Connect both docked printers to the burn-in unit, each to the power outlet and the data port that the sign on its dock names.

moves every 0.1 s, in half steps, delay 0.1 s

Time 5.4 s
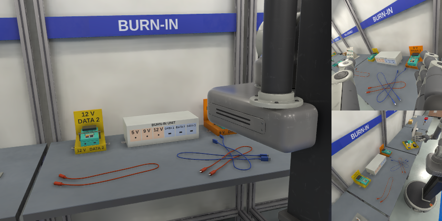C514 R622533513422507562559536572152t500408676i530590678m500590678r470590678e632441453

hold
Ri500503499r500503499
Ri500513494r500513494
Ri500520490r500520490
Ri500527483r500527483
Ri500521485r500521485
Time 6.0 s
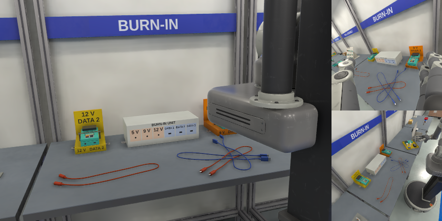C514 R622533513422507562559536572152t500408676i530606671m500590678r470606671e632441453

Ri500514489r500514489
Ri500507494r500507494
hold
Rt500501500m500499500
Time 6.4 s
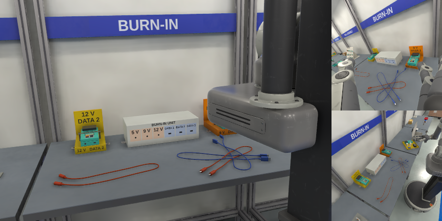C514 R622533513422507562559536572152t500407676i530624658m500590678r470624658e632441453

R494498501t500509500m500491500
R484498498t500512500m500488500
R484498498t500511499m500489499
Rt500509499m500490499
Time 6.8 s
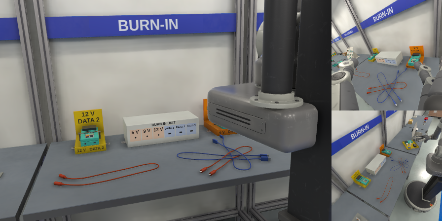C514 R620533513422507562559537572139t500417677i530625657m500579679r470625657e632441453

Rt500507500m500489500
Rt500507500m500488500
Rt500507500m500488500
R498500500t500507500m500488500
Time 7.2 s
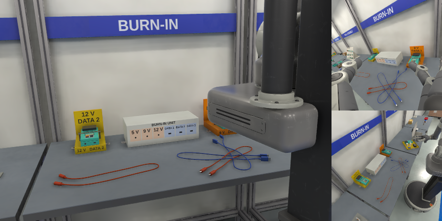C514 R619533513422507562559536572116t500426676i530625657m500566678r470625657e631440453

R496500501500498500500t500508500m500488500
R488500499500496500500t500508499m500488500
R480500499500492500500t500509500m500488497
R469500499500488502500t500509500m500488492
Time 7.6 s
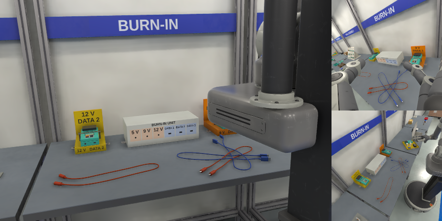C514 R618533513420507560558536573093t500435676i530625657m500551678r470625657e631440454

R459502499500484502500t500510500m500487485
R450502495500480502500t500510500m500488486e502502502
R443502491502476500500t500510500m500489491e502502500
R437500488502472500500t500510495m500490496e499502504
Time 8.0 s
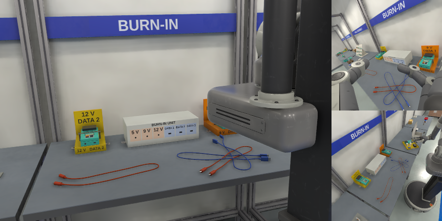C514 R608533512413506549547537580065t500445676i530625657m500534662r470625657e630441455

R429500486502468500500t500512490e498502510
R424500483502466500500t500512485m500494499e495502511
R421500476504462501500t500513486m500495500e495504511
R423498468504458499500t500510491e496504509
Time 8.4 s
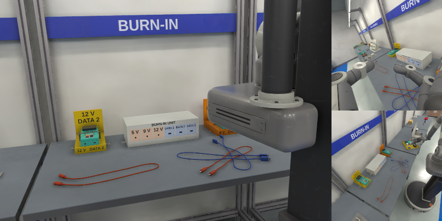C514 R592533508404505526526536590041t500461664i530625657m500525660r470625657e630441457

R423498462505456497500t500507496e495502511
R424498458507452497500t500505499e495502513
R425498452511450496500t500505501e494504515
R432500447513448495500t500503501e493502513
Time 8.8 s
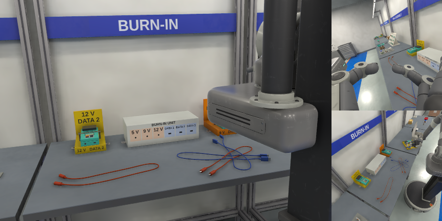C514 R574533498401506492494531595029t500470657i530625657m500522660r470625657e629442459

R439502443513446495500t500504499i500498502m500495498r500498502e493502515
R447504443516446493500t500504500i500501500m500499500r500501500e491502514
R455506445520444492500t500503499i500499501m500496498r500499501e491500512
R463508448523444491500t500502500i500499500m500502501r500499500e491500512
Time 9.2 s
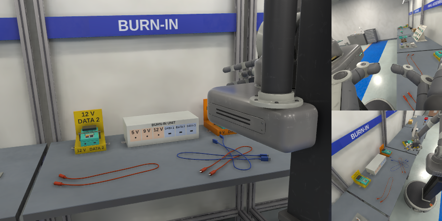C514 R562534485412513454457521588022t500474658i530625657m500520659r470625657e627442462

R472512452527444492500i500500499r500500499e489500514
R481514459528442492500i500504496r500504496e489500514
R487516468533442491500t500501500i500503497r500503497e489500512
R490518479535444492500e490498510
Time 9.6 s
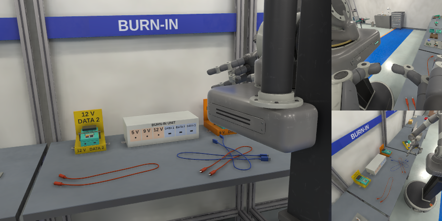C514 R557537474441531425424509564023t500475658i530620661m500521660r470620661e625442465

R492520488537446492500e490498510
R494520501540448495500i500503497r500503497e490496508
R494516515542448495500i500503497r500503497e488496508
R490514526544450496500i500503497r500503497e488496508
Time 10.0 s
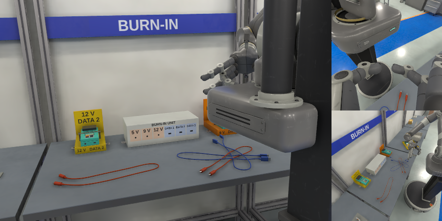C514 R557542473476556421404499529022t500476658i530618663m500521660r470618663e623442467

R484510535546452498500i500504497r500504497e490496506
R479504545548454499500e491494504
R475496556550458497500e490492500
R469492565552466496500i500505496r500505496e490492498
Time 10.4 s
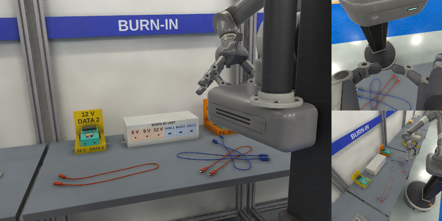C514 R554544482503581442400498492022t500476658i530619662m500521660r470619662e620441469

R468492560552474498500i500505496r500505496e501498494
R467492546549480501500e514506493
R467490537546484506500i500502498r500502498e522512493
R463486535543486508500i500502498r500502498e526514494
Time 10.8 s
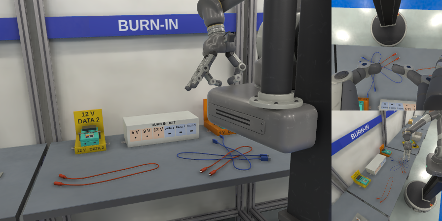C514 R546543495512597478404506473022t500476658i530623659m500521660r470623659e620441468

R459480534542488512500e526516494
R458474531542490514500i500503497r500503497e525514491
R459468527540492515500e523514491
R457462525535492516500e523514491
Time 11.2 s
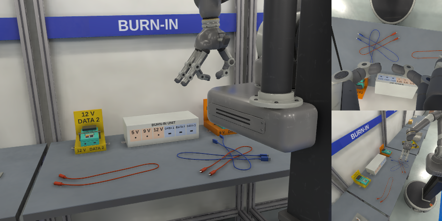C514 R537538503504599511406507467022t500476658i530622659m500521660r470622659e625444467

R458460521533492516500e520514492
R461460518531492515500e518512492
R464460514527492516500e518512494
R467460511525494516500e518512494
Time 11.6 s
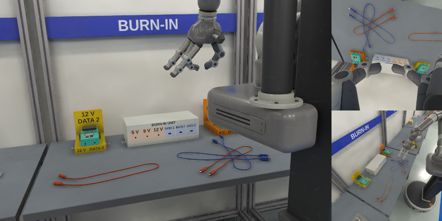C514 R528529508491593534407505463022t500476658i530622659m500521660r470622659e629446465

R472462508522494513500e514510493
R474468504518494512500e512508494
R479472503516496512500e511508496
R485478503512498509500e509506498
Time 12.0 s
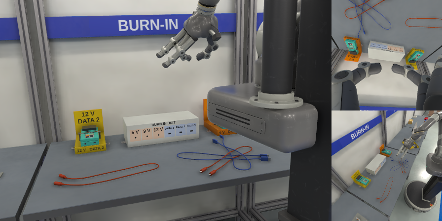C514 R521520510480586548408501460022t500476658i530622659m500521660r470622659e632448464

R490484500509498506500
R492490500505498503500
R496494501
hold
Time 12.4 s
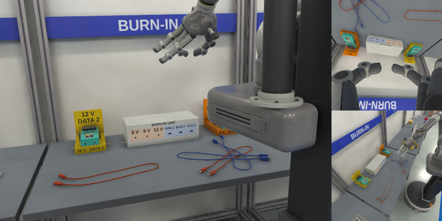C514 R519517510476582552409500459022t500476658i530622659m500521660r470622659e633449464

hold
R502502500t500501500i500503497m500499500r500503497
R503510505498500500500i500502498m500498499r500502498
R507522514t500504498i500500499m500494497r500500499
R513540525496500499500t500501500i500503497m500498499r500503497
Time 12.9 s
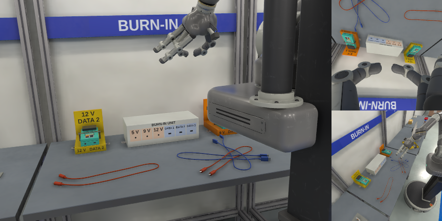C514 R519518511476582552409500459021t500477658i530622660m500521660r470622660e633449464

R519558535t500504499i500501499m500495498r500501499
R524578547498498500500t500500501i500505495m500500501r500505495
R528592556t500502499i500503498m500496499r500503498e511538525
R532600559502500498500t500500501i500505496m500503502r500505496e509544531
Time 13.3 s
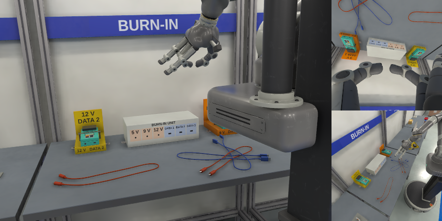C514 R523531519477584550409500458014t500479657i530619662m500516658r470619662e634453467

R531604561504500499500e507546532
R531604561504500499500t500499501i500503497r500503497e506548534
R531602561503500497500e504552538
R533604561497500495500i500503497r500503497e497554538
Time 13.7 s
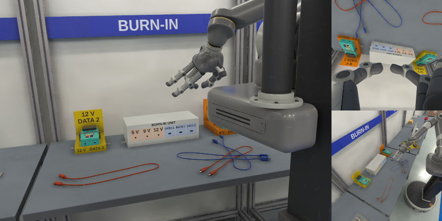C514 R530553532477583551409501458016t500479658i530622659m500518660r470622659e636463474

R531604561494500492500i500504496r500504496e493554541
R531602562488500491500e483550545
R530602564482500490500e477548548
R530602564476500488500i500503497r500503497e468546550
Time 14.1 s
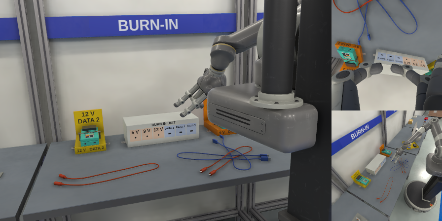C514 R537576546481587546410503458017t500479658i530622660m500519660r470622660e634475483

R530600564472500489500e459548552
R530596566470500489500e455554553
R532590567468500488500e446562555
R529574562470500489500i500503497r500503497e443558551
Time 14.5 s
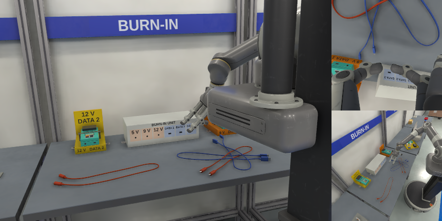C514 R544599560489596527410502457017t500479658i530621660m500519660r470621660e626486495

R525556553473500492500
R518536537481500494500
R511518525489500495500i500503497r500503497
R505506513
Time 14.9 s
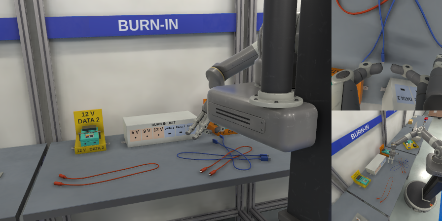C514 R549612571495600506410498456017t500479658i530620661m500519660r470620661e615497504

R503502505i500503497r500503497
R502500500500500500500i500503497r500503497
Ri500506494r500506494
hold
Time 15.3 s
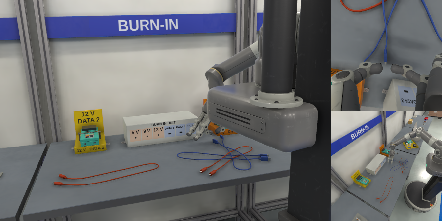C514 R550613572496600504410498456017t500479658i530618663m500519660r470618663e612499505

hold
Rt500501499m500498499
R502502498500500502500t500503499i500504497m500495498r500504497
R502504498t500501499i500506495m500498499r500506495
R502504498498498502500t500503499i500503497m500496499r500503497
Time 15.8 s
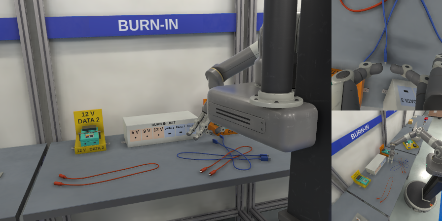C514 R550613572495600504410497456014t500479657i530619662m500517659r470619662e613499505

R502502500498498502500t500501500i500503497m500500501r500503497
R500502500499500504500t500502499i500499501m500496499r500499501
R500502498499500504500t500500501i500502498m500502501r500502498
R502504498498498502500
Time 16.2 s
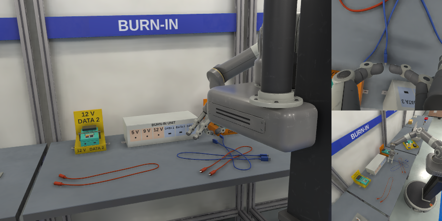C514 R550614572493600502411495456010t500481657i530624658m500514659r470624658e614500505

R500504498498498502500
R500504498i500504496r500504496
R502502498500498502500
R502502498499498504500
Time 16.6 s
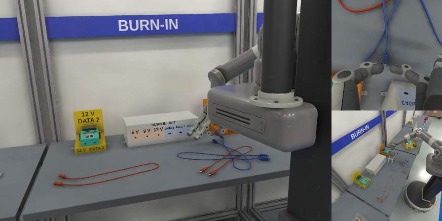C514 R550615572492600501411493455012t500481658i530621660m500516659r470621660e614501505

R500502500
R500504500498500502500
R500504500498498502500
hold
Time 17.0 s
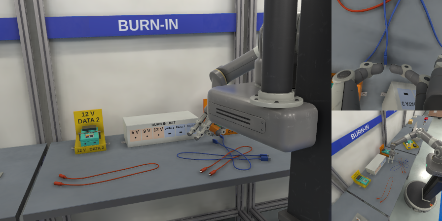C514 R551615571490599500412491454012t500481658i530622660m500516660r470622660e615502504

R502502498499500504500
R503504497497500503500
R502504498497498503500
R500504500497498503500
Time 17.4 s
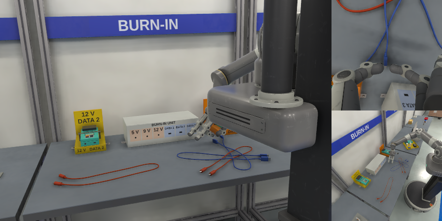C514 R551616571488599498412489454012t500481658i530622660m500516660r470622660e615503504

R502506498497498503500
R502506498
R502504498500498502500
R500502500499498504500
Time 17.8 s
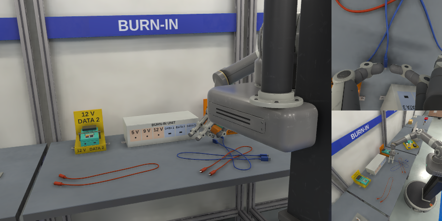C514 R551617571486599496413486452012t500481658i530622660m500516660r470622660e616505504

R500504500
R502504498498500502500
R500504498
R500504500
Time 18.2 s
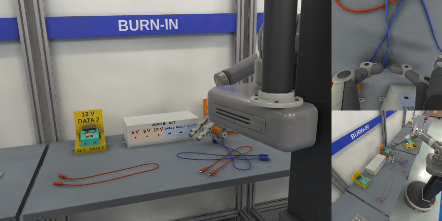C514 R552618571484599495414484452012t500481658i530622660m500516660r470622660e616506504

R500504500500500502500
R500504500
R500504500
R500504500500498500500
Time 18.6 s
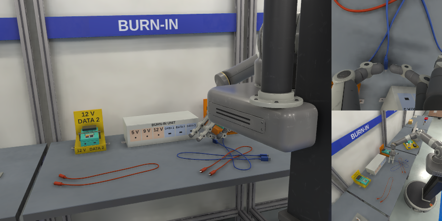C514 R552619571483598495414482452012t500481658i530622660m500516660r470622660e616507504

R500504500
R500506498e502510498
R497504497500500502500
R491500496
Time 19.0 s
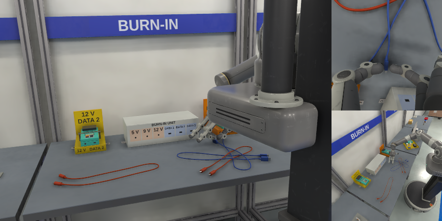C514 R552620571483598494415482451012t500481658i530622660m500516660r470622660e616508504

R489500493500500502500
R487502493
R489504493
R489504493
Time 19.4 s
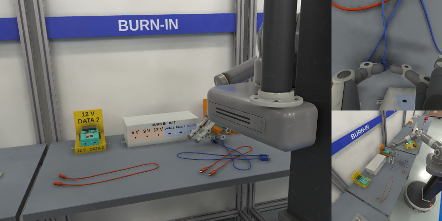C514 R549620569482598494415481451012t500481658i530622660m500516660r470622660e617509503

R491506494
R495506497
hold
hold
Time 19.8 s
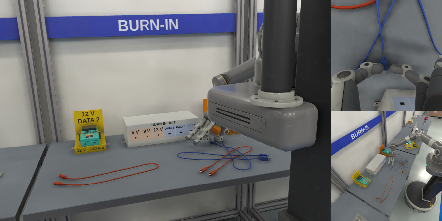C514 R547622568482598494415481451012t500481658i530622660m500516660r470622660e616509504

R504502501t500503500i500503497m500497500r500503497
R507502504t500503499i500502498m500496499r500502498
R509502504t500506497i500499501m500490495r500499501
R510502502t500507496m500489494
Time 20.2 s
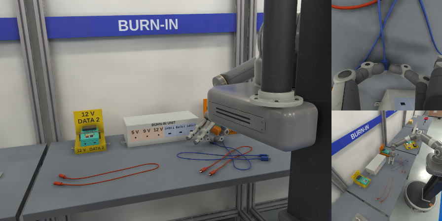C514 R548622569482598494415481451008t500483657i530621660m500514659r470621660e616510504

R508500502t500504498m500494497
R506500501t500498501i500503497m500504502r500503497
R504502501t500494503i500504496m500509505r500504496
R502504498i500504496r500504496
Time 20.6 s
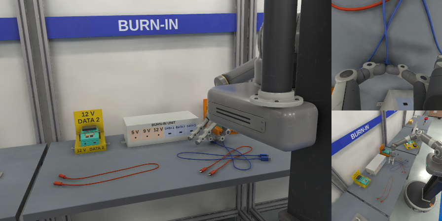C514 R550622569482598494415481451000t500487656i530621661m500508656r470621661e617510503

hold
R500502500r500503497
Rm500502500
hold
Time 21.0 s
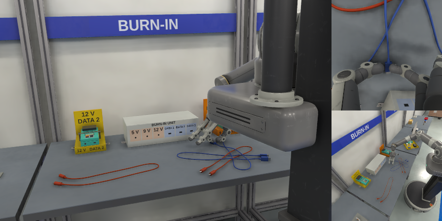C514 R550623569482598494415481451011t500482658i530620661m500516660r470619662e617510503

Rr500503497
R498500498r500503497
R495500495t500499500m500502501r500503497
R492500492t500498500m500504501r500503497
R492500490
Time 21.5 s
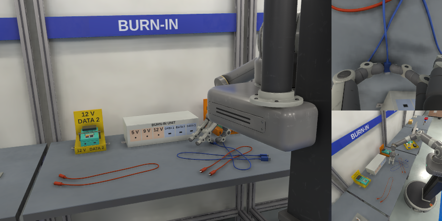C514 R550623568482598494415481451013t500481658i530620661m500517660r470617664e617510503

R494500492501500496500m500502500r500505496
R495502497505500489500m500499500e491488504
R494502499510500484500m500499500r500506495
R497504497510500482500r500505496
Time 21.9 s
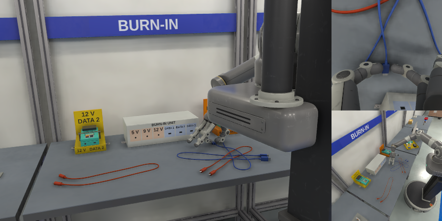C514 R548623567487599497414487451016t500480658i530620661m500519660r470620661e616508504

R497502497507500485500r500504496
hold
hold
Rm500499500
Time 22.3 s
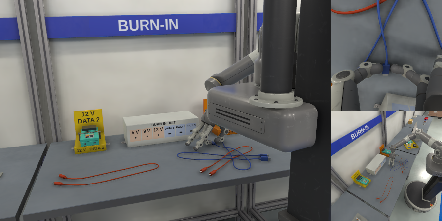C514 R548624567495600501413497451016t500480658i530620661m500519660r470624658e612504506

Rm500495500
Rm500495500
Rm500495500
Rt500501499i500504496m500498498
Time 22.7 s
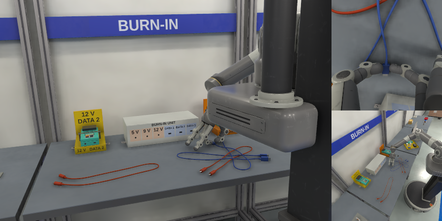C514 R548624567495600501413496451013t500479658i530620661m500515661r470624657e612504506

Rt500503498i500502498m500496497r500496503
Ri500500499r500494505
Rt500504499i500499500m500496498r500494505
Rr500495504
Ri500502499m500495498r500494504
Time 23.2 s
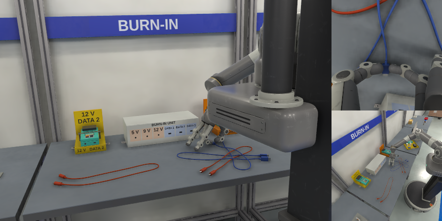C514 R548623567495600501413496451011t500480657i530616664m500514659r470619661e612504506

R500502500t500504499i500502498m500494498r500494505
Rt500505498i500501499m500493497r500494504
R500496500i500498501m500492497r500494504
R498486500i500494504m500491496r500493504
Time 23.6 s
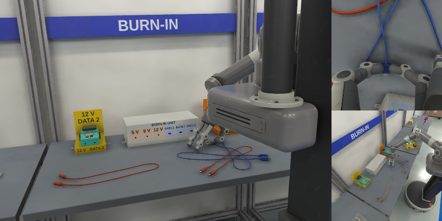C514 R548623567495600501413496451011t500481658i530615665m500515660r470613666e612504506

R490466498506502501500t500506497i500493505m500490495r500493504
R479448495512502501500t500507497i500492505m500489495r500494504e515462489
R456442494520504503500t500508496i500493504r500494504e510464492
R428448490523508505500i500495503m500488494r500494503
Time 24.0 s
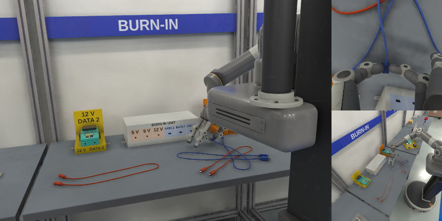C514 R546617567495600506413498451011t500481658i530608670m500514660r470604671e613499505

R406468489519510506500t500509495i500494503m500487493r500494503
R396498490509510504500i500494503r500495502e445506526
R405514505498510500500e424524534
R426518520485508494500i500495502r500497501e412534535
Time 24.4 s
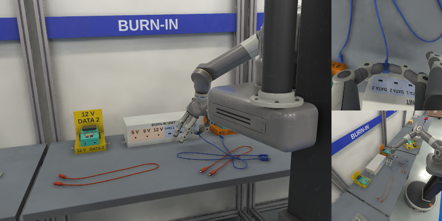C514 R527610565492598519410501457010t500481658i530601674m500515660r470598675e607495507

R451514528479504493500e418530528
R474510525481500496500
R490504518488500497500i500498501
hold
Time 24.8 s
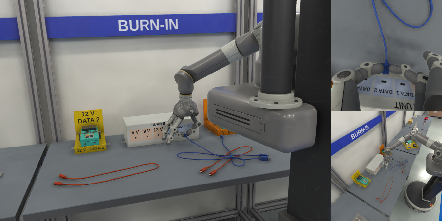C514 R515613570497600507408500461010t500481658i530596675m500515660r470595676e590501513

hold
R502498500
R501496506500500502500t500513493i500502499m500481489r500502499
R499492512497500503500t500514492i500503499m500479487r500503499
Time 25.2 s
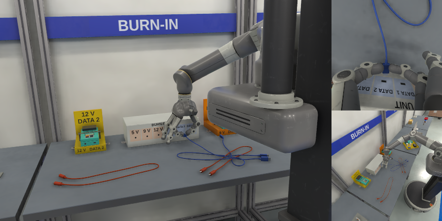C514 R515613570497600505408500461010t500481658i530595676m500515660r470595676e588502514

R498492516497500503500t500515492m500478487r500503499
R497494514499498504500t500515491i500502499m500477486
R497498512m500476485
R497502512500500500500
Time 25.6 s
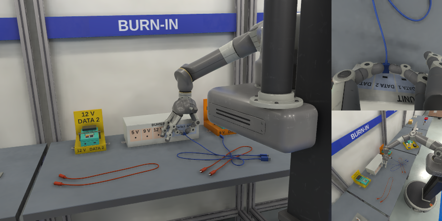C514 R514612573495600503408496460010t500481658i530598675m500515661r470598675e588503514

R498504510t500516490i500499500m500475484r500499500
R498506508
R499504506t500517489i500498501m500474483r500498501
R499502506
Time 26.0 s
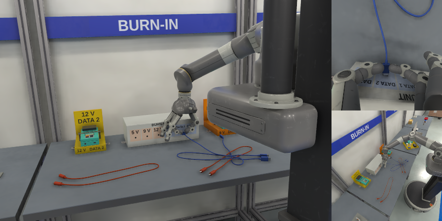C514 R514612576495600503408496460010t500481659i530597675m500515661r470597675e586504514

R499500506
R496498507
R494498507502498500500
R493498505502496500500
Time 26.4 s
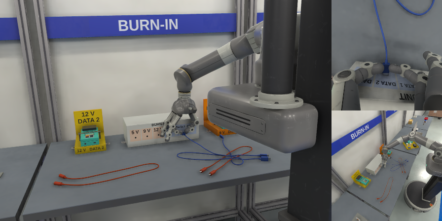C514 R514613576495600503408496460010t500481659i530596676m500515661r470596676e585504515

R492498506503494503500i500499501r500499501
R490498506
R493498503502496500500
hold
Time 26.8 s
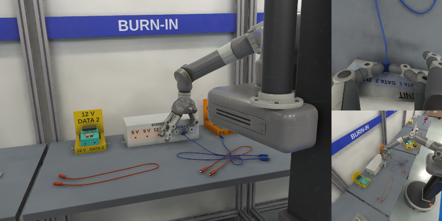C514 R513613577494600504409496458010t500481659i530595676m500514661r470595676e586504514

hold
hold
hold
R500500492t500516489i500499500m500478486r500499500
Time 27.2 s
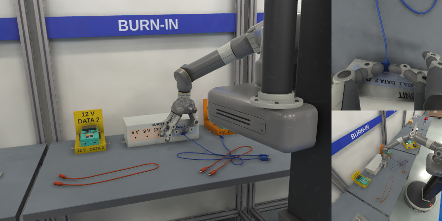C514 R513612577494600505410497457010t500481659i530595677m500514661r470595677e586504514

R506502483500500502500t500514491m500480488
R514506476498500502500t500513492m500482490e528504494
R516512473495500503500t500512492m500483490
R517524471490500506500t500511492m500484491
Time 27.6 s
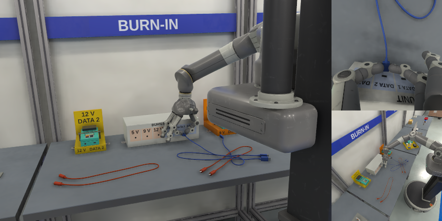C514 R514613574493600504410496457010t500481659i530594677m500514661r470594677e589504514

R517532471488500507500t500511493m500485492
R513530478490500506500t500510493m500486492
R509526486
R504520493498500501500t500510494
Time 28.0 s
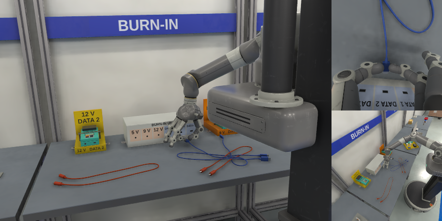C514 R517619568489599497410488458010t500481659i530594677m500514661r470594677e594508513

R501516496t500507495m500489494
R500510500t500503498m500496498
Rt500499500m500501500
Rt500497501m500502500
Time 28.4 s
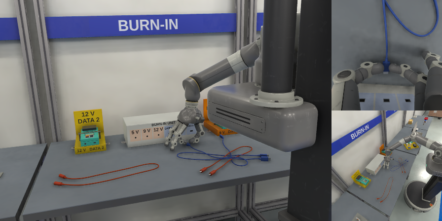C514 R518623567488599496410487458010t500482658i530594677m500515662r470594677e594510512

Rt500496501m500503500
Rt500495500i500506497m500506500r500506497
Rt500498499i500516491m500504499r500516491
Ri500517491m500502499r500517491
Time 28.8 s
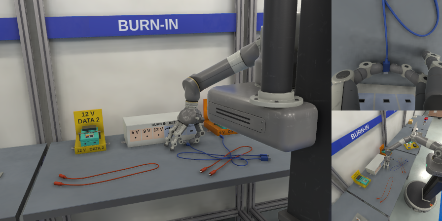C514 R518623567488599496410487458017t500478659i530595676m500518662r470595676e594511512

Ri500516490r500516490
Rt500501500i500514490r500514490
Ri500512491r500512491
Ri500509493r500509493
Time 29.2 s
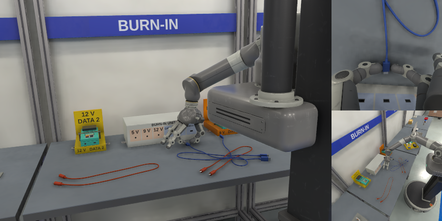C514 R518623567488599496410487458019t500478658i530615664m500520661r470615664e594511512

R500500500500500498500
R501500496505500495500
R501502494508500494500i500501499r500501499
R502508492510500492500
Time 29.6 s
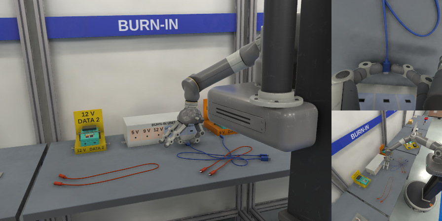C514 R518623567490599498410490458018t500478658i530624658m500520661r470624658e594510513

R501512494508500492500e496500501
R501508496505500495500e496502501
hold
Rt500504501m500495500
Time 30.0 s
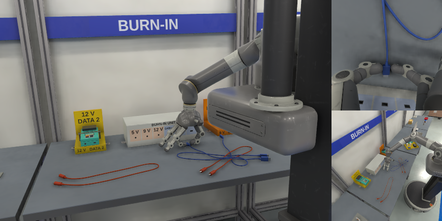C514 R518624565495600503410497457018t500479657i530624657m500520660r470624657e593508513

Rt500505500
Rm500495499
Rt500500499m500497498
Rt500503498i500495505m500492496r500495505
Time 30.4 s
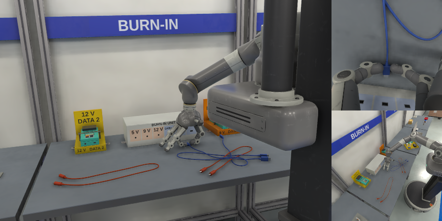C514 R519624566495600504410497457014t500481658i530624657m500518661r470624657e593508513

Rt500506496i500493506m500488493r500493506
R500502500i500493506r500493506
Rt500508496i500492506m500488494r500492506
Ri500492506m500489495r500492506
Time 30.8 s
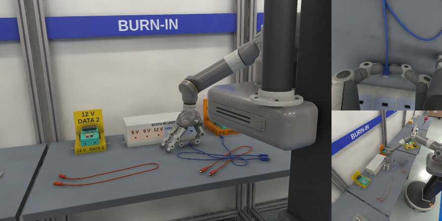C514 R519625566495600504410497457012t500480657i530619662m500516659r470619662e593508513

Rt500507497i500492506r500492506
Ri500492506r500492505
R502496500i500492506r500492505
R504486501
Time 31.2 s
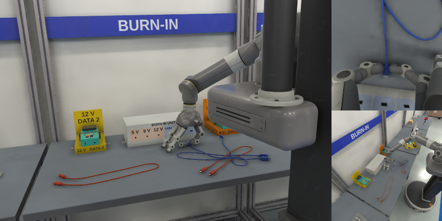C514 R518624565494600503410496457012t500481657i530615665m500516659r470611668e593508513

R503464503501502496500i500493505r500492505
R497440503
R488438508499504496500i500499501r500495502e487462501
R484458517498508491500e466480506
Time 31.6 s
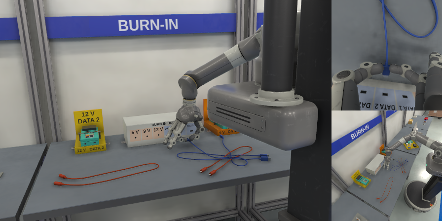C514 R518617566495600504409497458012t500481657i530608670m500516659r470603673e593502513

R481488520498508491500r500497501e457496509
R486510517r500495502e470512507
R494516509498502498500
hold
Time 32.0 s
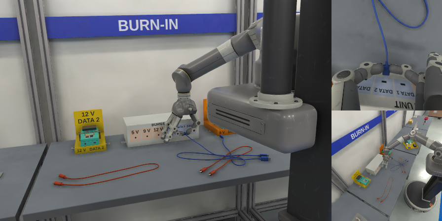C514 R515613569500600503407501462012t500481657i530606671m500516659r470598675e587501514

R500502502
R500500500502500500500
R500500500
hold
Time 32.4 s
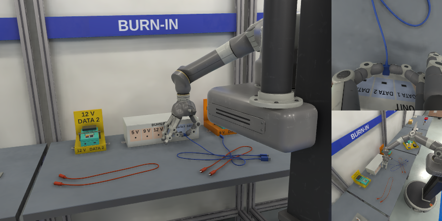C514 R515614570501600502407501463012t500481657i530606671m500516659r470595676e586502514

hold
R499498506502500500500t500511494i500503498m500483491r500502499
R499496514504500501500t500515491m500477486r500501500
R498496516504498501500i500502499m500476486
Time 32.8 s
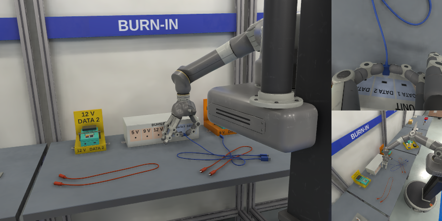C514 R515614571500600504407502463011t500481657i530607671m500516659r470596676e586502514

R496496516503498503500t500516491m500475485r500499500
R497500514
R498502510502500500500r500499500
R496504507
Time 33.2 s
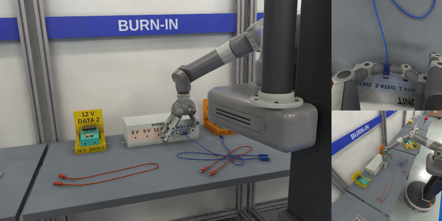C514 R514613574499600506407501462011t500482657i530608670m500516660r470595676e585502514

R498506508
R500504508
R499502506
R499500506
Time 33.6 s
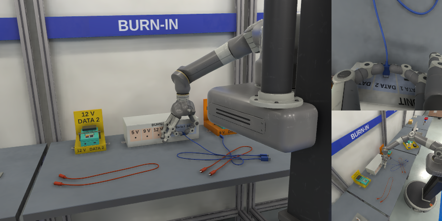C514 R514614576499600506407502462011t500482657i530608670m500516660r470595676e584503515

R498498508
R494498507502498500500
R492498506502496500500
R492498506502496500500
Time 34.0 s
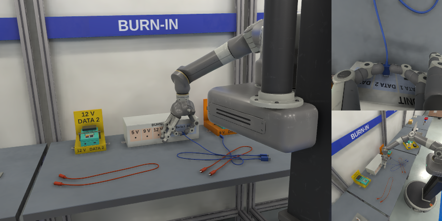C514 R513614576499600507408502461011t500482657i530608670m500516660r470595676e583503515

R492500506502496500500
hold
hold
R493498505500498500500
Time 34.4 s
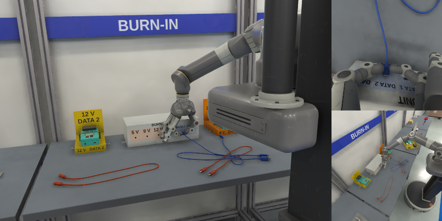C514 R513614576499600507408502460011t500482657i530608670m500516660r470595676e583503515

hold
hold
R495500503t500512493i500499500m500481489
R500500500t500504498i500499500m500493497
Rt500499500i500501500m500501500
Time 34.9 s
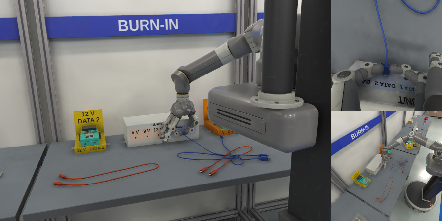C514 R513614576499600507409502460011t500482657i530608670m500516660r470595676e583503515

Rt500498500i500501500m500502500
Rt500497500m500502500
R500500500
R501500494498500501500
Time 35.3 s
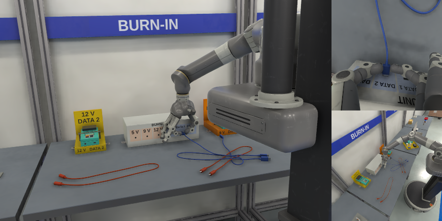C514 R513614576499600507409502459016t500479658i530609670m500518661r470595676e584503515

R503500488497502503500
R504502484499504506500i500503498m500501500r500505498
R504502484499506506500t500505500i500517486m500495499r500530481e526508496
R501500486497506503500t500506500
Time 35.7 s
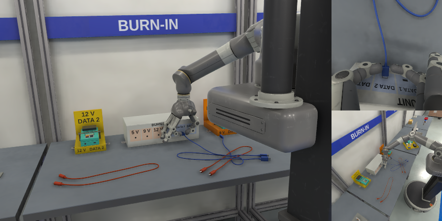C514 R514614574496600506408499460018t500478658i530608670m500519661r470596675e586503514

R501500488497504503500m500494499
Rt500504500m500495500
Rt500503500m500496500
Rt500503500m500495500
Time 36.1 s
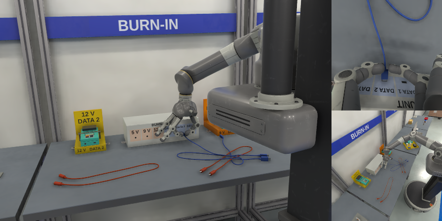C514 R514614572494600505407496463006t500483658i530620661m500512660r470624657e589504514

R500502498t500499500i500505496m500498500
Rt500502498i500503497m500495497r500498502
R500500500t500509495i500499500m500486492r500495505
R497496503t500515491i500494505m500479486r500493506
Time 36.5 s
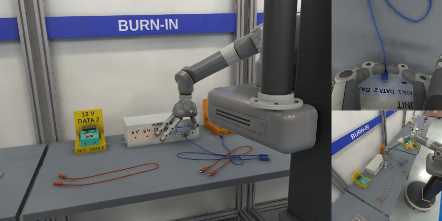C514 R514614572494600505407496463000t500485658i530623659m500508659r470624657e589504514

R492494506t500516490i500492506m500478485r500492507
R492496506t500515491i500492506m500480487r500492506
R494498507i500492506r500492506
R496498507i500492505r500492506
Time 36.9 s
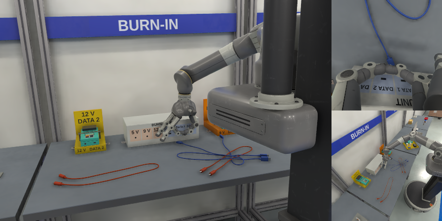C514 R513614573494600505407496463000t500488656i530615665m500505657r470615665e588504514

R498498508t500515491i500492505m500479486r500492505
R498500508i500492505r500496503
R499500506i500492505
R499500504t500511493i500492504m500483489r500494503
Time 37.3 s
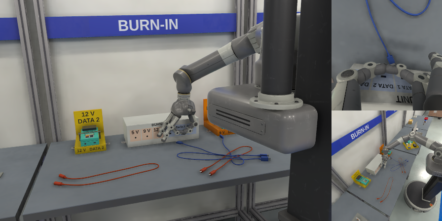C514 R512613574494600505407496463000t500488657i530605671m500505657r470606671e587504514

Rt500507495i500491504m500489493
Rt500503497i500491504m500495497r500494504
Rt500499499i500491504m500501500
Rt500498500i500496501m500502501r500509494
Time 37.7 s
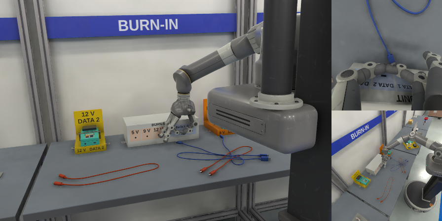C514 R512613575494600505407496463000t500488657i530595676m500505658r470597677e586504514

Ri500507497m500502501r500512492
Ri500512494
R498502498t500497500i500516492m500505501r500511493
R495506495500502500500t500490501i500518489m500513501r500513491
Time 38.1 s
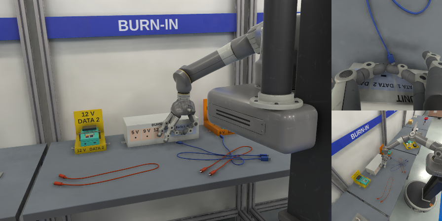C514 R512613575494600505407496463000t500485657i530597675m500508658r470608670e586504514

R493512494t500487501i500522485m500517502r500512491
R493514494498502498500i500517487m500513501r500507494
R493512494498504498500t500495500r500505495
R491510494m500502500r500504496
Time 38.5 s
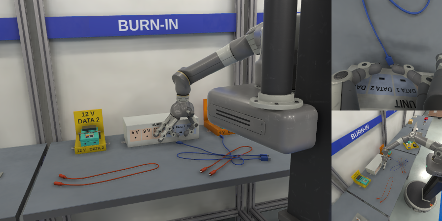C514 R511616574495600504407497465025t500475658i530620660m500523660r470621660e585505515

R495508495500502500500
R497504495m500499500
R498502498
Rt500501500
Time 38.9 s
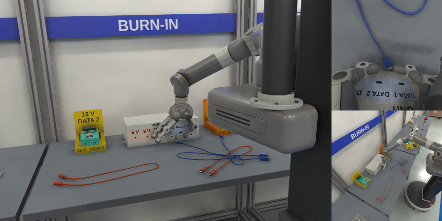C514 R510618573495600504406497466029t500473658i530624657m500525660r470624657e584506515

Rm500499500
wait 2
R500500500500498500500t500502499i500498502m500496498r500498502
R500500500500494500500t500499500i500501500m500499500r500501500
R500502500502488500500t500501500i500499501m500497499r500499501
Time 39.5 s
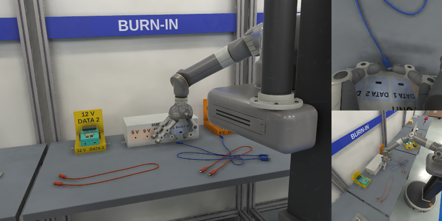C514 R510618573495600504406497465024t500474657i530624657m500522659r470624657e584506515

R500504500503484503500i500501499m500501501r500500499
R502504498505482503500r500501499e519508498
R502506498505482505500i500501499r500503497
R502508500503484505500r500503497
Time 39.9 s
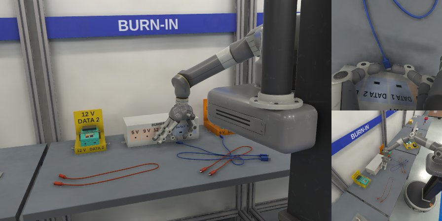C514 R510618573493600506411497454024t500475658i530625657m500522660r470622660e586507514

R500512500502486502500r500504496
R500520500502490500500
R500524500
R500522500
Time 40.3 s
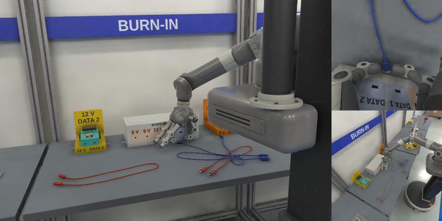C514 R510622572491599507416496446024t500475658i530624657m500522660r470621660e587509514

R500516500
hold
Rt500500501
Rt500503501m500496500r500503497
Rt500504501m500495500
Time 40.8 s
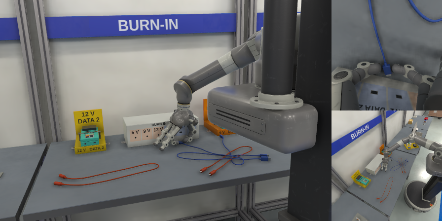C514 R510624573491599507416496446024t500475657i530624657m500522660r470622660e586511514

R500504498500498502500t500504501m500495500
Rt500504500m500495500
R498504498m500499500
Rt500500499i500499501m500497498
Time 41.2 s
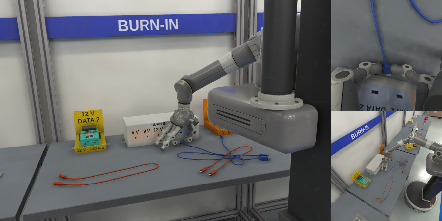C514 R510624573490599508416496445016t500478658i530624657m500518660r470621661e587511514

Rt500503498i500495505m500493496r500501499
Rt500505497i500493506m500488494r500496503
Rt500506497i500493506r500493505
Rt500507498i500492506m500489495r500493505
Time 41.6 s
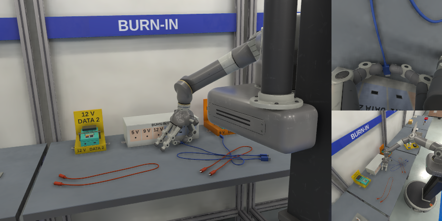C514 R510625573490599507417496445014t500479657i530621660m500516659r470618663e587511514

Ri500492506r500496502
Rt500508498i500492506m500489495r500499500
Ri500492506m500488494
Ri500492505r500501499
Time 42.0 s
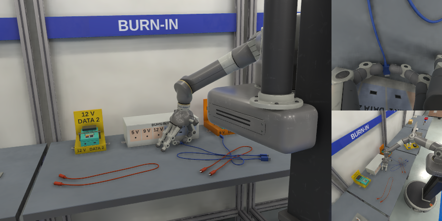C514 R510624572489599507417495445013t500479657i530616664m500515660r470607671e587511514

R504502501500502498500
R507498497501504496500i500492505
R512496493499506496500
R520496486499508496500i500492505m500487493r500503498
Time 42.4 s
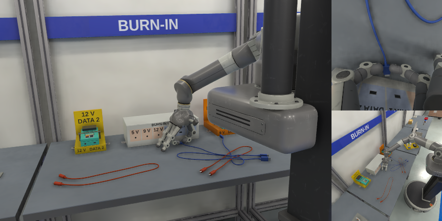C514 R510624572489599506416494446012t500480657i530613666m500516660r470605672e587511514

R521500482497510495500i500492505e516494500
R519502480497510497500i500494504m500488494r500503498
R514504483497506497500t500503498i500497502m500494497r500502499
R511508488498504498500t500499500i500502499m500500501r500499500
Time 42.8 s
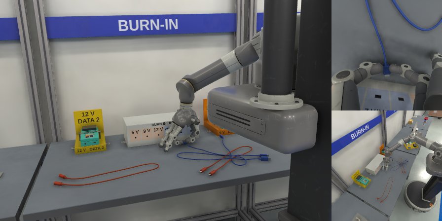C514 R514623568491600505412495453012t500480657i530609669m500516660r470604673e591509513

R506508493t500498500m500502500
Rt500497500m500503500r500499501
Rt500496500m500503499
Ri500501499m500504499r500503499
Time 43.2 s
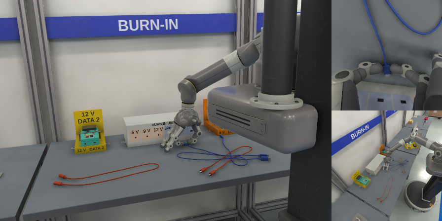C514 R515624567491600504411494455017t500478658i530611668m500518661r470604673e592509513

R501504496501492496500t500499500i500502498
R501504496501484496500m500502500r500502499
R498502498499476496500r500502499
R498502498499468496500
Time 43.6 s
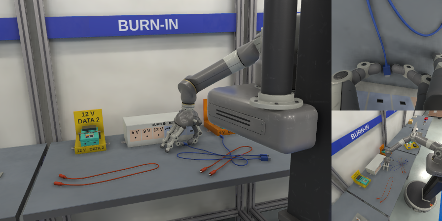C514 R515624567491600504413494451023t500476657i530613666m500521660r470608671e592509513

R498500500501466496500i500499501r500498501
R500500500501470496500t500501500e494500501
R500500500501480496500r500500499
R500502498i500498501r500503498
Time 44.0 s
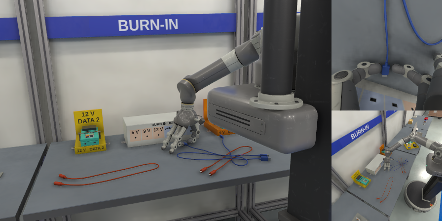C514 R515624567493600501426495433022t500476657i530614666m500521660r470608670e590509514

Ri500498502r500497502
hold
Ri500497502r500495503
R500504502500490498500r500495503
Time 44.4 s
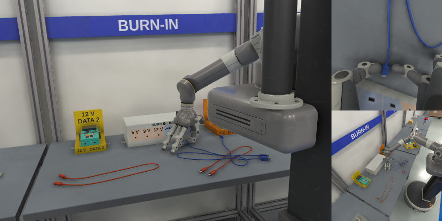C514 R515624567493600501428496431022t500476657i530613666m500522660r470609670e590509514

R499506504503480497500
R500506502503480497500
Rt500504501i500511491m500495500r500516488
Rr500517487
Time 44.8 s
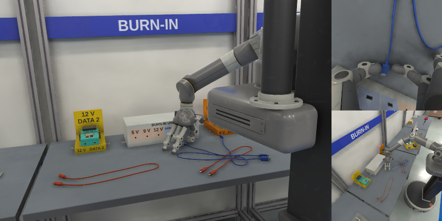C514 R515624568493600500434496425022t500476657i530613666m500522660r470607670e589509514

Rt500504501i500510492m500495500r500515488
Rt500499500m500499499
Rt500502498i500499501m500495497r500501499
Rt500505497i500493506m500491495r500497503
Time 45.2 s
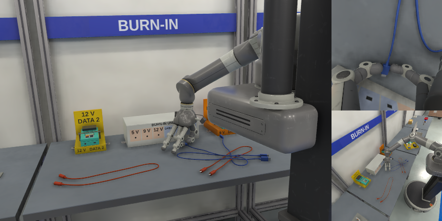C514 R515624567494600501435497424016t500479658i530624657m500518661r470623659e589509514

Rt500507496i500493506m500489494r500493506
Rt500506497i500492506m500490495r500491507
Rt500507497i500492506r500491507
Ri500492506m500490496r500493505
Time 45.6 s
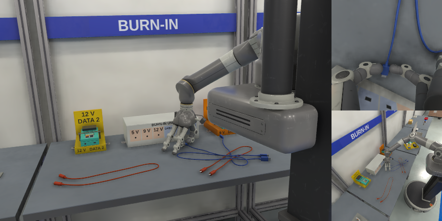C514 R515625567494600501436497424013t500479657i530618662m500516659r470616664e588509514

Rt500508497i500492506r500494504
Ri500492505m500489495
Ri500492505r500494504
R503500505i500492505m500488495r500493505
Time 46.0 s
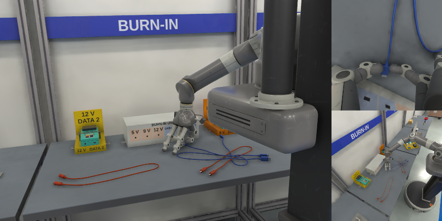C514 R515624567494600500436496423013t500480657i530615665m500516659r470612667e588509514

R503492505
R503478505502502499500i500492505r500495503
R502460500502506499500i500492505r500498501
R502444492500512498500i500492505e511460496
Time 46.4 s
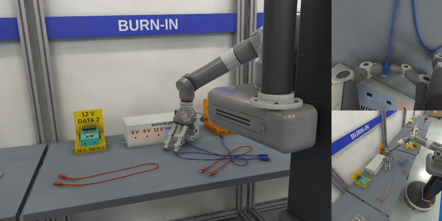C514 R515621567494600501435497424013t500480657i530608669m500516660r470605672e589507514

R502436484499526496500i500492505e513458495
R505444479499540494500i500491504
R504478481498546491500
R501508488495544493500i500495502
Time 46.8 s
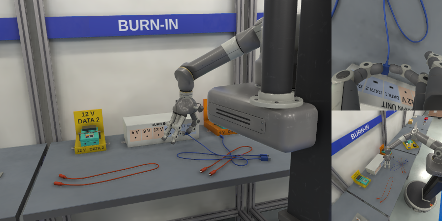C514 R516609564498600502419499441013t500480657i530597675m500516660r470603673e592498513

R493522513497534495500
R490520537499522496500e465528508
R490514535498510498500
R492506525
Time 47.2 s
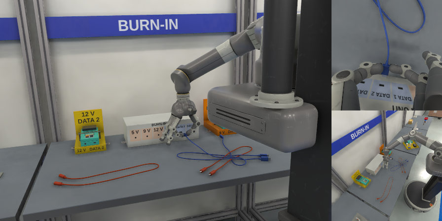C514 R515613568502600500408502461013t500480657i530594676m500516660r470603673e586500514

R497502512
hold
hold
hold
R499498506502500500500t500512494i500502499m500482490r500506496
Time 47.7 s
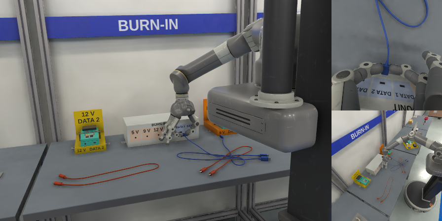C514 R514614570502600500408502461013t500480657i530594676m500516660r470603673e583502515

R499496514504500501500t500516491m500477485
R496496518504500501500i500501500m500476485
R496496516504498501500t500516491m500475485r500504497
R497500514i500499501
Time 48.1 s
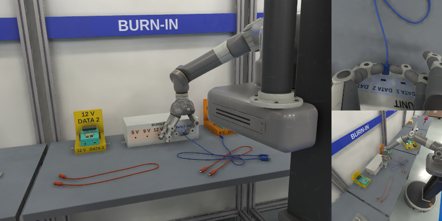C514 R513613572501600502408502461011t500481657i530596676m500516660r470604673e582502515

R497502512502500500500
R498504510
R498506508
R499504506
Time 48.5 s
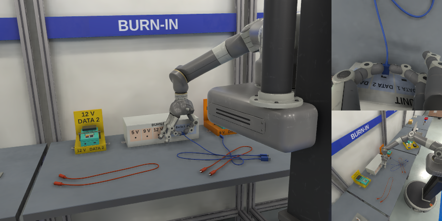C514 R513614575501600503408502461011t500481657i530595676m500515660r470602674e581503515

R499502506
R499500506
R498498508
R496498509502500500500
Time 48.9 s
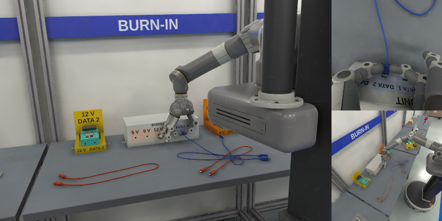C514 R513614576501600503408502461011t500481658i530595676m500515660r470602674e580504515

R496498509503498503500
R496498509505496503500
R496498509505496503500
hold
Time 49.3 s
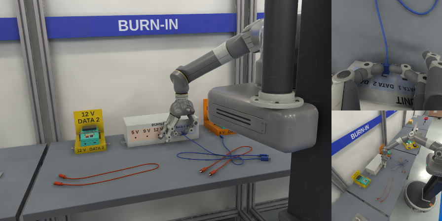C514 R513614576499600506409502459011t500481658i530595676m500515660r470602674e582503515

hold
hold
R498498502
R499498496t500513493i500499500m500479488
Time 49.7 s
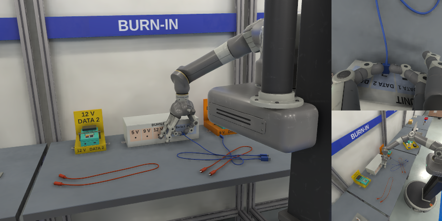C514 R513614576499600507409502458011t500481657i530595676m500515660r470602674e583503515

R504496491500502500500t500511494m500482490e515500497
R509492488500504500500t500510495m500485492
R510494492500504502500t500509495m500486493
Rt500508495m500487493
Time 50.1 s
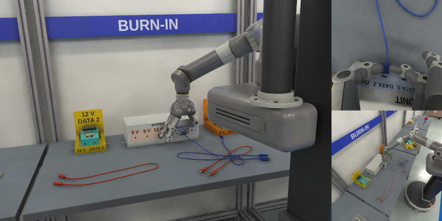C514 R514613574499600508409502460011t500481658i530594677m500515660r470602674e585502514

Rt500508496m500488494
Rt500507496m500489494
hold
hold
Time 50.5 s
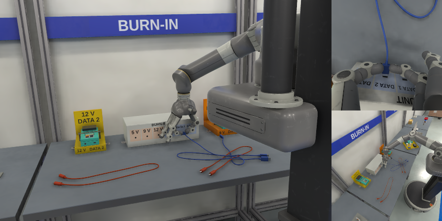C514 R514613574498600507408501460011t500481658i530594677m500515661r470602674e586502514

R497500503m500490495
R497500505500502498500
R497502505
R496504507
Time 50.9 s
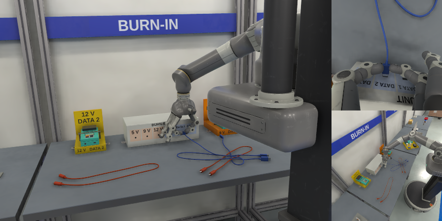C514 R514613575498600507408501461012t500481658i530594677m500516661r470602674e585502514

R498504508
R499502506t500506497m500491496
R499500504
R499498504500498500500m500493497
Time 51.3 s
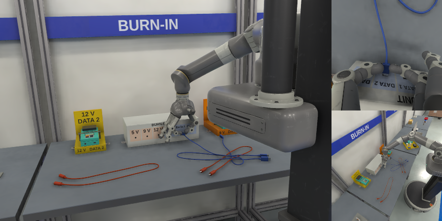C514 R513614576499600507408502461011t500481658i530594677m500515660r470602674e584503515

R497498505500496500500t500505498
R495498505500494500500m500494497
R493500503500494500500t500504498i500501500
R495500503500494500500i500502499m500495498r500507496
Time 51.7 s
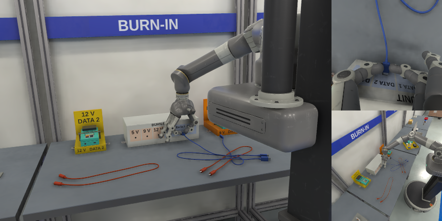C514 R513613576498600507409501458011t500481658i530594677m500515661r470602674e583503515

Ri500504498m500496498r500508495
R498500502500498500500t500503498i500505497r500508494
R498500500i500506497r500507495
Ri500506497r500506496
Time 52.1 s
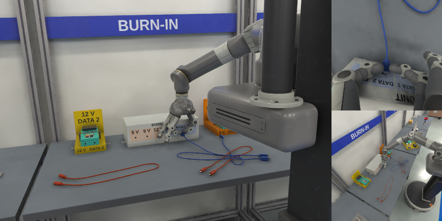C514 R512613577498600507410501456011t500481658i530598675m500515661r470607671e583503515

Ri500506497r500507495
hold
Rt500504498i500504498r500505496
Rt500506497i500502499m500491496r500504497
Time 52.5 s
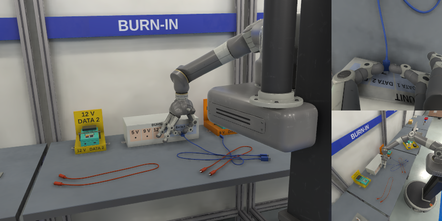C514 R512613577498600507410501456011t500481658i530605671m500515661r470610669e583503515

R500500498t500508495i500497502m500488493r500502499
R504500491i500493503m500487493r500500499
R510500484t500509495i500493504r500498501
R515504481495502503500i500493503r500496502
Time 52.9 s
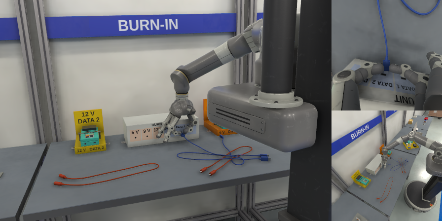C514 R512614575498600507410501456010t500482658i530601673m500515661r470610669e583503515

R517512481492502506500r500492505
R518520484488502508500
R518524484486504509500i500498501r500493504
R513526487488504508500
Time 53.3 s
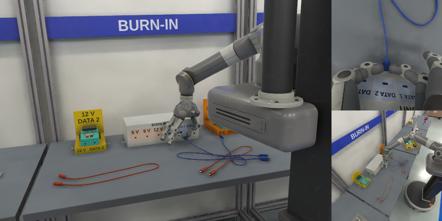C514 R516617571494600500410495457010t500482658i530596675m500515661r470603673e588504514

R510524494493502505500
R505520497497502503500r500498501e509524498
R502516498t500506497m500490495
R500510498500500500500t500502499m500496498r500499500
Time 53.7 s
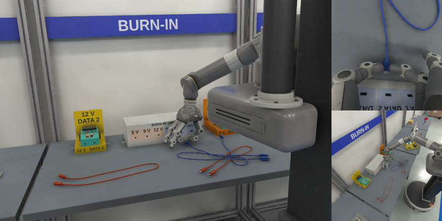C514 R518622570490599496409489460010t500482658i530595676m500515661r470600675e591510513

Rt500495501i500507497m500508502r500507496
Rt500489502i500516491m500515503r500516490
Ri500517490r500516490
Rt500494501i500516490r500515489
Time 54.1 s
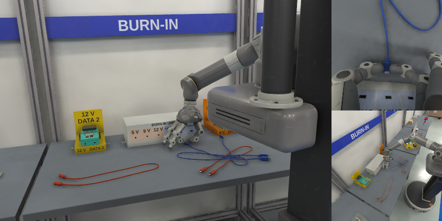C514 R518622570490599496409489459017t500479657i530605671m500519660r470609669e591511513

Ri500513491r500511491
Ri500511492r500508493
Ri500507494r500505496
Ri500504496
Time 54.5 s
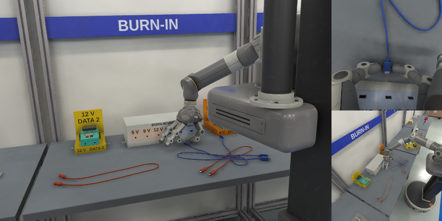C514 R518622570490599496409489459025t500475658i530622659m500523660r470622658e591511513

hold
Ri500505496
Ri500505496
R500500498502492498500
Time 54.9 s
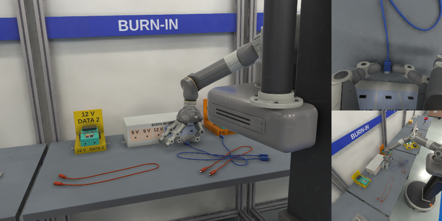C514 R518622570490599496409489459025t500475658i530621660m500523660r470624657e591511513

R501502496505482497500
R501506494507474497500
R501508494507470497500
R503506495507470497500
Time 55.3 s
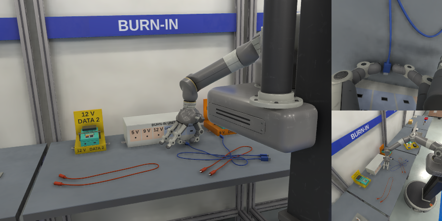C514 R518623569492600498416493446025t500475658i530625657m500523660r470624657e591509513

R501504494509474498500e506500499
R501502496504484499500
hold
R500502500500500500500
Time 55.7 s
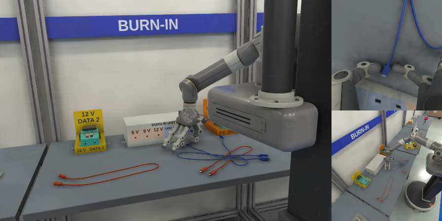C514 R518624568494600501426496433025t500475658i530625657m500523660r470624657e592509513

hold
Rt500504500m500496500
R496502499t500505500m500495500
R492504500m500495500
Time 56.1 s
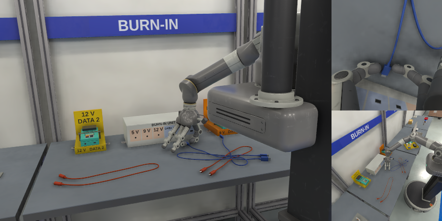C514 R518624568494600501426496433022t500476658i530625657m500521660r470624657e592509513

R492504500t500504500m500495500
Rt500498500m500499499
Rt500501499i500499501m500495497r500498502
Rt500504498i500495504m500491495r500493506
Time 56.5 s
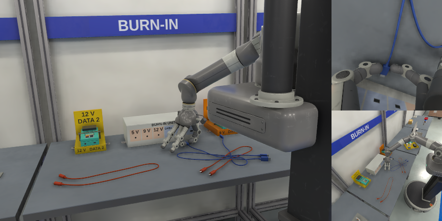C514 R517624568494600502426496433017t500478657i530625657m500518660r470624657e591509513

Rt500507497i500492507m500489494
Ri500493506m500491496r500492506
R500500500t500508497i500492506m500490496r500492506
R500490500i500491506r500492506
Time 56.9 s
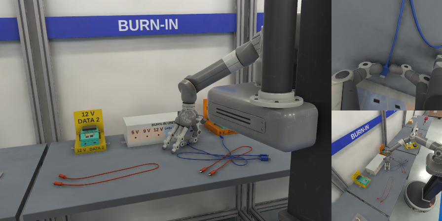C514 R517624568494600502426496433014t500478657i530618663m500516659r470616664e590509513

R500476500i500492506m500489496r500492505
R500454502500502498500t500508496i500492505r500492505
R498434501500506498500t500508496i500492505m500489495r500492505
R492420500499512496500t500509496i500496502m500489495r500492504e496452499
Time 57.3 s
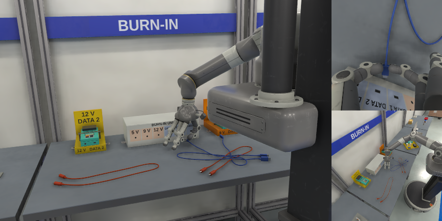C514 R517617568494600502425497434011t500480657i530607670m500514659r470606671e591505513

R489424502496518491500i500495503
R485474503494522490500
R487530505496520491500i500496502m500488494r500495502
R493548505497512493500
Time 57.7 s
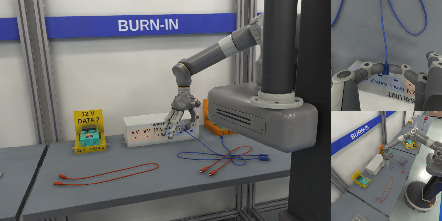C514 R515607569500600500416500445010t500481658i530602674m500515660r470599674e587497514

R497534503
R500516500i500498501
hold
R500500500
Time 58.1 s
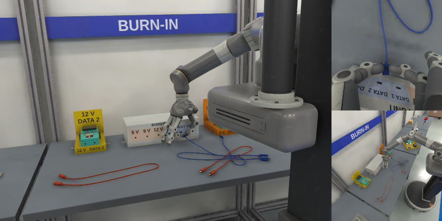C514 R514614569502600499414501448010t500481658i530599675m500515660r470595676e582501515

hold
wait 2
R502506498500502502500
R507512497497506505500
R511518496494510509500
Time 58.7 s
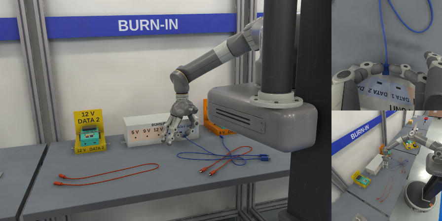C514 R514614569502600499414501449010t500481658i530598675m500515660r470595676e583502515

R513524497492512508500e526532496
R513528497494512509500
R509526498496508507500
R504520499497504503500
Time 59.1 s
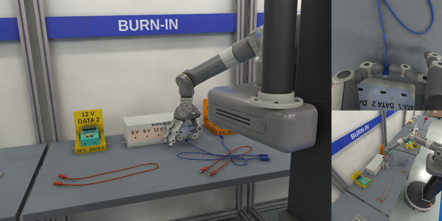C514 R517619568495600494411493456010t500481658i530598675m500515660r470595676e588508514

R500516498t500506497i500499500m500491496
R500510500t500502499m500497499
R502504500t500499500i500501500m500501500
Rt500498500i500501500m500502500
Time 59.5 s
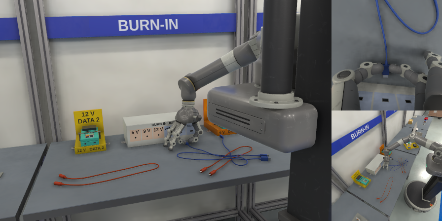C514 R517623568493600493410491458010t500481658i530597675m500515660r470595676e588510514

Rt500496500m500504500
Rt500495500m500505500
Ri500512492m500505500r500514492
Rt500498500i500519488r500517490
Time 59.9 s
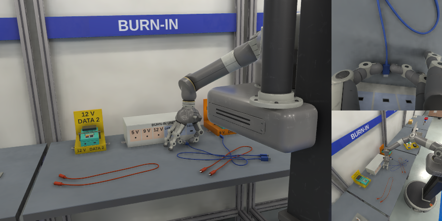C514 R517623568493600493410491458017t500478658i530599675m500518660r470596676e588510514

Ri500520487r500521487
Ri500514490r500514491
Ri500507494r500510493
Ri500504496r500507494
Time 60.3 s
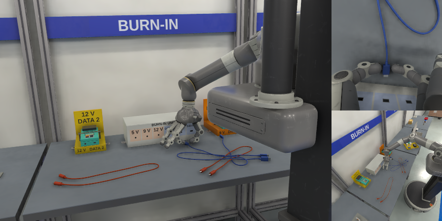C514 R517623568493600493410491458022t500476658i530620661m500521661r470617663e588510514

Ri500503497
hold
R500500500502498500500
R498502500508488502500
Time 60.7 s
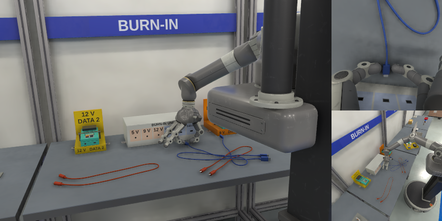C514 R517623568493600493410491458022t500476658i530624658m500521661r470624657e588510514

R500504500516478504500
R500506500518474504500
R500506500518474504500
R500502500511484505500
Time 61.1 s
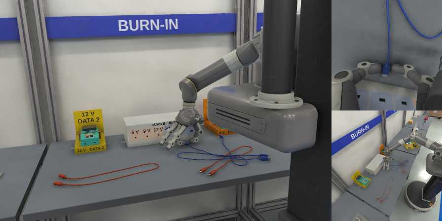C514 R517624568492600501417494445022t500476658i530624657m500521661r470624657e591509513

R500500500503494503500
hold
hold
R498502500e500506500
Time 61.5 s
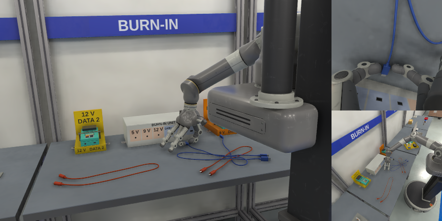C514 R517624569490599505422495438022t500476658i530624657m500521661r470624657e594508513

R496504499500498498500t500504500m500495499e498506500
Rt500505500
R498504500500498500500m500495500
Rt500500501m500499500
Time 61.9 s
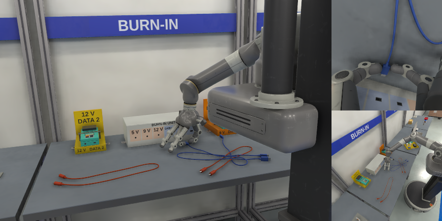C514 R517624569491599506422496438017t500478657i530624657m500518660r470624657e593509513

Rt500500499i500499501m500497499r500499501
Rt500502499i500493505m500494497r500495504
Rt500504498i500493506m500491495r500493506
Ri500492506m500492496r500492506
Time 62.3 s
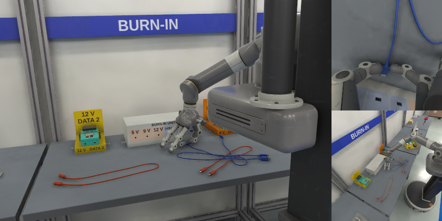C514 R517624569490599506422496437015t500479657i530622659m500517660r470623658e593509513

Rt500505498i500492506r500492506
Ri500492506r500492506
Ri500492506r500492505
Ri500492505m500493497r500492505
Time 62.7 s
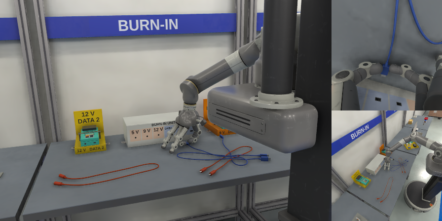C514 R517624569490599506422496437014t500479657i530617663m500516659r470613666e594509513

Ri500492505r500492505
Rt500505498i500492505r500492505
Ri500492505r500492505
Ri500492505r500492505
hold
Rt500505498i500492505m500492497
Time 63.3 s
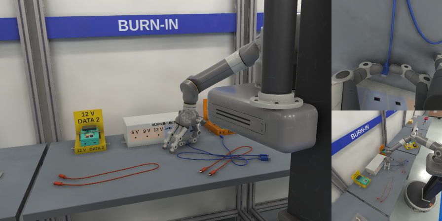C514 R516624568489599505423494437013t500479657i530613665m500516659r470605672e594509513

hold
Ri500492505r500495503
R503502503
R503494503
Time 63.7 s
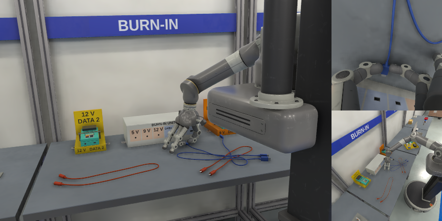C514 R516624568489599505423494437013t500479657i530613666m500515660r470605672e594510513

R503484503
R502466502503504497500i500492505r500497501
R498448502503506497500i500492504
R493438503501514494500t500506497i500493504r500499500e496460499
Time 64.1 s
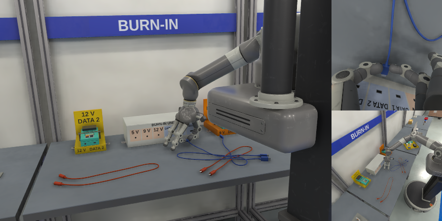C514 R517619569490599506421496439013t500479657i530604671m500515660r470599675e594506513

R489442504501524494500i500494504r500497501
R486474507502528492500i500495503r500496502
R486512507502526492500
R490526508501518494500
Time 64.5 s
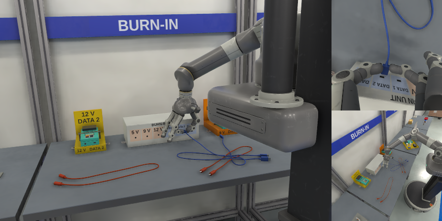C514 R515610570497600509412501453013t500479657i530597675m500515660r470596676e591499513

R496522507501510496500
R499510504
hold
hold
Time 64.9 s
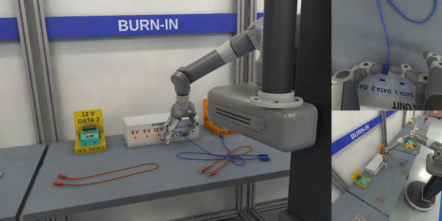C514 R514614571500600509409504459013t500479657i530596676m500516660r470595676e586501514

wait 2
R498498508502498502500
R498496516
R498498516502498500500
R497502512
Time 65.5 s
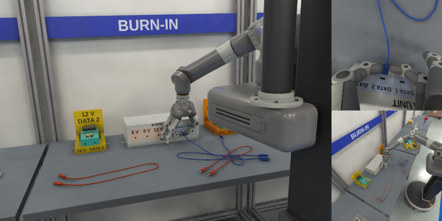C514 R513614573498599510409503458013t500479657i530596676m500516660r470595676e586501514

R496504507
R496504507
R498502508
R501500506
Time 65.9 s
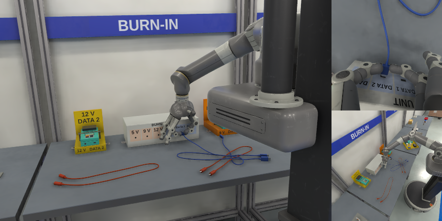C514 R512614575499599511409503458013t500479657i530596676m500516660r470595676e584502515

R501500506
R498500508
hold
R499498506
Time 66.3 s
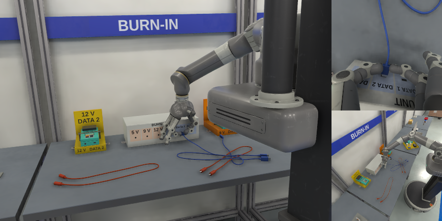C514 R512615576499599511409503458013t500480657i530596676m500516660r470595676e584502515

hold
hold
R500498500
R501498496
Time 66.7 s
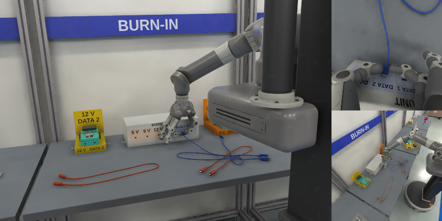C514 R513614576499599511409503458013t500480657i530596676m500516660r470595676e584502515

hold
R502500498
R502500502e502508500
R501500504
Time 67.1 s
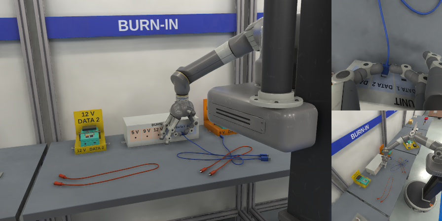C514 R513614575499599511409503458013t500480657i530596676m500516660r470595676e585502515

R499500506
R498498508
R498500508
R498500510
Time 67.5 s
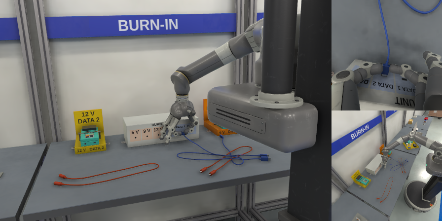C514 R513614576499599511409503458013t500480657i530596676m500516660r470595676e584503515

hold
hold
hold
Rt500508496i500501500m500488495r500501499
Rt500510495m500485493
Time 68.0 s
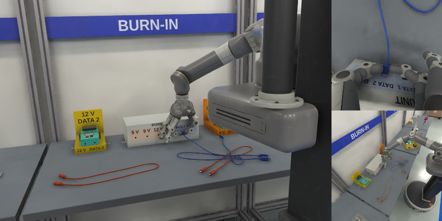C514 R513614576499599511409503458013t500480657i530596676m500516660r470595676e584503515

R498500508500498498500i500499500m500485492r500500499
R496500509500496498500t500511494m500484492r500499500
R494500509503496497500
R493500511503496497500
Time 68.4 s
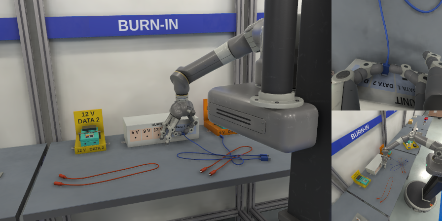C514 R513614576499599511410504457012t500480657i530595676m500515660r470595676e583503515

hold
R491498510
hold
hold
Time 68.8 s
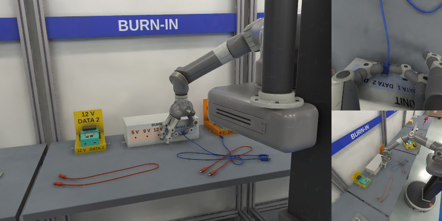C514 R513614577501599512410506456012t500480657i530595676m500515660r470595676e582502515

R491498510500496500500
R491498512
R491500514
R490500516t500511495m500483491
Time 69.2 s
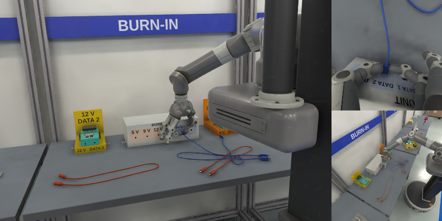C514 R513614577501599511411506455012t500480657i530595676m500515660r470595676e582502515

hold
R491498514502496500500
hold
hold
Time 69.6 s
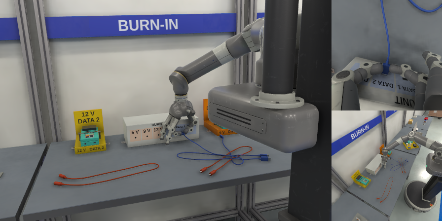C514 R513614577501599512411506455012t500480657i530595676m500515660r470595676e582502515

R495500505
R498500500t500508496m500487493
R498502498t500503499m500495498
Rt500499500m500501500
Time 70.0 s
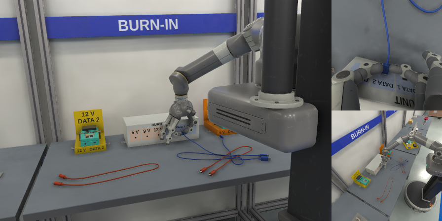C514 R513614577501599512411506454012t500480657i530595676m500515660r470595676e583502515

Rt500498500m500502500
Rt500498500m500502500
hold
Rt500499500i500502499m500501500r500502499
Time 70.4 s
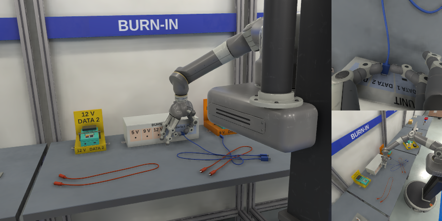C514 R512614577501599512412506454016t500478658i530595676m500517660r470595676e583502515

hold
hold
Rt500499500
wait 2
R501500494497504503500
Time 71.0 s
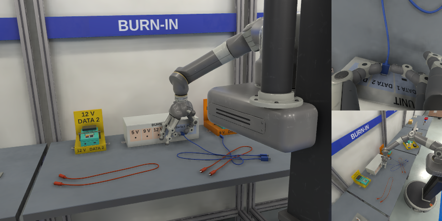C514 R512615577500599512412506454018t500477657i530596675m500518660r470596675e582502515

R505500489495508505500
R506500483492510506500
R506500481492510508500t500505501i500528482m500496500r500528482
R506500483494510507500t500506501m500495500e526508496
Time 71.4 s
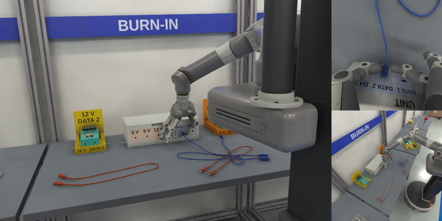C514 R513615574497600508409501459018t500477657i530598675m500518660r470598674e585502514

R505500489495508505500m500495500e522510495
R501500494t500505500m500495500
Rt500504500m500495500
Rt500504500m500495500
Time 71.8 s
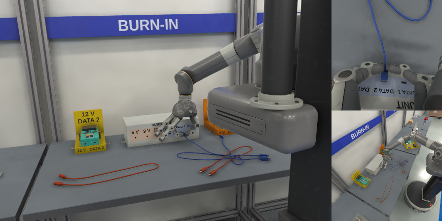C514 R514615572494600505407496463006t500483658i530624658m500512660r470624657e589504514

Rt500505499m500496500
Rt500505499m500497500
Rt500505499
R498498502t500501498i500498502m500497498r500498502
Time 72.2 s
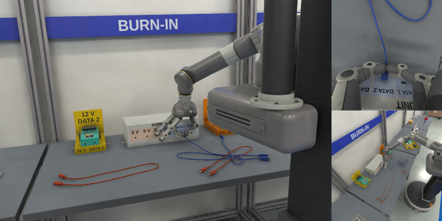C514 R514615572494600505407497463000t500487659i530624657m500508661r470624657e589504514

R495496505t500506495i500494505m500488493r500494505
R494494509t500511492i500493506m500480487r500493506
R495494511t500516489i500492506m500475482r500492506
R496494516i500492506r500492506
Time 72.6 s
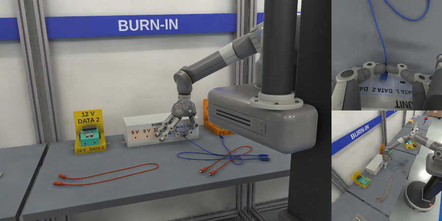C514 R513614572494600504407497463000t500487658i530619662m500507660r470618662e588504514

R496496518t500517489i500492506r500492506
R496496519i500492505m500474481r500492505
R497496522i500492505r500492505
R497494522i500492505r500492505
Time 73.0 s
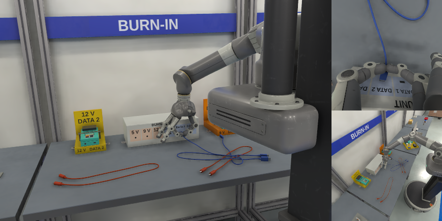C514 R513614572495600504407496463000t500488659i530608669m500507661r470608669e587504514

Rt500516489i500492504m500475482r500492505
Rr500493504
Ri500496502m500474481
Ri500495502r500497501
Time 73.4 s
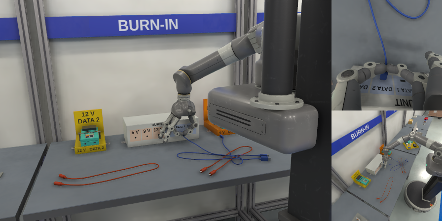C514 R513614573495600504407496463000t500488659i530599674m500507661r470600674e587504514

hold
Ri500497501r500499500
R498498508t500511492i500507497m500482487r500506497
R500500500t500500497i500520489m500499495r500518489
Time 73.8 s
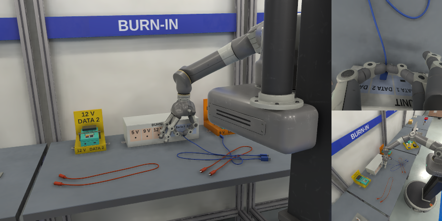C514 R513614573494600504407496463000t500487659i530595676m500507661r470597675e587504514

R500500498t500491500m500511499r500521487
Rt500490501i500516489m500513500r500518487
Rt500491501i500513490m500513502r500512490
Rt500496500i500510492m500505501r500507494
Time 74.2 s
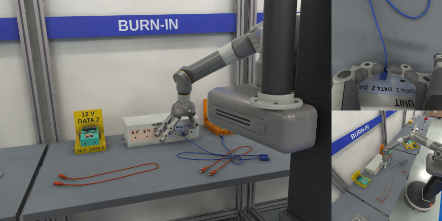C514 R512614573494600505407497463013t500480658i530617664m500517660r470619661e587504514

hold
hold
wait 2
Rt500501500
Re492482500
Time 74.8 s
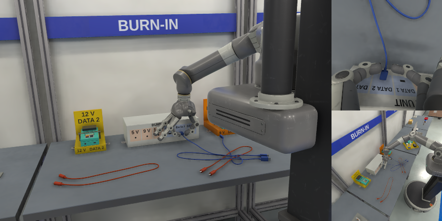C514 R513614573494600505407497463019t500478658i530624657m500520660r470625657e587504514

Re477464503
Re473454500
R498500500e467452499
Re466456498
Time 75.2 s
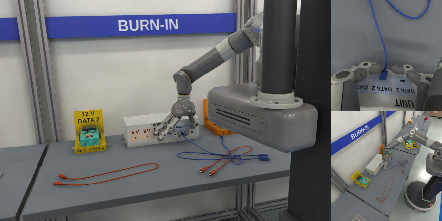C514 R513614572494600505407497463018t500478658i530625657m500520660r470625657e584497514

Re464460498
Re464462496
Re462464495
Re463466493
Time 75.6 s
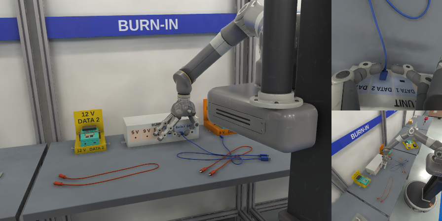C514 R513614572494600505407497463018t500479658i530625657m500520660r470625657e576488514

Re461470493
Re461474493
Re461476493
Re459476491
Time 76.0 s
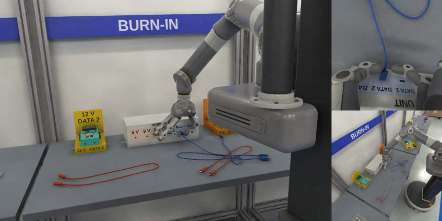C514 R513614572494600505407496463018t500479658i530625657m500520660r470625657e567482513

Re459480491
Re463484491
Re463486491
R500496500e465484490
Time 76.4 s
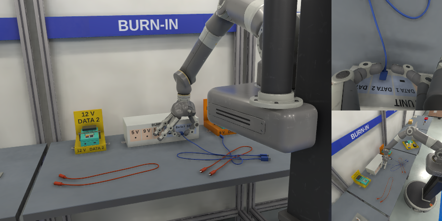C514 R512614572494600505407496463018t500479658i530625657m500520660r470625657e558477511

R501486496e482480490
R507474489502502500500
R515462481506504501500
R527462471511514505500
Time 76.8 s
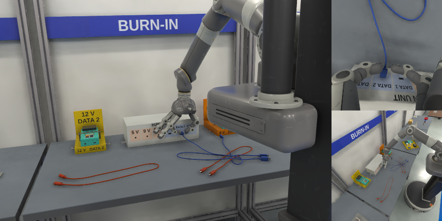C514 R513610571494600507407497464018t500479658i530625657m500520660r470625657e554472508

R547480457519534508500
R563496449524548514500
R565502447525550516500
R565502451525548516500
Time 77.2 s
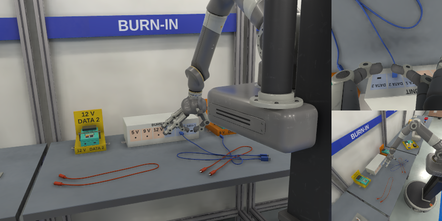C514 R524606562490597524401493490018t500479658i530625657m500520660r470625657e555457501

R564502453527548518500
R567502452526550520500
R571500449524552520500e481498494
R576500448522552521500e509504506
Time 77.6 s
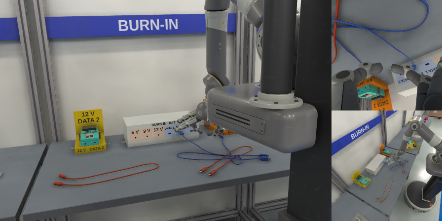C514 R539607551490589545406476525018t500479658i530625657m500520660r470625657e544450494

R578502448514554522500e530506513
R576504446503554521500
R576502448494554519500
R575500450483554519500
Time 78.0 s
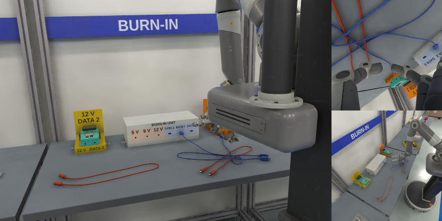C514 R556607539497584554429460558018t500479658i530625657m500520660r470625657e551450496

R575500450476554517500
R577502450468556515500
R577504452464556514500
R572508455462554514500
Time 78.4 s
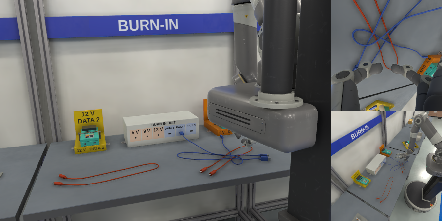C514 R573607528506593536466468588018t500479658i530625657m500520660r470625657e564445494

R565514459462550512500
R555518467465542508500
R540518476472530506500
R528514486481520504500
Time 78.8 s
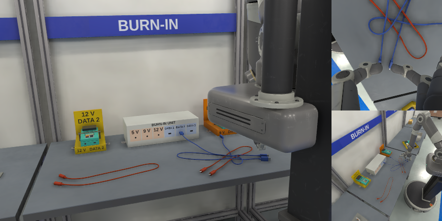C514 R587610519506599509502491600018t500479658i530625657m500520660r470625657e575444493

R516510491489510502500
hold
hold
hold
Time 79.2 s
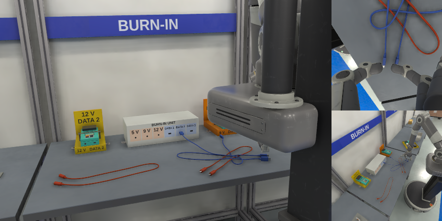C514 R590612517505600501509498600018t500479658i530625657m500520660r470625657e577447495

R502502498500498498500t500499500
R505508497500494498500
R507514495501488496500
R512518494501484494500
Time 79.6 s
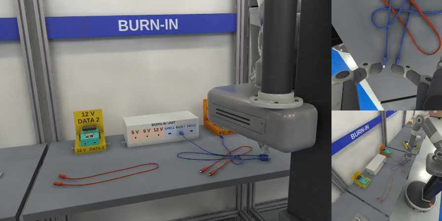C514 R590613517506600502506498600019t500478658i530625657m500520660r470625657e577448496

R510520492501484494500
R508522492503486495500
R507520495503490497500
R505518497500494498500
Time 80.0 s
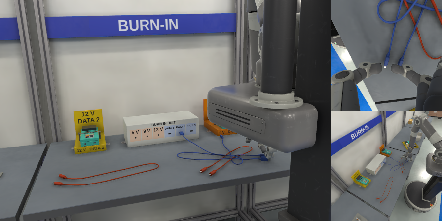C514 R593618515510599504494496600019t500478658i530625657m500520660r470625657e575451498

R502514498
R500508500
R499504496
R498502489
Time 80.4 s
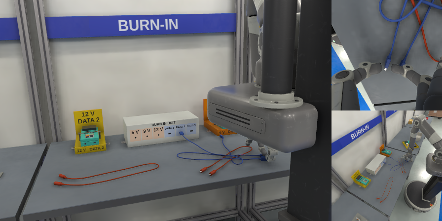C514 R593621515510599504492496600019t500478658i530625657m500520660r470625657e575454500

R497500485
R497500487
R499502487
R499504487
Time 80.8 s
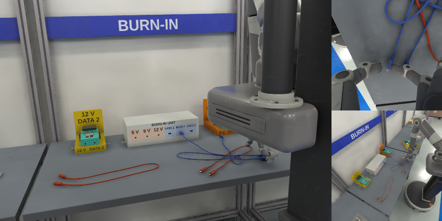C514 R593621512510599505493496600019t500478658i530625657m500520660r470625657e575454500

R498506489
R497506493
R498504498
R498502502
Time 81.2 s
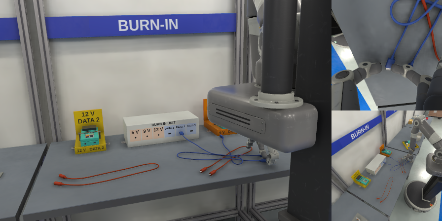C514 R592622510510599504493496600019t500478658i530625657m500520660r470625657e576455501

R494500509
R491500514m500501500
R489500514
R490502510
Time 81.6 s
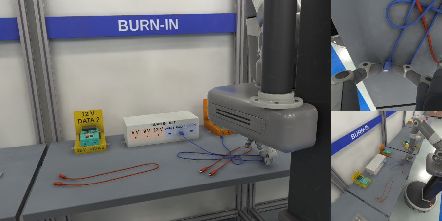C514 R591622512510599504493496600019t500478658i530625657m500520660r470625657e574455501

R492504506
R495506503
hold
hold
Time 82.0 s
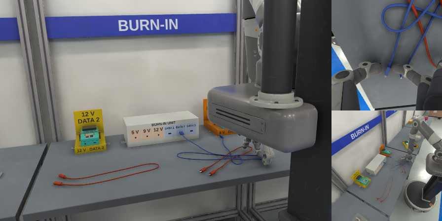C514 R589623513510599504493496600020t500478658i530625657m500520660r470625657e572456502

hold
R500502498500502500500t500501499m500498499
R501502496500504500500t500505498i500498502m500493497r500496504
R502502490500508500500t500502499i500500499m500498499r500500501
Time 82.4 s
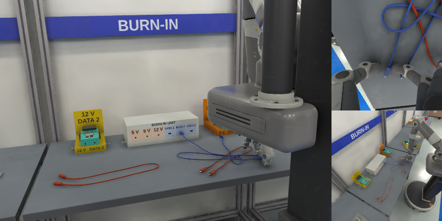C514 R589623513510599504494496600018t500478658i530625657m500520660r470625657e572457502

R500500482500512500500t500505498i500497502m500493497r500495504
R498500475500514500500t500508496i500495505m500488494r500494505
R495500476500512500500i500493505r500492507
R494500482500510500500t500498503i500505495m500505504r500503497
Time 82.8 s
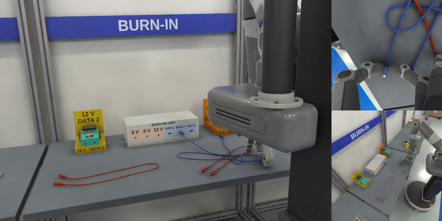C514 R589624509511599503503496600005t500484655i530618663m500512656r470616664e573457502

R495500487502510500500t500496504i500509492m500507505r500506495
R498494491506506499500i500510492m500507504r500508493
R499488496511502498500t500498501i500504497m500503502r500507494
R500488498513500499500i500499501m500500499r500504496
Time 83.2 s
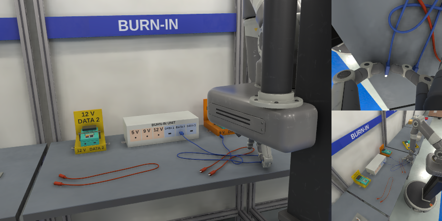C514 R588623507511599506508493599014t500481659i530627655m500518661r470621660e573456501

R500490500515500499500t500500499
R500490500515500499500m500499499
R500492500511500498500m500499500
R500496502506498499500
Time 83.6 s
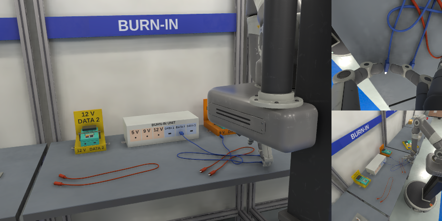C514 R588620507512598516508483598014t500481658i530625657m500518660r470624657e576454500

hold
R500500500
hold
hold
R496500499500492500500
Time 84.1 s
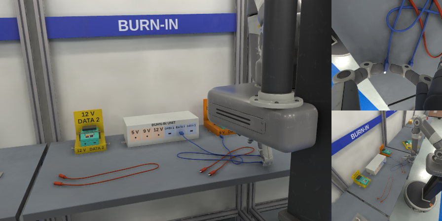C514 R588620507512598518507481598013t500481658i530625657m500517660r470624657e576454500

R492500498500482500500e513500499
R492502498500476500500e515500499
R494502501500478500500
R495500503500486500500
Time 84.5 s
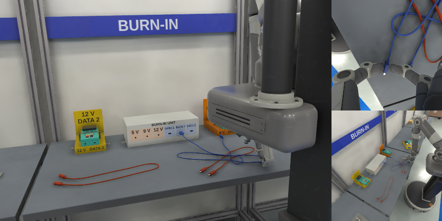C514 R587620507510598519496481598013t500481658i530625657m500517660r470624657e578454500

R498500508
R501500513
R503502513
R502502511
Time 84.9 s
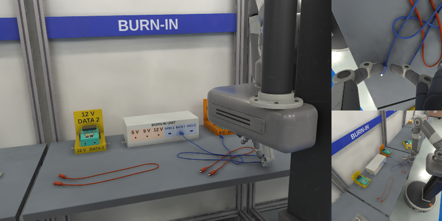C514 R586620508509598520490481598013t500481658i530625657m500517660r470624657e578454500

R502504511
R502504511
R502504509t500504500m500497500
R502504500t500503499i500499501m500495498r500499501
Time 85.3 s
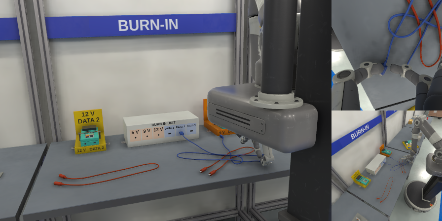C514 R587621511509598520490481598013t500481658i530625657m500517660r470624657e578455500

R501502494t500503500i500499500m500497500r500501500
R501502494t500503499i500499501m500495498r500499502
R501500496t500504498i500498502m500493497r500496504
Rt500502499i500499501m500496498r500496503
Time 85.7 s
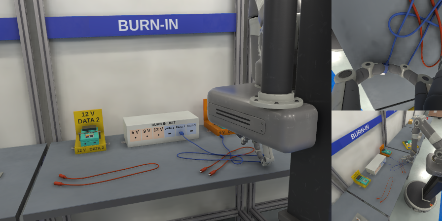C514 R587622510509598520490481598006t500484657i530624658m500513659r470625656e578456501

R498498498t500498500i500499500m500503501r500501499
R497500493t500495502i500501498m500508503r500504496
R496502489i500505496r500505496
R498504491t500497501i500503497r500505496
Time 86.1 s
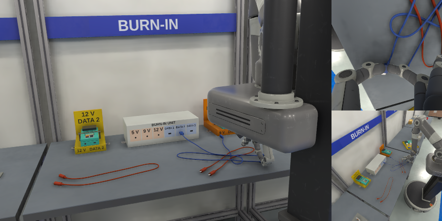C514 R587622509509598520490481598005t500484657i530620661m500512659r470620661e578456501

R498504498i500503497
Ri500505496
R500502500i500503497
Ri500503497
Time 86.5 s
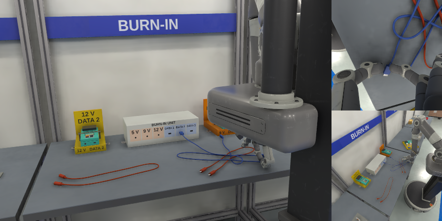C514 R587622508509598520490481598012t500481658i530620662m500516660r470623658e578456501

Ri500505496
R502500500500502500500i500505496
R508500502500508500500
R511500505500514500500i500503497
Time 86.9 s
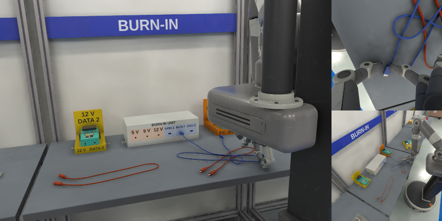C514 R587623508509598520491481598012t500481658i530622660m500516660r470623658e578457501

R509500506
R505498507t500497500m500503500
R500498510
R500500510t500498500
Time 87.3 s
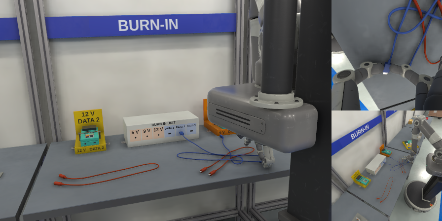C514 R589623510510598519497481598013t500481658i530624657m500517660r470623658e579456501

R500502508496500501500
R499502506492500500500
R499504504488500499500
R500506502484500498500
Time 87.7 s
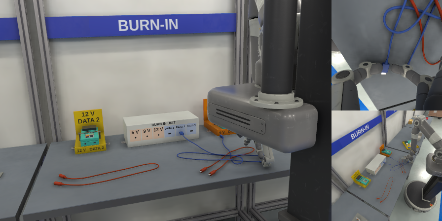C514 R589623511510598516497484599017t500479658i530625657m500519660r470623658e578456501

R502508502484500498500
R500508500485500501500
R500506500
hold
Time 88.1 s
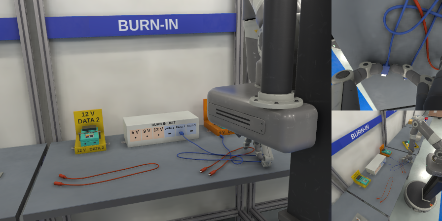C514 R588624511510599505497495600017t500479657i530625657m500519660r470623658e573457502

hold
Rm500496500
Rm500495500
Rt500500501m500495500
Rt500502500i500499501m500498499r500501499
Rt500504499i500494505m500496497r500498502
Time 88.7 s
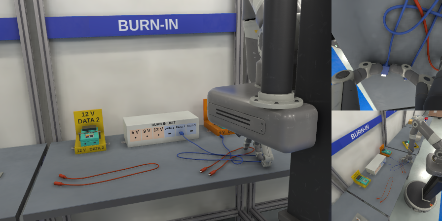C514 R588624512510599504497496600015t500479657i530625657m500517661r470623658e573457502

Rt500506498i500493506m500493496r500493505
Ri500492506m500493496r500491507
Rt500506498i500492506r500491507
Ri500492506m500493497r500496503
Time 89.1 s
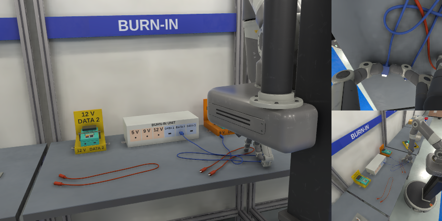C514 R589624511510599504497496600013t500480657i530618663m500516659r470612667e573457502

Ri500492506r500498501
Ri500492505r500498501
hold
Ri500492505
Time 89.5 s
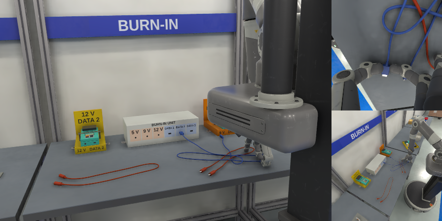C514 R588624512510599505497495600013t500480657i530614665m500516659r470607671e573457502

R499502496
R499492496
R497480497498498500500i500492505r500501499
R485464505502490498500i500492505
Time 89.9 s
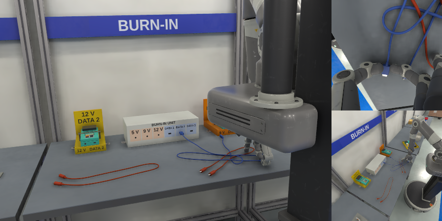C514 R588623512510599505497495600013t500481658i530609668m500516660r470604673e573456502

R467450517509478498500i500492505
R445442526517464496500i500492504
R426440534526454494500i500492504
R415448540535446492500
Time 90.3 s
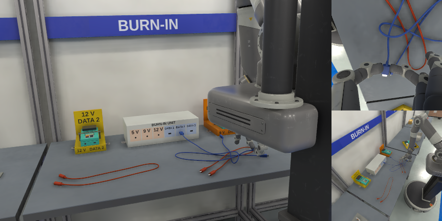C514 R579612516510598517476486596013t500481658i530599674m500516660r470602674e566447495

R410458543539442491500
R410474545539442491500
R409486547538442488500
R409498549532442487500e432536509
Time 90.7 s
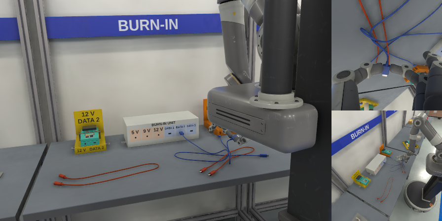C514 R559604527502588547437465569013t500481658i530596676m500516660r470602674e550443490

R409506549526444483500e438540510
R409508549517446481500e437532498
R409508549507446479500e442518487
R406506550496446474500e454504479
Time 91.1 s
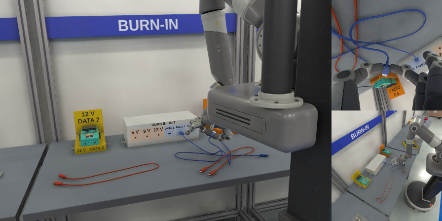C514 R539604538490581558411467530013t500481658i530596676m500516660r470602674e535450490

R408506553488446473500e466498480
R415506550480450473500
R422506546475454474500
R430506547475458476500
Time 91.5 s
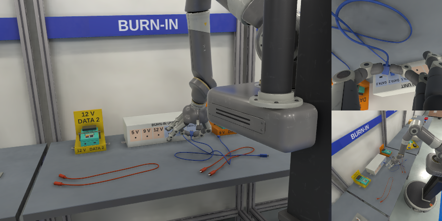C514 R519606549487589544401488494013t500481658i530596676m500516660r470602674e527451486

R439512550474462478500
R443514552474466480500
R451518554473474484500e546566560
R461524553473482485500e525580553
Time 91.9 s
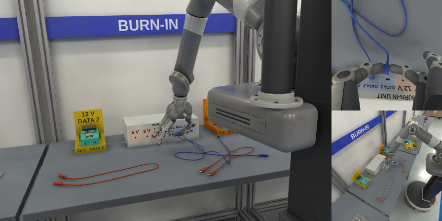C514 R505609559493597523406501467013t500481658i530596676m500516660r470602674e537457496

R472524541478488491500
R485518531485496494500
R494510517490500498500
hold
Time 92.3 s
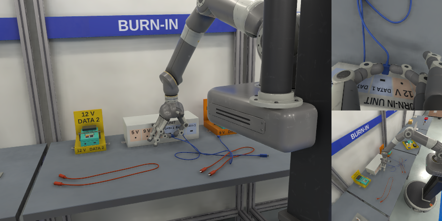C514 R500614567499600507408502460013t500481658i530596676m500516660r470602674e540473505

hold
hold
R501498506507502497500
R501496515511502496500t500506497i500499501m500494498
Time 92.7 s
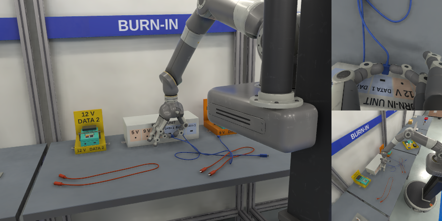C514 R500614568499600507408502460013t500481658i530596676m500516660r470602674e540475506

R499496514
R499500512
R500504510
R498504508
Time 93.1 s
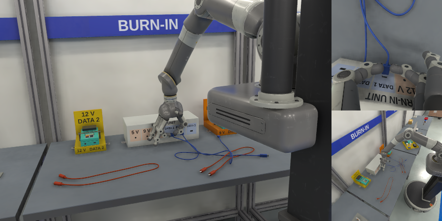C514 R500614571501599511408505461013t500481657i530595677m500517660r470602674e538474505

R497502505
R499500506
R498500508t500506497m500492497
R498500508
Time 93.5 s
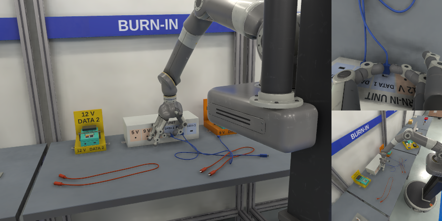C514 R500614572501599511408505461011t500482657i530595677m500516660r470602674e538476505

R499500506
hold
hold
hold
R502496492t500507496i500500499m500489495r500506496
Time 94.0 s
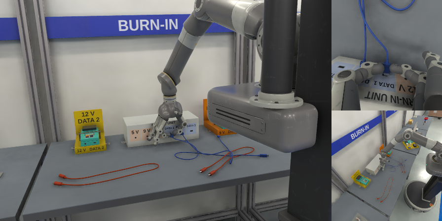C514 R499614573501599511408505461011t500482657i530595677m500516661r470602674e538477506

R504496481m500488494
R493500468495496503500t500508495m500487494
R478506462490490506500
R466512459486486507500
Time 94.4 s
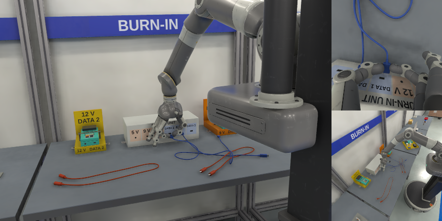C514 R498614568499600509409503459011t500482657i530595676m500516661r470603674e538474505

R459518462484486509500
R467524472486488507500
R482530481491494504500
R492530492
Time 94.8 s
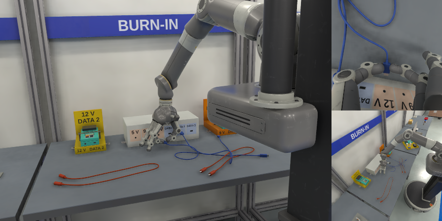C514 R491619560494600499413494450011t500482657i530595676m500516661r470603673e540479507

R497526497t500506496m500490495r500504498
R500514500t500502499m500497499r500501499
Rt500499500m500501500r500499500
Rt500498500m500502500r500499501
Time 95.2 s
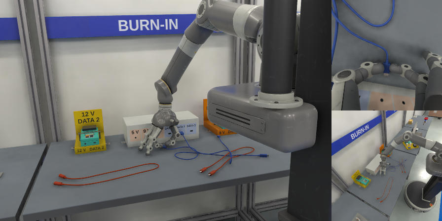C514 R490623560493600497413493450011t500482658i530596675m500516661r470604673e540483508

Rt500497500m500503500
hold
Rt500499500i500503499m500502500r500502499
Ri500504498
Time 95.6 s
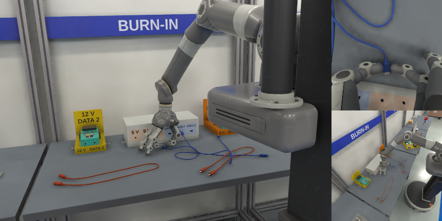C514 R490623560493600497413493450016t500479658i530596675m500519661r470604673e540483508

hold
hold
R500502500502498500500i500502499
R500502498506500501500i500501500
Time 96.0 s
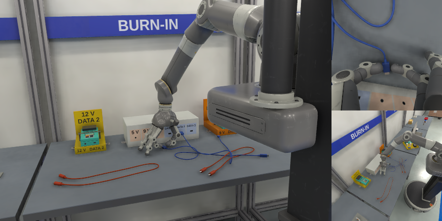C514 R490623560493600498414493450017t500479658i530599674m500520661r470606672e540483508

R499504494510500500500i500500501
R498508491510500500500i500499501
R498512489510500500500i500498501
hold
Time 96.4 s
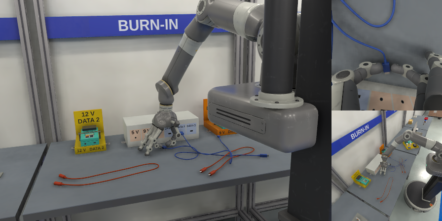C514 R490623559491600504414494450017t500479658i530600674m500520661r470606672e540481508

R498514491505500497500t500504500i500524483m500494499r500516488
R497514493t500505500r500519485
Ri500522485m500494499
Rt500500499m500497499
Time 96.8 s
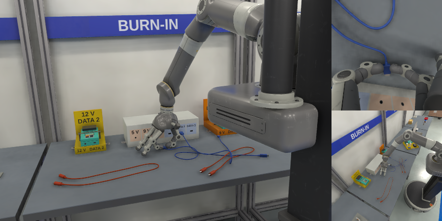C514 R490624558490599505414494450013t500481658i530620660m500517660r470619662e540480507

Rt500503498i500498502m500495497r500502498
Ri500494505r500498501
Ri500492506r500497502
Ri500492506m500495498r500498502
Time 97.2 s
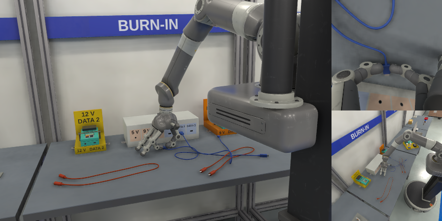C514 R490624558491599506414496450012t500480657i530620661m500516660r470617663e538479507

Rt500504498i500493505m500494498r500501500
Rt500505498i500494504m500493497r500501499
Ri500493505r500499500
R500504498r500496503
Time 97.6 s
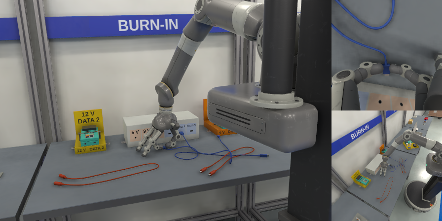C514 R490624558491599506414496450012t500480658i530614665m500516660r470615665e538479507

R503500497500494500500t500506497i500493505m500492497r500494504
R507498495500486498500i500492505m500492496r500493504
R512498494500478498500t500506497i500492505m500491496r500496503
R516500491500470500500t500505498i500492505m500493497r500496502
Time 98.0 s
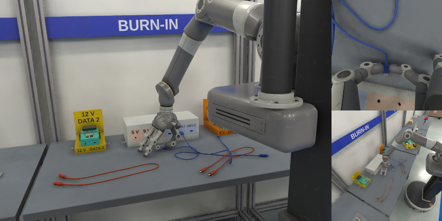C514 R491623558491599506417496444011t500481657i530610668m500515660r470607670e539479507

R519502490500466500500
R519504490500466498500t500504498i500495503m500494497r500499500
R514508491500472498500t500501499i500499500m500498499r500503499
R512508494500480498500t500499500i500501499m500501500
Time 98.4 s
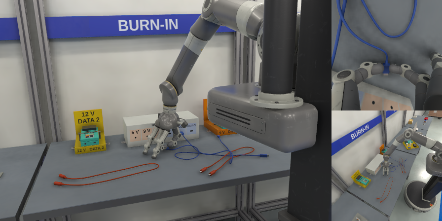C514 R494623556490599503432495427011t500481658i530608669m500515660r470605671e545479509

R509508496t500497500m500502500
R507508497502494498500m500502500
R505506497502488498500r500500499
R505506495502478498500r500501499
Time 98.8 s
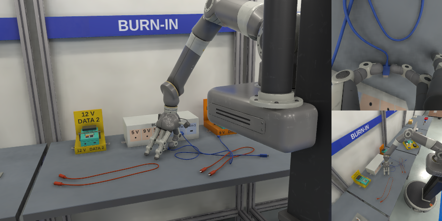C514 R495624555489599502438495422015t500479657i530611667m500517660r470608670e547479509

R507506497502474498500i500498502r500500499
R507506497502474498500i500496503
R504504499502482498500
Ri500493504
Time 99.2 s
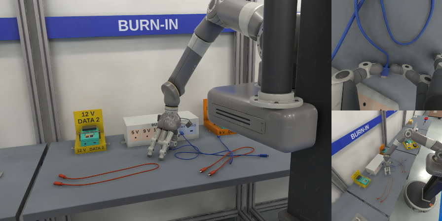C514 R495624555489599500451495413016t500479657i530614665m500518660r470607670e549480510

Ri500493505
R504504499t500504501i500510493m500496501r500517487
Rt500505501i500511492
Ri500510492m500495500
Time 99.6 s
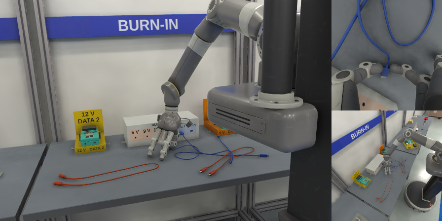C514 R496624555489599500452495412013t500480658i530618663m500516660r470616664e550481510

Rt500500499m500497498r500505496
Rt500503497i500499501m500493495r500497503
Rt500506496i500494505m500488493r500494505
Ri500490508r500492506
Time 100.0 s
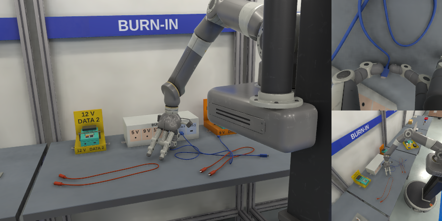C514 R496625554490599501453496412012t500481657i530623658m500515660r470622659e549480510

Rt500508497m500487494r500492506
Ri500492506r500492506
Ri500492506r500492505
Rt500508496r500492505
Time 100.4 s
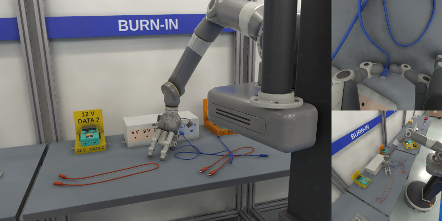C514 R496624554490599501453496412011t500480658i530617664m500515660r470612666e549480510

Ri500492506m500488493r500492505
Rr500492505
Rt500506497i500495503m500491495r500495503
Rt500502499i500500499m500497498r500499500
Rt500499500i500501499m500501500r500502499
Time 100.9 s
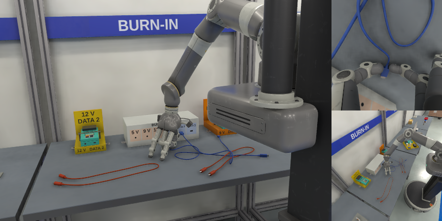C514 R495624554489599500453495412011t500480658i530615665m500515660r470606670e550480510

Rt500497500i500499501m500502500
Rt500496500m500503500
Ri500499501
hold
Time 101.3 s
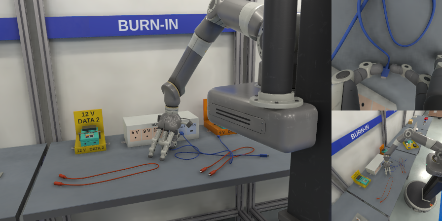C514 R496624554489599501453495412015t500479657i530617664m500517660r470608669e550480510

Rt500498501r500500499
hold
Rt500498501r500499500
R500500502
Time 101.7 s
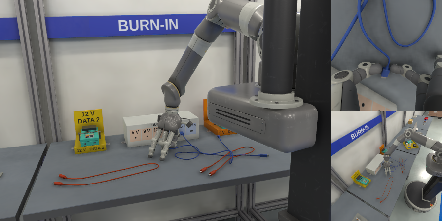C514 R496624554489599501453495412018t500477657i530617664m500518660r470608668e550480510

R498500502500510500500i500498502
R495502503500522500500t500498501
R491500502502526498500
R491500502502524498500i500498502
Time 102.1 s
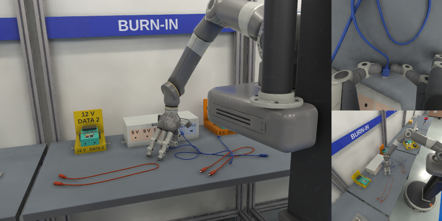C514 R495624555490599501444495417019t500476657i530616665m500518660r470608669e548480510

R493500503502516500500t500500501i500498502
Rt500502500
Ri500501499
R498502502t500502500i500501499
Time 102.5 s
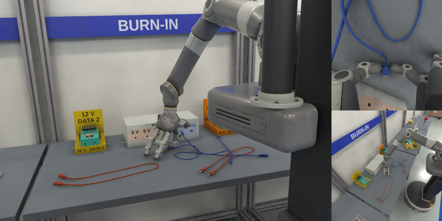C514 R494624555490599503437495422019t500476658i530615665m500518660r470608669e546479509

hold
hold
R497502503500496498500i500503497
R497504505502490498500t500504500i500509492m500495500r500517488
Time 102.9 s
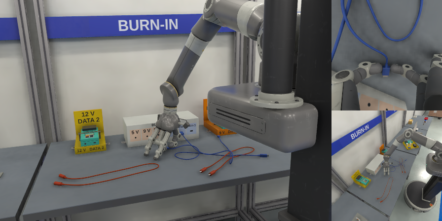C514 R494624555490599502438495422018t500478658i530615665m500518660r470608669e546479509

Rt500505500i500510492
Rt500500499m500499499
R500504498500500500500t500502499i500504496m500495497r500502499
Rt500505497i500497502m500490494r500493505
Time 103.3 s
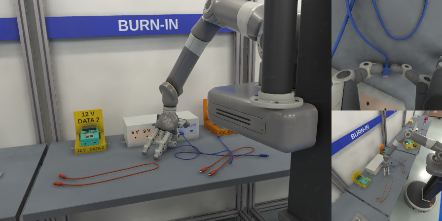C514 R494624555490599503441496419015t500479658i530623658m500517661r470624658e546480509

Rt500507497i500493506m500488493
Ri500492506m500489494r500492506
Rt500507497i500492506m500489495r500492505
Ri500492506r500492505
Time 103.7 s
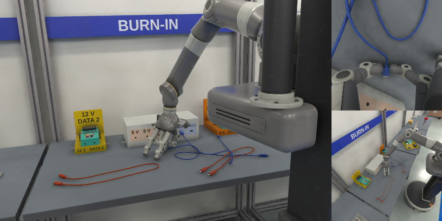C514 R494625555490599503441496419013t500480657i530618663m500516659r470615664e546480509

Ri500492506r500492505
Rr500493504
Ri500492506r500493504
R502502502
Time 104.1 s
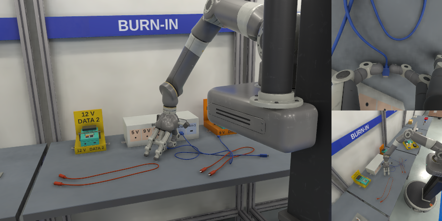C514 R493624555489599502441495419013t500480657i530616665m500516659r470607669e546480509

Rt500505498i500495503m500491496
Rt500502499i500499500m500497499r500499500
Rt500499500i500501499m500501500r500501499
hold
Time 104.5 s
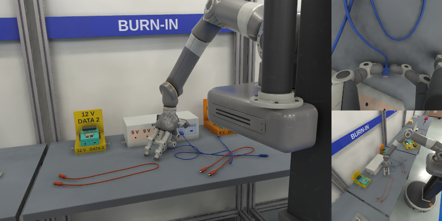C514 R493624555489599502441495419014t500480657i530616664m500517660r470606670e547480510

Ri500499501
R500502502t500499500i500499501
R495502503
Ri500498502
Rr500499501
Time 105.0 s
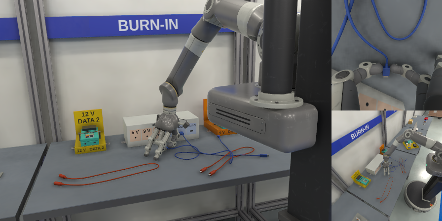C514 R493625555490599502441495419016t500479657i530617663m500518660r470607669e546480509

Rt500499501
Ri500501499m500498499
Ri500500499r500499501
Rt500502500i500507494m500496498r500516489
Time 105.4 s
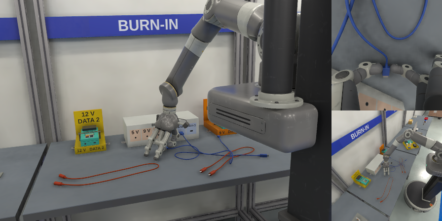C514 R493624555489599502441495419016t500478657i530617664m500518660r470607669e546481509

Rt500505498i500504497m500492496r500510494
Rt500508497i500499500m500489495r500499501
Ri500494505
Ri500492506r500492505
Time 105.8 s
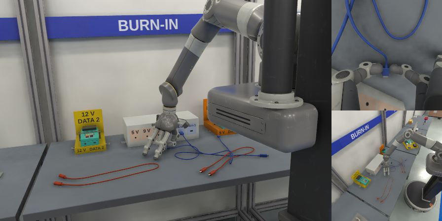C514 R493625556490599502441496419013t500479657i530619662m500516659r470616664e546480509

Rt500507497i500492506m500489495r500492505
Rr500492505
Ri500492506r500492505
Rr500492505
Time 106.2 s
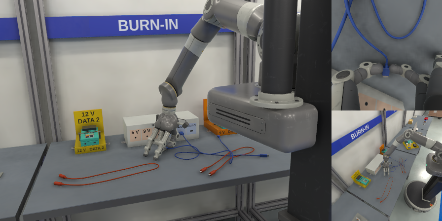C514 R493624555489599502441495419013t500480657i530616665m500516659r470607670e546481509

hold
Rr500492505
R503500505
R503496505502504499500
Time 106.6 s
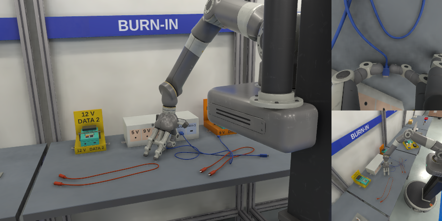C514 R493624555489599501441494419013t500480657i530614666m500516659r470605671e547481510

R503492505502506499500i500494504r500495502
R501486504502508499500
R500482502502508498500t500508496r500497501
R500484500502506498500i500498501r500495502
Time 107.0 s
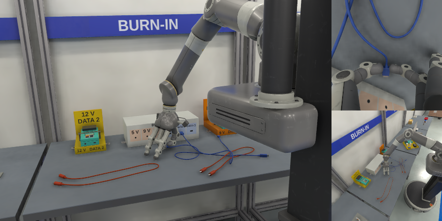C514 R493623556489599502438495421013t500480657i530608670m500516659r470599674e547479509

R500492500500504498500i500497502m500489495
R500496502
hold
hold
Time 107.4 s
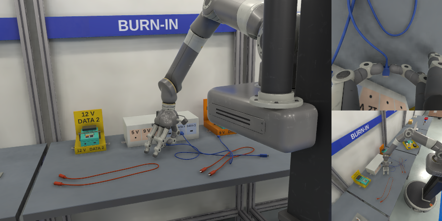C514 R493620556490599503436496424012t500480657i530605672m500516659r470595676e545477508

R504488501502504500500i500501499
R507476506502510500500
R510458510503518503500i500500499m500489495
R517450516505528503500i500497501
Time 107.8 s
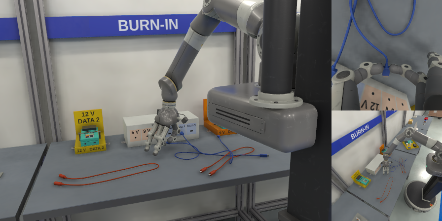C514 R494618556490599504433497426012t500480657i530605672m500516659r470595676e546474507

R523460524508540502500i500495502
R526482529510548502500i500493503
R524506530510544500500i500493503
R518520527508536500500
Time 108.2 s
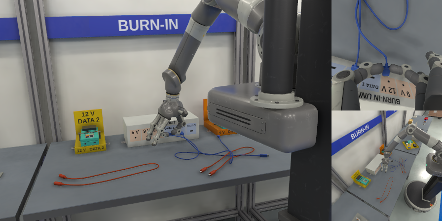C514 R498610561490599513415499448012t500480657i530600674m500516659r470595676e545466503

R511522523506522499500
R504520517502510498500
R500512508500504500500
R500504502
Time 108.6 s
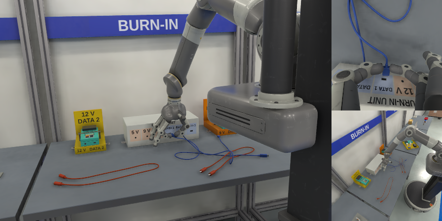C514 R501614567494598518406501465012t500481657i530596676m500516659r470595676e539469503

R500500498502500500500
hold
hold
hold
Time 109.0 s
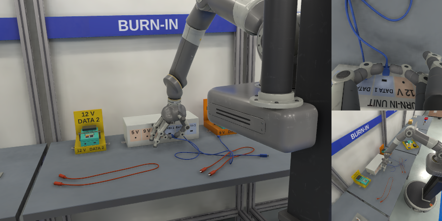C514 R501615567493598519406500465012t500481657i530596676m500516659r470595676e539469503

R501496506t500511494i500501500m500483491r500502499
R500494510t500515491m500477486
R500494510i500500501r500501500
R500496508t500516491m500476486r500499500
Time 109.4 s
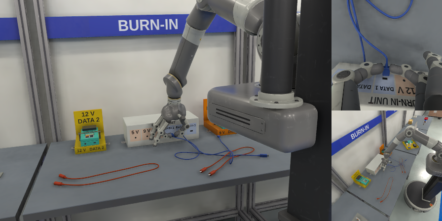C514 R501614568494598519406501465012t500481657i530597676m500516659r470596675e539469503

R500498510i500498500
R498502510i500500499
R498506510i500499500
R498506508
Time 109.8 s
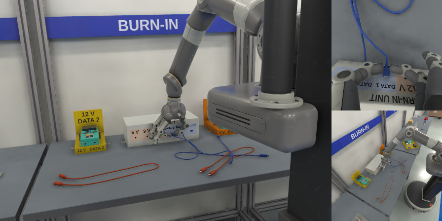C514 R501614570494598519406500465011t500481657i530595676m500516659r470594676e540470504

R498504508
R496500507
R498502510
R498502510500498502500
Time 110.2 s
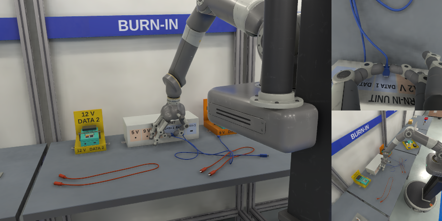C514 R500614571494598519406501466011t500482657i530595676m500516660r470595676e540472504

R496502507500496502500
R494502509500494502500
R494502509500494502500
R494502507500494502500
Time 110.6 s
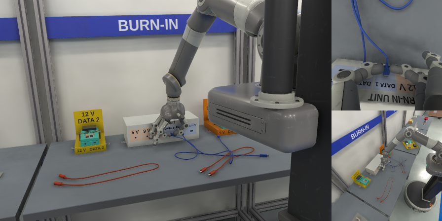C514 R500614572493598519407501464011t500482657i530595676m500516660r470595676e540472505

hold
R494502507
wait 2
R492504508500496500500
R490506510
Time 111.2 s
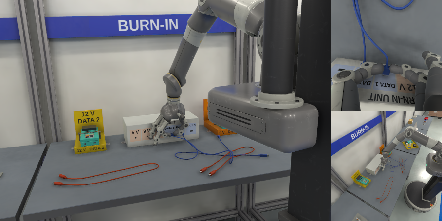C514 R500614572493598518407500463011t500482657i530595676m500516660r470595676e541472505

R490506510500494502500
R489506512t500515492m500475484r500500501
hold
hold
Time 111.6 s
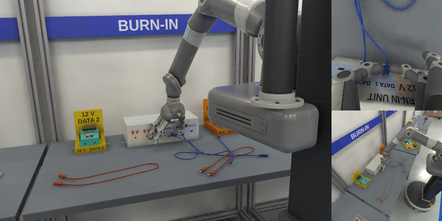C514 R500614572493598518408501461011t500482657i530595676m500516660r470595676e541473505

R490506510500496502500
hold
hold
R490506510502496500500
R489506512503496497500
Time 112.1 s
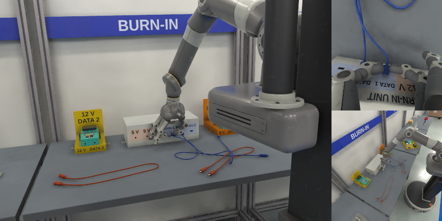C514 R500614572493598518408501461011t500481657i530595676m500516660r470595677e541473505

R489504512503496495500
R489504512503496495500
hold
hold
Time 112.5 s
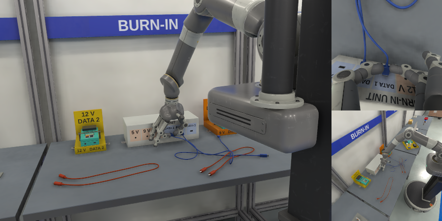C514 R500615572497598520408506460011t500481657i530595676m500516659r470595677e537473504

R489502512500496500500
hold
hold
R493500515
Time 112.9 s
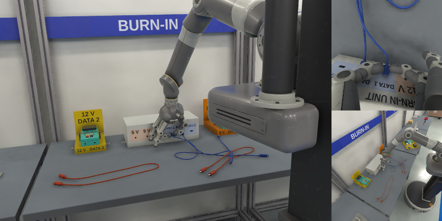C514 R500615572498598521409507460011t500481657i530595676m500516659r470595677e536473504

R494500515
hold
hold
hold
R491500514496500499500
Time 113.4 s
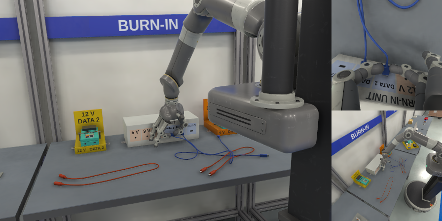C514 R500615573498598521409507459011t500481657i530595676m500516659r470595677e537473504

R489500514490502498500
R489500514488502497500
R489500514490502498500
R489500514494500499500
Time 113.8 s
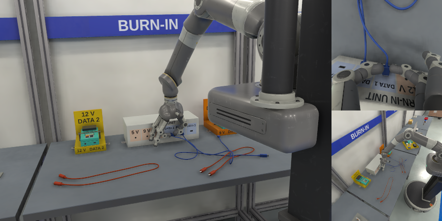C514 R500614573500599515408506461011t500481657i530595676m500516659r470595677e537475505

hold
hold
Rt500512494m500481489
Rt500504498m500493497
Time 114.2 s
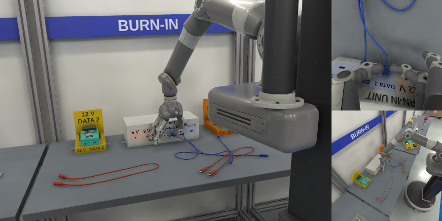C514 R500614573501599512408505461011t500481657i530595676m500516659r470595677e538477506

Rt500499500m500501500
Rt500498500m500502500
Rt500497500m500503500
hold
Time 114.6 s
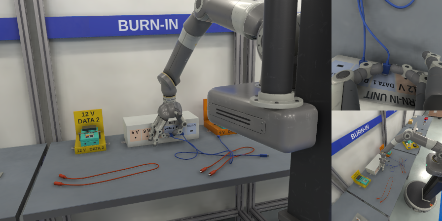C514 R499614573500599512409505460015t500480657i530595676m500518660r470594677e538477506

Rt500498500
Rt500498500
hold
R497502503r500502499
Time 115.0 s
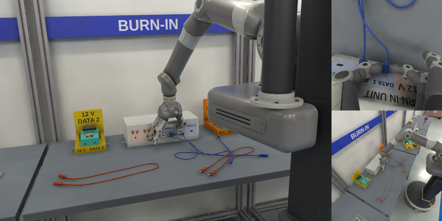C514 R499614574500599512409505459018t500478656i530595676m500520660r470594677e538477506

R498502502t500498501
R498500498
R499502496
R501502496r500502499
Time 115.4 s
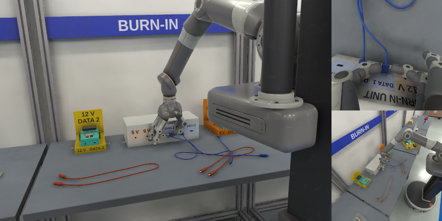C514 R499614573500599512409505460020t500477657i530595676m500520660r470594677e538477506

R501500494
hold
Rr500499500
Rt500501500
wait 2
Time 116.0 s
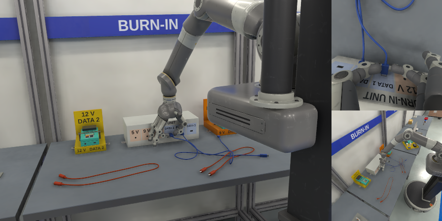C514 R499614572500599512408505461020t500477657i530595676m500520660r470594676e537476505

R502500498498500502500
R505500495497502503500
R509502490495502505500
R508502483492502506500t500501500
R506500483492504508500
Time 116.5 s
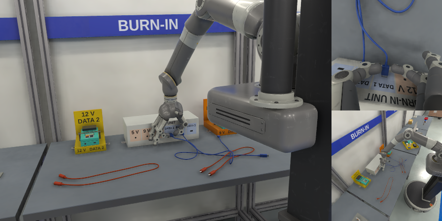C514 R500614571499599510408503461019t500477657i530595676m500520660r470594676e540476506

R505500487492504508500
Ri500511494r500511495
Ri500519489m500501500r500517491
Rt500499501i500520488r500517490
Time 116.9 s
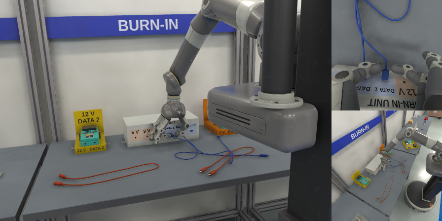C514 R501614568494600505407497463019t500478657i530597675m500520660r470597675e544475507

Rt500504501i500521485m500496500r500521485
R500500498t500505501m500495500
Rt500505500m500495500
Rt500504500m500495500
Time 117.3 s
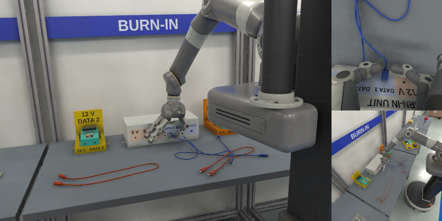C514 R501614568494600505407496463014t500480658i530622659m500517660r470621660e544475507

Rt500503500m500495500
Rt500503500m500495500
Rt500504500m500495500
Rt500504500m500495500
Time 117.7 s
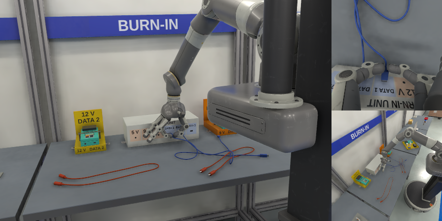C514 R501614568494600505407496463004t500484658i530625657m500512660r470624657e544475507

Rt500505499
Rt500502499
Rt500505496i500497503m500491494r500498502
Rt500511492i500493506m500482487r500494505
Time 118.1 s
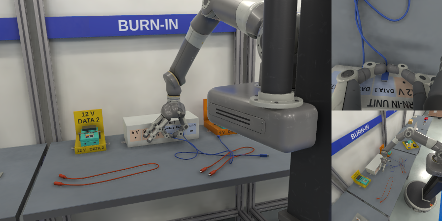C514 R501614568494600505407496463000t500487659i530625657m500509661r470624657e544475507

Rt500516489i500493506m500475482r500493506
Ri500492506r500492506
R500498502i500492506r500492506
R497496503t500516489i500492506m500475482r500492506
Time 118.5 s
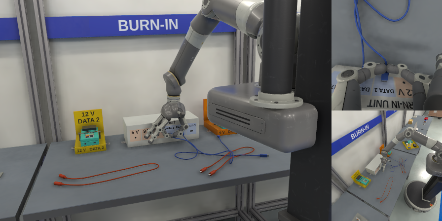C514 R501614568494600505407496463000t500488658i530617663m500507660r470617663e544475507

R494496507i500492505r500492505
R493494511i500492505r500492505
R493494515t500517489i500492505r500492505
R494494517i500492505r500492504
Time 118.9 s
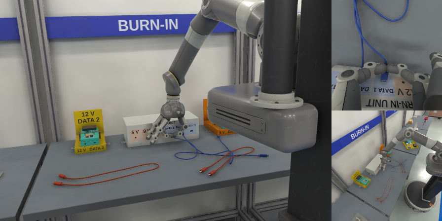C514 R500614568494600504407496463000t500488658i530607670m500507660r470607670e544476507

R496494519i500493504m500474481
R495494523
R494494525r500495502
hold
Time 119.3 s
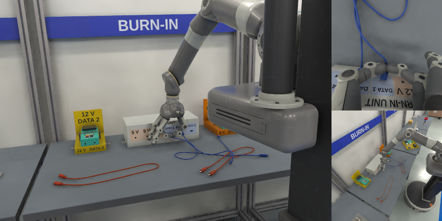C514 R500614568494600504407496464000t500488659i530599675m500508661r470599674e544477508

hold
hold
R498496510t500514490i500501499m500477483r500502499
R500498502t500505495i500512493m500490491r500513493
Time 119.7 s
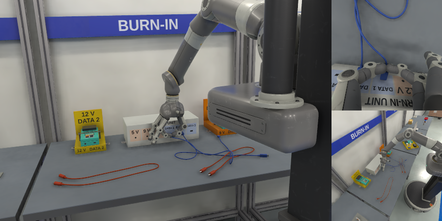C514 R499614569494600504407496463000t500488659i530598675m500508661r470595676e544477508

R502500500t500494499i500521487m500506498r500525484
Rt500490500i500522485m500512500r500521487
Rt500489500i500512490m500513501r500514490
Rt500493500i500506494m500508501r500508494
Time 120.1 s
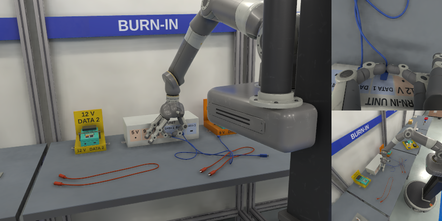C514 R500614569494600505407496463005t500484658i530617663m500512659r470616664e544476507

Rt500498500i500504496r500505495
hold
hold
hold
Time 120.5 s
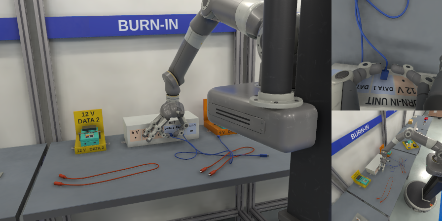C514 R500614569494600505407496463019t500478658i530624657m500520660r470623658e544476507

R501488496t500501500m500499500r500500501
R504476491
R517464489r500500501
R532462493502500500500
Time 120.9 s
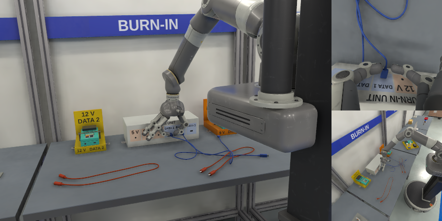C514 R500612568494600505407496463017t500479658i530624657m500519660r470625657e544473507

R568478507504498501500t500502499i500498502m500497499r500499501
R599500523506498501500t500499500i500501500m500500501r500501499
R618510531506498501500t500502499i500499501m500497499r500500499
R620510532506496501500t500500501i500501499m500500501r500501499
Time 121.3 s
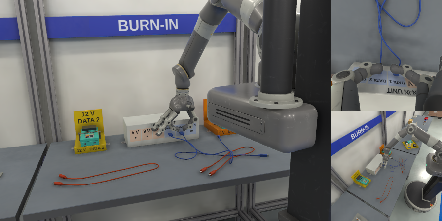C514 R514607570493599509407497462015t500480657i530624658m500518660r470623658e554467506

R620508532507496504500r500503497
R620508532507498504500m500501500r500503497
R618510533508498502500r500504496
R611512534506496501500
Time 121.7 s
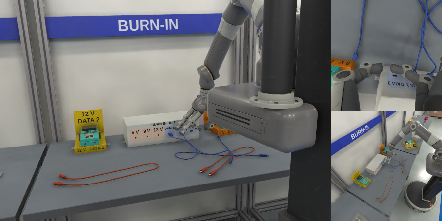C514 R540609577491599513408497460015t500480658i530625657m500518660r470622660e572467507

R590512535506498501500r500503497
R568512534506500501500t500500499
R538514529
R515512526r500503497
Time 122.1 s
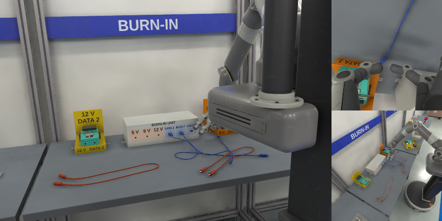C514 R560612585489598517409498458015t500480658i530625657m500518660r470621661e587472508

hold
R499500504r500503497
Rr500503497
R500500500r500503497
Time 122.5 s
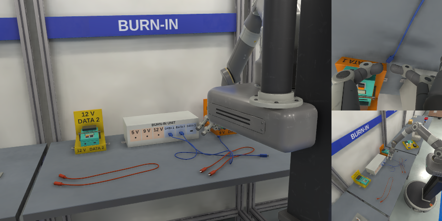C514 R562613588489598518409498458015t500480658i530625657m500518660r470619662e588475509

Rr500503497
R500500500500498500500r500503497
hold
hold
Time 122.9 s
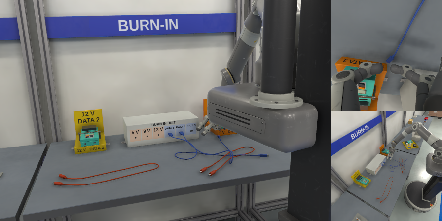C514 R562613588489598518409498458015t500480657i530625657m500518660r470616664e588475509

R496506499498502500500t500497500m500503500
R490512498496502499500r500506495
R484520498492504498500
R482526500489504495500
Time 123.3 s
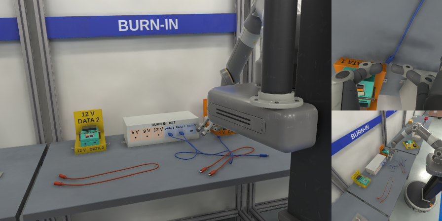C514 R562615588490598516409498458019t500478658i530625657m500520660r470616665e587477509

R484530500491504496500r500505496
R490528500494502499500r500505496
R498524500r500505496
R500518500t500505500m500496500r500504496
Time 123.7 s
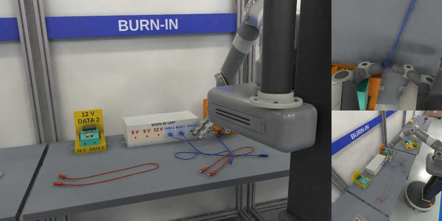C514 R558621588492599510408497461021t500477657i530625657m500521660r470621661e582483512

Rm500495500
R500504500t500500501m500499500
R500502500t500502499i500498502m500497498r500499501
R500504500t500505498i500493506m500492496r500494505
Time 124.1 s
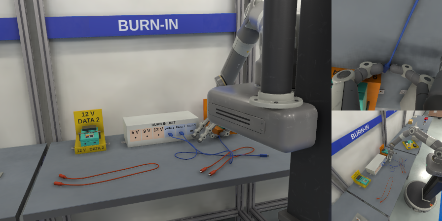C514 R558623588492599510408497461014t500480658i530625657m500518660r470624657e582486513

R500506500t500508496i500493506m500487494r500493506
R500506500i500492506m500490495r500492506
Rt500507497i500492506m500491497r500492506
R500502500t500506498m500493498r500492506
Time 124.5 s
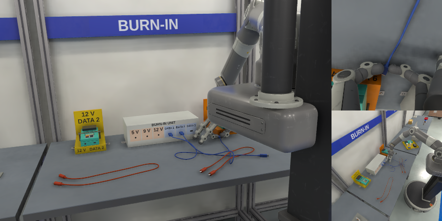C514 R558625588492599510408496461009t500482657i530619662m500514658r470617663e582487513

Rt500505498i500492506m500494498r500492505
Rm500493497r500492505
Rt500507496i500492506m500490495r500492505
Rr500492505
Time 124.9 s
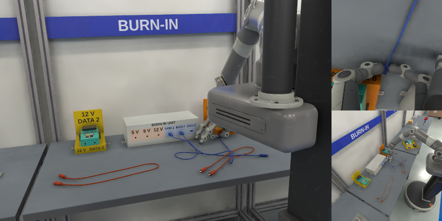C514 R558624588491599510408496461009t500482657i530617663m500514659r470608669e582487513

Rt500508496i500492506m500488494r500492505
hold
Rt500508496i500492505r500494503
Ri500492505r500495502
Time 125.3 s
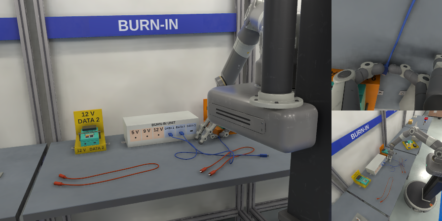C514 R558624587491599509408495460008t500483657i530615665m500514659r470605672e583487513

hold
Ri500492505r500493503
Rt500510495m500486492r500492504
R506498499t500515492m500478487
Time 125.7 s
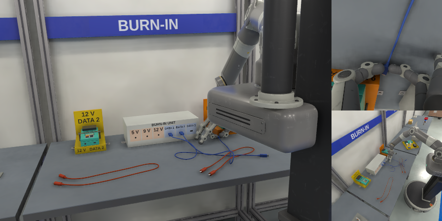C514 R557624587490599509408495460008t500483657i530614665m500514659r470603672e583487513

R509492498t500515491m500477486
R509484496t500516491i500492505m500476486r500494503
R506478493i500492505r500496502
R502478492i500492505
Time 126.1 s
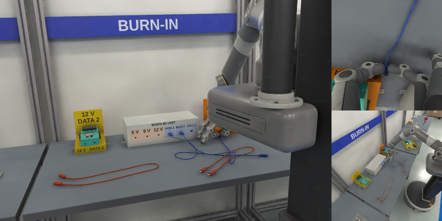C514 R559622587491599510408496461004t500484658i530607670m500511659r470597675e583484512

R501484494i500492505
R500492498t500515490i500493504
hold
hold
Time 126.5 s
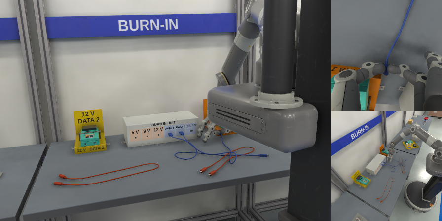C514 R559619586492599510408497461004t500484658i530598676m500511659r470595676e583481511

hold
R495492493502498500500
R489484485506496501500
R482470473512494503500
R474460461515492506500
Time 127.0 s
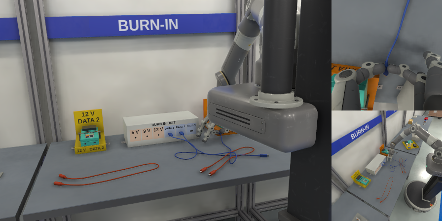C514 R558617584491599512409497459004t500484658i530597676m500511659r470595676e583477510

R464454453519490508500
R452452448519488508500
R440456447515486507500
R431464451513484507500
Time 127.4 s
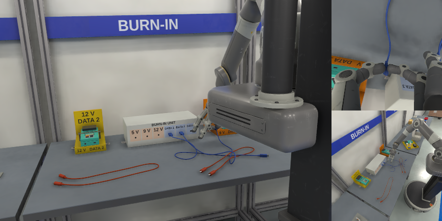C514 R550608575485596524412499452004t500484658i530597676m500511659r470595676e582462504

R424476456509484504500
R417484460505484503500
R410492465502484502500
R407498468498484502500
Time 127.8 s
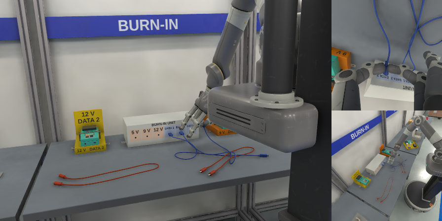C514 R533601565479593529419500442004t500484658i530597676m500511659r470595676e574453500

R406500470498484502500
R406500470498484502500
R406500470498484500500
R406502470498484500500
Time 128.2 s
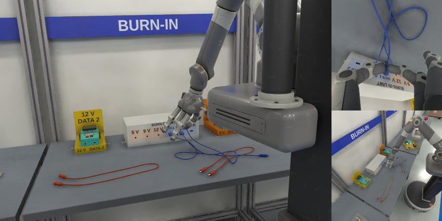C514 R512601558474593525426498433004t500484658i530597676m500511659r470595676e563453499

R404502470498484502500
R406502470498484502500
R406504472498484500500
R406508472497484497500
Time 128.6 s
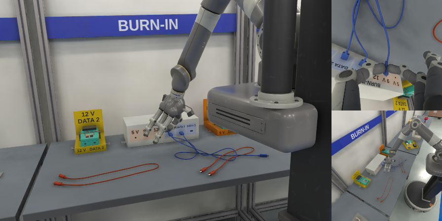C514 R492602551472594521435497424004t500484658i530597676m500511659r470595676e552455499

R405512474495486495500e437528498
R408516479494488492500e434536499
R414520480492488492500e442544503
R424522484492490492500e448546502
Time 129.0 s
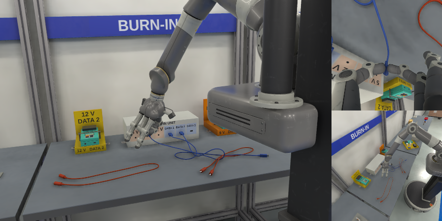C514 R471604546474595514443496418004t500484658i530597676m500511659r470595676e539461499

R429524488492490490500
R433526489492490490500
R433528489491492488500
R436530492491494486500
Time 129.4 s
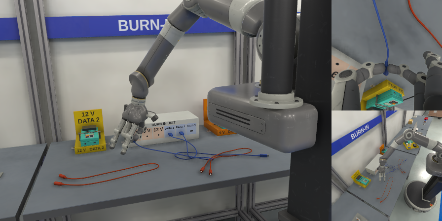C514 R455610542480598505450495414004t500484658i530597676m500511659r470595676e527473500

R438530492491494488500
R444530493492494488500t500516489m500479487r500499500
R458522494496494491500
R474514496497496493500
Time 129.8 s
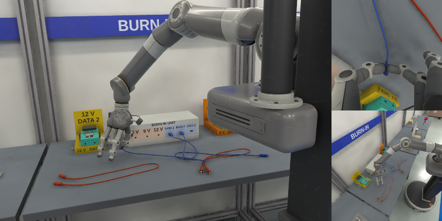C514 R442617540490600497454493412004t500484658i530597676m500511659r470595676e514490497

R488504499
hold
R500500500
hold
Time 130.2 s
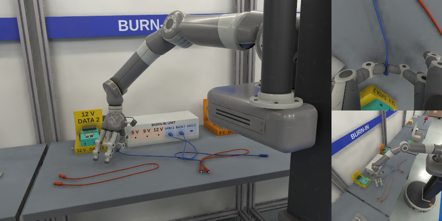C514 R438618540494600496455493411004t500485658i530597676m500511659r470594676e510496495

hold
hold
R504504499t500514490m500482489
R509508498500498500500t500512491m500484491
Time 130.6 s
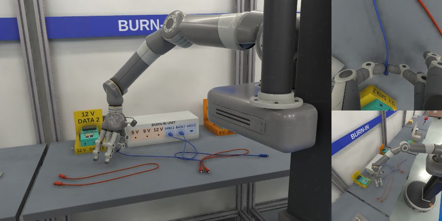C514 R438619540494600496455493411004t500485658i530597676m500511659r470594676e510495495

R513514497500494500500t500511492m500486492
R515516497500494500500t500508495m500490495
R513516497500496500500t500503498m500496498
R511512498500496500500t500499500m500501500
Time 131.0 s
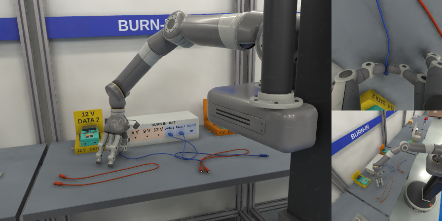C514 R441622539494600496458493409004t500484658i530597676m500511659r470594676e512496496

R507508497t500498500m500502500
R505506497500498498500t500496500m500504500
Rm500503500
hold
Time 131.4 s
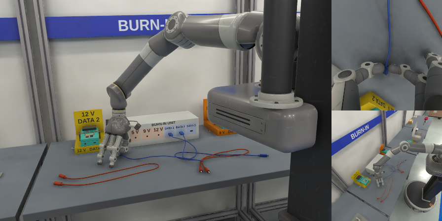C514 R442623539494600495459493409009t500482658i530598675m500514659r470594676e512496497

R501504496
R497506493i500498501
R497510493
R497514493
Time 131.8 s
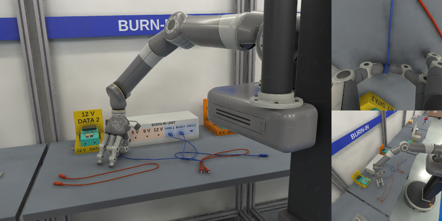C514 R441623539494600495459493409012t500480658i530597676m500515659r470594676e512496497

hold
Ri500498501
R499512494
hold
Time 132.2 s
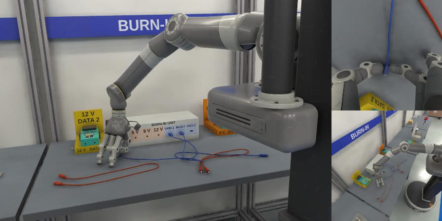C514 R441623539493600493459491409012t500480658i530597676m500515659r470594676e512498497

hold
R499514496500502500500
R498516498495504503500
R497514497498504502500
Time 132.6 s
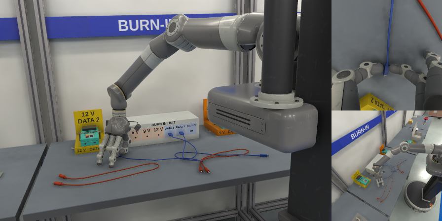C514 R441624538492599491458488410012t500480658i530596676m500515659r470594676e513499497

Rt500505500i500528481m500501501r500531480
Rr500531481
R497510497i500523484m500501501
Rt500499500m500498499
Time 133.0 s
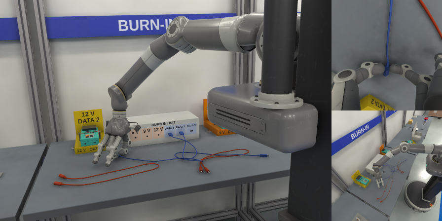C514 R441624538492599490458488410010t500484657i530620661m500517660r470621660e513500498

Rt500500499i500499501m500494498r500498502
Rr500496504
Rt500501500i500496504
Ri500495504m500496499r500497502
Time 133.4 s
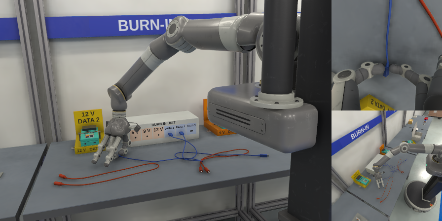C514 R441625538492599491457488410009t500483656i530622660m500516659r470621660e513500498

Rt500501501i500497503r500498502
Rr500497502
Rr500496503
hold
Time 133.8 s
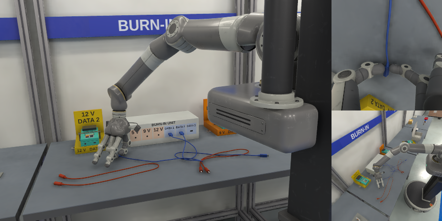C514 R441624538492599491457488410009t500483656i530618663m500516659r470617664e513500498

Rr500497502
Rm500497499
R500504498m500499500r500501500
R500500500t500499500m500501500
R494500501500502500500t500498500m500502500
R488500499500506500500
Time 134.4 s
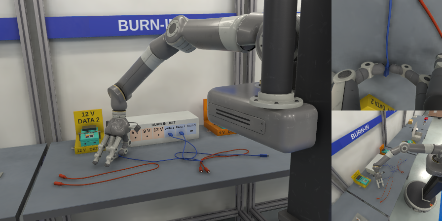C514 R441624538492599491457488410010t500483656i530618663m500517659r470616664e513499498

Rr500500499
Rt500499500
Rt500499500r500501499
Rt500504502i500506494m500496501r500509492
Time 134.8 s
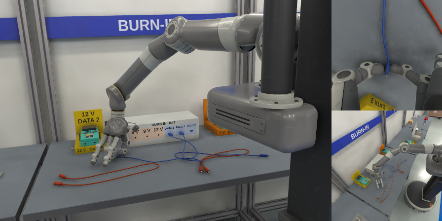C514 R439624538492599491455488411013t500482656i530618663m500518659r470616664e512500497

Rt500504502
Rm500496500
Rt500504500m500499500r500503498
Rt500501499i500500501m500495498r500500501
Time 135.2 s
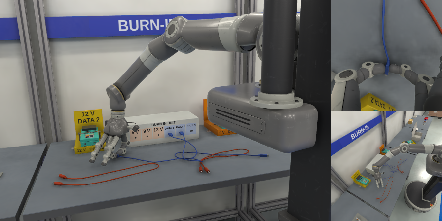C514 R439624538492599491455488411007t500485658i530624657m500515660r470624657e512500497

Rt500504497i500497503m500490495r500496504
Rt500506496i500493506m500486492r500493506
Ri500493506r500493506
Rt500507497i500492506m500487493r500492506
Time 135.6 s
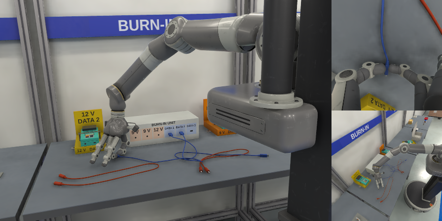C514 R439624538492599491455488411004t500486657i530620661m500513660r470620661e512500497

Ri500492506r500492506
Ri500492506r500492506
R500498500i500492505r500492505
R500496500i500492505r500492505
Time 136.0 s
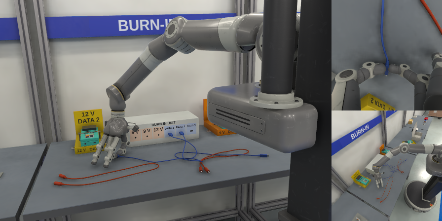C514 R439624538492599491455488411004t500486657i530611668m500513660r470611668e512500497

R500494500i500492505r500493504
R500492500i500492504r500493504
R500490500
R500492500
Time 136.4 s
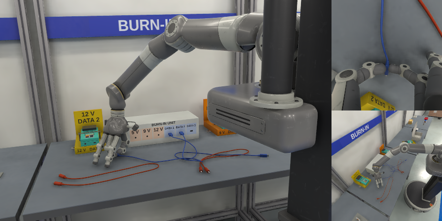C514 R439623538492599491455488411004t500486657i530600674m500513660r470602673e512499497

Ri500496502r500497501
hold
Ri500497501r500497501
Rr500496501
R500500500500496500500
R500504500500488500500
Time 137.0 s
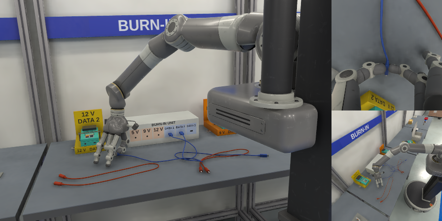C514 R439622538492599491455488411004t500486657i530595676m500513660r470596676e512499497

R500506500500480500500
R500506500500478500500
R500504500500484500500t500503499m500493497
Rt500500499m500499500
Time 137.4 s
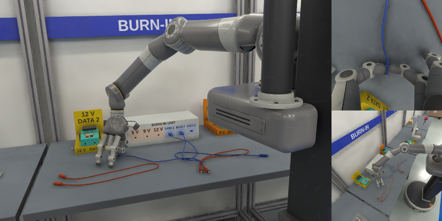C514 R439623538493599490467488406004t500486657i530595676m500513660r470594676e512501497

Rt500498500m500501500
Rt500497500m500502499
Rt500496500m500503499
Rt500495500i500506497m500505499r500509496
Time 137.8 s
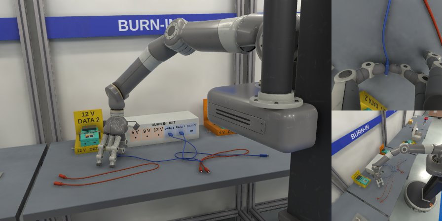C514 R439623538493599490469488406008t500484657i530595676m500515661r470594676e512502497

Ri500515493m500504500r500519490
Rt500497501i500517490
Ri500518488r500516489
Ri500513490r500513490
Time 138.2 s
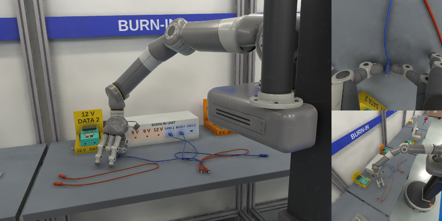C514 R439624538493599490469488406016t500480657i530609669m500519660r470609668e512502497

Ri500511491r500510492
Rr500506495
Rr500504497
Ri500502499
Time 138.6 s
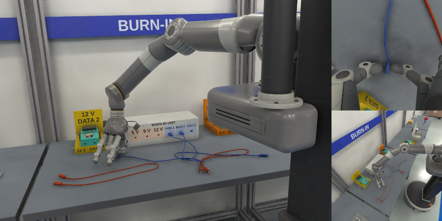C514 R439624538493599490469488406017t500479658i530623658m500519660r470622659e512501497

R498496500502500500500
R496492501504500499500
R494486501507500497500
R490482500507500497500
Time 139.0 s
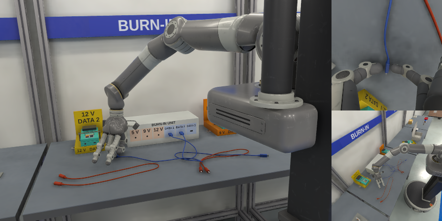C514 R439622538494599492469491405018t500478658i530625657m500519660r470625657e511500497

R490482500507500497500
R494486501507500497500
R496490501
R498496500502500500500
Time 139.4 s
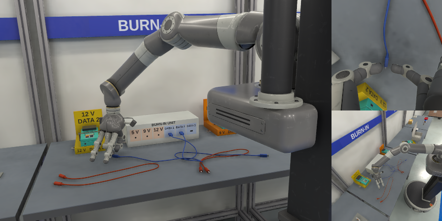C514 R437619538495600497469496405018t500478658i530625657m500519660r470625657e509497494

hold
hold
hold
R502502498502506498500t500505500m500495500
R503506495502512498500
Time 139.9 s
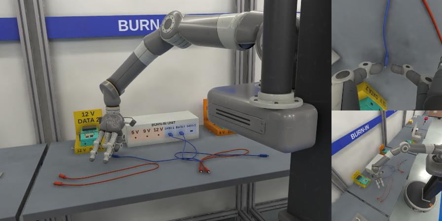C514 R436619538495600498469496405018t500478658i530625657m500519660r470625657e509496494

R501508496502510498500t500505500m500495500
R500506500t500504500m500496500
R500506500t500500499i500499501m500497499r500499501
R500506498t500502500i500500499m500499500r500500501
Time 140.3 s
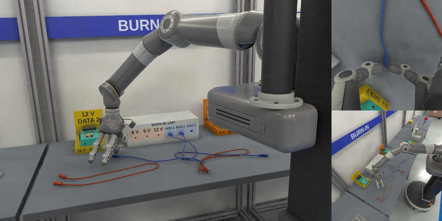C514 R437620538496600500463498407007t500484658i530625657m500514660r470625657e508496493

R500506498t500501499i500499501m500496498r500498501
R500506500t500501500i500501499m500500501r500500499
R501504504t500502499i500499501m500497499r500499500
R503502507t500500501i500499500m500502501r500505496
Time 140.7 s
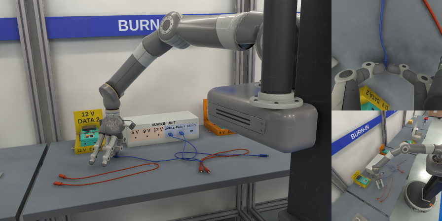C514 R437622538496600500463498407003t500485657i530625657m500511659r470621660e508497493

R504502509t500500501i500502498r500505496
R504502509t500499502i500505496
R505504507r500503497
R503504507t500498501i500503497m500502500
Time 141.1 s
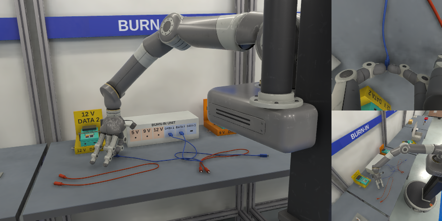C514 R438622540496600500463498407003t500486657i530622659m500512660r470623658e508498494

R504504509498500502500t500498501
R504502511t500498500
R504502509498500502500t500499500
Rm500501501
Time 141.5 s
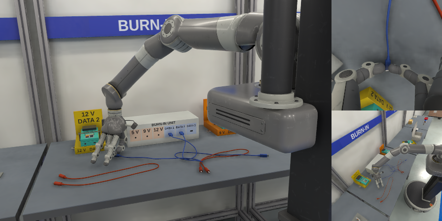C514 R438622541496600498463497407007t500484659i530625657m500514659r470625657e509499495

hold
hold
R502500500t500497499m500504501
R503500503498500502500m500505501
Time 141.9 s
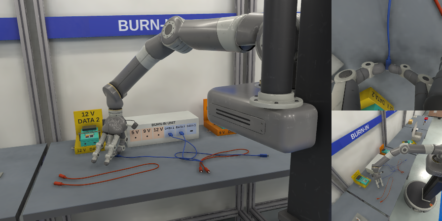C514 R438623542495600498464496407007t500484658i530625656m500514660r470625657e509500495

R504502499495500503500m500505501
R504502491495500503500t500499500m500504501
R503502488496500501500
R504504491496500501500
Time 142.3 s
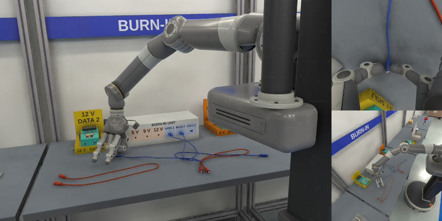C514 R439623541494600495464493407015t500481657i530625656m500519660r470625657e511500496

R505506495496500501500m500499500
R504504501496500501500m500498499
R502504502496500501500
R502506502m500498499
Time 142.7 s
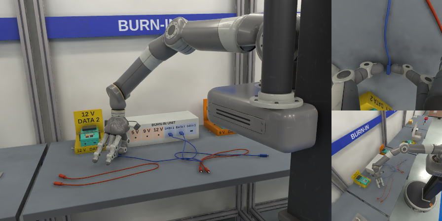C514 R440624540493599491464489407015t500481658i530625656m500519660r470625657e512501497

Rm500498500
hold
Rt500504500m500501500
Rm500501500
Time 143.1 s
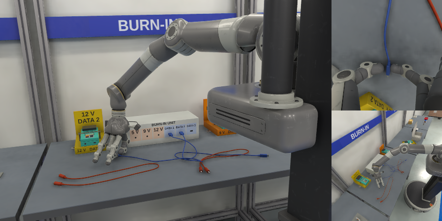C514 R440624540493599491464489407014t500481657i530625656m500518660r470625657e512502497

hold
Rt500503500
Rt500503500
hold
Rt500503500
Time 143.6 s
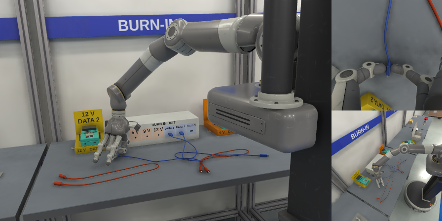C514 R440624540493599491464489407010t500486657i530625656m500519660r470625657e512502497

Rt500503501
hold
Rt500498500m500499499
Rt500499499i500497503m500495498r500497502
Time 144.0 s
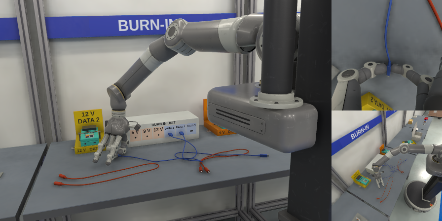C514 R440624540493599491464489407008t500489658i530625656m500519660r470625657e512502497

Rt500501498i500493506m500493497r500493506
Rt500503498i500493506m500493497r500493506
Ri500492506r500492506
R500498500i500492506r500492506
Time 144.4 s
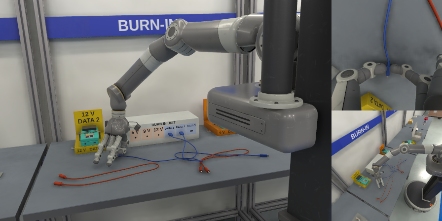C514 R440624540493599491464489407006t500488657i530619662m500517659r470618662e512502497

R500494500t500503499i500492506r500492506
R500490500i500492505r500492505
R500488500i500492505m500494498r500492505
R500490500i500492505r500492505
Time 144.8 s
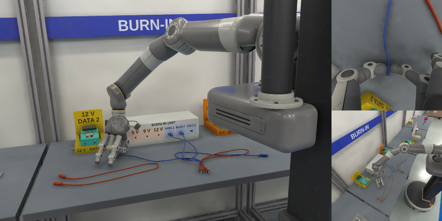C514 R440623540493599491464489407005t500488657i530609669m500517659r470608669e512501497

R500494502i500492505r500492505
Rt500503499i500493504m500494497r500492504
hold
hold
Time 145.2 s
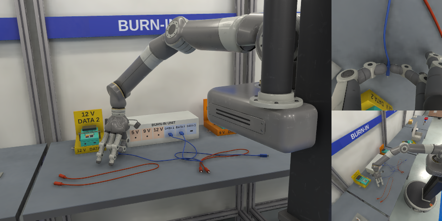C514 R440622540493599491464489407005t500488657i530600674m500516660r470598675e512500497

R500504500500494500500i500498501r500497501
R500508500500490500500i500499500m500495498r500498501
R500506500500492500500t500501499m500498499r500501500
Rt500499500i500501499m500501500
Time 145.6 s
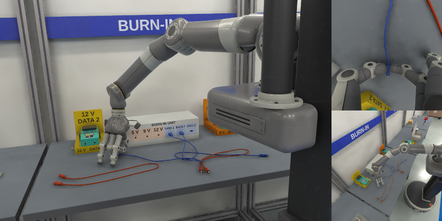C514 R440623540493599490468489406005t500488657i530598675m500517660r470595676e512502497

Rt500497500i500501500m500502500
Rt500496500i500501500m500503500
Rt500496500m500504500
Rt500494501i500507496m500502500r500508496
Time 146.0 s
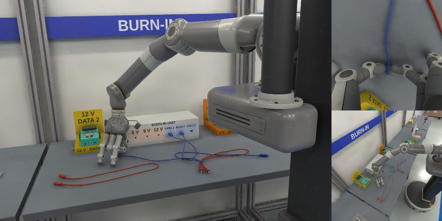C514 R440623540493599490469489406011t500485657i530599675m500519660r470597676e512502497

Rt500494501i500515491m500499500r500516491
Ri500516490r500520487
Ri500514490m500499500r500516488
Ri500511491
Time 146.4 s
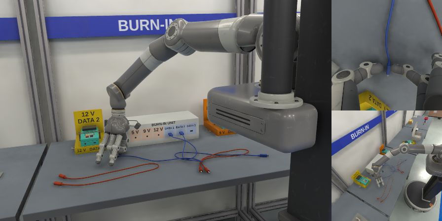C514 R440623540493599490469489406017t500480658i530614666m500520660r470614666e512502497

R498498500502500500500i500507494r500506495
R494494499504500499500
R490486498507500497500
R486482497507500497500i500502499r500502499
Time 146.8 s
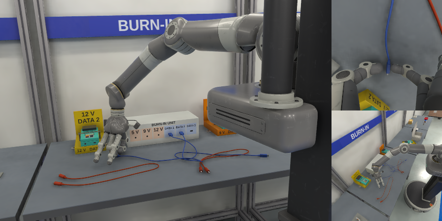C514 R439623540494600493469491405017t500479658i530622659m500520660r470622659e512501497

R488484497507500497500i500502498
R492490498507500497500r500501499
R494494499i500501499
Rr500502498
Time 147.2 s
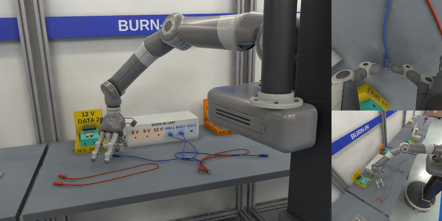C514 R437620540495600498469496405017t500479658i530624657m500520660r470623659e509497494

Rr500503497
hold
Rt500504500m500496500
R500500498502502500500t500505500m500495500r500503497
R500502498504504499500m500495500
R500504498t500504500m500496500r500503497
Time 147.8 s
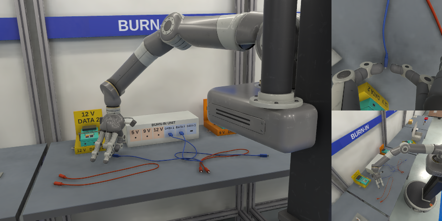C514 R437620540495600498468497405012t500481658i530625657m500517660r470622660e509497494

R500508498t500500499i500499501m500498499r500503498
R502508500t500503498i500495504m500494497r500500499
R502506500t500500499i500500501m500498499r500503497
R500504500t500502499i500497502m500495498r500498501
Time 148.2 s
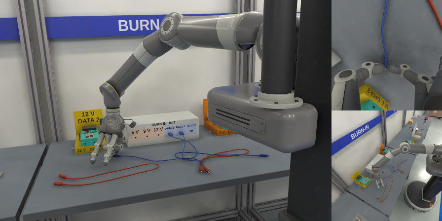C514 R437621539496600500467498406005t500484657i530623658m500512659r470622659e508497494

R500504500t500501501i500503498m500502501r500503498
R501502504t500501500i500501499m500498500r500501500
R503500507t500500501i500502498m500503502r500502498
R502502509
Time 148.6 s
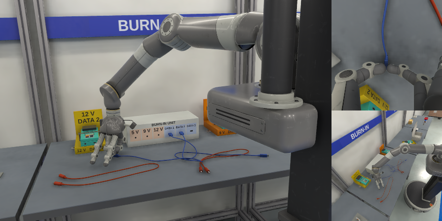C514 R437622540496600500467498406001t500486657i530625657m500510659r470624657e508498494

R502502509i500503497r500501499
R504504509i500503497
R504504509t500498500i500503497m500503501
R506506510498502500500
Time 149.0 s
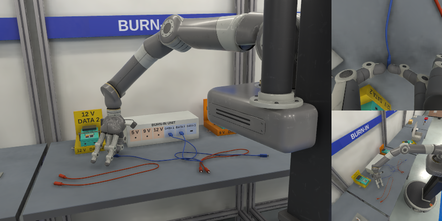C514 R437622541496600500467498406004t500485657i530619662m500512659r470625657e508499494

R506508512496502501500t500496500i500506494m500506501
R506508512496500501500m500505502
R506506510496500501500m500505502
R504506499m500504503
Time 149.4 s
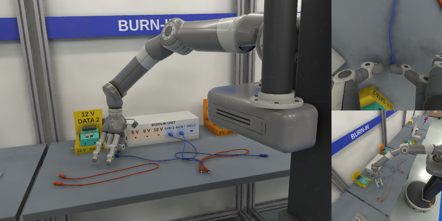C514 R438622544495600497466496406011t500482657i530618662m500516659r470625657e509502495

R504506493m500503503
R502506490
R503508488
R503508488
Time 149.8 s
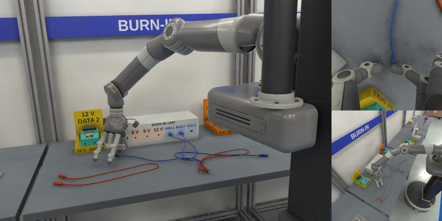C514 R439622543495600496466495406012t500481657i530619662m500517659r470625657e510501496

R504510491m500503504
R504510493502500500500
R505512495502500498500m500504505
R504512499502500498500
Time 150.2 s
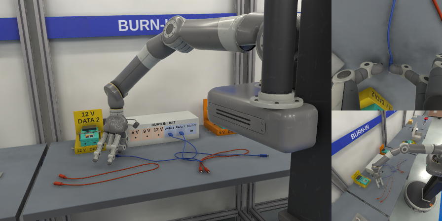C514 R439622542495600497466495406011t500481657i530619662m500515658r470625657e510499496

R503512503m500505506
R505512505
R505514507m500505506
hold
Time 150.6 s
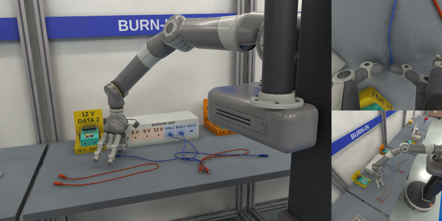C514 R440622542495600498466496406012t500481657i530619662m500517659r470625657e510499496

hold
hold
R502508500
R500500498t500504500m500498503
R497498497502500498500t500501500m500498500
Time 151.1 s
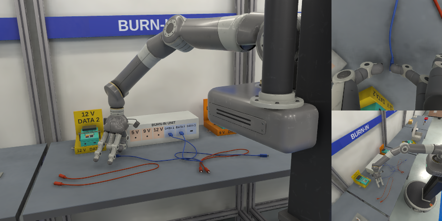C514 R440621543495600498466496406014t500481657i530619662m500518660r470625657e510499496

R494496492504500499500t500502499i500505496m500495497r500498502
R489496485507500497500t500505498i500502499m500491495r500493506
R486496482507500497500t500508497i500497502m500487493r500493506
R489500485505500497500t500507497i500492506r500492506
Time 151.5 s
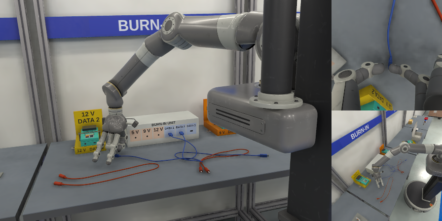C514 R439620541496600501466499406005t500484657i530621661m500513659r470623659e509496494

R493502494504500499500t500498502i500505495m500502503r500505496
Rt500497502i500508493m500505504
R500504500t500498502
R500506498
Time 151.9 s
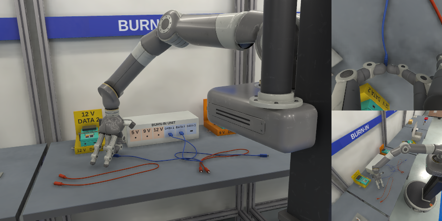C514 R437621539497600504466502406000t500486657i530621660m500510659r470623659e507495492

R500508498
hold
R500504500
hold
Rt500499501
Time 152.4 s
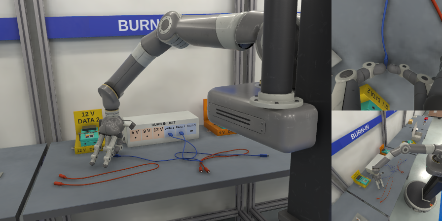C514 R437622539497600504466503406003t500486657i530624657m500512660r470624657e506496492

hold
R500504500502500498500
R502504500507500497500
R502504502509500496500t500498502
R501502504
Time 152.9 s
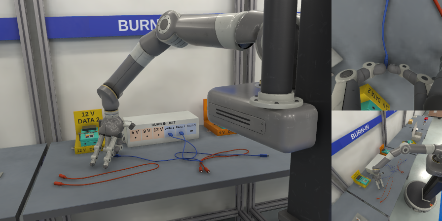C514 R437622540498600507466506406002t500486657i530624657m500512660r470624657e506495491

R505502507
R504502509498500502500
R504502509493500503500t500498502
R504504509489500504500t500498502
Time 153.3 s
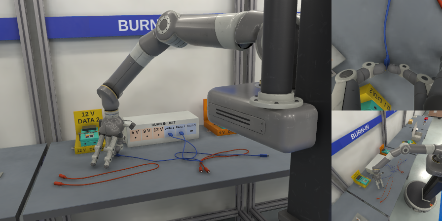C514 R437622541499600507466506406004t500485658i530624657m500512660r470624657e505496491

R504504509488500506500t500499501
R504502509488500506500t500501499
R504502509
R501502504496500501500
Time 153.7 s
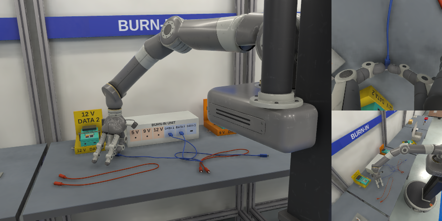C514 R438622543496600499466497406004t500484659i530624657m500512660r470624657e509500494

hold
Rm500501501
hold
R502500502t500496500m500506501
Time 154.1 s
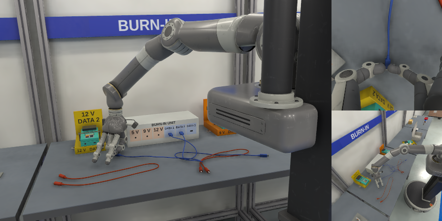C514 R438622543495600497466496406004t500485658i530624657m500512660r470624657e509501495

R503500505498500502500m500507501
R503502503m500507501
R505502497498500502500m500505501
R504502493
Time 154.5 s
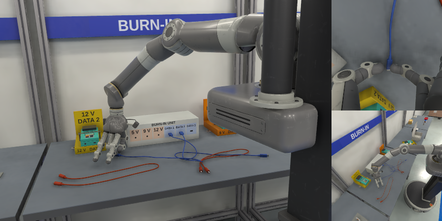C514 R439622544495600496466495406013t500482658i530624657m500518660r470624657e510502496

R504504491496500501500
R506504493494500501500m500501500
R504504499493500503500m500498499
R502504500493500503500m500497499
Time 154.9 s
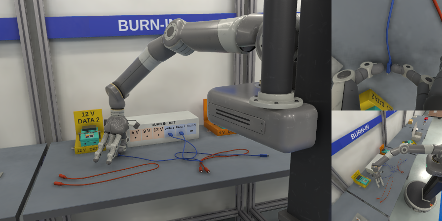C514 R440623542494600493466491406016t500481658i530624657m500520661r470624657e511502496

R502502500
Rm500497500
hold
hold
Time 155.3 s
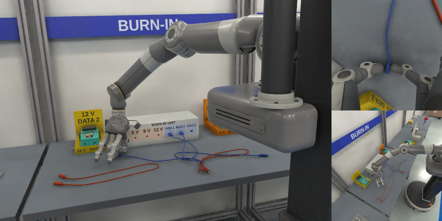C514 R440624542493599490466488406013t500481658i530624657m500517660r470624657e512504497

Rm500498500
R500500500504504499500t500504500m500495500
R502500500509506498500t500505500m500495500
R502498500509504496500m500500499
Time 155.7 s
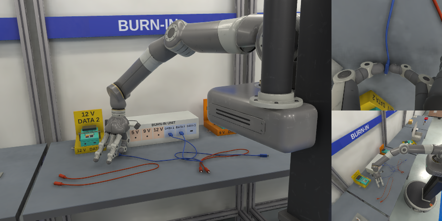C514 R440624542493599493465491407009t500482658i530624657m500514660r470624657e512503497

R502498500509502496500t500500499m500499499
R500498500509500496500t500501498i500498502m500494497r500499501
R500496500509500498500t500503497i500494505m500489495r500495504
R500496500t500506497i500493506m500488494r500491508
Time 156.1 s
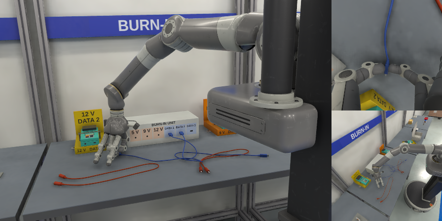C514 R440623542496600500463498407006t500484657i530623658m500513660r470624658e510499495

R502496502502500498500i500492506
R502494502t500506497i500492506r500492506
R500492500i500492506m500489494r500492506
R500486500498500502500i500492505r500492505
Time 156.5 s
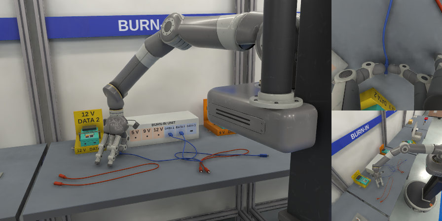C514 R440622543497600501463500407004t500485657i530614665m500512660r470614666e509497494

R502482500i500492505r500493504
R502486500498500502500i500492505
Ri500492505r500494503
R498500500i500492504r500493504
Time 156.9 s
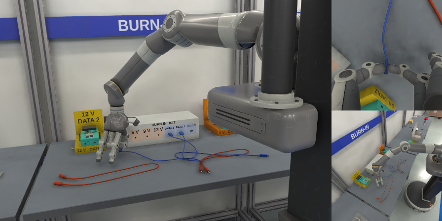C514 R441619543496600500463498407004t500485657i530604672m500512660r470605671e510495495

hold
R500500500i500495502r500495503
R502504500496500501500
R502518502489496504500
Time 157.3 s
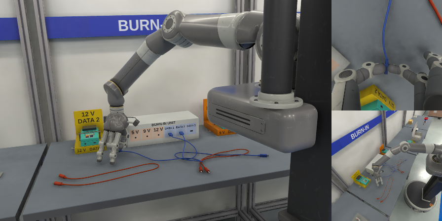C514 R440619543496600499463498407004t500485657i530597675m500512660r470598675e510495495

R502528502484492507500t500504498m500493496
R502520502t500501499i500501500m500498499r500501499
R500504500496500501500t500499500m500501500
Rt500497500m500502500
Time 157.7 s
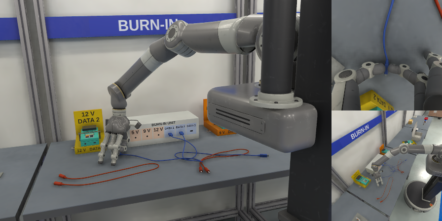C514 R440623543493599491467489406005t500484657i530597675m500512660r470597676e512503497

Rt500496500m500503500r500501500
Rt500495500i500503498m500506499r500504498
Ri500507496m500505500r500514492
Ri500519489r500519488
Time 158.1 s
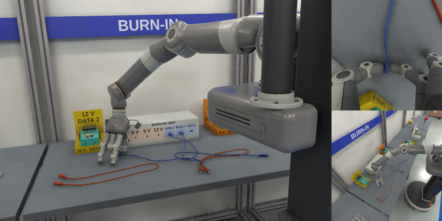C514 R440623543493599490466488407014t500480657i530598675m500517660r470601674e512504497

Rt500499501i500517489r500518487
Ri500516489
Ri500511491r500505496
hold
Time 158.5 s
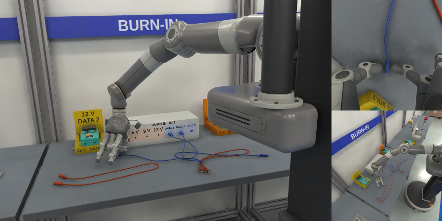C514 R440623543493599490466489407017t500478658i530619662m500519660r470617664e512504497

Ri500503497
R500496502502500500500i500504496r500505496
R498492502504500499500r500504496
R496486501507500497500
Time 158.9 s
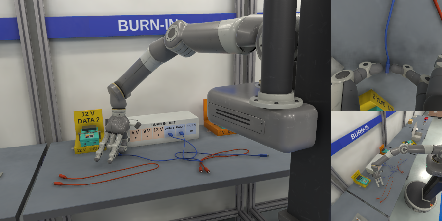C514 R440623543493599491466490406017t500478658i530621660m500519660r470622659e512503497

R494484499509498496500i500503497
R494486501509500498500
R496488501504500499500
R498494500502500498500
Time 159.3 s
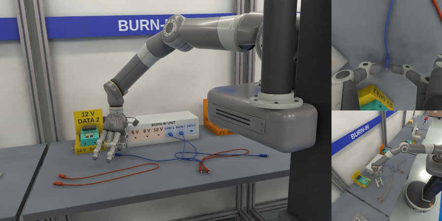C514 R439620543495600497466496406017t500478658i530621661m500519660r470624657e510499496

Ri500503497
hold
hold
R501504496502504498500t500505500i500505495m500495500
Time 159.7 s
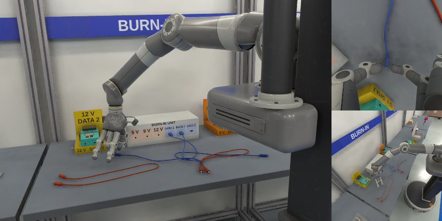C514 R439619543495600498466496406017t500478658i530620662m500519660r470624657e510498495

R498506491507508497500
R497506493509506498500t500505500m500495500
R498504498507502497500t500504500m500497500
R500506498505500497500t500501499i500504496m500497499r500499501
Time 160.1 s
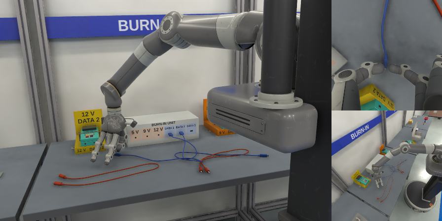C514 R438620542497600503462501407008t500483658i530619662m500514660r470624657e508496494

R500506500t500502500i500505495m500499500r500501500
R500506500502500498500t500501499i500505496m500497499r500499501
R502506500504500499500t500501500i500506495m500500501r500499500
R502506500505500497500i500503497r500501499
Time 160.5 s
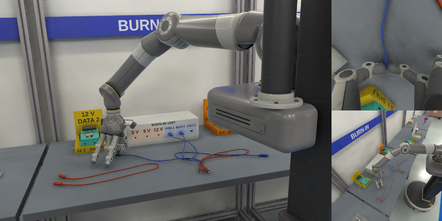C514 R438622542498600505463504407003t500485657i530620661m500511659r470623659e507496492

R502504500505500497500i500503497r500503497
R502504502r500503497
R503502505t500499502r500504496
R505502507498500502500r500503497
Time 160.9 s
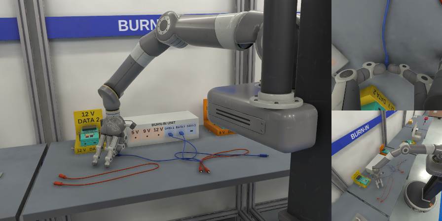C514 R439622543500600508463507408003t500486656i530624657m500512660r470620661e505496491

R504502509495500503500
R504504509491500504500t500499502
R504504509489500504500r500503497
R504504509491500504500
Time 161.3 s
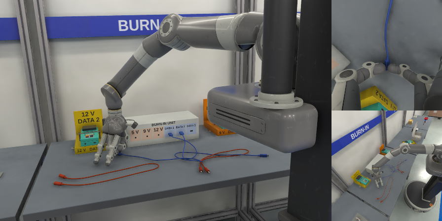C514 R439622544498600503463502407004t500485659i530624657m500512660r470620661e507498493

R505504507495500503500t500500499r500503497
R504502499m500501500r500503497
R504500493502500498500r500503497
R503502488507500497500r500503497
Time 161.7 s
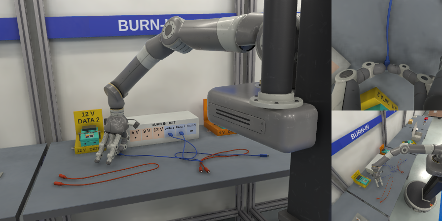C514 R440622545496600500463499407004t500485658i530624657m500512659r470618663e509500495

R503502488507500497500t500501500
R504502493m500501501
R503504497t500497499m500506501
R504504501500502500500t500496499m500507501
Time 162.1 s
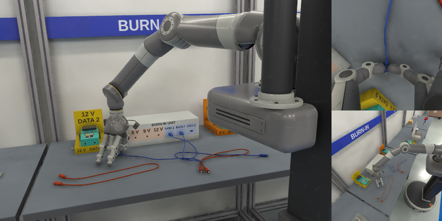C514 R441622543498600504463503407006t500484658i530624657m500513660r470616665e508497494

R503504505498506502500t500496499r500506495
R504502509493508505500t500498500m500502500
R504500509488508508500m500499499
R504500509486508509500m500498500r500505496
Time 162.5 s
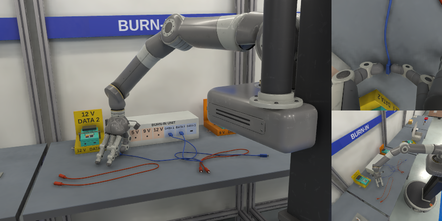C514 R442623544496600500459499409015t500480657i530624657m500519660r470618663e510498495

R503500507485508511500m500498500r500505496
R505502505486508509500r500505496
R503500505488506508500r500504496
R502502500493502505500
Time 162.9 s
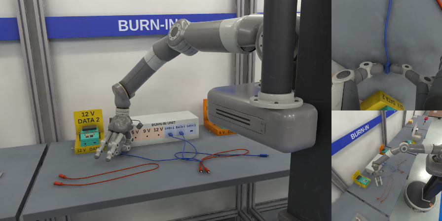C514 R442623546489599490454486412014t500480658i530624657m500517660r470623659e515502499

Rr500503497
hold
hold
R498498498501496496500r500504496
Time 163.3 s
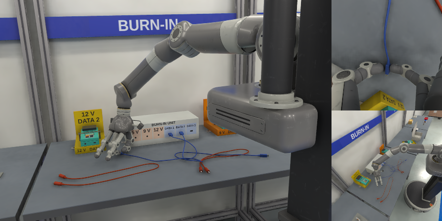C514 R442624545487598488454484413014t500480658i530624657m500517660r470622659e516504500

R495498493503492495500
R494496492505490495500
R494492492503492497500r500503497
R493488496502496498500
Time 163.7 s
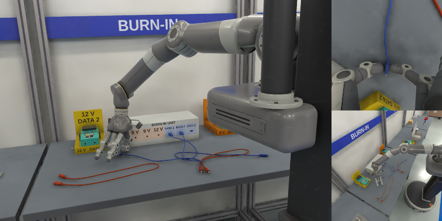C514 R441623544491599490458487410014t500480658i530624657m500517660r470622660e514503499

R492486500r500503497
R491486502498500502500
R495490503496500501500
R498496502r500503497
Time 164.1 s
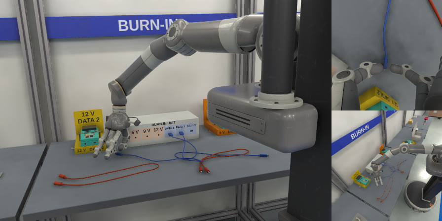C514 R440620544491599489459487410014t500480658i530624657m500517660r470621660e513502498

R498498500
hold
Rr500503497
R502500500t500504500m500496500r500505496
R504502501502508500500t500505500m500495500
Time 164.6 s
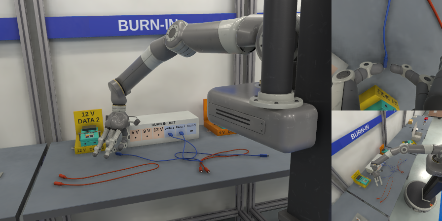C514 R439620544491599489459486410014t500480658i530624657m500517660r470620662e512503498

R505504503502514498500t500502500m500499500
R506504501502510498500t500502499i500499501m500497498r500502498
R502506500t500502500i500501500m500499500r500502498
R500504500t500501499i500499501m500496498
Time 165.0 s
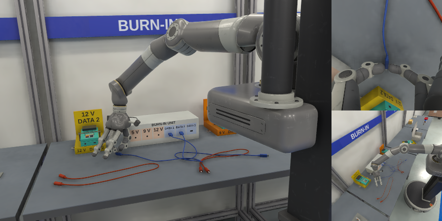C514 R440620545491599491453488412007t500484658i530624657m500514660r470622659e513502498

R500504500t500503498i500495505m500493497r500499501
R500506500t500501500i500499500m500499500r500503497
R500506500498500502500t500500501i500503497m500503502r500504496
R500504498i500504496
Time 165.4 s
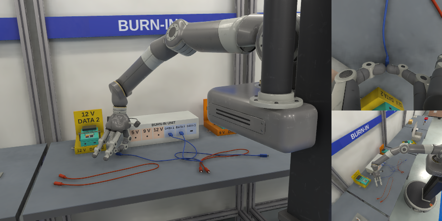C514 R440622545491599491453488412000t500486656i530621661m500508658r470621661e513503498

R500502498498500502500r500505496
R497502495r500503497
R497502493m500502502r500503497
R496500491m500503502
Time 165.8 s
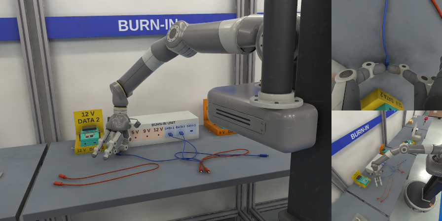C514 R440622544490599489453486413002t500485658i530624657m500511659r470623658e513504498

R495500493
R495502493502500498500
R495502493507500495500m500499500
R496502491512500494500
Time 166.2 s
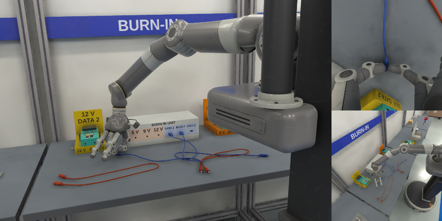C514 R439622543491599490453487413005t500485658i530625657m500513660r470624657e512503497

R496502491512500494500
R499498496509500496500
R500494498505500497500
hold
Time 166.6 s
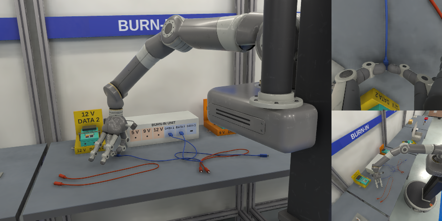C514 R438622541494600498453495412004t500485658i530625657m500512660r470625657e509499495

hold
hold
R502502500498500502500
R502504498493500503500
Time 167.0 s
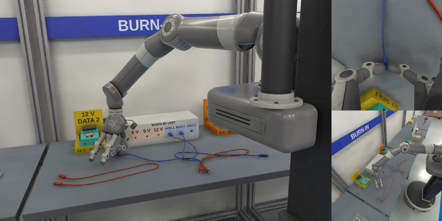C514 R439622541495600498453496412004t500485658i530625657m500512660r470625657e509498494

R504504501491500504500
R507502504493500505500
R509502504493500505500
R507502504490500506500
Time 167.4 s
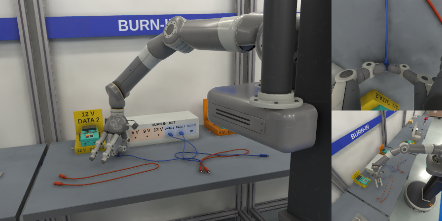C514 R439622541492599493453490412004t500485657i530625657m500512660r470625657e511500496

R505504503490500506500
R504504501493500505500
R500504498
R497504495
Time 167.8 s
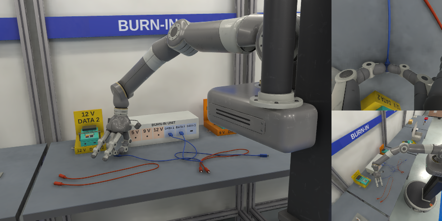C514 R440623542489598487453483413003t500485658i530625657m500512660r470625657e514502499

R495502495
R497502495m500502501
R497502495
Rt500501500m500503502
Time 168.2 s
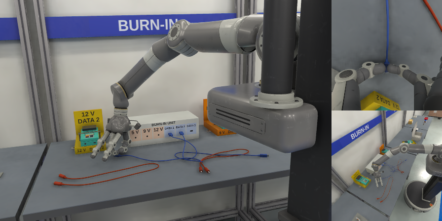C514 R440623541488598487453483413003t500485658i530625657m500511659r470625657e514503499

hold
hold
R499502496505494497500t500499500m500505502
R497502493510490494500m500506502
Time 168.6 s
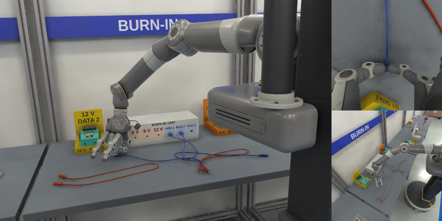C514 R440623541489598487454483413004t500485658i530625657m500512659r470625657e514503499

R497502493510490494500
R499502496509494496500t500499499m500504502
Rm500499500
R500498500
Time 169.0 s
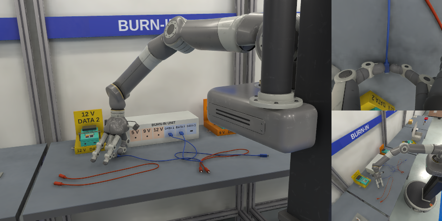C514 R439623540493600493459491409010t500484658i530625657m500517661r470625657e511500497

hold
Rm500498499
hold
R500500498500498500500t500500501
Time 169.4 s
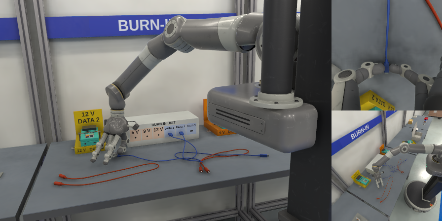C514 R439623540493600493459491409008t500483657i530625657m500515660r470625657e511500496

R500502498500494500500
R500504500498492500500t500504500m500495500
R500504500496496501500t500505500
R500504500t500500499m500499499
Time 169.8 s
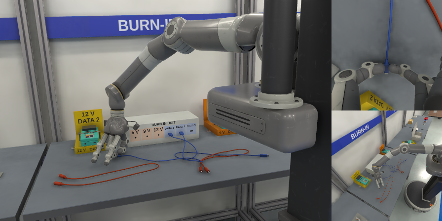C514 R439623540493599492463490408007t500484658i530625657m500514660r470625657e511501496

R500506500t500502498i500497503m500495497r500497503
Ri500495504r500493506
R500500500i500494505r500493506
R500496500i500493506
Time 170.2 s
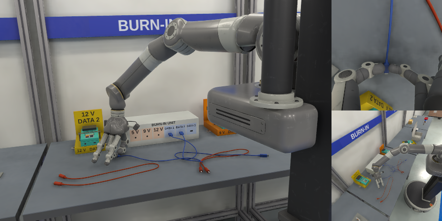C514 R439624540493599491462489408007t500484658i530621660m500514660r470620661e511501497

R500492500r500496503
R500488500502500500500t500504499i500493505m500495498r500496503
R500482500502500498500t500504498m500494497r500495503
R502484500502500498500t500505498i500495503m500493497r500494504
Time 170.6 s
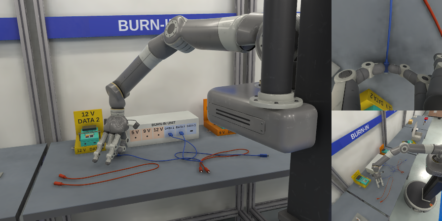C514 R439622540493599492463490408006t500484658i530613666m500513660r470615665e512500497

Rt500505497i500494504m500492496r500494504
R500498500t500506497i500493504m500491496r500492505
Ri500493504m500490495r500493504
Rt500507496i500494504r500493504
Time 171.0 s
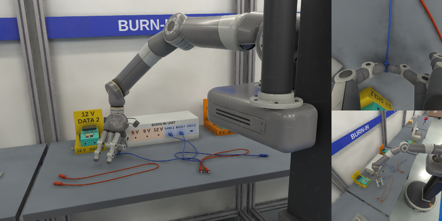C514 R439620540493600493462491408006t500484658i530606670m500513660r470607670e511497496

R500498500500502500500t500508496m500489494
R498498500502506500500i500498501m500488493
R494496499502510500500t500509495m500487493
R491492496502516500500
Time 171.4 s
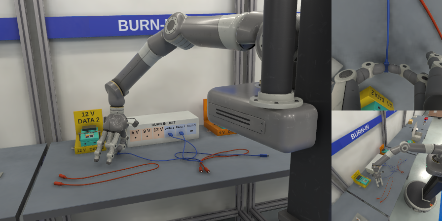C514 R439620540493600494460491409005t500484659i530601673m500513660r470602673e511497496

R487490495504524501500t500510494i500499500m500486492r500499500
R483486492504530501500
R481484492504532501500t500511493i500498501m500484491r500498501
R481484494504534501500
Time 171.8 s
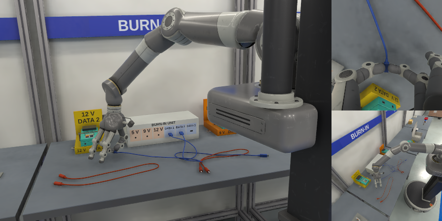C514 R436617538491600498443493418005t500484659i530600673m500513660r470600673e509493494

R479484493506534501500i500497502m500483490r500497502
R479484491504534499500t500512493i500496502r500496502
R481486492504534499500
R479484493504534499500
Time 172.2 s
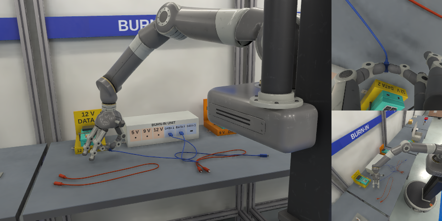C514 R431614537492600503423496436005t500484659i530597675m500513660r470597675e505489490

R481484494504532499500
R483488494504528499500
R487492495504522499500
R492494498502514498500t500512492i500499501r500498501
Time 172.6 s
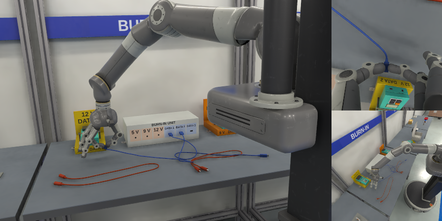C514 R427611536494599509411498455005t500484659i530596676m500513660r470596676e501487485

R496496499500508500500
R498498500
hold
hold
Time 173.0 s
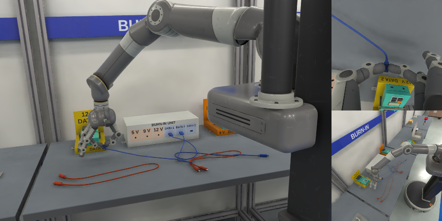C514 R427610536494599509408499460005t500484659i530595676m500513660r470595676e499487483

hold
R502500498
R503500495 B502500500
R504500493 B504500500
R505500489 B506500500
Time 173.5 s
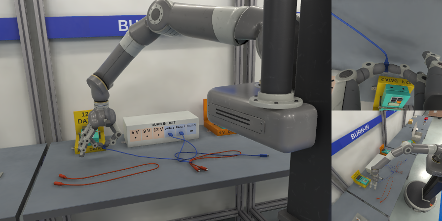C514 R427610535494599509408498460005t500484659i530595676m500513660r470595676e499487483

R507500487 B508500500
R508498483 B509500500
R508500481500502500500 B510500500
R509500478 B512500500
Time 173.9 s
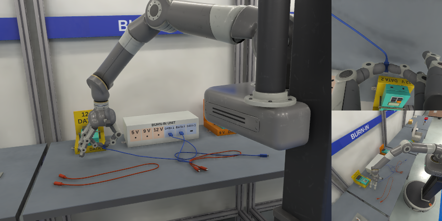C514 R427611535494599509408498460005t500484659i530595676m500513660r470595676e498484485

R512498476 B514500500
R514500476e507478497 B514500500
R512500474e505480497 B515500500
R513500470e503480495 B515500500
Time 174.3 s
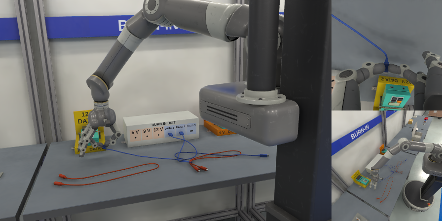C514 R427610535494599510408498461005t500484659i530595676m500513660r470595676e496479489

R513500470 B516500500
R513498472 B516500500
R515500473 B516500500
R515500473 B516500499
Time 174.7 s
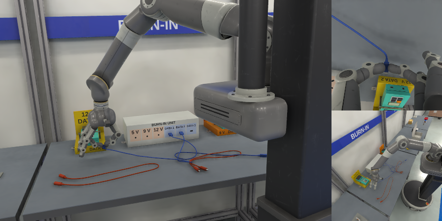C514 R426610535494599510408498461005t500484659i530595676m500513660r470595676e494474494

R513500470 B515500499
R512500474 B515500500
R512498474 B514500500
R512498476 B513500500
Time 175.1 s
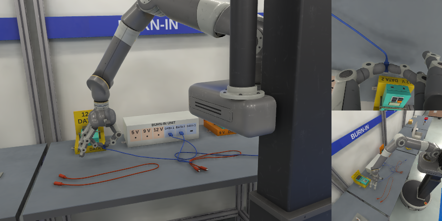C514 R427610536494599510408498461005t500484659i530595676m500513660r470595676e491470498

R509500479 B512500500
R508500481 B511500500
R508500483 B509500500
R506500485 B507500500
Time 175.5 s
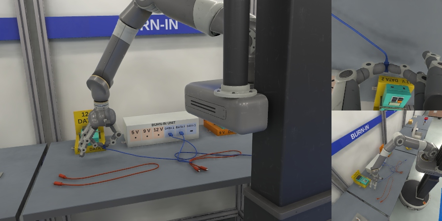C514 R427611536494599510408499461005t500484659i530595676m500513660r470595676e489467501

R505498487 B506500500
R504498493 B504500500
hold
R502500498m500484491
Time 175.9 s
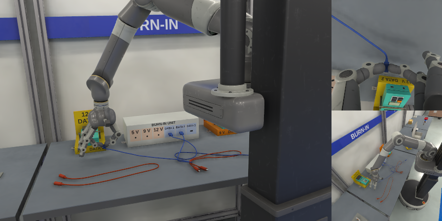C514 R427610536494599510408498461005t500484659i530595676m500513660r470595676e488465502

hold
hold
hold
R493500505498502500500
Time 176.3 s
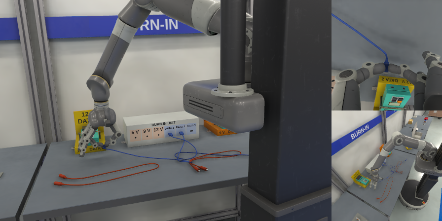C514 R427610536494599510408499461005t500484659i530595676m500513660r470595676e488465502

R485502511498506500500
R473504520496510499500
R463506526495512497500
R460508530495512497500
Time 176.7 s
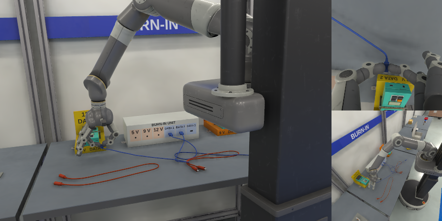C514 R422611539496600507406498466005t500484659i530595676m500513660r470595676e487469503

R461508528494512499500
R470504522496510499500
R482502514498508500500
R492502506
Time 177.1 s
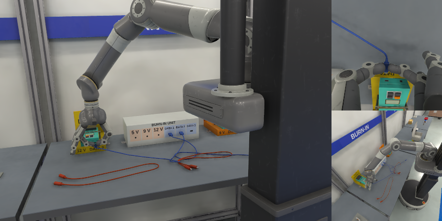C514 R415612544498600504403499474005t500484659i530595676m500513660r470595676e484479506

hold
hold
hold
hold
R496496507
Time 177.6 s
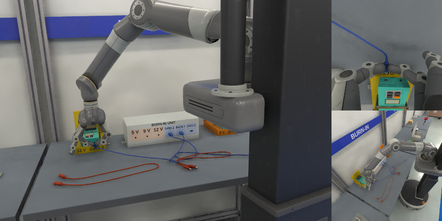C514 R415613545498600504403499475005t500484659i530595676m500513660r470595676e483481506

R494494515500500498500
R496494518
R496496516500500498500
R497498514
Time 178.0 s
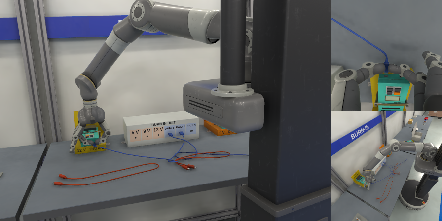C514 R414612547499600504403500475005t500484659i530595676m500513660r470595676e483482506

R495500511
R496504509
R498506508
R501504506
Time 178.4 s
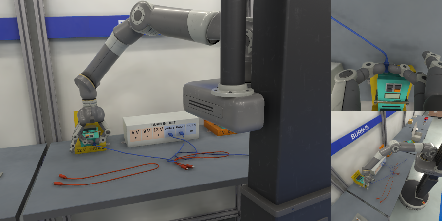C514 R413612550499600504403501475005t500484659i530595676m500513660r470595676e483485507

R498500508
R498500508
R498500508
hold
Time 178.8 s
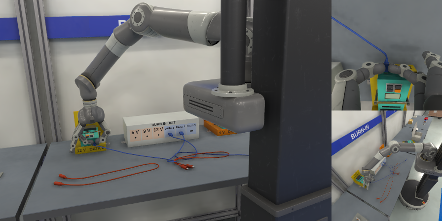C514 R413612551500600504403501475005t500484659i530595676m500513660r470595676e483486507

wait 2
R498500508t500516488m500478487r500501500
Rt500517487m500476485
R497500512t500518487m500475485
R497500514502500502500r500499500
R496500516
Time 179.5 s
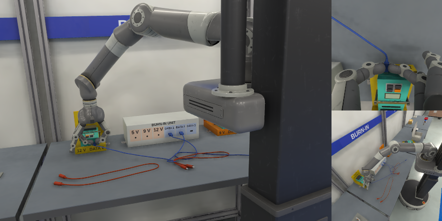C514 R413612551500600504403501475005t500485659i530595676m500513661r470596676e483487507

R497498514500500502500
Rm500474482
hold
Rt500513494m500477483
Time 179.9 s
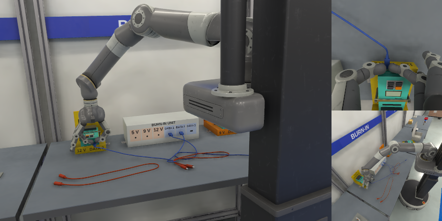C514 R412612553498600504403499475000t500490655i530595676m500508660r470594676e483487508

Rt500513494m500478485
hold
Rt500513493m500477484
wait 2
R502500492t500509495i500504498m500482487r500505498
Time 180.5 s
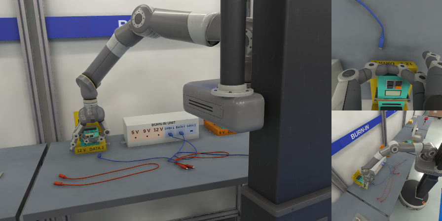C514 R412612553498600504403499475000t500491655i530595676m500508659r470594676e483487508

R506500483t500498499i500516491m500496495r500516491
R508500473t500487502i500520488m500511500r500521487
R511502468500502502500t500484502i500523484m500515501r500520487
R515508469499506504500t500487503m500513502r500517488
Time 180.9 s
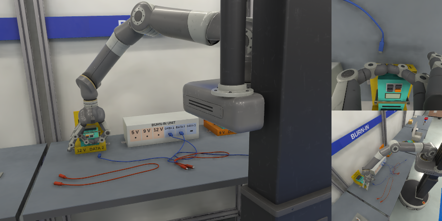C514 R413612550498600504403499475000t500488655i530608669m500510659r470608669e483485507

R518512473497510505500t500494501i500510492m500506501
R519516480497512505500
R518516486498512508500
R513514487498510508500m500499500
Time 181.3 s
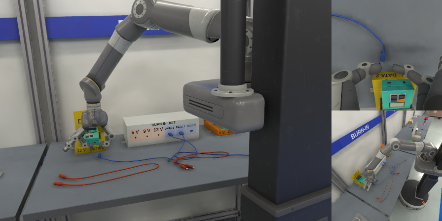C514 R417615544495600503402495482022t500476657i530625657m500522660r470624658e485480507

R510510490497508503500t500501501
R508506494498504502500
Rm500499500
Rt500501500
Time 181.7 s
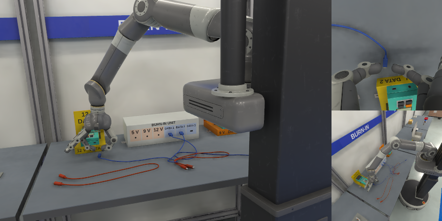C514 R419617542491600502401492488021t500477658i530625657m500521660r470624657e486478508

R500500500
hold
hold
R500506500500502502500t500501500m500498500
R500514500t500501499i500499501m500498499
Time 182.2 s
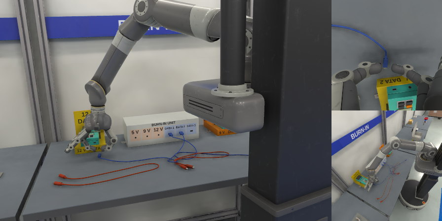C514 R419618542491600502401491488020t500477658i530625657m500520660r470624657e486478508

R502520500500502502500t500503498i500496503m500494497r500497502
R500520500502502502500t500501499i500499500m500499499r500500499
R500518500t500502499i500498502m500497499r500498502
R500514500t500500501i500503498m500502502r500503498
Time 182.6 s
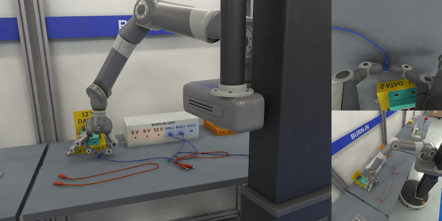C514 R419622542490599503401490490014t500479657i530622659m500516658r470623658e486480509

R500512500
R500510500r500501499
hold
hold
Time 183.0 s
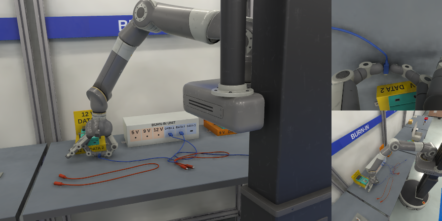C514 R419624542489599503401490490015t500479657i530624657m500518660r470624657e485483509

Rt500505501m500495500
hold
R500502500m500495500
Rt500499500m500499500
Rt500502498i500499501m500495497r500500499
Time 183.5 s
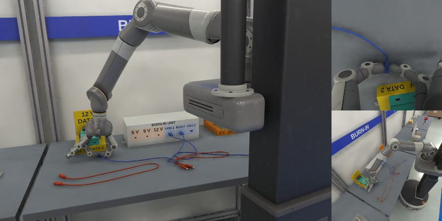C514 R419624542489599503401490490009t500483658i530624657m500515661r470623659e485482509

Rt500505497i500495504m500490494r500497503
Rt500507496i500491507m500487492r500493505
Rt500505498i500492506m500492496r500493505
Rt500503499i500492506m500495498r500494504
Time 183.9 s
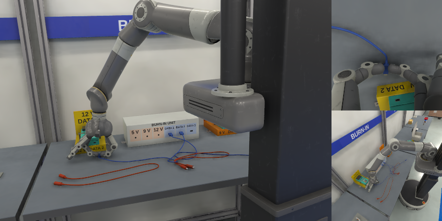C514 R419624542489599503401490490007t500483657i530618663m500513659r470616664e485483509

Rt500502499i500492505m500497499r500494504
Ri500495503r500496502
Ri500499500r500499501
Ri500503498r500502499
R500502500499500504500
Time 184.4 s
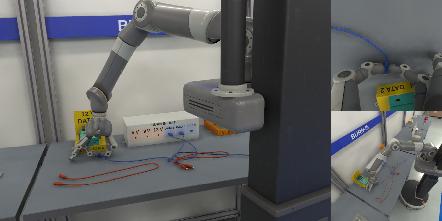C514 R419624542489599503401490490007t500483657i530610668m500513660r470610668e485483509

R502502500498500510500i500503499r500502499
R502502500498500516500i500502499
R502502500498500516500r500501499
R502502500498500516500r500502498
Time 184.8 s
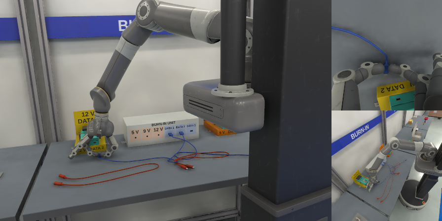C514 R419624542483599502402483490008t500483657i530614666m500513660r470614666e489481512

R502502500498500516500
R502502500497500514500m500495498r500500499
R500500500497500512500
R500498500499500512500
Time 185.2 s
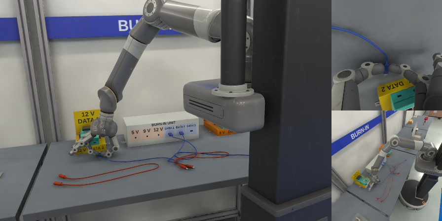C514 R419623542473596501404473490007t500483657i530614666m500514660r470615665e494479517

R500494500499500512500
R500494500498500510500
R500496500
hold
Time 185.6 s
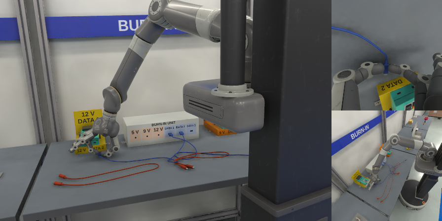C514 R419622541466594500406466490007t500482657i530614666m500513660r470613665e499479520

hold
hold
R498494502500498498500t500504499m500495498r500500501
R496486501503494495500i500499501r500499501
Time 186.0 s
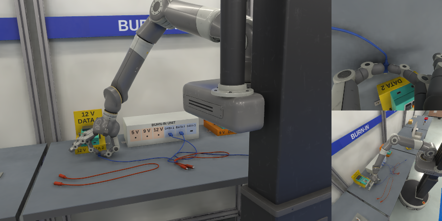C514 R419622542466594500407466491006t500483657i530614666m500512659r470613665e499479521

R491480502504490491500t500505498i500497502m500494497r500497503
R491478504505488489500i500496502m500492496r500496503
R490478508505488487500t500506497i500497502m500491495r500496503
R488478509506490485500i500496502m500490495r500496503
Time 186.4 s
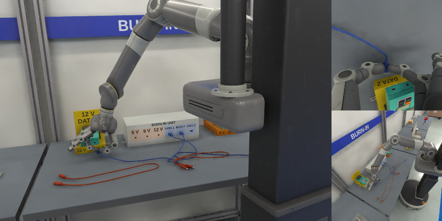C514 R418618542471596500406472483006t500483658i530611668m500512660r470612667e497477518

R486482509505492487500t500507497i500496503r500496502
R488486509507492487500i500495503m500489494r500497502
R490488510507494489500t500508496i500496503m500488493r500497502
R490490508504496491500i500496502m500487493r500495502
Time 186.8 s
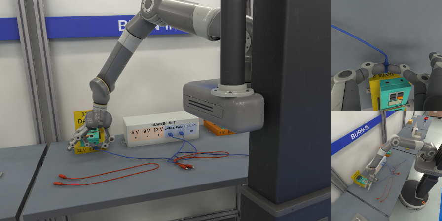C514 R415614544481598503405482476006t500483658i530606670m500512660r470607670e491476513

R495494505t500509495i500496502m500486492r500496502
R498498502r500496502
Rt500510494i500496502m500485491r500496502
Ri500495502m500484491r500495503
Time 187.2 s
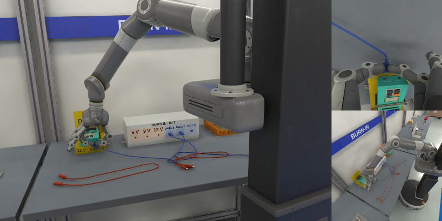C514 R414613546485599504404487474006t500483658i530602673m500512660r470602673e489477511

Ri500495502r500495502
hold
hold
R499498504500500498500i500498501r500499501
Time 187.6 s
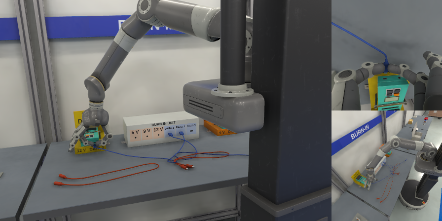C514 R414613546485599504404487474006t500483658i530596675m500512660r470596675e489477511

R498494510501500494500
R497492512501502494500
R498494510501502494500
R500498510
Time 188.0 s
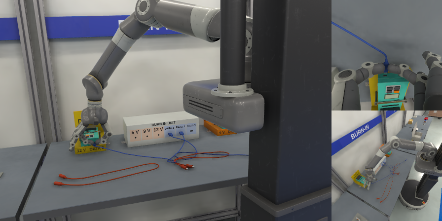C514 R413612548489599505404490474005t500483658i530595676m500512660r470595676e488478510

R498502510
R498506510
R496506507
R499502506
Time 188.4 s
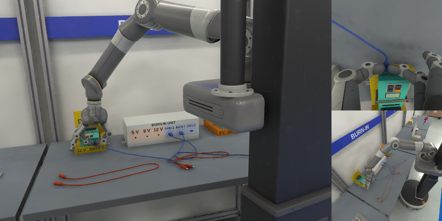C514 R413613550490599505404491474005t500483658i530595676m500512660r470595676e487480510

R499500506
R498500508
hold
R499500506
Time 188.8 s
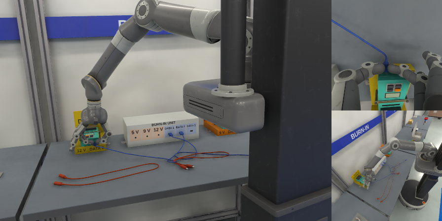C514 R413613550490599505404491474005t500483658i530595676m500512660r470595676e487481510

hold
hold
R498500508
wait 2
R499500504
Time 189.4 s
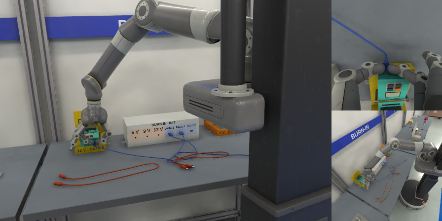C514 R413613551490599505404491474005t500483658i530595676m500512660r470595676e487482510

hold
hold
hold
hold
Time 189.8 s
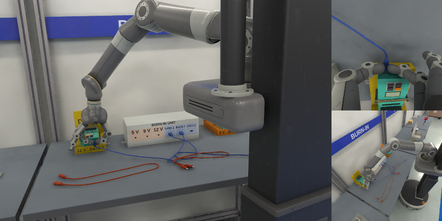C514 R412613551490599505404491474005t500483658i530595676m500512660r470595676e487482511

R500500502t500514491m500480487
Rm500479487
R499498504t500515490m500478486
Rr500499500
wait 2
R500498500501500496500t500517489m500475484
R500498500504500493500t500518488m500475483
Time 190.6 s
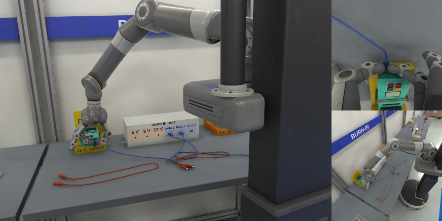C514 R412613551490599505404491474005t500483659i530595676m500512660r470594676e487482511

R498498498504500493500
R498498500501500494500m500474482
R500498502
R499500504500500498500
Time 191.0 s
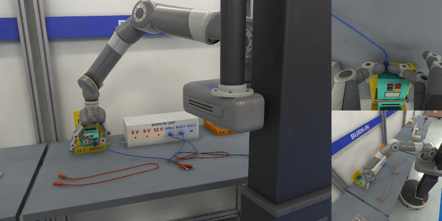C514 R412613551495600507403497474005t500484659i530595676m500512661r470594676e484484508

R499500506
hold
hold
R500498502
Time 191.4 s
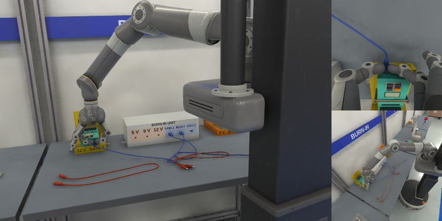C514 R412613551496600507403498474005t500484659i530595676m500512661r470594676e484484508

R500498498
hold
hold
R500498502
R499498504
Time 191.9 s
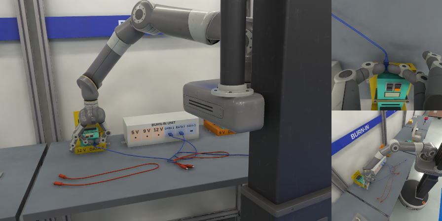C514 R412613551496600507403498474005t500484659i530595676m500512661r470594676e484484508

R499498506
hold
R499498506
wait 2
R501498506
R500498508
hold
R498498510
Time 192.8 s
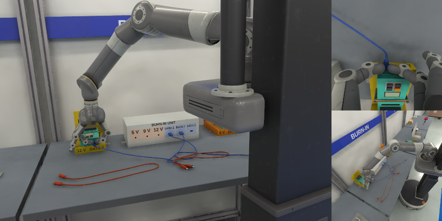C514 R412613551496600506403498474005t500484659i530595676m500512661r470594676e484485508

hold
hold
hold
hold
R500498510
hold
R499498512
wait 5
R499500514
hold
hold
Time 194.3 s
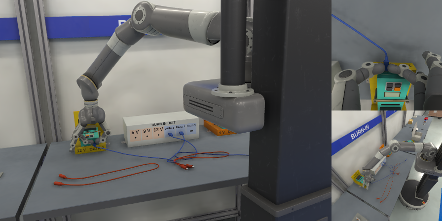C514 R412613552496600506403498474005t500484659i530595676m500512661r470594676e484485508

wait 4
R499500514
hold
hold
R498500516
hold
R499500512
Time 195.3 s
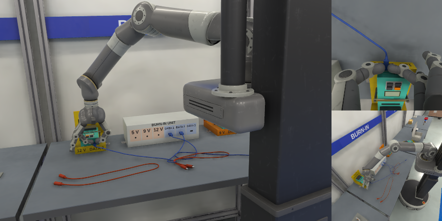C514 R412613553496600507403498474005t500484659i530595676m500512661r470594676e484485508

hold
hold
R502500502
R502500500
R502500498
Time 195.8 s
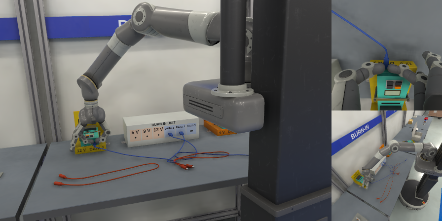C514 R412613553496600507403497474005t500484659i530595676m500512661r470594676e484486509

hold
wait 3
Rt500515490m500479487
R502500500t500513491m500483490
Rt500511492m500485491
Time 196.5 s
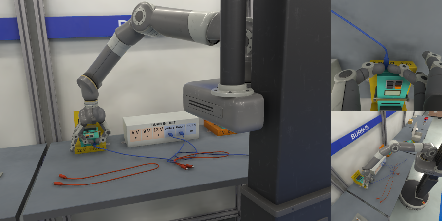C514 R412613553496600507403498474005t500484659i530595676m500512661r470594676e484486508

Rt500510493m500487493
R502500498t500509494m500488493
R501500496t500508495m500489494
R501500494m500490494
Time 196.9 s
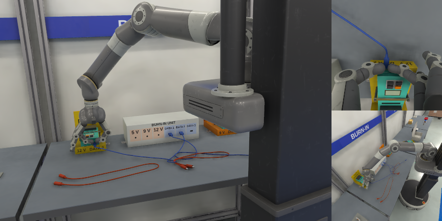C514 R412613553496600507403498474005t500484658i530595676m500513662r470594676e484485509

R502500492t500507495
R501500494t500507496
R501500496t500506496
Rm500491494
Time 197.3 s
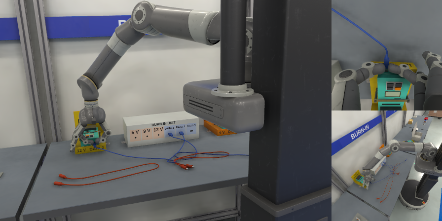C514 R412613552496600507403498474005t500484658i530595676m500513662r470594676e484485508

R501498496
Rm500491495
hold
hold
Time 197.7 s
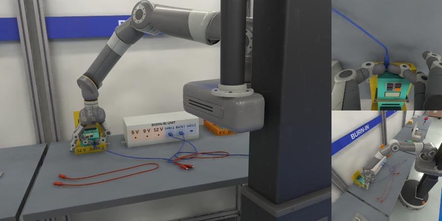C514 R412613552496600507403498474005t500484658i530595676m500513662r470594676e484484508

R504500491500500502500
R507502479499500506500
R509504471496500507500
R511508470496500507500
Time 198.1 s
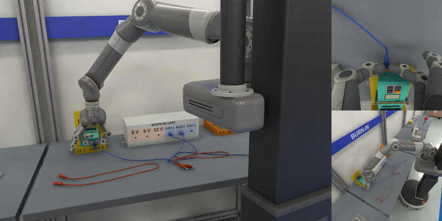C514 R413613549493600506404495474005t500484658i530595676m500513662r470594676e485482508

R513520478495500505500
R511528488493500503500
R509532496491498502500
R506530499491498502500
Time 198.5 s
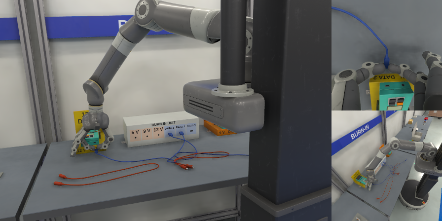C514 R415618544490599502404491474005t500485658i530595676m500513662r470594676e487481510

R506524501
R502514500t500504498m500492495
R500506500t500501500m500497499
Rt500499500m500501500
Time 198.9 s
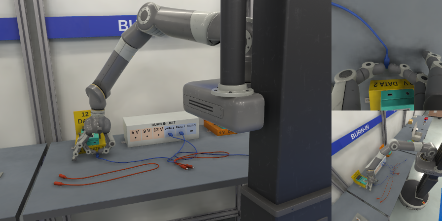C514 R416622544489599499404489474005t500484658i530595676m500513662r470594676e488486513

Rt500498500m500503500
R500500500t500496500m500504500
Rt500497500i500510495m500504500r500510495
Ri500517491m500502499r500519489
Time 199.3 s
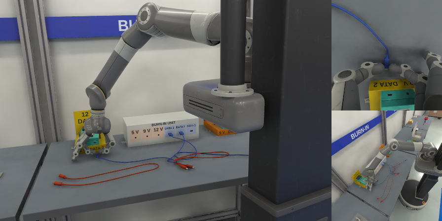C514 R416623544489599499404489474011t500482658i530595676m500516662r470594676e488486513

Ri500517490r500520488
Ri500516489m500500499r500519488
Ri500513490r500513491
Ri500510493r500508494
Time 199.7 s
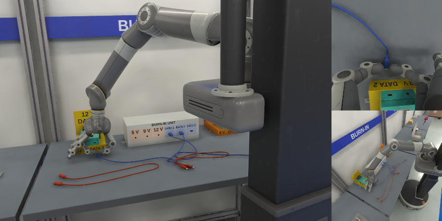C514 R416623544489599499404489474013t500481658i530616664m500517661r470618662e488486513

Ri500506495r500504497
hold
R502500492i500501499
R504500484498500500500r500502498
R504500481i500501499r500502498
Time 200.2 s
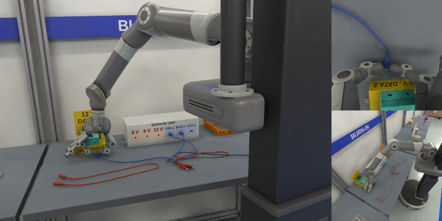C514 R416623544489599499404489474013t500481658i530624658m500517661r470623659e488485513

R504500482498500500500
R502500490
Rr500503497
hold
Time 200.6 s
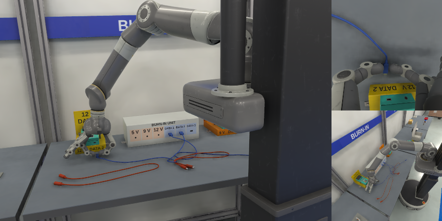C514 R417622540489599498404489474013t500481658i530624657m500517661r470623659e488484512

hold
R500502500500504498500
Rt500504500m500495499r500502498
R498502500500502498500t500505500
Rm500495500
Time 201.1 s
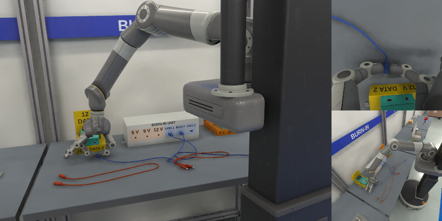C514 R417623540490599498404490476011t500482658i530625657m500516660r470622659e487484512

Rt500504500m500495500
Rt500502498i500499501m500495497
Rt500508494i500496504m500485490r500499500
Rt500513490i500493506m500477483r500496503
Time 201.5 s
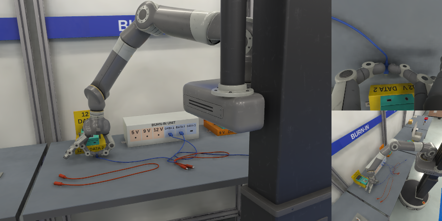C514 R417623540491600498403490476006t500484659i530624657m500513661r470621660e487485511

Rt500515490i500492506m500475483r500493505
Rt500516490i500492506m500474483r500495504
Ri500492506r500497502
Rt500517489i500492505r500499501
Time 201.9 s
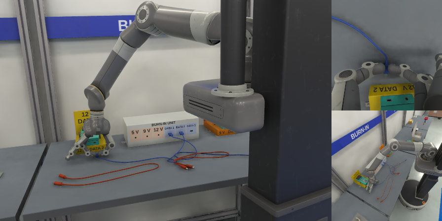C514 R417623540491600498403490476005t500484658i530616664m500513660r470610669e487485511

Ri500492505m500474482
Ri500492505r500497502
Ri500492505r500498501
Ri500492505
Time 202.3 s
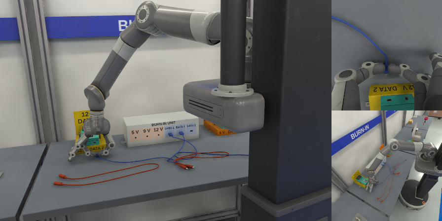C514 R417623540491600498403491476005t500484658i530606670m500512660r470609670e487485511

Ri500492504r500498501
Rr500496502
R502500500
R500492500i500498501r500496502
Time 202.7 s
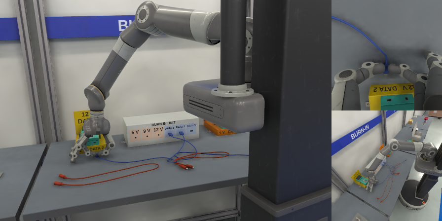C514 R417623540491600498403491476005t500484658i530597675m500512660r470605671e487485511

R498484502r500496502
R495470505
R494462509500498500500r500496502
R493462515
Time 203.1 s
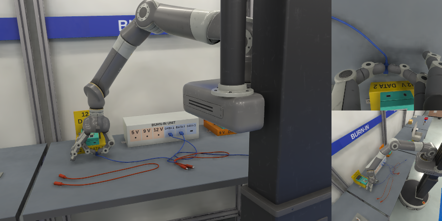C514 R416619541491600498403491476005t500484659i530595676m500512660r470601674e487482511

R492470517498498498500
R492476519r500497501
R494484515
R498492508
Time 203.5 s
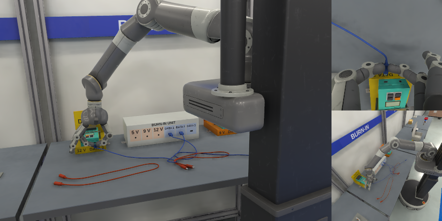C514 R415612544492600497404491475005t500484659i530595676m500512660r470597675e488481511

Rr500498500
R498500500
hold
hold
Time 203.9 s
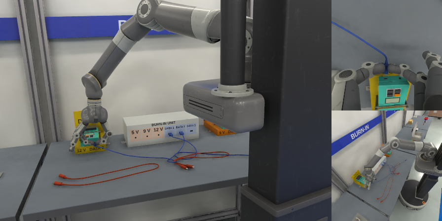C514 R414611545492600497404491475005t500484659i530595676m500512660r470594676e488481512

hold
R498500508504500493500
R495500513506500485500
R493502511503500488500
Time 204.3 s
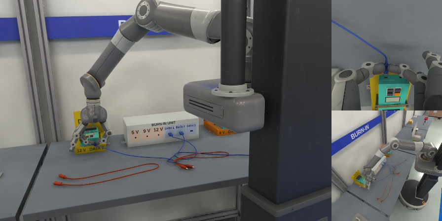C514 R414611546495600499403495475005t500484659i530595676m500512660r470594676e487482511

R495504511
R500502510
R498502508
R497502505
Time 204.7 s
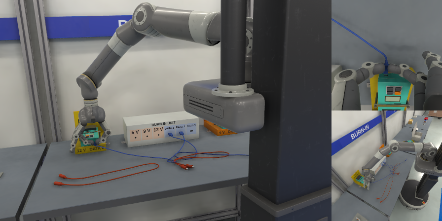C514 R413612549499600500403499474005t500484659i530595676m500512660r470594676e484486509

R499502506
hold
hold
hold
hold
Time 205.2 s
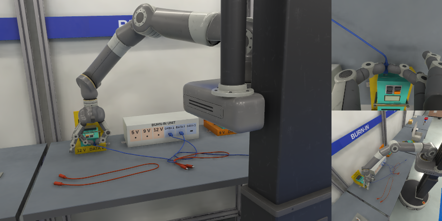C514 R413612549499600500403499474005t500484659i530595676m500512660r470594676e484487509

R500502502506500499500t500517488m500475483
R500502502512500501500
R500502500516500502500
R500500500516500500500
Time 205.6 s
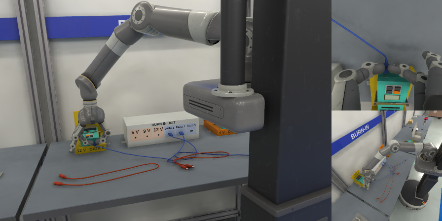C514 R413613549498600506403500475005t500484659i530595676m500512660r470594676e483485508

R500500500516500500500
R500498500516500500500
R500496502515500499500
R500496502513502499500
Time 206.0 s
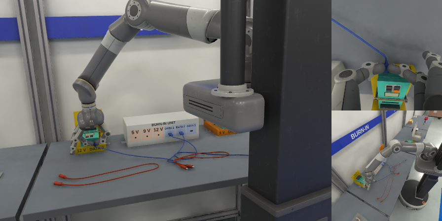C514 R413613549499598518403503475005t500484659i530595676m500512660r470594676e480481501

R499498504508502500500
hold
hold
R501498506
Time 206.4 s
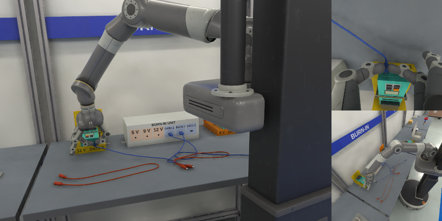C514 R413613549499597523403505476005t500484659i530595676m500512660r470594676e478480498

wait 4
R498496508
hold
hold
R499498506500500498500
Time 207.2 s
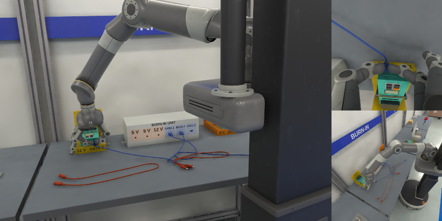C514 R413612550499597523403505476005t500484659i530595676m500512660r470594676e478480498

R499500506
hold
hold
Rt500518487m500476484
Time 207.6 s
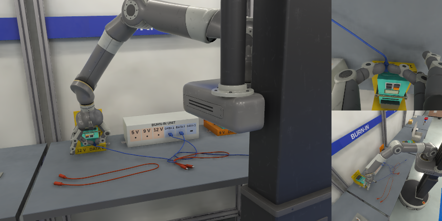C514 R413612550500597523403506476005t500484659i530595676m500512660r470594676e478480498

hold
hold
R502500500
R503500495
R506500485500498502500
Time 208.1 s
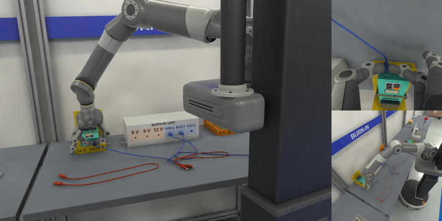C514 R413612550500597523403506476005t500484659i530595676m500512660r470594676e478480498

R507500479499498506500
R509504477498498510500
R509508479495498513500
R510514482495498513500
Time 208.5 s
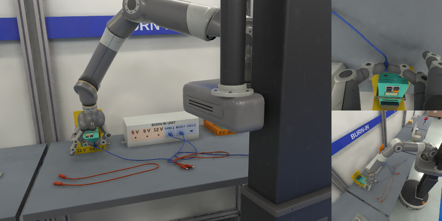C514 R414613546494597522403500474005t500484659i530595676m500512660r470594676e479476497

R509518486495496513500
R509522488495496513500
R510524492495498511500
R509524490493498511500
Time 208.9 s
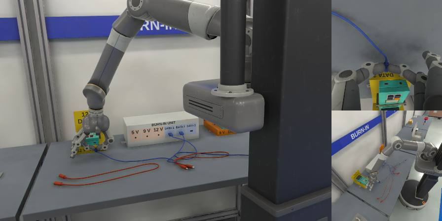C514 R416617542484597518404490472005t500484659i530595676m500512660r470594676e482474501

R506522491495496511500
R505518497
R502514498t500514490m500481489
Rt500505497m500493497
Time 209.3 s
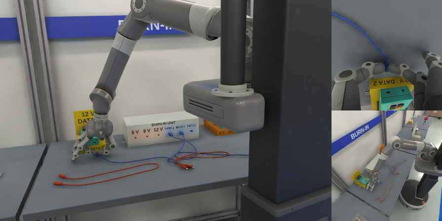C514 R417622541478596516406483471005t500484659i530595676m500512660r470594676e484475504

Rt500499500m500501500
Rt500497500m500502499
Rt500496500m500504499
Rt500495500m500504500
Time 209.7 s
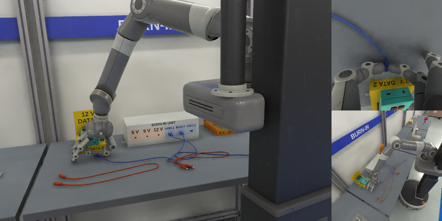C514 R417622541478596516406483471007t500483659i530595676m500513660r470594676e484476504

Rt500498500i500508496r500509496
Ri500517491r500519490
Rt500501499i500522486
Rr500518488
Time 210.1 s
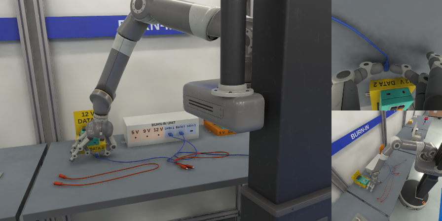C514 R417622541478596516406483471013t500480659i530607670m500516660r470607670e484476504

Ri500513490r500512491
Rt500501500i500508493r500510492
R500500498i500506496r500506495
R502502492506504499500
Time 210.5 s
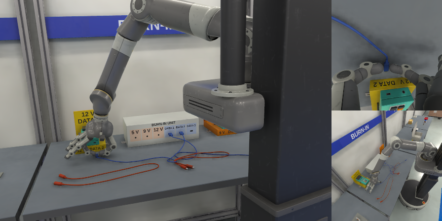C514 R417622541478596516406483471013t500481658i530622659m500516660r470622659e484476504

R501504488515506497500i500502499
R500504484519506498500
R499502485519506498500
R499500494513504499500
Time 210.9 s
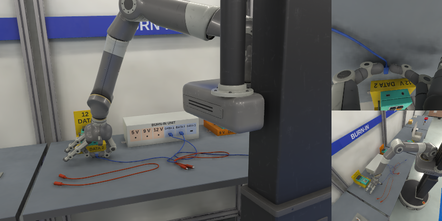C514 R417624538480594526404487473012t500481658i530625657m500516660r470624657e477475493

R500498498506502499500
hold
hold
R498500502
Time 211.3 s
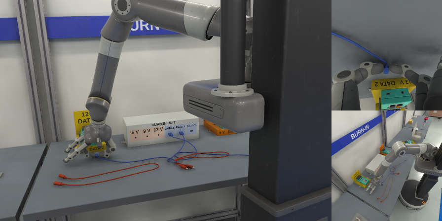C514 R417623538481593530404489474012t500481658i530625657m500516660r470624657e472475484

R497500503500498500500t500504500m500495500
Rt500505500
Rt500505500m500495500
R500500500t500504500m500494500
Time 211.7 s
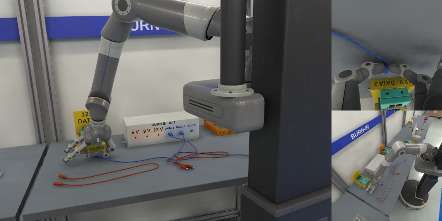C514 R417623539481593530404489474006t500484658i530625657m500513661r470624657e472475485

Rt500502498i500499501m500494496r500499501
Rt500508494i500496503m500484489r500495505
Rt500514490i500493506m500476482r500493506
Rt500516489i500493506m500475482r500492506
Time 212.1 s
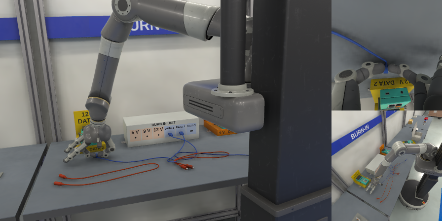C514 R417623539481593530404489474005t500484658i530622660m500512661r470622660e472475485

Rt500517489i500492506m500474482r500492506
Ri500492506r500492506
Ri500492506r500492505
Ri500492505r500492505
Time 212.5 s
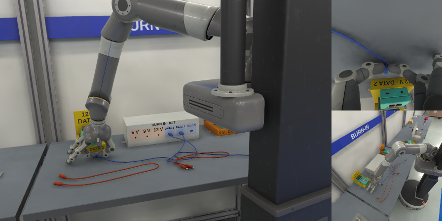C514 R417623539481593530404489474005t500484659i530613667m500512661r470612667e472475485

Rr500492505
Ri500497502r500492505
Ri500493504r500493504
hold
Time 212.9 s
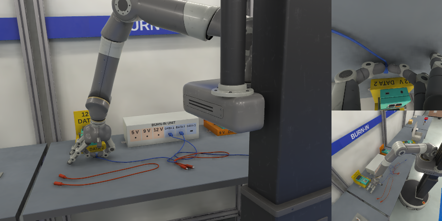C514 R417623539480593530404488474005t500484659i530609670m500512661r470602673e472475485

Ri500495503
Rt500513491m500480487
Rt500505497i500499501m500493496
Rt500499500i500501500m500501500r500501500
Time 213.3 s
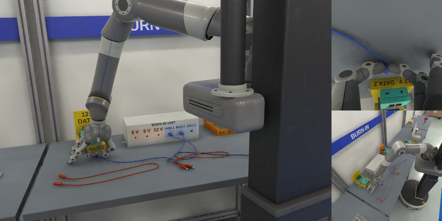C514 R417623538480593530404488474005t500484659i530607670m500512661r470599675e473475485

Rt500498500i500499500m500502500
Rt500496500i500501499m500504500
Rt500496500m500504500
Ri500499501
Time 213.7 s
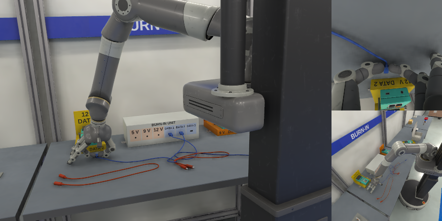C514 R417623539480593530404488474010t500482659i530609669m500515661r470600675e473475485

Rt500498500i500498502
Ri500497502
Ri500499501
Ri500498501
R501502496
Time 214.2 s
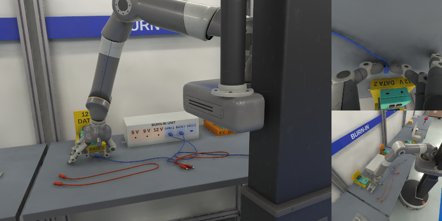C514 R417623539480593530404488474014t500479659i530609670m500517661r470600675e473475485

R501502494
Ri500498501
hold
Ri500497501
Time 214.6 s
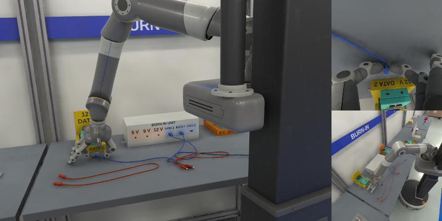C514 R417623538480593530404488474014t500479659i530608670m500517661r470600675e472475485

Rt500506499i500516487m500494499r500525482
hold
Ri500514489
Rt500504500m500495500
Rt500504500m500495500
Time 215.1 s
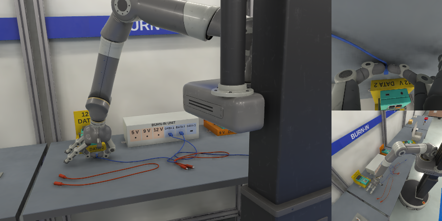C514 R417624538481593530404488474004t500484658i530623658m500511660r470623659e472475484

Rt500504500
Rt500501500m500501500
Rt500502498i500498502m500495497r500499501
Ri500496504r500497502
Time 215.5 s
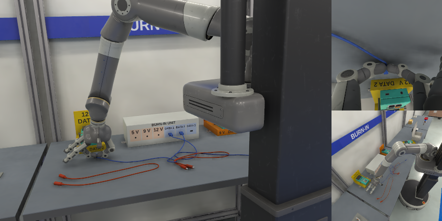C514 R417623538481593530404489474000t500487659i530624657m500509660r470625657e472475484

Rt500503498i500495504m500494497r500497503
Ri500495504r500497502
Ri500496503r500495504
Rr500496503
Rr500497502
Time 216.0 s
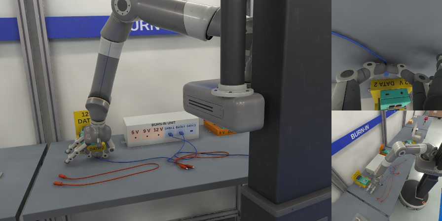C514 R417623538481593530404489474000t500487658i530618662m500507659r470619662e472475484

hold
R500498500
R500494500
R500490500i500499501m500496498
R500488500t500503498i500498501m500495498r500499501
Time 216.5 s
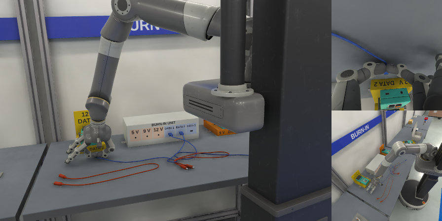C514 R417623538481593530404489474000t500487658i530617663m500507659r470616663e472475484

R500490500t500504498i500497502m500494497r500498502
R502492500m500494497
R502494500t500505497i500498502m500493496r500497502
Ri500498502m500492496r500497502
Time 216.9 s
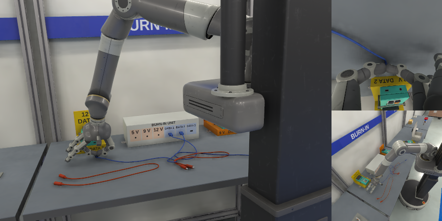C514 R417621538480593530404489473000t500487658i530615665m500506659r470615665e473473484

Rt500506497i500497502m500491495
Rt500504498i500493504m500493497r500492505
Rt500501500i500492505m500499500r500492505
R500502500498500500500t500499500i500496503m500501500r500496503
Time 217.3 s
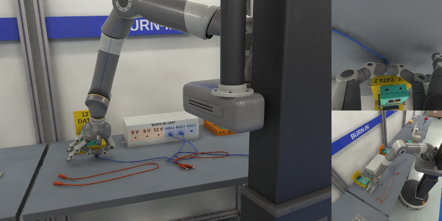C514 R417620538481593530404489474000t500488657i530611668m500506659r470611667e473473484

R500502500493500496500t500497500i500506496m500505500r500507496
R500502502485498493500t500494500i500515489m500509500r500515489
R499502504478498489500t500494500i500515488m500510501r500514489
R499504506472500487500i500511491m500507501r500511491
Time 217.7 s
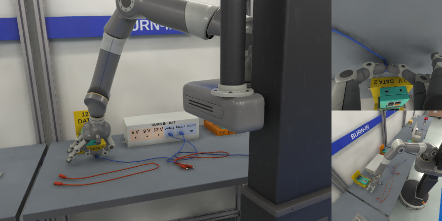C514 R417621538483595525404490474003t500485658i530613666m500511659r470614666e476473491

R499502506470500487500m500503500
R499502504474498490500i500503498
R500502502481498494500
R500500500489500495500t500501500m500499500
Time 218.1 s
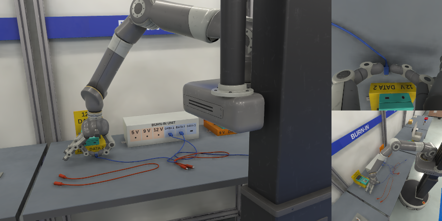C514 R417622538492600506404494474014t500481658i530624657m500517660r470625657e484481507

Rt500501500
hold
hold
R500506498498494500500
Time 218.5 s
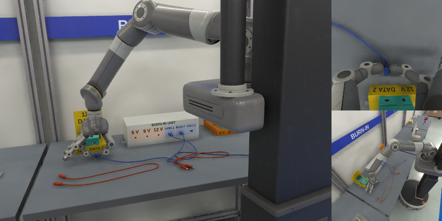C514 R417622538495600501403495474012t500481658i530625657m500517660r470625657e485483509

R500512498496490499500
R500512500
R500510500
R500506498
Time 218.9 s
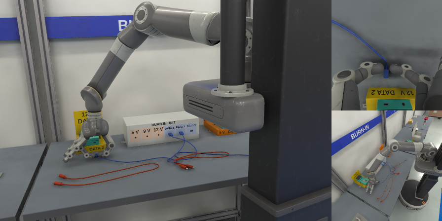C514 R417624538495600499405495470012t500481658i530625657m500516660r470625657e485486510

R500504500
hold
hold
Rt500503501m500496500
Rt500504500m500495500
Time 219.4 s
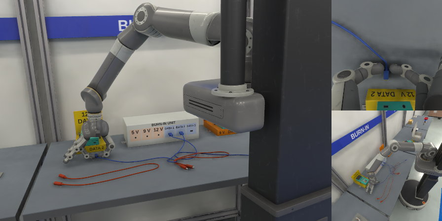C514 R417624538495600499405495470012t500481657i530625657m500516660r470625657e485486510

Rm500495500
Rt500504500m500495500
Rm500495500
Rt500504500m500496500
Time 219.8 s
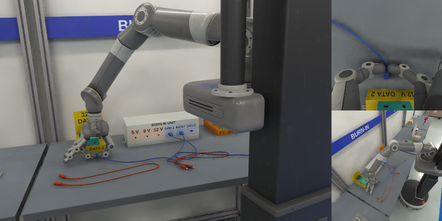C514 R417625538495600499405495470003t500485657i530625657m500511660r470625657e485486510

Rt500499500m500499499
Rt500503499i500497502m500494497r500497502
Ri500496504r500496503
Rt500503499i500495504r500495504
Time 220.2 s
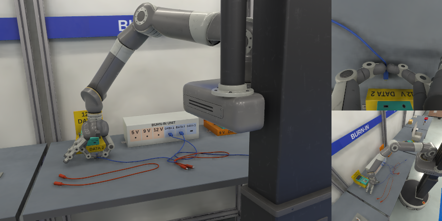C514 R417624538495600499405495470000t500486657i530624658m500509660r470624658e485486510

Ri500495504r500496504
hold
Rr500497502
Ri500499501r500501499
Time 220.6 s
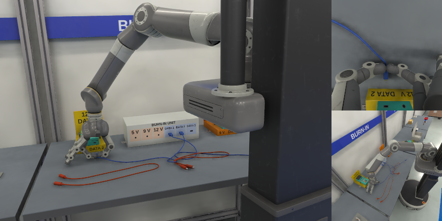C514 R417624538495600499405495470000t500486658i530618662m500508660r470619662e485486510

Rr500501499
Rr500499500
hold
R500500498
R500496498
R500492500
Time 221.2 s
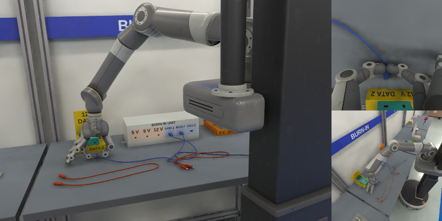C514 R417624538495600499405495470000t500486658i530617663m500508660r470616663e485486510

R500490502
R500490500
R500490500
R500492500
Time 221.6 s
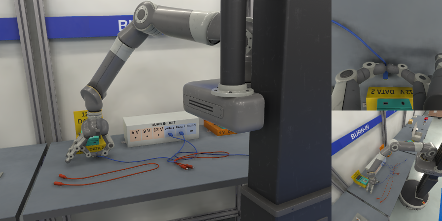C514 R417623538495600499405495470000t500486658i530617663m500508660r470617663e486485510

hold
R500498500
hold
hold
R500494502
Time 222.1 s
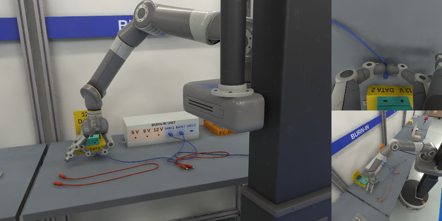C514 R417621538495600499405495470000t500486658i530617663m500508660r470617663e486484510

R499486504502502500500
R496478507502506500500
R494474509504508501500
R493472513504508501500
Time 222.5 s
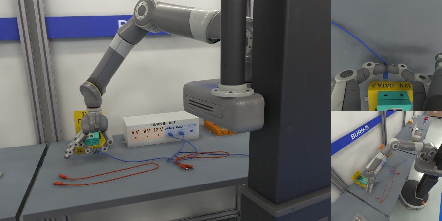C514 R416618539495600500404495473000t500486658i530617663m500508660r470617663e486482509

R493474515504506501500
R493482515504506501500
R495488511
R497494505500502500500
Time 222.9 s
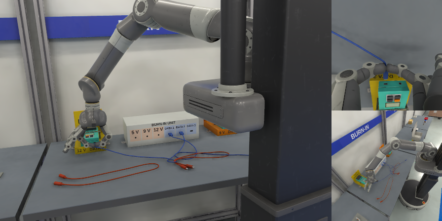C514 R415613542494600503403495478000t500486658i530617663m500508660r470617663e486479508

hold
hold
hold
R499502506
R499502512
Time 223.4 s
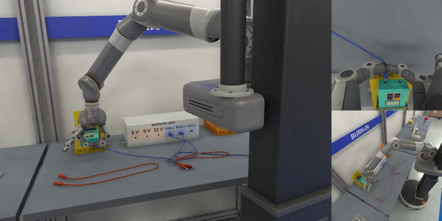C514 R414613542494600503403495478000t500486658i530617663m500508660r470617663e486479508

R499502514
R497502512
R496502509
R498504508
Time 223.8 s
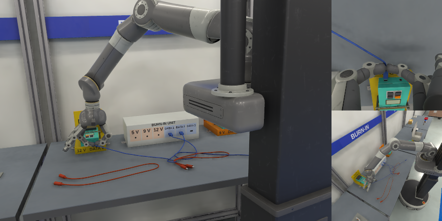C514 R414614545494600503403495478000t500486658i530617663m500508660r470617663e486481509

R498504508
R498502508
Rt500504498i500499501m500494497r500499501
hold
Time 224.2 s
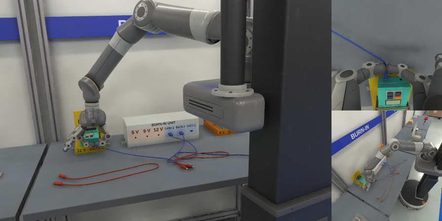C514 R413614546494600503403495478000t500486658i530617663m500508660r470617663e486483509

Rt500505498i500497502m500492496r500498502
hold
Rt500506497m500491495r500497502
Rt500507496i500498501m500490494r500497502
Ri500497502m500489493r500497502
R502496502
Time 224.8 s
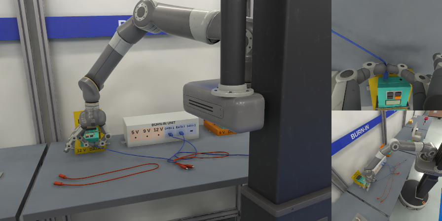C514 R413614546494600503403495478000t500486658i530613666m500508660r470613666e485483509

R502496498t500508495i500497502m500488492r500497502
hold
Rt500509495i500497502m500486491r500497502
hold
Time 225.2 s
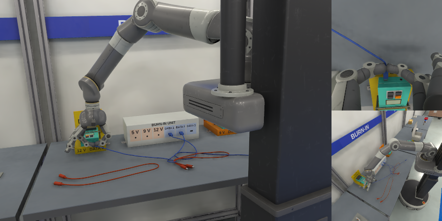C514 R414614546494600503403495478000t500486658i530610668m500508660r470610668e486482509

R500498502t500510494i500497502m500485490r500497502
hold
R499498504t500511494i500497501m500483489r500497502
R499498506
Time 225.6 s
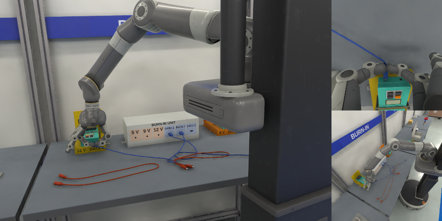C514 R413614546494600503403495478000t500487658i530607670m500508661r470607670e486482509

R499498506t500512493i500498501m500482488r500497502
R501498506i500498501m500481487
Rt500513492i500498502m500480486r500497501
hold
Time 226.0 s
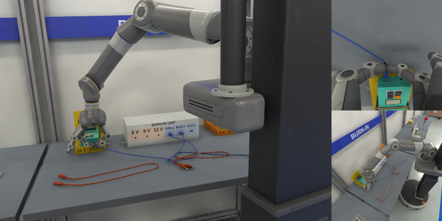C514 R413614546494600503403495478000t500487658i530604671m500508661r470604672e486483509

Ri500497502m500478485r500498501
hold
Rt500514491i500497501m500477484r500498502
hold
R499496506t500515490i500498501m500476483r500496502
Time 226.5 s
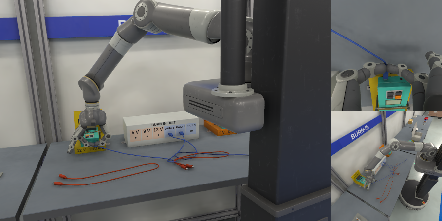C514 R413614546494600503403495478000t500487658i530600673m500508661r470602673e486483509

Rt500516490i500498501m500475482r500498501
R498498508
R498498510t500517489i500497502m500474481r500497501
hold
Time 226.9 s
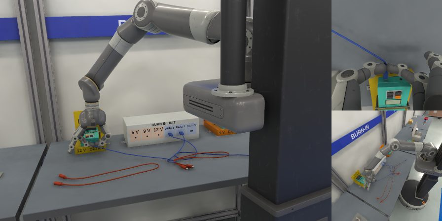C514 R413614546494600503403495478000t500487659i530598674m500508661r470599674e486483509

R499496512i500497501m500473480r500497501
hold
hold
hold
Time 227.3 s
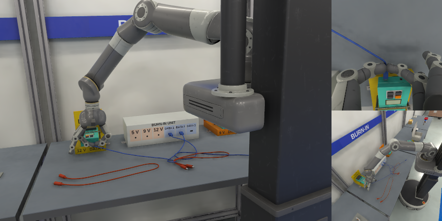C514 R413614546494600503403495478000t500487659i530595676m500508661r470595676e486483509

hold
R497496512
hold
R497498514
hold
R498496516
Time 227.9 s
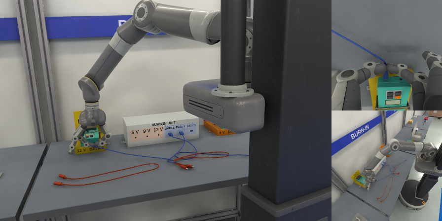C514 R413614546494600502403495478000t500487659i530595676m500508661r470595676e485483509

hold
hold
hold
hold
R498494516
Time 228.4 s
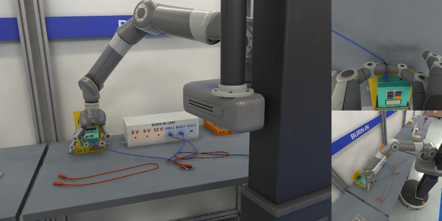C514 R413614547494600502403495478000t500487659i530595676m500508661r470595676e486484510

R498492516
hold
R496492518
hold
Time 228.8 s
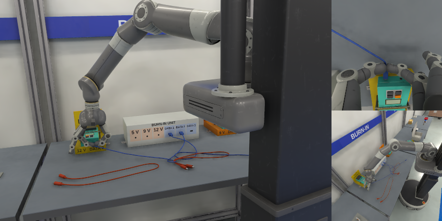C514 R413614547494600502403495478000t500487659i530595676m500508661r470595676e486484510

R497494520
hold
hold
hold
R499494514
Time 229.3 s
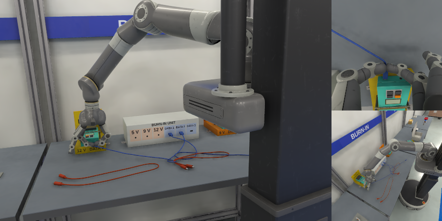C514 R413614547494600502403495478000t500487659i530595676m500508662r470595676e486484510

R499494512
R500496510
R499498506
R499498504
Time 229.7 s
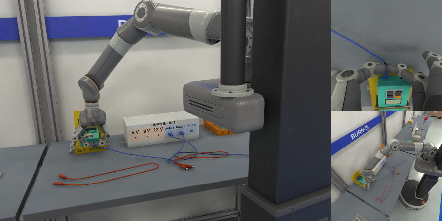C514 R413614547494600502403495478000t500487659i530595676m500508662r470595676e486483510

R500498502
hold
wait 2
R501498504
R501498506
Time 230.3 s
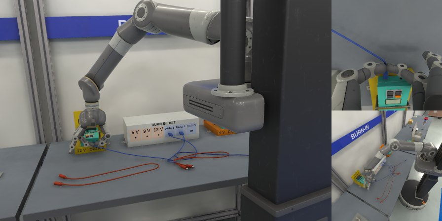C514 R413614547494600503403495478000t500487659i530595676m500508662r470595676e486483509

R498498510500498500500
R497498512
R497498514
R496496518
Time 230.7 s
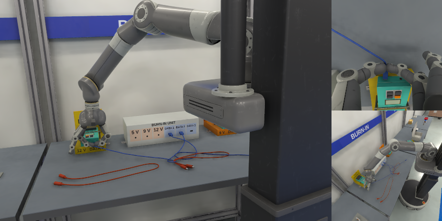C514 R413614547494600502403495477000t500487659i530595676m500508662r470595676e486484510

R498496518502498500500
R497496520
R497496522
R497496524
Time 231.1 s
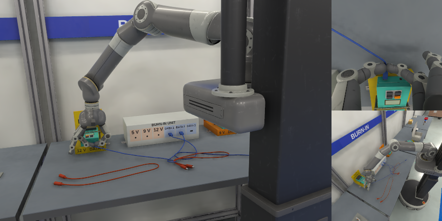C514 R413615547495600502403495477000t500487659i530595676m500507662r470595676e485485510

hold
hold
R496496519
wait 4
R497494522
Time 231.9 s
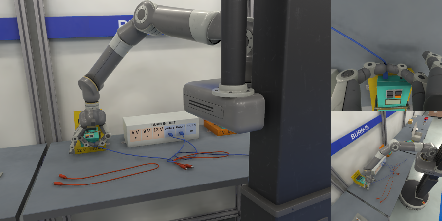C514 R413614548495600502403495477000t500487659i530595676m500507662r470595676e485485510

hold
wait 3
R496496518
R497496512
R499498506
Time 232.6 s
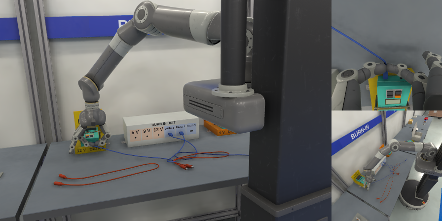C514 R413614548495600502403495477000t500487659i530595676m500507662r470595676e486485510

R500498500r500499500
Rt500512492i500507497m500482486r500507497
Rt500500496i500520489m500498494r500520489
Rt500492499i500523486m500510498r500522487
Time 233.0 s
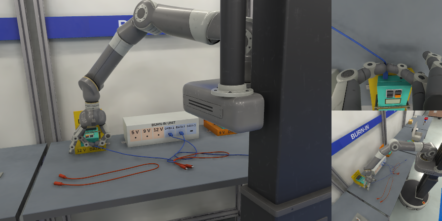C514 R413614548494600503403495477000t500487659i530596675m500508662r470596675e486484510

Rt500491500i500519487m500512499r500521485
Rt500490501i500513490m500512501
Rt500494501m500506501r500507494
Rt500498500m500501500
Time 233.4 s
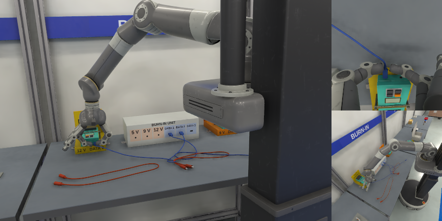C514 R413614548494600503403495477016t500479658i530622660m500518660r470622659e486484510

Rt500501500
hold
hold
R500500498
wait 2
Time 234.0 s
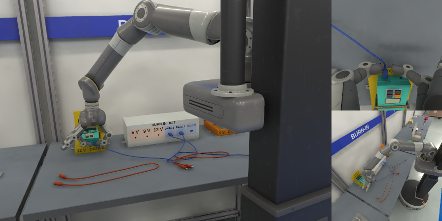C514 R413614547494600503403495477018t500478658i530625657m500520660r470625657e486484510

hold
R503488497t500498500m500502500
R505474489500500502500
R502462474505496507500
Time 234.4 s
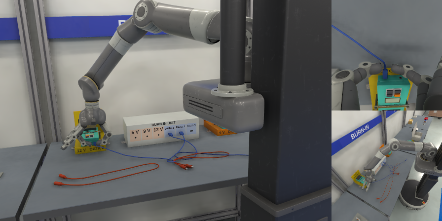C514 R413613547494600503403495477020t500478658i530625657m500520660r470625657e486483509

R498462456511488513500
R482476428517476522500e508428467
R467494402522464528500e490440446
R459502384521456523500
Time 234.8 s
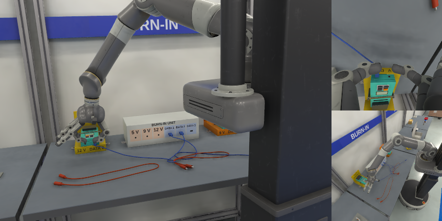C514 R410606535480597511408485463022t500476658i530625657m500521660r470625657e488469505

R456502379517456516500
R455506383510456500500
R455510391504456484500
R459516411496464472500
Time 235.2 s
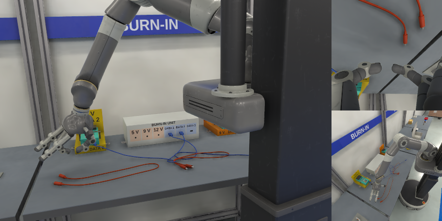C514 R400607509470594512428485433022t500476658i530625657m500521660r470625657e481463489

R465518428492472465500e470564504
R475518449491480467500
R483516465493488476500
R493508484495494487500
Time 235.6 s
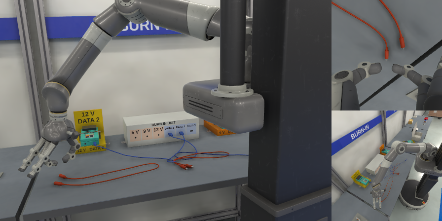C514 R394611494491600503440497420022t500476658i530625657m500521660r470625657e474475488

R499502496
hold
hold
hold
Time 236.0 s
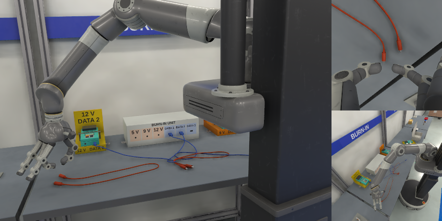C514 R394612493495600502441498419022t500476658i530625657m500521660r470625657e472479488

hold
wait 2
R506508499502500502500
R513518499501498504500
R517530498503498505500
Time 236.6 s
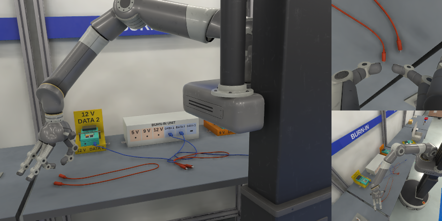C514 R394613493494600502441498419022t500476658i530625657m500521660r470625657e473479488

R518538500503498505500
R513540499503498505500
R506534501
R500524500
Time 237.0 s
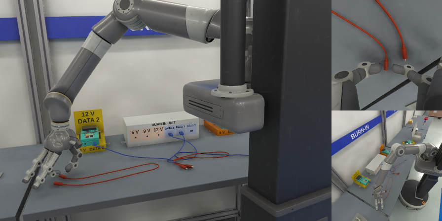C514 R397621493490599504443498418022t500476658i530625657m500521660r470625657e472480488

R500516500
R500508500
hold
Rt500505500m500496500
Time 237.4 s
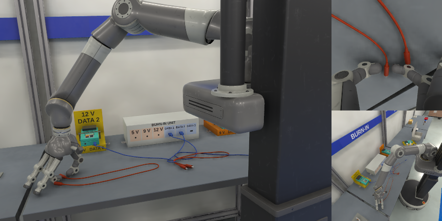C514 R397624493490599504443498418022t500477658i530625657m500521660r470625657e471483488

R500500500m500495500
Rt500505500
Rt500504500m500495500
Rm500495500
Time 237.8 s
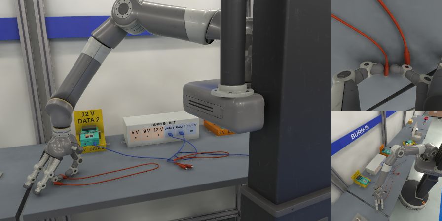C514 R397624493490599504443498418013t500481658i530625657m500517660r470625657e471483488

R500500500t500503500m500495500
Rt500503500m500499500
Rt500500499m500499499r500499500
Rt500501498i500497502m500496497r500497503
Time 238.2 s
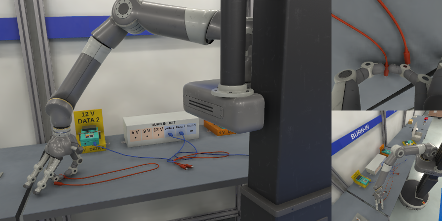C514 R397624493490599504443498418008t500483658i530625657m500514660r470625657e471483488

Rt500502498i500493506m500492496r500493506
Rt500503498i500493506r500492506
Rt500504498i500492506r500492506
Ri500492506r500492506
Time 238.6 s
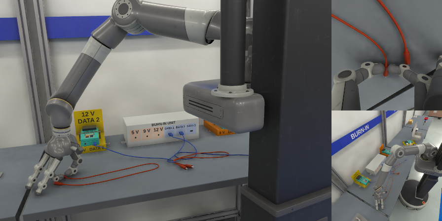C514 R397624493490599504443497418006t500483657i530620661m500512659r470617663e471483488

Ri500492506r500492505
Ri500492506r500492505
R502500502t500506497m500491496r500492505
R502490502t500511494m500484491r500492505
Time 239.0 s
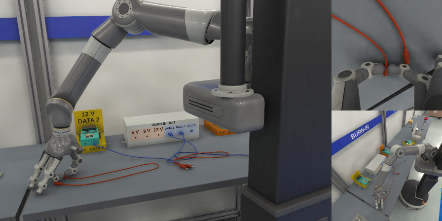C514 R397624492490599503443497418006t500483657i530617663m500512659r470608669e471483488

R503478505502502500500t500515491i500492506m500477485r500492505
R505460515505508505500i500492505m500478486r500494503
R510446527506516512500t500515491i500493504m500477485r500496502
R517440553510528519500i500494503r500496502
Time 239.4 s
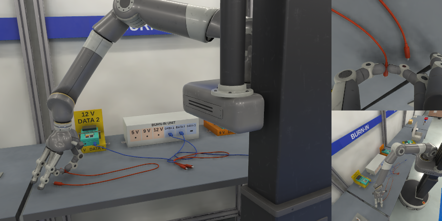C514 R398618495487599506439497421004t500485657i530608670m500511659r470600674e473478487

R523448577512542521500i500493504m500476485r500496502
R526472594509552516500i500493504
R527496607505556507500
R520512609497554493500
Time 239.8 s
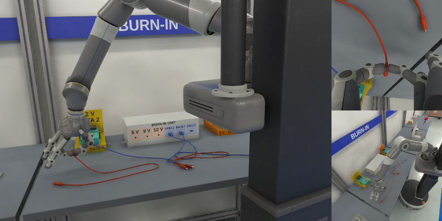C514 R403609513478596519417492445003t500485657i530600674m500511660r470596676e476465483

R513518606492546482500
R505516585489530477500
R498512561487516475500
R493510548489510477500
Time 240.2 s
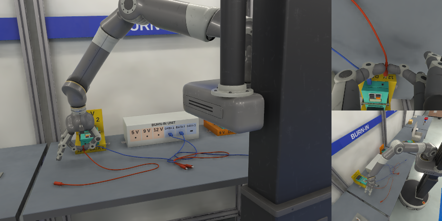C514 R405613534497599517404502472003t500485657i530598675m500511660r470596676e476477493

R492510535490504481500
R495506521492502488500
R498500508497500495500
hold
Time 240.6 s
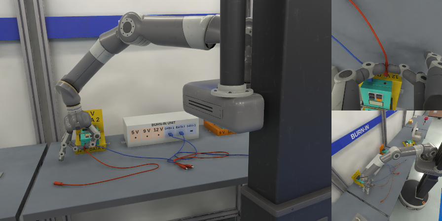C514 R404614540510599509404512475003t500485657i530598675m500511660r470596676e474494497

hold
hold
R498498508498500500500
R499494512
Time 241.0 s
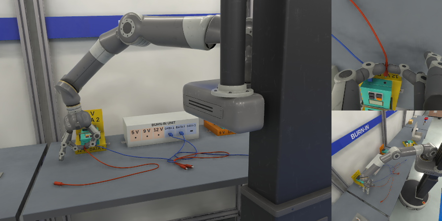C514 R404614540510599510404512474003t500485657i530598675m500511660r470596676e474494497

R498494516498500500500
R497494514498500500500
R497498512
R498502510
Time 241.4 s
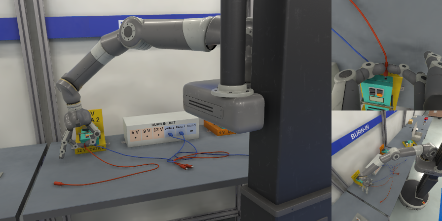C514 R404613544510599508404512474003t500485657i530598675m500511660r470596676e474497498

R498506510
R496506509
R498504508
R499500506
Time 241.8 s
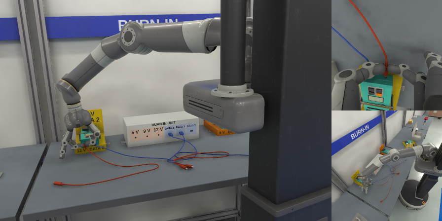C514 R403614546511599508404512474003t500485657i530598675m500511660r470596676e474501499

R499498506
R499498506
hold
hold
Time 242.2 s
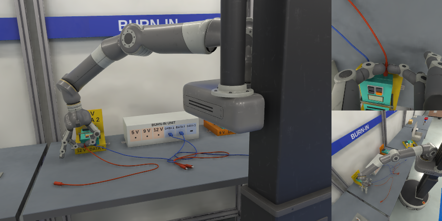C514 R403614546511599508404512474003t500485657i530598675m500511660r470596676e474503499

hold
R499498506
R498498510
R499498512
R499498514
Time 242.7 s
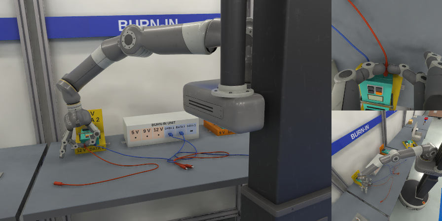C514 R403614547511599508404512474003t500485657i530598675m500511660r470596676e474504499

R497498514
R496498516
R498498518
R497498520
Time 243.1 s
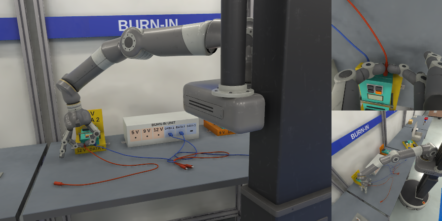C514 R402614548511599507404512474003t500485657i530598675m500511660r470596676e474506499

hold
hold
hold
R498496516
R497498520
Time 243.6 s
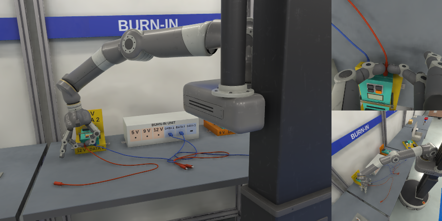C514 R402614548511599507404512474003t500485657i530598675m500511660r470596676e474507499

hold
hold
hold
R498498510t500508496m500487493
R500500502t500500501m500499500
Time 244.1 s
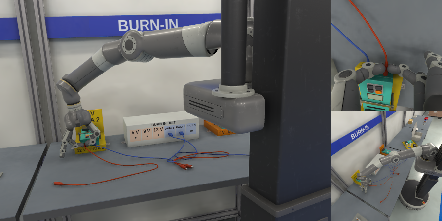C514 R402614548511599507404512474003t500485657i530598675m500511660r470596676e474508499

R500500500t500498500m500501500
Rt500497500m500503500
Rt500496499m500503499
Rt500494500i500508496m500507500r500508496
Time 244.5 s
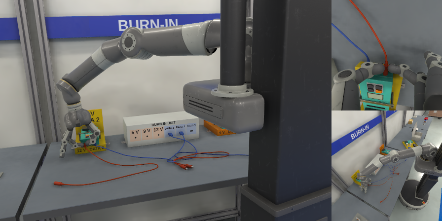C514 R402614548510599508404512474007t500482658i530598675m500513660r470596676e474506499

Rt500496500i500515491m500506500r500517490
Rt500498500i500515490r500522486
Ri500513491
Ri500513490r500512491
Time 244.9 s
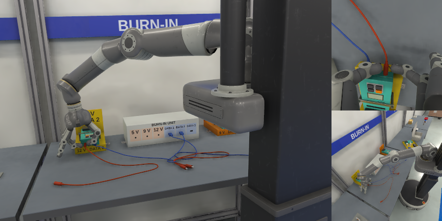C514 R402614548510599508404512474018t500478657i530610668m500519660r470611668e474506499

R500498498t500498501i500510492m500502500r500508494
R501488496
R500478490i500503497
R498468481503496505500r500501499
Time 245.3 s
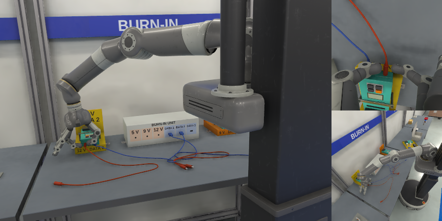C514 R402614548511599508404512474021t500477658i530623659m500521660r470624658e474505499

R498466471506492512500
R501470461509488516500
R501484449510482519500
R499496440512476519500
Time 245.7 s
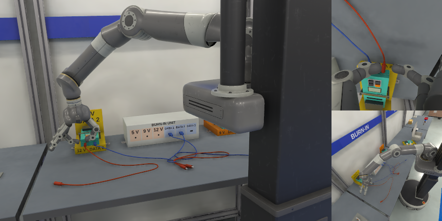C514 R402607542502599513405506469022t500476658i530624657m500521660r470624657e476486498

R500500438512474519500
R500500430512468521500e511436472
R499502416515462524500e503438451
R498502401515458524500e487446421
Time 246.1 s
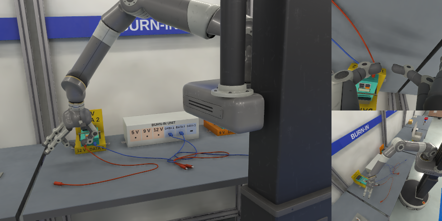C514 R401607528484597520413496450022t500476658i530624657m500521660r470625657e478470492

R497502387511452515500
R494502382505448503500
R492506390500450490500
R492508402497454479500
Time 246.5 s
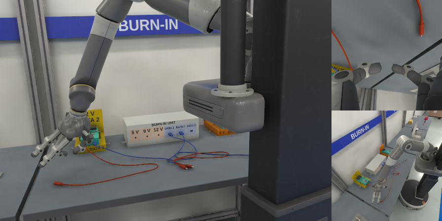C514 R400607504466592518437492423022t500476658i530624657m500521660r470625657e476461476

R489512415493458470500
R488516427488466462500
R492516447487476466500
R494516464489484475500
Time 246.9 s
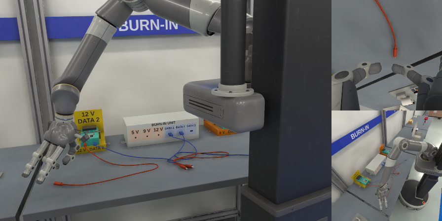C514 R398610485482598506464499407022t500476658i530624657m500521660r470625657e476468486

R498510481493492484500
hold
hold
hold
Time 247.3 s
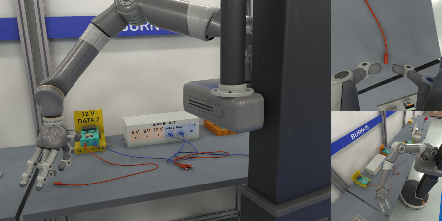C514 R398612479495600500471499404022t500476658i530624657m500521660r470625657e474476488

hold
hold
R500508500
R502520498
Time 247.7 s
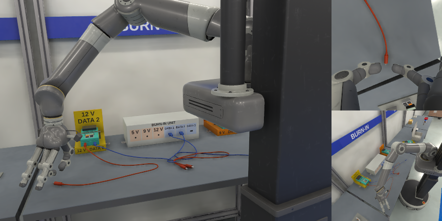C514 R398612479495600500471498404022t500476658i530624657m500521660r470625657e474476488

R504532499
R504538499498502502500
R504540499
R502534500
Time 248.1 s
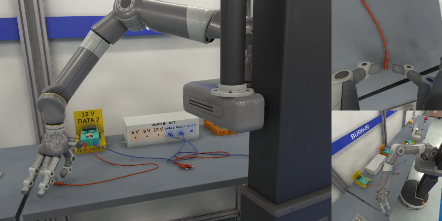C514 R399620479494600499470497405022t500476658i530624657m500521660r470625657e472480488

R500524498
R500514500
R502508500
hold
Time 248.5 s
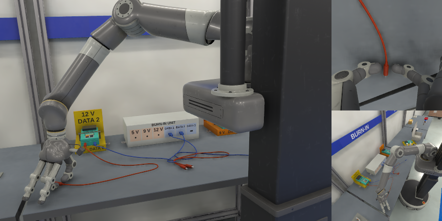C514 R399624479494600499470497405022t500476658i530624657m500521660r470625657e471484489

hold
Rt500504500m500496500
Rt500505500m500495500
Rm500495500
Rt500504500m500495500
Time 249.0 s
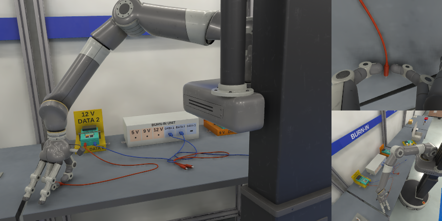C514 R399624479494600499470497405015t500479658i530624657m500518660r470625657e471484488

Rt500503500m500495500
Rt500503500m500495500
Rt500504500m500495500
Rt500500499m500499499
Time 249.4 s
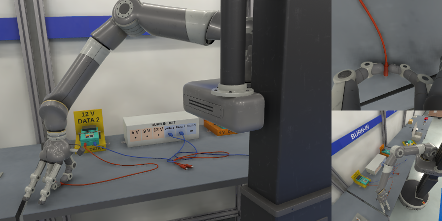C514 R399624479494600499470497405008t500482658i530624657m500513660r470625657e471484489

Rt500501498i500498502m500496497r500497502
Rt500503498i500493506m500494496r500493506
Ri500493506m500493496r500493506
Rt500504499i500492506m500493497r500492506
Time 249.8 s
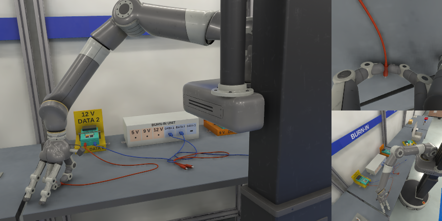C514 R399625479494600499470497405006t500482657i530621660m500512659r470620661e471484488

Ri500492506r500492506
Rt500505498i500492506m500493497r500492506
Ri500492505r500492505
R500498502t500506497i500492505m500490495r500492505
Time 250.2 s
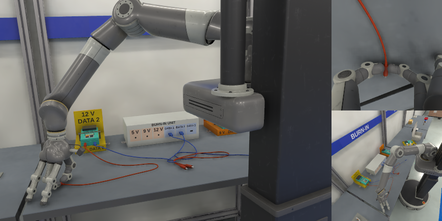C514 R399624479494600498470497405006t500483657i530616664m500512660r470612667e471484489

R501490504t500511494i500492505m500483490
R505480505t500515491i500492505m500476484r500492505
R516464512503504503500t500513493i500492505m500480488r500493504
R528448521504508509500t500513493i500492504
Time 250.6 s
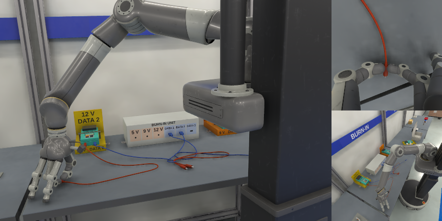C514 R400621480494600499469497405004t500484657i530607670m500510659r470604672e472482489

R549440538506512518500i500493504m500479487
R565444550507516524500i500495503r500498501
R562458545505516522500
R550472534504514517500
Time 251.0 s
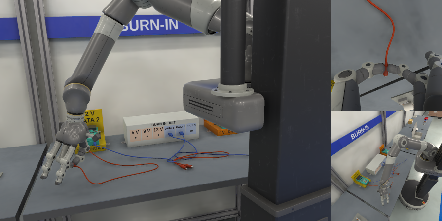C514 R411609489479598505460496408003t500484657i530600674m500511660r470600674e480463489

R540480530504512517500
R542482530506510518500
R546486531507510516500
R544490531506512518500e479490405
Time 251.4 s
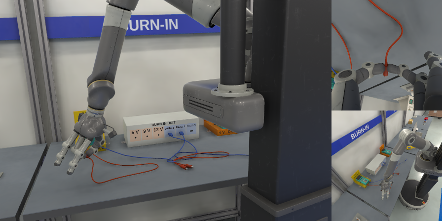C514 R420605496467594510453493412003t500484657i530599674m500511660r470600674e482451476

R543492536508514518500e479502419
R546494539510514519500
R563498547510516521500
R582504562511522523500
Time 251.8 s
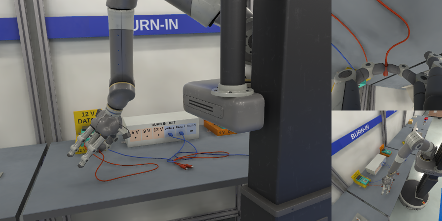C514 R430603504455587519445490417003t500484657i530599674m500511660r470600674e478450459

R592508572512526519500
R592508574509526512500
R592508574503526503500
R590508572497526495500
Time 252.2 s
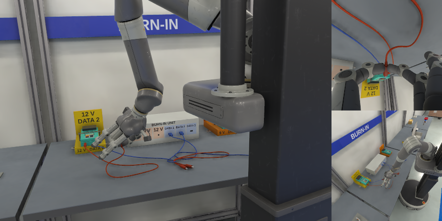C514 R450604520450580534431488428004t500484657i530599674m500511660r470600674e474456461

R588506571491526488500e522490558
R588506571484526480500e536478568
R576504564480524479500e549470575
R559504555482520481500
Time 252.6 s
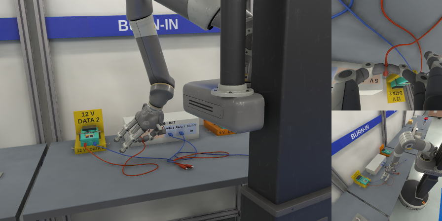C514 R470606535466587535418490444004t500484657i530599675m500511660r470600674e479454474

R554504549482516481500
R542502540483512484500
R528502531488508489500
R517504522491506494500
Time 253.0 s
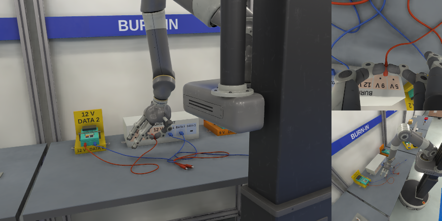C514 R481607545480594527411494455004t500484657i530599675m500511660r470600674e492449491

R514506518491506494500
R514506520491506494500
R516506520491504494500
R515504522493504494500
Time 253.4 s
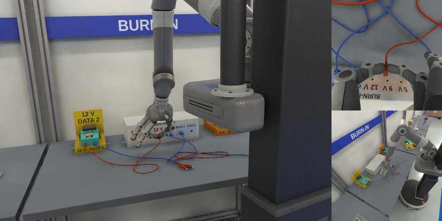C514 R484608549486597521409496459004t500484657i530599675m500511660r470600674e503448503

R515504522493506494500
R513506524491506496500
R511512531487504493500
R510518539484504490500e581550568
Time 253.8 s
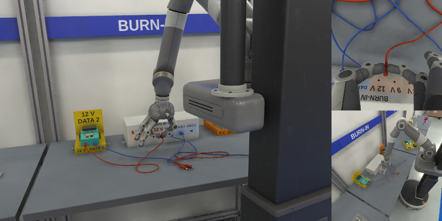C514 R487609555492598516407498463004t500484657i530599675m500511660r470600674e522450518

R505520540483504492500e552554553
R499520531485502494500
R496514518491502496500
R498506508
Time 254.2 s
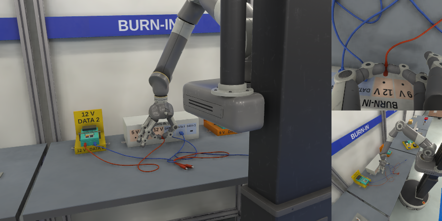C514 R488614562498600504406500465004t500484657i530599675m500511660r470600674e535461530

R500502502500500500500
R500500500
hold
hold
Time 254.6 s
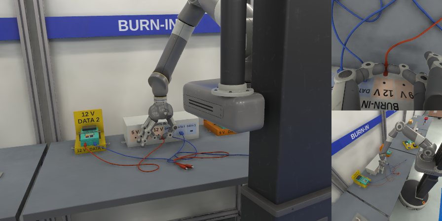C514 R488614563498600504406500465004t500484657i530599675m500511660r470600674e536463531

hold
R499498504
R500496510
R499494514498498500500
R497494514
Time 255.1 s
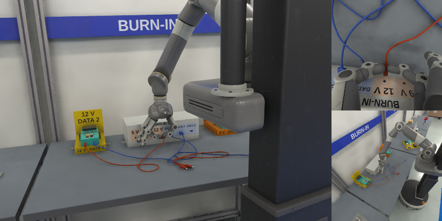C514 R488613564498600504406500465004t500484657i530599675m500511660r470600674e536463531

R497500512
R496504509
R496504509
R498504508
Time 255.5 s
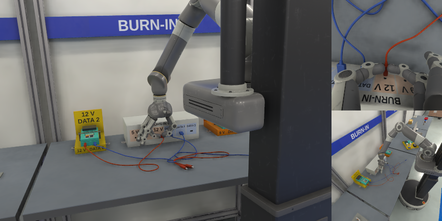C514 R487613567498600503407500464004t500484657i530599675m500511660r470600674e537464532

R499504506
R499502506
R498500508t500510494i500501499m500483490
R498498508t500508495i500503498m500486492r500502498
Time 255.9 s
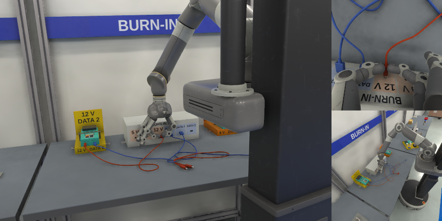C514 R486614568499600503407500464004t500484657i530599675m500511660r470600674e537466533

R497498505502498500500t500506497i500506497m500490495r500505497
R494498507504496501500t500504498i500508496m500493497r500508495
R492498508506496501500t500503499i500509495m500495498r500510494
R494498509505496503500i500509494m500495497r500510494
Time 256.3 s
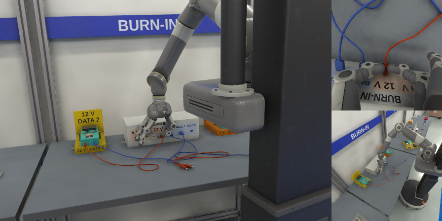C514 R486614568498600505407500462004t500483658i530606671m500511661r470605671e536466533

Ri500508495r500508495
Rt500504498m500494497
Rt500505497m500494496
Ri500499500m500493496
Rm500492496r500499501
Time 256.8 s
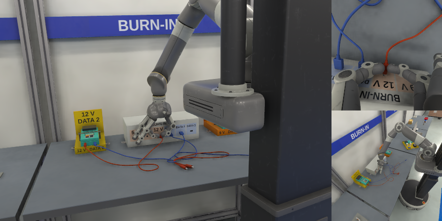C514 R486614569497600506408500461004t500483658i530614665m500511660r470614665e536465532

hold
R497500505500498500500t500506496i500499501m500491495r500498502
R495500503500494500500
R495498503500492500500t500507496i500497502m500490494r500498501
R495498503500490500500
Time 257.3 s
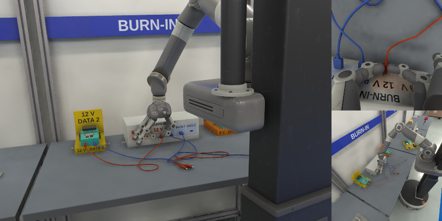C514 R486614569497600506409500459004t500483658i530613666m500510660r470613667e536465532

R493500503502490500500t500509495i500497502m500488493
R493500503502492500500r500498501
R491498504t500510494i500498502m500487492r500497502
hold
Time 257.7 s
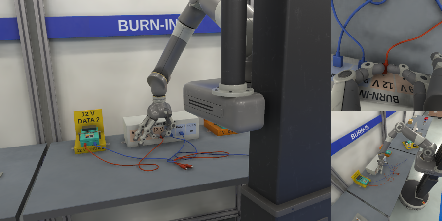C514 R486614569497600506411500455004t500483658i530610668m500510660r470610668e536465533

Rt500511494i500497502m500486492r500497502
Rt500511493i500498501m500485491r500497502
hold
Rt500512493i500498501m500484490r500497502
Rt500513492i500497501m500483489
R493498505i500496502r500497501
hold
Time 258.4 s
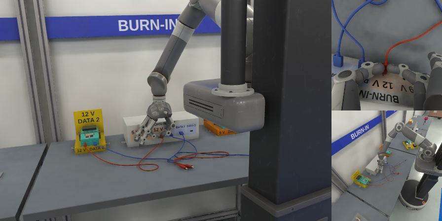C514 R486614569497600506411500455004t500483658i530604671m500510660r470605671e536465533

R494498507500500500500t500514491i500498501m500481488r500498501
R494500509i500498501r500498501
R494500509
R491498510t500515491i500497502m500480487r500497502
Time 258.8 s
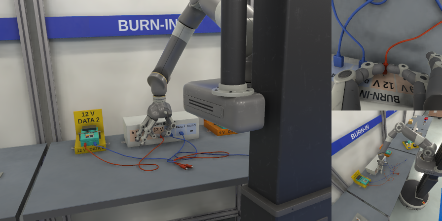C514 R486614569497600506410500455004t500483658i530602673m500510660r470602673e536466533

R491498510t500515490i500497502m500479486r500497502
hold
Rt500516490i500497501m500478485r500497501
hold
Rt500517489i500497501m500477484r500497501
hold
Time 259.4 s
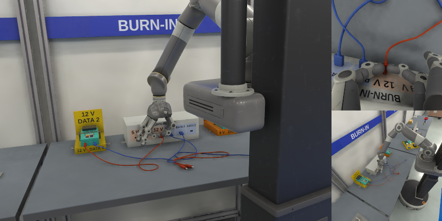C514 R486614570497600506410500455004t500483658i530596675m500510660r470596675e536466533

hold
R495500503t500509495m500487493
R500500500t500499500i500501500m500499500r500501500
Rt500498500m500501500
Rt500497500m500503500
Rt500496500m500504500
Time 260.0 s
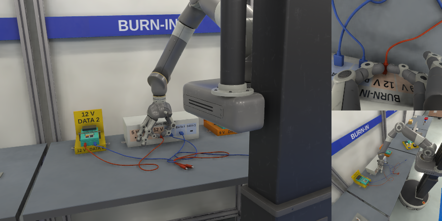C514 R486614570497600506411500455005t500482658i530597675m500511661r470597675e536465533

Rt500494500i500507496m500507500r500508496
R505500497500502502500i500517490r500517490
R507500495500504502500t500495500i500516490r500518489
R509502490497508503500i500516489r500516489
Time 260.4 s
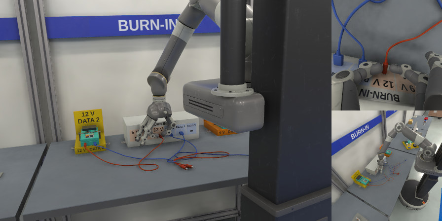C514 R486614570497600507411500455015t500478657i530604672m500517660r470604672e537465533

R506504481497510503500i500512491r500512491
R506504481497510503500i500509493r500508493
R504504484499508504500t500499501i500506495r500505496
R504504491t500500501
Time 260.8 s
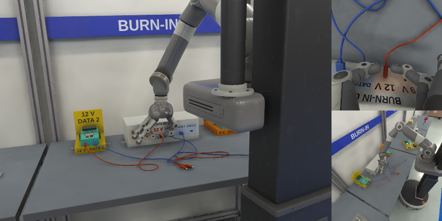C514 R487614567495600506408498461020t500476657i530621660m500518660r470622659e538464532

R501500496500502502500t500501501
R500500498t500502501
Rt500505500m500495499
Rt500506500
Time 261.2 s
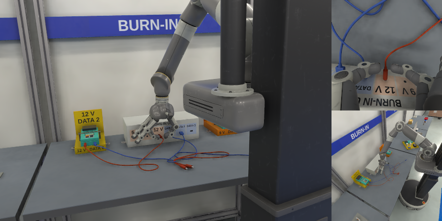C514 R488614565494600506407497463019t500476658i530624657m500518660r470625657e538463532

Rt500505500m500495500
Rt500504500m500495500
Rt500504500m500495501
Rt500504500m500495500
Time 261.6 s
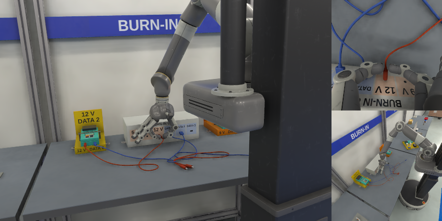C514 R488614565494600505407496463008t500482658i530624657m500513660r470624657e538463532

Rt500505500m500496500
Rt500505500
Rt500505499
Rt500503498m500495497
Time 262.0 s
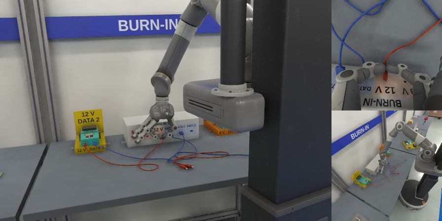C514 R488614565494600505407496463000t500486659i530624657m500508661r470624657e538463532

Rt500503497i500497503m500492496r500498502
Rt500504497i500494505r500497503
Ri500493506m500491495r500496503
Rt500505497i500494505m500491495r500496503
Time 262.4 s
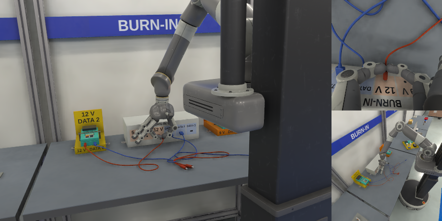C514 R488614565494600505407496463000t500487659i530622659m500508661r470623659e538463532

Rt500506496i500494504m500490494r500496503
R495498503m500489494r500494505
R490494506i500496503m500489493r500493505
R490494510500500500500t500507496m500488493
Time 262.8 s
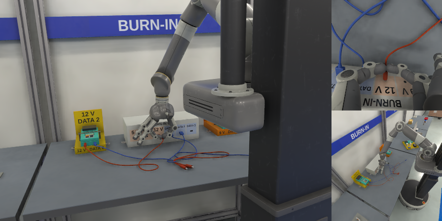C514 R487614565494600505407496464000t500487659i530614665m500508661r470617663e538463532

R491496514t500508495i500497502m500487492
R492496519i500497502r500497502
R493496521t500509494i500497502m500486491r500497502
R494496519
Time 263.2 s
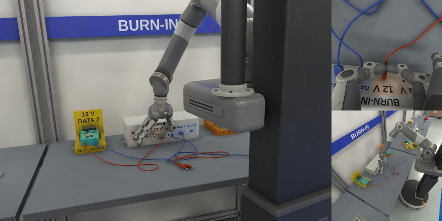C514 R486614566495600504407497464000t500486659i530611668m500508661r470611667e538464532

Rt500510493i500498501m500484490r500497502
Rt500511493i500497501m500483490
hold
Rt500512492i500498501m500482488r500497501
hold
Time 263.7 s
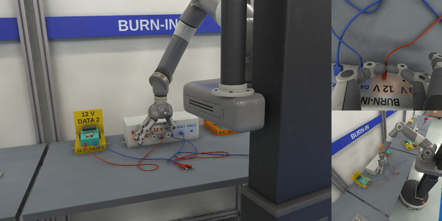C514 R486614566495600504407496464000t500486659i530606670m500508661r470606670e538465532

Rt500513491i500498502m500480487r500497502
R494492517
Rt500514491i500497502m500479486r500498502
R494492519
R493492521t500515490i500497502m500478485r500497501
R493492523i500497501m500477484r500498501
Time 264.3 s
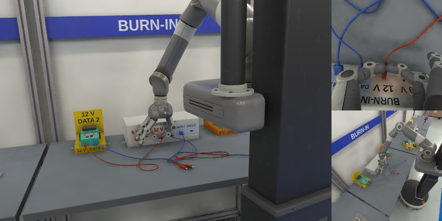C514 R486614566495600504407496464000t500486659i530603672m500508661r470604672e538464532

Rt500516489i500497501m500476483r500498501
Ri500497501r500497501
Rt500517488i500498501m500475482
Ri500498501m500474481r500497501
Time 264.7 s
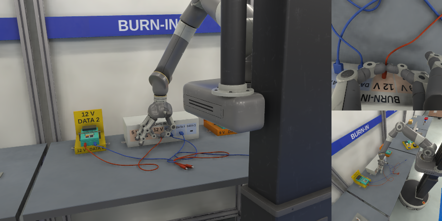C514 R486614567495600504407496464000t500486659i530599674m500508661r470599674e538465533

hold
Rt500518487i500497501m500473480r500498501
hold
R494494517i500498501r500497501
R494494519
R493494521
hold
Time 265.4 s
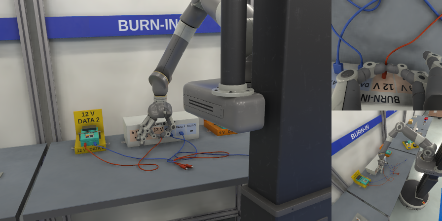C514 R486614567495600504407496464000t500486659i530596676m500508661r470594676e538465533

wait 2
R498496510t500516489i500502499m500476483r500503499
R500498500t500507494i500513493m500490491r500512494
R500500498t500495499i500518490m500506498r500522488
Rt500491500i500522486m500512499r500519489
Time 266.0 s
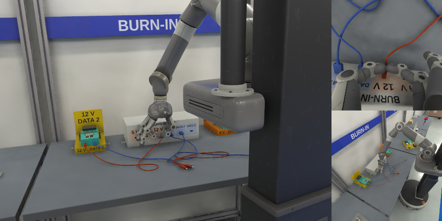C514 R486614567494600505407496464000t500486659i530599674m500508661r470598674e538464532

R500498498t500491500i500518487m500513500r500516489
Rt500493499m500508501r500511491
Rt500498499
hold
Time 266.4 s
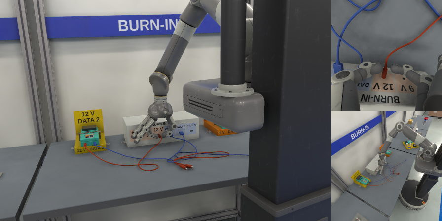C514 R486614567494600505407496464018t500478658i530623659m500519660r470622660e538464532

hold
hold
R501490496t500501500m500499500
R504478491
R514464485502504500500t500501500
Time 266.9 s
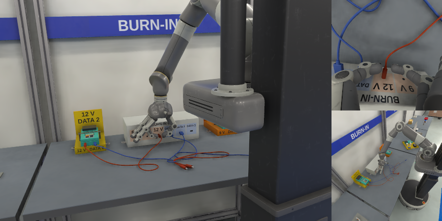C514 R486613566494600505407496464019t500478658i530624657m500520660r470623659e538463532

R527458480503512503500
R558474470507530506500t500502499i500499501m500497499r500501499
R586494464511546507500t500502500i500501499m500498500r500502498
R586500466511548507500t500502499i500499501m500496499r500501499
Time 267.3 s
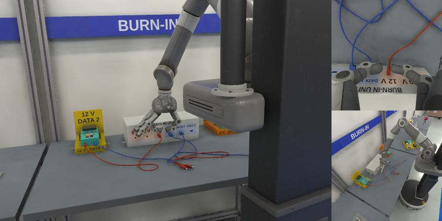C514 R493606562493599509403495475016t500479658i530624657m500518659r470623659e539452526

R573500469509542506500t500499501i500501499m500501501r500503498
R568502472509540506500t500500501m500501501r500504497
R575502470508542508500r500502498
R583500468510548509500
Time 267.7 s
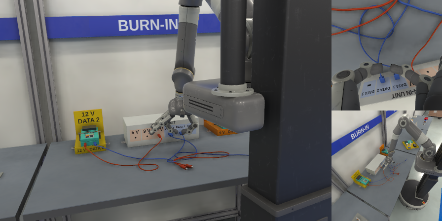C514 R511606555492598519401490508014t500480658i530624657m500517660r470624658e525444514

R595500468510552509500e459506480
R602500466510556509500r500502498e494506501
R607502461506560508500
R612502460503560507500
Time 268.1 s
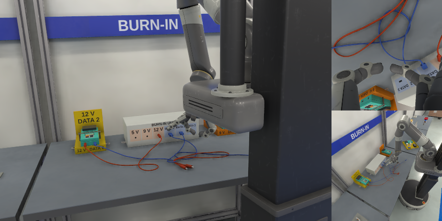C514 R531606548494595529413481545014t500480658i530625657m500517660r470622659e518444510

R609502461497560505500
R607502463492560506500
R605502462488560506500
R603502464485556505500
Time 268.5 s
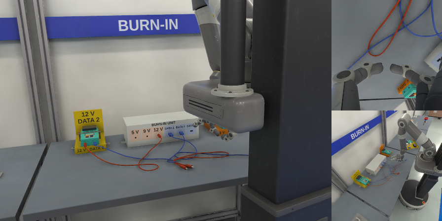C514 R555606539503596529443478579014t500480658i530625657m500517660r470622659e530444516

R596502467482554506500e600488511
R591504470484552507500e597494508
R586508473485548505500e600500504
R578514475485542505500e609504500
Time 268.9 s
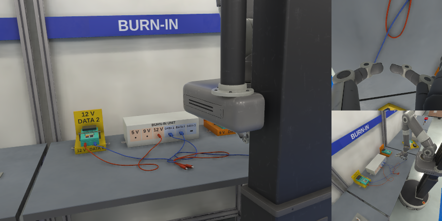C514 R577607531508599515482486597014t500480658i530625657m500517660r470622659e552442519

R567518478486536507500e612510493
R549518484488526506500
R533514491493516503500
R515510495496510501500
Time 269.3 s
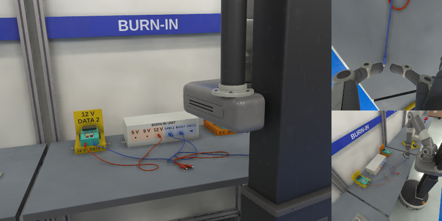C514 R591611526506600503510496599014t500480658i530625657m500517660r470622659e574444518

hold
hold
hold
R502508498t500505500m500495500
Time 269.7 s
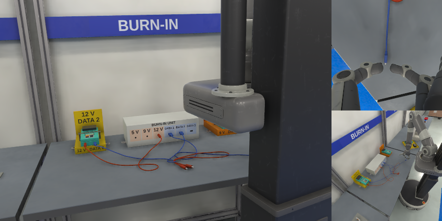C514 R593612526506600501515498599014t500480658i530625657m500517660r470622659e579445518

R507520497502500502500t500503499i500499501m500497499r500502498
R508530500502502502500t500503500i500500501m500497500r500503497
R510534500500502502500t500502499i500499501m500497499r500502498
R506530501500502502500t500504497i500495504m500492496r500499500
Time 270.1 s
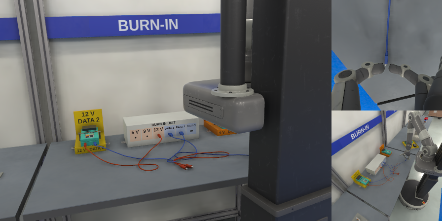C514 R594616525505600501515498599008t500483658i530625657m500514660r470622660e580449521

R502522498t500500499i500499500m500499499r500503497
R500514498t500503498i500501499m500496498r500502498
R498508500t500499501i500506494m500501502r500506495
R498504498t500502500i500504497m500497500r500503497
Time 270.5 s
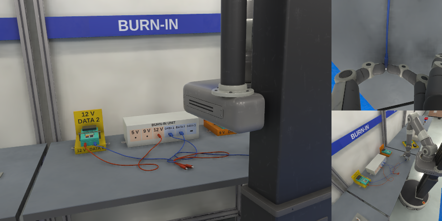C514 R595621525504600501516499599002t500485656i530618663m500510658r470619662e582454524

R499500494t500500502i500505496m500503502r500505496
R500500490i500505496r500503497
R498502491i500503497m500504502
R498504491i500502498
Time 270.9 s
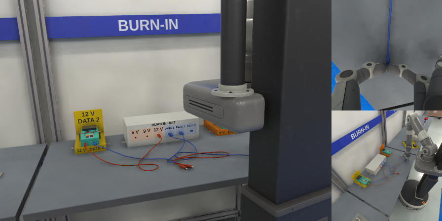C514 R595622524504600501516499599001t500486657i530623659m500510659r470623658e581454525

R498504489t500498500m500504502r500501499
R497506487502500500500
R497508485504500499500t500496500m500506503
R497506487m500506503
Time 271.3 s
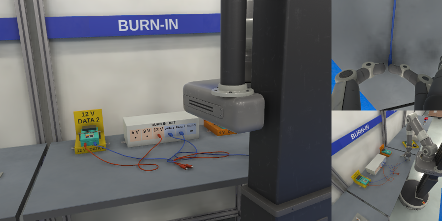C514 R595622522504600502516497599006t500485658i530624657m500513658r470624657e579455526

R496506491502500498500m500506504
R495506497
R493506505m500504504
R490508508
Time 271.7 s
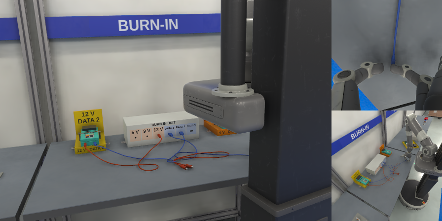C514 R594622521504600505516495599012t500482658i530624657m500517659r470625657e575456527

R490508510
R490508510m500505505
R492508508
R492510506m500506506
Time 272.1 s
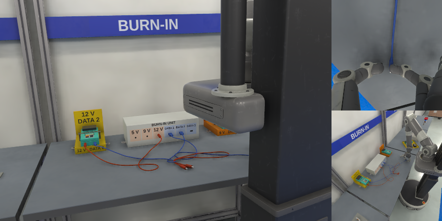C514 R592622522504600505516495599011t500482658i530624657m500515658r470625657e574456528

R495510503496500501500m500506507
R497510497m500507507
R497510493m500508508
R496510491
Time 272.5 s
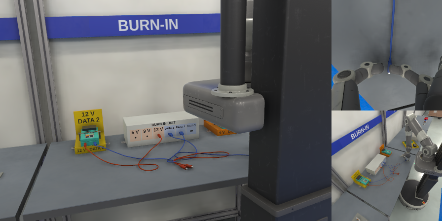C514 R592622523504600504516496599010t500482658i530624657m500515657r470625657e574456527

R496512491m500507509
R496514491
Rt500504500m500501505
R497516493t500505500m500497503
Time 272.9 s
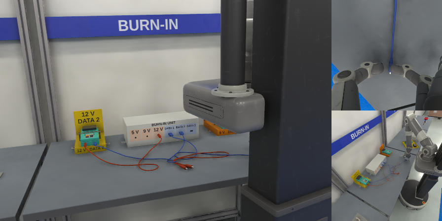C514 R592622522504600504516495599013t500482658i530624657m500518659r470625657e574455527

R497516493t500505500m500496502
Rt500504500m500497502
Rt500503500m500498503
Rt500503500
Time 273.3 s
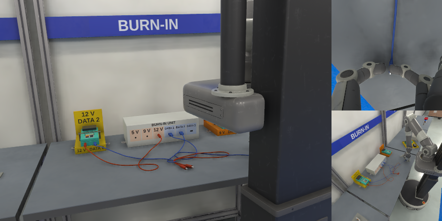C514 R591622522504600504516495599004t500486658i530624657m500514657r470625657e574456528

Rt500504500m500500504
Rm500500505
Rm500500505
hold
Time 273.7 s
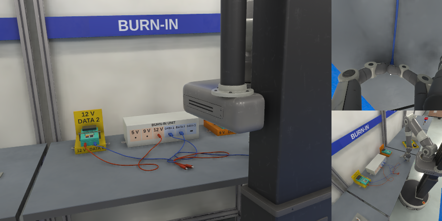C514 R591623522504600504516496599000t500490658i530624657m500510655r470625657e573456528

Rm500500505
hold
hold
Rm500500504
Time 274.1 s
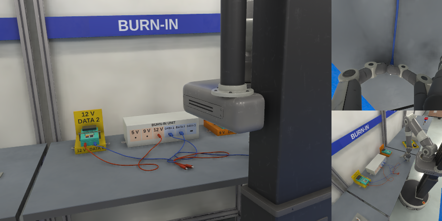C514 R591622522504600504516496599000t500490659i530624657m500509656r470625657e573456528

hold
Rt500500499m500505504
R498506498
R498494498t500498499
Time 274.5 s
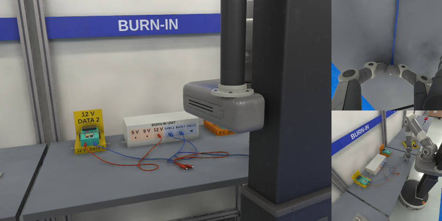C514 R591622522504600504516496599000t500489659i530624657m500509656r470625657e573456528

R502482502t500492500m500507504
R508472512498500500500t500491499m500506502
R510472519497500497500t500494500
R512478519t500497500
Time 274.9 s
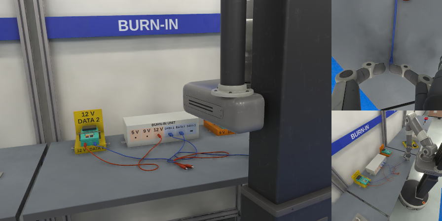C514 R592619522504600503516497599009t500484658i530624657m500516660r470625657e575452525

R507486514498500500500
R503494507498500500500
R500500502
hold
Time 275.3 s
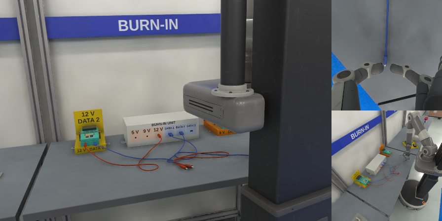C514 R593615525505600501516498599013t500481658i530624657m500517660r470625657e578448521

hold
hold
R504506499500502502500t500505500m500495500
R507512497502504502500
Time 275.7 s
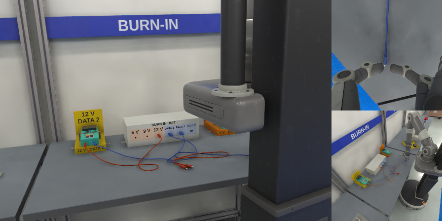C514 R593616526506600501516498599013t500481658i530624657m500517660r470625657e578448521

R509518496502504502500t500501500m500499500
R505520497t500503498i500497502m500496497r500497503
R502518498500502500500t500500499i500500499m500498499r500500501
R500516498t500503498i500497503m500494497r500496504
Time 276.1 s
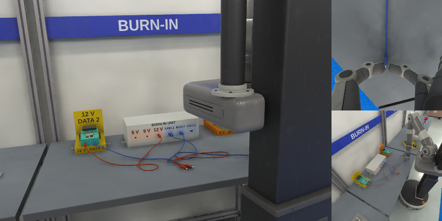C514 R595619525504600501518498598006t500484658i530623658m500514659r470624657e581452523

R500512500t500505497i500495504m500491496r500494505
R500508500t500505497i500492506m500491496r500491508
R500504498t500499502i500503497m500504503r500505496
R499500494i500507494r500508493
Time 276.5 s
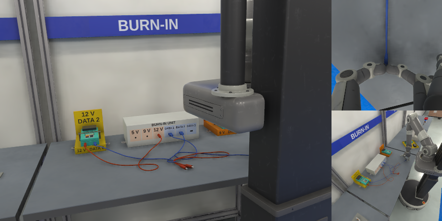C514 R595622525504600501519498598000t500487655i530617663m500507656r470617664e580455525

R498500491i500507495m500505503r500506495
R498502491t500498502r500504496
R498504489r500502498
R498504489m500502502r500502498
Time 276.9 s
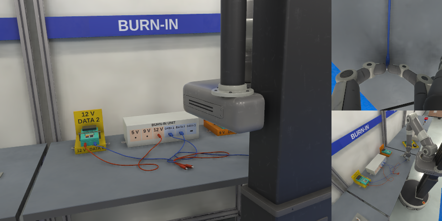C514 R595622524504600501519498598002t500486657i530625657m500511659r470623659e579455525

R498506489r500504497
R498506489500500500500m500502503
R498506489r500502498
R497506493
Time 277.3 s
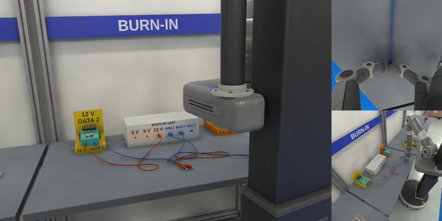C514 R595622522504600502519497598003t500485658i530625657m500512658r470624657e578455526

R499504496m500502504
R500502498
R502502498
R502502498m500503504
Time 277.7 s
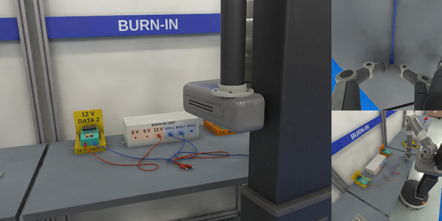C514 R594622521504600502519497598003t500485658i530625657m500512659r470625657e578455526

R502502498
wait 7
Rm500504503
hold
R498498502498498502500
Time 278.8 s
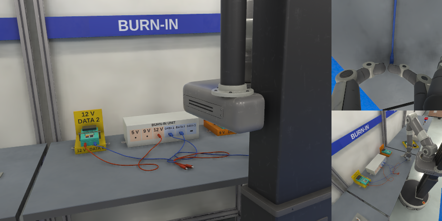C514 R595621521504600502519497598003t500485658i530625657m500512660r470625657e578454526

R499494506493496503500
R499496512491496502500
R502496517491500502500
R502498517492500500500m500499499
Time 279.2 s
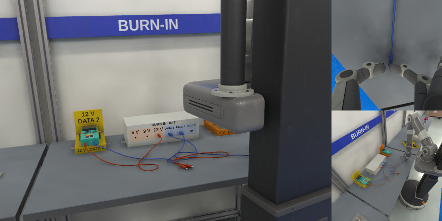C514 R594620522503600498517501599006t500485658i530625657m500515663r470625657e583453523

R503502513494500501500m500498498
R501506506
R500508502m500498498
R500510500
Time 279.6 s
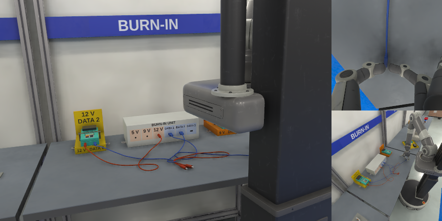C514 R595621525503600493517506598005t500485658i530625657m500514661r470625657e589453521

R500508500
R500508500
R498506498
R499506496
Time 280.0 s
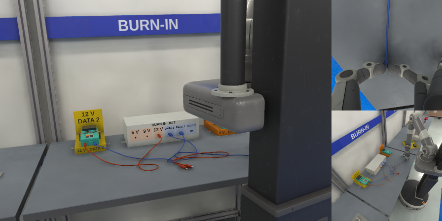C514 R595622525502600493517506598003t500486656i530625657m500513660r470625657e589454522

R499504494t500498503
R497504493
R498502491t500497504
R499502494502500500500
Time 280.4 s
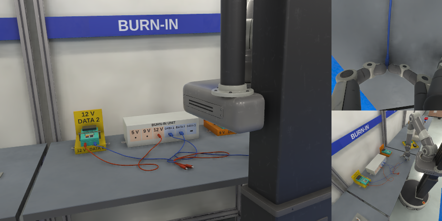C514 R595622524502600494517506598002t500487656i530625657m500513660r470625657e588454522

Rt500497504
R500504502
hold
hold
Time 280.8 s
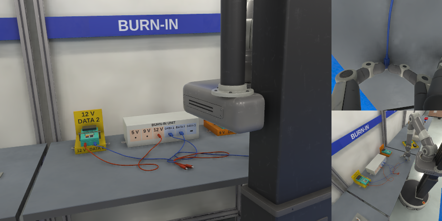C514 R595622523502600494517505598006t500484660i530625657m500512660r470625657e587455523

Rt500501499
R500502498502498498500
R498504498504496499500t500502498
R498506498506498499500t500502498
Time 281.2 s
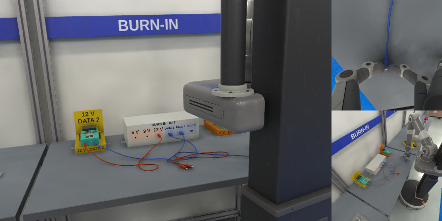C514 R595622523502600495517504599006t500484660i530625657m500512660r470625657e586455523

R499508496507500497500t500502498m500500501
R500510498507500497500t500502498m500501502
R500510500506500499500t500502498m500502503e467516519
R502510500504500499500e476514515
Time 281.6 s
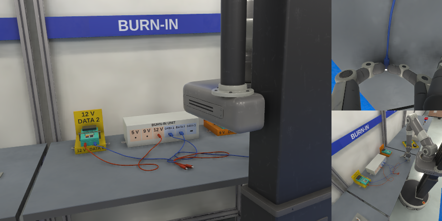C514 R594623522504600500516499599004t500484659i530625657m500511658r470625657e580456526

Rm500501502r500499501e490512510
Rt500501499m500502502
Rt500499500m500505503
R500508500t500497500m500506503
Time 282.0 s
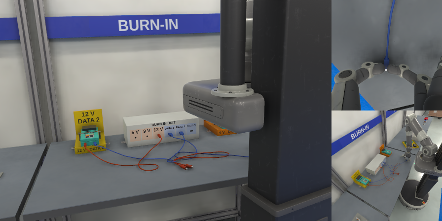C514 R594623522504600502516497599003t500484658i530625657m500510657r470624657e577457527

Rm500507504r500500499
Rt500497501m500508505
Rm500509506r500501499
Rt500499500m500510507
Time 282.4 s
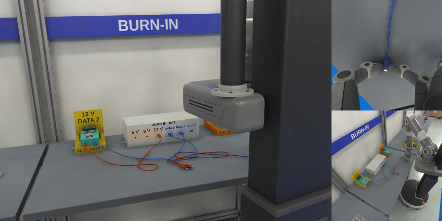C514 R594624522504600502516497599007t500481658i530625657m500511655r470623657e577457528

Rm500511508
Rm500512509
Rm500513509
Rm500514509
Rm500515510
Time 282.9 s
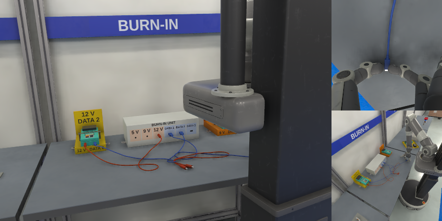C514 R594623522504600502516497599009t500480658i530625657m500513656r470625657e577457528

Rm500516510
Rm500515510
Rm500500501
Rm500498500
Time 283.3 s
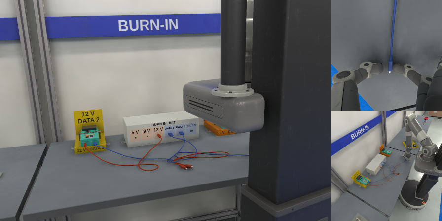C514 R594624523504600502516497599020t500480658i530625657m500523663r470625657e577457528

R500504500m500497499
R502500502m500496499
R503494505498498500500t500501500m500496499
R503486505496498501500m500496499
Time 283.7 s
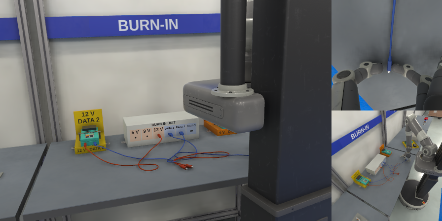C514 R595624523504600502515497599017t500480658i530625657m500520662r470625657e577457528

R501482504493500503500t500504500m500493498
R502484509493500503500
R502490511492500500500t500504500
R500496508492500500500t500499500m500498499
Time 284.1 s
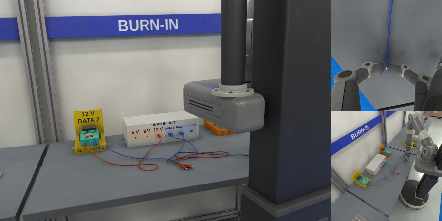C514 R595620524503600497515502599007t500483658i530625657m500514660r470625657e584453523

R501498504494500501500t500502498i500498502m500494497r500496504
R502502500t500500499i500499500m500498499r500499501
R500504498t500503499i500498502m500495498r500496504
R498506500t500500501i500501499m500500501r500501499
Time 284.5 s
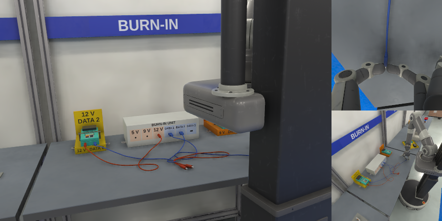C514 R595620525503600494515506599002t500484657i530622659m500510658r470623659e589453521

R500508500t500501501i500505496m500503502r500503497
R500510500i500504497
R500508500
R500506500
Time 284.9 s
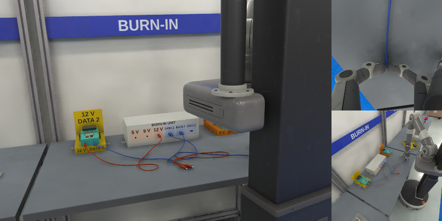C514 R595622525503600494515506599003t500486657i530625657m500512660r470624657e588454522

R498506498
R499506496t500499502
R499504496t500499503
R497504493t500498504
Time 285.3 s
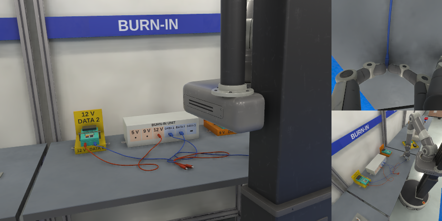C514 R595622524503600494515506599002t500487656i530624658m500512660r470625657e588455522

R498504489502500500500t500492504m500504500
R498504483504500499500t500491504m500504500
R496506483508500500500t500490504m500504500
R495502487509500498500t500497501m500502500e445508524
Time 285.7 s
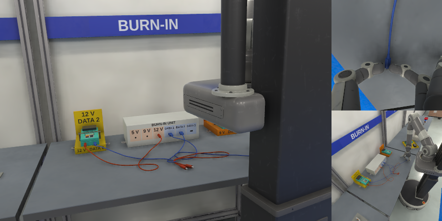C514 R595622522503600496515503599011t500481659i530624658m500516660r470625657e585455524

R499502487509500498500t500500499e446510522
R499502494t500502498e463510516
R498500498502500498500e482504508
Re491504504
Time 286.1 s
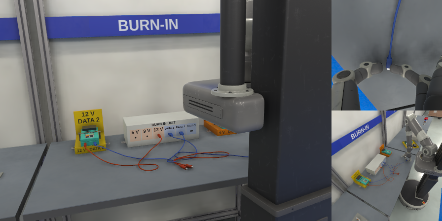C514 R594622520504600502515498599013t500480658i530624658m500517659r470625657e576456527

R500502498m500501502
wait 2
R500500498
hold
R499498496
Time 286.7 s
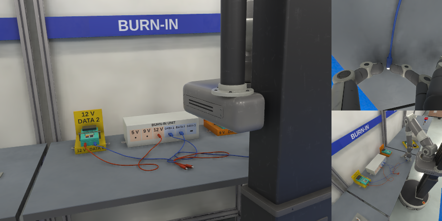C514 R594622520504600502515497599013t500481658i530624658m500517660r470625657e575456528

R499498494
R499498496
R498498498
R500498500m500500499
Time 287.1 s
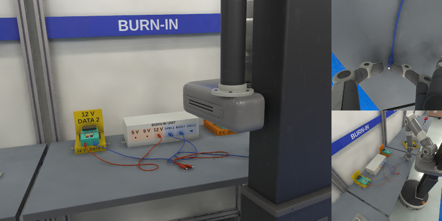C514 R594622519504600502515498599013t500481658i530624658m500517661r470625657e574456528

R500498500m500499499
hold
hold
R503502503
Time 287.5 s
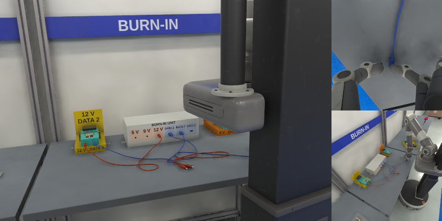C514 R594622519504600502515498599013t500481658i530624658m500517660r470625657e574456527

R507506504t500502499i500500499m500496498r500498501
R508506502t500502500i500501499m500498500r500500501
R506504501t500502499i500500499m500496498r500499501
R503502503498500502500t500501501i500503497m500500501r500502499
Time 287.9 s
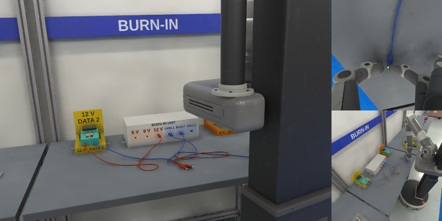C514 R596622520504600502515498599009t500482657i530622660m500514659r470624657e576456528

R501500504t500501499i500502498m500498499r500499501
R499500504498500500500t500500501i500505496m500502502r500501500
R493500505498500500500
R489500504
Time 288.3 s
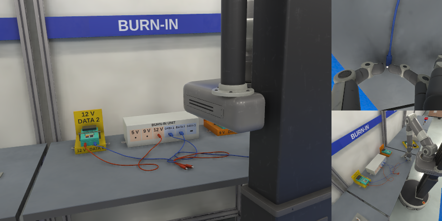C514 R596623520504600500515499599007t500483658i530622659m500513659r470625657e578456527

R491502504
R491502504m500502501
R491502504
R491502504m500503502
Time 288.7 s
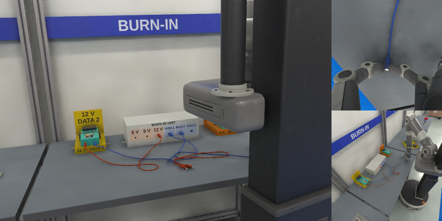C514 R593623521504600500515499599008t500482658i530625657m500514659r470624658e577456527

R491502504
R493504503m500503502
R495504503
Rm500504503
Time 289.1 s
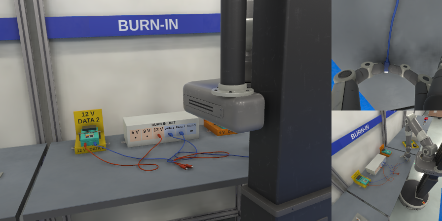C514 R592623522504600500515499599008t500482658i530625657m500514659r470624658e575456527

hold
Rm500500501
Rm500498499
hold
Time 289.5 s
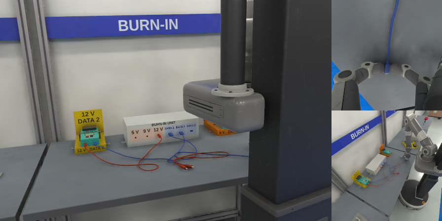C514 R592623522504600500515500599011t500482658i530625657m500517661r470624658e575456528

hold
hold
hold
hold
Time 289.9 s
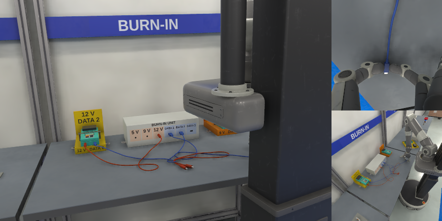C514 R592623522504600500515500599010t500482658i530625657m500515661r470624658e575456528

R498502498502502502500t500499500m500501500
R497504495505504503500
R497504497506502501500
R498504500506500499500
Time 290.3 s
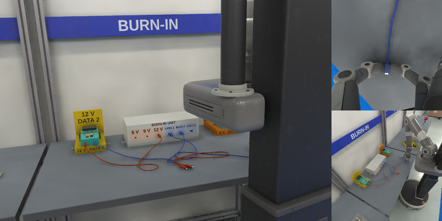C514 R591624522502600502516497599011t500482658i530625657m500516660r470624658e575457528

R496504501m500501500
hold
R496502501
R492502500m500500499
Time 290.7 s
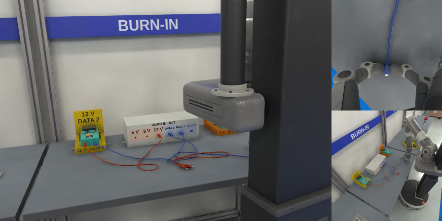C514 R591624522503600504516495599012t500482658i530625657m500517660r470624658e572458529

R490502500
R492502500t500499500
hold
hold
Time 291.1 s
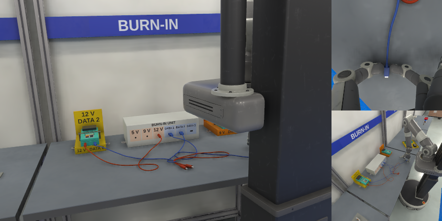C514 R589624522503600504516495599012t500482658i530625657m500517660r470624658e571458530

hold
R496498501502498502500m500500501
R491496502502496502500
R493498503502496502500
R495502503
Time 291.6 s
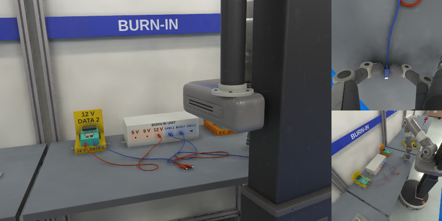C514 R588624522501600505515495599013t500481658i530625657m500517660r470624658e571458530

R498504502
R500504500
R500504500
Rt500500501
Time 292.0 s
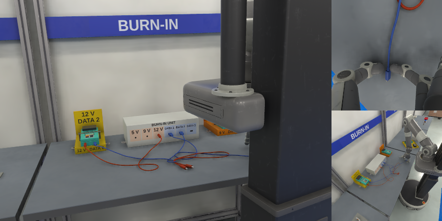C514 R588624522501600505514495599012t500481657i530625657m500517660r470624658e571458530

Rt500503501m500495500
Rt500504501
Rm500500499
Rt500504501m500502500
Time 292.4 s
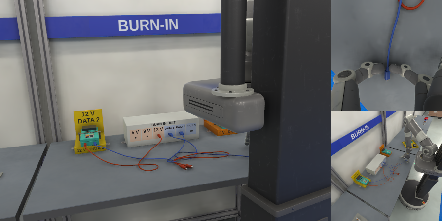C514 R587624522501600505514495599008t500483657i530625657m500514660r470624658e572458530

hold
Rt500504500
Rt500504500
Rt500504500
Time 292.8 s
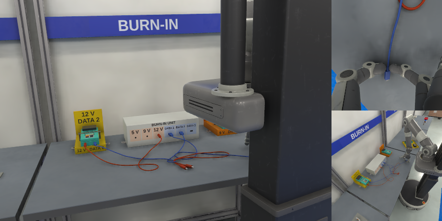C514 R587624522501600505514495599006t500486658i530625657m500516660r470624658e572458530

hold
Rt500500499i500499501m500495498
Rt500506496i500496503m500486492r500497502
Rt500511492i500493506m500478486r500493505
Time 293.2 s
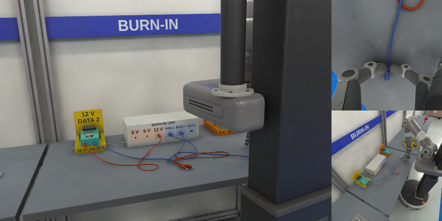C514 R587624522501600505514495599003t500489657i530625657m500515660r470624658e571458530

Rt500512492i500493506m500479486r500491507
Rt500509495i500492506m500484491r500492506
Rt500506497i500492506m500490495r500494504
Rt500504499i500492506m500493497r500497502
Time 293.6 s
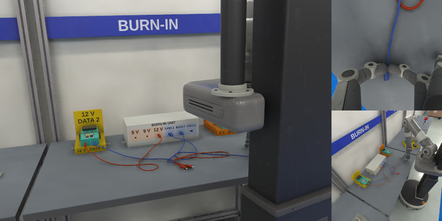C514 R588625523501600506514494599000t500490656i530617664m500511658r470612667e571459530

Rt500502500i500493505m500496499r500501499
R499500496i500499500m500497499r500505497
Ri500504497r500507495
R498498498i500504497m500496498r500508494
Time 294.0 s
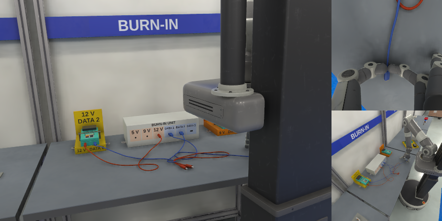C514 R588624523501600506514494599000t500489657i530610668m500512660r470611668e571458530

R500492500
R500490500i500502498r500504497
R500490500
R500490500
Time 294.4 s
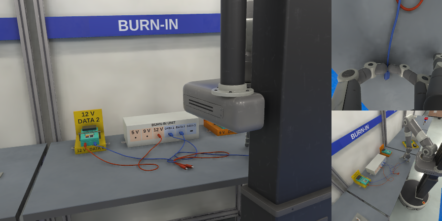C514 R587623522501600505514495599000t500489657i530614665m500512660r470618663e572457529

R500492500
R500496500
hold
hold
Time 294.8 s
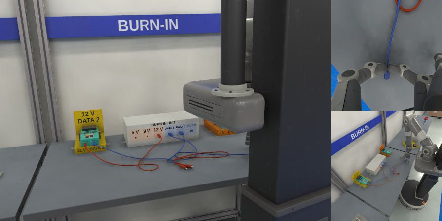C514 R587622522501600505514495599000t500489657i530615664m500512660r470618663e572455528

R500488502
R499476504500496500500
R499462512507486497500e480466479
R499454522513474497500e457464480
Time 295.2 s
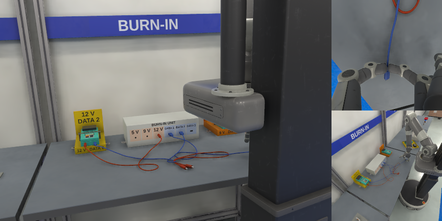C514 R587618523501600506511494599000t500489657i530615664m500512660r470618663e573452526

R498454536520462494500e442472487
R498458545529452490500e436484494
R501464551534444487500e441500505
R501472551536442488500e458516515
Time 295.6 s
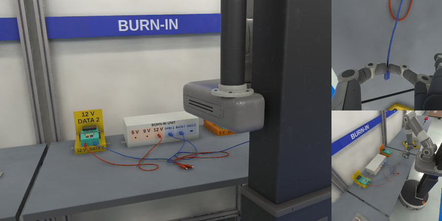C514 R587608532501597524479476595000t500489657i530616664m500512660r470618663e561446522

R501480551536442488500e478530524
R502488554534440485500e496538526
R502496554528440486500e508538527
R502500554523442489500e515536524
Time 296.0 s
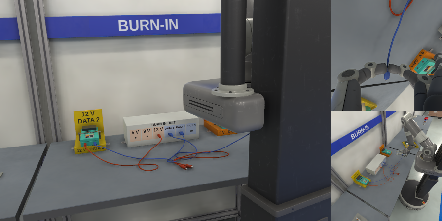C514 R587604544494588547438460567000t500489658i530616664m500512660r470618663e556451526

R503502558514442491500e514532520
R503504558508442494500e509526516
R501506560498442498500e503528515
R500508562490440500500
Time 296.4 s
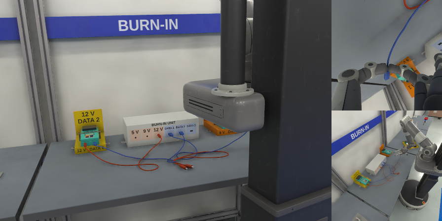C514 R587604557477584548413459529000t500489658i530616664m500512660r470618663e558458531

R501508566483440502500
R501510568478442505500
R499514566477448509500
R498518563477454509500
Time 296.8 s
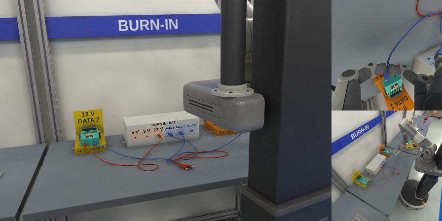C514 R586607571458588522410458493000t500489658i530616664m500512660r470618663e559466535

R496520561478462507500
R492522562480470508500
R491524555484480509500
R495520540488490506500i500499501
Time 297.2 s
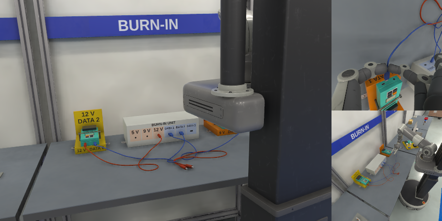C514 R585611584449586494417449477000t500489658i530616664m500512660r470618663e564482540

R495512523r500500499
R496504509500502500500i500498502
R497500503500502500500
Ri500498501r500503498
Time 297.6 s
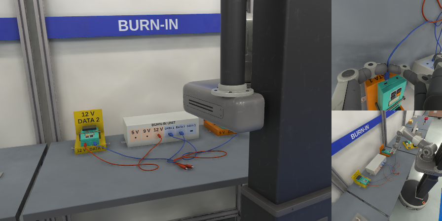C514 R584614588448585489418447478000t500489658i530615665m500512660r470614666e568491542

hold
hold
R499500504502498502500
R500500508
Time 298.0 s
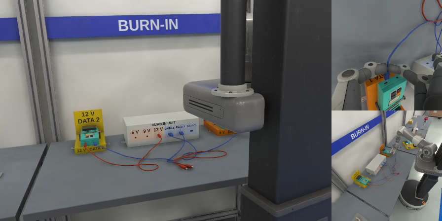C514 R584614588448585489418447477000t500489658i530613666m500512660r470617664e568491542

R500502510
R495502511
R494502507
R497504505
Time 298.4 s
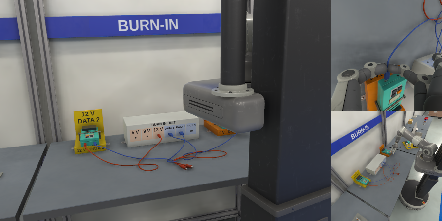C514 R584614590447584489419446477000t500489658i530613666m500512660r470617664e569492542

hold
R497502503
R497500503
R499500506
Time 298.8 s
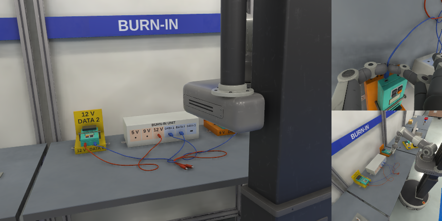C514 R583615591447584489419446477000t500489657i530613666m500512660r470617664e569493542

hold
hold
Ri500501500
Ri500502499r500502498
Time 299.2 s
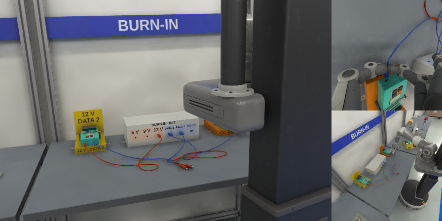C514 R583615591447584489419446477000t500489657i530613666m500512660r470617664e569493542

hold
Ri500501499r500503498
Ri500502499
R500500498
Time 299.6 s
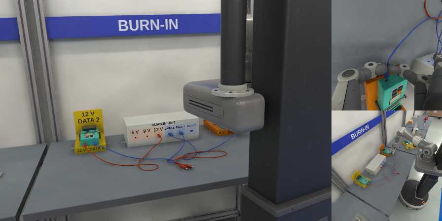C514 R583615591447584489419446477000t500489657i530615665m500512660r470617664e569493542

R501500496500500502500i500501499r500502498
R501498496503502507500i500503497
R503498497506506510500r500499500
R503498497509506512500r500497502
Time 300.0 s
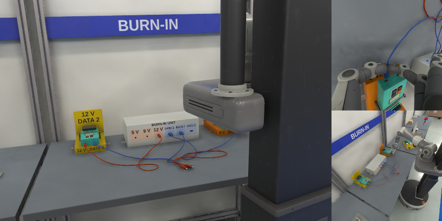C514 R583615591444583491420444477000t500489657i530614666m500512660r470619662e570493542

R500500498509506514500
R502500498508506512500
R502500498506504510500
R500498500505502505500
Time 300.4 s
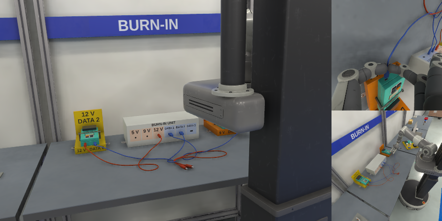C514 R583614591437578499425438477000t500489657i530614666m500512660r470616663e576493541

hold
hold
hold
R500500500495500505500
R500500502492498508500
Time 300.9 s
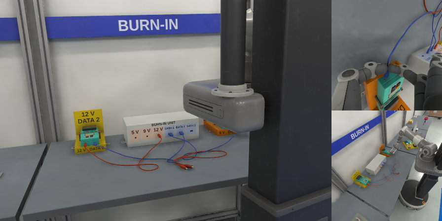C514 R583614591436577500426438476000t500489657i530614666m500512660r470616664e577493541

hold
R500502502
R498502502
hold
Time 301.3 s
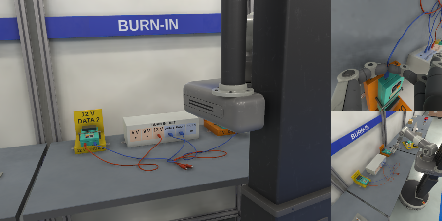C514 R583614591433574497428434478000t500489657i530614666m500512660r470616664e580496540

R500500502
R499500504
hold
hold
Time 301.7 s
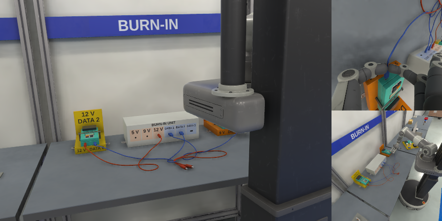C514 R583615591433574497428434478000t500489657i530614666m500512660r470616664e580496540

hold
R497498503
hold
R499498506
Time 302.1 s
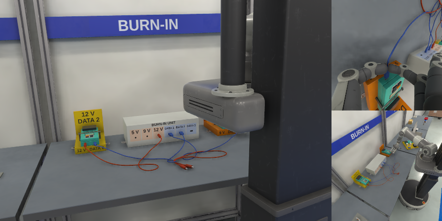C514 R583615591433574497428434478000t500489657i530614666m500512660r470616664e580496540

R498500508
hold
R496498507
hold
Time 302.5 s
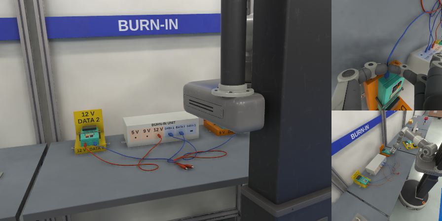C514 R583615592433574497428434478000t500489657i530614666m500512660r470616664e580497540

hold
hold
R498498510t500503498i500505496m500494497r500499501
R497498512t500504498r500498501
R495498513i500504497m500493497r500498502
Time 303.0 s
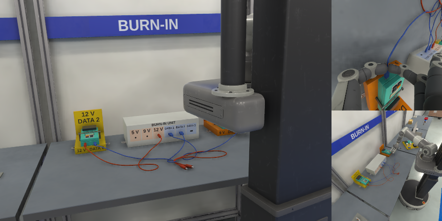C514 R583615592433574497428434478000t500489657i530615666m500512659r470616664e580497540

R494496515t500505497m500492496r500498502
R494496517i500501499r500497502
R494496519t500506497m500491495r500498501
Rm500490494r500498501
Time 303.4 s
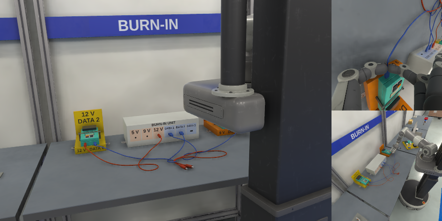C514 R583615593433574496428434478000t500489657i530618663m500512660r470613666e580497540

Rt500507496i500498502m500489494r500498501
Ri500496503r500497502
Rt500508496m500488493
hold
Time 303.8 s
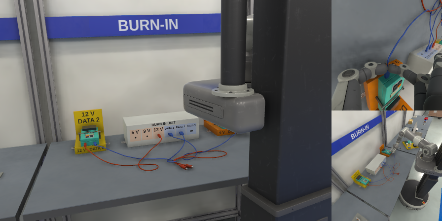C514 R583615593433574496428434478000t500490657i530615665m500512660r470611668e580498540

Rt500508495i500498501m500486492r500498502
hold
R494496517t500509494i500497502m500484491r500497502
R494496519t500510494i500495503m500484490r500499500
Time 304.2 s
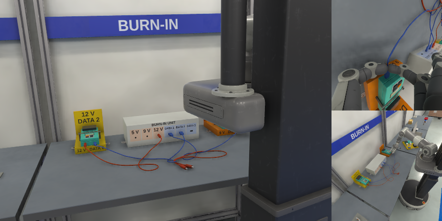C514 R583615593433574496428434478000t500490658i530612667m500512660r470608670e580498541

hold
Rt500511493i500496502m500482489r500498501
R494494519502500500500i500495502r500496502
Rt500512493i500496502m500481488r500495503
Rt500512492i500497502m500480487
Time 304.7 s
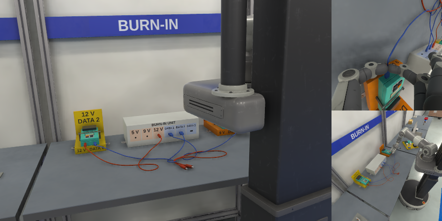C514 R583615593433574496428434478000t500490658i530605671m500512660r470605671e580498540

hold
R494496517t500512492i500498501m500479487r500498501
R496498509t500507495i500504498m500485491r500505497
R500500500t500496499i500515491m500498497r500515490
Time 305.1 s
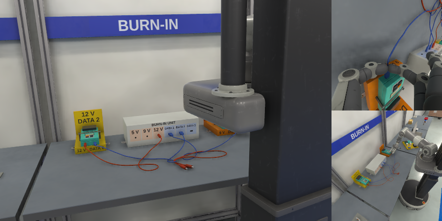C514 R583615593433574496428434478000t500490658i530602673m500512660r470602673e581498541

R500500498t500489500i500516489m500507500r500516489
Rt500488501i500514489m500509501r500515489
Rt500489501i500509492m500509501r500510492
Rt500495500i500511491m500504500r500507495
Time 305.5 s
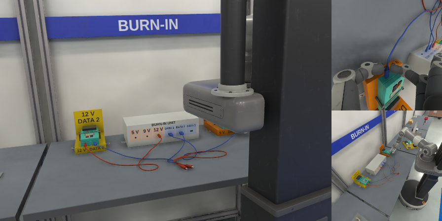C514 R583615593433574497428434477014t500481658i530616664m500518660r470620661e580497541

R502500498t500499500m500501500
R500500500i500504496m500499500
hold
hold
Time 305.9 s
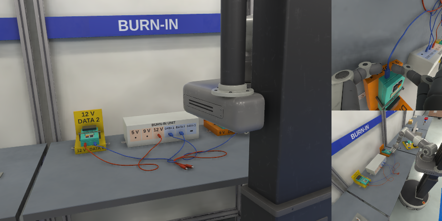C514 R583615593433574497428434478019t500478658i530625657m500520660r470625657e581497540

R507492495
R516482491t500502499i500498502m500497499r500499501
R524468485507500495500t500499500i500501500m500500501r500500499
R522462474514500491500t500502499i500499501m500497499r500499501
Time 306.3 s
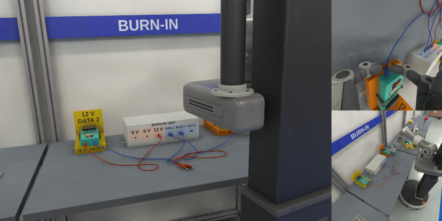C514 R585612592433574497428435477017t500479658i530624658m500518659r470625657e581496540

R500470463518502486500t500501500i500500499m500499500r500500499
R478486454519502482500t500502499i500499500m500497498r500502498e423426497
R468494450519502478500t500504498i500498501m500494497r500498501e417430493
R465496445520504476500t500501500i500504496m500499500r500503497e421432486
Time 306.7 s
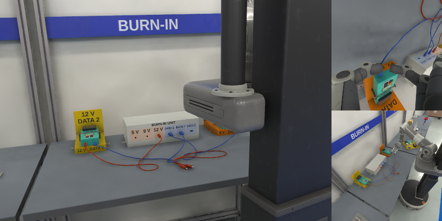C514 R584607583443581509421447470013t500480657i530619662m500516659r470621660e571480539

R461496436522506476500t500500501i500507494m500502502r500503497e419434479
R458498431522506474500i500508493r500503497
R452500423519506471500i500505496r500503497
R445500409511508468500i500503497r500503497
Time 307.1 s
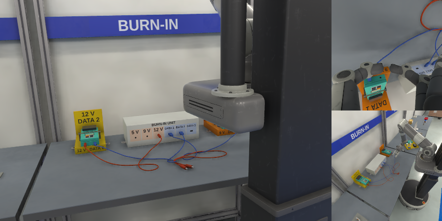C514 R576607570460588526411469467013t500481658i530622659m500517660r470617664e554466535

R441502400499508467500r500505496
R438506402485508468500
R445512416475506474500r500506495e389482454
R456516434468502478500r500505496
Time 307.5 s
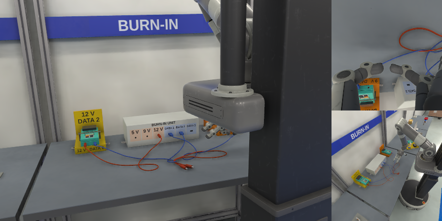C514 R564608549483595525404490473013t500481658i530624657m500517660r470620661e531456526

R468518454469500483500r500504496
R480516473476500488500
R489512487485500494500
R495506495492500498500
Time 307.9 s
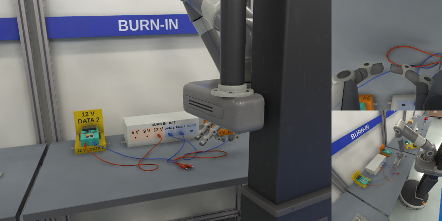C514 R558611539495600506403496475013t500481658i530625657m500517660r470624658e518455520

hold
hold
hold
R500510502498498500500
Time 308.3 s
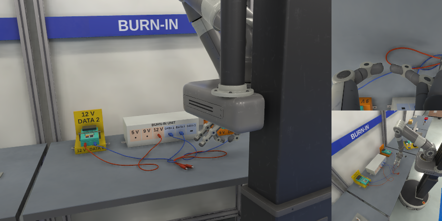C514 R558612539495600504403496475013t500481658i530625657m500517660r470624657e517456520

R499522504498498502500
R497534505495500505500
R497542503493500505500
R501542504495500503500
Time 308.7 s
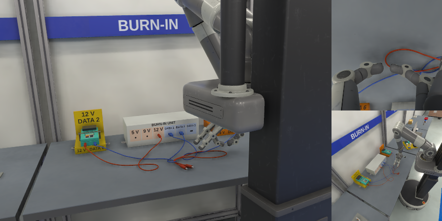C514 R558617540493600501404494474013t500481658i530625657m500517660r470624657e518460523

R500536502
R500524500
R500516500
R500508500
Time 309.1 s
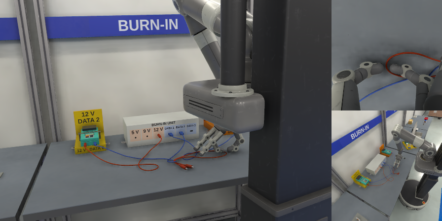C514 R558624540492600499404492474013t500481657i530625657m500517660r470624657e519467528

hold
hold
Rt500502502m500496500
Rt500503501m500495500
Rt500503501m500495500
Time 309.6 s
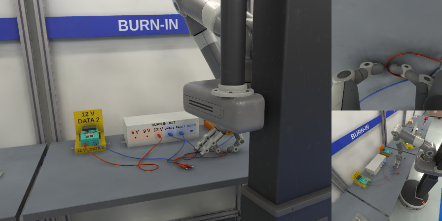C514 R558624540493600500404493474010t500482657i530625657m500515660r470624657e519468528

Rt500503501m500495500
Rt500503501m500495500
Rt500503501m500495500
Rt500504501m500495500
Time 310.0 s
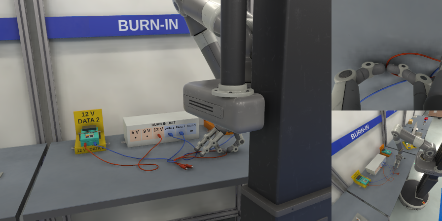C514 R558624540493600500404493474002t500485657i530625657m500509660r470624657e519468528

Rm500495500
Rt500504501m500494500
Rt500504500
Rt500504500m500499499
Rt500500499m500497498
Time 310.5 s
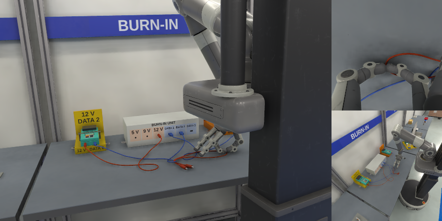C514 R558624540492600500404493474000t500488658i530625657m500507661r470624657e519467528

Rt500503498i500497502m500493496r500497502
Rt500505497i500493506m500488494r500493506
R498504500t500507496i500492506m500486492r500492506
R498502500i500492506r500492506
R498498500i500492506r500492506
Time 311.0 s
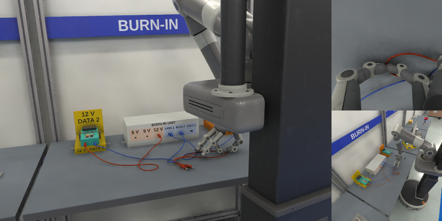C514 R558624540492600500404493474000t500487657i530617663m500506661r470618662e519468528

R500492500i500492505r500492505
R500486500i500492505r500492505
R500480500i500492505r500492505
R500478500i500492505r500493504
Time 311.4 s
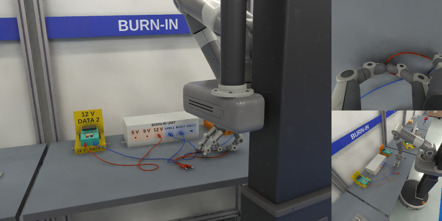C514 R557622540492600500404492474000t500487658i530608669m500506661r470610667e520466527

R500480500i500492504r500493504
R500482500i500492504r500494504
Ri500493504r500495503
R500496500r500495503
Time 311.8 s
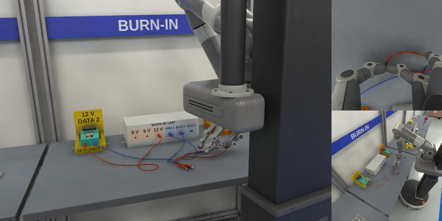C514 R557618540492600500404492474000t500487658i530598674m500506661r470602672e520462525

Rr500494503
Rr500494503
hold
R496490499
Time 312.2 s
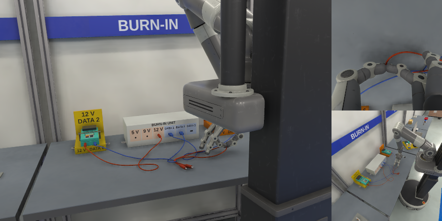C514 R557618540492600500404492474000t500487658i530595676m500506661r470596676e520461525

R492478500502500500500
R485460501504500501500
R480442499504500499500e484448455
R474430498504500499500e480436442
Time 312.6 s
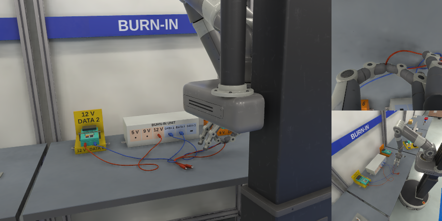C514 R555611540492600502404492474000t500487658i530595677m500506661r470595676e519456521

R469426499506500499500e488432434
R467426501506502499500e492432428
R461428499506502499500e491436424
R455432500506500499500e492442420
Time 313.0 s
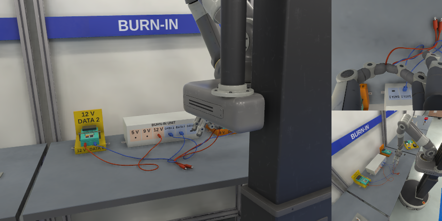C514 R548595540492599507403494475000t500487658i530595677m500506661r470594676e516442507

R449434501506500499500e494446419
R447438498506500499500e496452419
R447440500508500502500e500458420
R453440499508500502500e505462423
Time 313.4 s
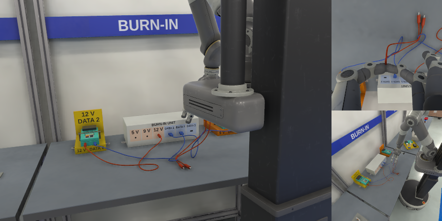C514 R537580540493599512403496474000t500487658i530595677m500506661r470594676e515429489

R461440499506500499500e510466428
R476448499504500501500e513472442
R485456501504500501500e515480452
R492460500e518482459
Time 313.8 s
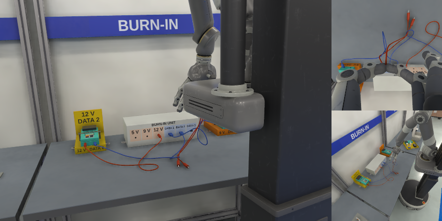C514 R530568540492598517403496474000t500487658i530595677m500506661r470594676e517422473

R496460499502500500500e519482461
R498458500502500500500e521484462
R500458500502500500500
R500458500504500501500
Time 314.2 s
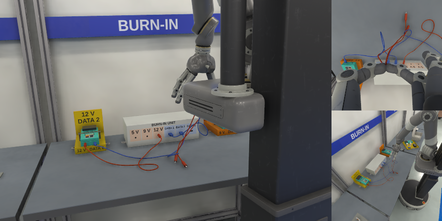C514 R529559540491598519403496474000t500487658i530595677m500506661r470594676e522417464

R500460500
R500466500
R500474502502500498500
R500486500
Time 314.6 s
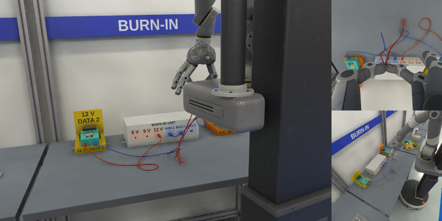C514 R529551540491597520403496474000t500487658i530595677m500506661r470594676e527414456

R500496498500500500500
hold
hold
hold
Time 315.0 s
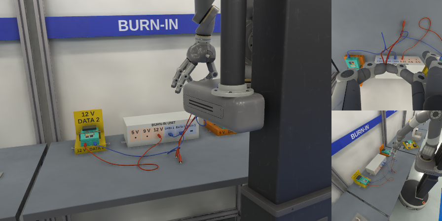C514 R529550540491597521403496474000t500487658i530595677m500506661r470594676e528414454

R500488500502500500500
R500476498504500501500
R501466496504500501500
R501462496504500501500e479506456
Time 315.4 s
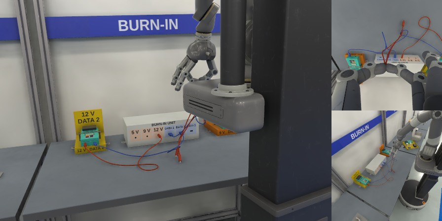C514 R529546540490597522403496474000t500487658i530595677m500506661r470594676e529414451

R501458496504500501500
R501456496506500501500
R503456497506500501500
R503458497506500501500
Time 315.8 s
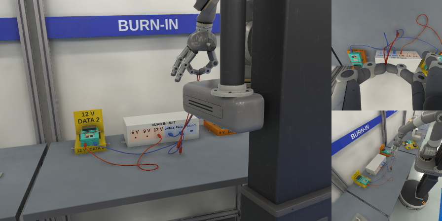C514 R529537539489596526404496474000t500487658i530595677m500506661r470594676e524415441

R500456498506502501500
R498456498506502501500e462522461
R501456496504500501500e454526467
R501458496504500501500e453528471
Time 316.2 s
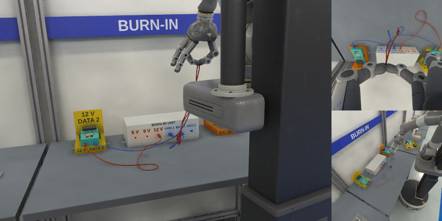C514 R529527538489594531403497475000t500487658i530595677m500506661r470594676e518419431

R502458498506500501500e455530473
R503458497506500501500e458530476
R501464496504500501500e467524482
R500472498502500500500e478518489
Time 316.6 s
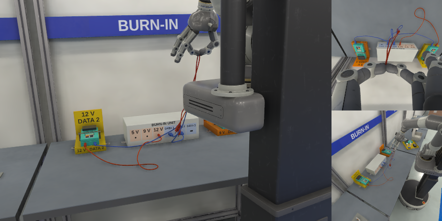C514 R529517538488593535403497474000t500487658i530595677m500506661r470594676e508426424

R500484500e489510495
R502494500e496502499
Re500498500
hold
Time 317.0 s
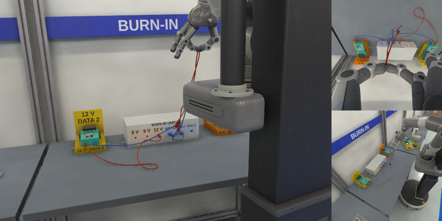C514 R529515537488593535403497474000t500487658i530595677m500506661r470594676e504428423

hold
hold
hold
hold
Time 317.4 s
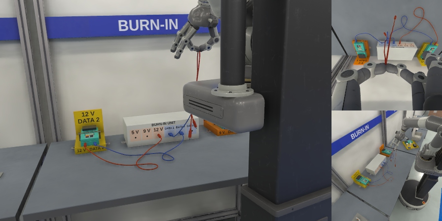C514 R529515537488593535403497474000t500487658i530595677m500506661r470594676e505428423

hold
hold
hold
hold
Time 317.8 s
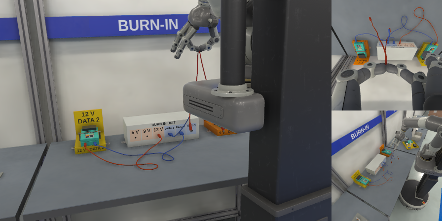C514 R529515537488593535403497474000t500487658i530595677m500506661r470594676e505428423

hold
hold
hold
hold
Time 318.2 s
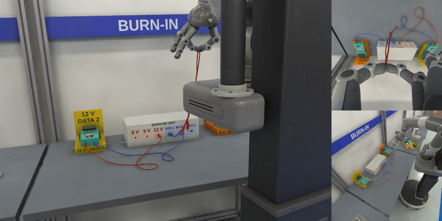C514 R529515537488593535403497474000t500487658i530595677m500506661r470594676e505428423

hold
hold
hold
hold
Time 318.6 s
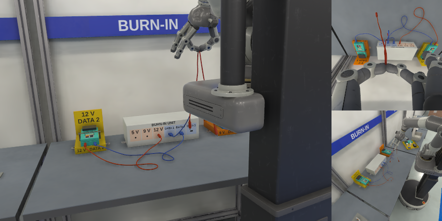C514 R530515537488593535403497474000t500487658i530595677m500506661r470594676e505428423

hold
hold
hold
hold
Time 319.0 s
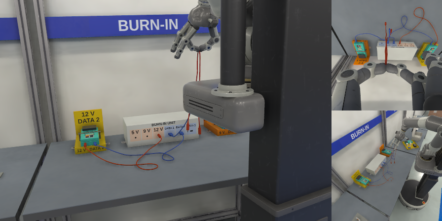C514 R529515537488593535403497474000t500487658i530595677m500506661r470594676e505428423

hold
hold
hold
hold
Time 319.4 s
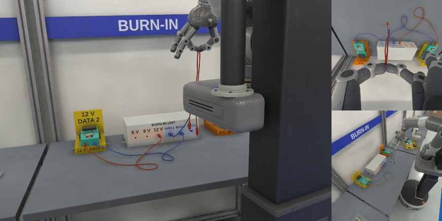C514 R529515537488593535403497474000t500487658i530595677m500506661r470594676e505428423

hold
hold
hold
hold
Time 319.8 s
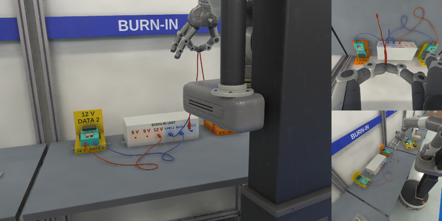C514 R530515537488593535403497474000t500487658i530595677m500506661r470594676e505428423

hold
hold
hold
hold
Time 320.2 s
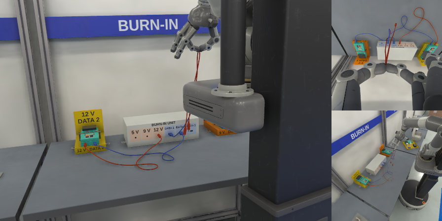C514 R529515537488593535403497474000t500487658i530595677m500506661r470594676e505428423

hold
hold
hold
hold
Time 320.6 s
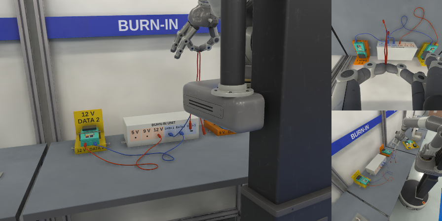C514 R529515537488593535403497474000t500487658i530595677m500506661r470594676e505428423

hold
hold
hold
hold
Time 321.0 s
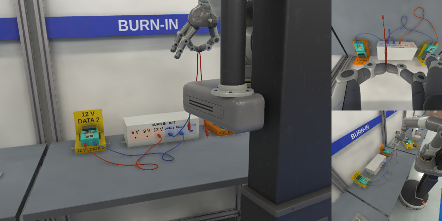C514 R529515537488593535403497474000t500487658i530595677m500506661r470594676e505428423

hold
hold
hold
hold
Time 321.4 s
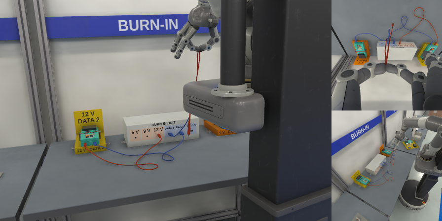C514 R529515537488593535403497474000t500487658i530595677m500506661r470594676e505428423

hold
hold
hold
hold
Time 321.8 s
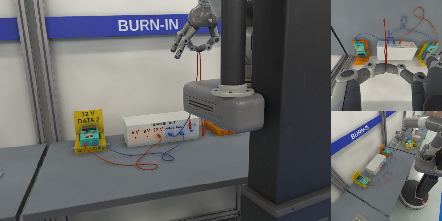C514 R530515537488593535403497474000t500487658i530595677m500506661r470594676e505428423

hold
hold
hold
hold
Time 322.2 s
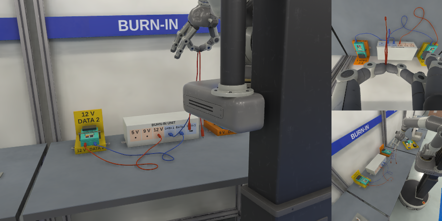C514 R530515537488593535403497474000t500487658i530595677m500506661r470594676e505428423

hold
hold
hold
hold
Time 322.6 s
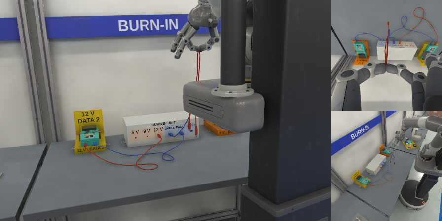C514 R529515537488593535403497474000t500487658i530595677m500506661r470594676e505428423

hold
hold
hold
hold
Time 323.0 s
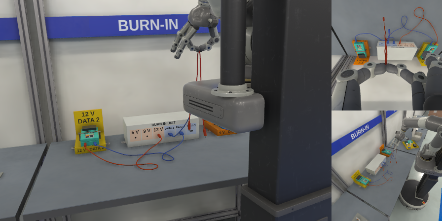C514 R529515537488593535403497474000t500487658i530595677m500506661r470594676e505428423

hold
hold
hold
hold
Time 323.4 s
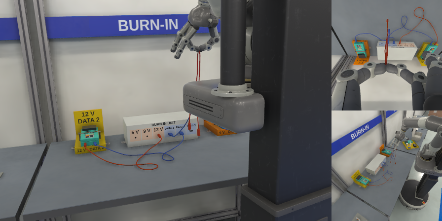C514 R529515537488593535403497474000t500487658i530595677m500506661r470594676e505428423

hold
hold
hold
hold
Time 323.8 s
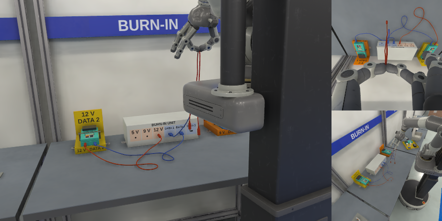C514 R529515537488593535403497474000t500487658i530595677m500506661r470594676e505428423

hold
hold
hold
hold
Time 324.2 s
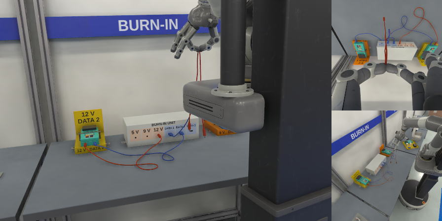C514 R530515537488593535403497474000t500487658i530595677m500506661r470594676e505428423

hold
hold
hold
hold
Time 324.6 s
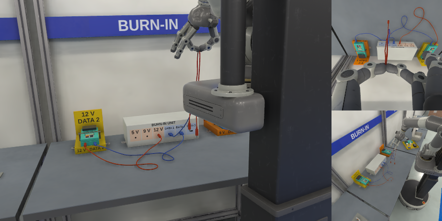C514 R529515537488593535403497474000t500487658i530595677m500506661r470594676e505428423

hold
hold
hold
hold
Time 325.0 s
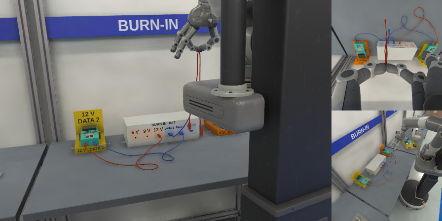C514 R529515537488593535403497474000t500487658i530595677m500506661r470594676e505428423

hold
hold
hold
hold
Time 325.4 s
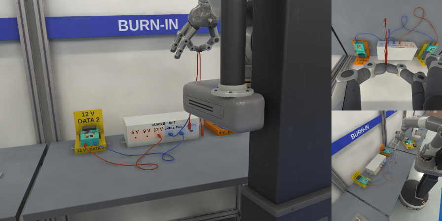C514 R529515537488593535403497474000t500487658i530595677m500506661r470594676e505428423

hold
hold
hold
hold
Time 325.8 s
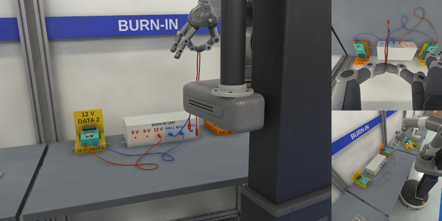C514 R529515537488593535403497474000t500487658i530595677m500506661r470594676e505428423

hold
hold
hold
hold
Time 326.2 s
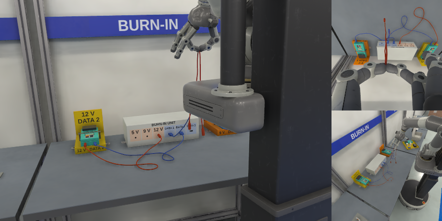C514 R530515537488593535403497474000t500487658i530595677m500506661r470594676e505428423

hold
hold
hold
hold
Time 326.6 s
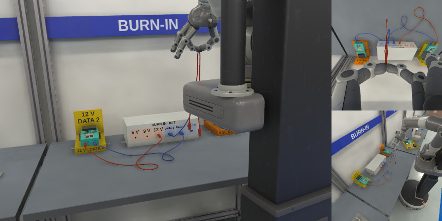C514 R529515537488593535403497474000t500487658i530595677m500506661r470594676e505428423

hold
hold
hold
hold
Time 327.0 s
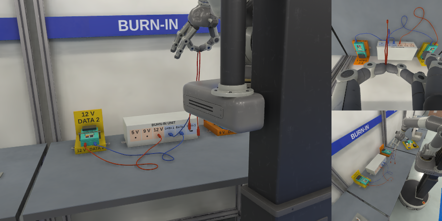C514 R529515537488593535403497474000t500487658i530595677m500506661r470594676e505428423

R500500498
R504504493496500499500e491504502
R508510483492500498500e484508509
R512516474488500497500e476512513
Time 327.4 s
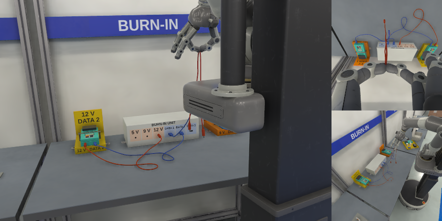C514 R530515536488594533403497475000t500487658i530595677m500506661r470594676e504428423

R513520468484498496500e482508514
R514522466481498496500e494502515
R518524465481500496500e503496515
R524526468482500496500e504492519
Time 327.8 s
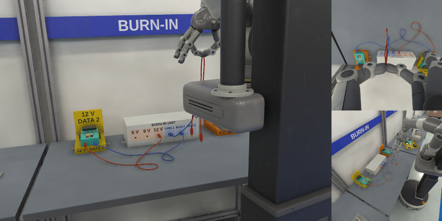C514 R533520529491597522403496474000t500487658i530595677m500506661r470594676e500430426

R525530471482500496500e504488526
R531534480485500494500e508486535
R535536490487500495500
R537536498490500498500
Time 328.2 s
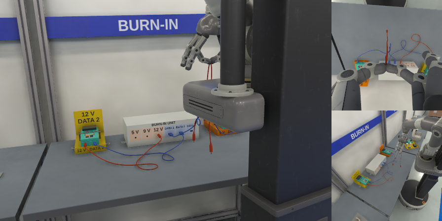C514 R539527523494599510403497474000t500487658i530595677m500506661r470594676e502428431

R538536503494498499500
R539536507496500499500
R539534509497500497500
R539534509497500497500e528484547
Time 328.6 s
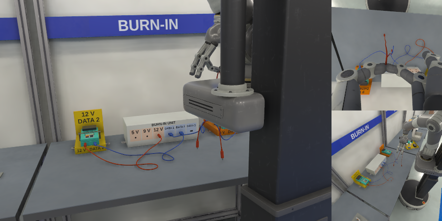C514 R548535524494600505403496474000t500487658i530595677m500506661r470594676e506424443

R537536507
R537536507498500500500
R537536508
R539540509498500498500
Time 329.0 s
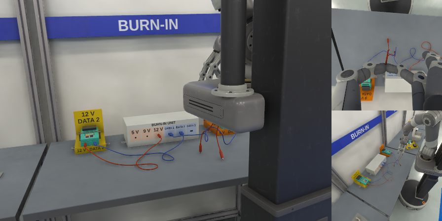C514 R556543525495600502404496474000t500487658i530595677m500506661r470594676e513420454

R539544507
R539544507
R537546507e508512565
R539550507e489526575
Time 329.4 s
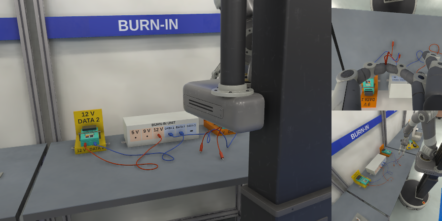C514 R565553527496600501404496474000t500487658i530595677m500506661r470594676e520419467

R539552507e499528578
R541554507e516524575
R546554506e526524576
R544554506502500500500e530526575
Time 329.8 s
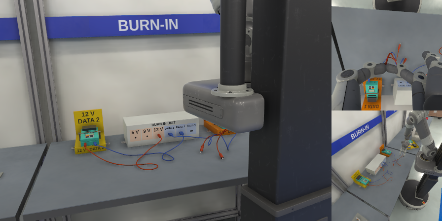C514 R574565529496600501404496474000t500487658i530595677m500506661r470594676e521425485

R542554505e533530573
R542554505504500501500e537532570
R544556504
R545558502504502501500
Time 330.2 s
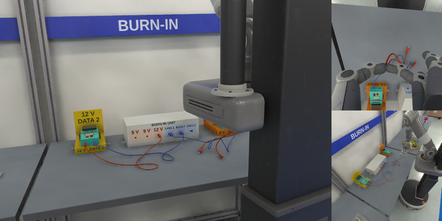C514 R583578530495600503404496474000t500487658i530595677m500506661r470594676e528431502

R543556502506502501500
R541556501505500503500
R541556501505500503500
R541556501
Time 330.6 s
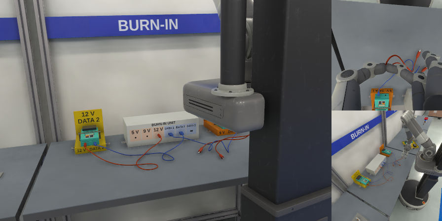C514 R593591530493600505403495474000t500487658i530595677m500506661r470594676e539440516

R541556501504500501500
R541558499505500503500
R543558500505500503500
R543556502506500501500
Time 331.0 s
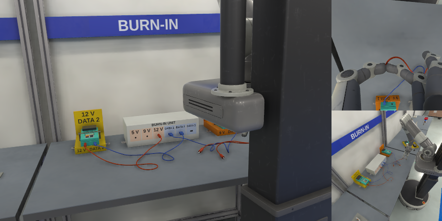C514 R602604530491599508404494474000t500487658i530595677m500506661r470594676e551451527

R539556501506500501500e548558532
R533552499503500503500
R525546499502500502500
R516536502502502502500
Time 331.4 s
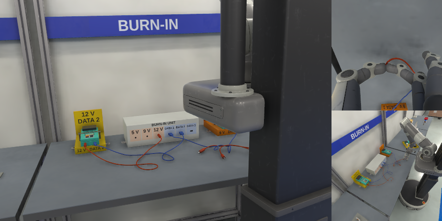C514 R610616531489599511404492474000t500487658i530595677m500506661r470594676e563464534

R508528502
R504516501
R502508500500500500500
hold
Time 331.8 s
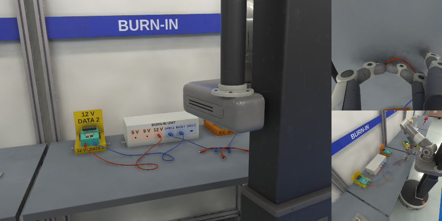C514 R611621531488599511404491475000t500487658i530595677m500506661r470594676e567470536

hold
hold
Rt500505497i500503498m500490493r500504498
Rt500498498i500512493m500501496r500514493
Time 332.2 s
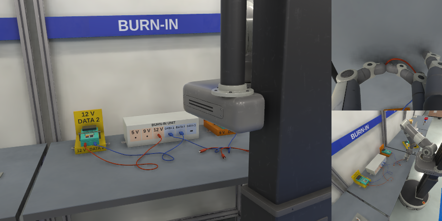C514 R611622531488599511404491475000t500487658i530595676m500506661r470595676e567470536

Rt500491500i500523486m500512499r500522487
Rt500489501i500521487m500515500r500521487
Ri500515489m500513501r500515489
Ri500510492r500510492
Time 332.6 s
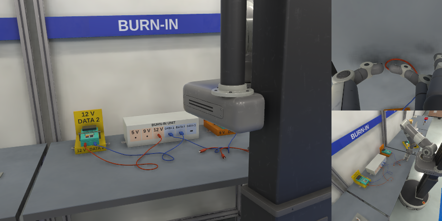C514 R611622531488599511404491475015t500479658i530617663m500518660r470618663e567470536

Rt500498500i500506495m500502500
hold
hold
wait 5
R500492498
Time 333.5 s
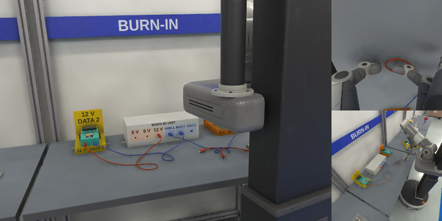C514 R611622531488599511404491475022t500476658i530625657m500522660r470625657e567470536

R500482498
R498468500500498500500
R494458501
R485452503500494500500
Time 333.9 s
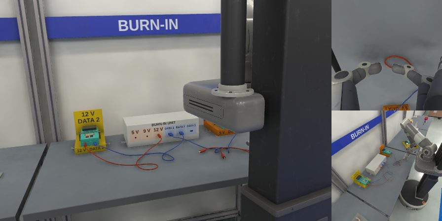C514 R611616531488599511404492474022t500476658i530625657m500522660r470625657e566467535

R472450506500490498500
R453450510501482496500
R429450516499472496500
R409460522499462494500e405460468
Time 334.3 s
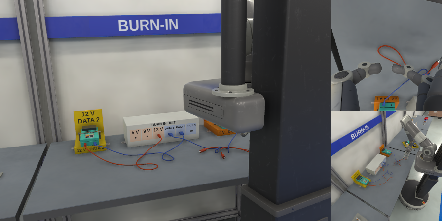C514 R603605533489599511407494463022t500476658i530625657m500522660r470625657e558456530

R395476527497452493500
R387490527495448495500
R387494529497446495500
R389498528499448496500
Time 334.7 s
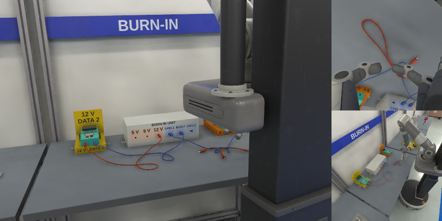C514 R580600538491599505426496433022t500476658i530625657m500522660r470625657e537449523

R391498526499450496500
R404498523499456496500
R422498519499464496500
R443498516498474498500
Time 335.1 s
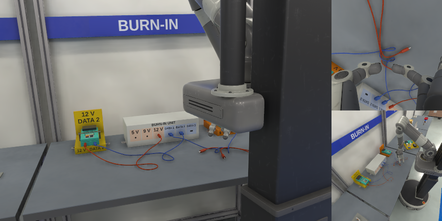C514 R558600544494600501455498411022t500476658i530625657m500522660r470625657e520447515

R463500510500482500500
R481500504500490500500
hold
hold
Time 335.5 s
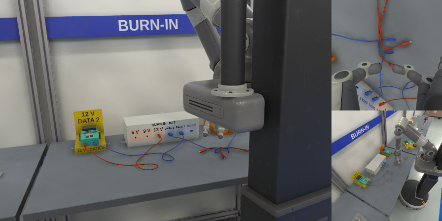C514 R551600546495600500466498406022t500476658i530625657m500522660r470625657e514448511

hold
R500502500500494500500
R501502496500488500500
R502504492500478500500
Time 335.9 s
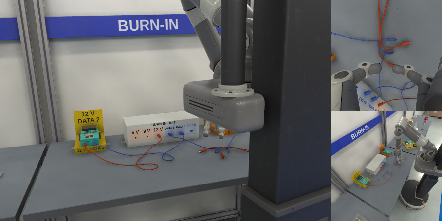C514 R551600546495600500469498405022t500476658i530625657m500522660r470625657e513448511

R502506490500468500500
R503508488500456500500e497504503
R502508484500448500500e497504503
R502510482500442500500e501504504
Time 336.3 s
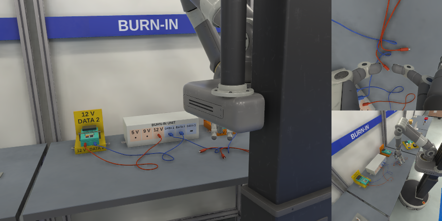C514 R551601543495600498497498400022t500476658i530625657m500522660r470625657e514448512

R502510482500440500500e503504505
R502510482500440500500e502504502
R502512482500440500500e501504504
R503512480500440500500e501504504
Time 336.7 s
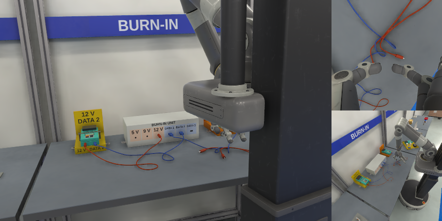C514 R552604539496600496541498409022t500476658i530625657m500522660r470625657e514449513

R502512482500440500500e501504504
R502512482500440500500e501504504
R503514480500440500500e501506504
R503514480500440500500e501506504
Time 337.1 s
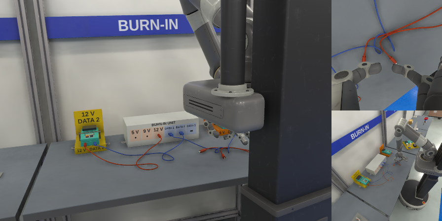C514 R552606535498600495578498437022t500476658i530625657m500522660r470625657e514450514

R502514482500440500500e499506506
R502514482500442500500e499506506
R502516482500446500500e501508506
R501514486500454500500e499508506
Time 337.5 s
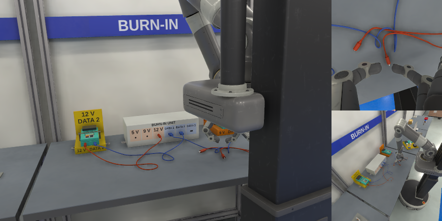C514 R553610531501600494597498478022t500476658i530625657m500522660r470625657e514451515

R503510488500462500500
R500508492500474500500
R499506494500484500500
hold
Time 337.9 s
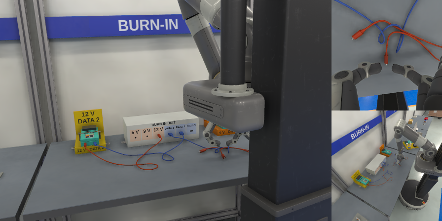C514 R553612529502600495600498503022t500476658i530625657m500522660r470625657e514453516

hold
R502500500500500500500
hold
hold
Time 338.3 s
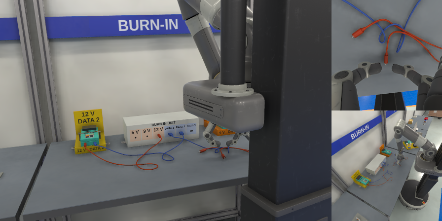C514 R553612528502600495600498505022t500476658i530625657m500522660r470625657e514453516

hold
R500508502
R499518504
R499530506500500498500
R499538506
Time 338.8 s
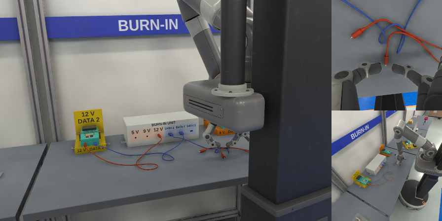C514 R553614529502600494600498505022t500476658i530625657m500522660r470625657e514455518

R500538502
R500534500
R500524500
R500516500
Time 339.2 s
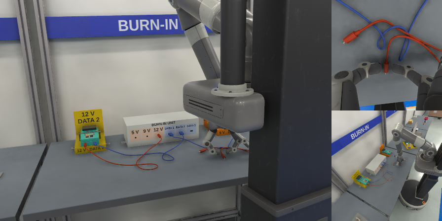C514 R553622529503600494600497505022t500476658i530625657m500522660r470625657e513463522

hold
hold
hold
hold
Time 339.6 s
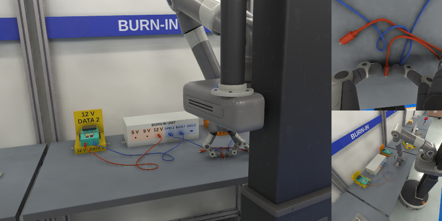C514 R553624529503600495600497505022t500476657i530625657m500522660r470625657e513464523

Rt500506500m500495500
hold
Rm500495500
Rt500503500m500495500
Rt500503500m500495500
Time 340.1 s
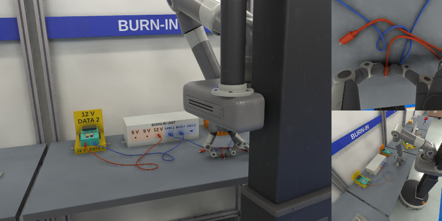C514 R553624529503600495600497505012t500482657i530625657m500516660r470625657e513464523

Rm500495500
Rt500499500m500499500
Rt500500499i500499501m500497498r500499501
Rt500502498i500495504m500495496r500495504
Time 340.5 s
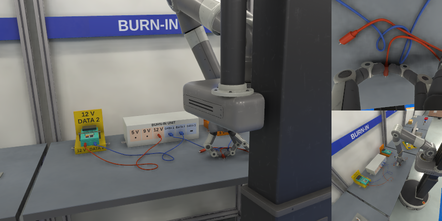C514 R553624529503600495600497505008t500482658i530625657m500514661r470625657e513464523

Rt500504498i500493506m500493496r500492506
Rt500505498i500493506m500493497r500493506
Rt500503499i500492506m500495498r500492506
Ri500492506m500496499r500492506
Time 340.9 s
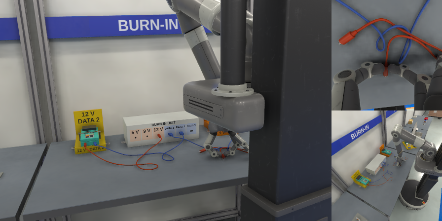C514 R553624529503600495600497505006t500483657i530620661m500512659r470618663e513465523

Rr500494504
Ri500492506m500495498r500495503
R498496502t500503499i500494504r500498501
R498484502500502502500i500497502r500500499
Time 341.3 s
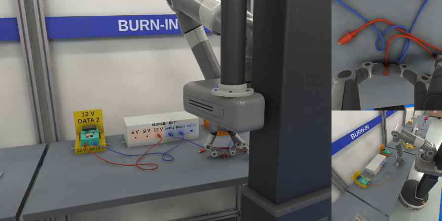C514 R553624529504600495600497505006t500483658i530617663m500512660r470612667e513464523

R501470506502510502500r500503498
R508458512502524502500r500505497
R514454520503540503500i500502499
R516456528505552503500
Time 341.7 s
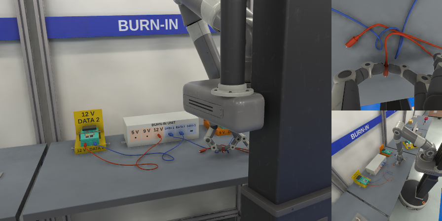C514 R554617532502600496600498492006t500483658i530614665m500512660r470615665e516458521

R517460533509558504500
R517462535511560507500i500501499r500501499
R517468533513562507500i500502498
R517476533513562507500
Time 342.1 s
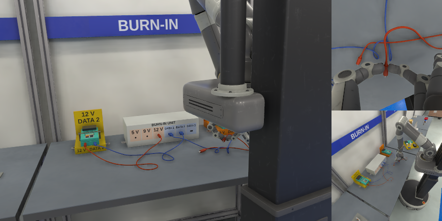C514 R557608539497600503586504449006t500483658i530616664m500512660r470616664e524449518

R517482533513562507500i500500499
R517486533515562507500
R519490533514560509500
R517494533512560509500
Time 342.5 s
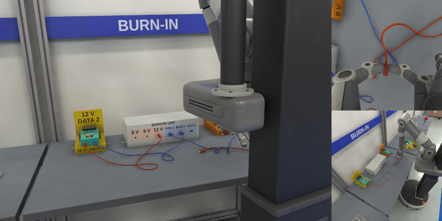C514 R561604546496599515552515416006t500483658i530616663m500512660r470617664e531445517

R517496535510562509500
R517498535508562510500
R517500535506560510500
R517502535504560509500
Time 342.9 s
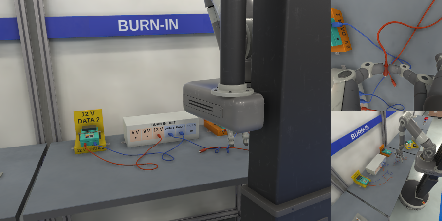C514 R565604554499597524506524403006t500483658i530616663m500512660r470617664e537444518

R517504535502560509500
R517504535500562510500
R515506534496558507500
R513506534495552505500
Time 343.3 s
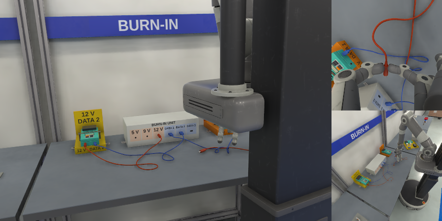C514 R569605562503597524460523411006t500483658i530617663m500512660r470617664e547444520

R513506534495550505500
R514506536495552505500
R515508542493558505500
R512514548491560504500
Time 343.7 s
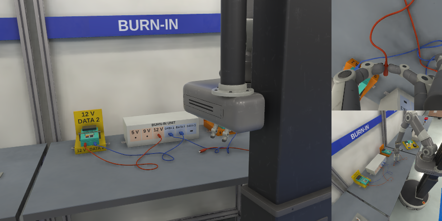C514 R572606569509598517427518434006t500483658i530617663m500512660r470617663e566446522

R509520551491558504500
R504524552493550503500
R503526552494538501500
R496524542496520499500
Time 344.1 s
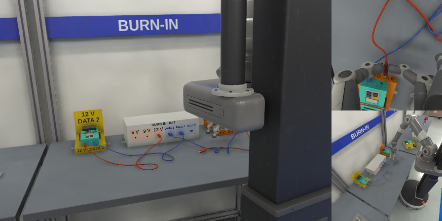C514 R573611581511599506406512468006t500483658i530617663m500512660r470617663e575455527

R496518528498508500500
R497510514
hold
hold
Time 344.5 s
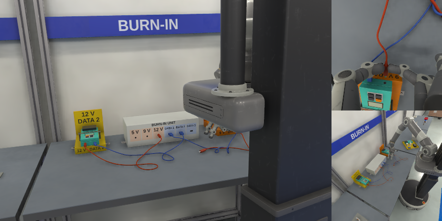C514 R573614586512599504404512475006t500483658i530617663m500512660r470617663e575462531

hold
R499496504
R498494510502500500500
R497494514504500501500
R499496512504498501500
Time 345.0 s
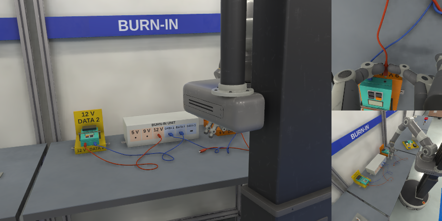C514 R573614587512599504404512474006t500483658i530617663m500512660r470617663e575462531

R498498510
R498502510502500500500
R498506510
R498506508
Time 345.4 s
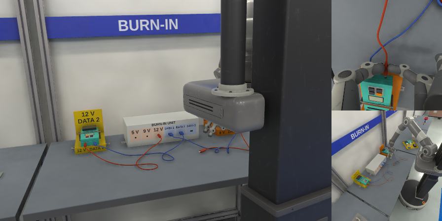C514 R572613590511599507404512474006t500483658i530617663m500512660r470617663e575462531

R496502507
R497500505
R499500506
R499500506
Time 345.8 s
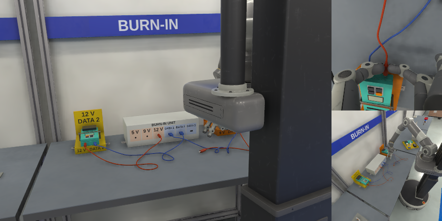C514 R572614591511599507404512474006t500483658i530617663m500512660r470617663e574464532

R499498506
hold
hold
hold
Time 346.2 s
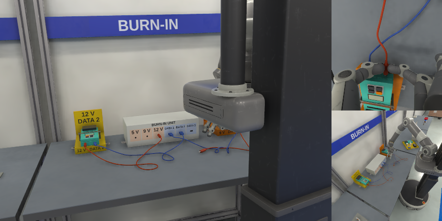C514 R572614592511599507404512474006t500483658i530617663m500512660r470617663e575464532

R499500504
R498500508
R495500511
R497502512
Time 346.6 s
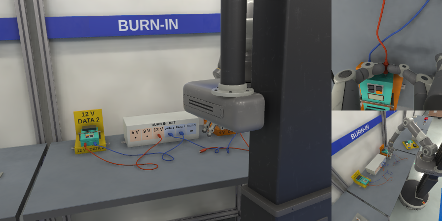C514 R571614592511599507404512474005t500483658i530617663m500511660r470617663e575464532

R498500510t500504498i500499501m500494497r500499501
R498500510
R498500510t500505497i500498502m500492496r500497502
R498500510
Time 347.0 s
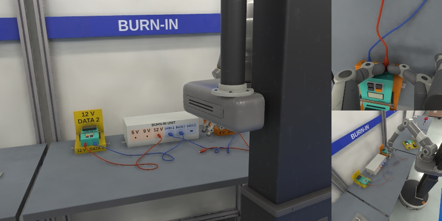C514 R571614594511599507404512474005t500483658i530616664m500511660r470616664e574465533

Rt500506497i500497503m500491495r500497502
R499498506
Rt500507497i500496502m500489495r500498502
hold
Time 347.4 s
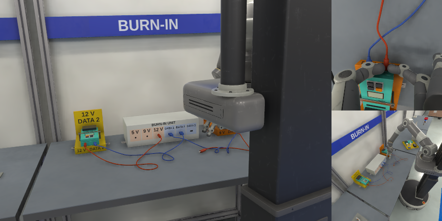C514 R571614595511599507404512474005t500484658i530613666m500512660r470613666e574466533

Rt500508496i500497501m500487493r500497502
Ri500498501r500499500
R500500502i500498502m500486492
R504500493t500509495i500498502m500485491r500498501
R509496479i500498502r500496502
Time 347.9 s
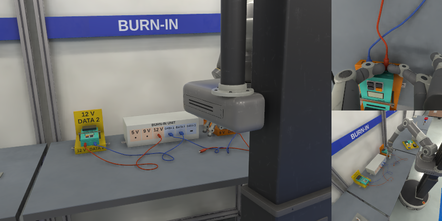C514 R571614595511599507404512474004t500484658i530609668m500511660r470611668e574466533

R525484461504500501500t500510494i500498502m500484490r500496503
R546472451512500503500
R575466443518500504500t500511493i500498501m500483489r500497502
R593472441519498506500
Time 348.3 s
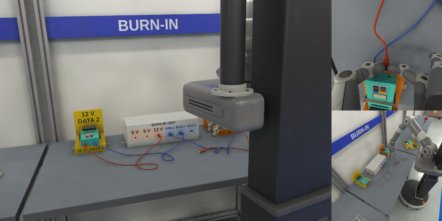C514 R576611588510599511404513475004t500484658i530607670m500511660r470607670e576458529

R599498443510498509500t500512493m500481488r500497501
R596526446500500510500i500497501r500497501
R579548459487500511500t500513492i500496502m500480487r500498501
R557552474481500512500
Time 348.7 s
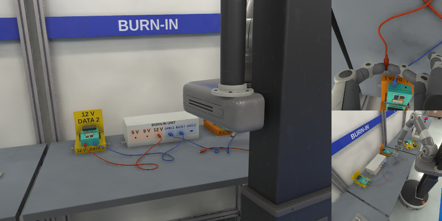C514 R597610575504598519404509475004t500484658i530605671m500511660r470603672e593453519

R535542483481500512500i500497501m500479486r500498501
R518528492484500509500t500514491i500497501m500478485r500497502
R507514497
Rt500515491i500498501m500477484r500497502
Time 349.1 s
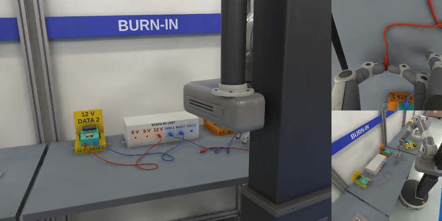C514 R606619571496600506403498474004t500484658i530600673m500511660r470601673e612466515

hold
Rt500515490i500498502m500475483r500497501
hold
Rt500516489i500497502m500475482r500497501
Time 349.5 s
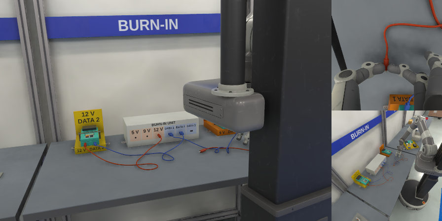C514 R606620571496600505403497474004t500484658i530598674m500511660r470598675e613467515

hold
R500508498
R500514498
R500518500
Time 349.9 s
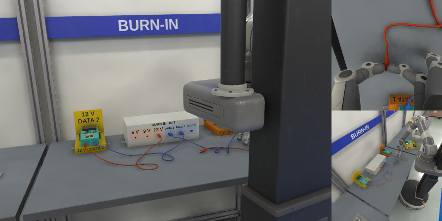C514 R606621571496600505403498474004t500484658i530596676m500511660r470595676e613468516

R500518500t500512492m500480487
R498516500t500504497m500493496
Rt500499500i500498501m500501500
Rt500498500m500502500
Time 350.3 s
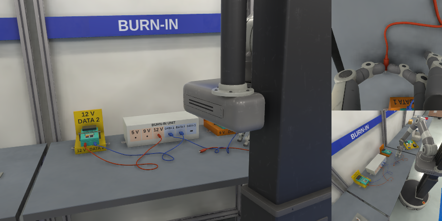C514 R606622571494600504404495474004t500484658i530598675m500511660r470595676e615470515

Rt500496500m500503500
Rt500497500m500503500
Rt500499500
hold
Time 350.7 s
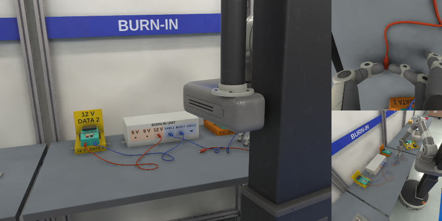C514 R606622571493600503404494474010t500481658i530598675m500514660r470595676e616471515

Rt500497500i500501500m500505500r500504498
Ri500511495r500513494
Ri500513493r500519489
Ri500526482r500519487
Ri500528479r500515489
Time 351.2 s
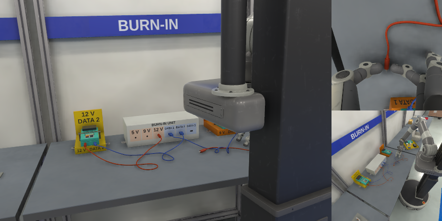C514 R607622571493600503404495474017t500479658i530601675m500519660r470607670e616471515

Ri500522481r500511492
R502498500501500496500i500507493r500507495
Ri500500499
Ri500499501
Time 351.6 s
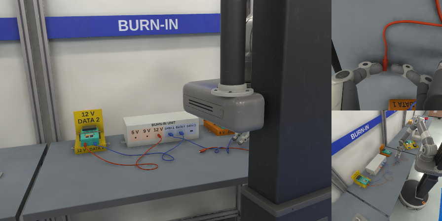C514 R605624571496600504404497474018t500478658i530627655m500519661r470624658e613470517

Ri500501499r500501499
Rt500498500m500502500
R502498500i500503497r500502498
R504496499
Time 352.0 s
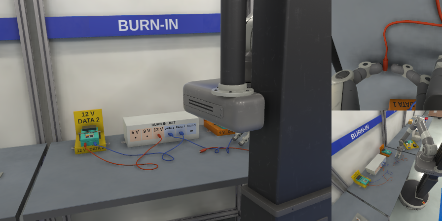C514 R606624571496600504403497474019t500478658i530622659m500520661r470623658e613470517

R506498493500502502500i500504496
R505500487499502504500
R505502487499502504500
R505504489i500504496r500503497
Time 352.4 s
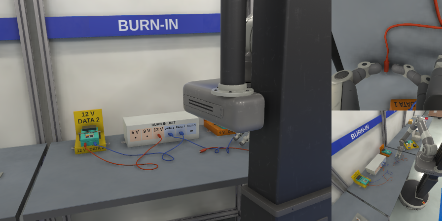C514 R607623569495600504403496475022t500476658i530622659m500521661r470623659e614470515

R502506492
hold
R500502498
R500502500t500504500i500503497m500495499r500502498
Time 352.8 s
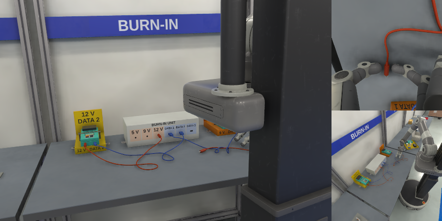C514 R607624568494600504403495476022t500476658i530622659m500521661r470622659e616470515

Rt500505500m500494499
hold
R498500500t500504500m500495500
Rt500503500m500495500
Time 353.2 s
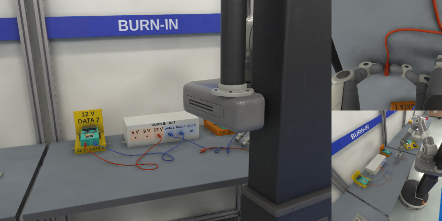C514 R607624568494600504403495475013t500480658i530621660m500516660r470622660e616470515

Rt500503500
Rt500504500m500495500
Rt500500499i500503497m500498499
Rt500501498i500501499m500496497r500501499
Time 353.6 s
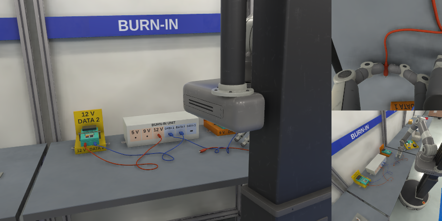C514 R607624568494600504403495475007t500482658i530621660m500513660r470621660e615470515

Rt500503497i500497503m500493495r500496503
Ri500494505m500494496r500493506
Rt500505498i500492506m500493497r500493506
Ri500492506r500495504
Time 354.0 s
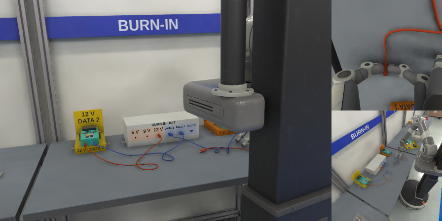C514 R607624568494600504403495475006t500482657i530618663m500511659r470615665e616470515

Rt500503499m500495499r500496503
Ri500497502m500496499r500499500
Ri500499500r500502498
R502498500500500500500
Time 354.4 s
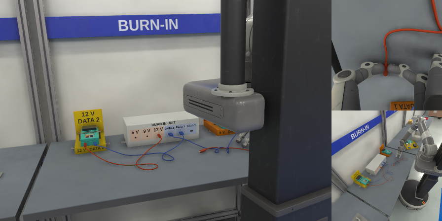C514 R607624568494600504403495475006t500483657i530614666m500511660r470610669e616471515

R502494500i500498501r500505496
R500488500i500495503r500506496
R498484500
R498484500
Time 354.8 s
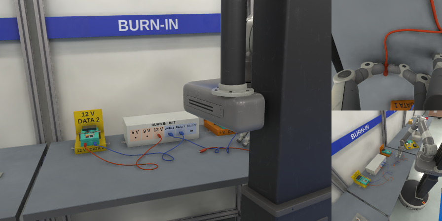C514 R607623568494600504403495475006t500483657i530611667m500512660r470609670e616470514

R500486500
R500490500
R500496500
hold
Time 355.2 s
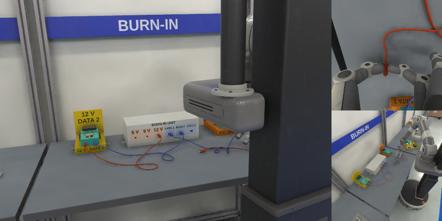C514 R607620568494600504403495475006t500483657i530608669m500512660r470614666e616467513

hold
R500496500t500502499i500502499m500496497r500502498
R500492500i500505497r500504497
R500488500i500506496r500505496
R500486500i500505496
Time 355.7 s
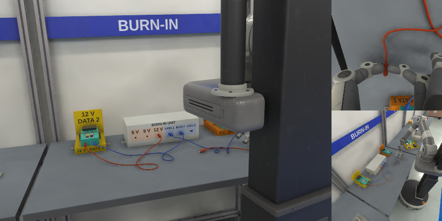C514 R607619568494600504403495475006t500482658i530610668m500511660r470614666e616467512

R500486500
R500488498
R500492498
hold
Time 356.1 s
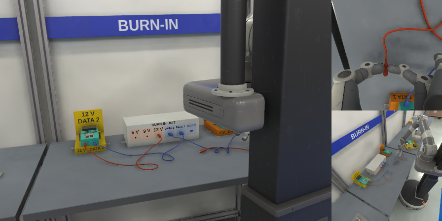C514 R607616568494600504403495475006t500482658i530615664m500511659r470618663e615465511

hold
hold
R491494502
R480484506500500498500i500501499r500502498
R465474510501500494500
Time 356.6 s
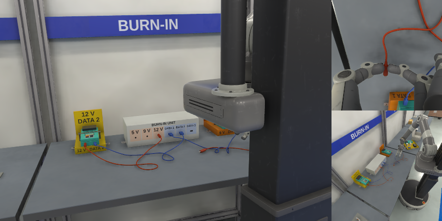C514 R606615568494600504403495476006t500482658i530615664m500511659r470618663e615464511

R451470516502500492500
R427476524503500488500
R409484530501498486500
R400500535501498486500
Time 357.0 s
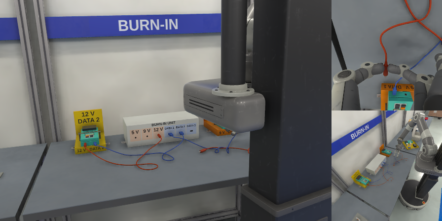C514 R593610572501600505403502475006t500482658i530616663m500511659r470615665e603457516

R407516540503500486500
R429520543503500488500
R449518542
R472512535500500498500
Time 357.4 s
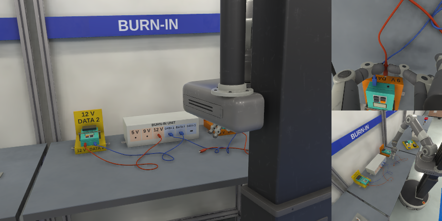C514 R576612581510599507404511475006t500482658i530616663m500511659r470615665e580458527

R488508524
R497504512
hold
hold
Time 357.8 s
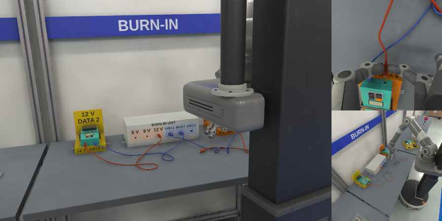C514 R573614586510599507404512475006t500482658i530616663m500511659r470615665e577461530

R499498506501500494500
R497496512502500490500
R493496515502500490500
R495496513504500491500
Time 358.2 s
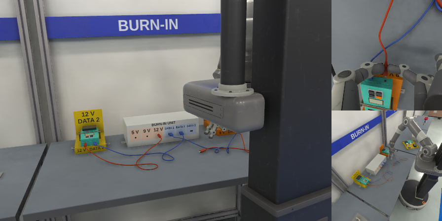C514 R573614587515599508404516475006t500482658i530616663m500511659r470615665e573461531

R497500512
R496502509
R498504508
R498504508
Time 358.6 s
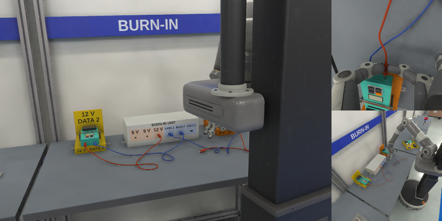C514 R572614590518598509405520475006t500482658i530616663m500511659r470615665e569462532

R498502508
R499500506
R499500504
R499498506
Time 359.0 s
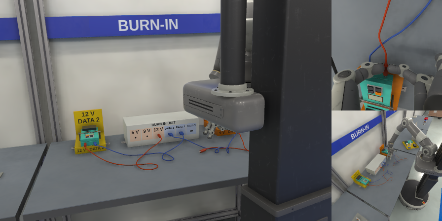C514 R572614591518598509405520476006t500482658i530616663m500511659r470615665e569463533

hold
hold
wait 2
R499500504
hold
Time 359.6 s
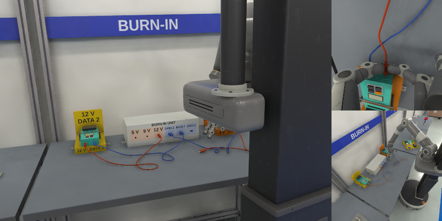C514 R572614591518598509405520476006t500482658i530616663m500511659r470615665e569463533

hold
R499498506
hold
hold
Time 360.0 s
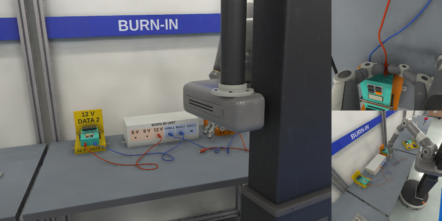C514 R572614591518598509405520476006t500482658i530616663m500511659r470615665e569463533

R499500504
hold
hold
hold
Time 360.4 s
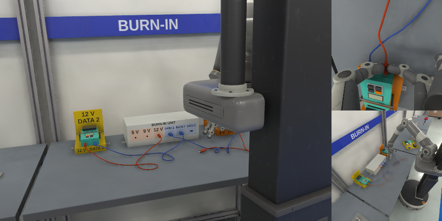C514 R572614592518598509405520476006t500483657i530616663m500511659r470615665e569463533

R502500492
R506496481
R520486466498500502500
R534472459497500505500t500504499i500500501m500495498
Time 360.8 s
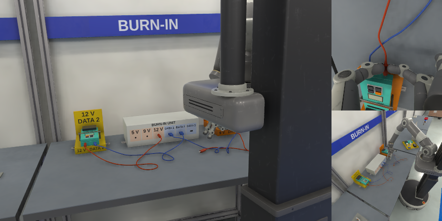C514 R572614590518598509405520475005t500483657i530616663m500511659r470615665e569462532

R553452459497500514500t500504498i500499501m500494498r500504497e568454456
R571444459496500519500t500505498i500497502m500493497r500503497e587452444
R588460455492500525500i500497502m500492496e608472443
R596488450489498528500t500506497i500498502m500491495r500501499e618500449
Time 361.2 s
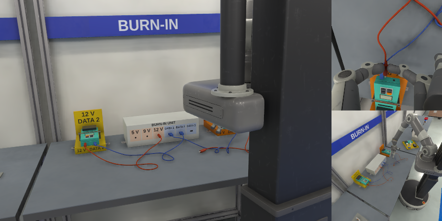C514 R583605581510599507404511475005t500483658i530615664m500511660r470617664e581453523

R590528457492498527500i500498502m500490495r500495503e617536463
R574560466495500521500t500507496i500497502r500493505e605562479
R551570473496500516500t500508496m500489494e580568490
R533560483498500510500i500497501m500488494r500496503e554558496
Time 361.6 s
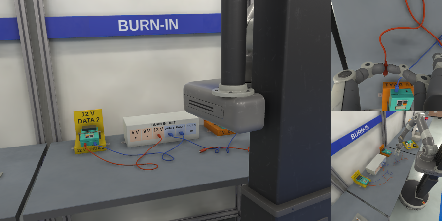C514 R601609571491600501404492474005t500483658i530612667m500511660r470614665e605459515

R521544488t500509495i500498501m500487493
R512528494500500502500
R505520497t500510494i500498501m500486491r500498501
R502518500t500508496m500489494
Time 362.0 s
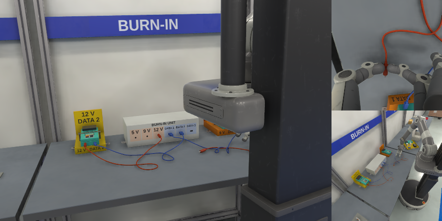C514 R606620569486599500404486474005t500483658i530610668m500511660r470610668e614468515

R500514500t500503499i500500501m500496498r500499500
R498512500t500499500i500502499m500501500r500502499
R500508500m500501500r500502499
R500504500t500504498i500515489m500495498r500515489
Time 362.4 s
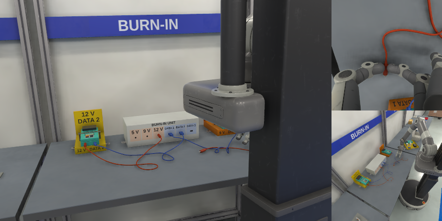C514 R606623569486599500404486474005t500483658i530609669m500511660r470609669e614471516

Ri500511492m500494497r500511492
Rt500505498i500506496r500506496
Ri500499500m500493497r500498502
Rt500505498i500501499m500492496
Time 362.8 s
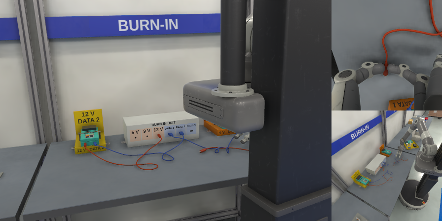C514 R606624569486599500404486474005t500484658i530618663m500511660r470621660e614471516

Rm500491496r500499501
R500502500
Rt500506497i500502498m500490495
Rt500507497i500502499m500489494r500499501
Rt500505497m500491495
R500500500t500502499i500501499m500497498r500499500
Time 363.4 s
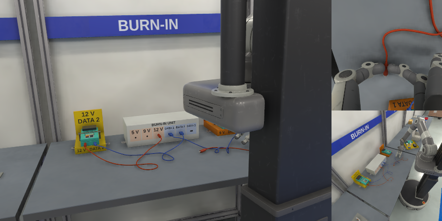C514 R606623569486599500404486474004t500484658i530615665m500512660r470619662e614471516

Rt500499500m500501500r500501499
Rt500497500i500499501m500502500
R500498500t500503499i500508493m500495498r500507494
Rt500504498i500505496m500494497r500503498
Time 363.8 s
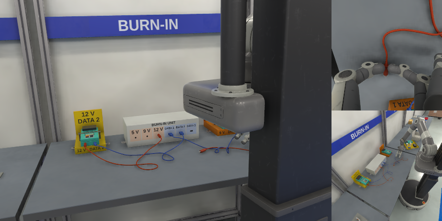C514 R606623569486599500404486474006t500483658i530616664m500512660r470619662e614471516

R500500500i500503497r500499500
Rt500504498i500501499m500494497r500496503
Rt500505498m500493497r500496503
Ri500501499m500492496r500496503
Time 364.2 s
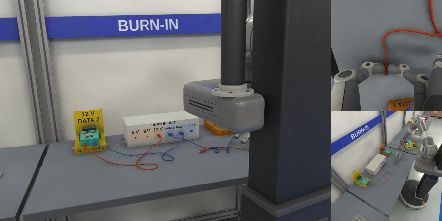C514 R606623569486599500404486474005t500484658i530618663m500512660r470619661e614471516

Rt500506497i500501499r500496503
Ri500501499m500491495r500496503
Ri500501499m500490494r500497503
Rt500507496m500489494r500497502
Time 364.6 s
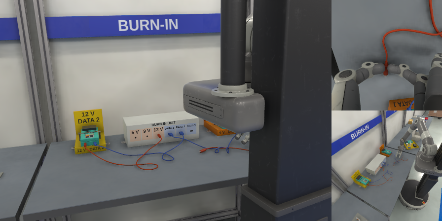C514 R606623569486599500404486474005t500484658i530616665m500512660r470615665e614471516

hold
Rt500508496i500502498m500488493
R500498500i500502498m500487492r500498501
R500496500
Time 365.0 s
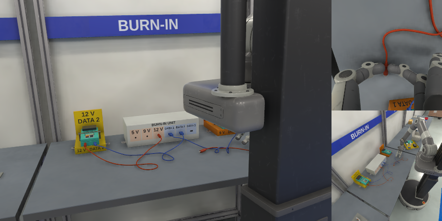C514 R606623569486599500404486474005t500484658i530613667m500512660r470612667e614471516

R498492500500500498500t500509495i500503497m500485492r500497502
R498490500
R498486500501500496500t500510494i500504497m500484490r500497502
R500484498501502496500
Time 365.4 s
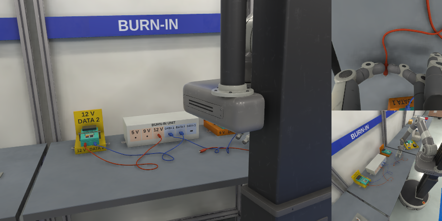C514 R606621569487599500404488474004t500484658i530610669m500511661r470609669e613470516

R500482500501502494500t500511493i500504497m500483489r500497502
R500484500t500512493m500482488r500497502
R498490500
Rt500513492i500502498m500480487r500497502
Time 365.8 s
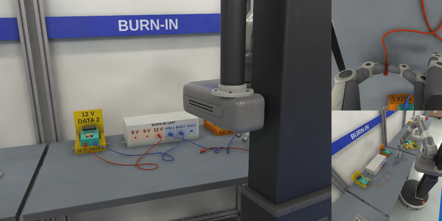C514 R606618569490600501404491474004t500484658i530610669m500512661r470606671e610465516

hold
Ri500502498m500479486r500497501
R498498502500500498500t500514491r500497501
R493492503i500504497m500478485
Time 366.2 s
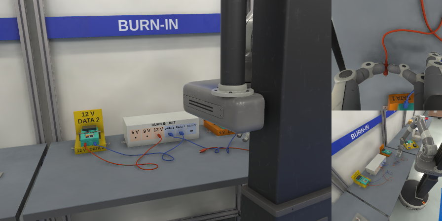C514 R606618569490600501404491475004t500484659i530606671m500511661r470602673e610465516

R485484505501500496500t500515491m500477485r500498501
R472472508501500494500
R454464514502500490500t500516490i500504497m500476483r500497502
R430466521503500486500
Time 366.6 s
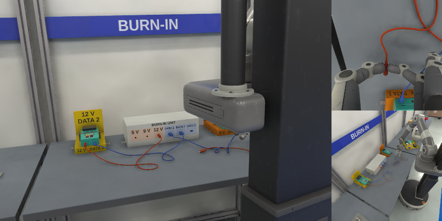C514 R602613570494600502403495474004t500484659i530606672m500512661r470600674e605461517

R410474527506500483500t500517489i500504498m500475482r500497501e392464533
R404492533506500481500e389484538
R407510538506500483500i500503498m500474482r500498501e396504540
R427518541503500486500e416518536
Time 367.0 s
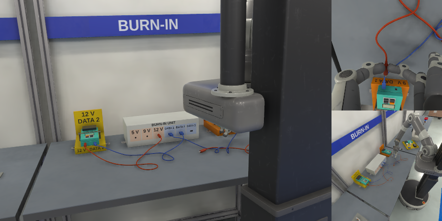C514 R583610577506600507404508474004t500484659i530608670m500512661r470596675e584454523

R449514542502500490500i500498501m500474481r500498501
R472508535
R487506522
R495502513i500497502
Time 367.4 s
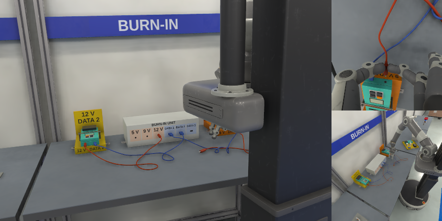C514 R573613585512599508404514475004t500484659i530606671m500512661r470594676e570458530

hold
hold
hold
Ri500501499
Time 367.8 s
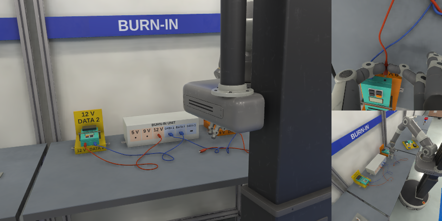C514 R573613586512599508404514475004t500484659i530603673m500512661r470594676e570459530

hold
Ri500500499
R501500504i500498501
R500500510i500496502
R497500512i500495503
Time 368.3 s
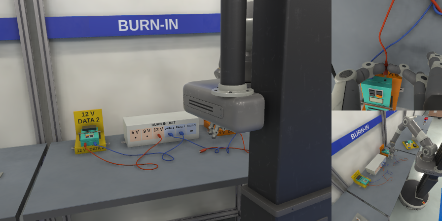C514 R573613586512599508404514475004t500484659i530603673m500512661r470594676e570459530

R498500510
R498500510
R497502512
R496504509
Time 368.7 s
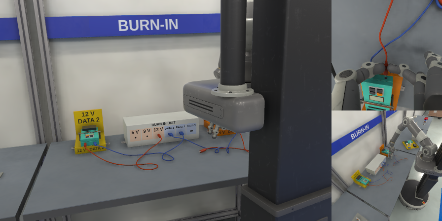C514 R573613588512599508404514475004t500484659i530598675m500512661r470594676e571461531

R496504507
R499502506
R499502506
R499500506
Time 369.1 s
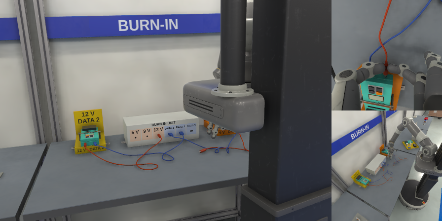C514 R572614590512599508404514475004t500484659i530598675m500512661r470594676e570462532

R496500507
hold
hold
R499498506
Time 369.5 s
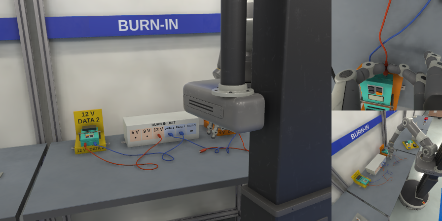C514 R572614591512599508404514475004t500484659i530598675m500512661r470594676e570463532

hold
hold
R498498508
hold
R498498510
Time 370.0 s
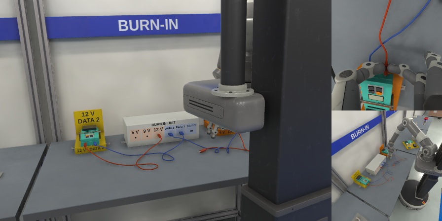C514 R572614591512599508404514475004t500484659i530598675m500512661r470594676e570463532

R497498512
R497498512
R497498514
R496498516
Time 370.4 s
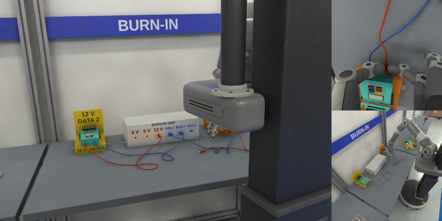C514 R572614591512599508404514475004t500484659i530598675m500512661r470594676e570463532

R496498516
hold
hold
hold
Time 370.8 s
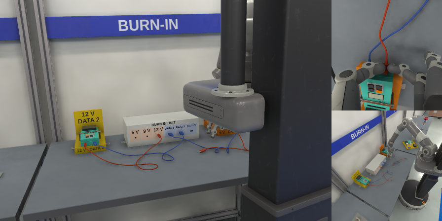C514 R571614593512599508404514475004t500484659i530598675m500512661r470594676e570463533

R499498506
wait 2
R500498502t500509495m500486492
R500498498t500500499m500499500
Rt500498500m500501500
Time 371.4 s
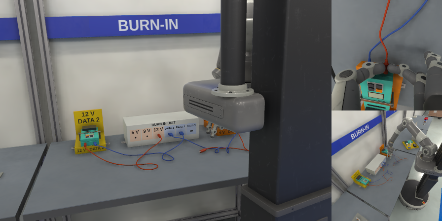C514 R571614593512599508404514475004t500484659i530598675m500512661r470594676e570463533

Rt500497500m500503500
Rt500496500m500505500
Rt500495500i500508496m500507500r500509496
R503502495i500515491m500505499r500519489
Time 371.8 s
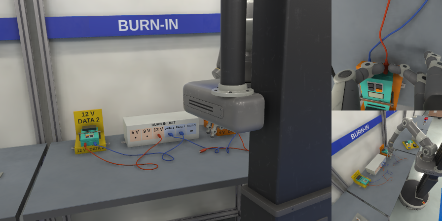C514 R571613593512599508404514475009t500482659i530598675m500514661r470594676e570463532

R505502489502500500500t500498499i500513491r500520488
R504502484t500500499i500510493r500518488
R504502484502500500500t500506500i500515488m500495500r500515489
R503504486502500500500t500506500
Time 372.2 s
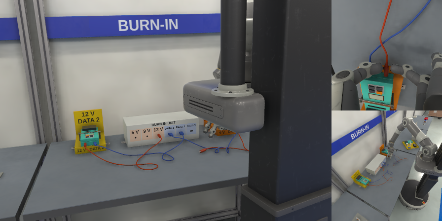C514 R572614591512599509404514475017t500479658i530613667m500519660r470615664e570462532

R502502490m500495500
R501502494t500504500m500495500
Rt500503500i500501499m500495500
Rt500504500m500495500
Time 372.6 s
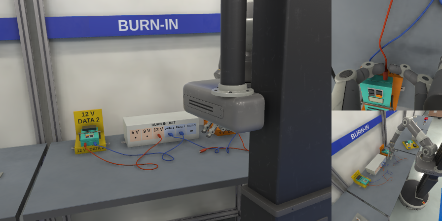C514 R572614588512599510404514475005t500484658i530625657m500513660r470625657e570461531

Rt500504500m500495500
Rt500500499m500499499
Rt500503498i500497502m500494497r500498502
R499498504t500504497i500495504r500497503
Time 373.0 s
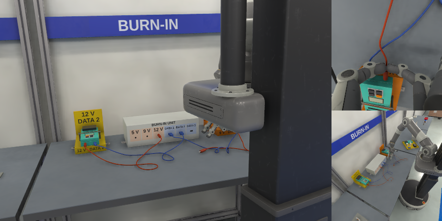C514 R572614588512599510404514475000t500487659i530625657m500509661r470625657e570461531

R498494508i500495504r500496503
R497494512i500496503m500494497
R497496514502498500500i500496504r500497502
R495496513t500505497i500496503m500492495r500495504
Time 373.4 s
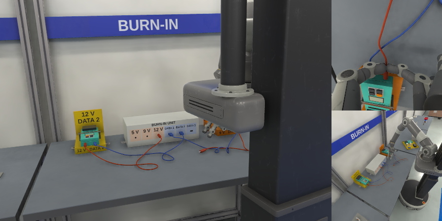C514 R572614589512599510404514475000t500487658i530619661m500509661r470621660e570461531

R494496515i500496503r500494504
hold
Rt500506496i500497502m500490494r500496503
hold
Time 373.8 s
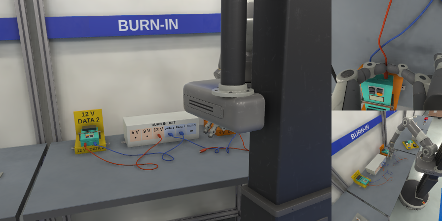C514 R572614590512599510404514475000t500487658i530615665m500509661r470614665e570462532

Rt500507496i500497502m500488493r500497502
hold
Rt500508495i500497502m500487492r500497502
hold
R494496515t500509495i500497502m500485491r500498502
hold
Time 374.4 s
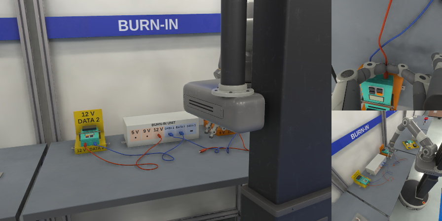C514 R572614590512599510404514475000t500487658i530611668m500509661r470610668e570462532

R494498517t500510494i500497502m500484490r500497502
R494498519
Rt500511493i500497502m500482488r500497502
hold
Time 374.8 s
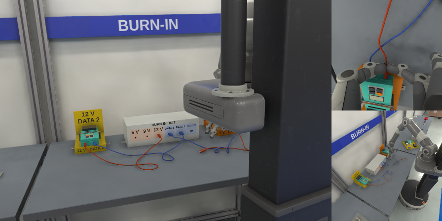C514 R572614590512599509404514475000t500487658i530607670m500509661r470607670e570462532

Rt500512493i500497502m500481488r500497501
Ri500497502m500480487r500498501
Rt500513492i500497502m500480486r500497501
Ri500497501m500479486r500498501
Rm500478485r500497502
R493498521t500514491i500498501m500477484
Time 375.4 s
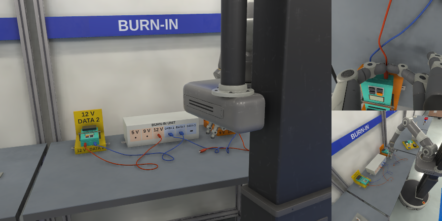C514 R572614590512599509404514475000t500487658i530602673m500509661r470603672e570462532

hold
R493498523t500515490i500498501m500476483r500497501
Ri500497501r500497501
Ri500497501m500475482r500497501
hold
Rt500516489i500498501m500474481r500498501
R493496523
R493496521i500498501r500498501
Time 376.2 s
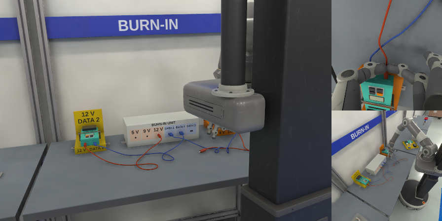C514 R572614590512599509404514475000t500488658i530597675m500509661r470597675e570462532

R497498512t500510493i500506497m500482487r500506497
R500500502t500499498i500519489m500497495r500519489
R500500500t500491501i500521487m500509499r500521487
R500500500t500490501i500520486m500511499r500516489
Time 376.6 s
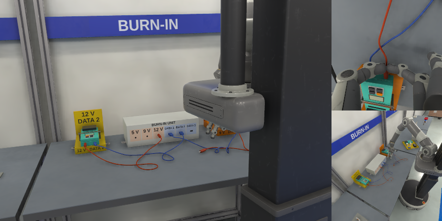C514 R572614590512599510404514474000t500487657i530609669m500509660r470608669e570462532

Rt500490501m500511501r500512491
Rt500495500i500507494m500505501r500508493
Rt500499499
hold
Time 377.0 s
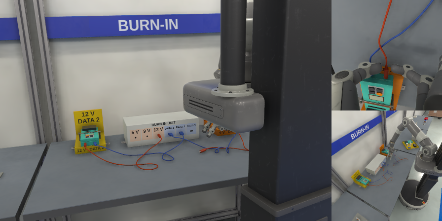C514 R572614590511599510404514474019t500477658i530624658m500520660r470623658e570461532

Rt500501500
Rr500501500
R500498498t500498501m500502500
R499488494t500498500
R498478489m500501500
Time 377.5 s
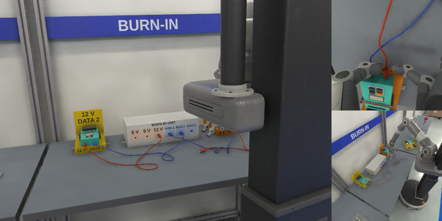C514 R572614590511599510404514474019t500478658i530625657m500520660r470626656e570461531

R496466483500494500500
R490460473500486500500
R477474464498468502500
R465492457497450503500
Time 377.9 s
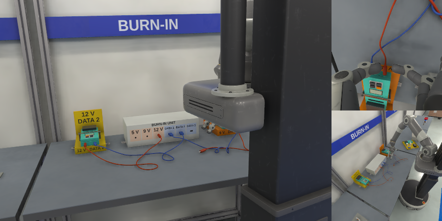C514 R571607586511599511406514469022t500476658i530625657m500522660r470625657e570454527

R461500454497440505500
R457500453495438505500
R458502451495438503500
R457502453495436503500
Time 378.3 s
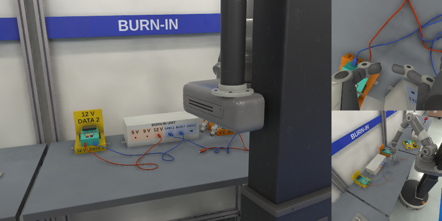C514 R563606576503599512427510433022t500476658i530625657m500522660r470625657e575450524

R457500453495436503500
R457500453495438503500
R457502453493438503500
R457504453494438501500
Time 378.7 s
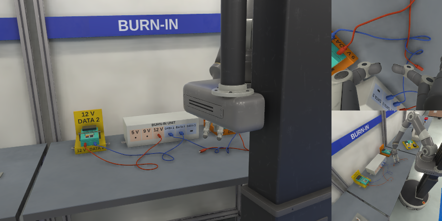C514 R553606566497600508467507406022t500476658i530625657m500522660r470625657e579449522

R457506453494438501500
R455508453494438501500
R457510453494440499500
R459514456495442497500
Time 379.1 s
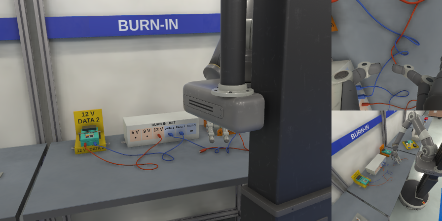C514 R544608555494600501515502401022t500476658i530625657m500522660r470625657e581451522

R463516463496450499500
R472516469496462499500
R483514478498474500500
R487510487498482500500
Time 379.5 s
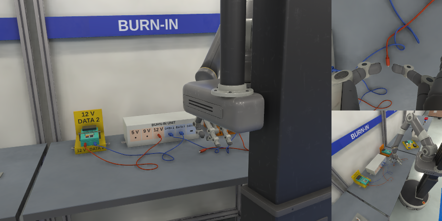C514 R536611547496600496551499414022t500476658i530625657m500522660r470625657e577454525

hold
hold
R500500500
hold
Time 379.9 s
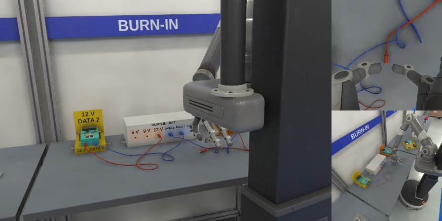C514 R534612545497600495558498419022t500476658i530625657m500522660r470625657e576455527

hold
hold
R502506500498498498500
R503514503495498497500
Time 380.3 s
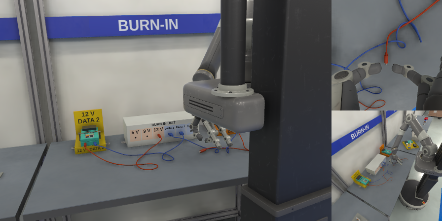C514 R534612545497600495558498419022t500476658i530625657m500522660r470625657e576455527

R505524503489498495500
R505532503487498495500
R503536503493500496500
R500534500497500497500
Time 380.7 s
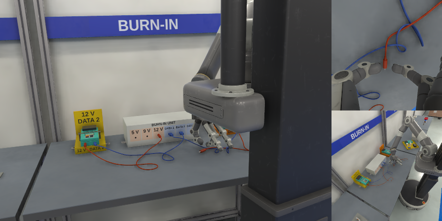C514 R535618545500599487559490420022t500476658i530625657m500522660r470625657e577462530

R500526500
R500518500
R500508500
hold
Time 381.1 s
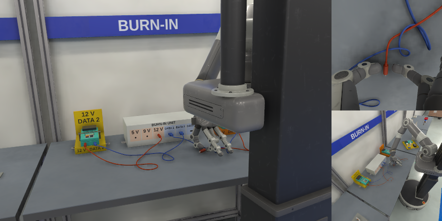C514 R535623545501599486559488420022t500476658i530625657m500522660r470625657e576467533

hold
Rt500505500m500496500
Rt500506500m500495500
Rm500495500
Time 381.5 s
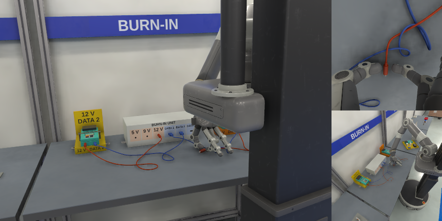C514 R536623545501599487559488420018t500478658i530625657m500520660r470625657e575467533

R500500500t500504500m500495500
Rt500503500m500495500
Rt500503500m500495500
Rt500503500m500495500
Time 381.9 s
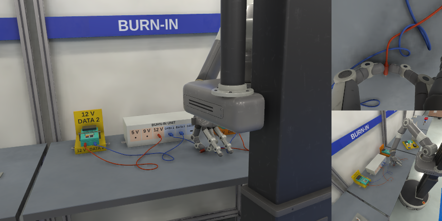C514 R536623545501599487559488420008t500483658i530625657m500514660r470625657e575467533

Rt500499500m500498500
Rt500502498i500498502m500495497r500498501
Ri500496504r500497502
Rt500504498i500495504m500495497r500497503
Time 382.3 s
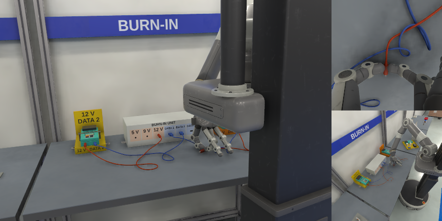C514 R536623545501599487559488420005t500483658i530624657m500511660r470623658e575467533

Ri500494505m500494497r500495504
Rt500504498i500495504r500494505
Rt500505498i500496503m500493497
Ri500496503m500492496r500496503
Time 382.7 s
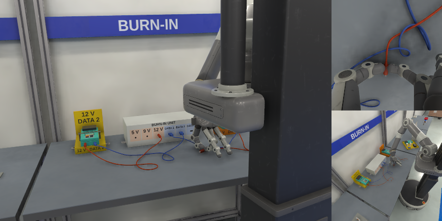C514 R536623545501599487559488420005t500483658i530617663m500511660r470618663e575467533

hold
Rt500506497i500497502m500490495r500496502
hold
Rt500507496i500497502m500489494r500497502
Rt500508496i500497502m500488493
R500498500i500497502m500487492r500498502
R500496500t500509495i500497502m500486492r500497502
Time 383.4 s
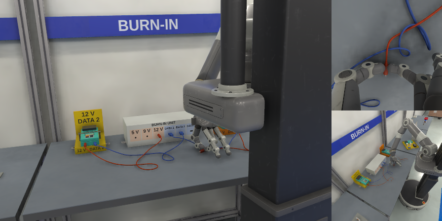C514 R536623545501599487559488420004t500484658i530612667m500511661r470612667e575467533

R500492500502500500500
R500490500t500510495i500497502m500485491r500497502
R500488500502500502500
R500484500t500511494i500497502m500483490r500498502
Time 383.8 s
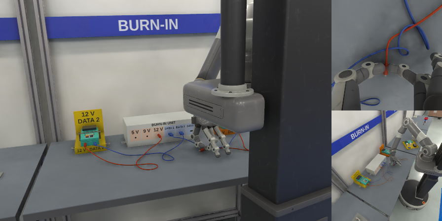C514 R536622545501599487559489420004t500484658i530609669m500511661r470609669e575466533

R500482498502500500500
R500482498502500500500t500511493i500497501m500482488r500497501
R500490500t500512493i500497501m500481488r500499500
Rt500512492i500498501m500480487r500498501
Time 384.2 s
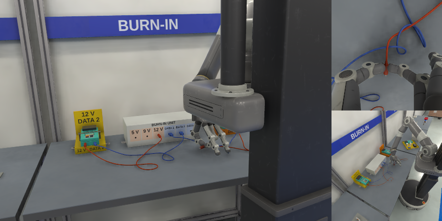C514 R536618545500599489559491420004t500484658i530606671m500512661r470606671e576462531

Ri500498501r500498501
Rt500513492i500498502m500479486r500496502
R498498500
R492492498500504502500t500514491i500497502m500478485r500497502
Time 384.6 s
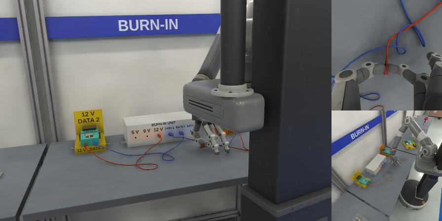C514 R536618545500599489559491420004t500484658i530603672m500512661r470603672e577462531

R484482496499510504500
R473468494499518506500i500497501m500476484r500497501
R461460491498526508500t500515490i500497501m500476483r500497501
R457464492498532508500
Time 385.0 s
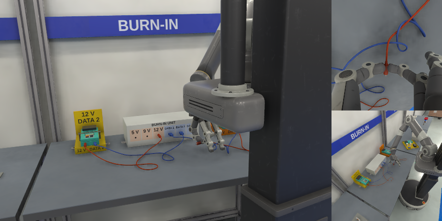C514 R531613544495599488551492414004t500484658i530599674m500512661r470599674e578460529

R456474494498536508500t500516489i500498501m500475482r500498501
R460484497499536506500
R461490499499536504500i500498501m500474481r500497501
R461496499501538504500
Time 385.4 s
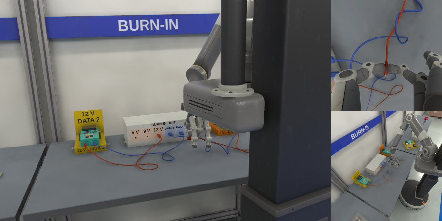C514 R521607543488599490526493404004t500484658i530597675m500512661r470597675e576455527

R463498500501538504500
R465498500501536504500
R465500500502538502500
R463500500502538502500i500498501r500500501
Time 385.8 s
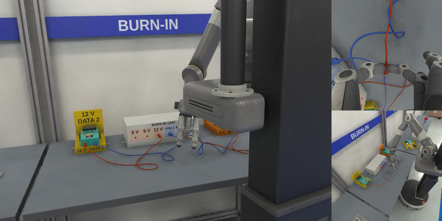C514 R513607543483598495497494400004t500484658i530596676m500512661r470595676e569453526

R463500500502536502500
R463500500502536502500
R463498500502538502500
R463498500502538502500
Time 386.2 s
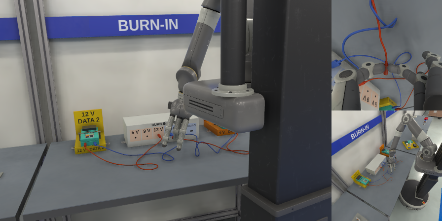C514 R505607544481598501469495405004t500484658i530595676m500512661r470595676e555449525

R464500498502536500500
R467500499502536500500
R467500499502532500500
R475500501502524500500
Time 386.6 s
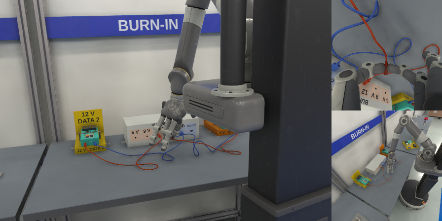C514 R497607544481598508444496418004t500484658i530595676m500512661r470595676e538446521

R485498503502516500500
R494498501
hold
hold
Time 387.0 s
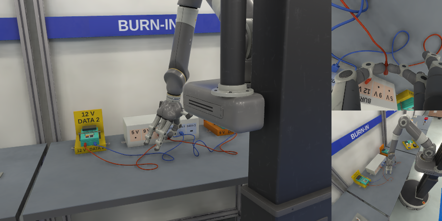C514 R494607544482598510436496424004t500484658i530595676m500512661r470595676e530445517

hold
R493500503500506498500
R484502507501514496500
R471506512499522494500
R464508514497530493500
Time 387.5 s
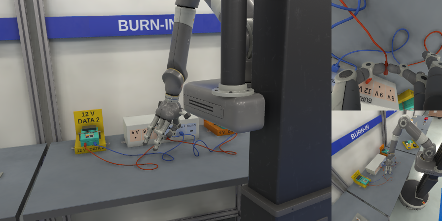C514 R493607544484598511432497427004t500484658i530595676m500512661r470595676e526445516

R457506517496534491500
R452506520496536491500
R451508526496538491500
R454512531496536491500
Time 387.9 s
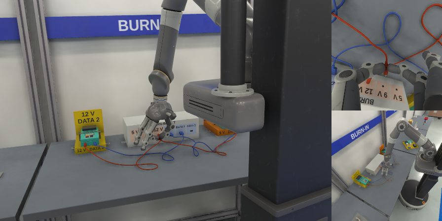C514 R484609548492599512416500446004t500484658i530595676m500512661r470595676e514449513

R461512538497526493500
R470512542498516498500
R482510535498508500500
R492506527
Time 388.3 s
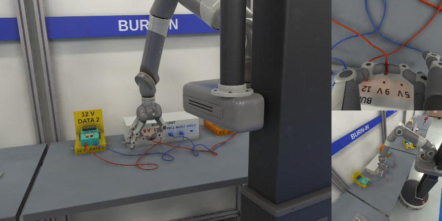C514 R475612556500600510407503465004t500484658i530595676m500512661r470595676e507456514

R497502514502500500500
R499500506
hold
R502500500
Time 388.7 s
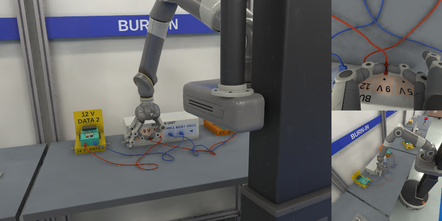C514 R474613560500600510406503466004t500484658i530595676m500512661r470595676e507459516

hold
hold
R499498504
R498498508500498500500
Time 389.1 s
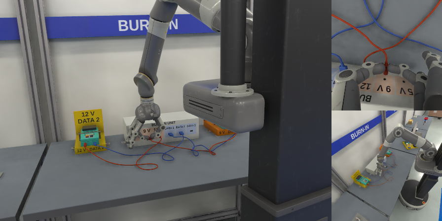C514 R474613560500599510406503466004t500484658i530595676m500512661r470595676e507458515

R500500510500496500500
R500500510500496500500
R500502510
R498504510
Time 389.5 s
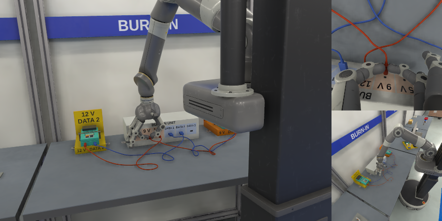C514 R474612562500599510407503463004t500484658i530595676m500512661r470595676e508459517

R498504510
R498504508
R497502505
R497500505
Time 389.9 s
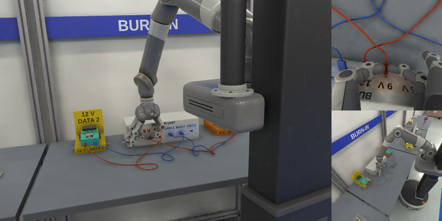C514 R473614564500599510407503464004t500484658i530595676m500512661r470595676e508461518

R497498505
R499498506
hold
hold
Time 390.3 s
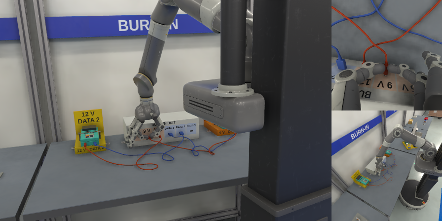C514 R473613565500600510407503464004t500484658i530595676m500512661r470595676e508461518

hold
R499498504500496500500
R499498504500492500500
R499498506500490500500
R498498508500492500500
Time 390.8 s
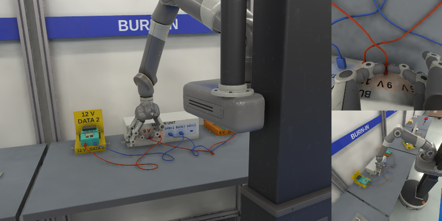C514 R473613565500600510408504460004t500484658i530595676m500511661r470595676e509461518

R496498509502494500500
R493498511
R493498511
R493498511
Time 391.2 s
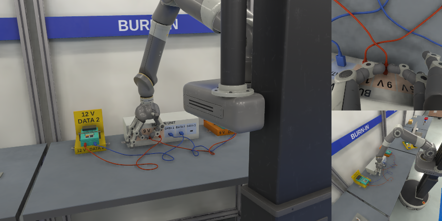C514 R473613566499599510410504457004t500484659i530595676m500511661r470595676e509462519

hold
hold
R496496507
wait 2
R497498503t500509495m500486492
R500498500t500500499m500499500
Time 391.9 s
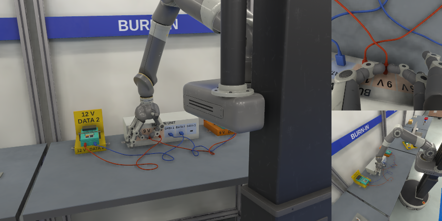C514 R473614566499600510410504457004t500484659i530595676m500511661r470595676e509462519

Rt500498500m500501500
R500498500t500497500m500503500
Rt500496500m500504500
R500500498498500500500t500495500i500509496m500507500r500508496
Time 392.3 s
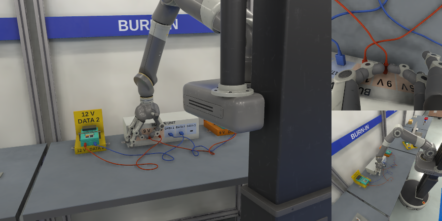C514 R473613566499599510410504457007t500482659i530595676m500512661r470595676e509461519

R501502494498502500500t500497499i500519490m500505499r500517491
R504502493498506498500i500519489r500517490
R503504488498508498500i500514490r500515490
R503504486498508498500t500506500i500514489m500495500r500515488
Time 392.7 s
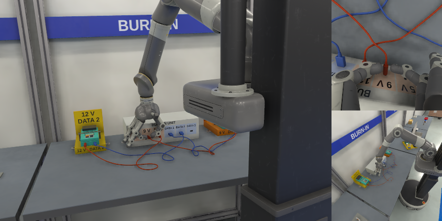C514 R473613565500600509409504458016t500479658i530611668m500518660r470609669e509461519

R505504487498506498500m500495500
R502502490498506498500m500495500r500507494
Rt500504500m500495500
R500500498t500504500m500495500
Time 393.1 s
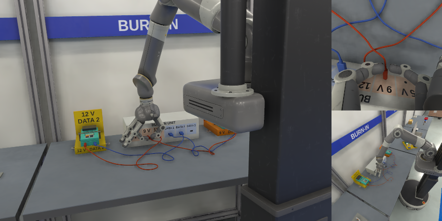C514 R474614562502600508407505463007t500483658i530624658m500514660r470623658e507461518

Rt500504500m500495500
Rt500500499m500498499
Rt500501498i500498501m500497497r500497503
R498500502t500503498i500497502m500494497r500495504
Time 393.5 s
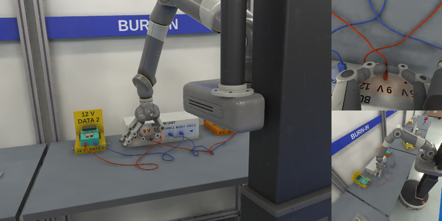C514 R474614562502600508407505464000t500486658i530624657m500509660r470624657e507461517

R495496505t500504498i500496503r500495504
R490494508t500505498i500494505m500493497r500496503
R489494512m500493496r500494504
R491496514t500506497i500494505m500492496r500494504
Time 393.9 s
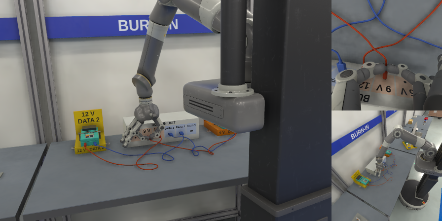C514 R473614562503600508407505464000t500486658i530620661m500508660r470619662e507462517

R492496519t500507496i500495504m500491495r500495504
R491494523i500496503m500490494r500497503
hold
R494496515t500508495i500498501m500489493r500497502
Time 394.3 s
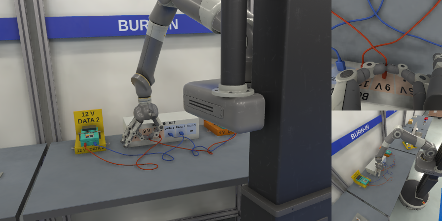C514 R473614563503600507407505464000t500486658i530613666m500508660r470613666e507462518

Rt500509495i500498501m500488493r500499500
Ri500497502m500487493r500499500
Ri500497502m500486492r500497501
Rt500510494i500497502m500485491r500497502
hold
R494496517t500511493i500497501m500484490r500497502
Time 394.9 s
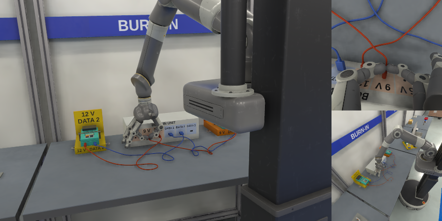C514 R473614563503600507407505464000t500486659i530608669m500508660r470608669e507463518

R494496519
R493496521t500512493i500498501m500482489r500497502
Rt500513492i500498501m500482488r500497502
hold
Ri500497502m500480487r500497501
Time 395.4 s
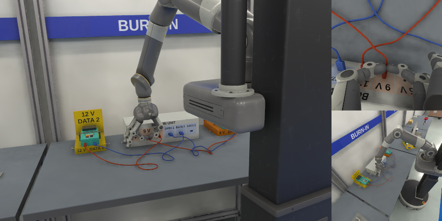C514 R473614564503600507407506464000t500487659i530604671m500509660r470604672e507463518

hold
Rt500514491i500497502m500479486r500498501
R494496519
R496498509t500509493i500505497m500486490r500505498
R500498500t500499498i500515491m500500497r500516490
R500498498t500492500i500519487m500510499r500519487
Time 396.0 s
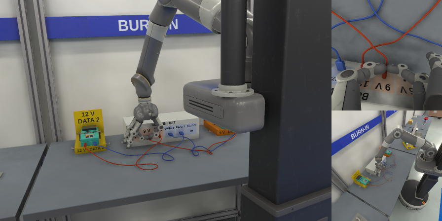C514 R473614563503600508407505464000t500486659i530604671m500508660r470605671e507463518

Rt500491501i500517488m500512501r500515488
Rt500491501m500511502r500510492
Rt500496500m500504501r500505496
Rt500499499i500502498
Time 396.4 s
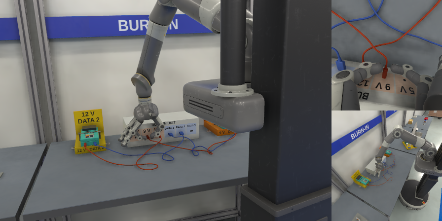C514 R473614563502600508407505464018t500478659i530623658m500520660r470624657e507462518

hold
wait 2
R501490496
R502476490
R503456480502500500500
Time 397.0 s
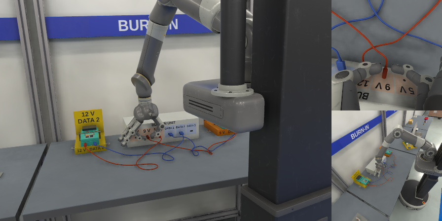C514 R473613563503600508407505464019t500478658i530625657m500520660r470625657e507461517

R505440468504500501500
R510422455505502503500
R517410444509502504500
R525400446513502505500
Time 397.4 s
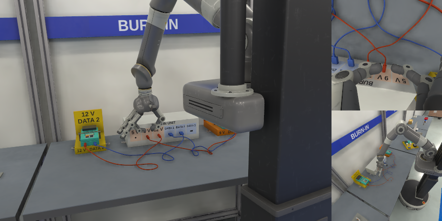C514 R474600556501599511407505464019t500478658i530625657m500520660r470625657e510448509

R530394449515502507500
R532392458517504508500
R534390467519504508500
R536388469519504506500
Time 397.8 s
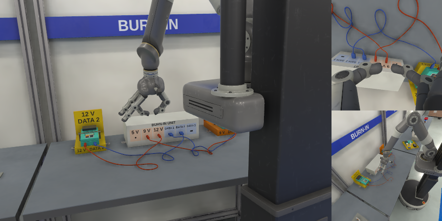C514 R480577546495597523406503466019t500478658i530625657m500520660r470625657e518427488

R535390471519504506500
R534394475519506506500
R534396477519506506500
R532398477519504506500
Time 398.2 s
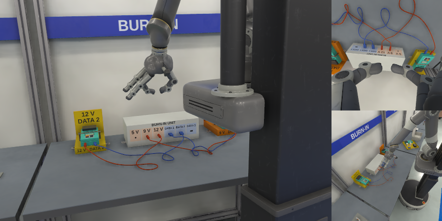C514 R487553539490592538405502470019t500478658i530625657m500520660r470625657e535414464

R534400477519504506500
R531410480517504506500
R524424485514504503500
R515444489510504500500
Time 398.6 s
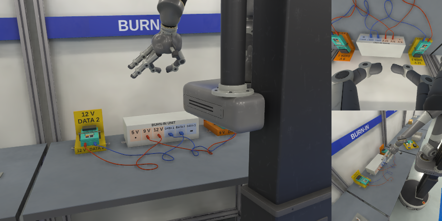C514 R495531534485585550404499472019t500478658i530625657m500520660r470625657e560410447

R510464494508504500500
R504480499
R502492500
R500498502500500500500
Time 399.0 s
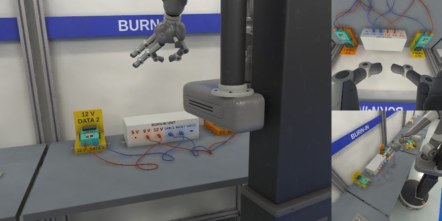C514 R497523532485582555403500474019t500478658i530625657m500520660r470625657e570411441

hold
hold
R503506503498500500500
R505516507496500501500
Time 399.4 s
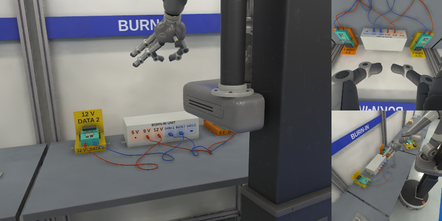C514 R497522532485582555403500474019t500478658i530625657m500520660r470625657e570411441

R509534516493500503500
R514550522489498504500
R515554524487498503500
R512546519489498504500
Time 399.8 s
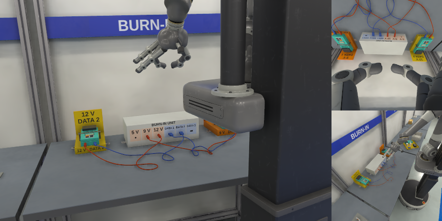C514 R499531536483585549404497474019t500478658i530625657m500520660r470625657e565410445

R511542517491498504500
R511540515491498504500
R512540517491498502500
R511534517493498503500
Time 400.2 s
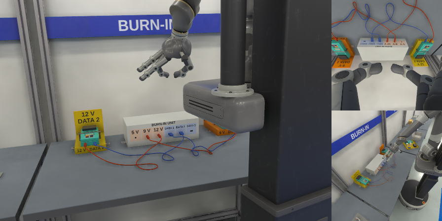C514 R502541540481588543404492473019t500478658i530625657m500520660r470625657e557410452

R508526512494498501500
R508522510496498501500
R508524510496498501500
R508526512493498503500
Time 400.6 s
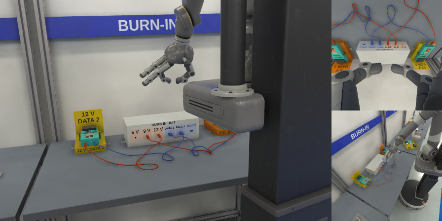C514 R504547542479590538405490472019t500478658i530625657m500520660r470625657e549410457

R506524512
R506524510496500501500
R506524508494498501500
R508528512493498503500
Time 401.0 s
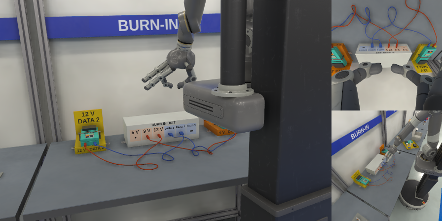C514 R505552545478591534405488472019t500478658i530625657m500520660r470625657e543412463

R511536517491498504500
R512544519489498504500
R512546519489496504500
R512548521489496504500e487524565
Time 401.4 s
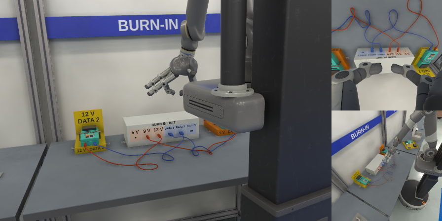C514 R507561548476593527406484471019t500478658i530625657m500520660r470625657e540415474

R520568529485496505500e486540589
R526592541480494506500e489560619
R528604547478492505500e495576630
R528604547478492505500e496586624
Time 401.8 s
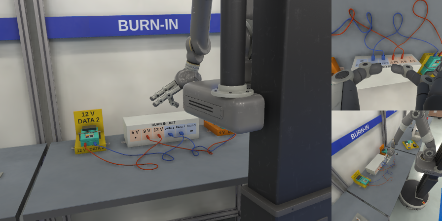C514 R511578555472595514407477470019t500478658i530625657m500520660r470625657e537424494

R522600546480492506500e497592610
R517594549485492505500e499596594
R509578549489496504500
R502558546493498503500
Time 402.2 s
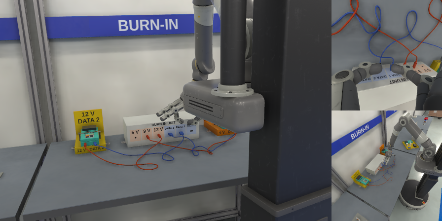C514 R516600566468595498410469468019t500478658i530625657m500520660r470625657e536444519

R498536534
R497520524500500500500
R497508512
hold
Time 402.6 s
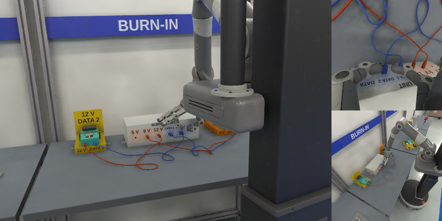C514 R515607572467594495411467469019t500478658i530625657m500520660r470625657e535456527

hold
R496506499t500501500m500499500
R494514499
R494520499
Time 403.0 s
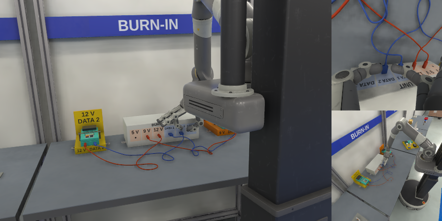C514 R515608572467594496411467469018t500478657i530625657m500519660r470625657e535456527

R494520499
R492518498
R494514499t500504500m500496500
R498508500m500495500
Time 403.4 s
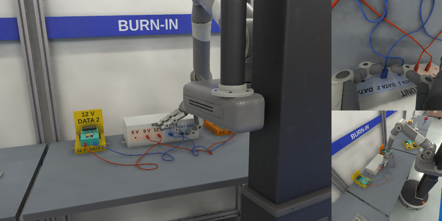C514 R513612572467594496411467469017t500479657i530625657m500519660r470625657e535459529

R500504500t500504500m500495500
Rt500504500m500495500
Rm500495500
Rt500504500m500495500
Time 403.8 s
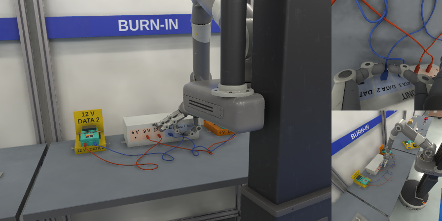C514 R513613572467594496411467469006t500484658i530625657m500512660r470625657e535460530

Rt500504500m500495500
Rt500504500
R500500502t500499500m500499500
R499500504t500503497i500497502m500493495r500498501
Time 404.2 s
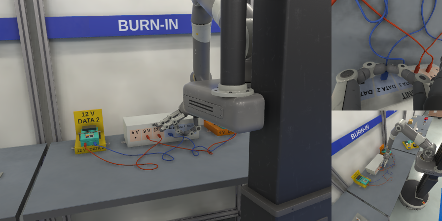C514 R513613572467594496411467469000t500486658i530625657m500508661r470625657e535460530

R499498506t500509493i500494506m500484488r500495504
R500498508t500515490i500492506m500476482r500493506
R500498510i500492506r500492506
R499498514t500516490i500492506m500475482r500492506
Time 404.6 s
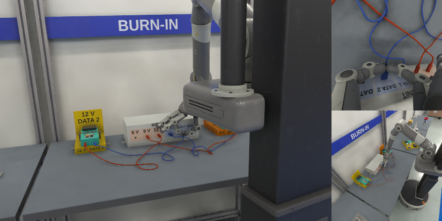C514 R513613572467594495411467469000t500486658i530618663m500508660r470619662e535461530

R496498516i500492505r500492506
R496498519i500492505r500492505
R495498521t500516489i500492505r500492505
R495500513t500514491i500492505m500479485r500492505
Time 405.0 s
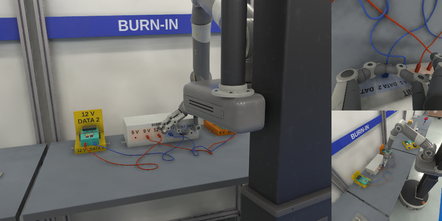C514 R513613574467594496411467469000t500488657i530608669m500505658r470609669e535461530

Rt500515491i500492504m500478485r500492505
Ri500492504r500492504
Ri500493504
Rr500496502
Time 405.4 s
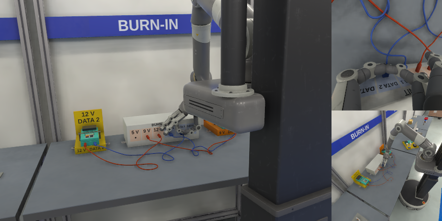C514 R514613574467594496411467469000t500488656i530598674m500505658r470599675e535461530

Rr500497501
Rt500513492i500495502m500480487r500494503
R493500511500494500500t500509495i500492503m500486491r500491504
R493500513500490500500t500505497i500491504m500491495r500491504
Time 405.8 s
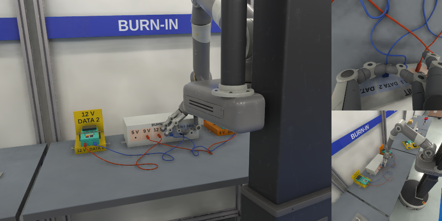C514 R514613574467594495411467469000t500488656i530593677m500505658r470594677e535461530

R494500515502490500500t500501499i500491503m500497498r500491503
R494502517t500498500i500496501m500502500r500497501
Rt500500499i500511495m500498498r500510495
Rt500505496i500517493m500489492r500516493
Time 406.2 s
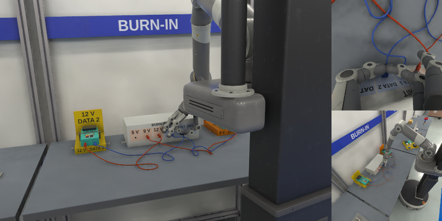C514 R514613574467594494412467465000t500488656i530584680m500507658r470586680e535462530

Rt500511493m500480486r500513494
Rt500510493i500504498m500481486r500504498
R492498517i500498501m500483487r500498501
Rt500508494i500496502m500484488r500497502
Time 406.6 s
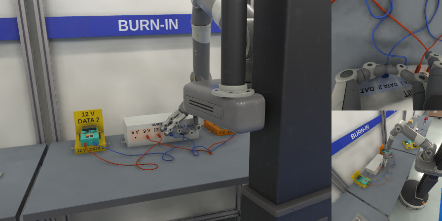C514 R514613574467594494412467465000t500488654i530599674m500505656r470599674e535462530

Rr500497502
R493498515t500507494m500486489r500498501
R496498507t500501497i500506497m500494494r500506497e508498502
R500498500t500491502i500517490m500510502r500517490e516494502
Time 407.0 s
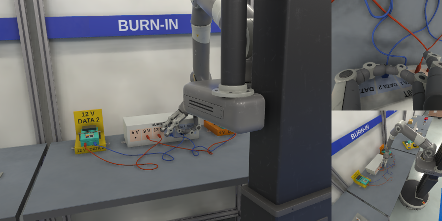C514 R513613574467594494412467465000t500487653i530596676m500505655r470596676e535462530

R502498500t500484504i500517490m500521505r500524485e512496501
Rt500484505i500516489m500521506r500522484
R500500500t500489504i500514490m500513504
Rt500497501i500511491m500503501r500506495
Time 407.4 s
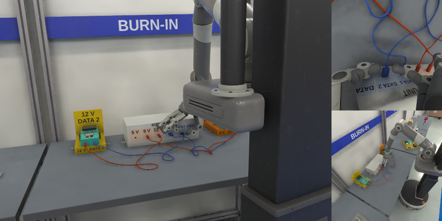C514 R513613575467594494413467464027t500474657i530616664m500524660r470621660e537461531

Rt500502500m500499500
Rt500503500m500497500
Rt500503501i500503497
Rt500503501i500503497m500498500
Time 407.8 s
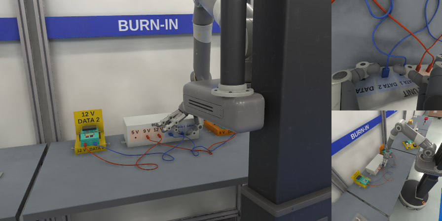C514 R514613574467594494413467464027t500474657i530620661m500523660r470625657e537461531

Ri500503497m500498500
Rt500502500
Ri500503497
R502496498i500503497m500499500
R507486495t500501500i500503497m500499500
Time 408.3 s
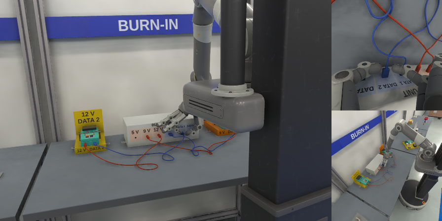C514 R514613574467594494413467464022t500476658i530617663m500521660r470625657e537461531

R508474492t500501500
R507464489504502499500t500502500i500505496m500499500e521460480
R497468487511506498500i500506495e528456478
R484480488515508497500m500499500e523464481
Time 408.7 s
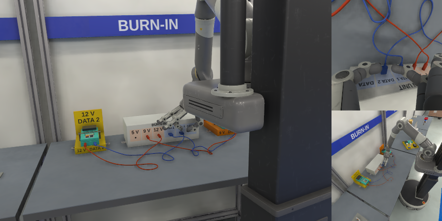C514 R515607572468595497412469464020t500477658i530617664m500520660r470625657e540456528

R474494488517508496500i500505496e524476487
R470500489519508496500i500505496e534484493
R470500489519508496500i500505496e545492500
R472498489517508496500i500504496e550500505
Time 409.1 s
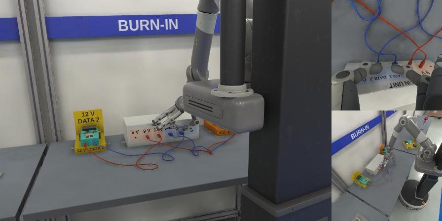C514 R509606570471595512409476466018t500478658i530622660m500520660r470625657e546450525

R470498489517508496500e555508511
R469498491519506496500i500503497e554518514
R474500488517506496500i500503497e548522515
R479500493515504499500
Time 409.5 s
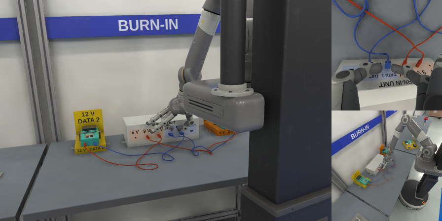C514 R503606568475593526406484469018t500478658i530621660m500519660r470625657e556451527

R488498497508502500500
R496500499
R498500502502500500500i500503497
hold
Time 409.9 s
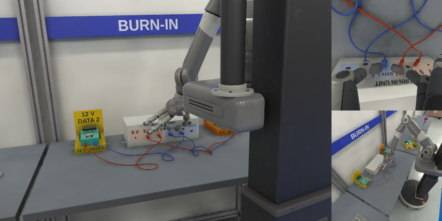C514 R501605568476592531406486469018t500478658i530620661m500519660r470625657e560454529

hold
R500508500502498498500t500502500i500505495m500498500
R500516502507498497500t500502499i500505496m500497499r500499501
R499522504509496498500t500500499i500505495m500499500r500500499
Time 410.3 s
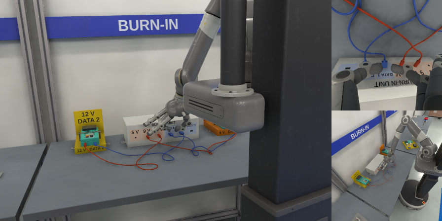C514 R501607568476591533406487468016t500479658i530619662m500519660r470625657e560455529

R499522504509496498500t500502499i500504496m500497499r500499501
R499520504509496498500t500501500i500505496m500500501r500502498
R499518504509496498500i500503497
R500516502508496500500m500501500r500502498
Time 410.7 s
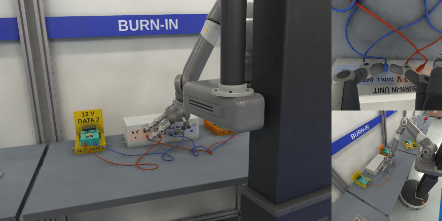C514 R500611569477590538407491465013t500480658i530621661m500517660r470623659e563462533

R500514502506498499500t500504500i500504496m500496500e518524510
R500508502504498499500t500505500m500495500
R500504500m500495500
Rt500504500m500495500
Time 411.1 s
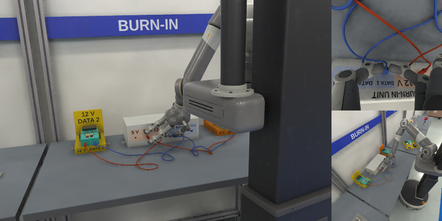C514 R500614569477588541407493463007t500484658i530620661m500514660r470622660e565467535

Rt500503500m500495500
Rt500504500m500495500
Rt500504500
Rt500499500
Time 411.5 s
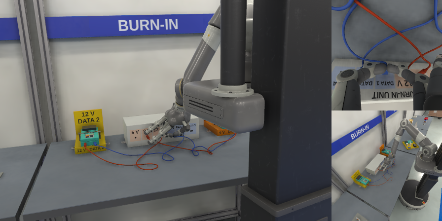C514 R500614569477588541407493463000t500487658i530620661m500509661r470622660e566467535

Rt500505497i500503497m500489494r500501499
R497500503t500511493i500499500m500480487r500498502
R497500505t500516489i500496503m500474481r500494505
R494498509i500495504r500492506
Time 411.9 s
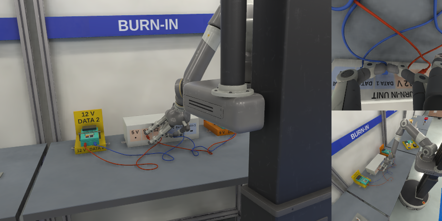C514 R500614569477588541407493463000t500487658i530616664m500508661r470620661e565467535

R493498513t500517489i500496503r500491507
R493498515i500497502r500493505
R492500517m500473480r500494504
R496502518t500513491i500499500m500477484r500497502
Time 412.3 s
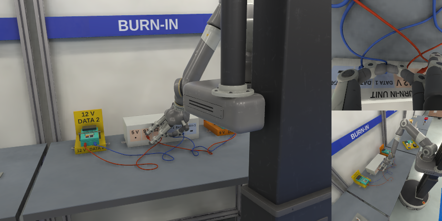C514 R499614570477588541407493463000t500489657i530608670m500507660r470610669e564467535

R496500519t500511493i500502498m500481487r500498501
Rt500509495i500505497m500484490
Rt500507496i500508494m500487492r500501499
Rt500504498i500510493m500491495r500501499
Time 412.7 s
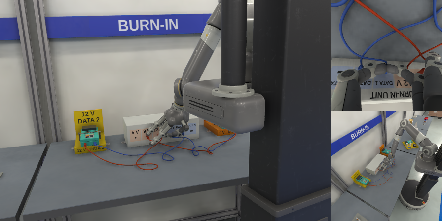C514 R499614570477589540407493463000t500489657i530606672m500507660r470607670e563467535

Rt500502499i500509493m500494497r500502498
Ri500510492r500504497
Rt500503499i500509493r500506496
Rm500493497
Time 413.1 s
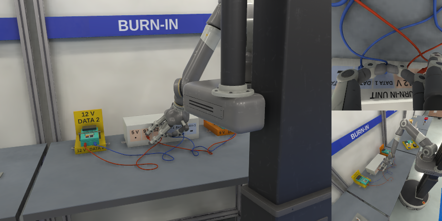C514 R499614570477589540407493463000t500488657i530611668m500507660r470610668e563467535

Rt500504498m500492496
R498500518m500491496
Rt500505498m500491495r500499500
R500498518i500504497r500499501
Rt500503500m500494498
Ri500505496r500502499
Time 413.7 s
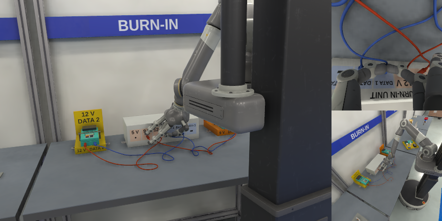C514 R499614570477589540407493463000t500489657i530614666m500507660r470613666e564467535

Rt500502499r500502498
Rr500502498
Ri500502498r500502498
Rt500502499
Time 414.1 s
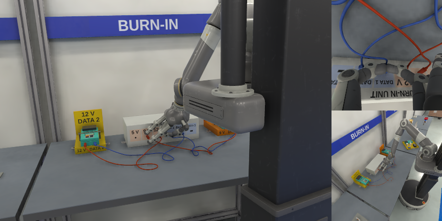C514 R499613572477588541407493463000t500489657i530618663m500506660r470615665e564466535

Rt500503499m500494497
Ri500504496r500500501
R500502500t500500499i500504497m500498498r500502499
R500500498t500495500i500507494m500506499r500505496
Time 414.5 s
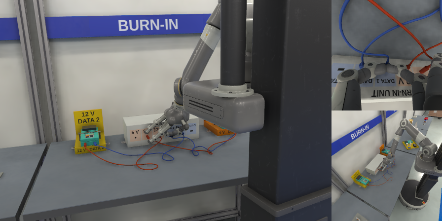C514 R499613572477588541407493463000t500489657i530615665m500506660r470617663e563466535

Rt500491501i500509492m500511500r500505495
R500500498t500491502i500505496m500511501r500505496
Rt500492502i500505496m500507501r500505496
Rt500493501i500505496r500505496
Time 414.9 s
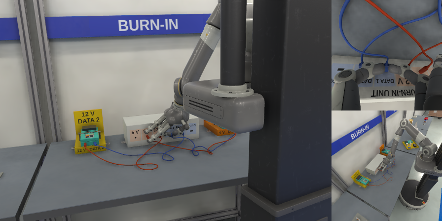C514 R499613572477588541407493463009t500483657i530620661m500516660r470618663e563466535

Rt500494501r500505496
Rt500495501
hold
hold
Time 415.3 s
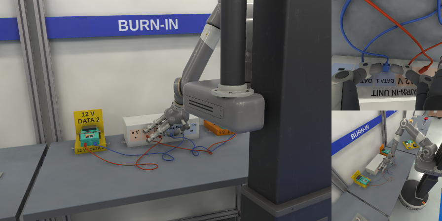C514 R499613572477588541407493463017t500478657i530624657m500518660r470624658e563466535

R501502494496500499500
R501500488492500498500t500499502
R502500484488500497500t500501501
R501500486489500495500t500505500m500498500
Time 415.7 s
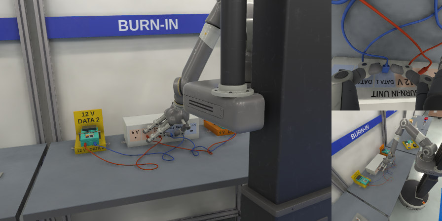C514 R500613570478589539407493463019t500476658i530625657m500518660r470625657e561465534

R500504492488500497500t500504498i500498501m500496498r500499501
R500506500490502500500t500504499i500499500m500498500r500500499
R500506502492502500500t500503498i500499501m500496498r500498501
R498506500494500501500t500506497i500496503m500491496r500494505
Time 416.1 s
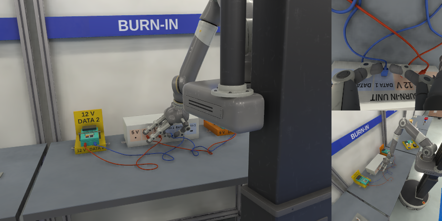C514 R500614568480593532407492464013t500480658i530623658m500516659r470624658e555461532

R500504502t500500499i500501500m500499500r500501499
R500504502498500502500t500503499i500498502m500496499r500498502
Rt500502502i500503498m500499503r500504497
R502502498500500502500t500503502m500498502
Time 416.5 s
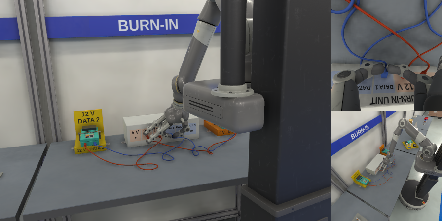C514 R500615569479593529407490465006t500483656i530624658m500511658r470622659e553461532

R502500498499500506500t500504502m500497502e532510505
R502498500498500508500t500505500e537510507
Rt500505500m500495500e524506503
R500500500500500502500t500505500m500494500
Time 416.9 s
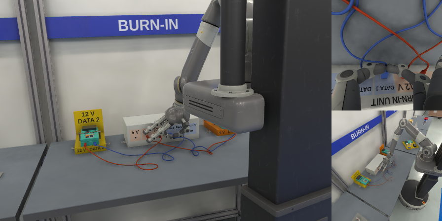C514 R500615569476593528407486465000t500486658i530623658m500509661r470625657e558462533

R498500500t500501499m500497499
Rt500508495i500499501m500487492r500497502
Rt500515490i500495504m500478484r500494505
R499500504498498500500i500491507r500493506
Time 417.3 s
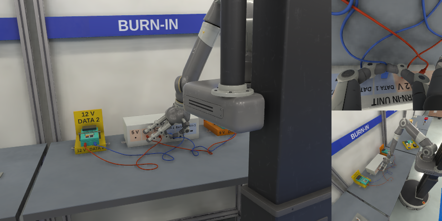C514 R500615568475593527407485465000t500488659i530623659m500508661r470624658e559463533

R498500508496498499500t500511493i500492507m500484489r500492506
R496498509494500499500t500507496i500492506m500488493r500492506
R498496510494500499500t500505497i500492505m500492495r500492506
R498496510494498499500t500504497i500497502m500493496r500493504
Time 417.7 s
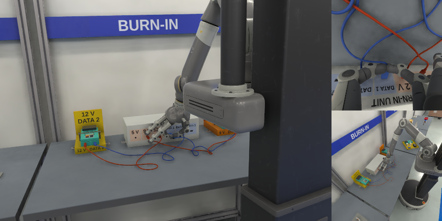C514 R500615569475594524408485465000t500488659i530614666m500507661r470614665e554461533

R497494512494496499500i500500499r500498501
R497492512492496498500i500504497r500502498
R497490512492496498500t500505497m500491495r500505497
R497492512495498497500t500506497
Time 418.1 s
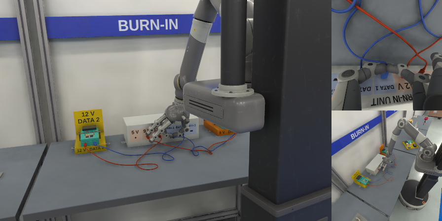C514 R500614569475595518408483464000t500488659i530611668m500508661r470610668e543457530

R497494512497500497500t500507496m500490494
Rm500489494r500499500
Rm500488493r500499501
Rt500508496i500499501r500499501
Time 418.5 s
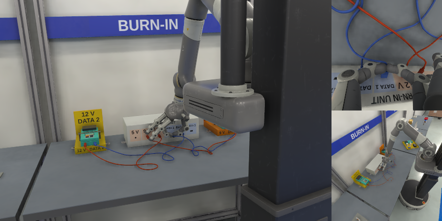C514 R500614569477596515408483464000t500488659i530613666m500508661r470613666e534456527

Rt500508495m500487492r500498501
Rt500509495i500498502m500486492
Rt500509494i500497502m500486491r500498501
Rt500510494m500485491r500498501
R496498516498498500500i500499500m500484490
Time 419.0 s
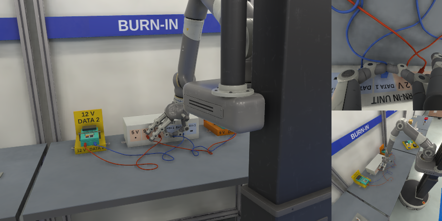C514 R500614569477596515408483464000t500488659i530610668m500508661r470610668e534456526

R496498518i500498501r500498502
Rt500511493i500498501m500483489r500498502
Ri500497502m500482489r500497502
R494496515500500498500t500512492i500497502m500481488
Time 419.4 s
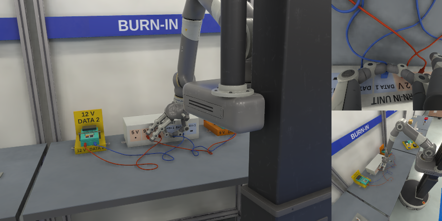C514 R500614569477596513409483463000t500488659i530608669m500508661r470608670e531456526

Rm500481487r500498501
Rt500513492i500498501m500480487r500498501
Rt500513491i500498501m500479486r500497501
Rt500514491i500497501
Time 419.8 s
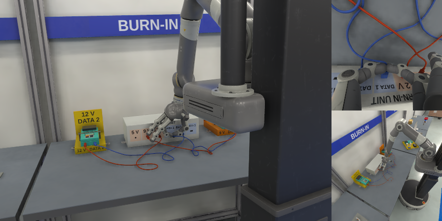C514 R500614569478597512408484463000t500488659i530605671m500508661r470605671e529456525

R498498508i500497501m500478485r500498501
R500498500
R500500498t500509493i500505497m500485489r500505498
Rt500500497i500513492m500498496r500515491
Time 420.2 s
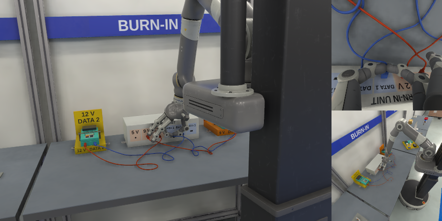C514 R500614569478597513408484463000t500488659i530602672m500508661r470603672e531456525

Rt500494499i500521486m500507499r500519487
Rt500493499m500509499r500514489
Rm500509500r500509492
Rt500497500i500504497m500504500
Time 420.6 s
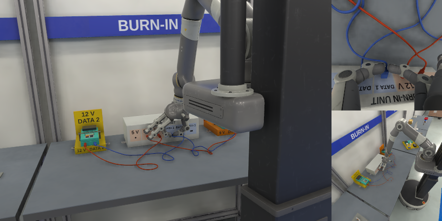C514 R500614569478597513408484463008t500483658i530622659m500514659r470621660e531456526

Ri500502498
hold
hold
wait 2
R502490498
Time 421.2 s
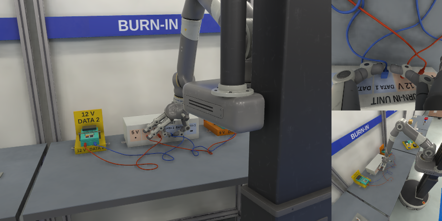C514 R500614569478597513408484463013t500481658i530624657m500517660r470625657e531456525

R505478497t500496500m500504500
R508466494502500500500t500495500
R509458490504502501500
R506456483511506498500
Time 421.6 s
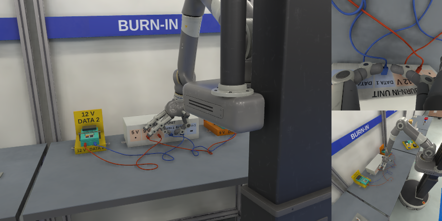C514 R501609568478596514408484463018t500478658i530624657m500519660r470625656e532452523

R502458474519510496500m500501500
R499460469524512493500e581472494
R500460471526512494500e556478490
R494464474526510496500e527484490
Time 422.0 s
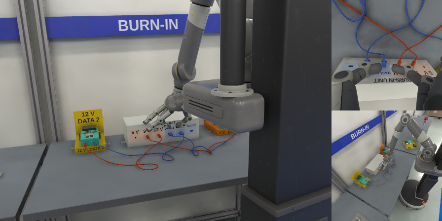C514 R502600563482594527406491468022t500476657i530625657m500521660r470625656e544444520

R493468478522510495500e507486489
R498478483515506495500e496490491
R498488489511504498500
hold
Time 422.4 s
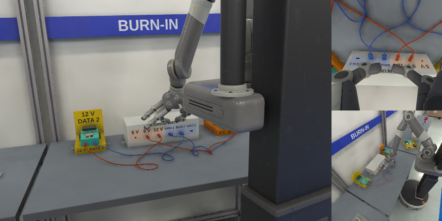C514 R501593559487589543404499474022t500476658i530625657m500521660r470625656e547441517

R500498500
hold
hold
R512500501
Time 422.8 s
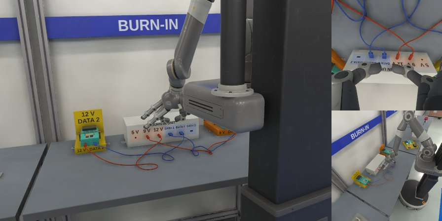C514 R501592558488588545403500475022t500476658i530625657m500521660r470625656e547440517

R528500504
R549498509502504500500
R569498512502506500500
R591496517504506501500e572496498
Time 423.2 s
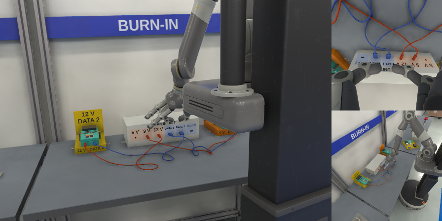C514 R507592559488588546403500476022t500476658i530625657m500521660r470625656e551440517

R608496521504506501500e590498494
R620496521504508501500e593498486
R623496520504508501500e591498480
R618496521504508501500e588498475
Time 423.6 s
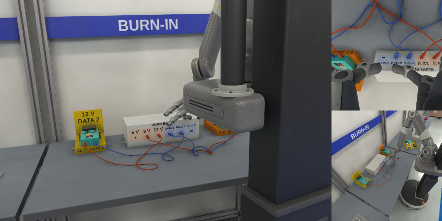C514 R529591564490587549402500481022t500476658i530625657m500521660r470625656e569439515

R612496520504508501500e580500473
R598496518504506499500e567502474
R579496514502506498500e552502477
R553498510e535502483
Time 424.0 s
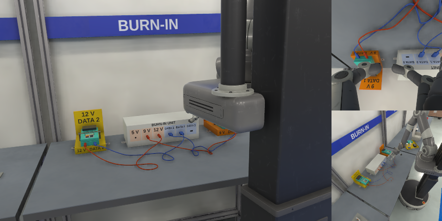C514 R554590568492585552401500486022t500476658i530625657m500521660r470625656e586439509

R534500506502502500500e521502490
R516500502e509500496
hold
hold
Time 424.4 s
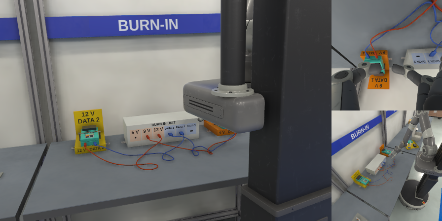C514 R562590569493585553401500488022t500476658i530625657m500521660r470625656e592439507

hold
R506494499500502500500t500496500m500504500
R513484497500506500500t500487502m500513500
R522474493500508500500t500487502m500513502
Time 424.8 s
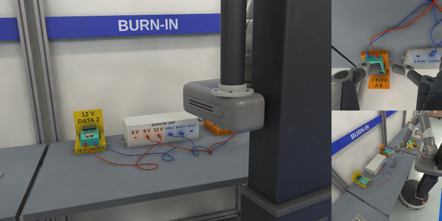C514 R563589569494585553401500488023t500476657i530625657m500522660r470625656e592439506

R531466491500510500500m500510502
R537464490500512500500
R537462492500512500500
R535462490498510500500
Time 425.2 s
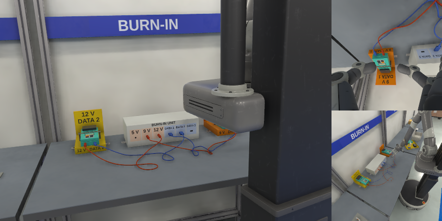C514 R569583568498585553400500496048t500464659i530625657m500535662r470625656e590432499

R535462490500510500500e489470457
R537462492500512500500e489472458
R535464492500512500500e484474462
R526472494500508500500e486480470
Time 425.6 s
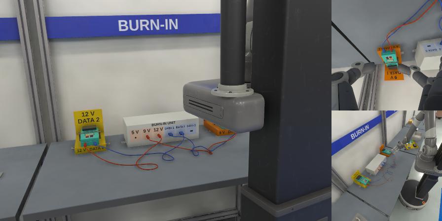C514 R577574565502585553400500504050t500462659i530625657m500535662r470625656e588426490

R517482496500506500500e490488481
Re494494492
R502498500
hold
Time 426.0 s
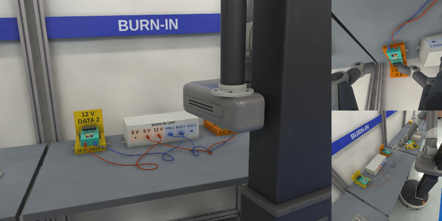C514 R582570564504585553400499509050t500462659i530625657m500535662r470625656e586422485

hold
hold
hold
hold
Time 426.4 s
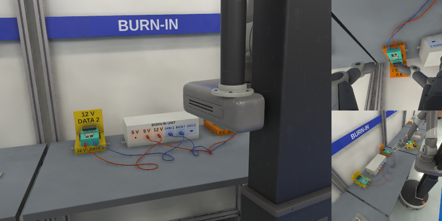C514 R582570564504585553400499509050t500462659i530625657m500535662r470625656e585422485

hold
hold
hold
hold
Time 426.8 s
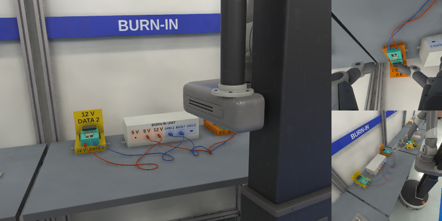C514 R582570564504585553400500509050t500462659i530625657m500535662r470625656e585422485

hold
hold
hold
hold
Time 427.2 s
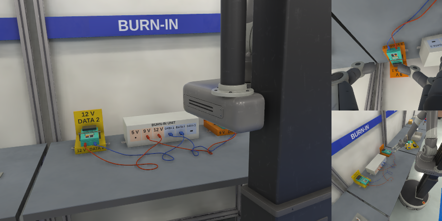C514 R582570564504585553400500509050t500462659i530625657m500535662r470625656e585422485

done
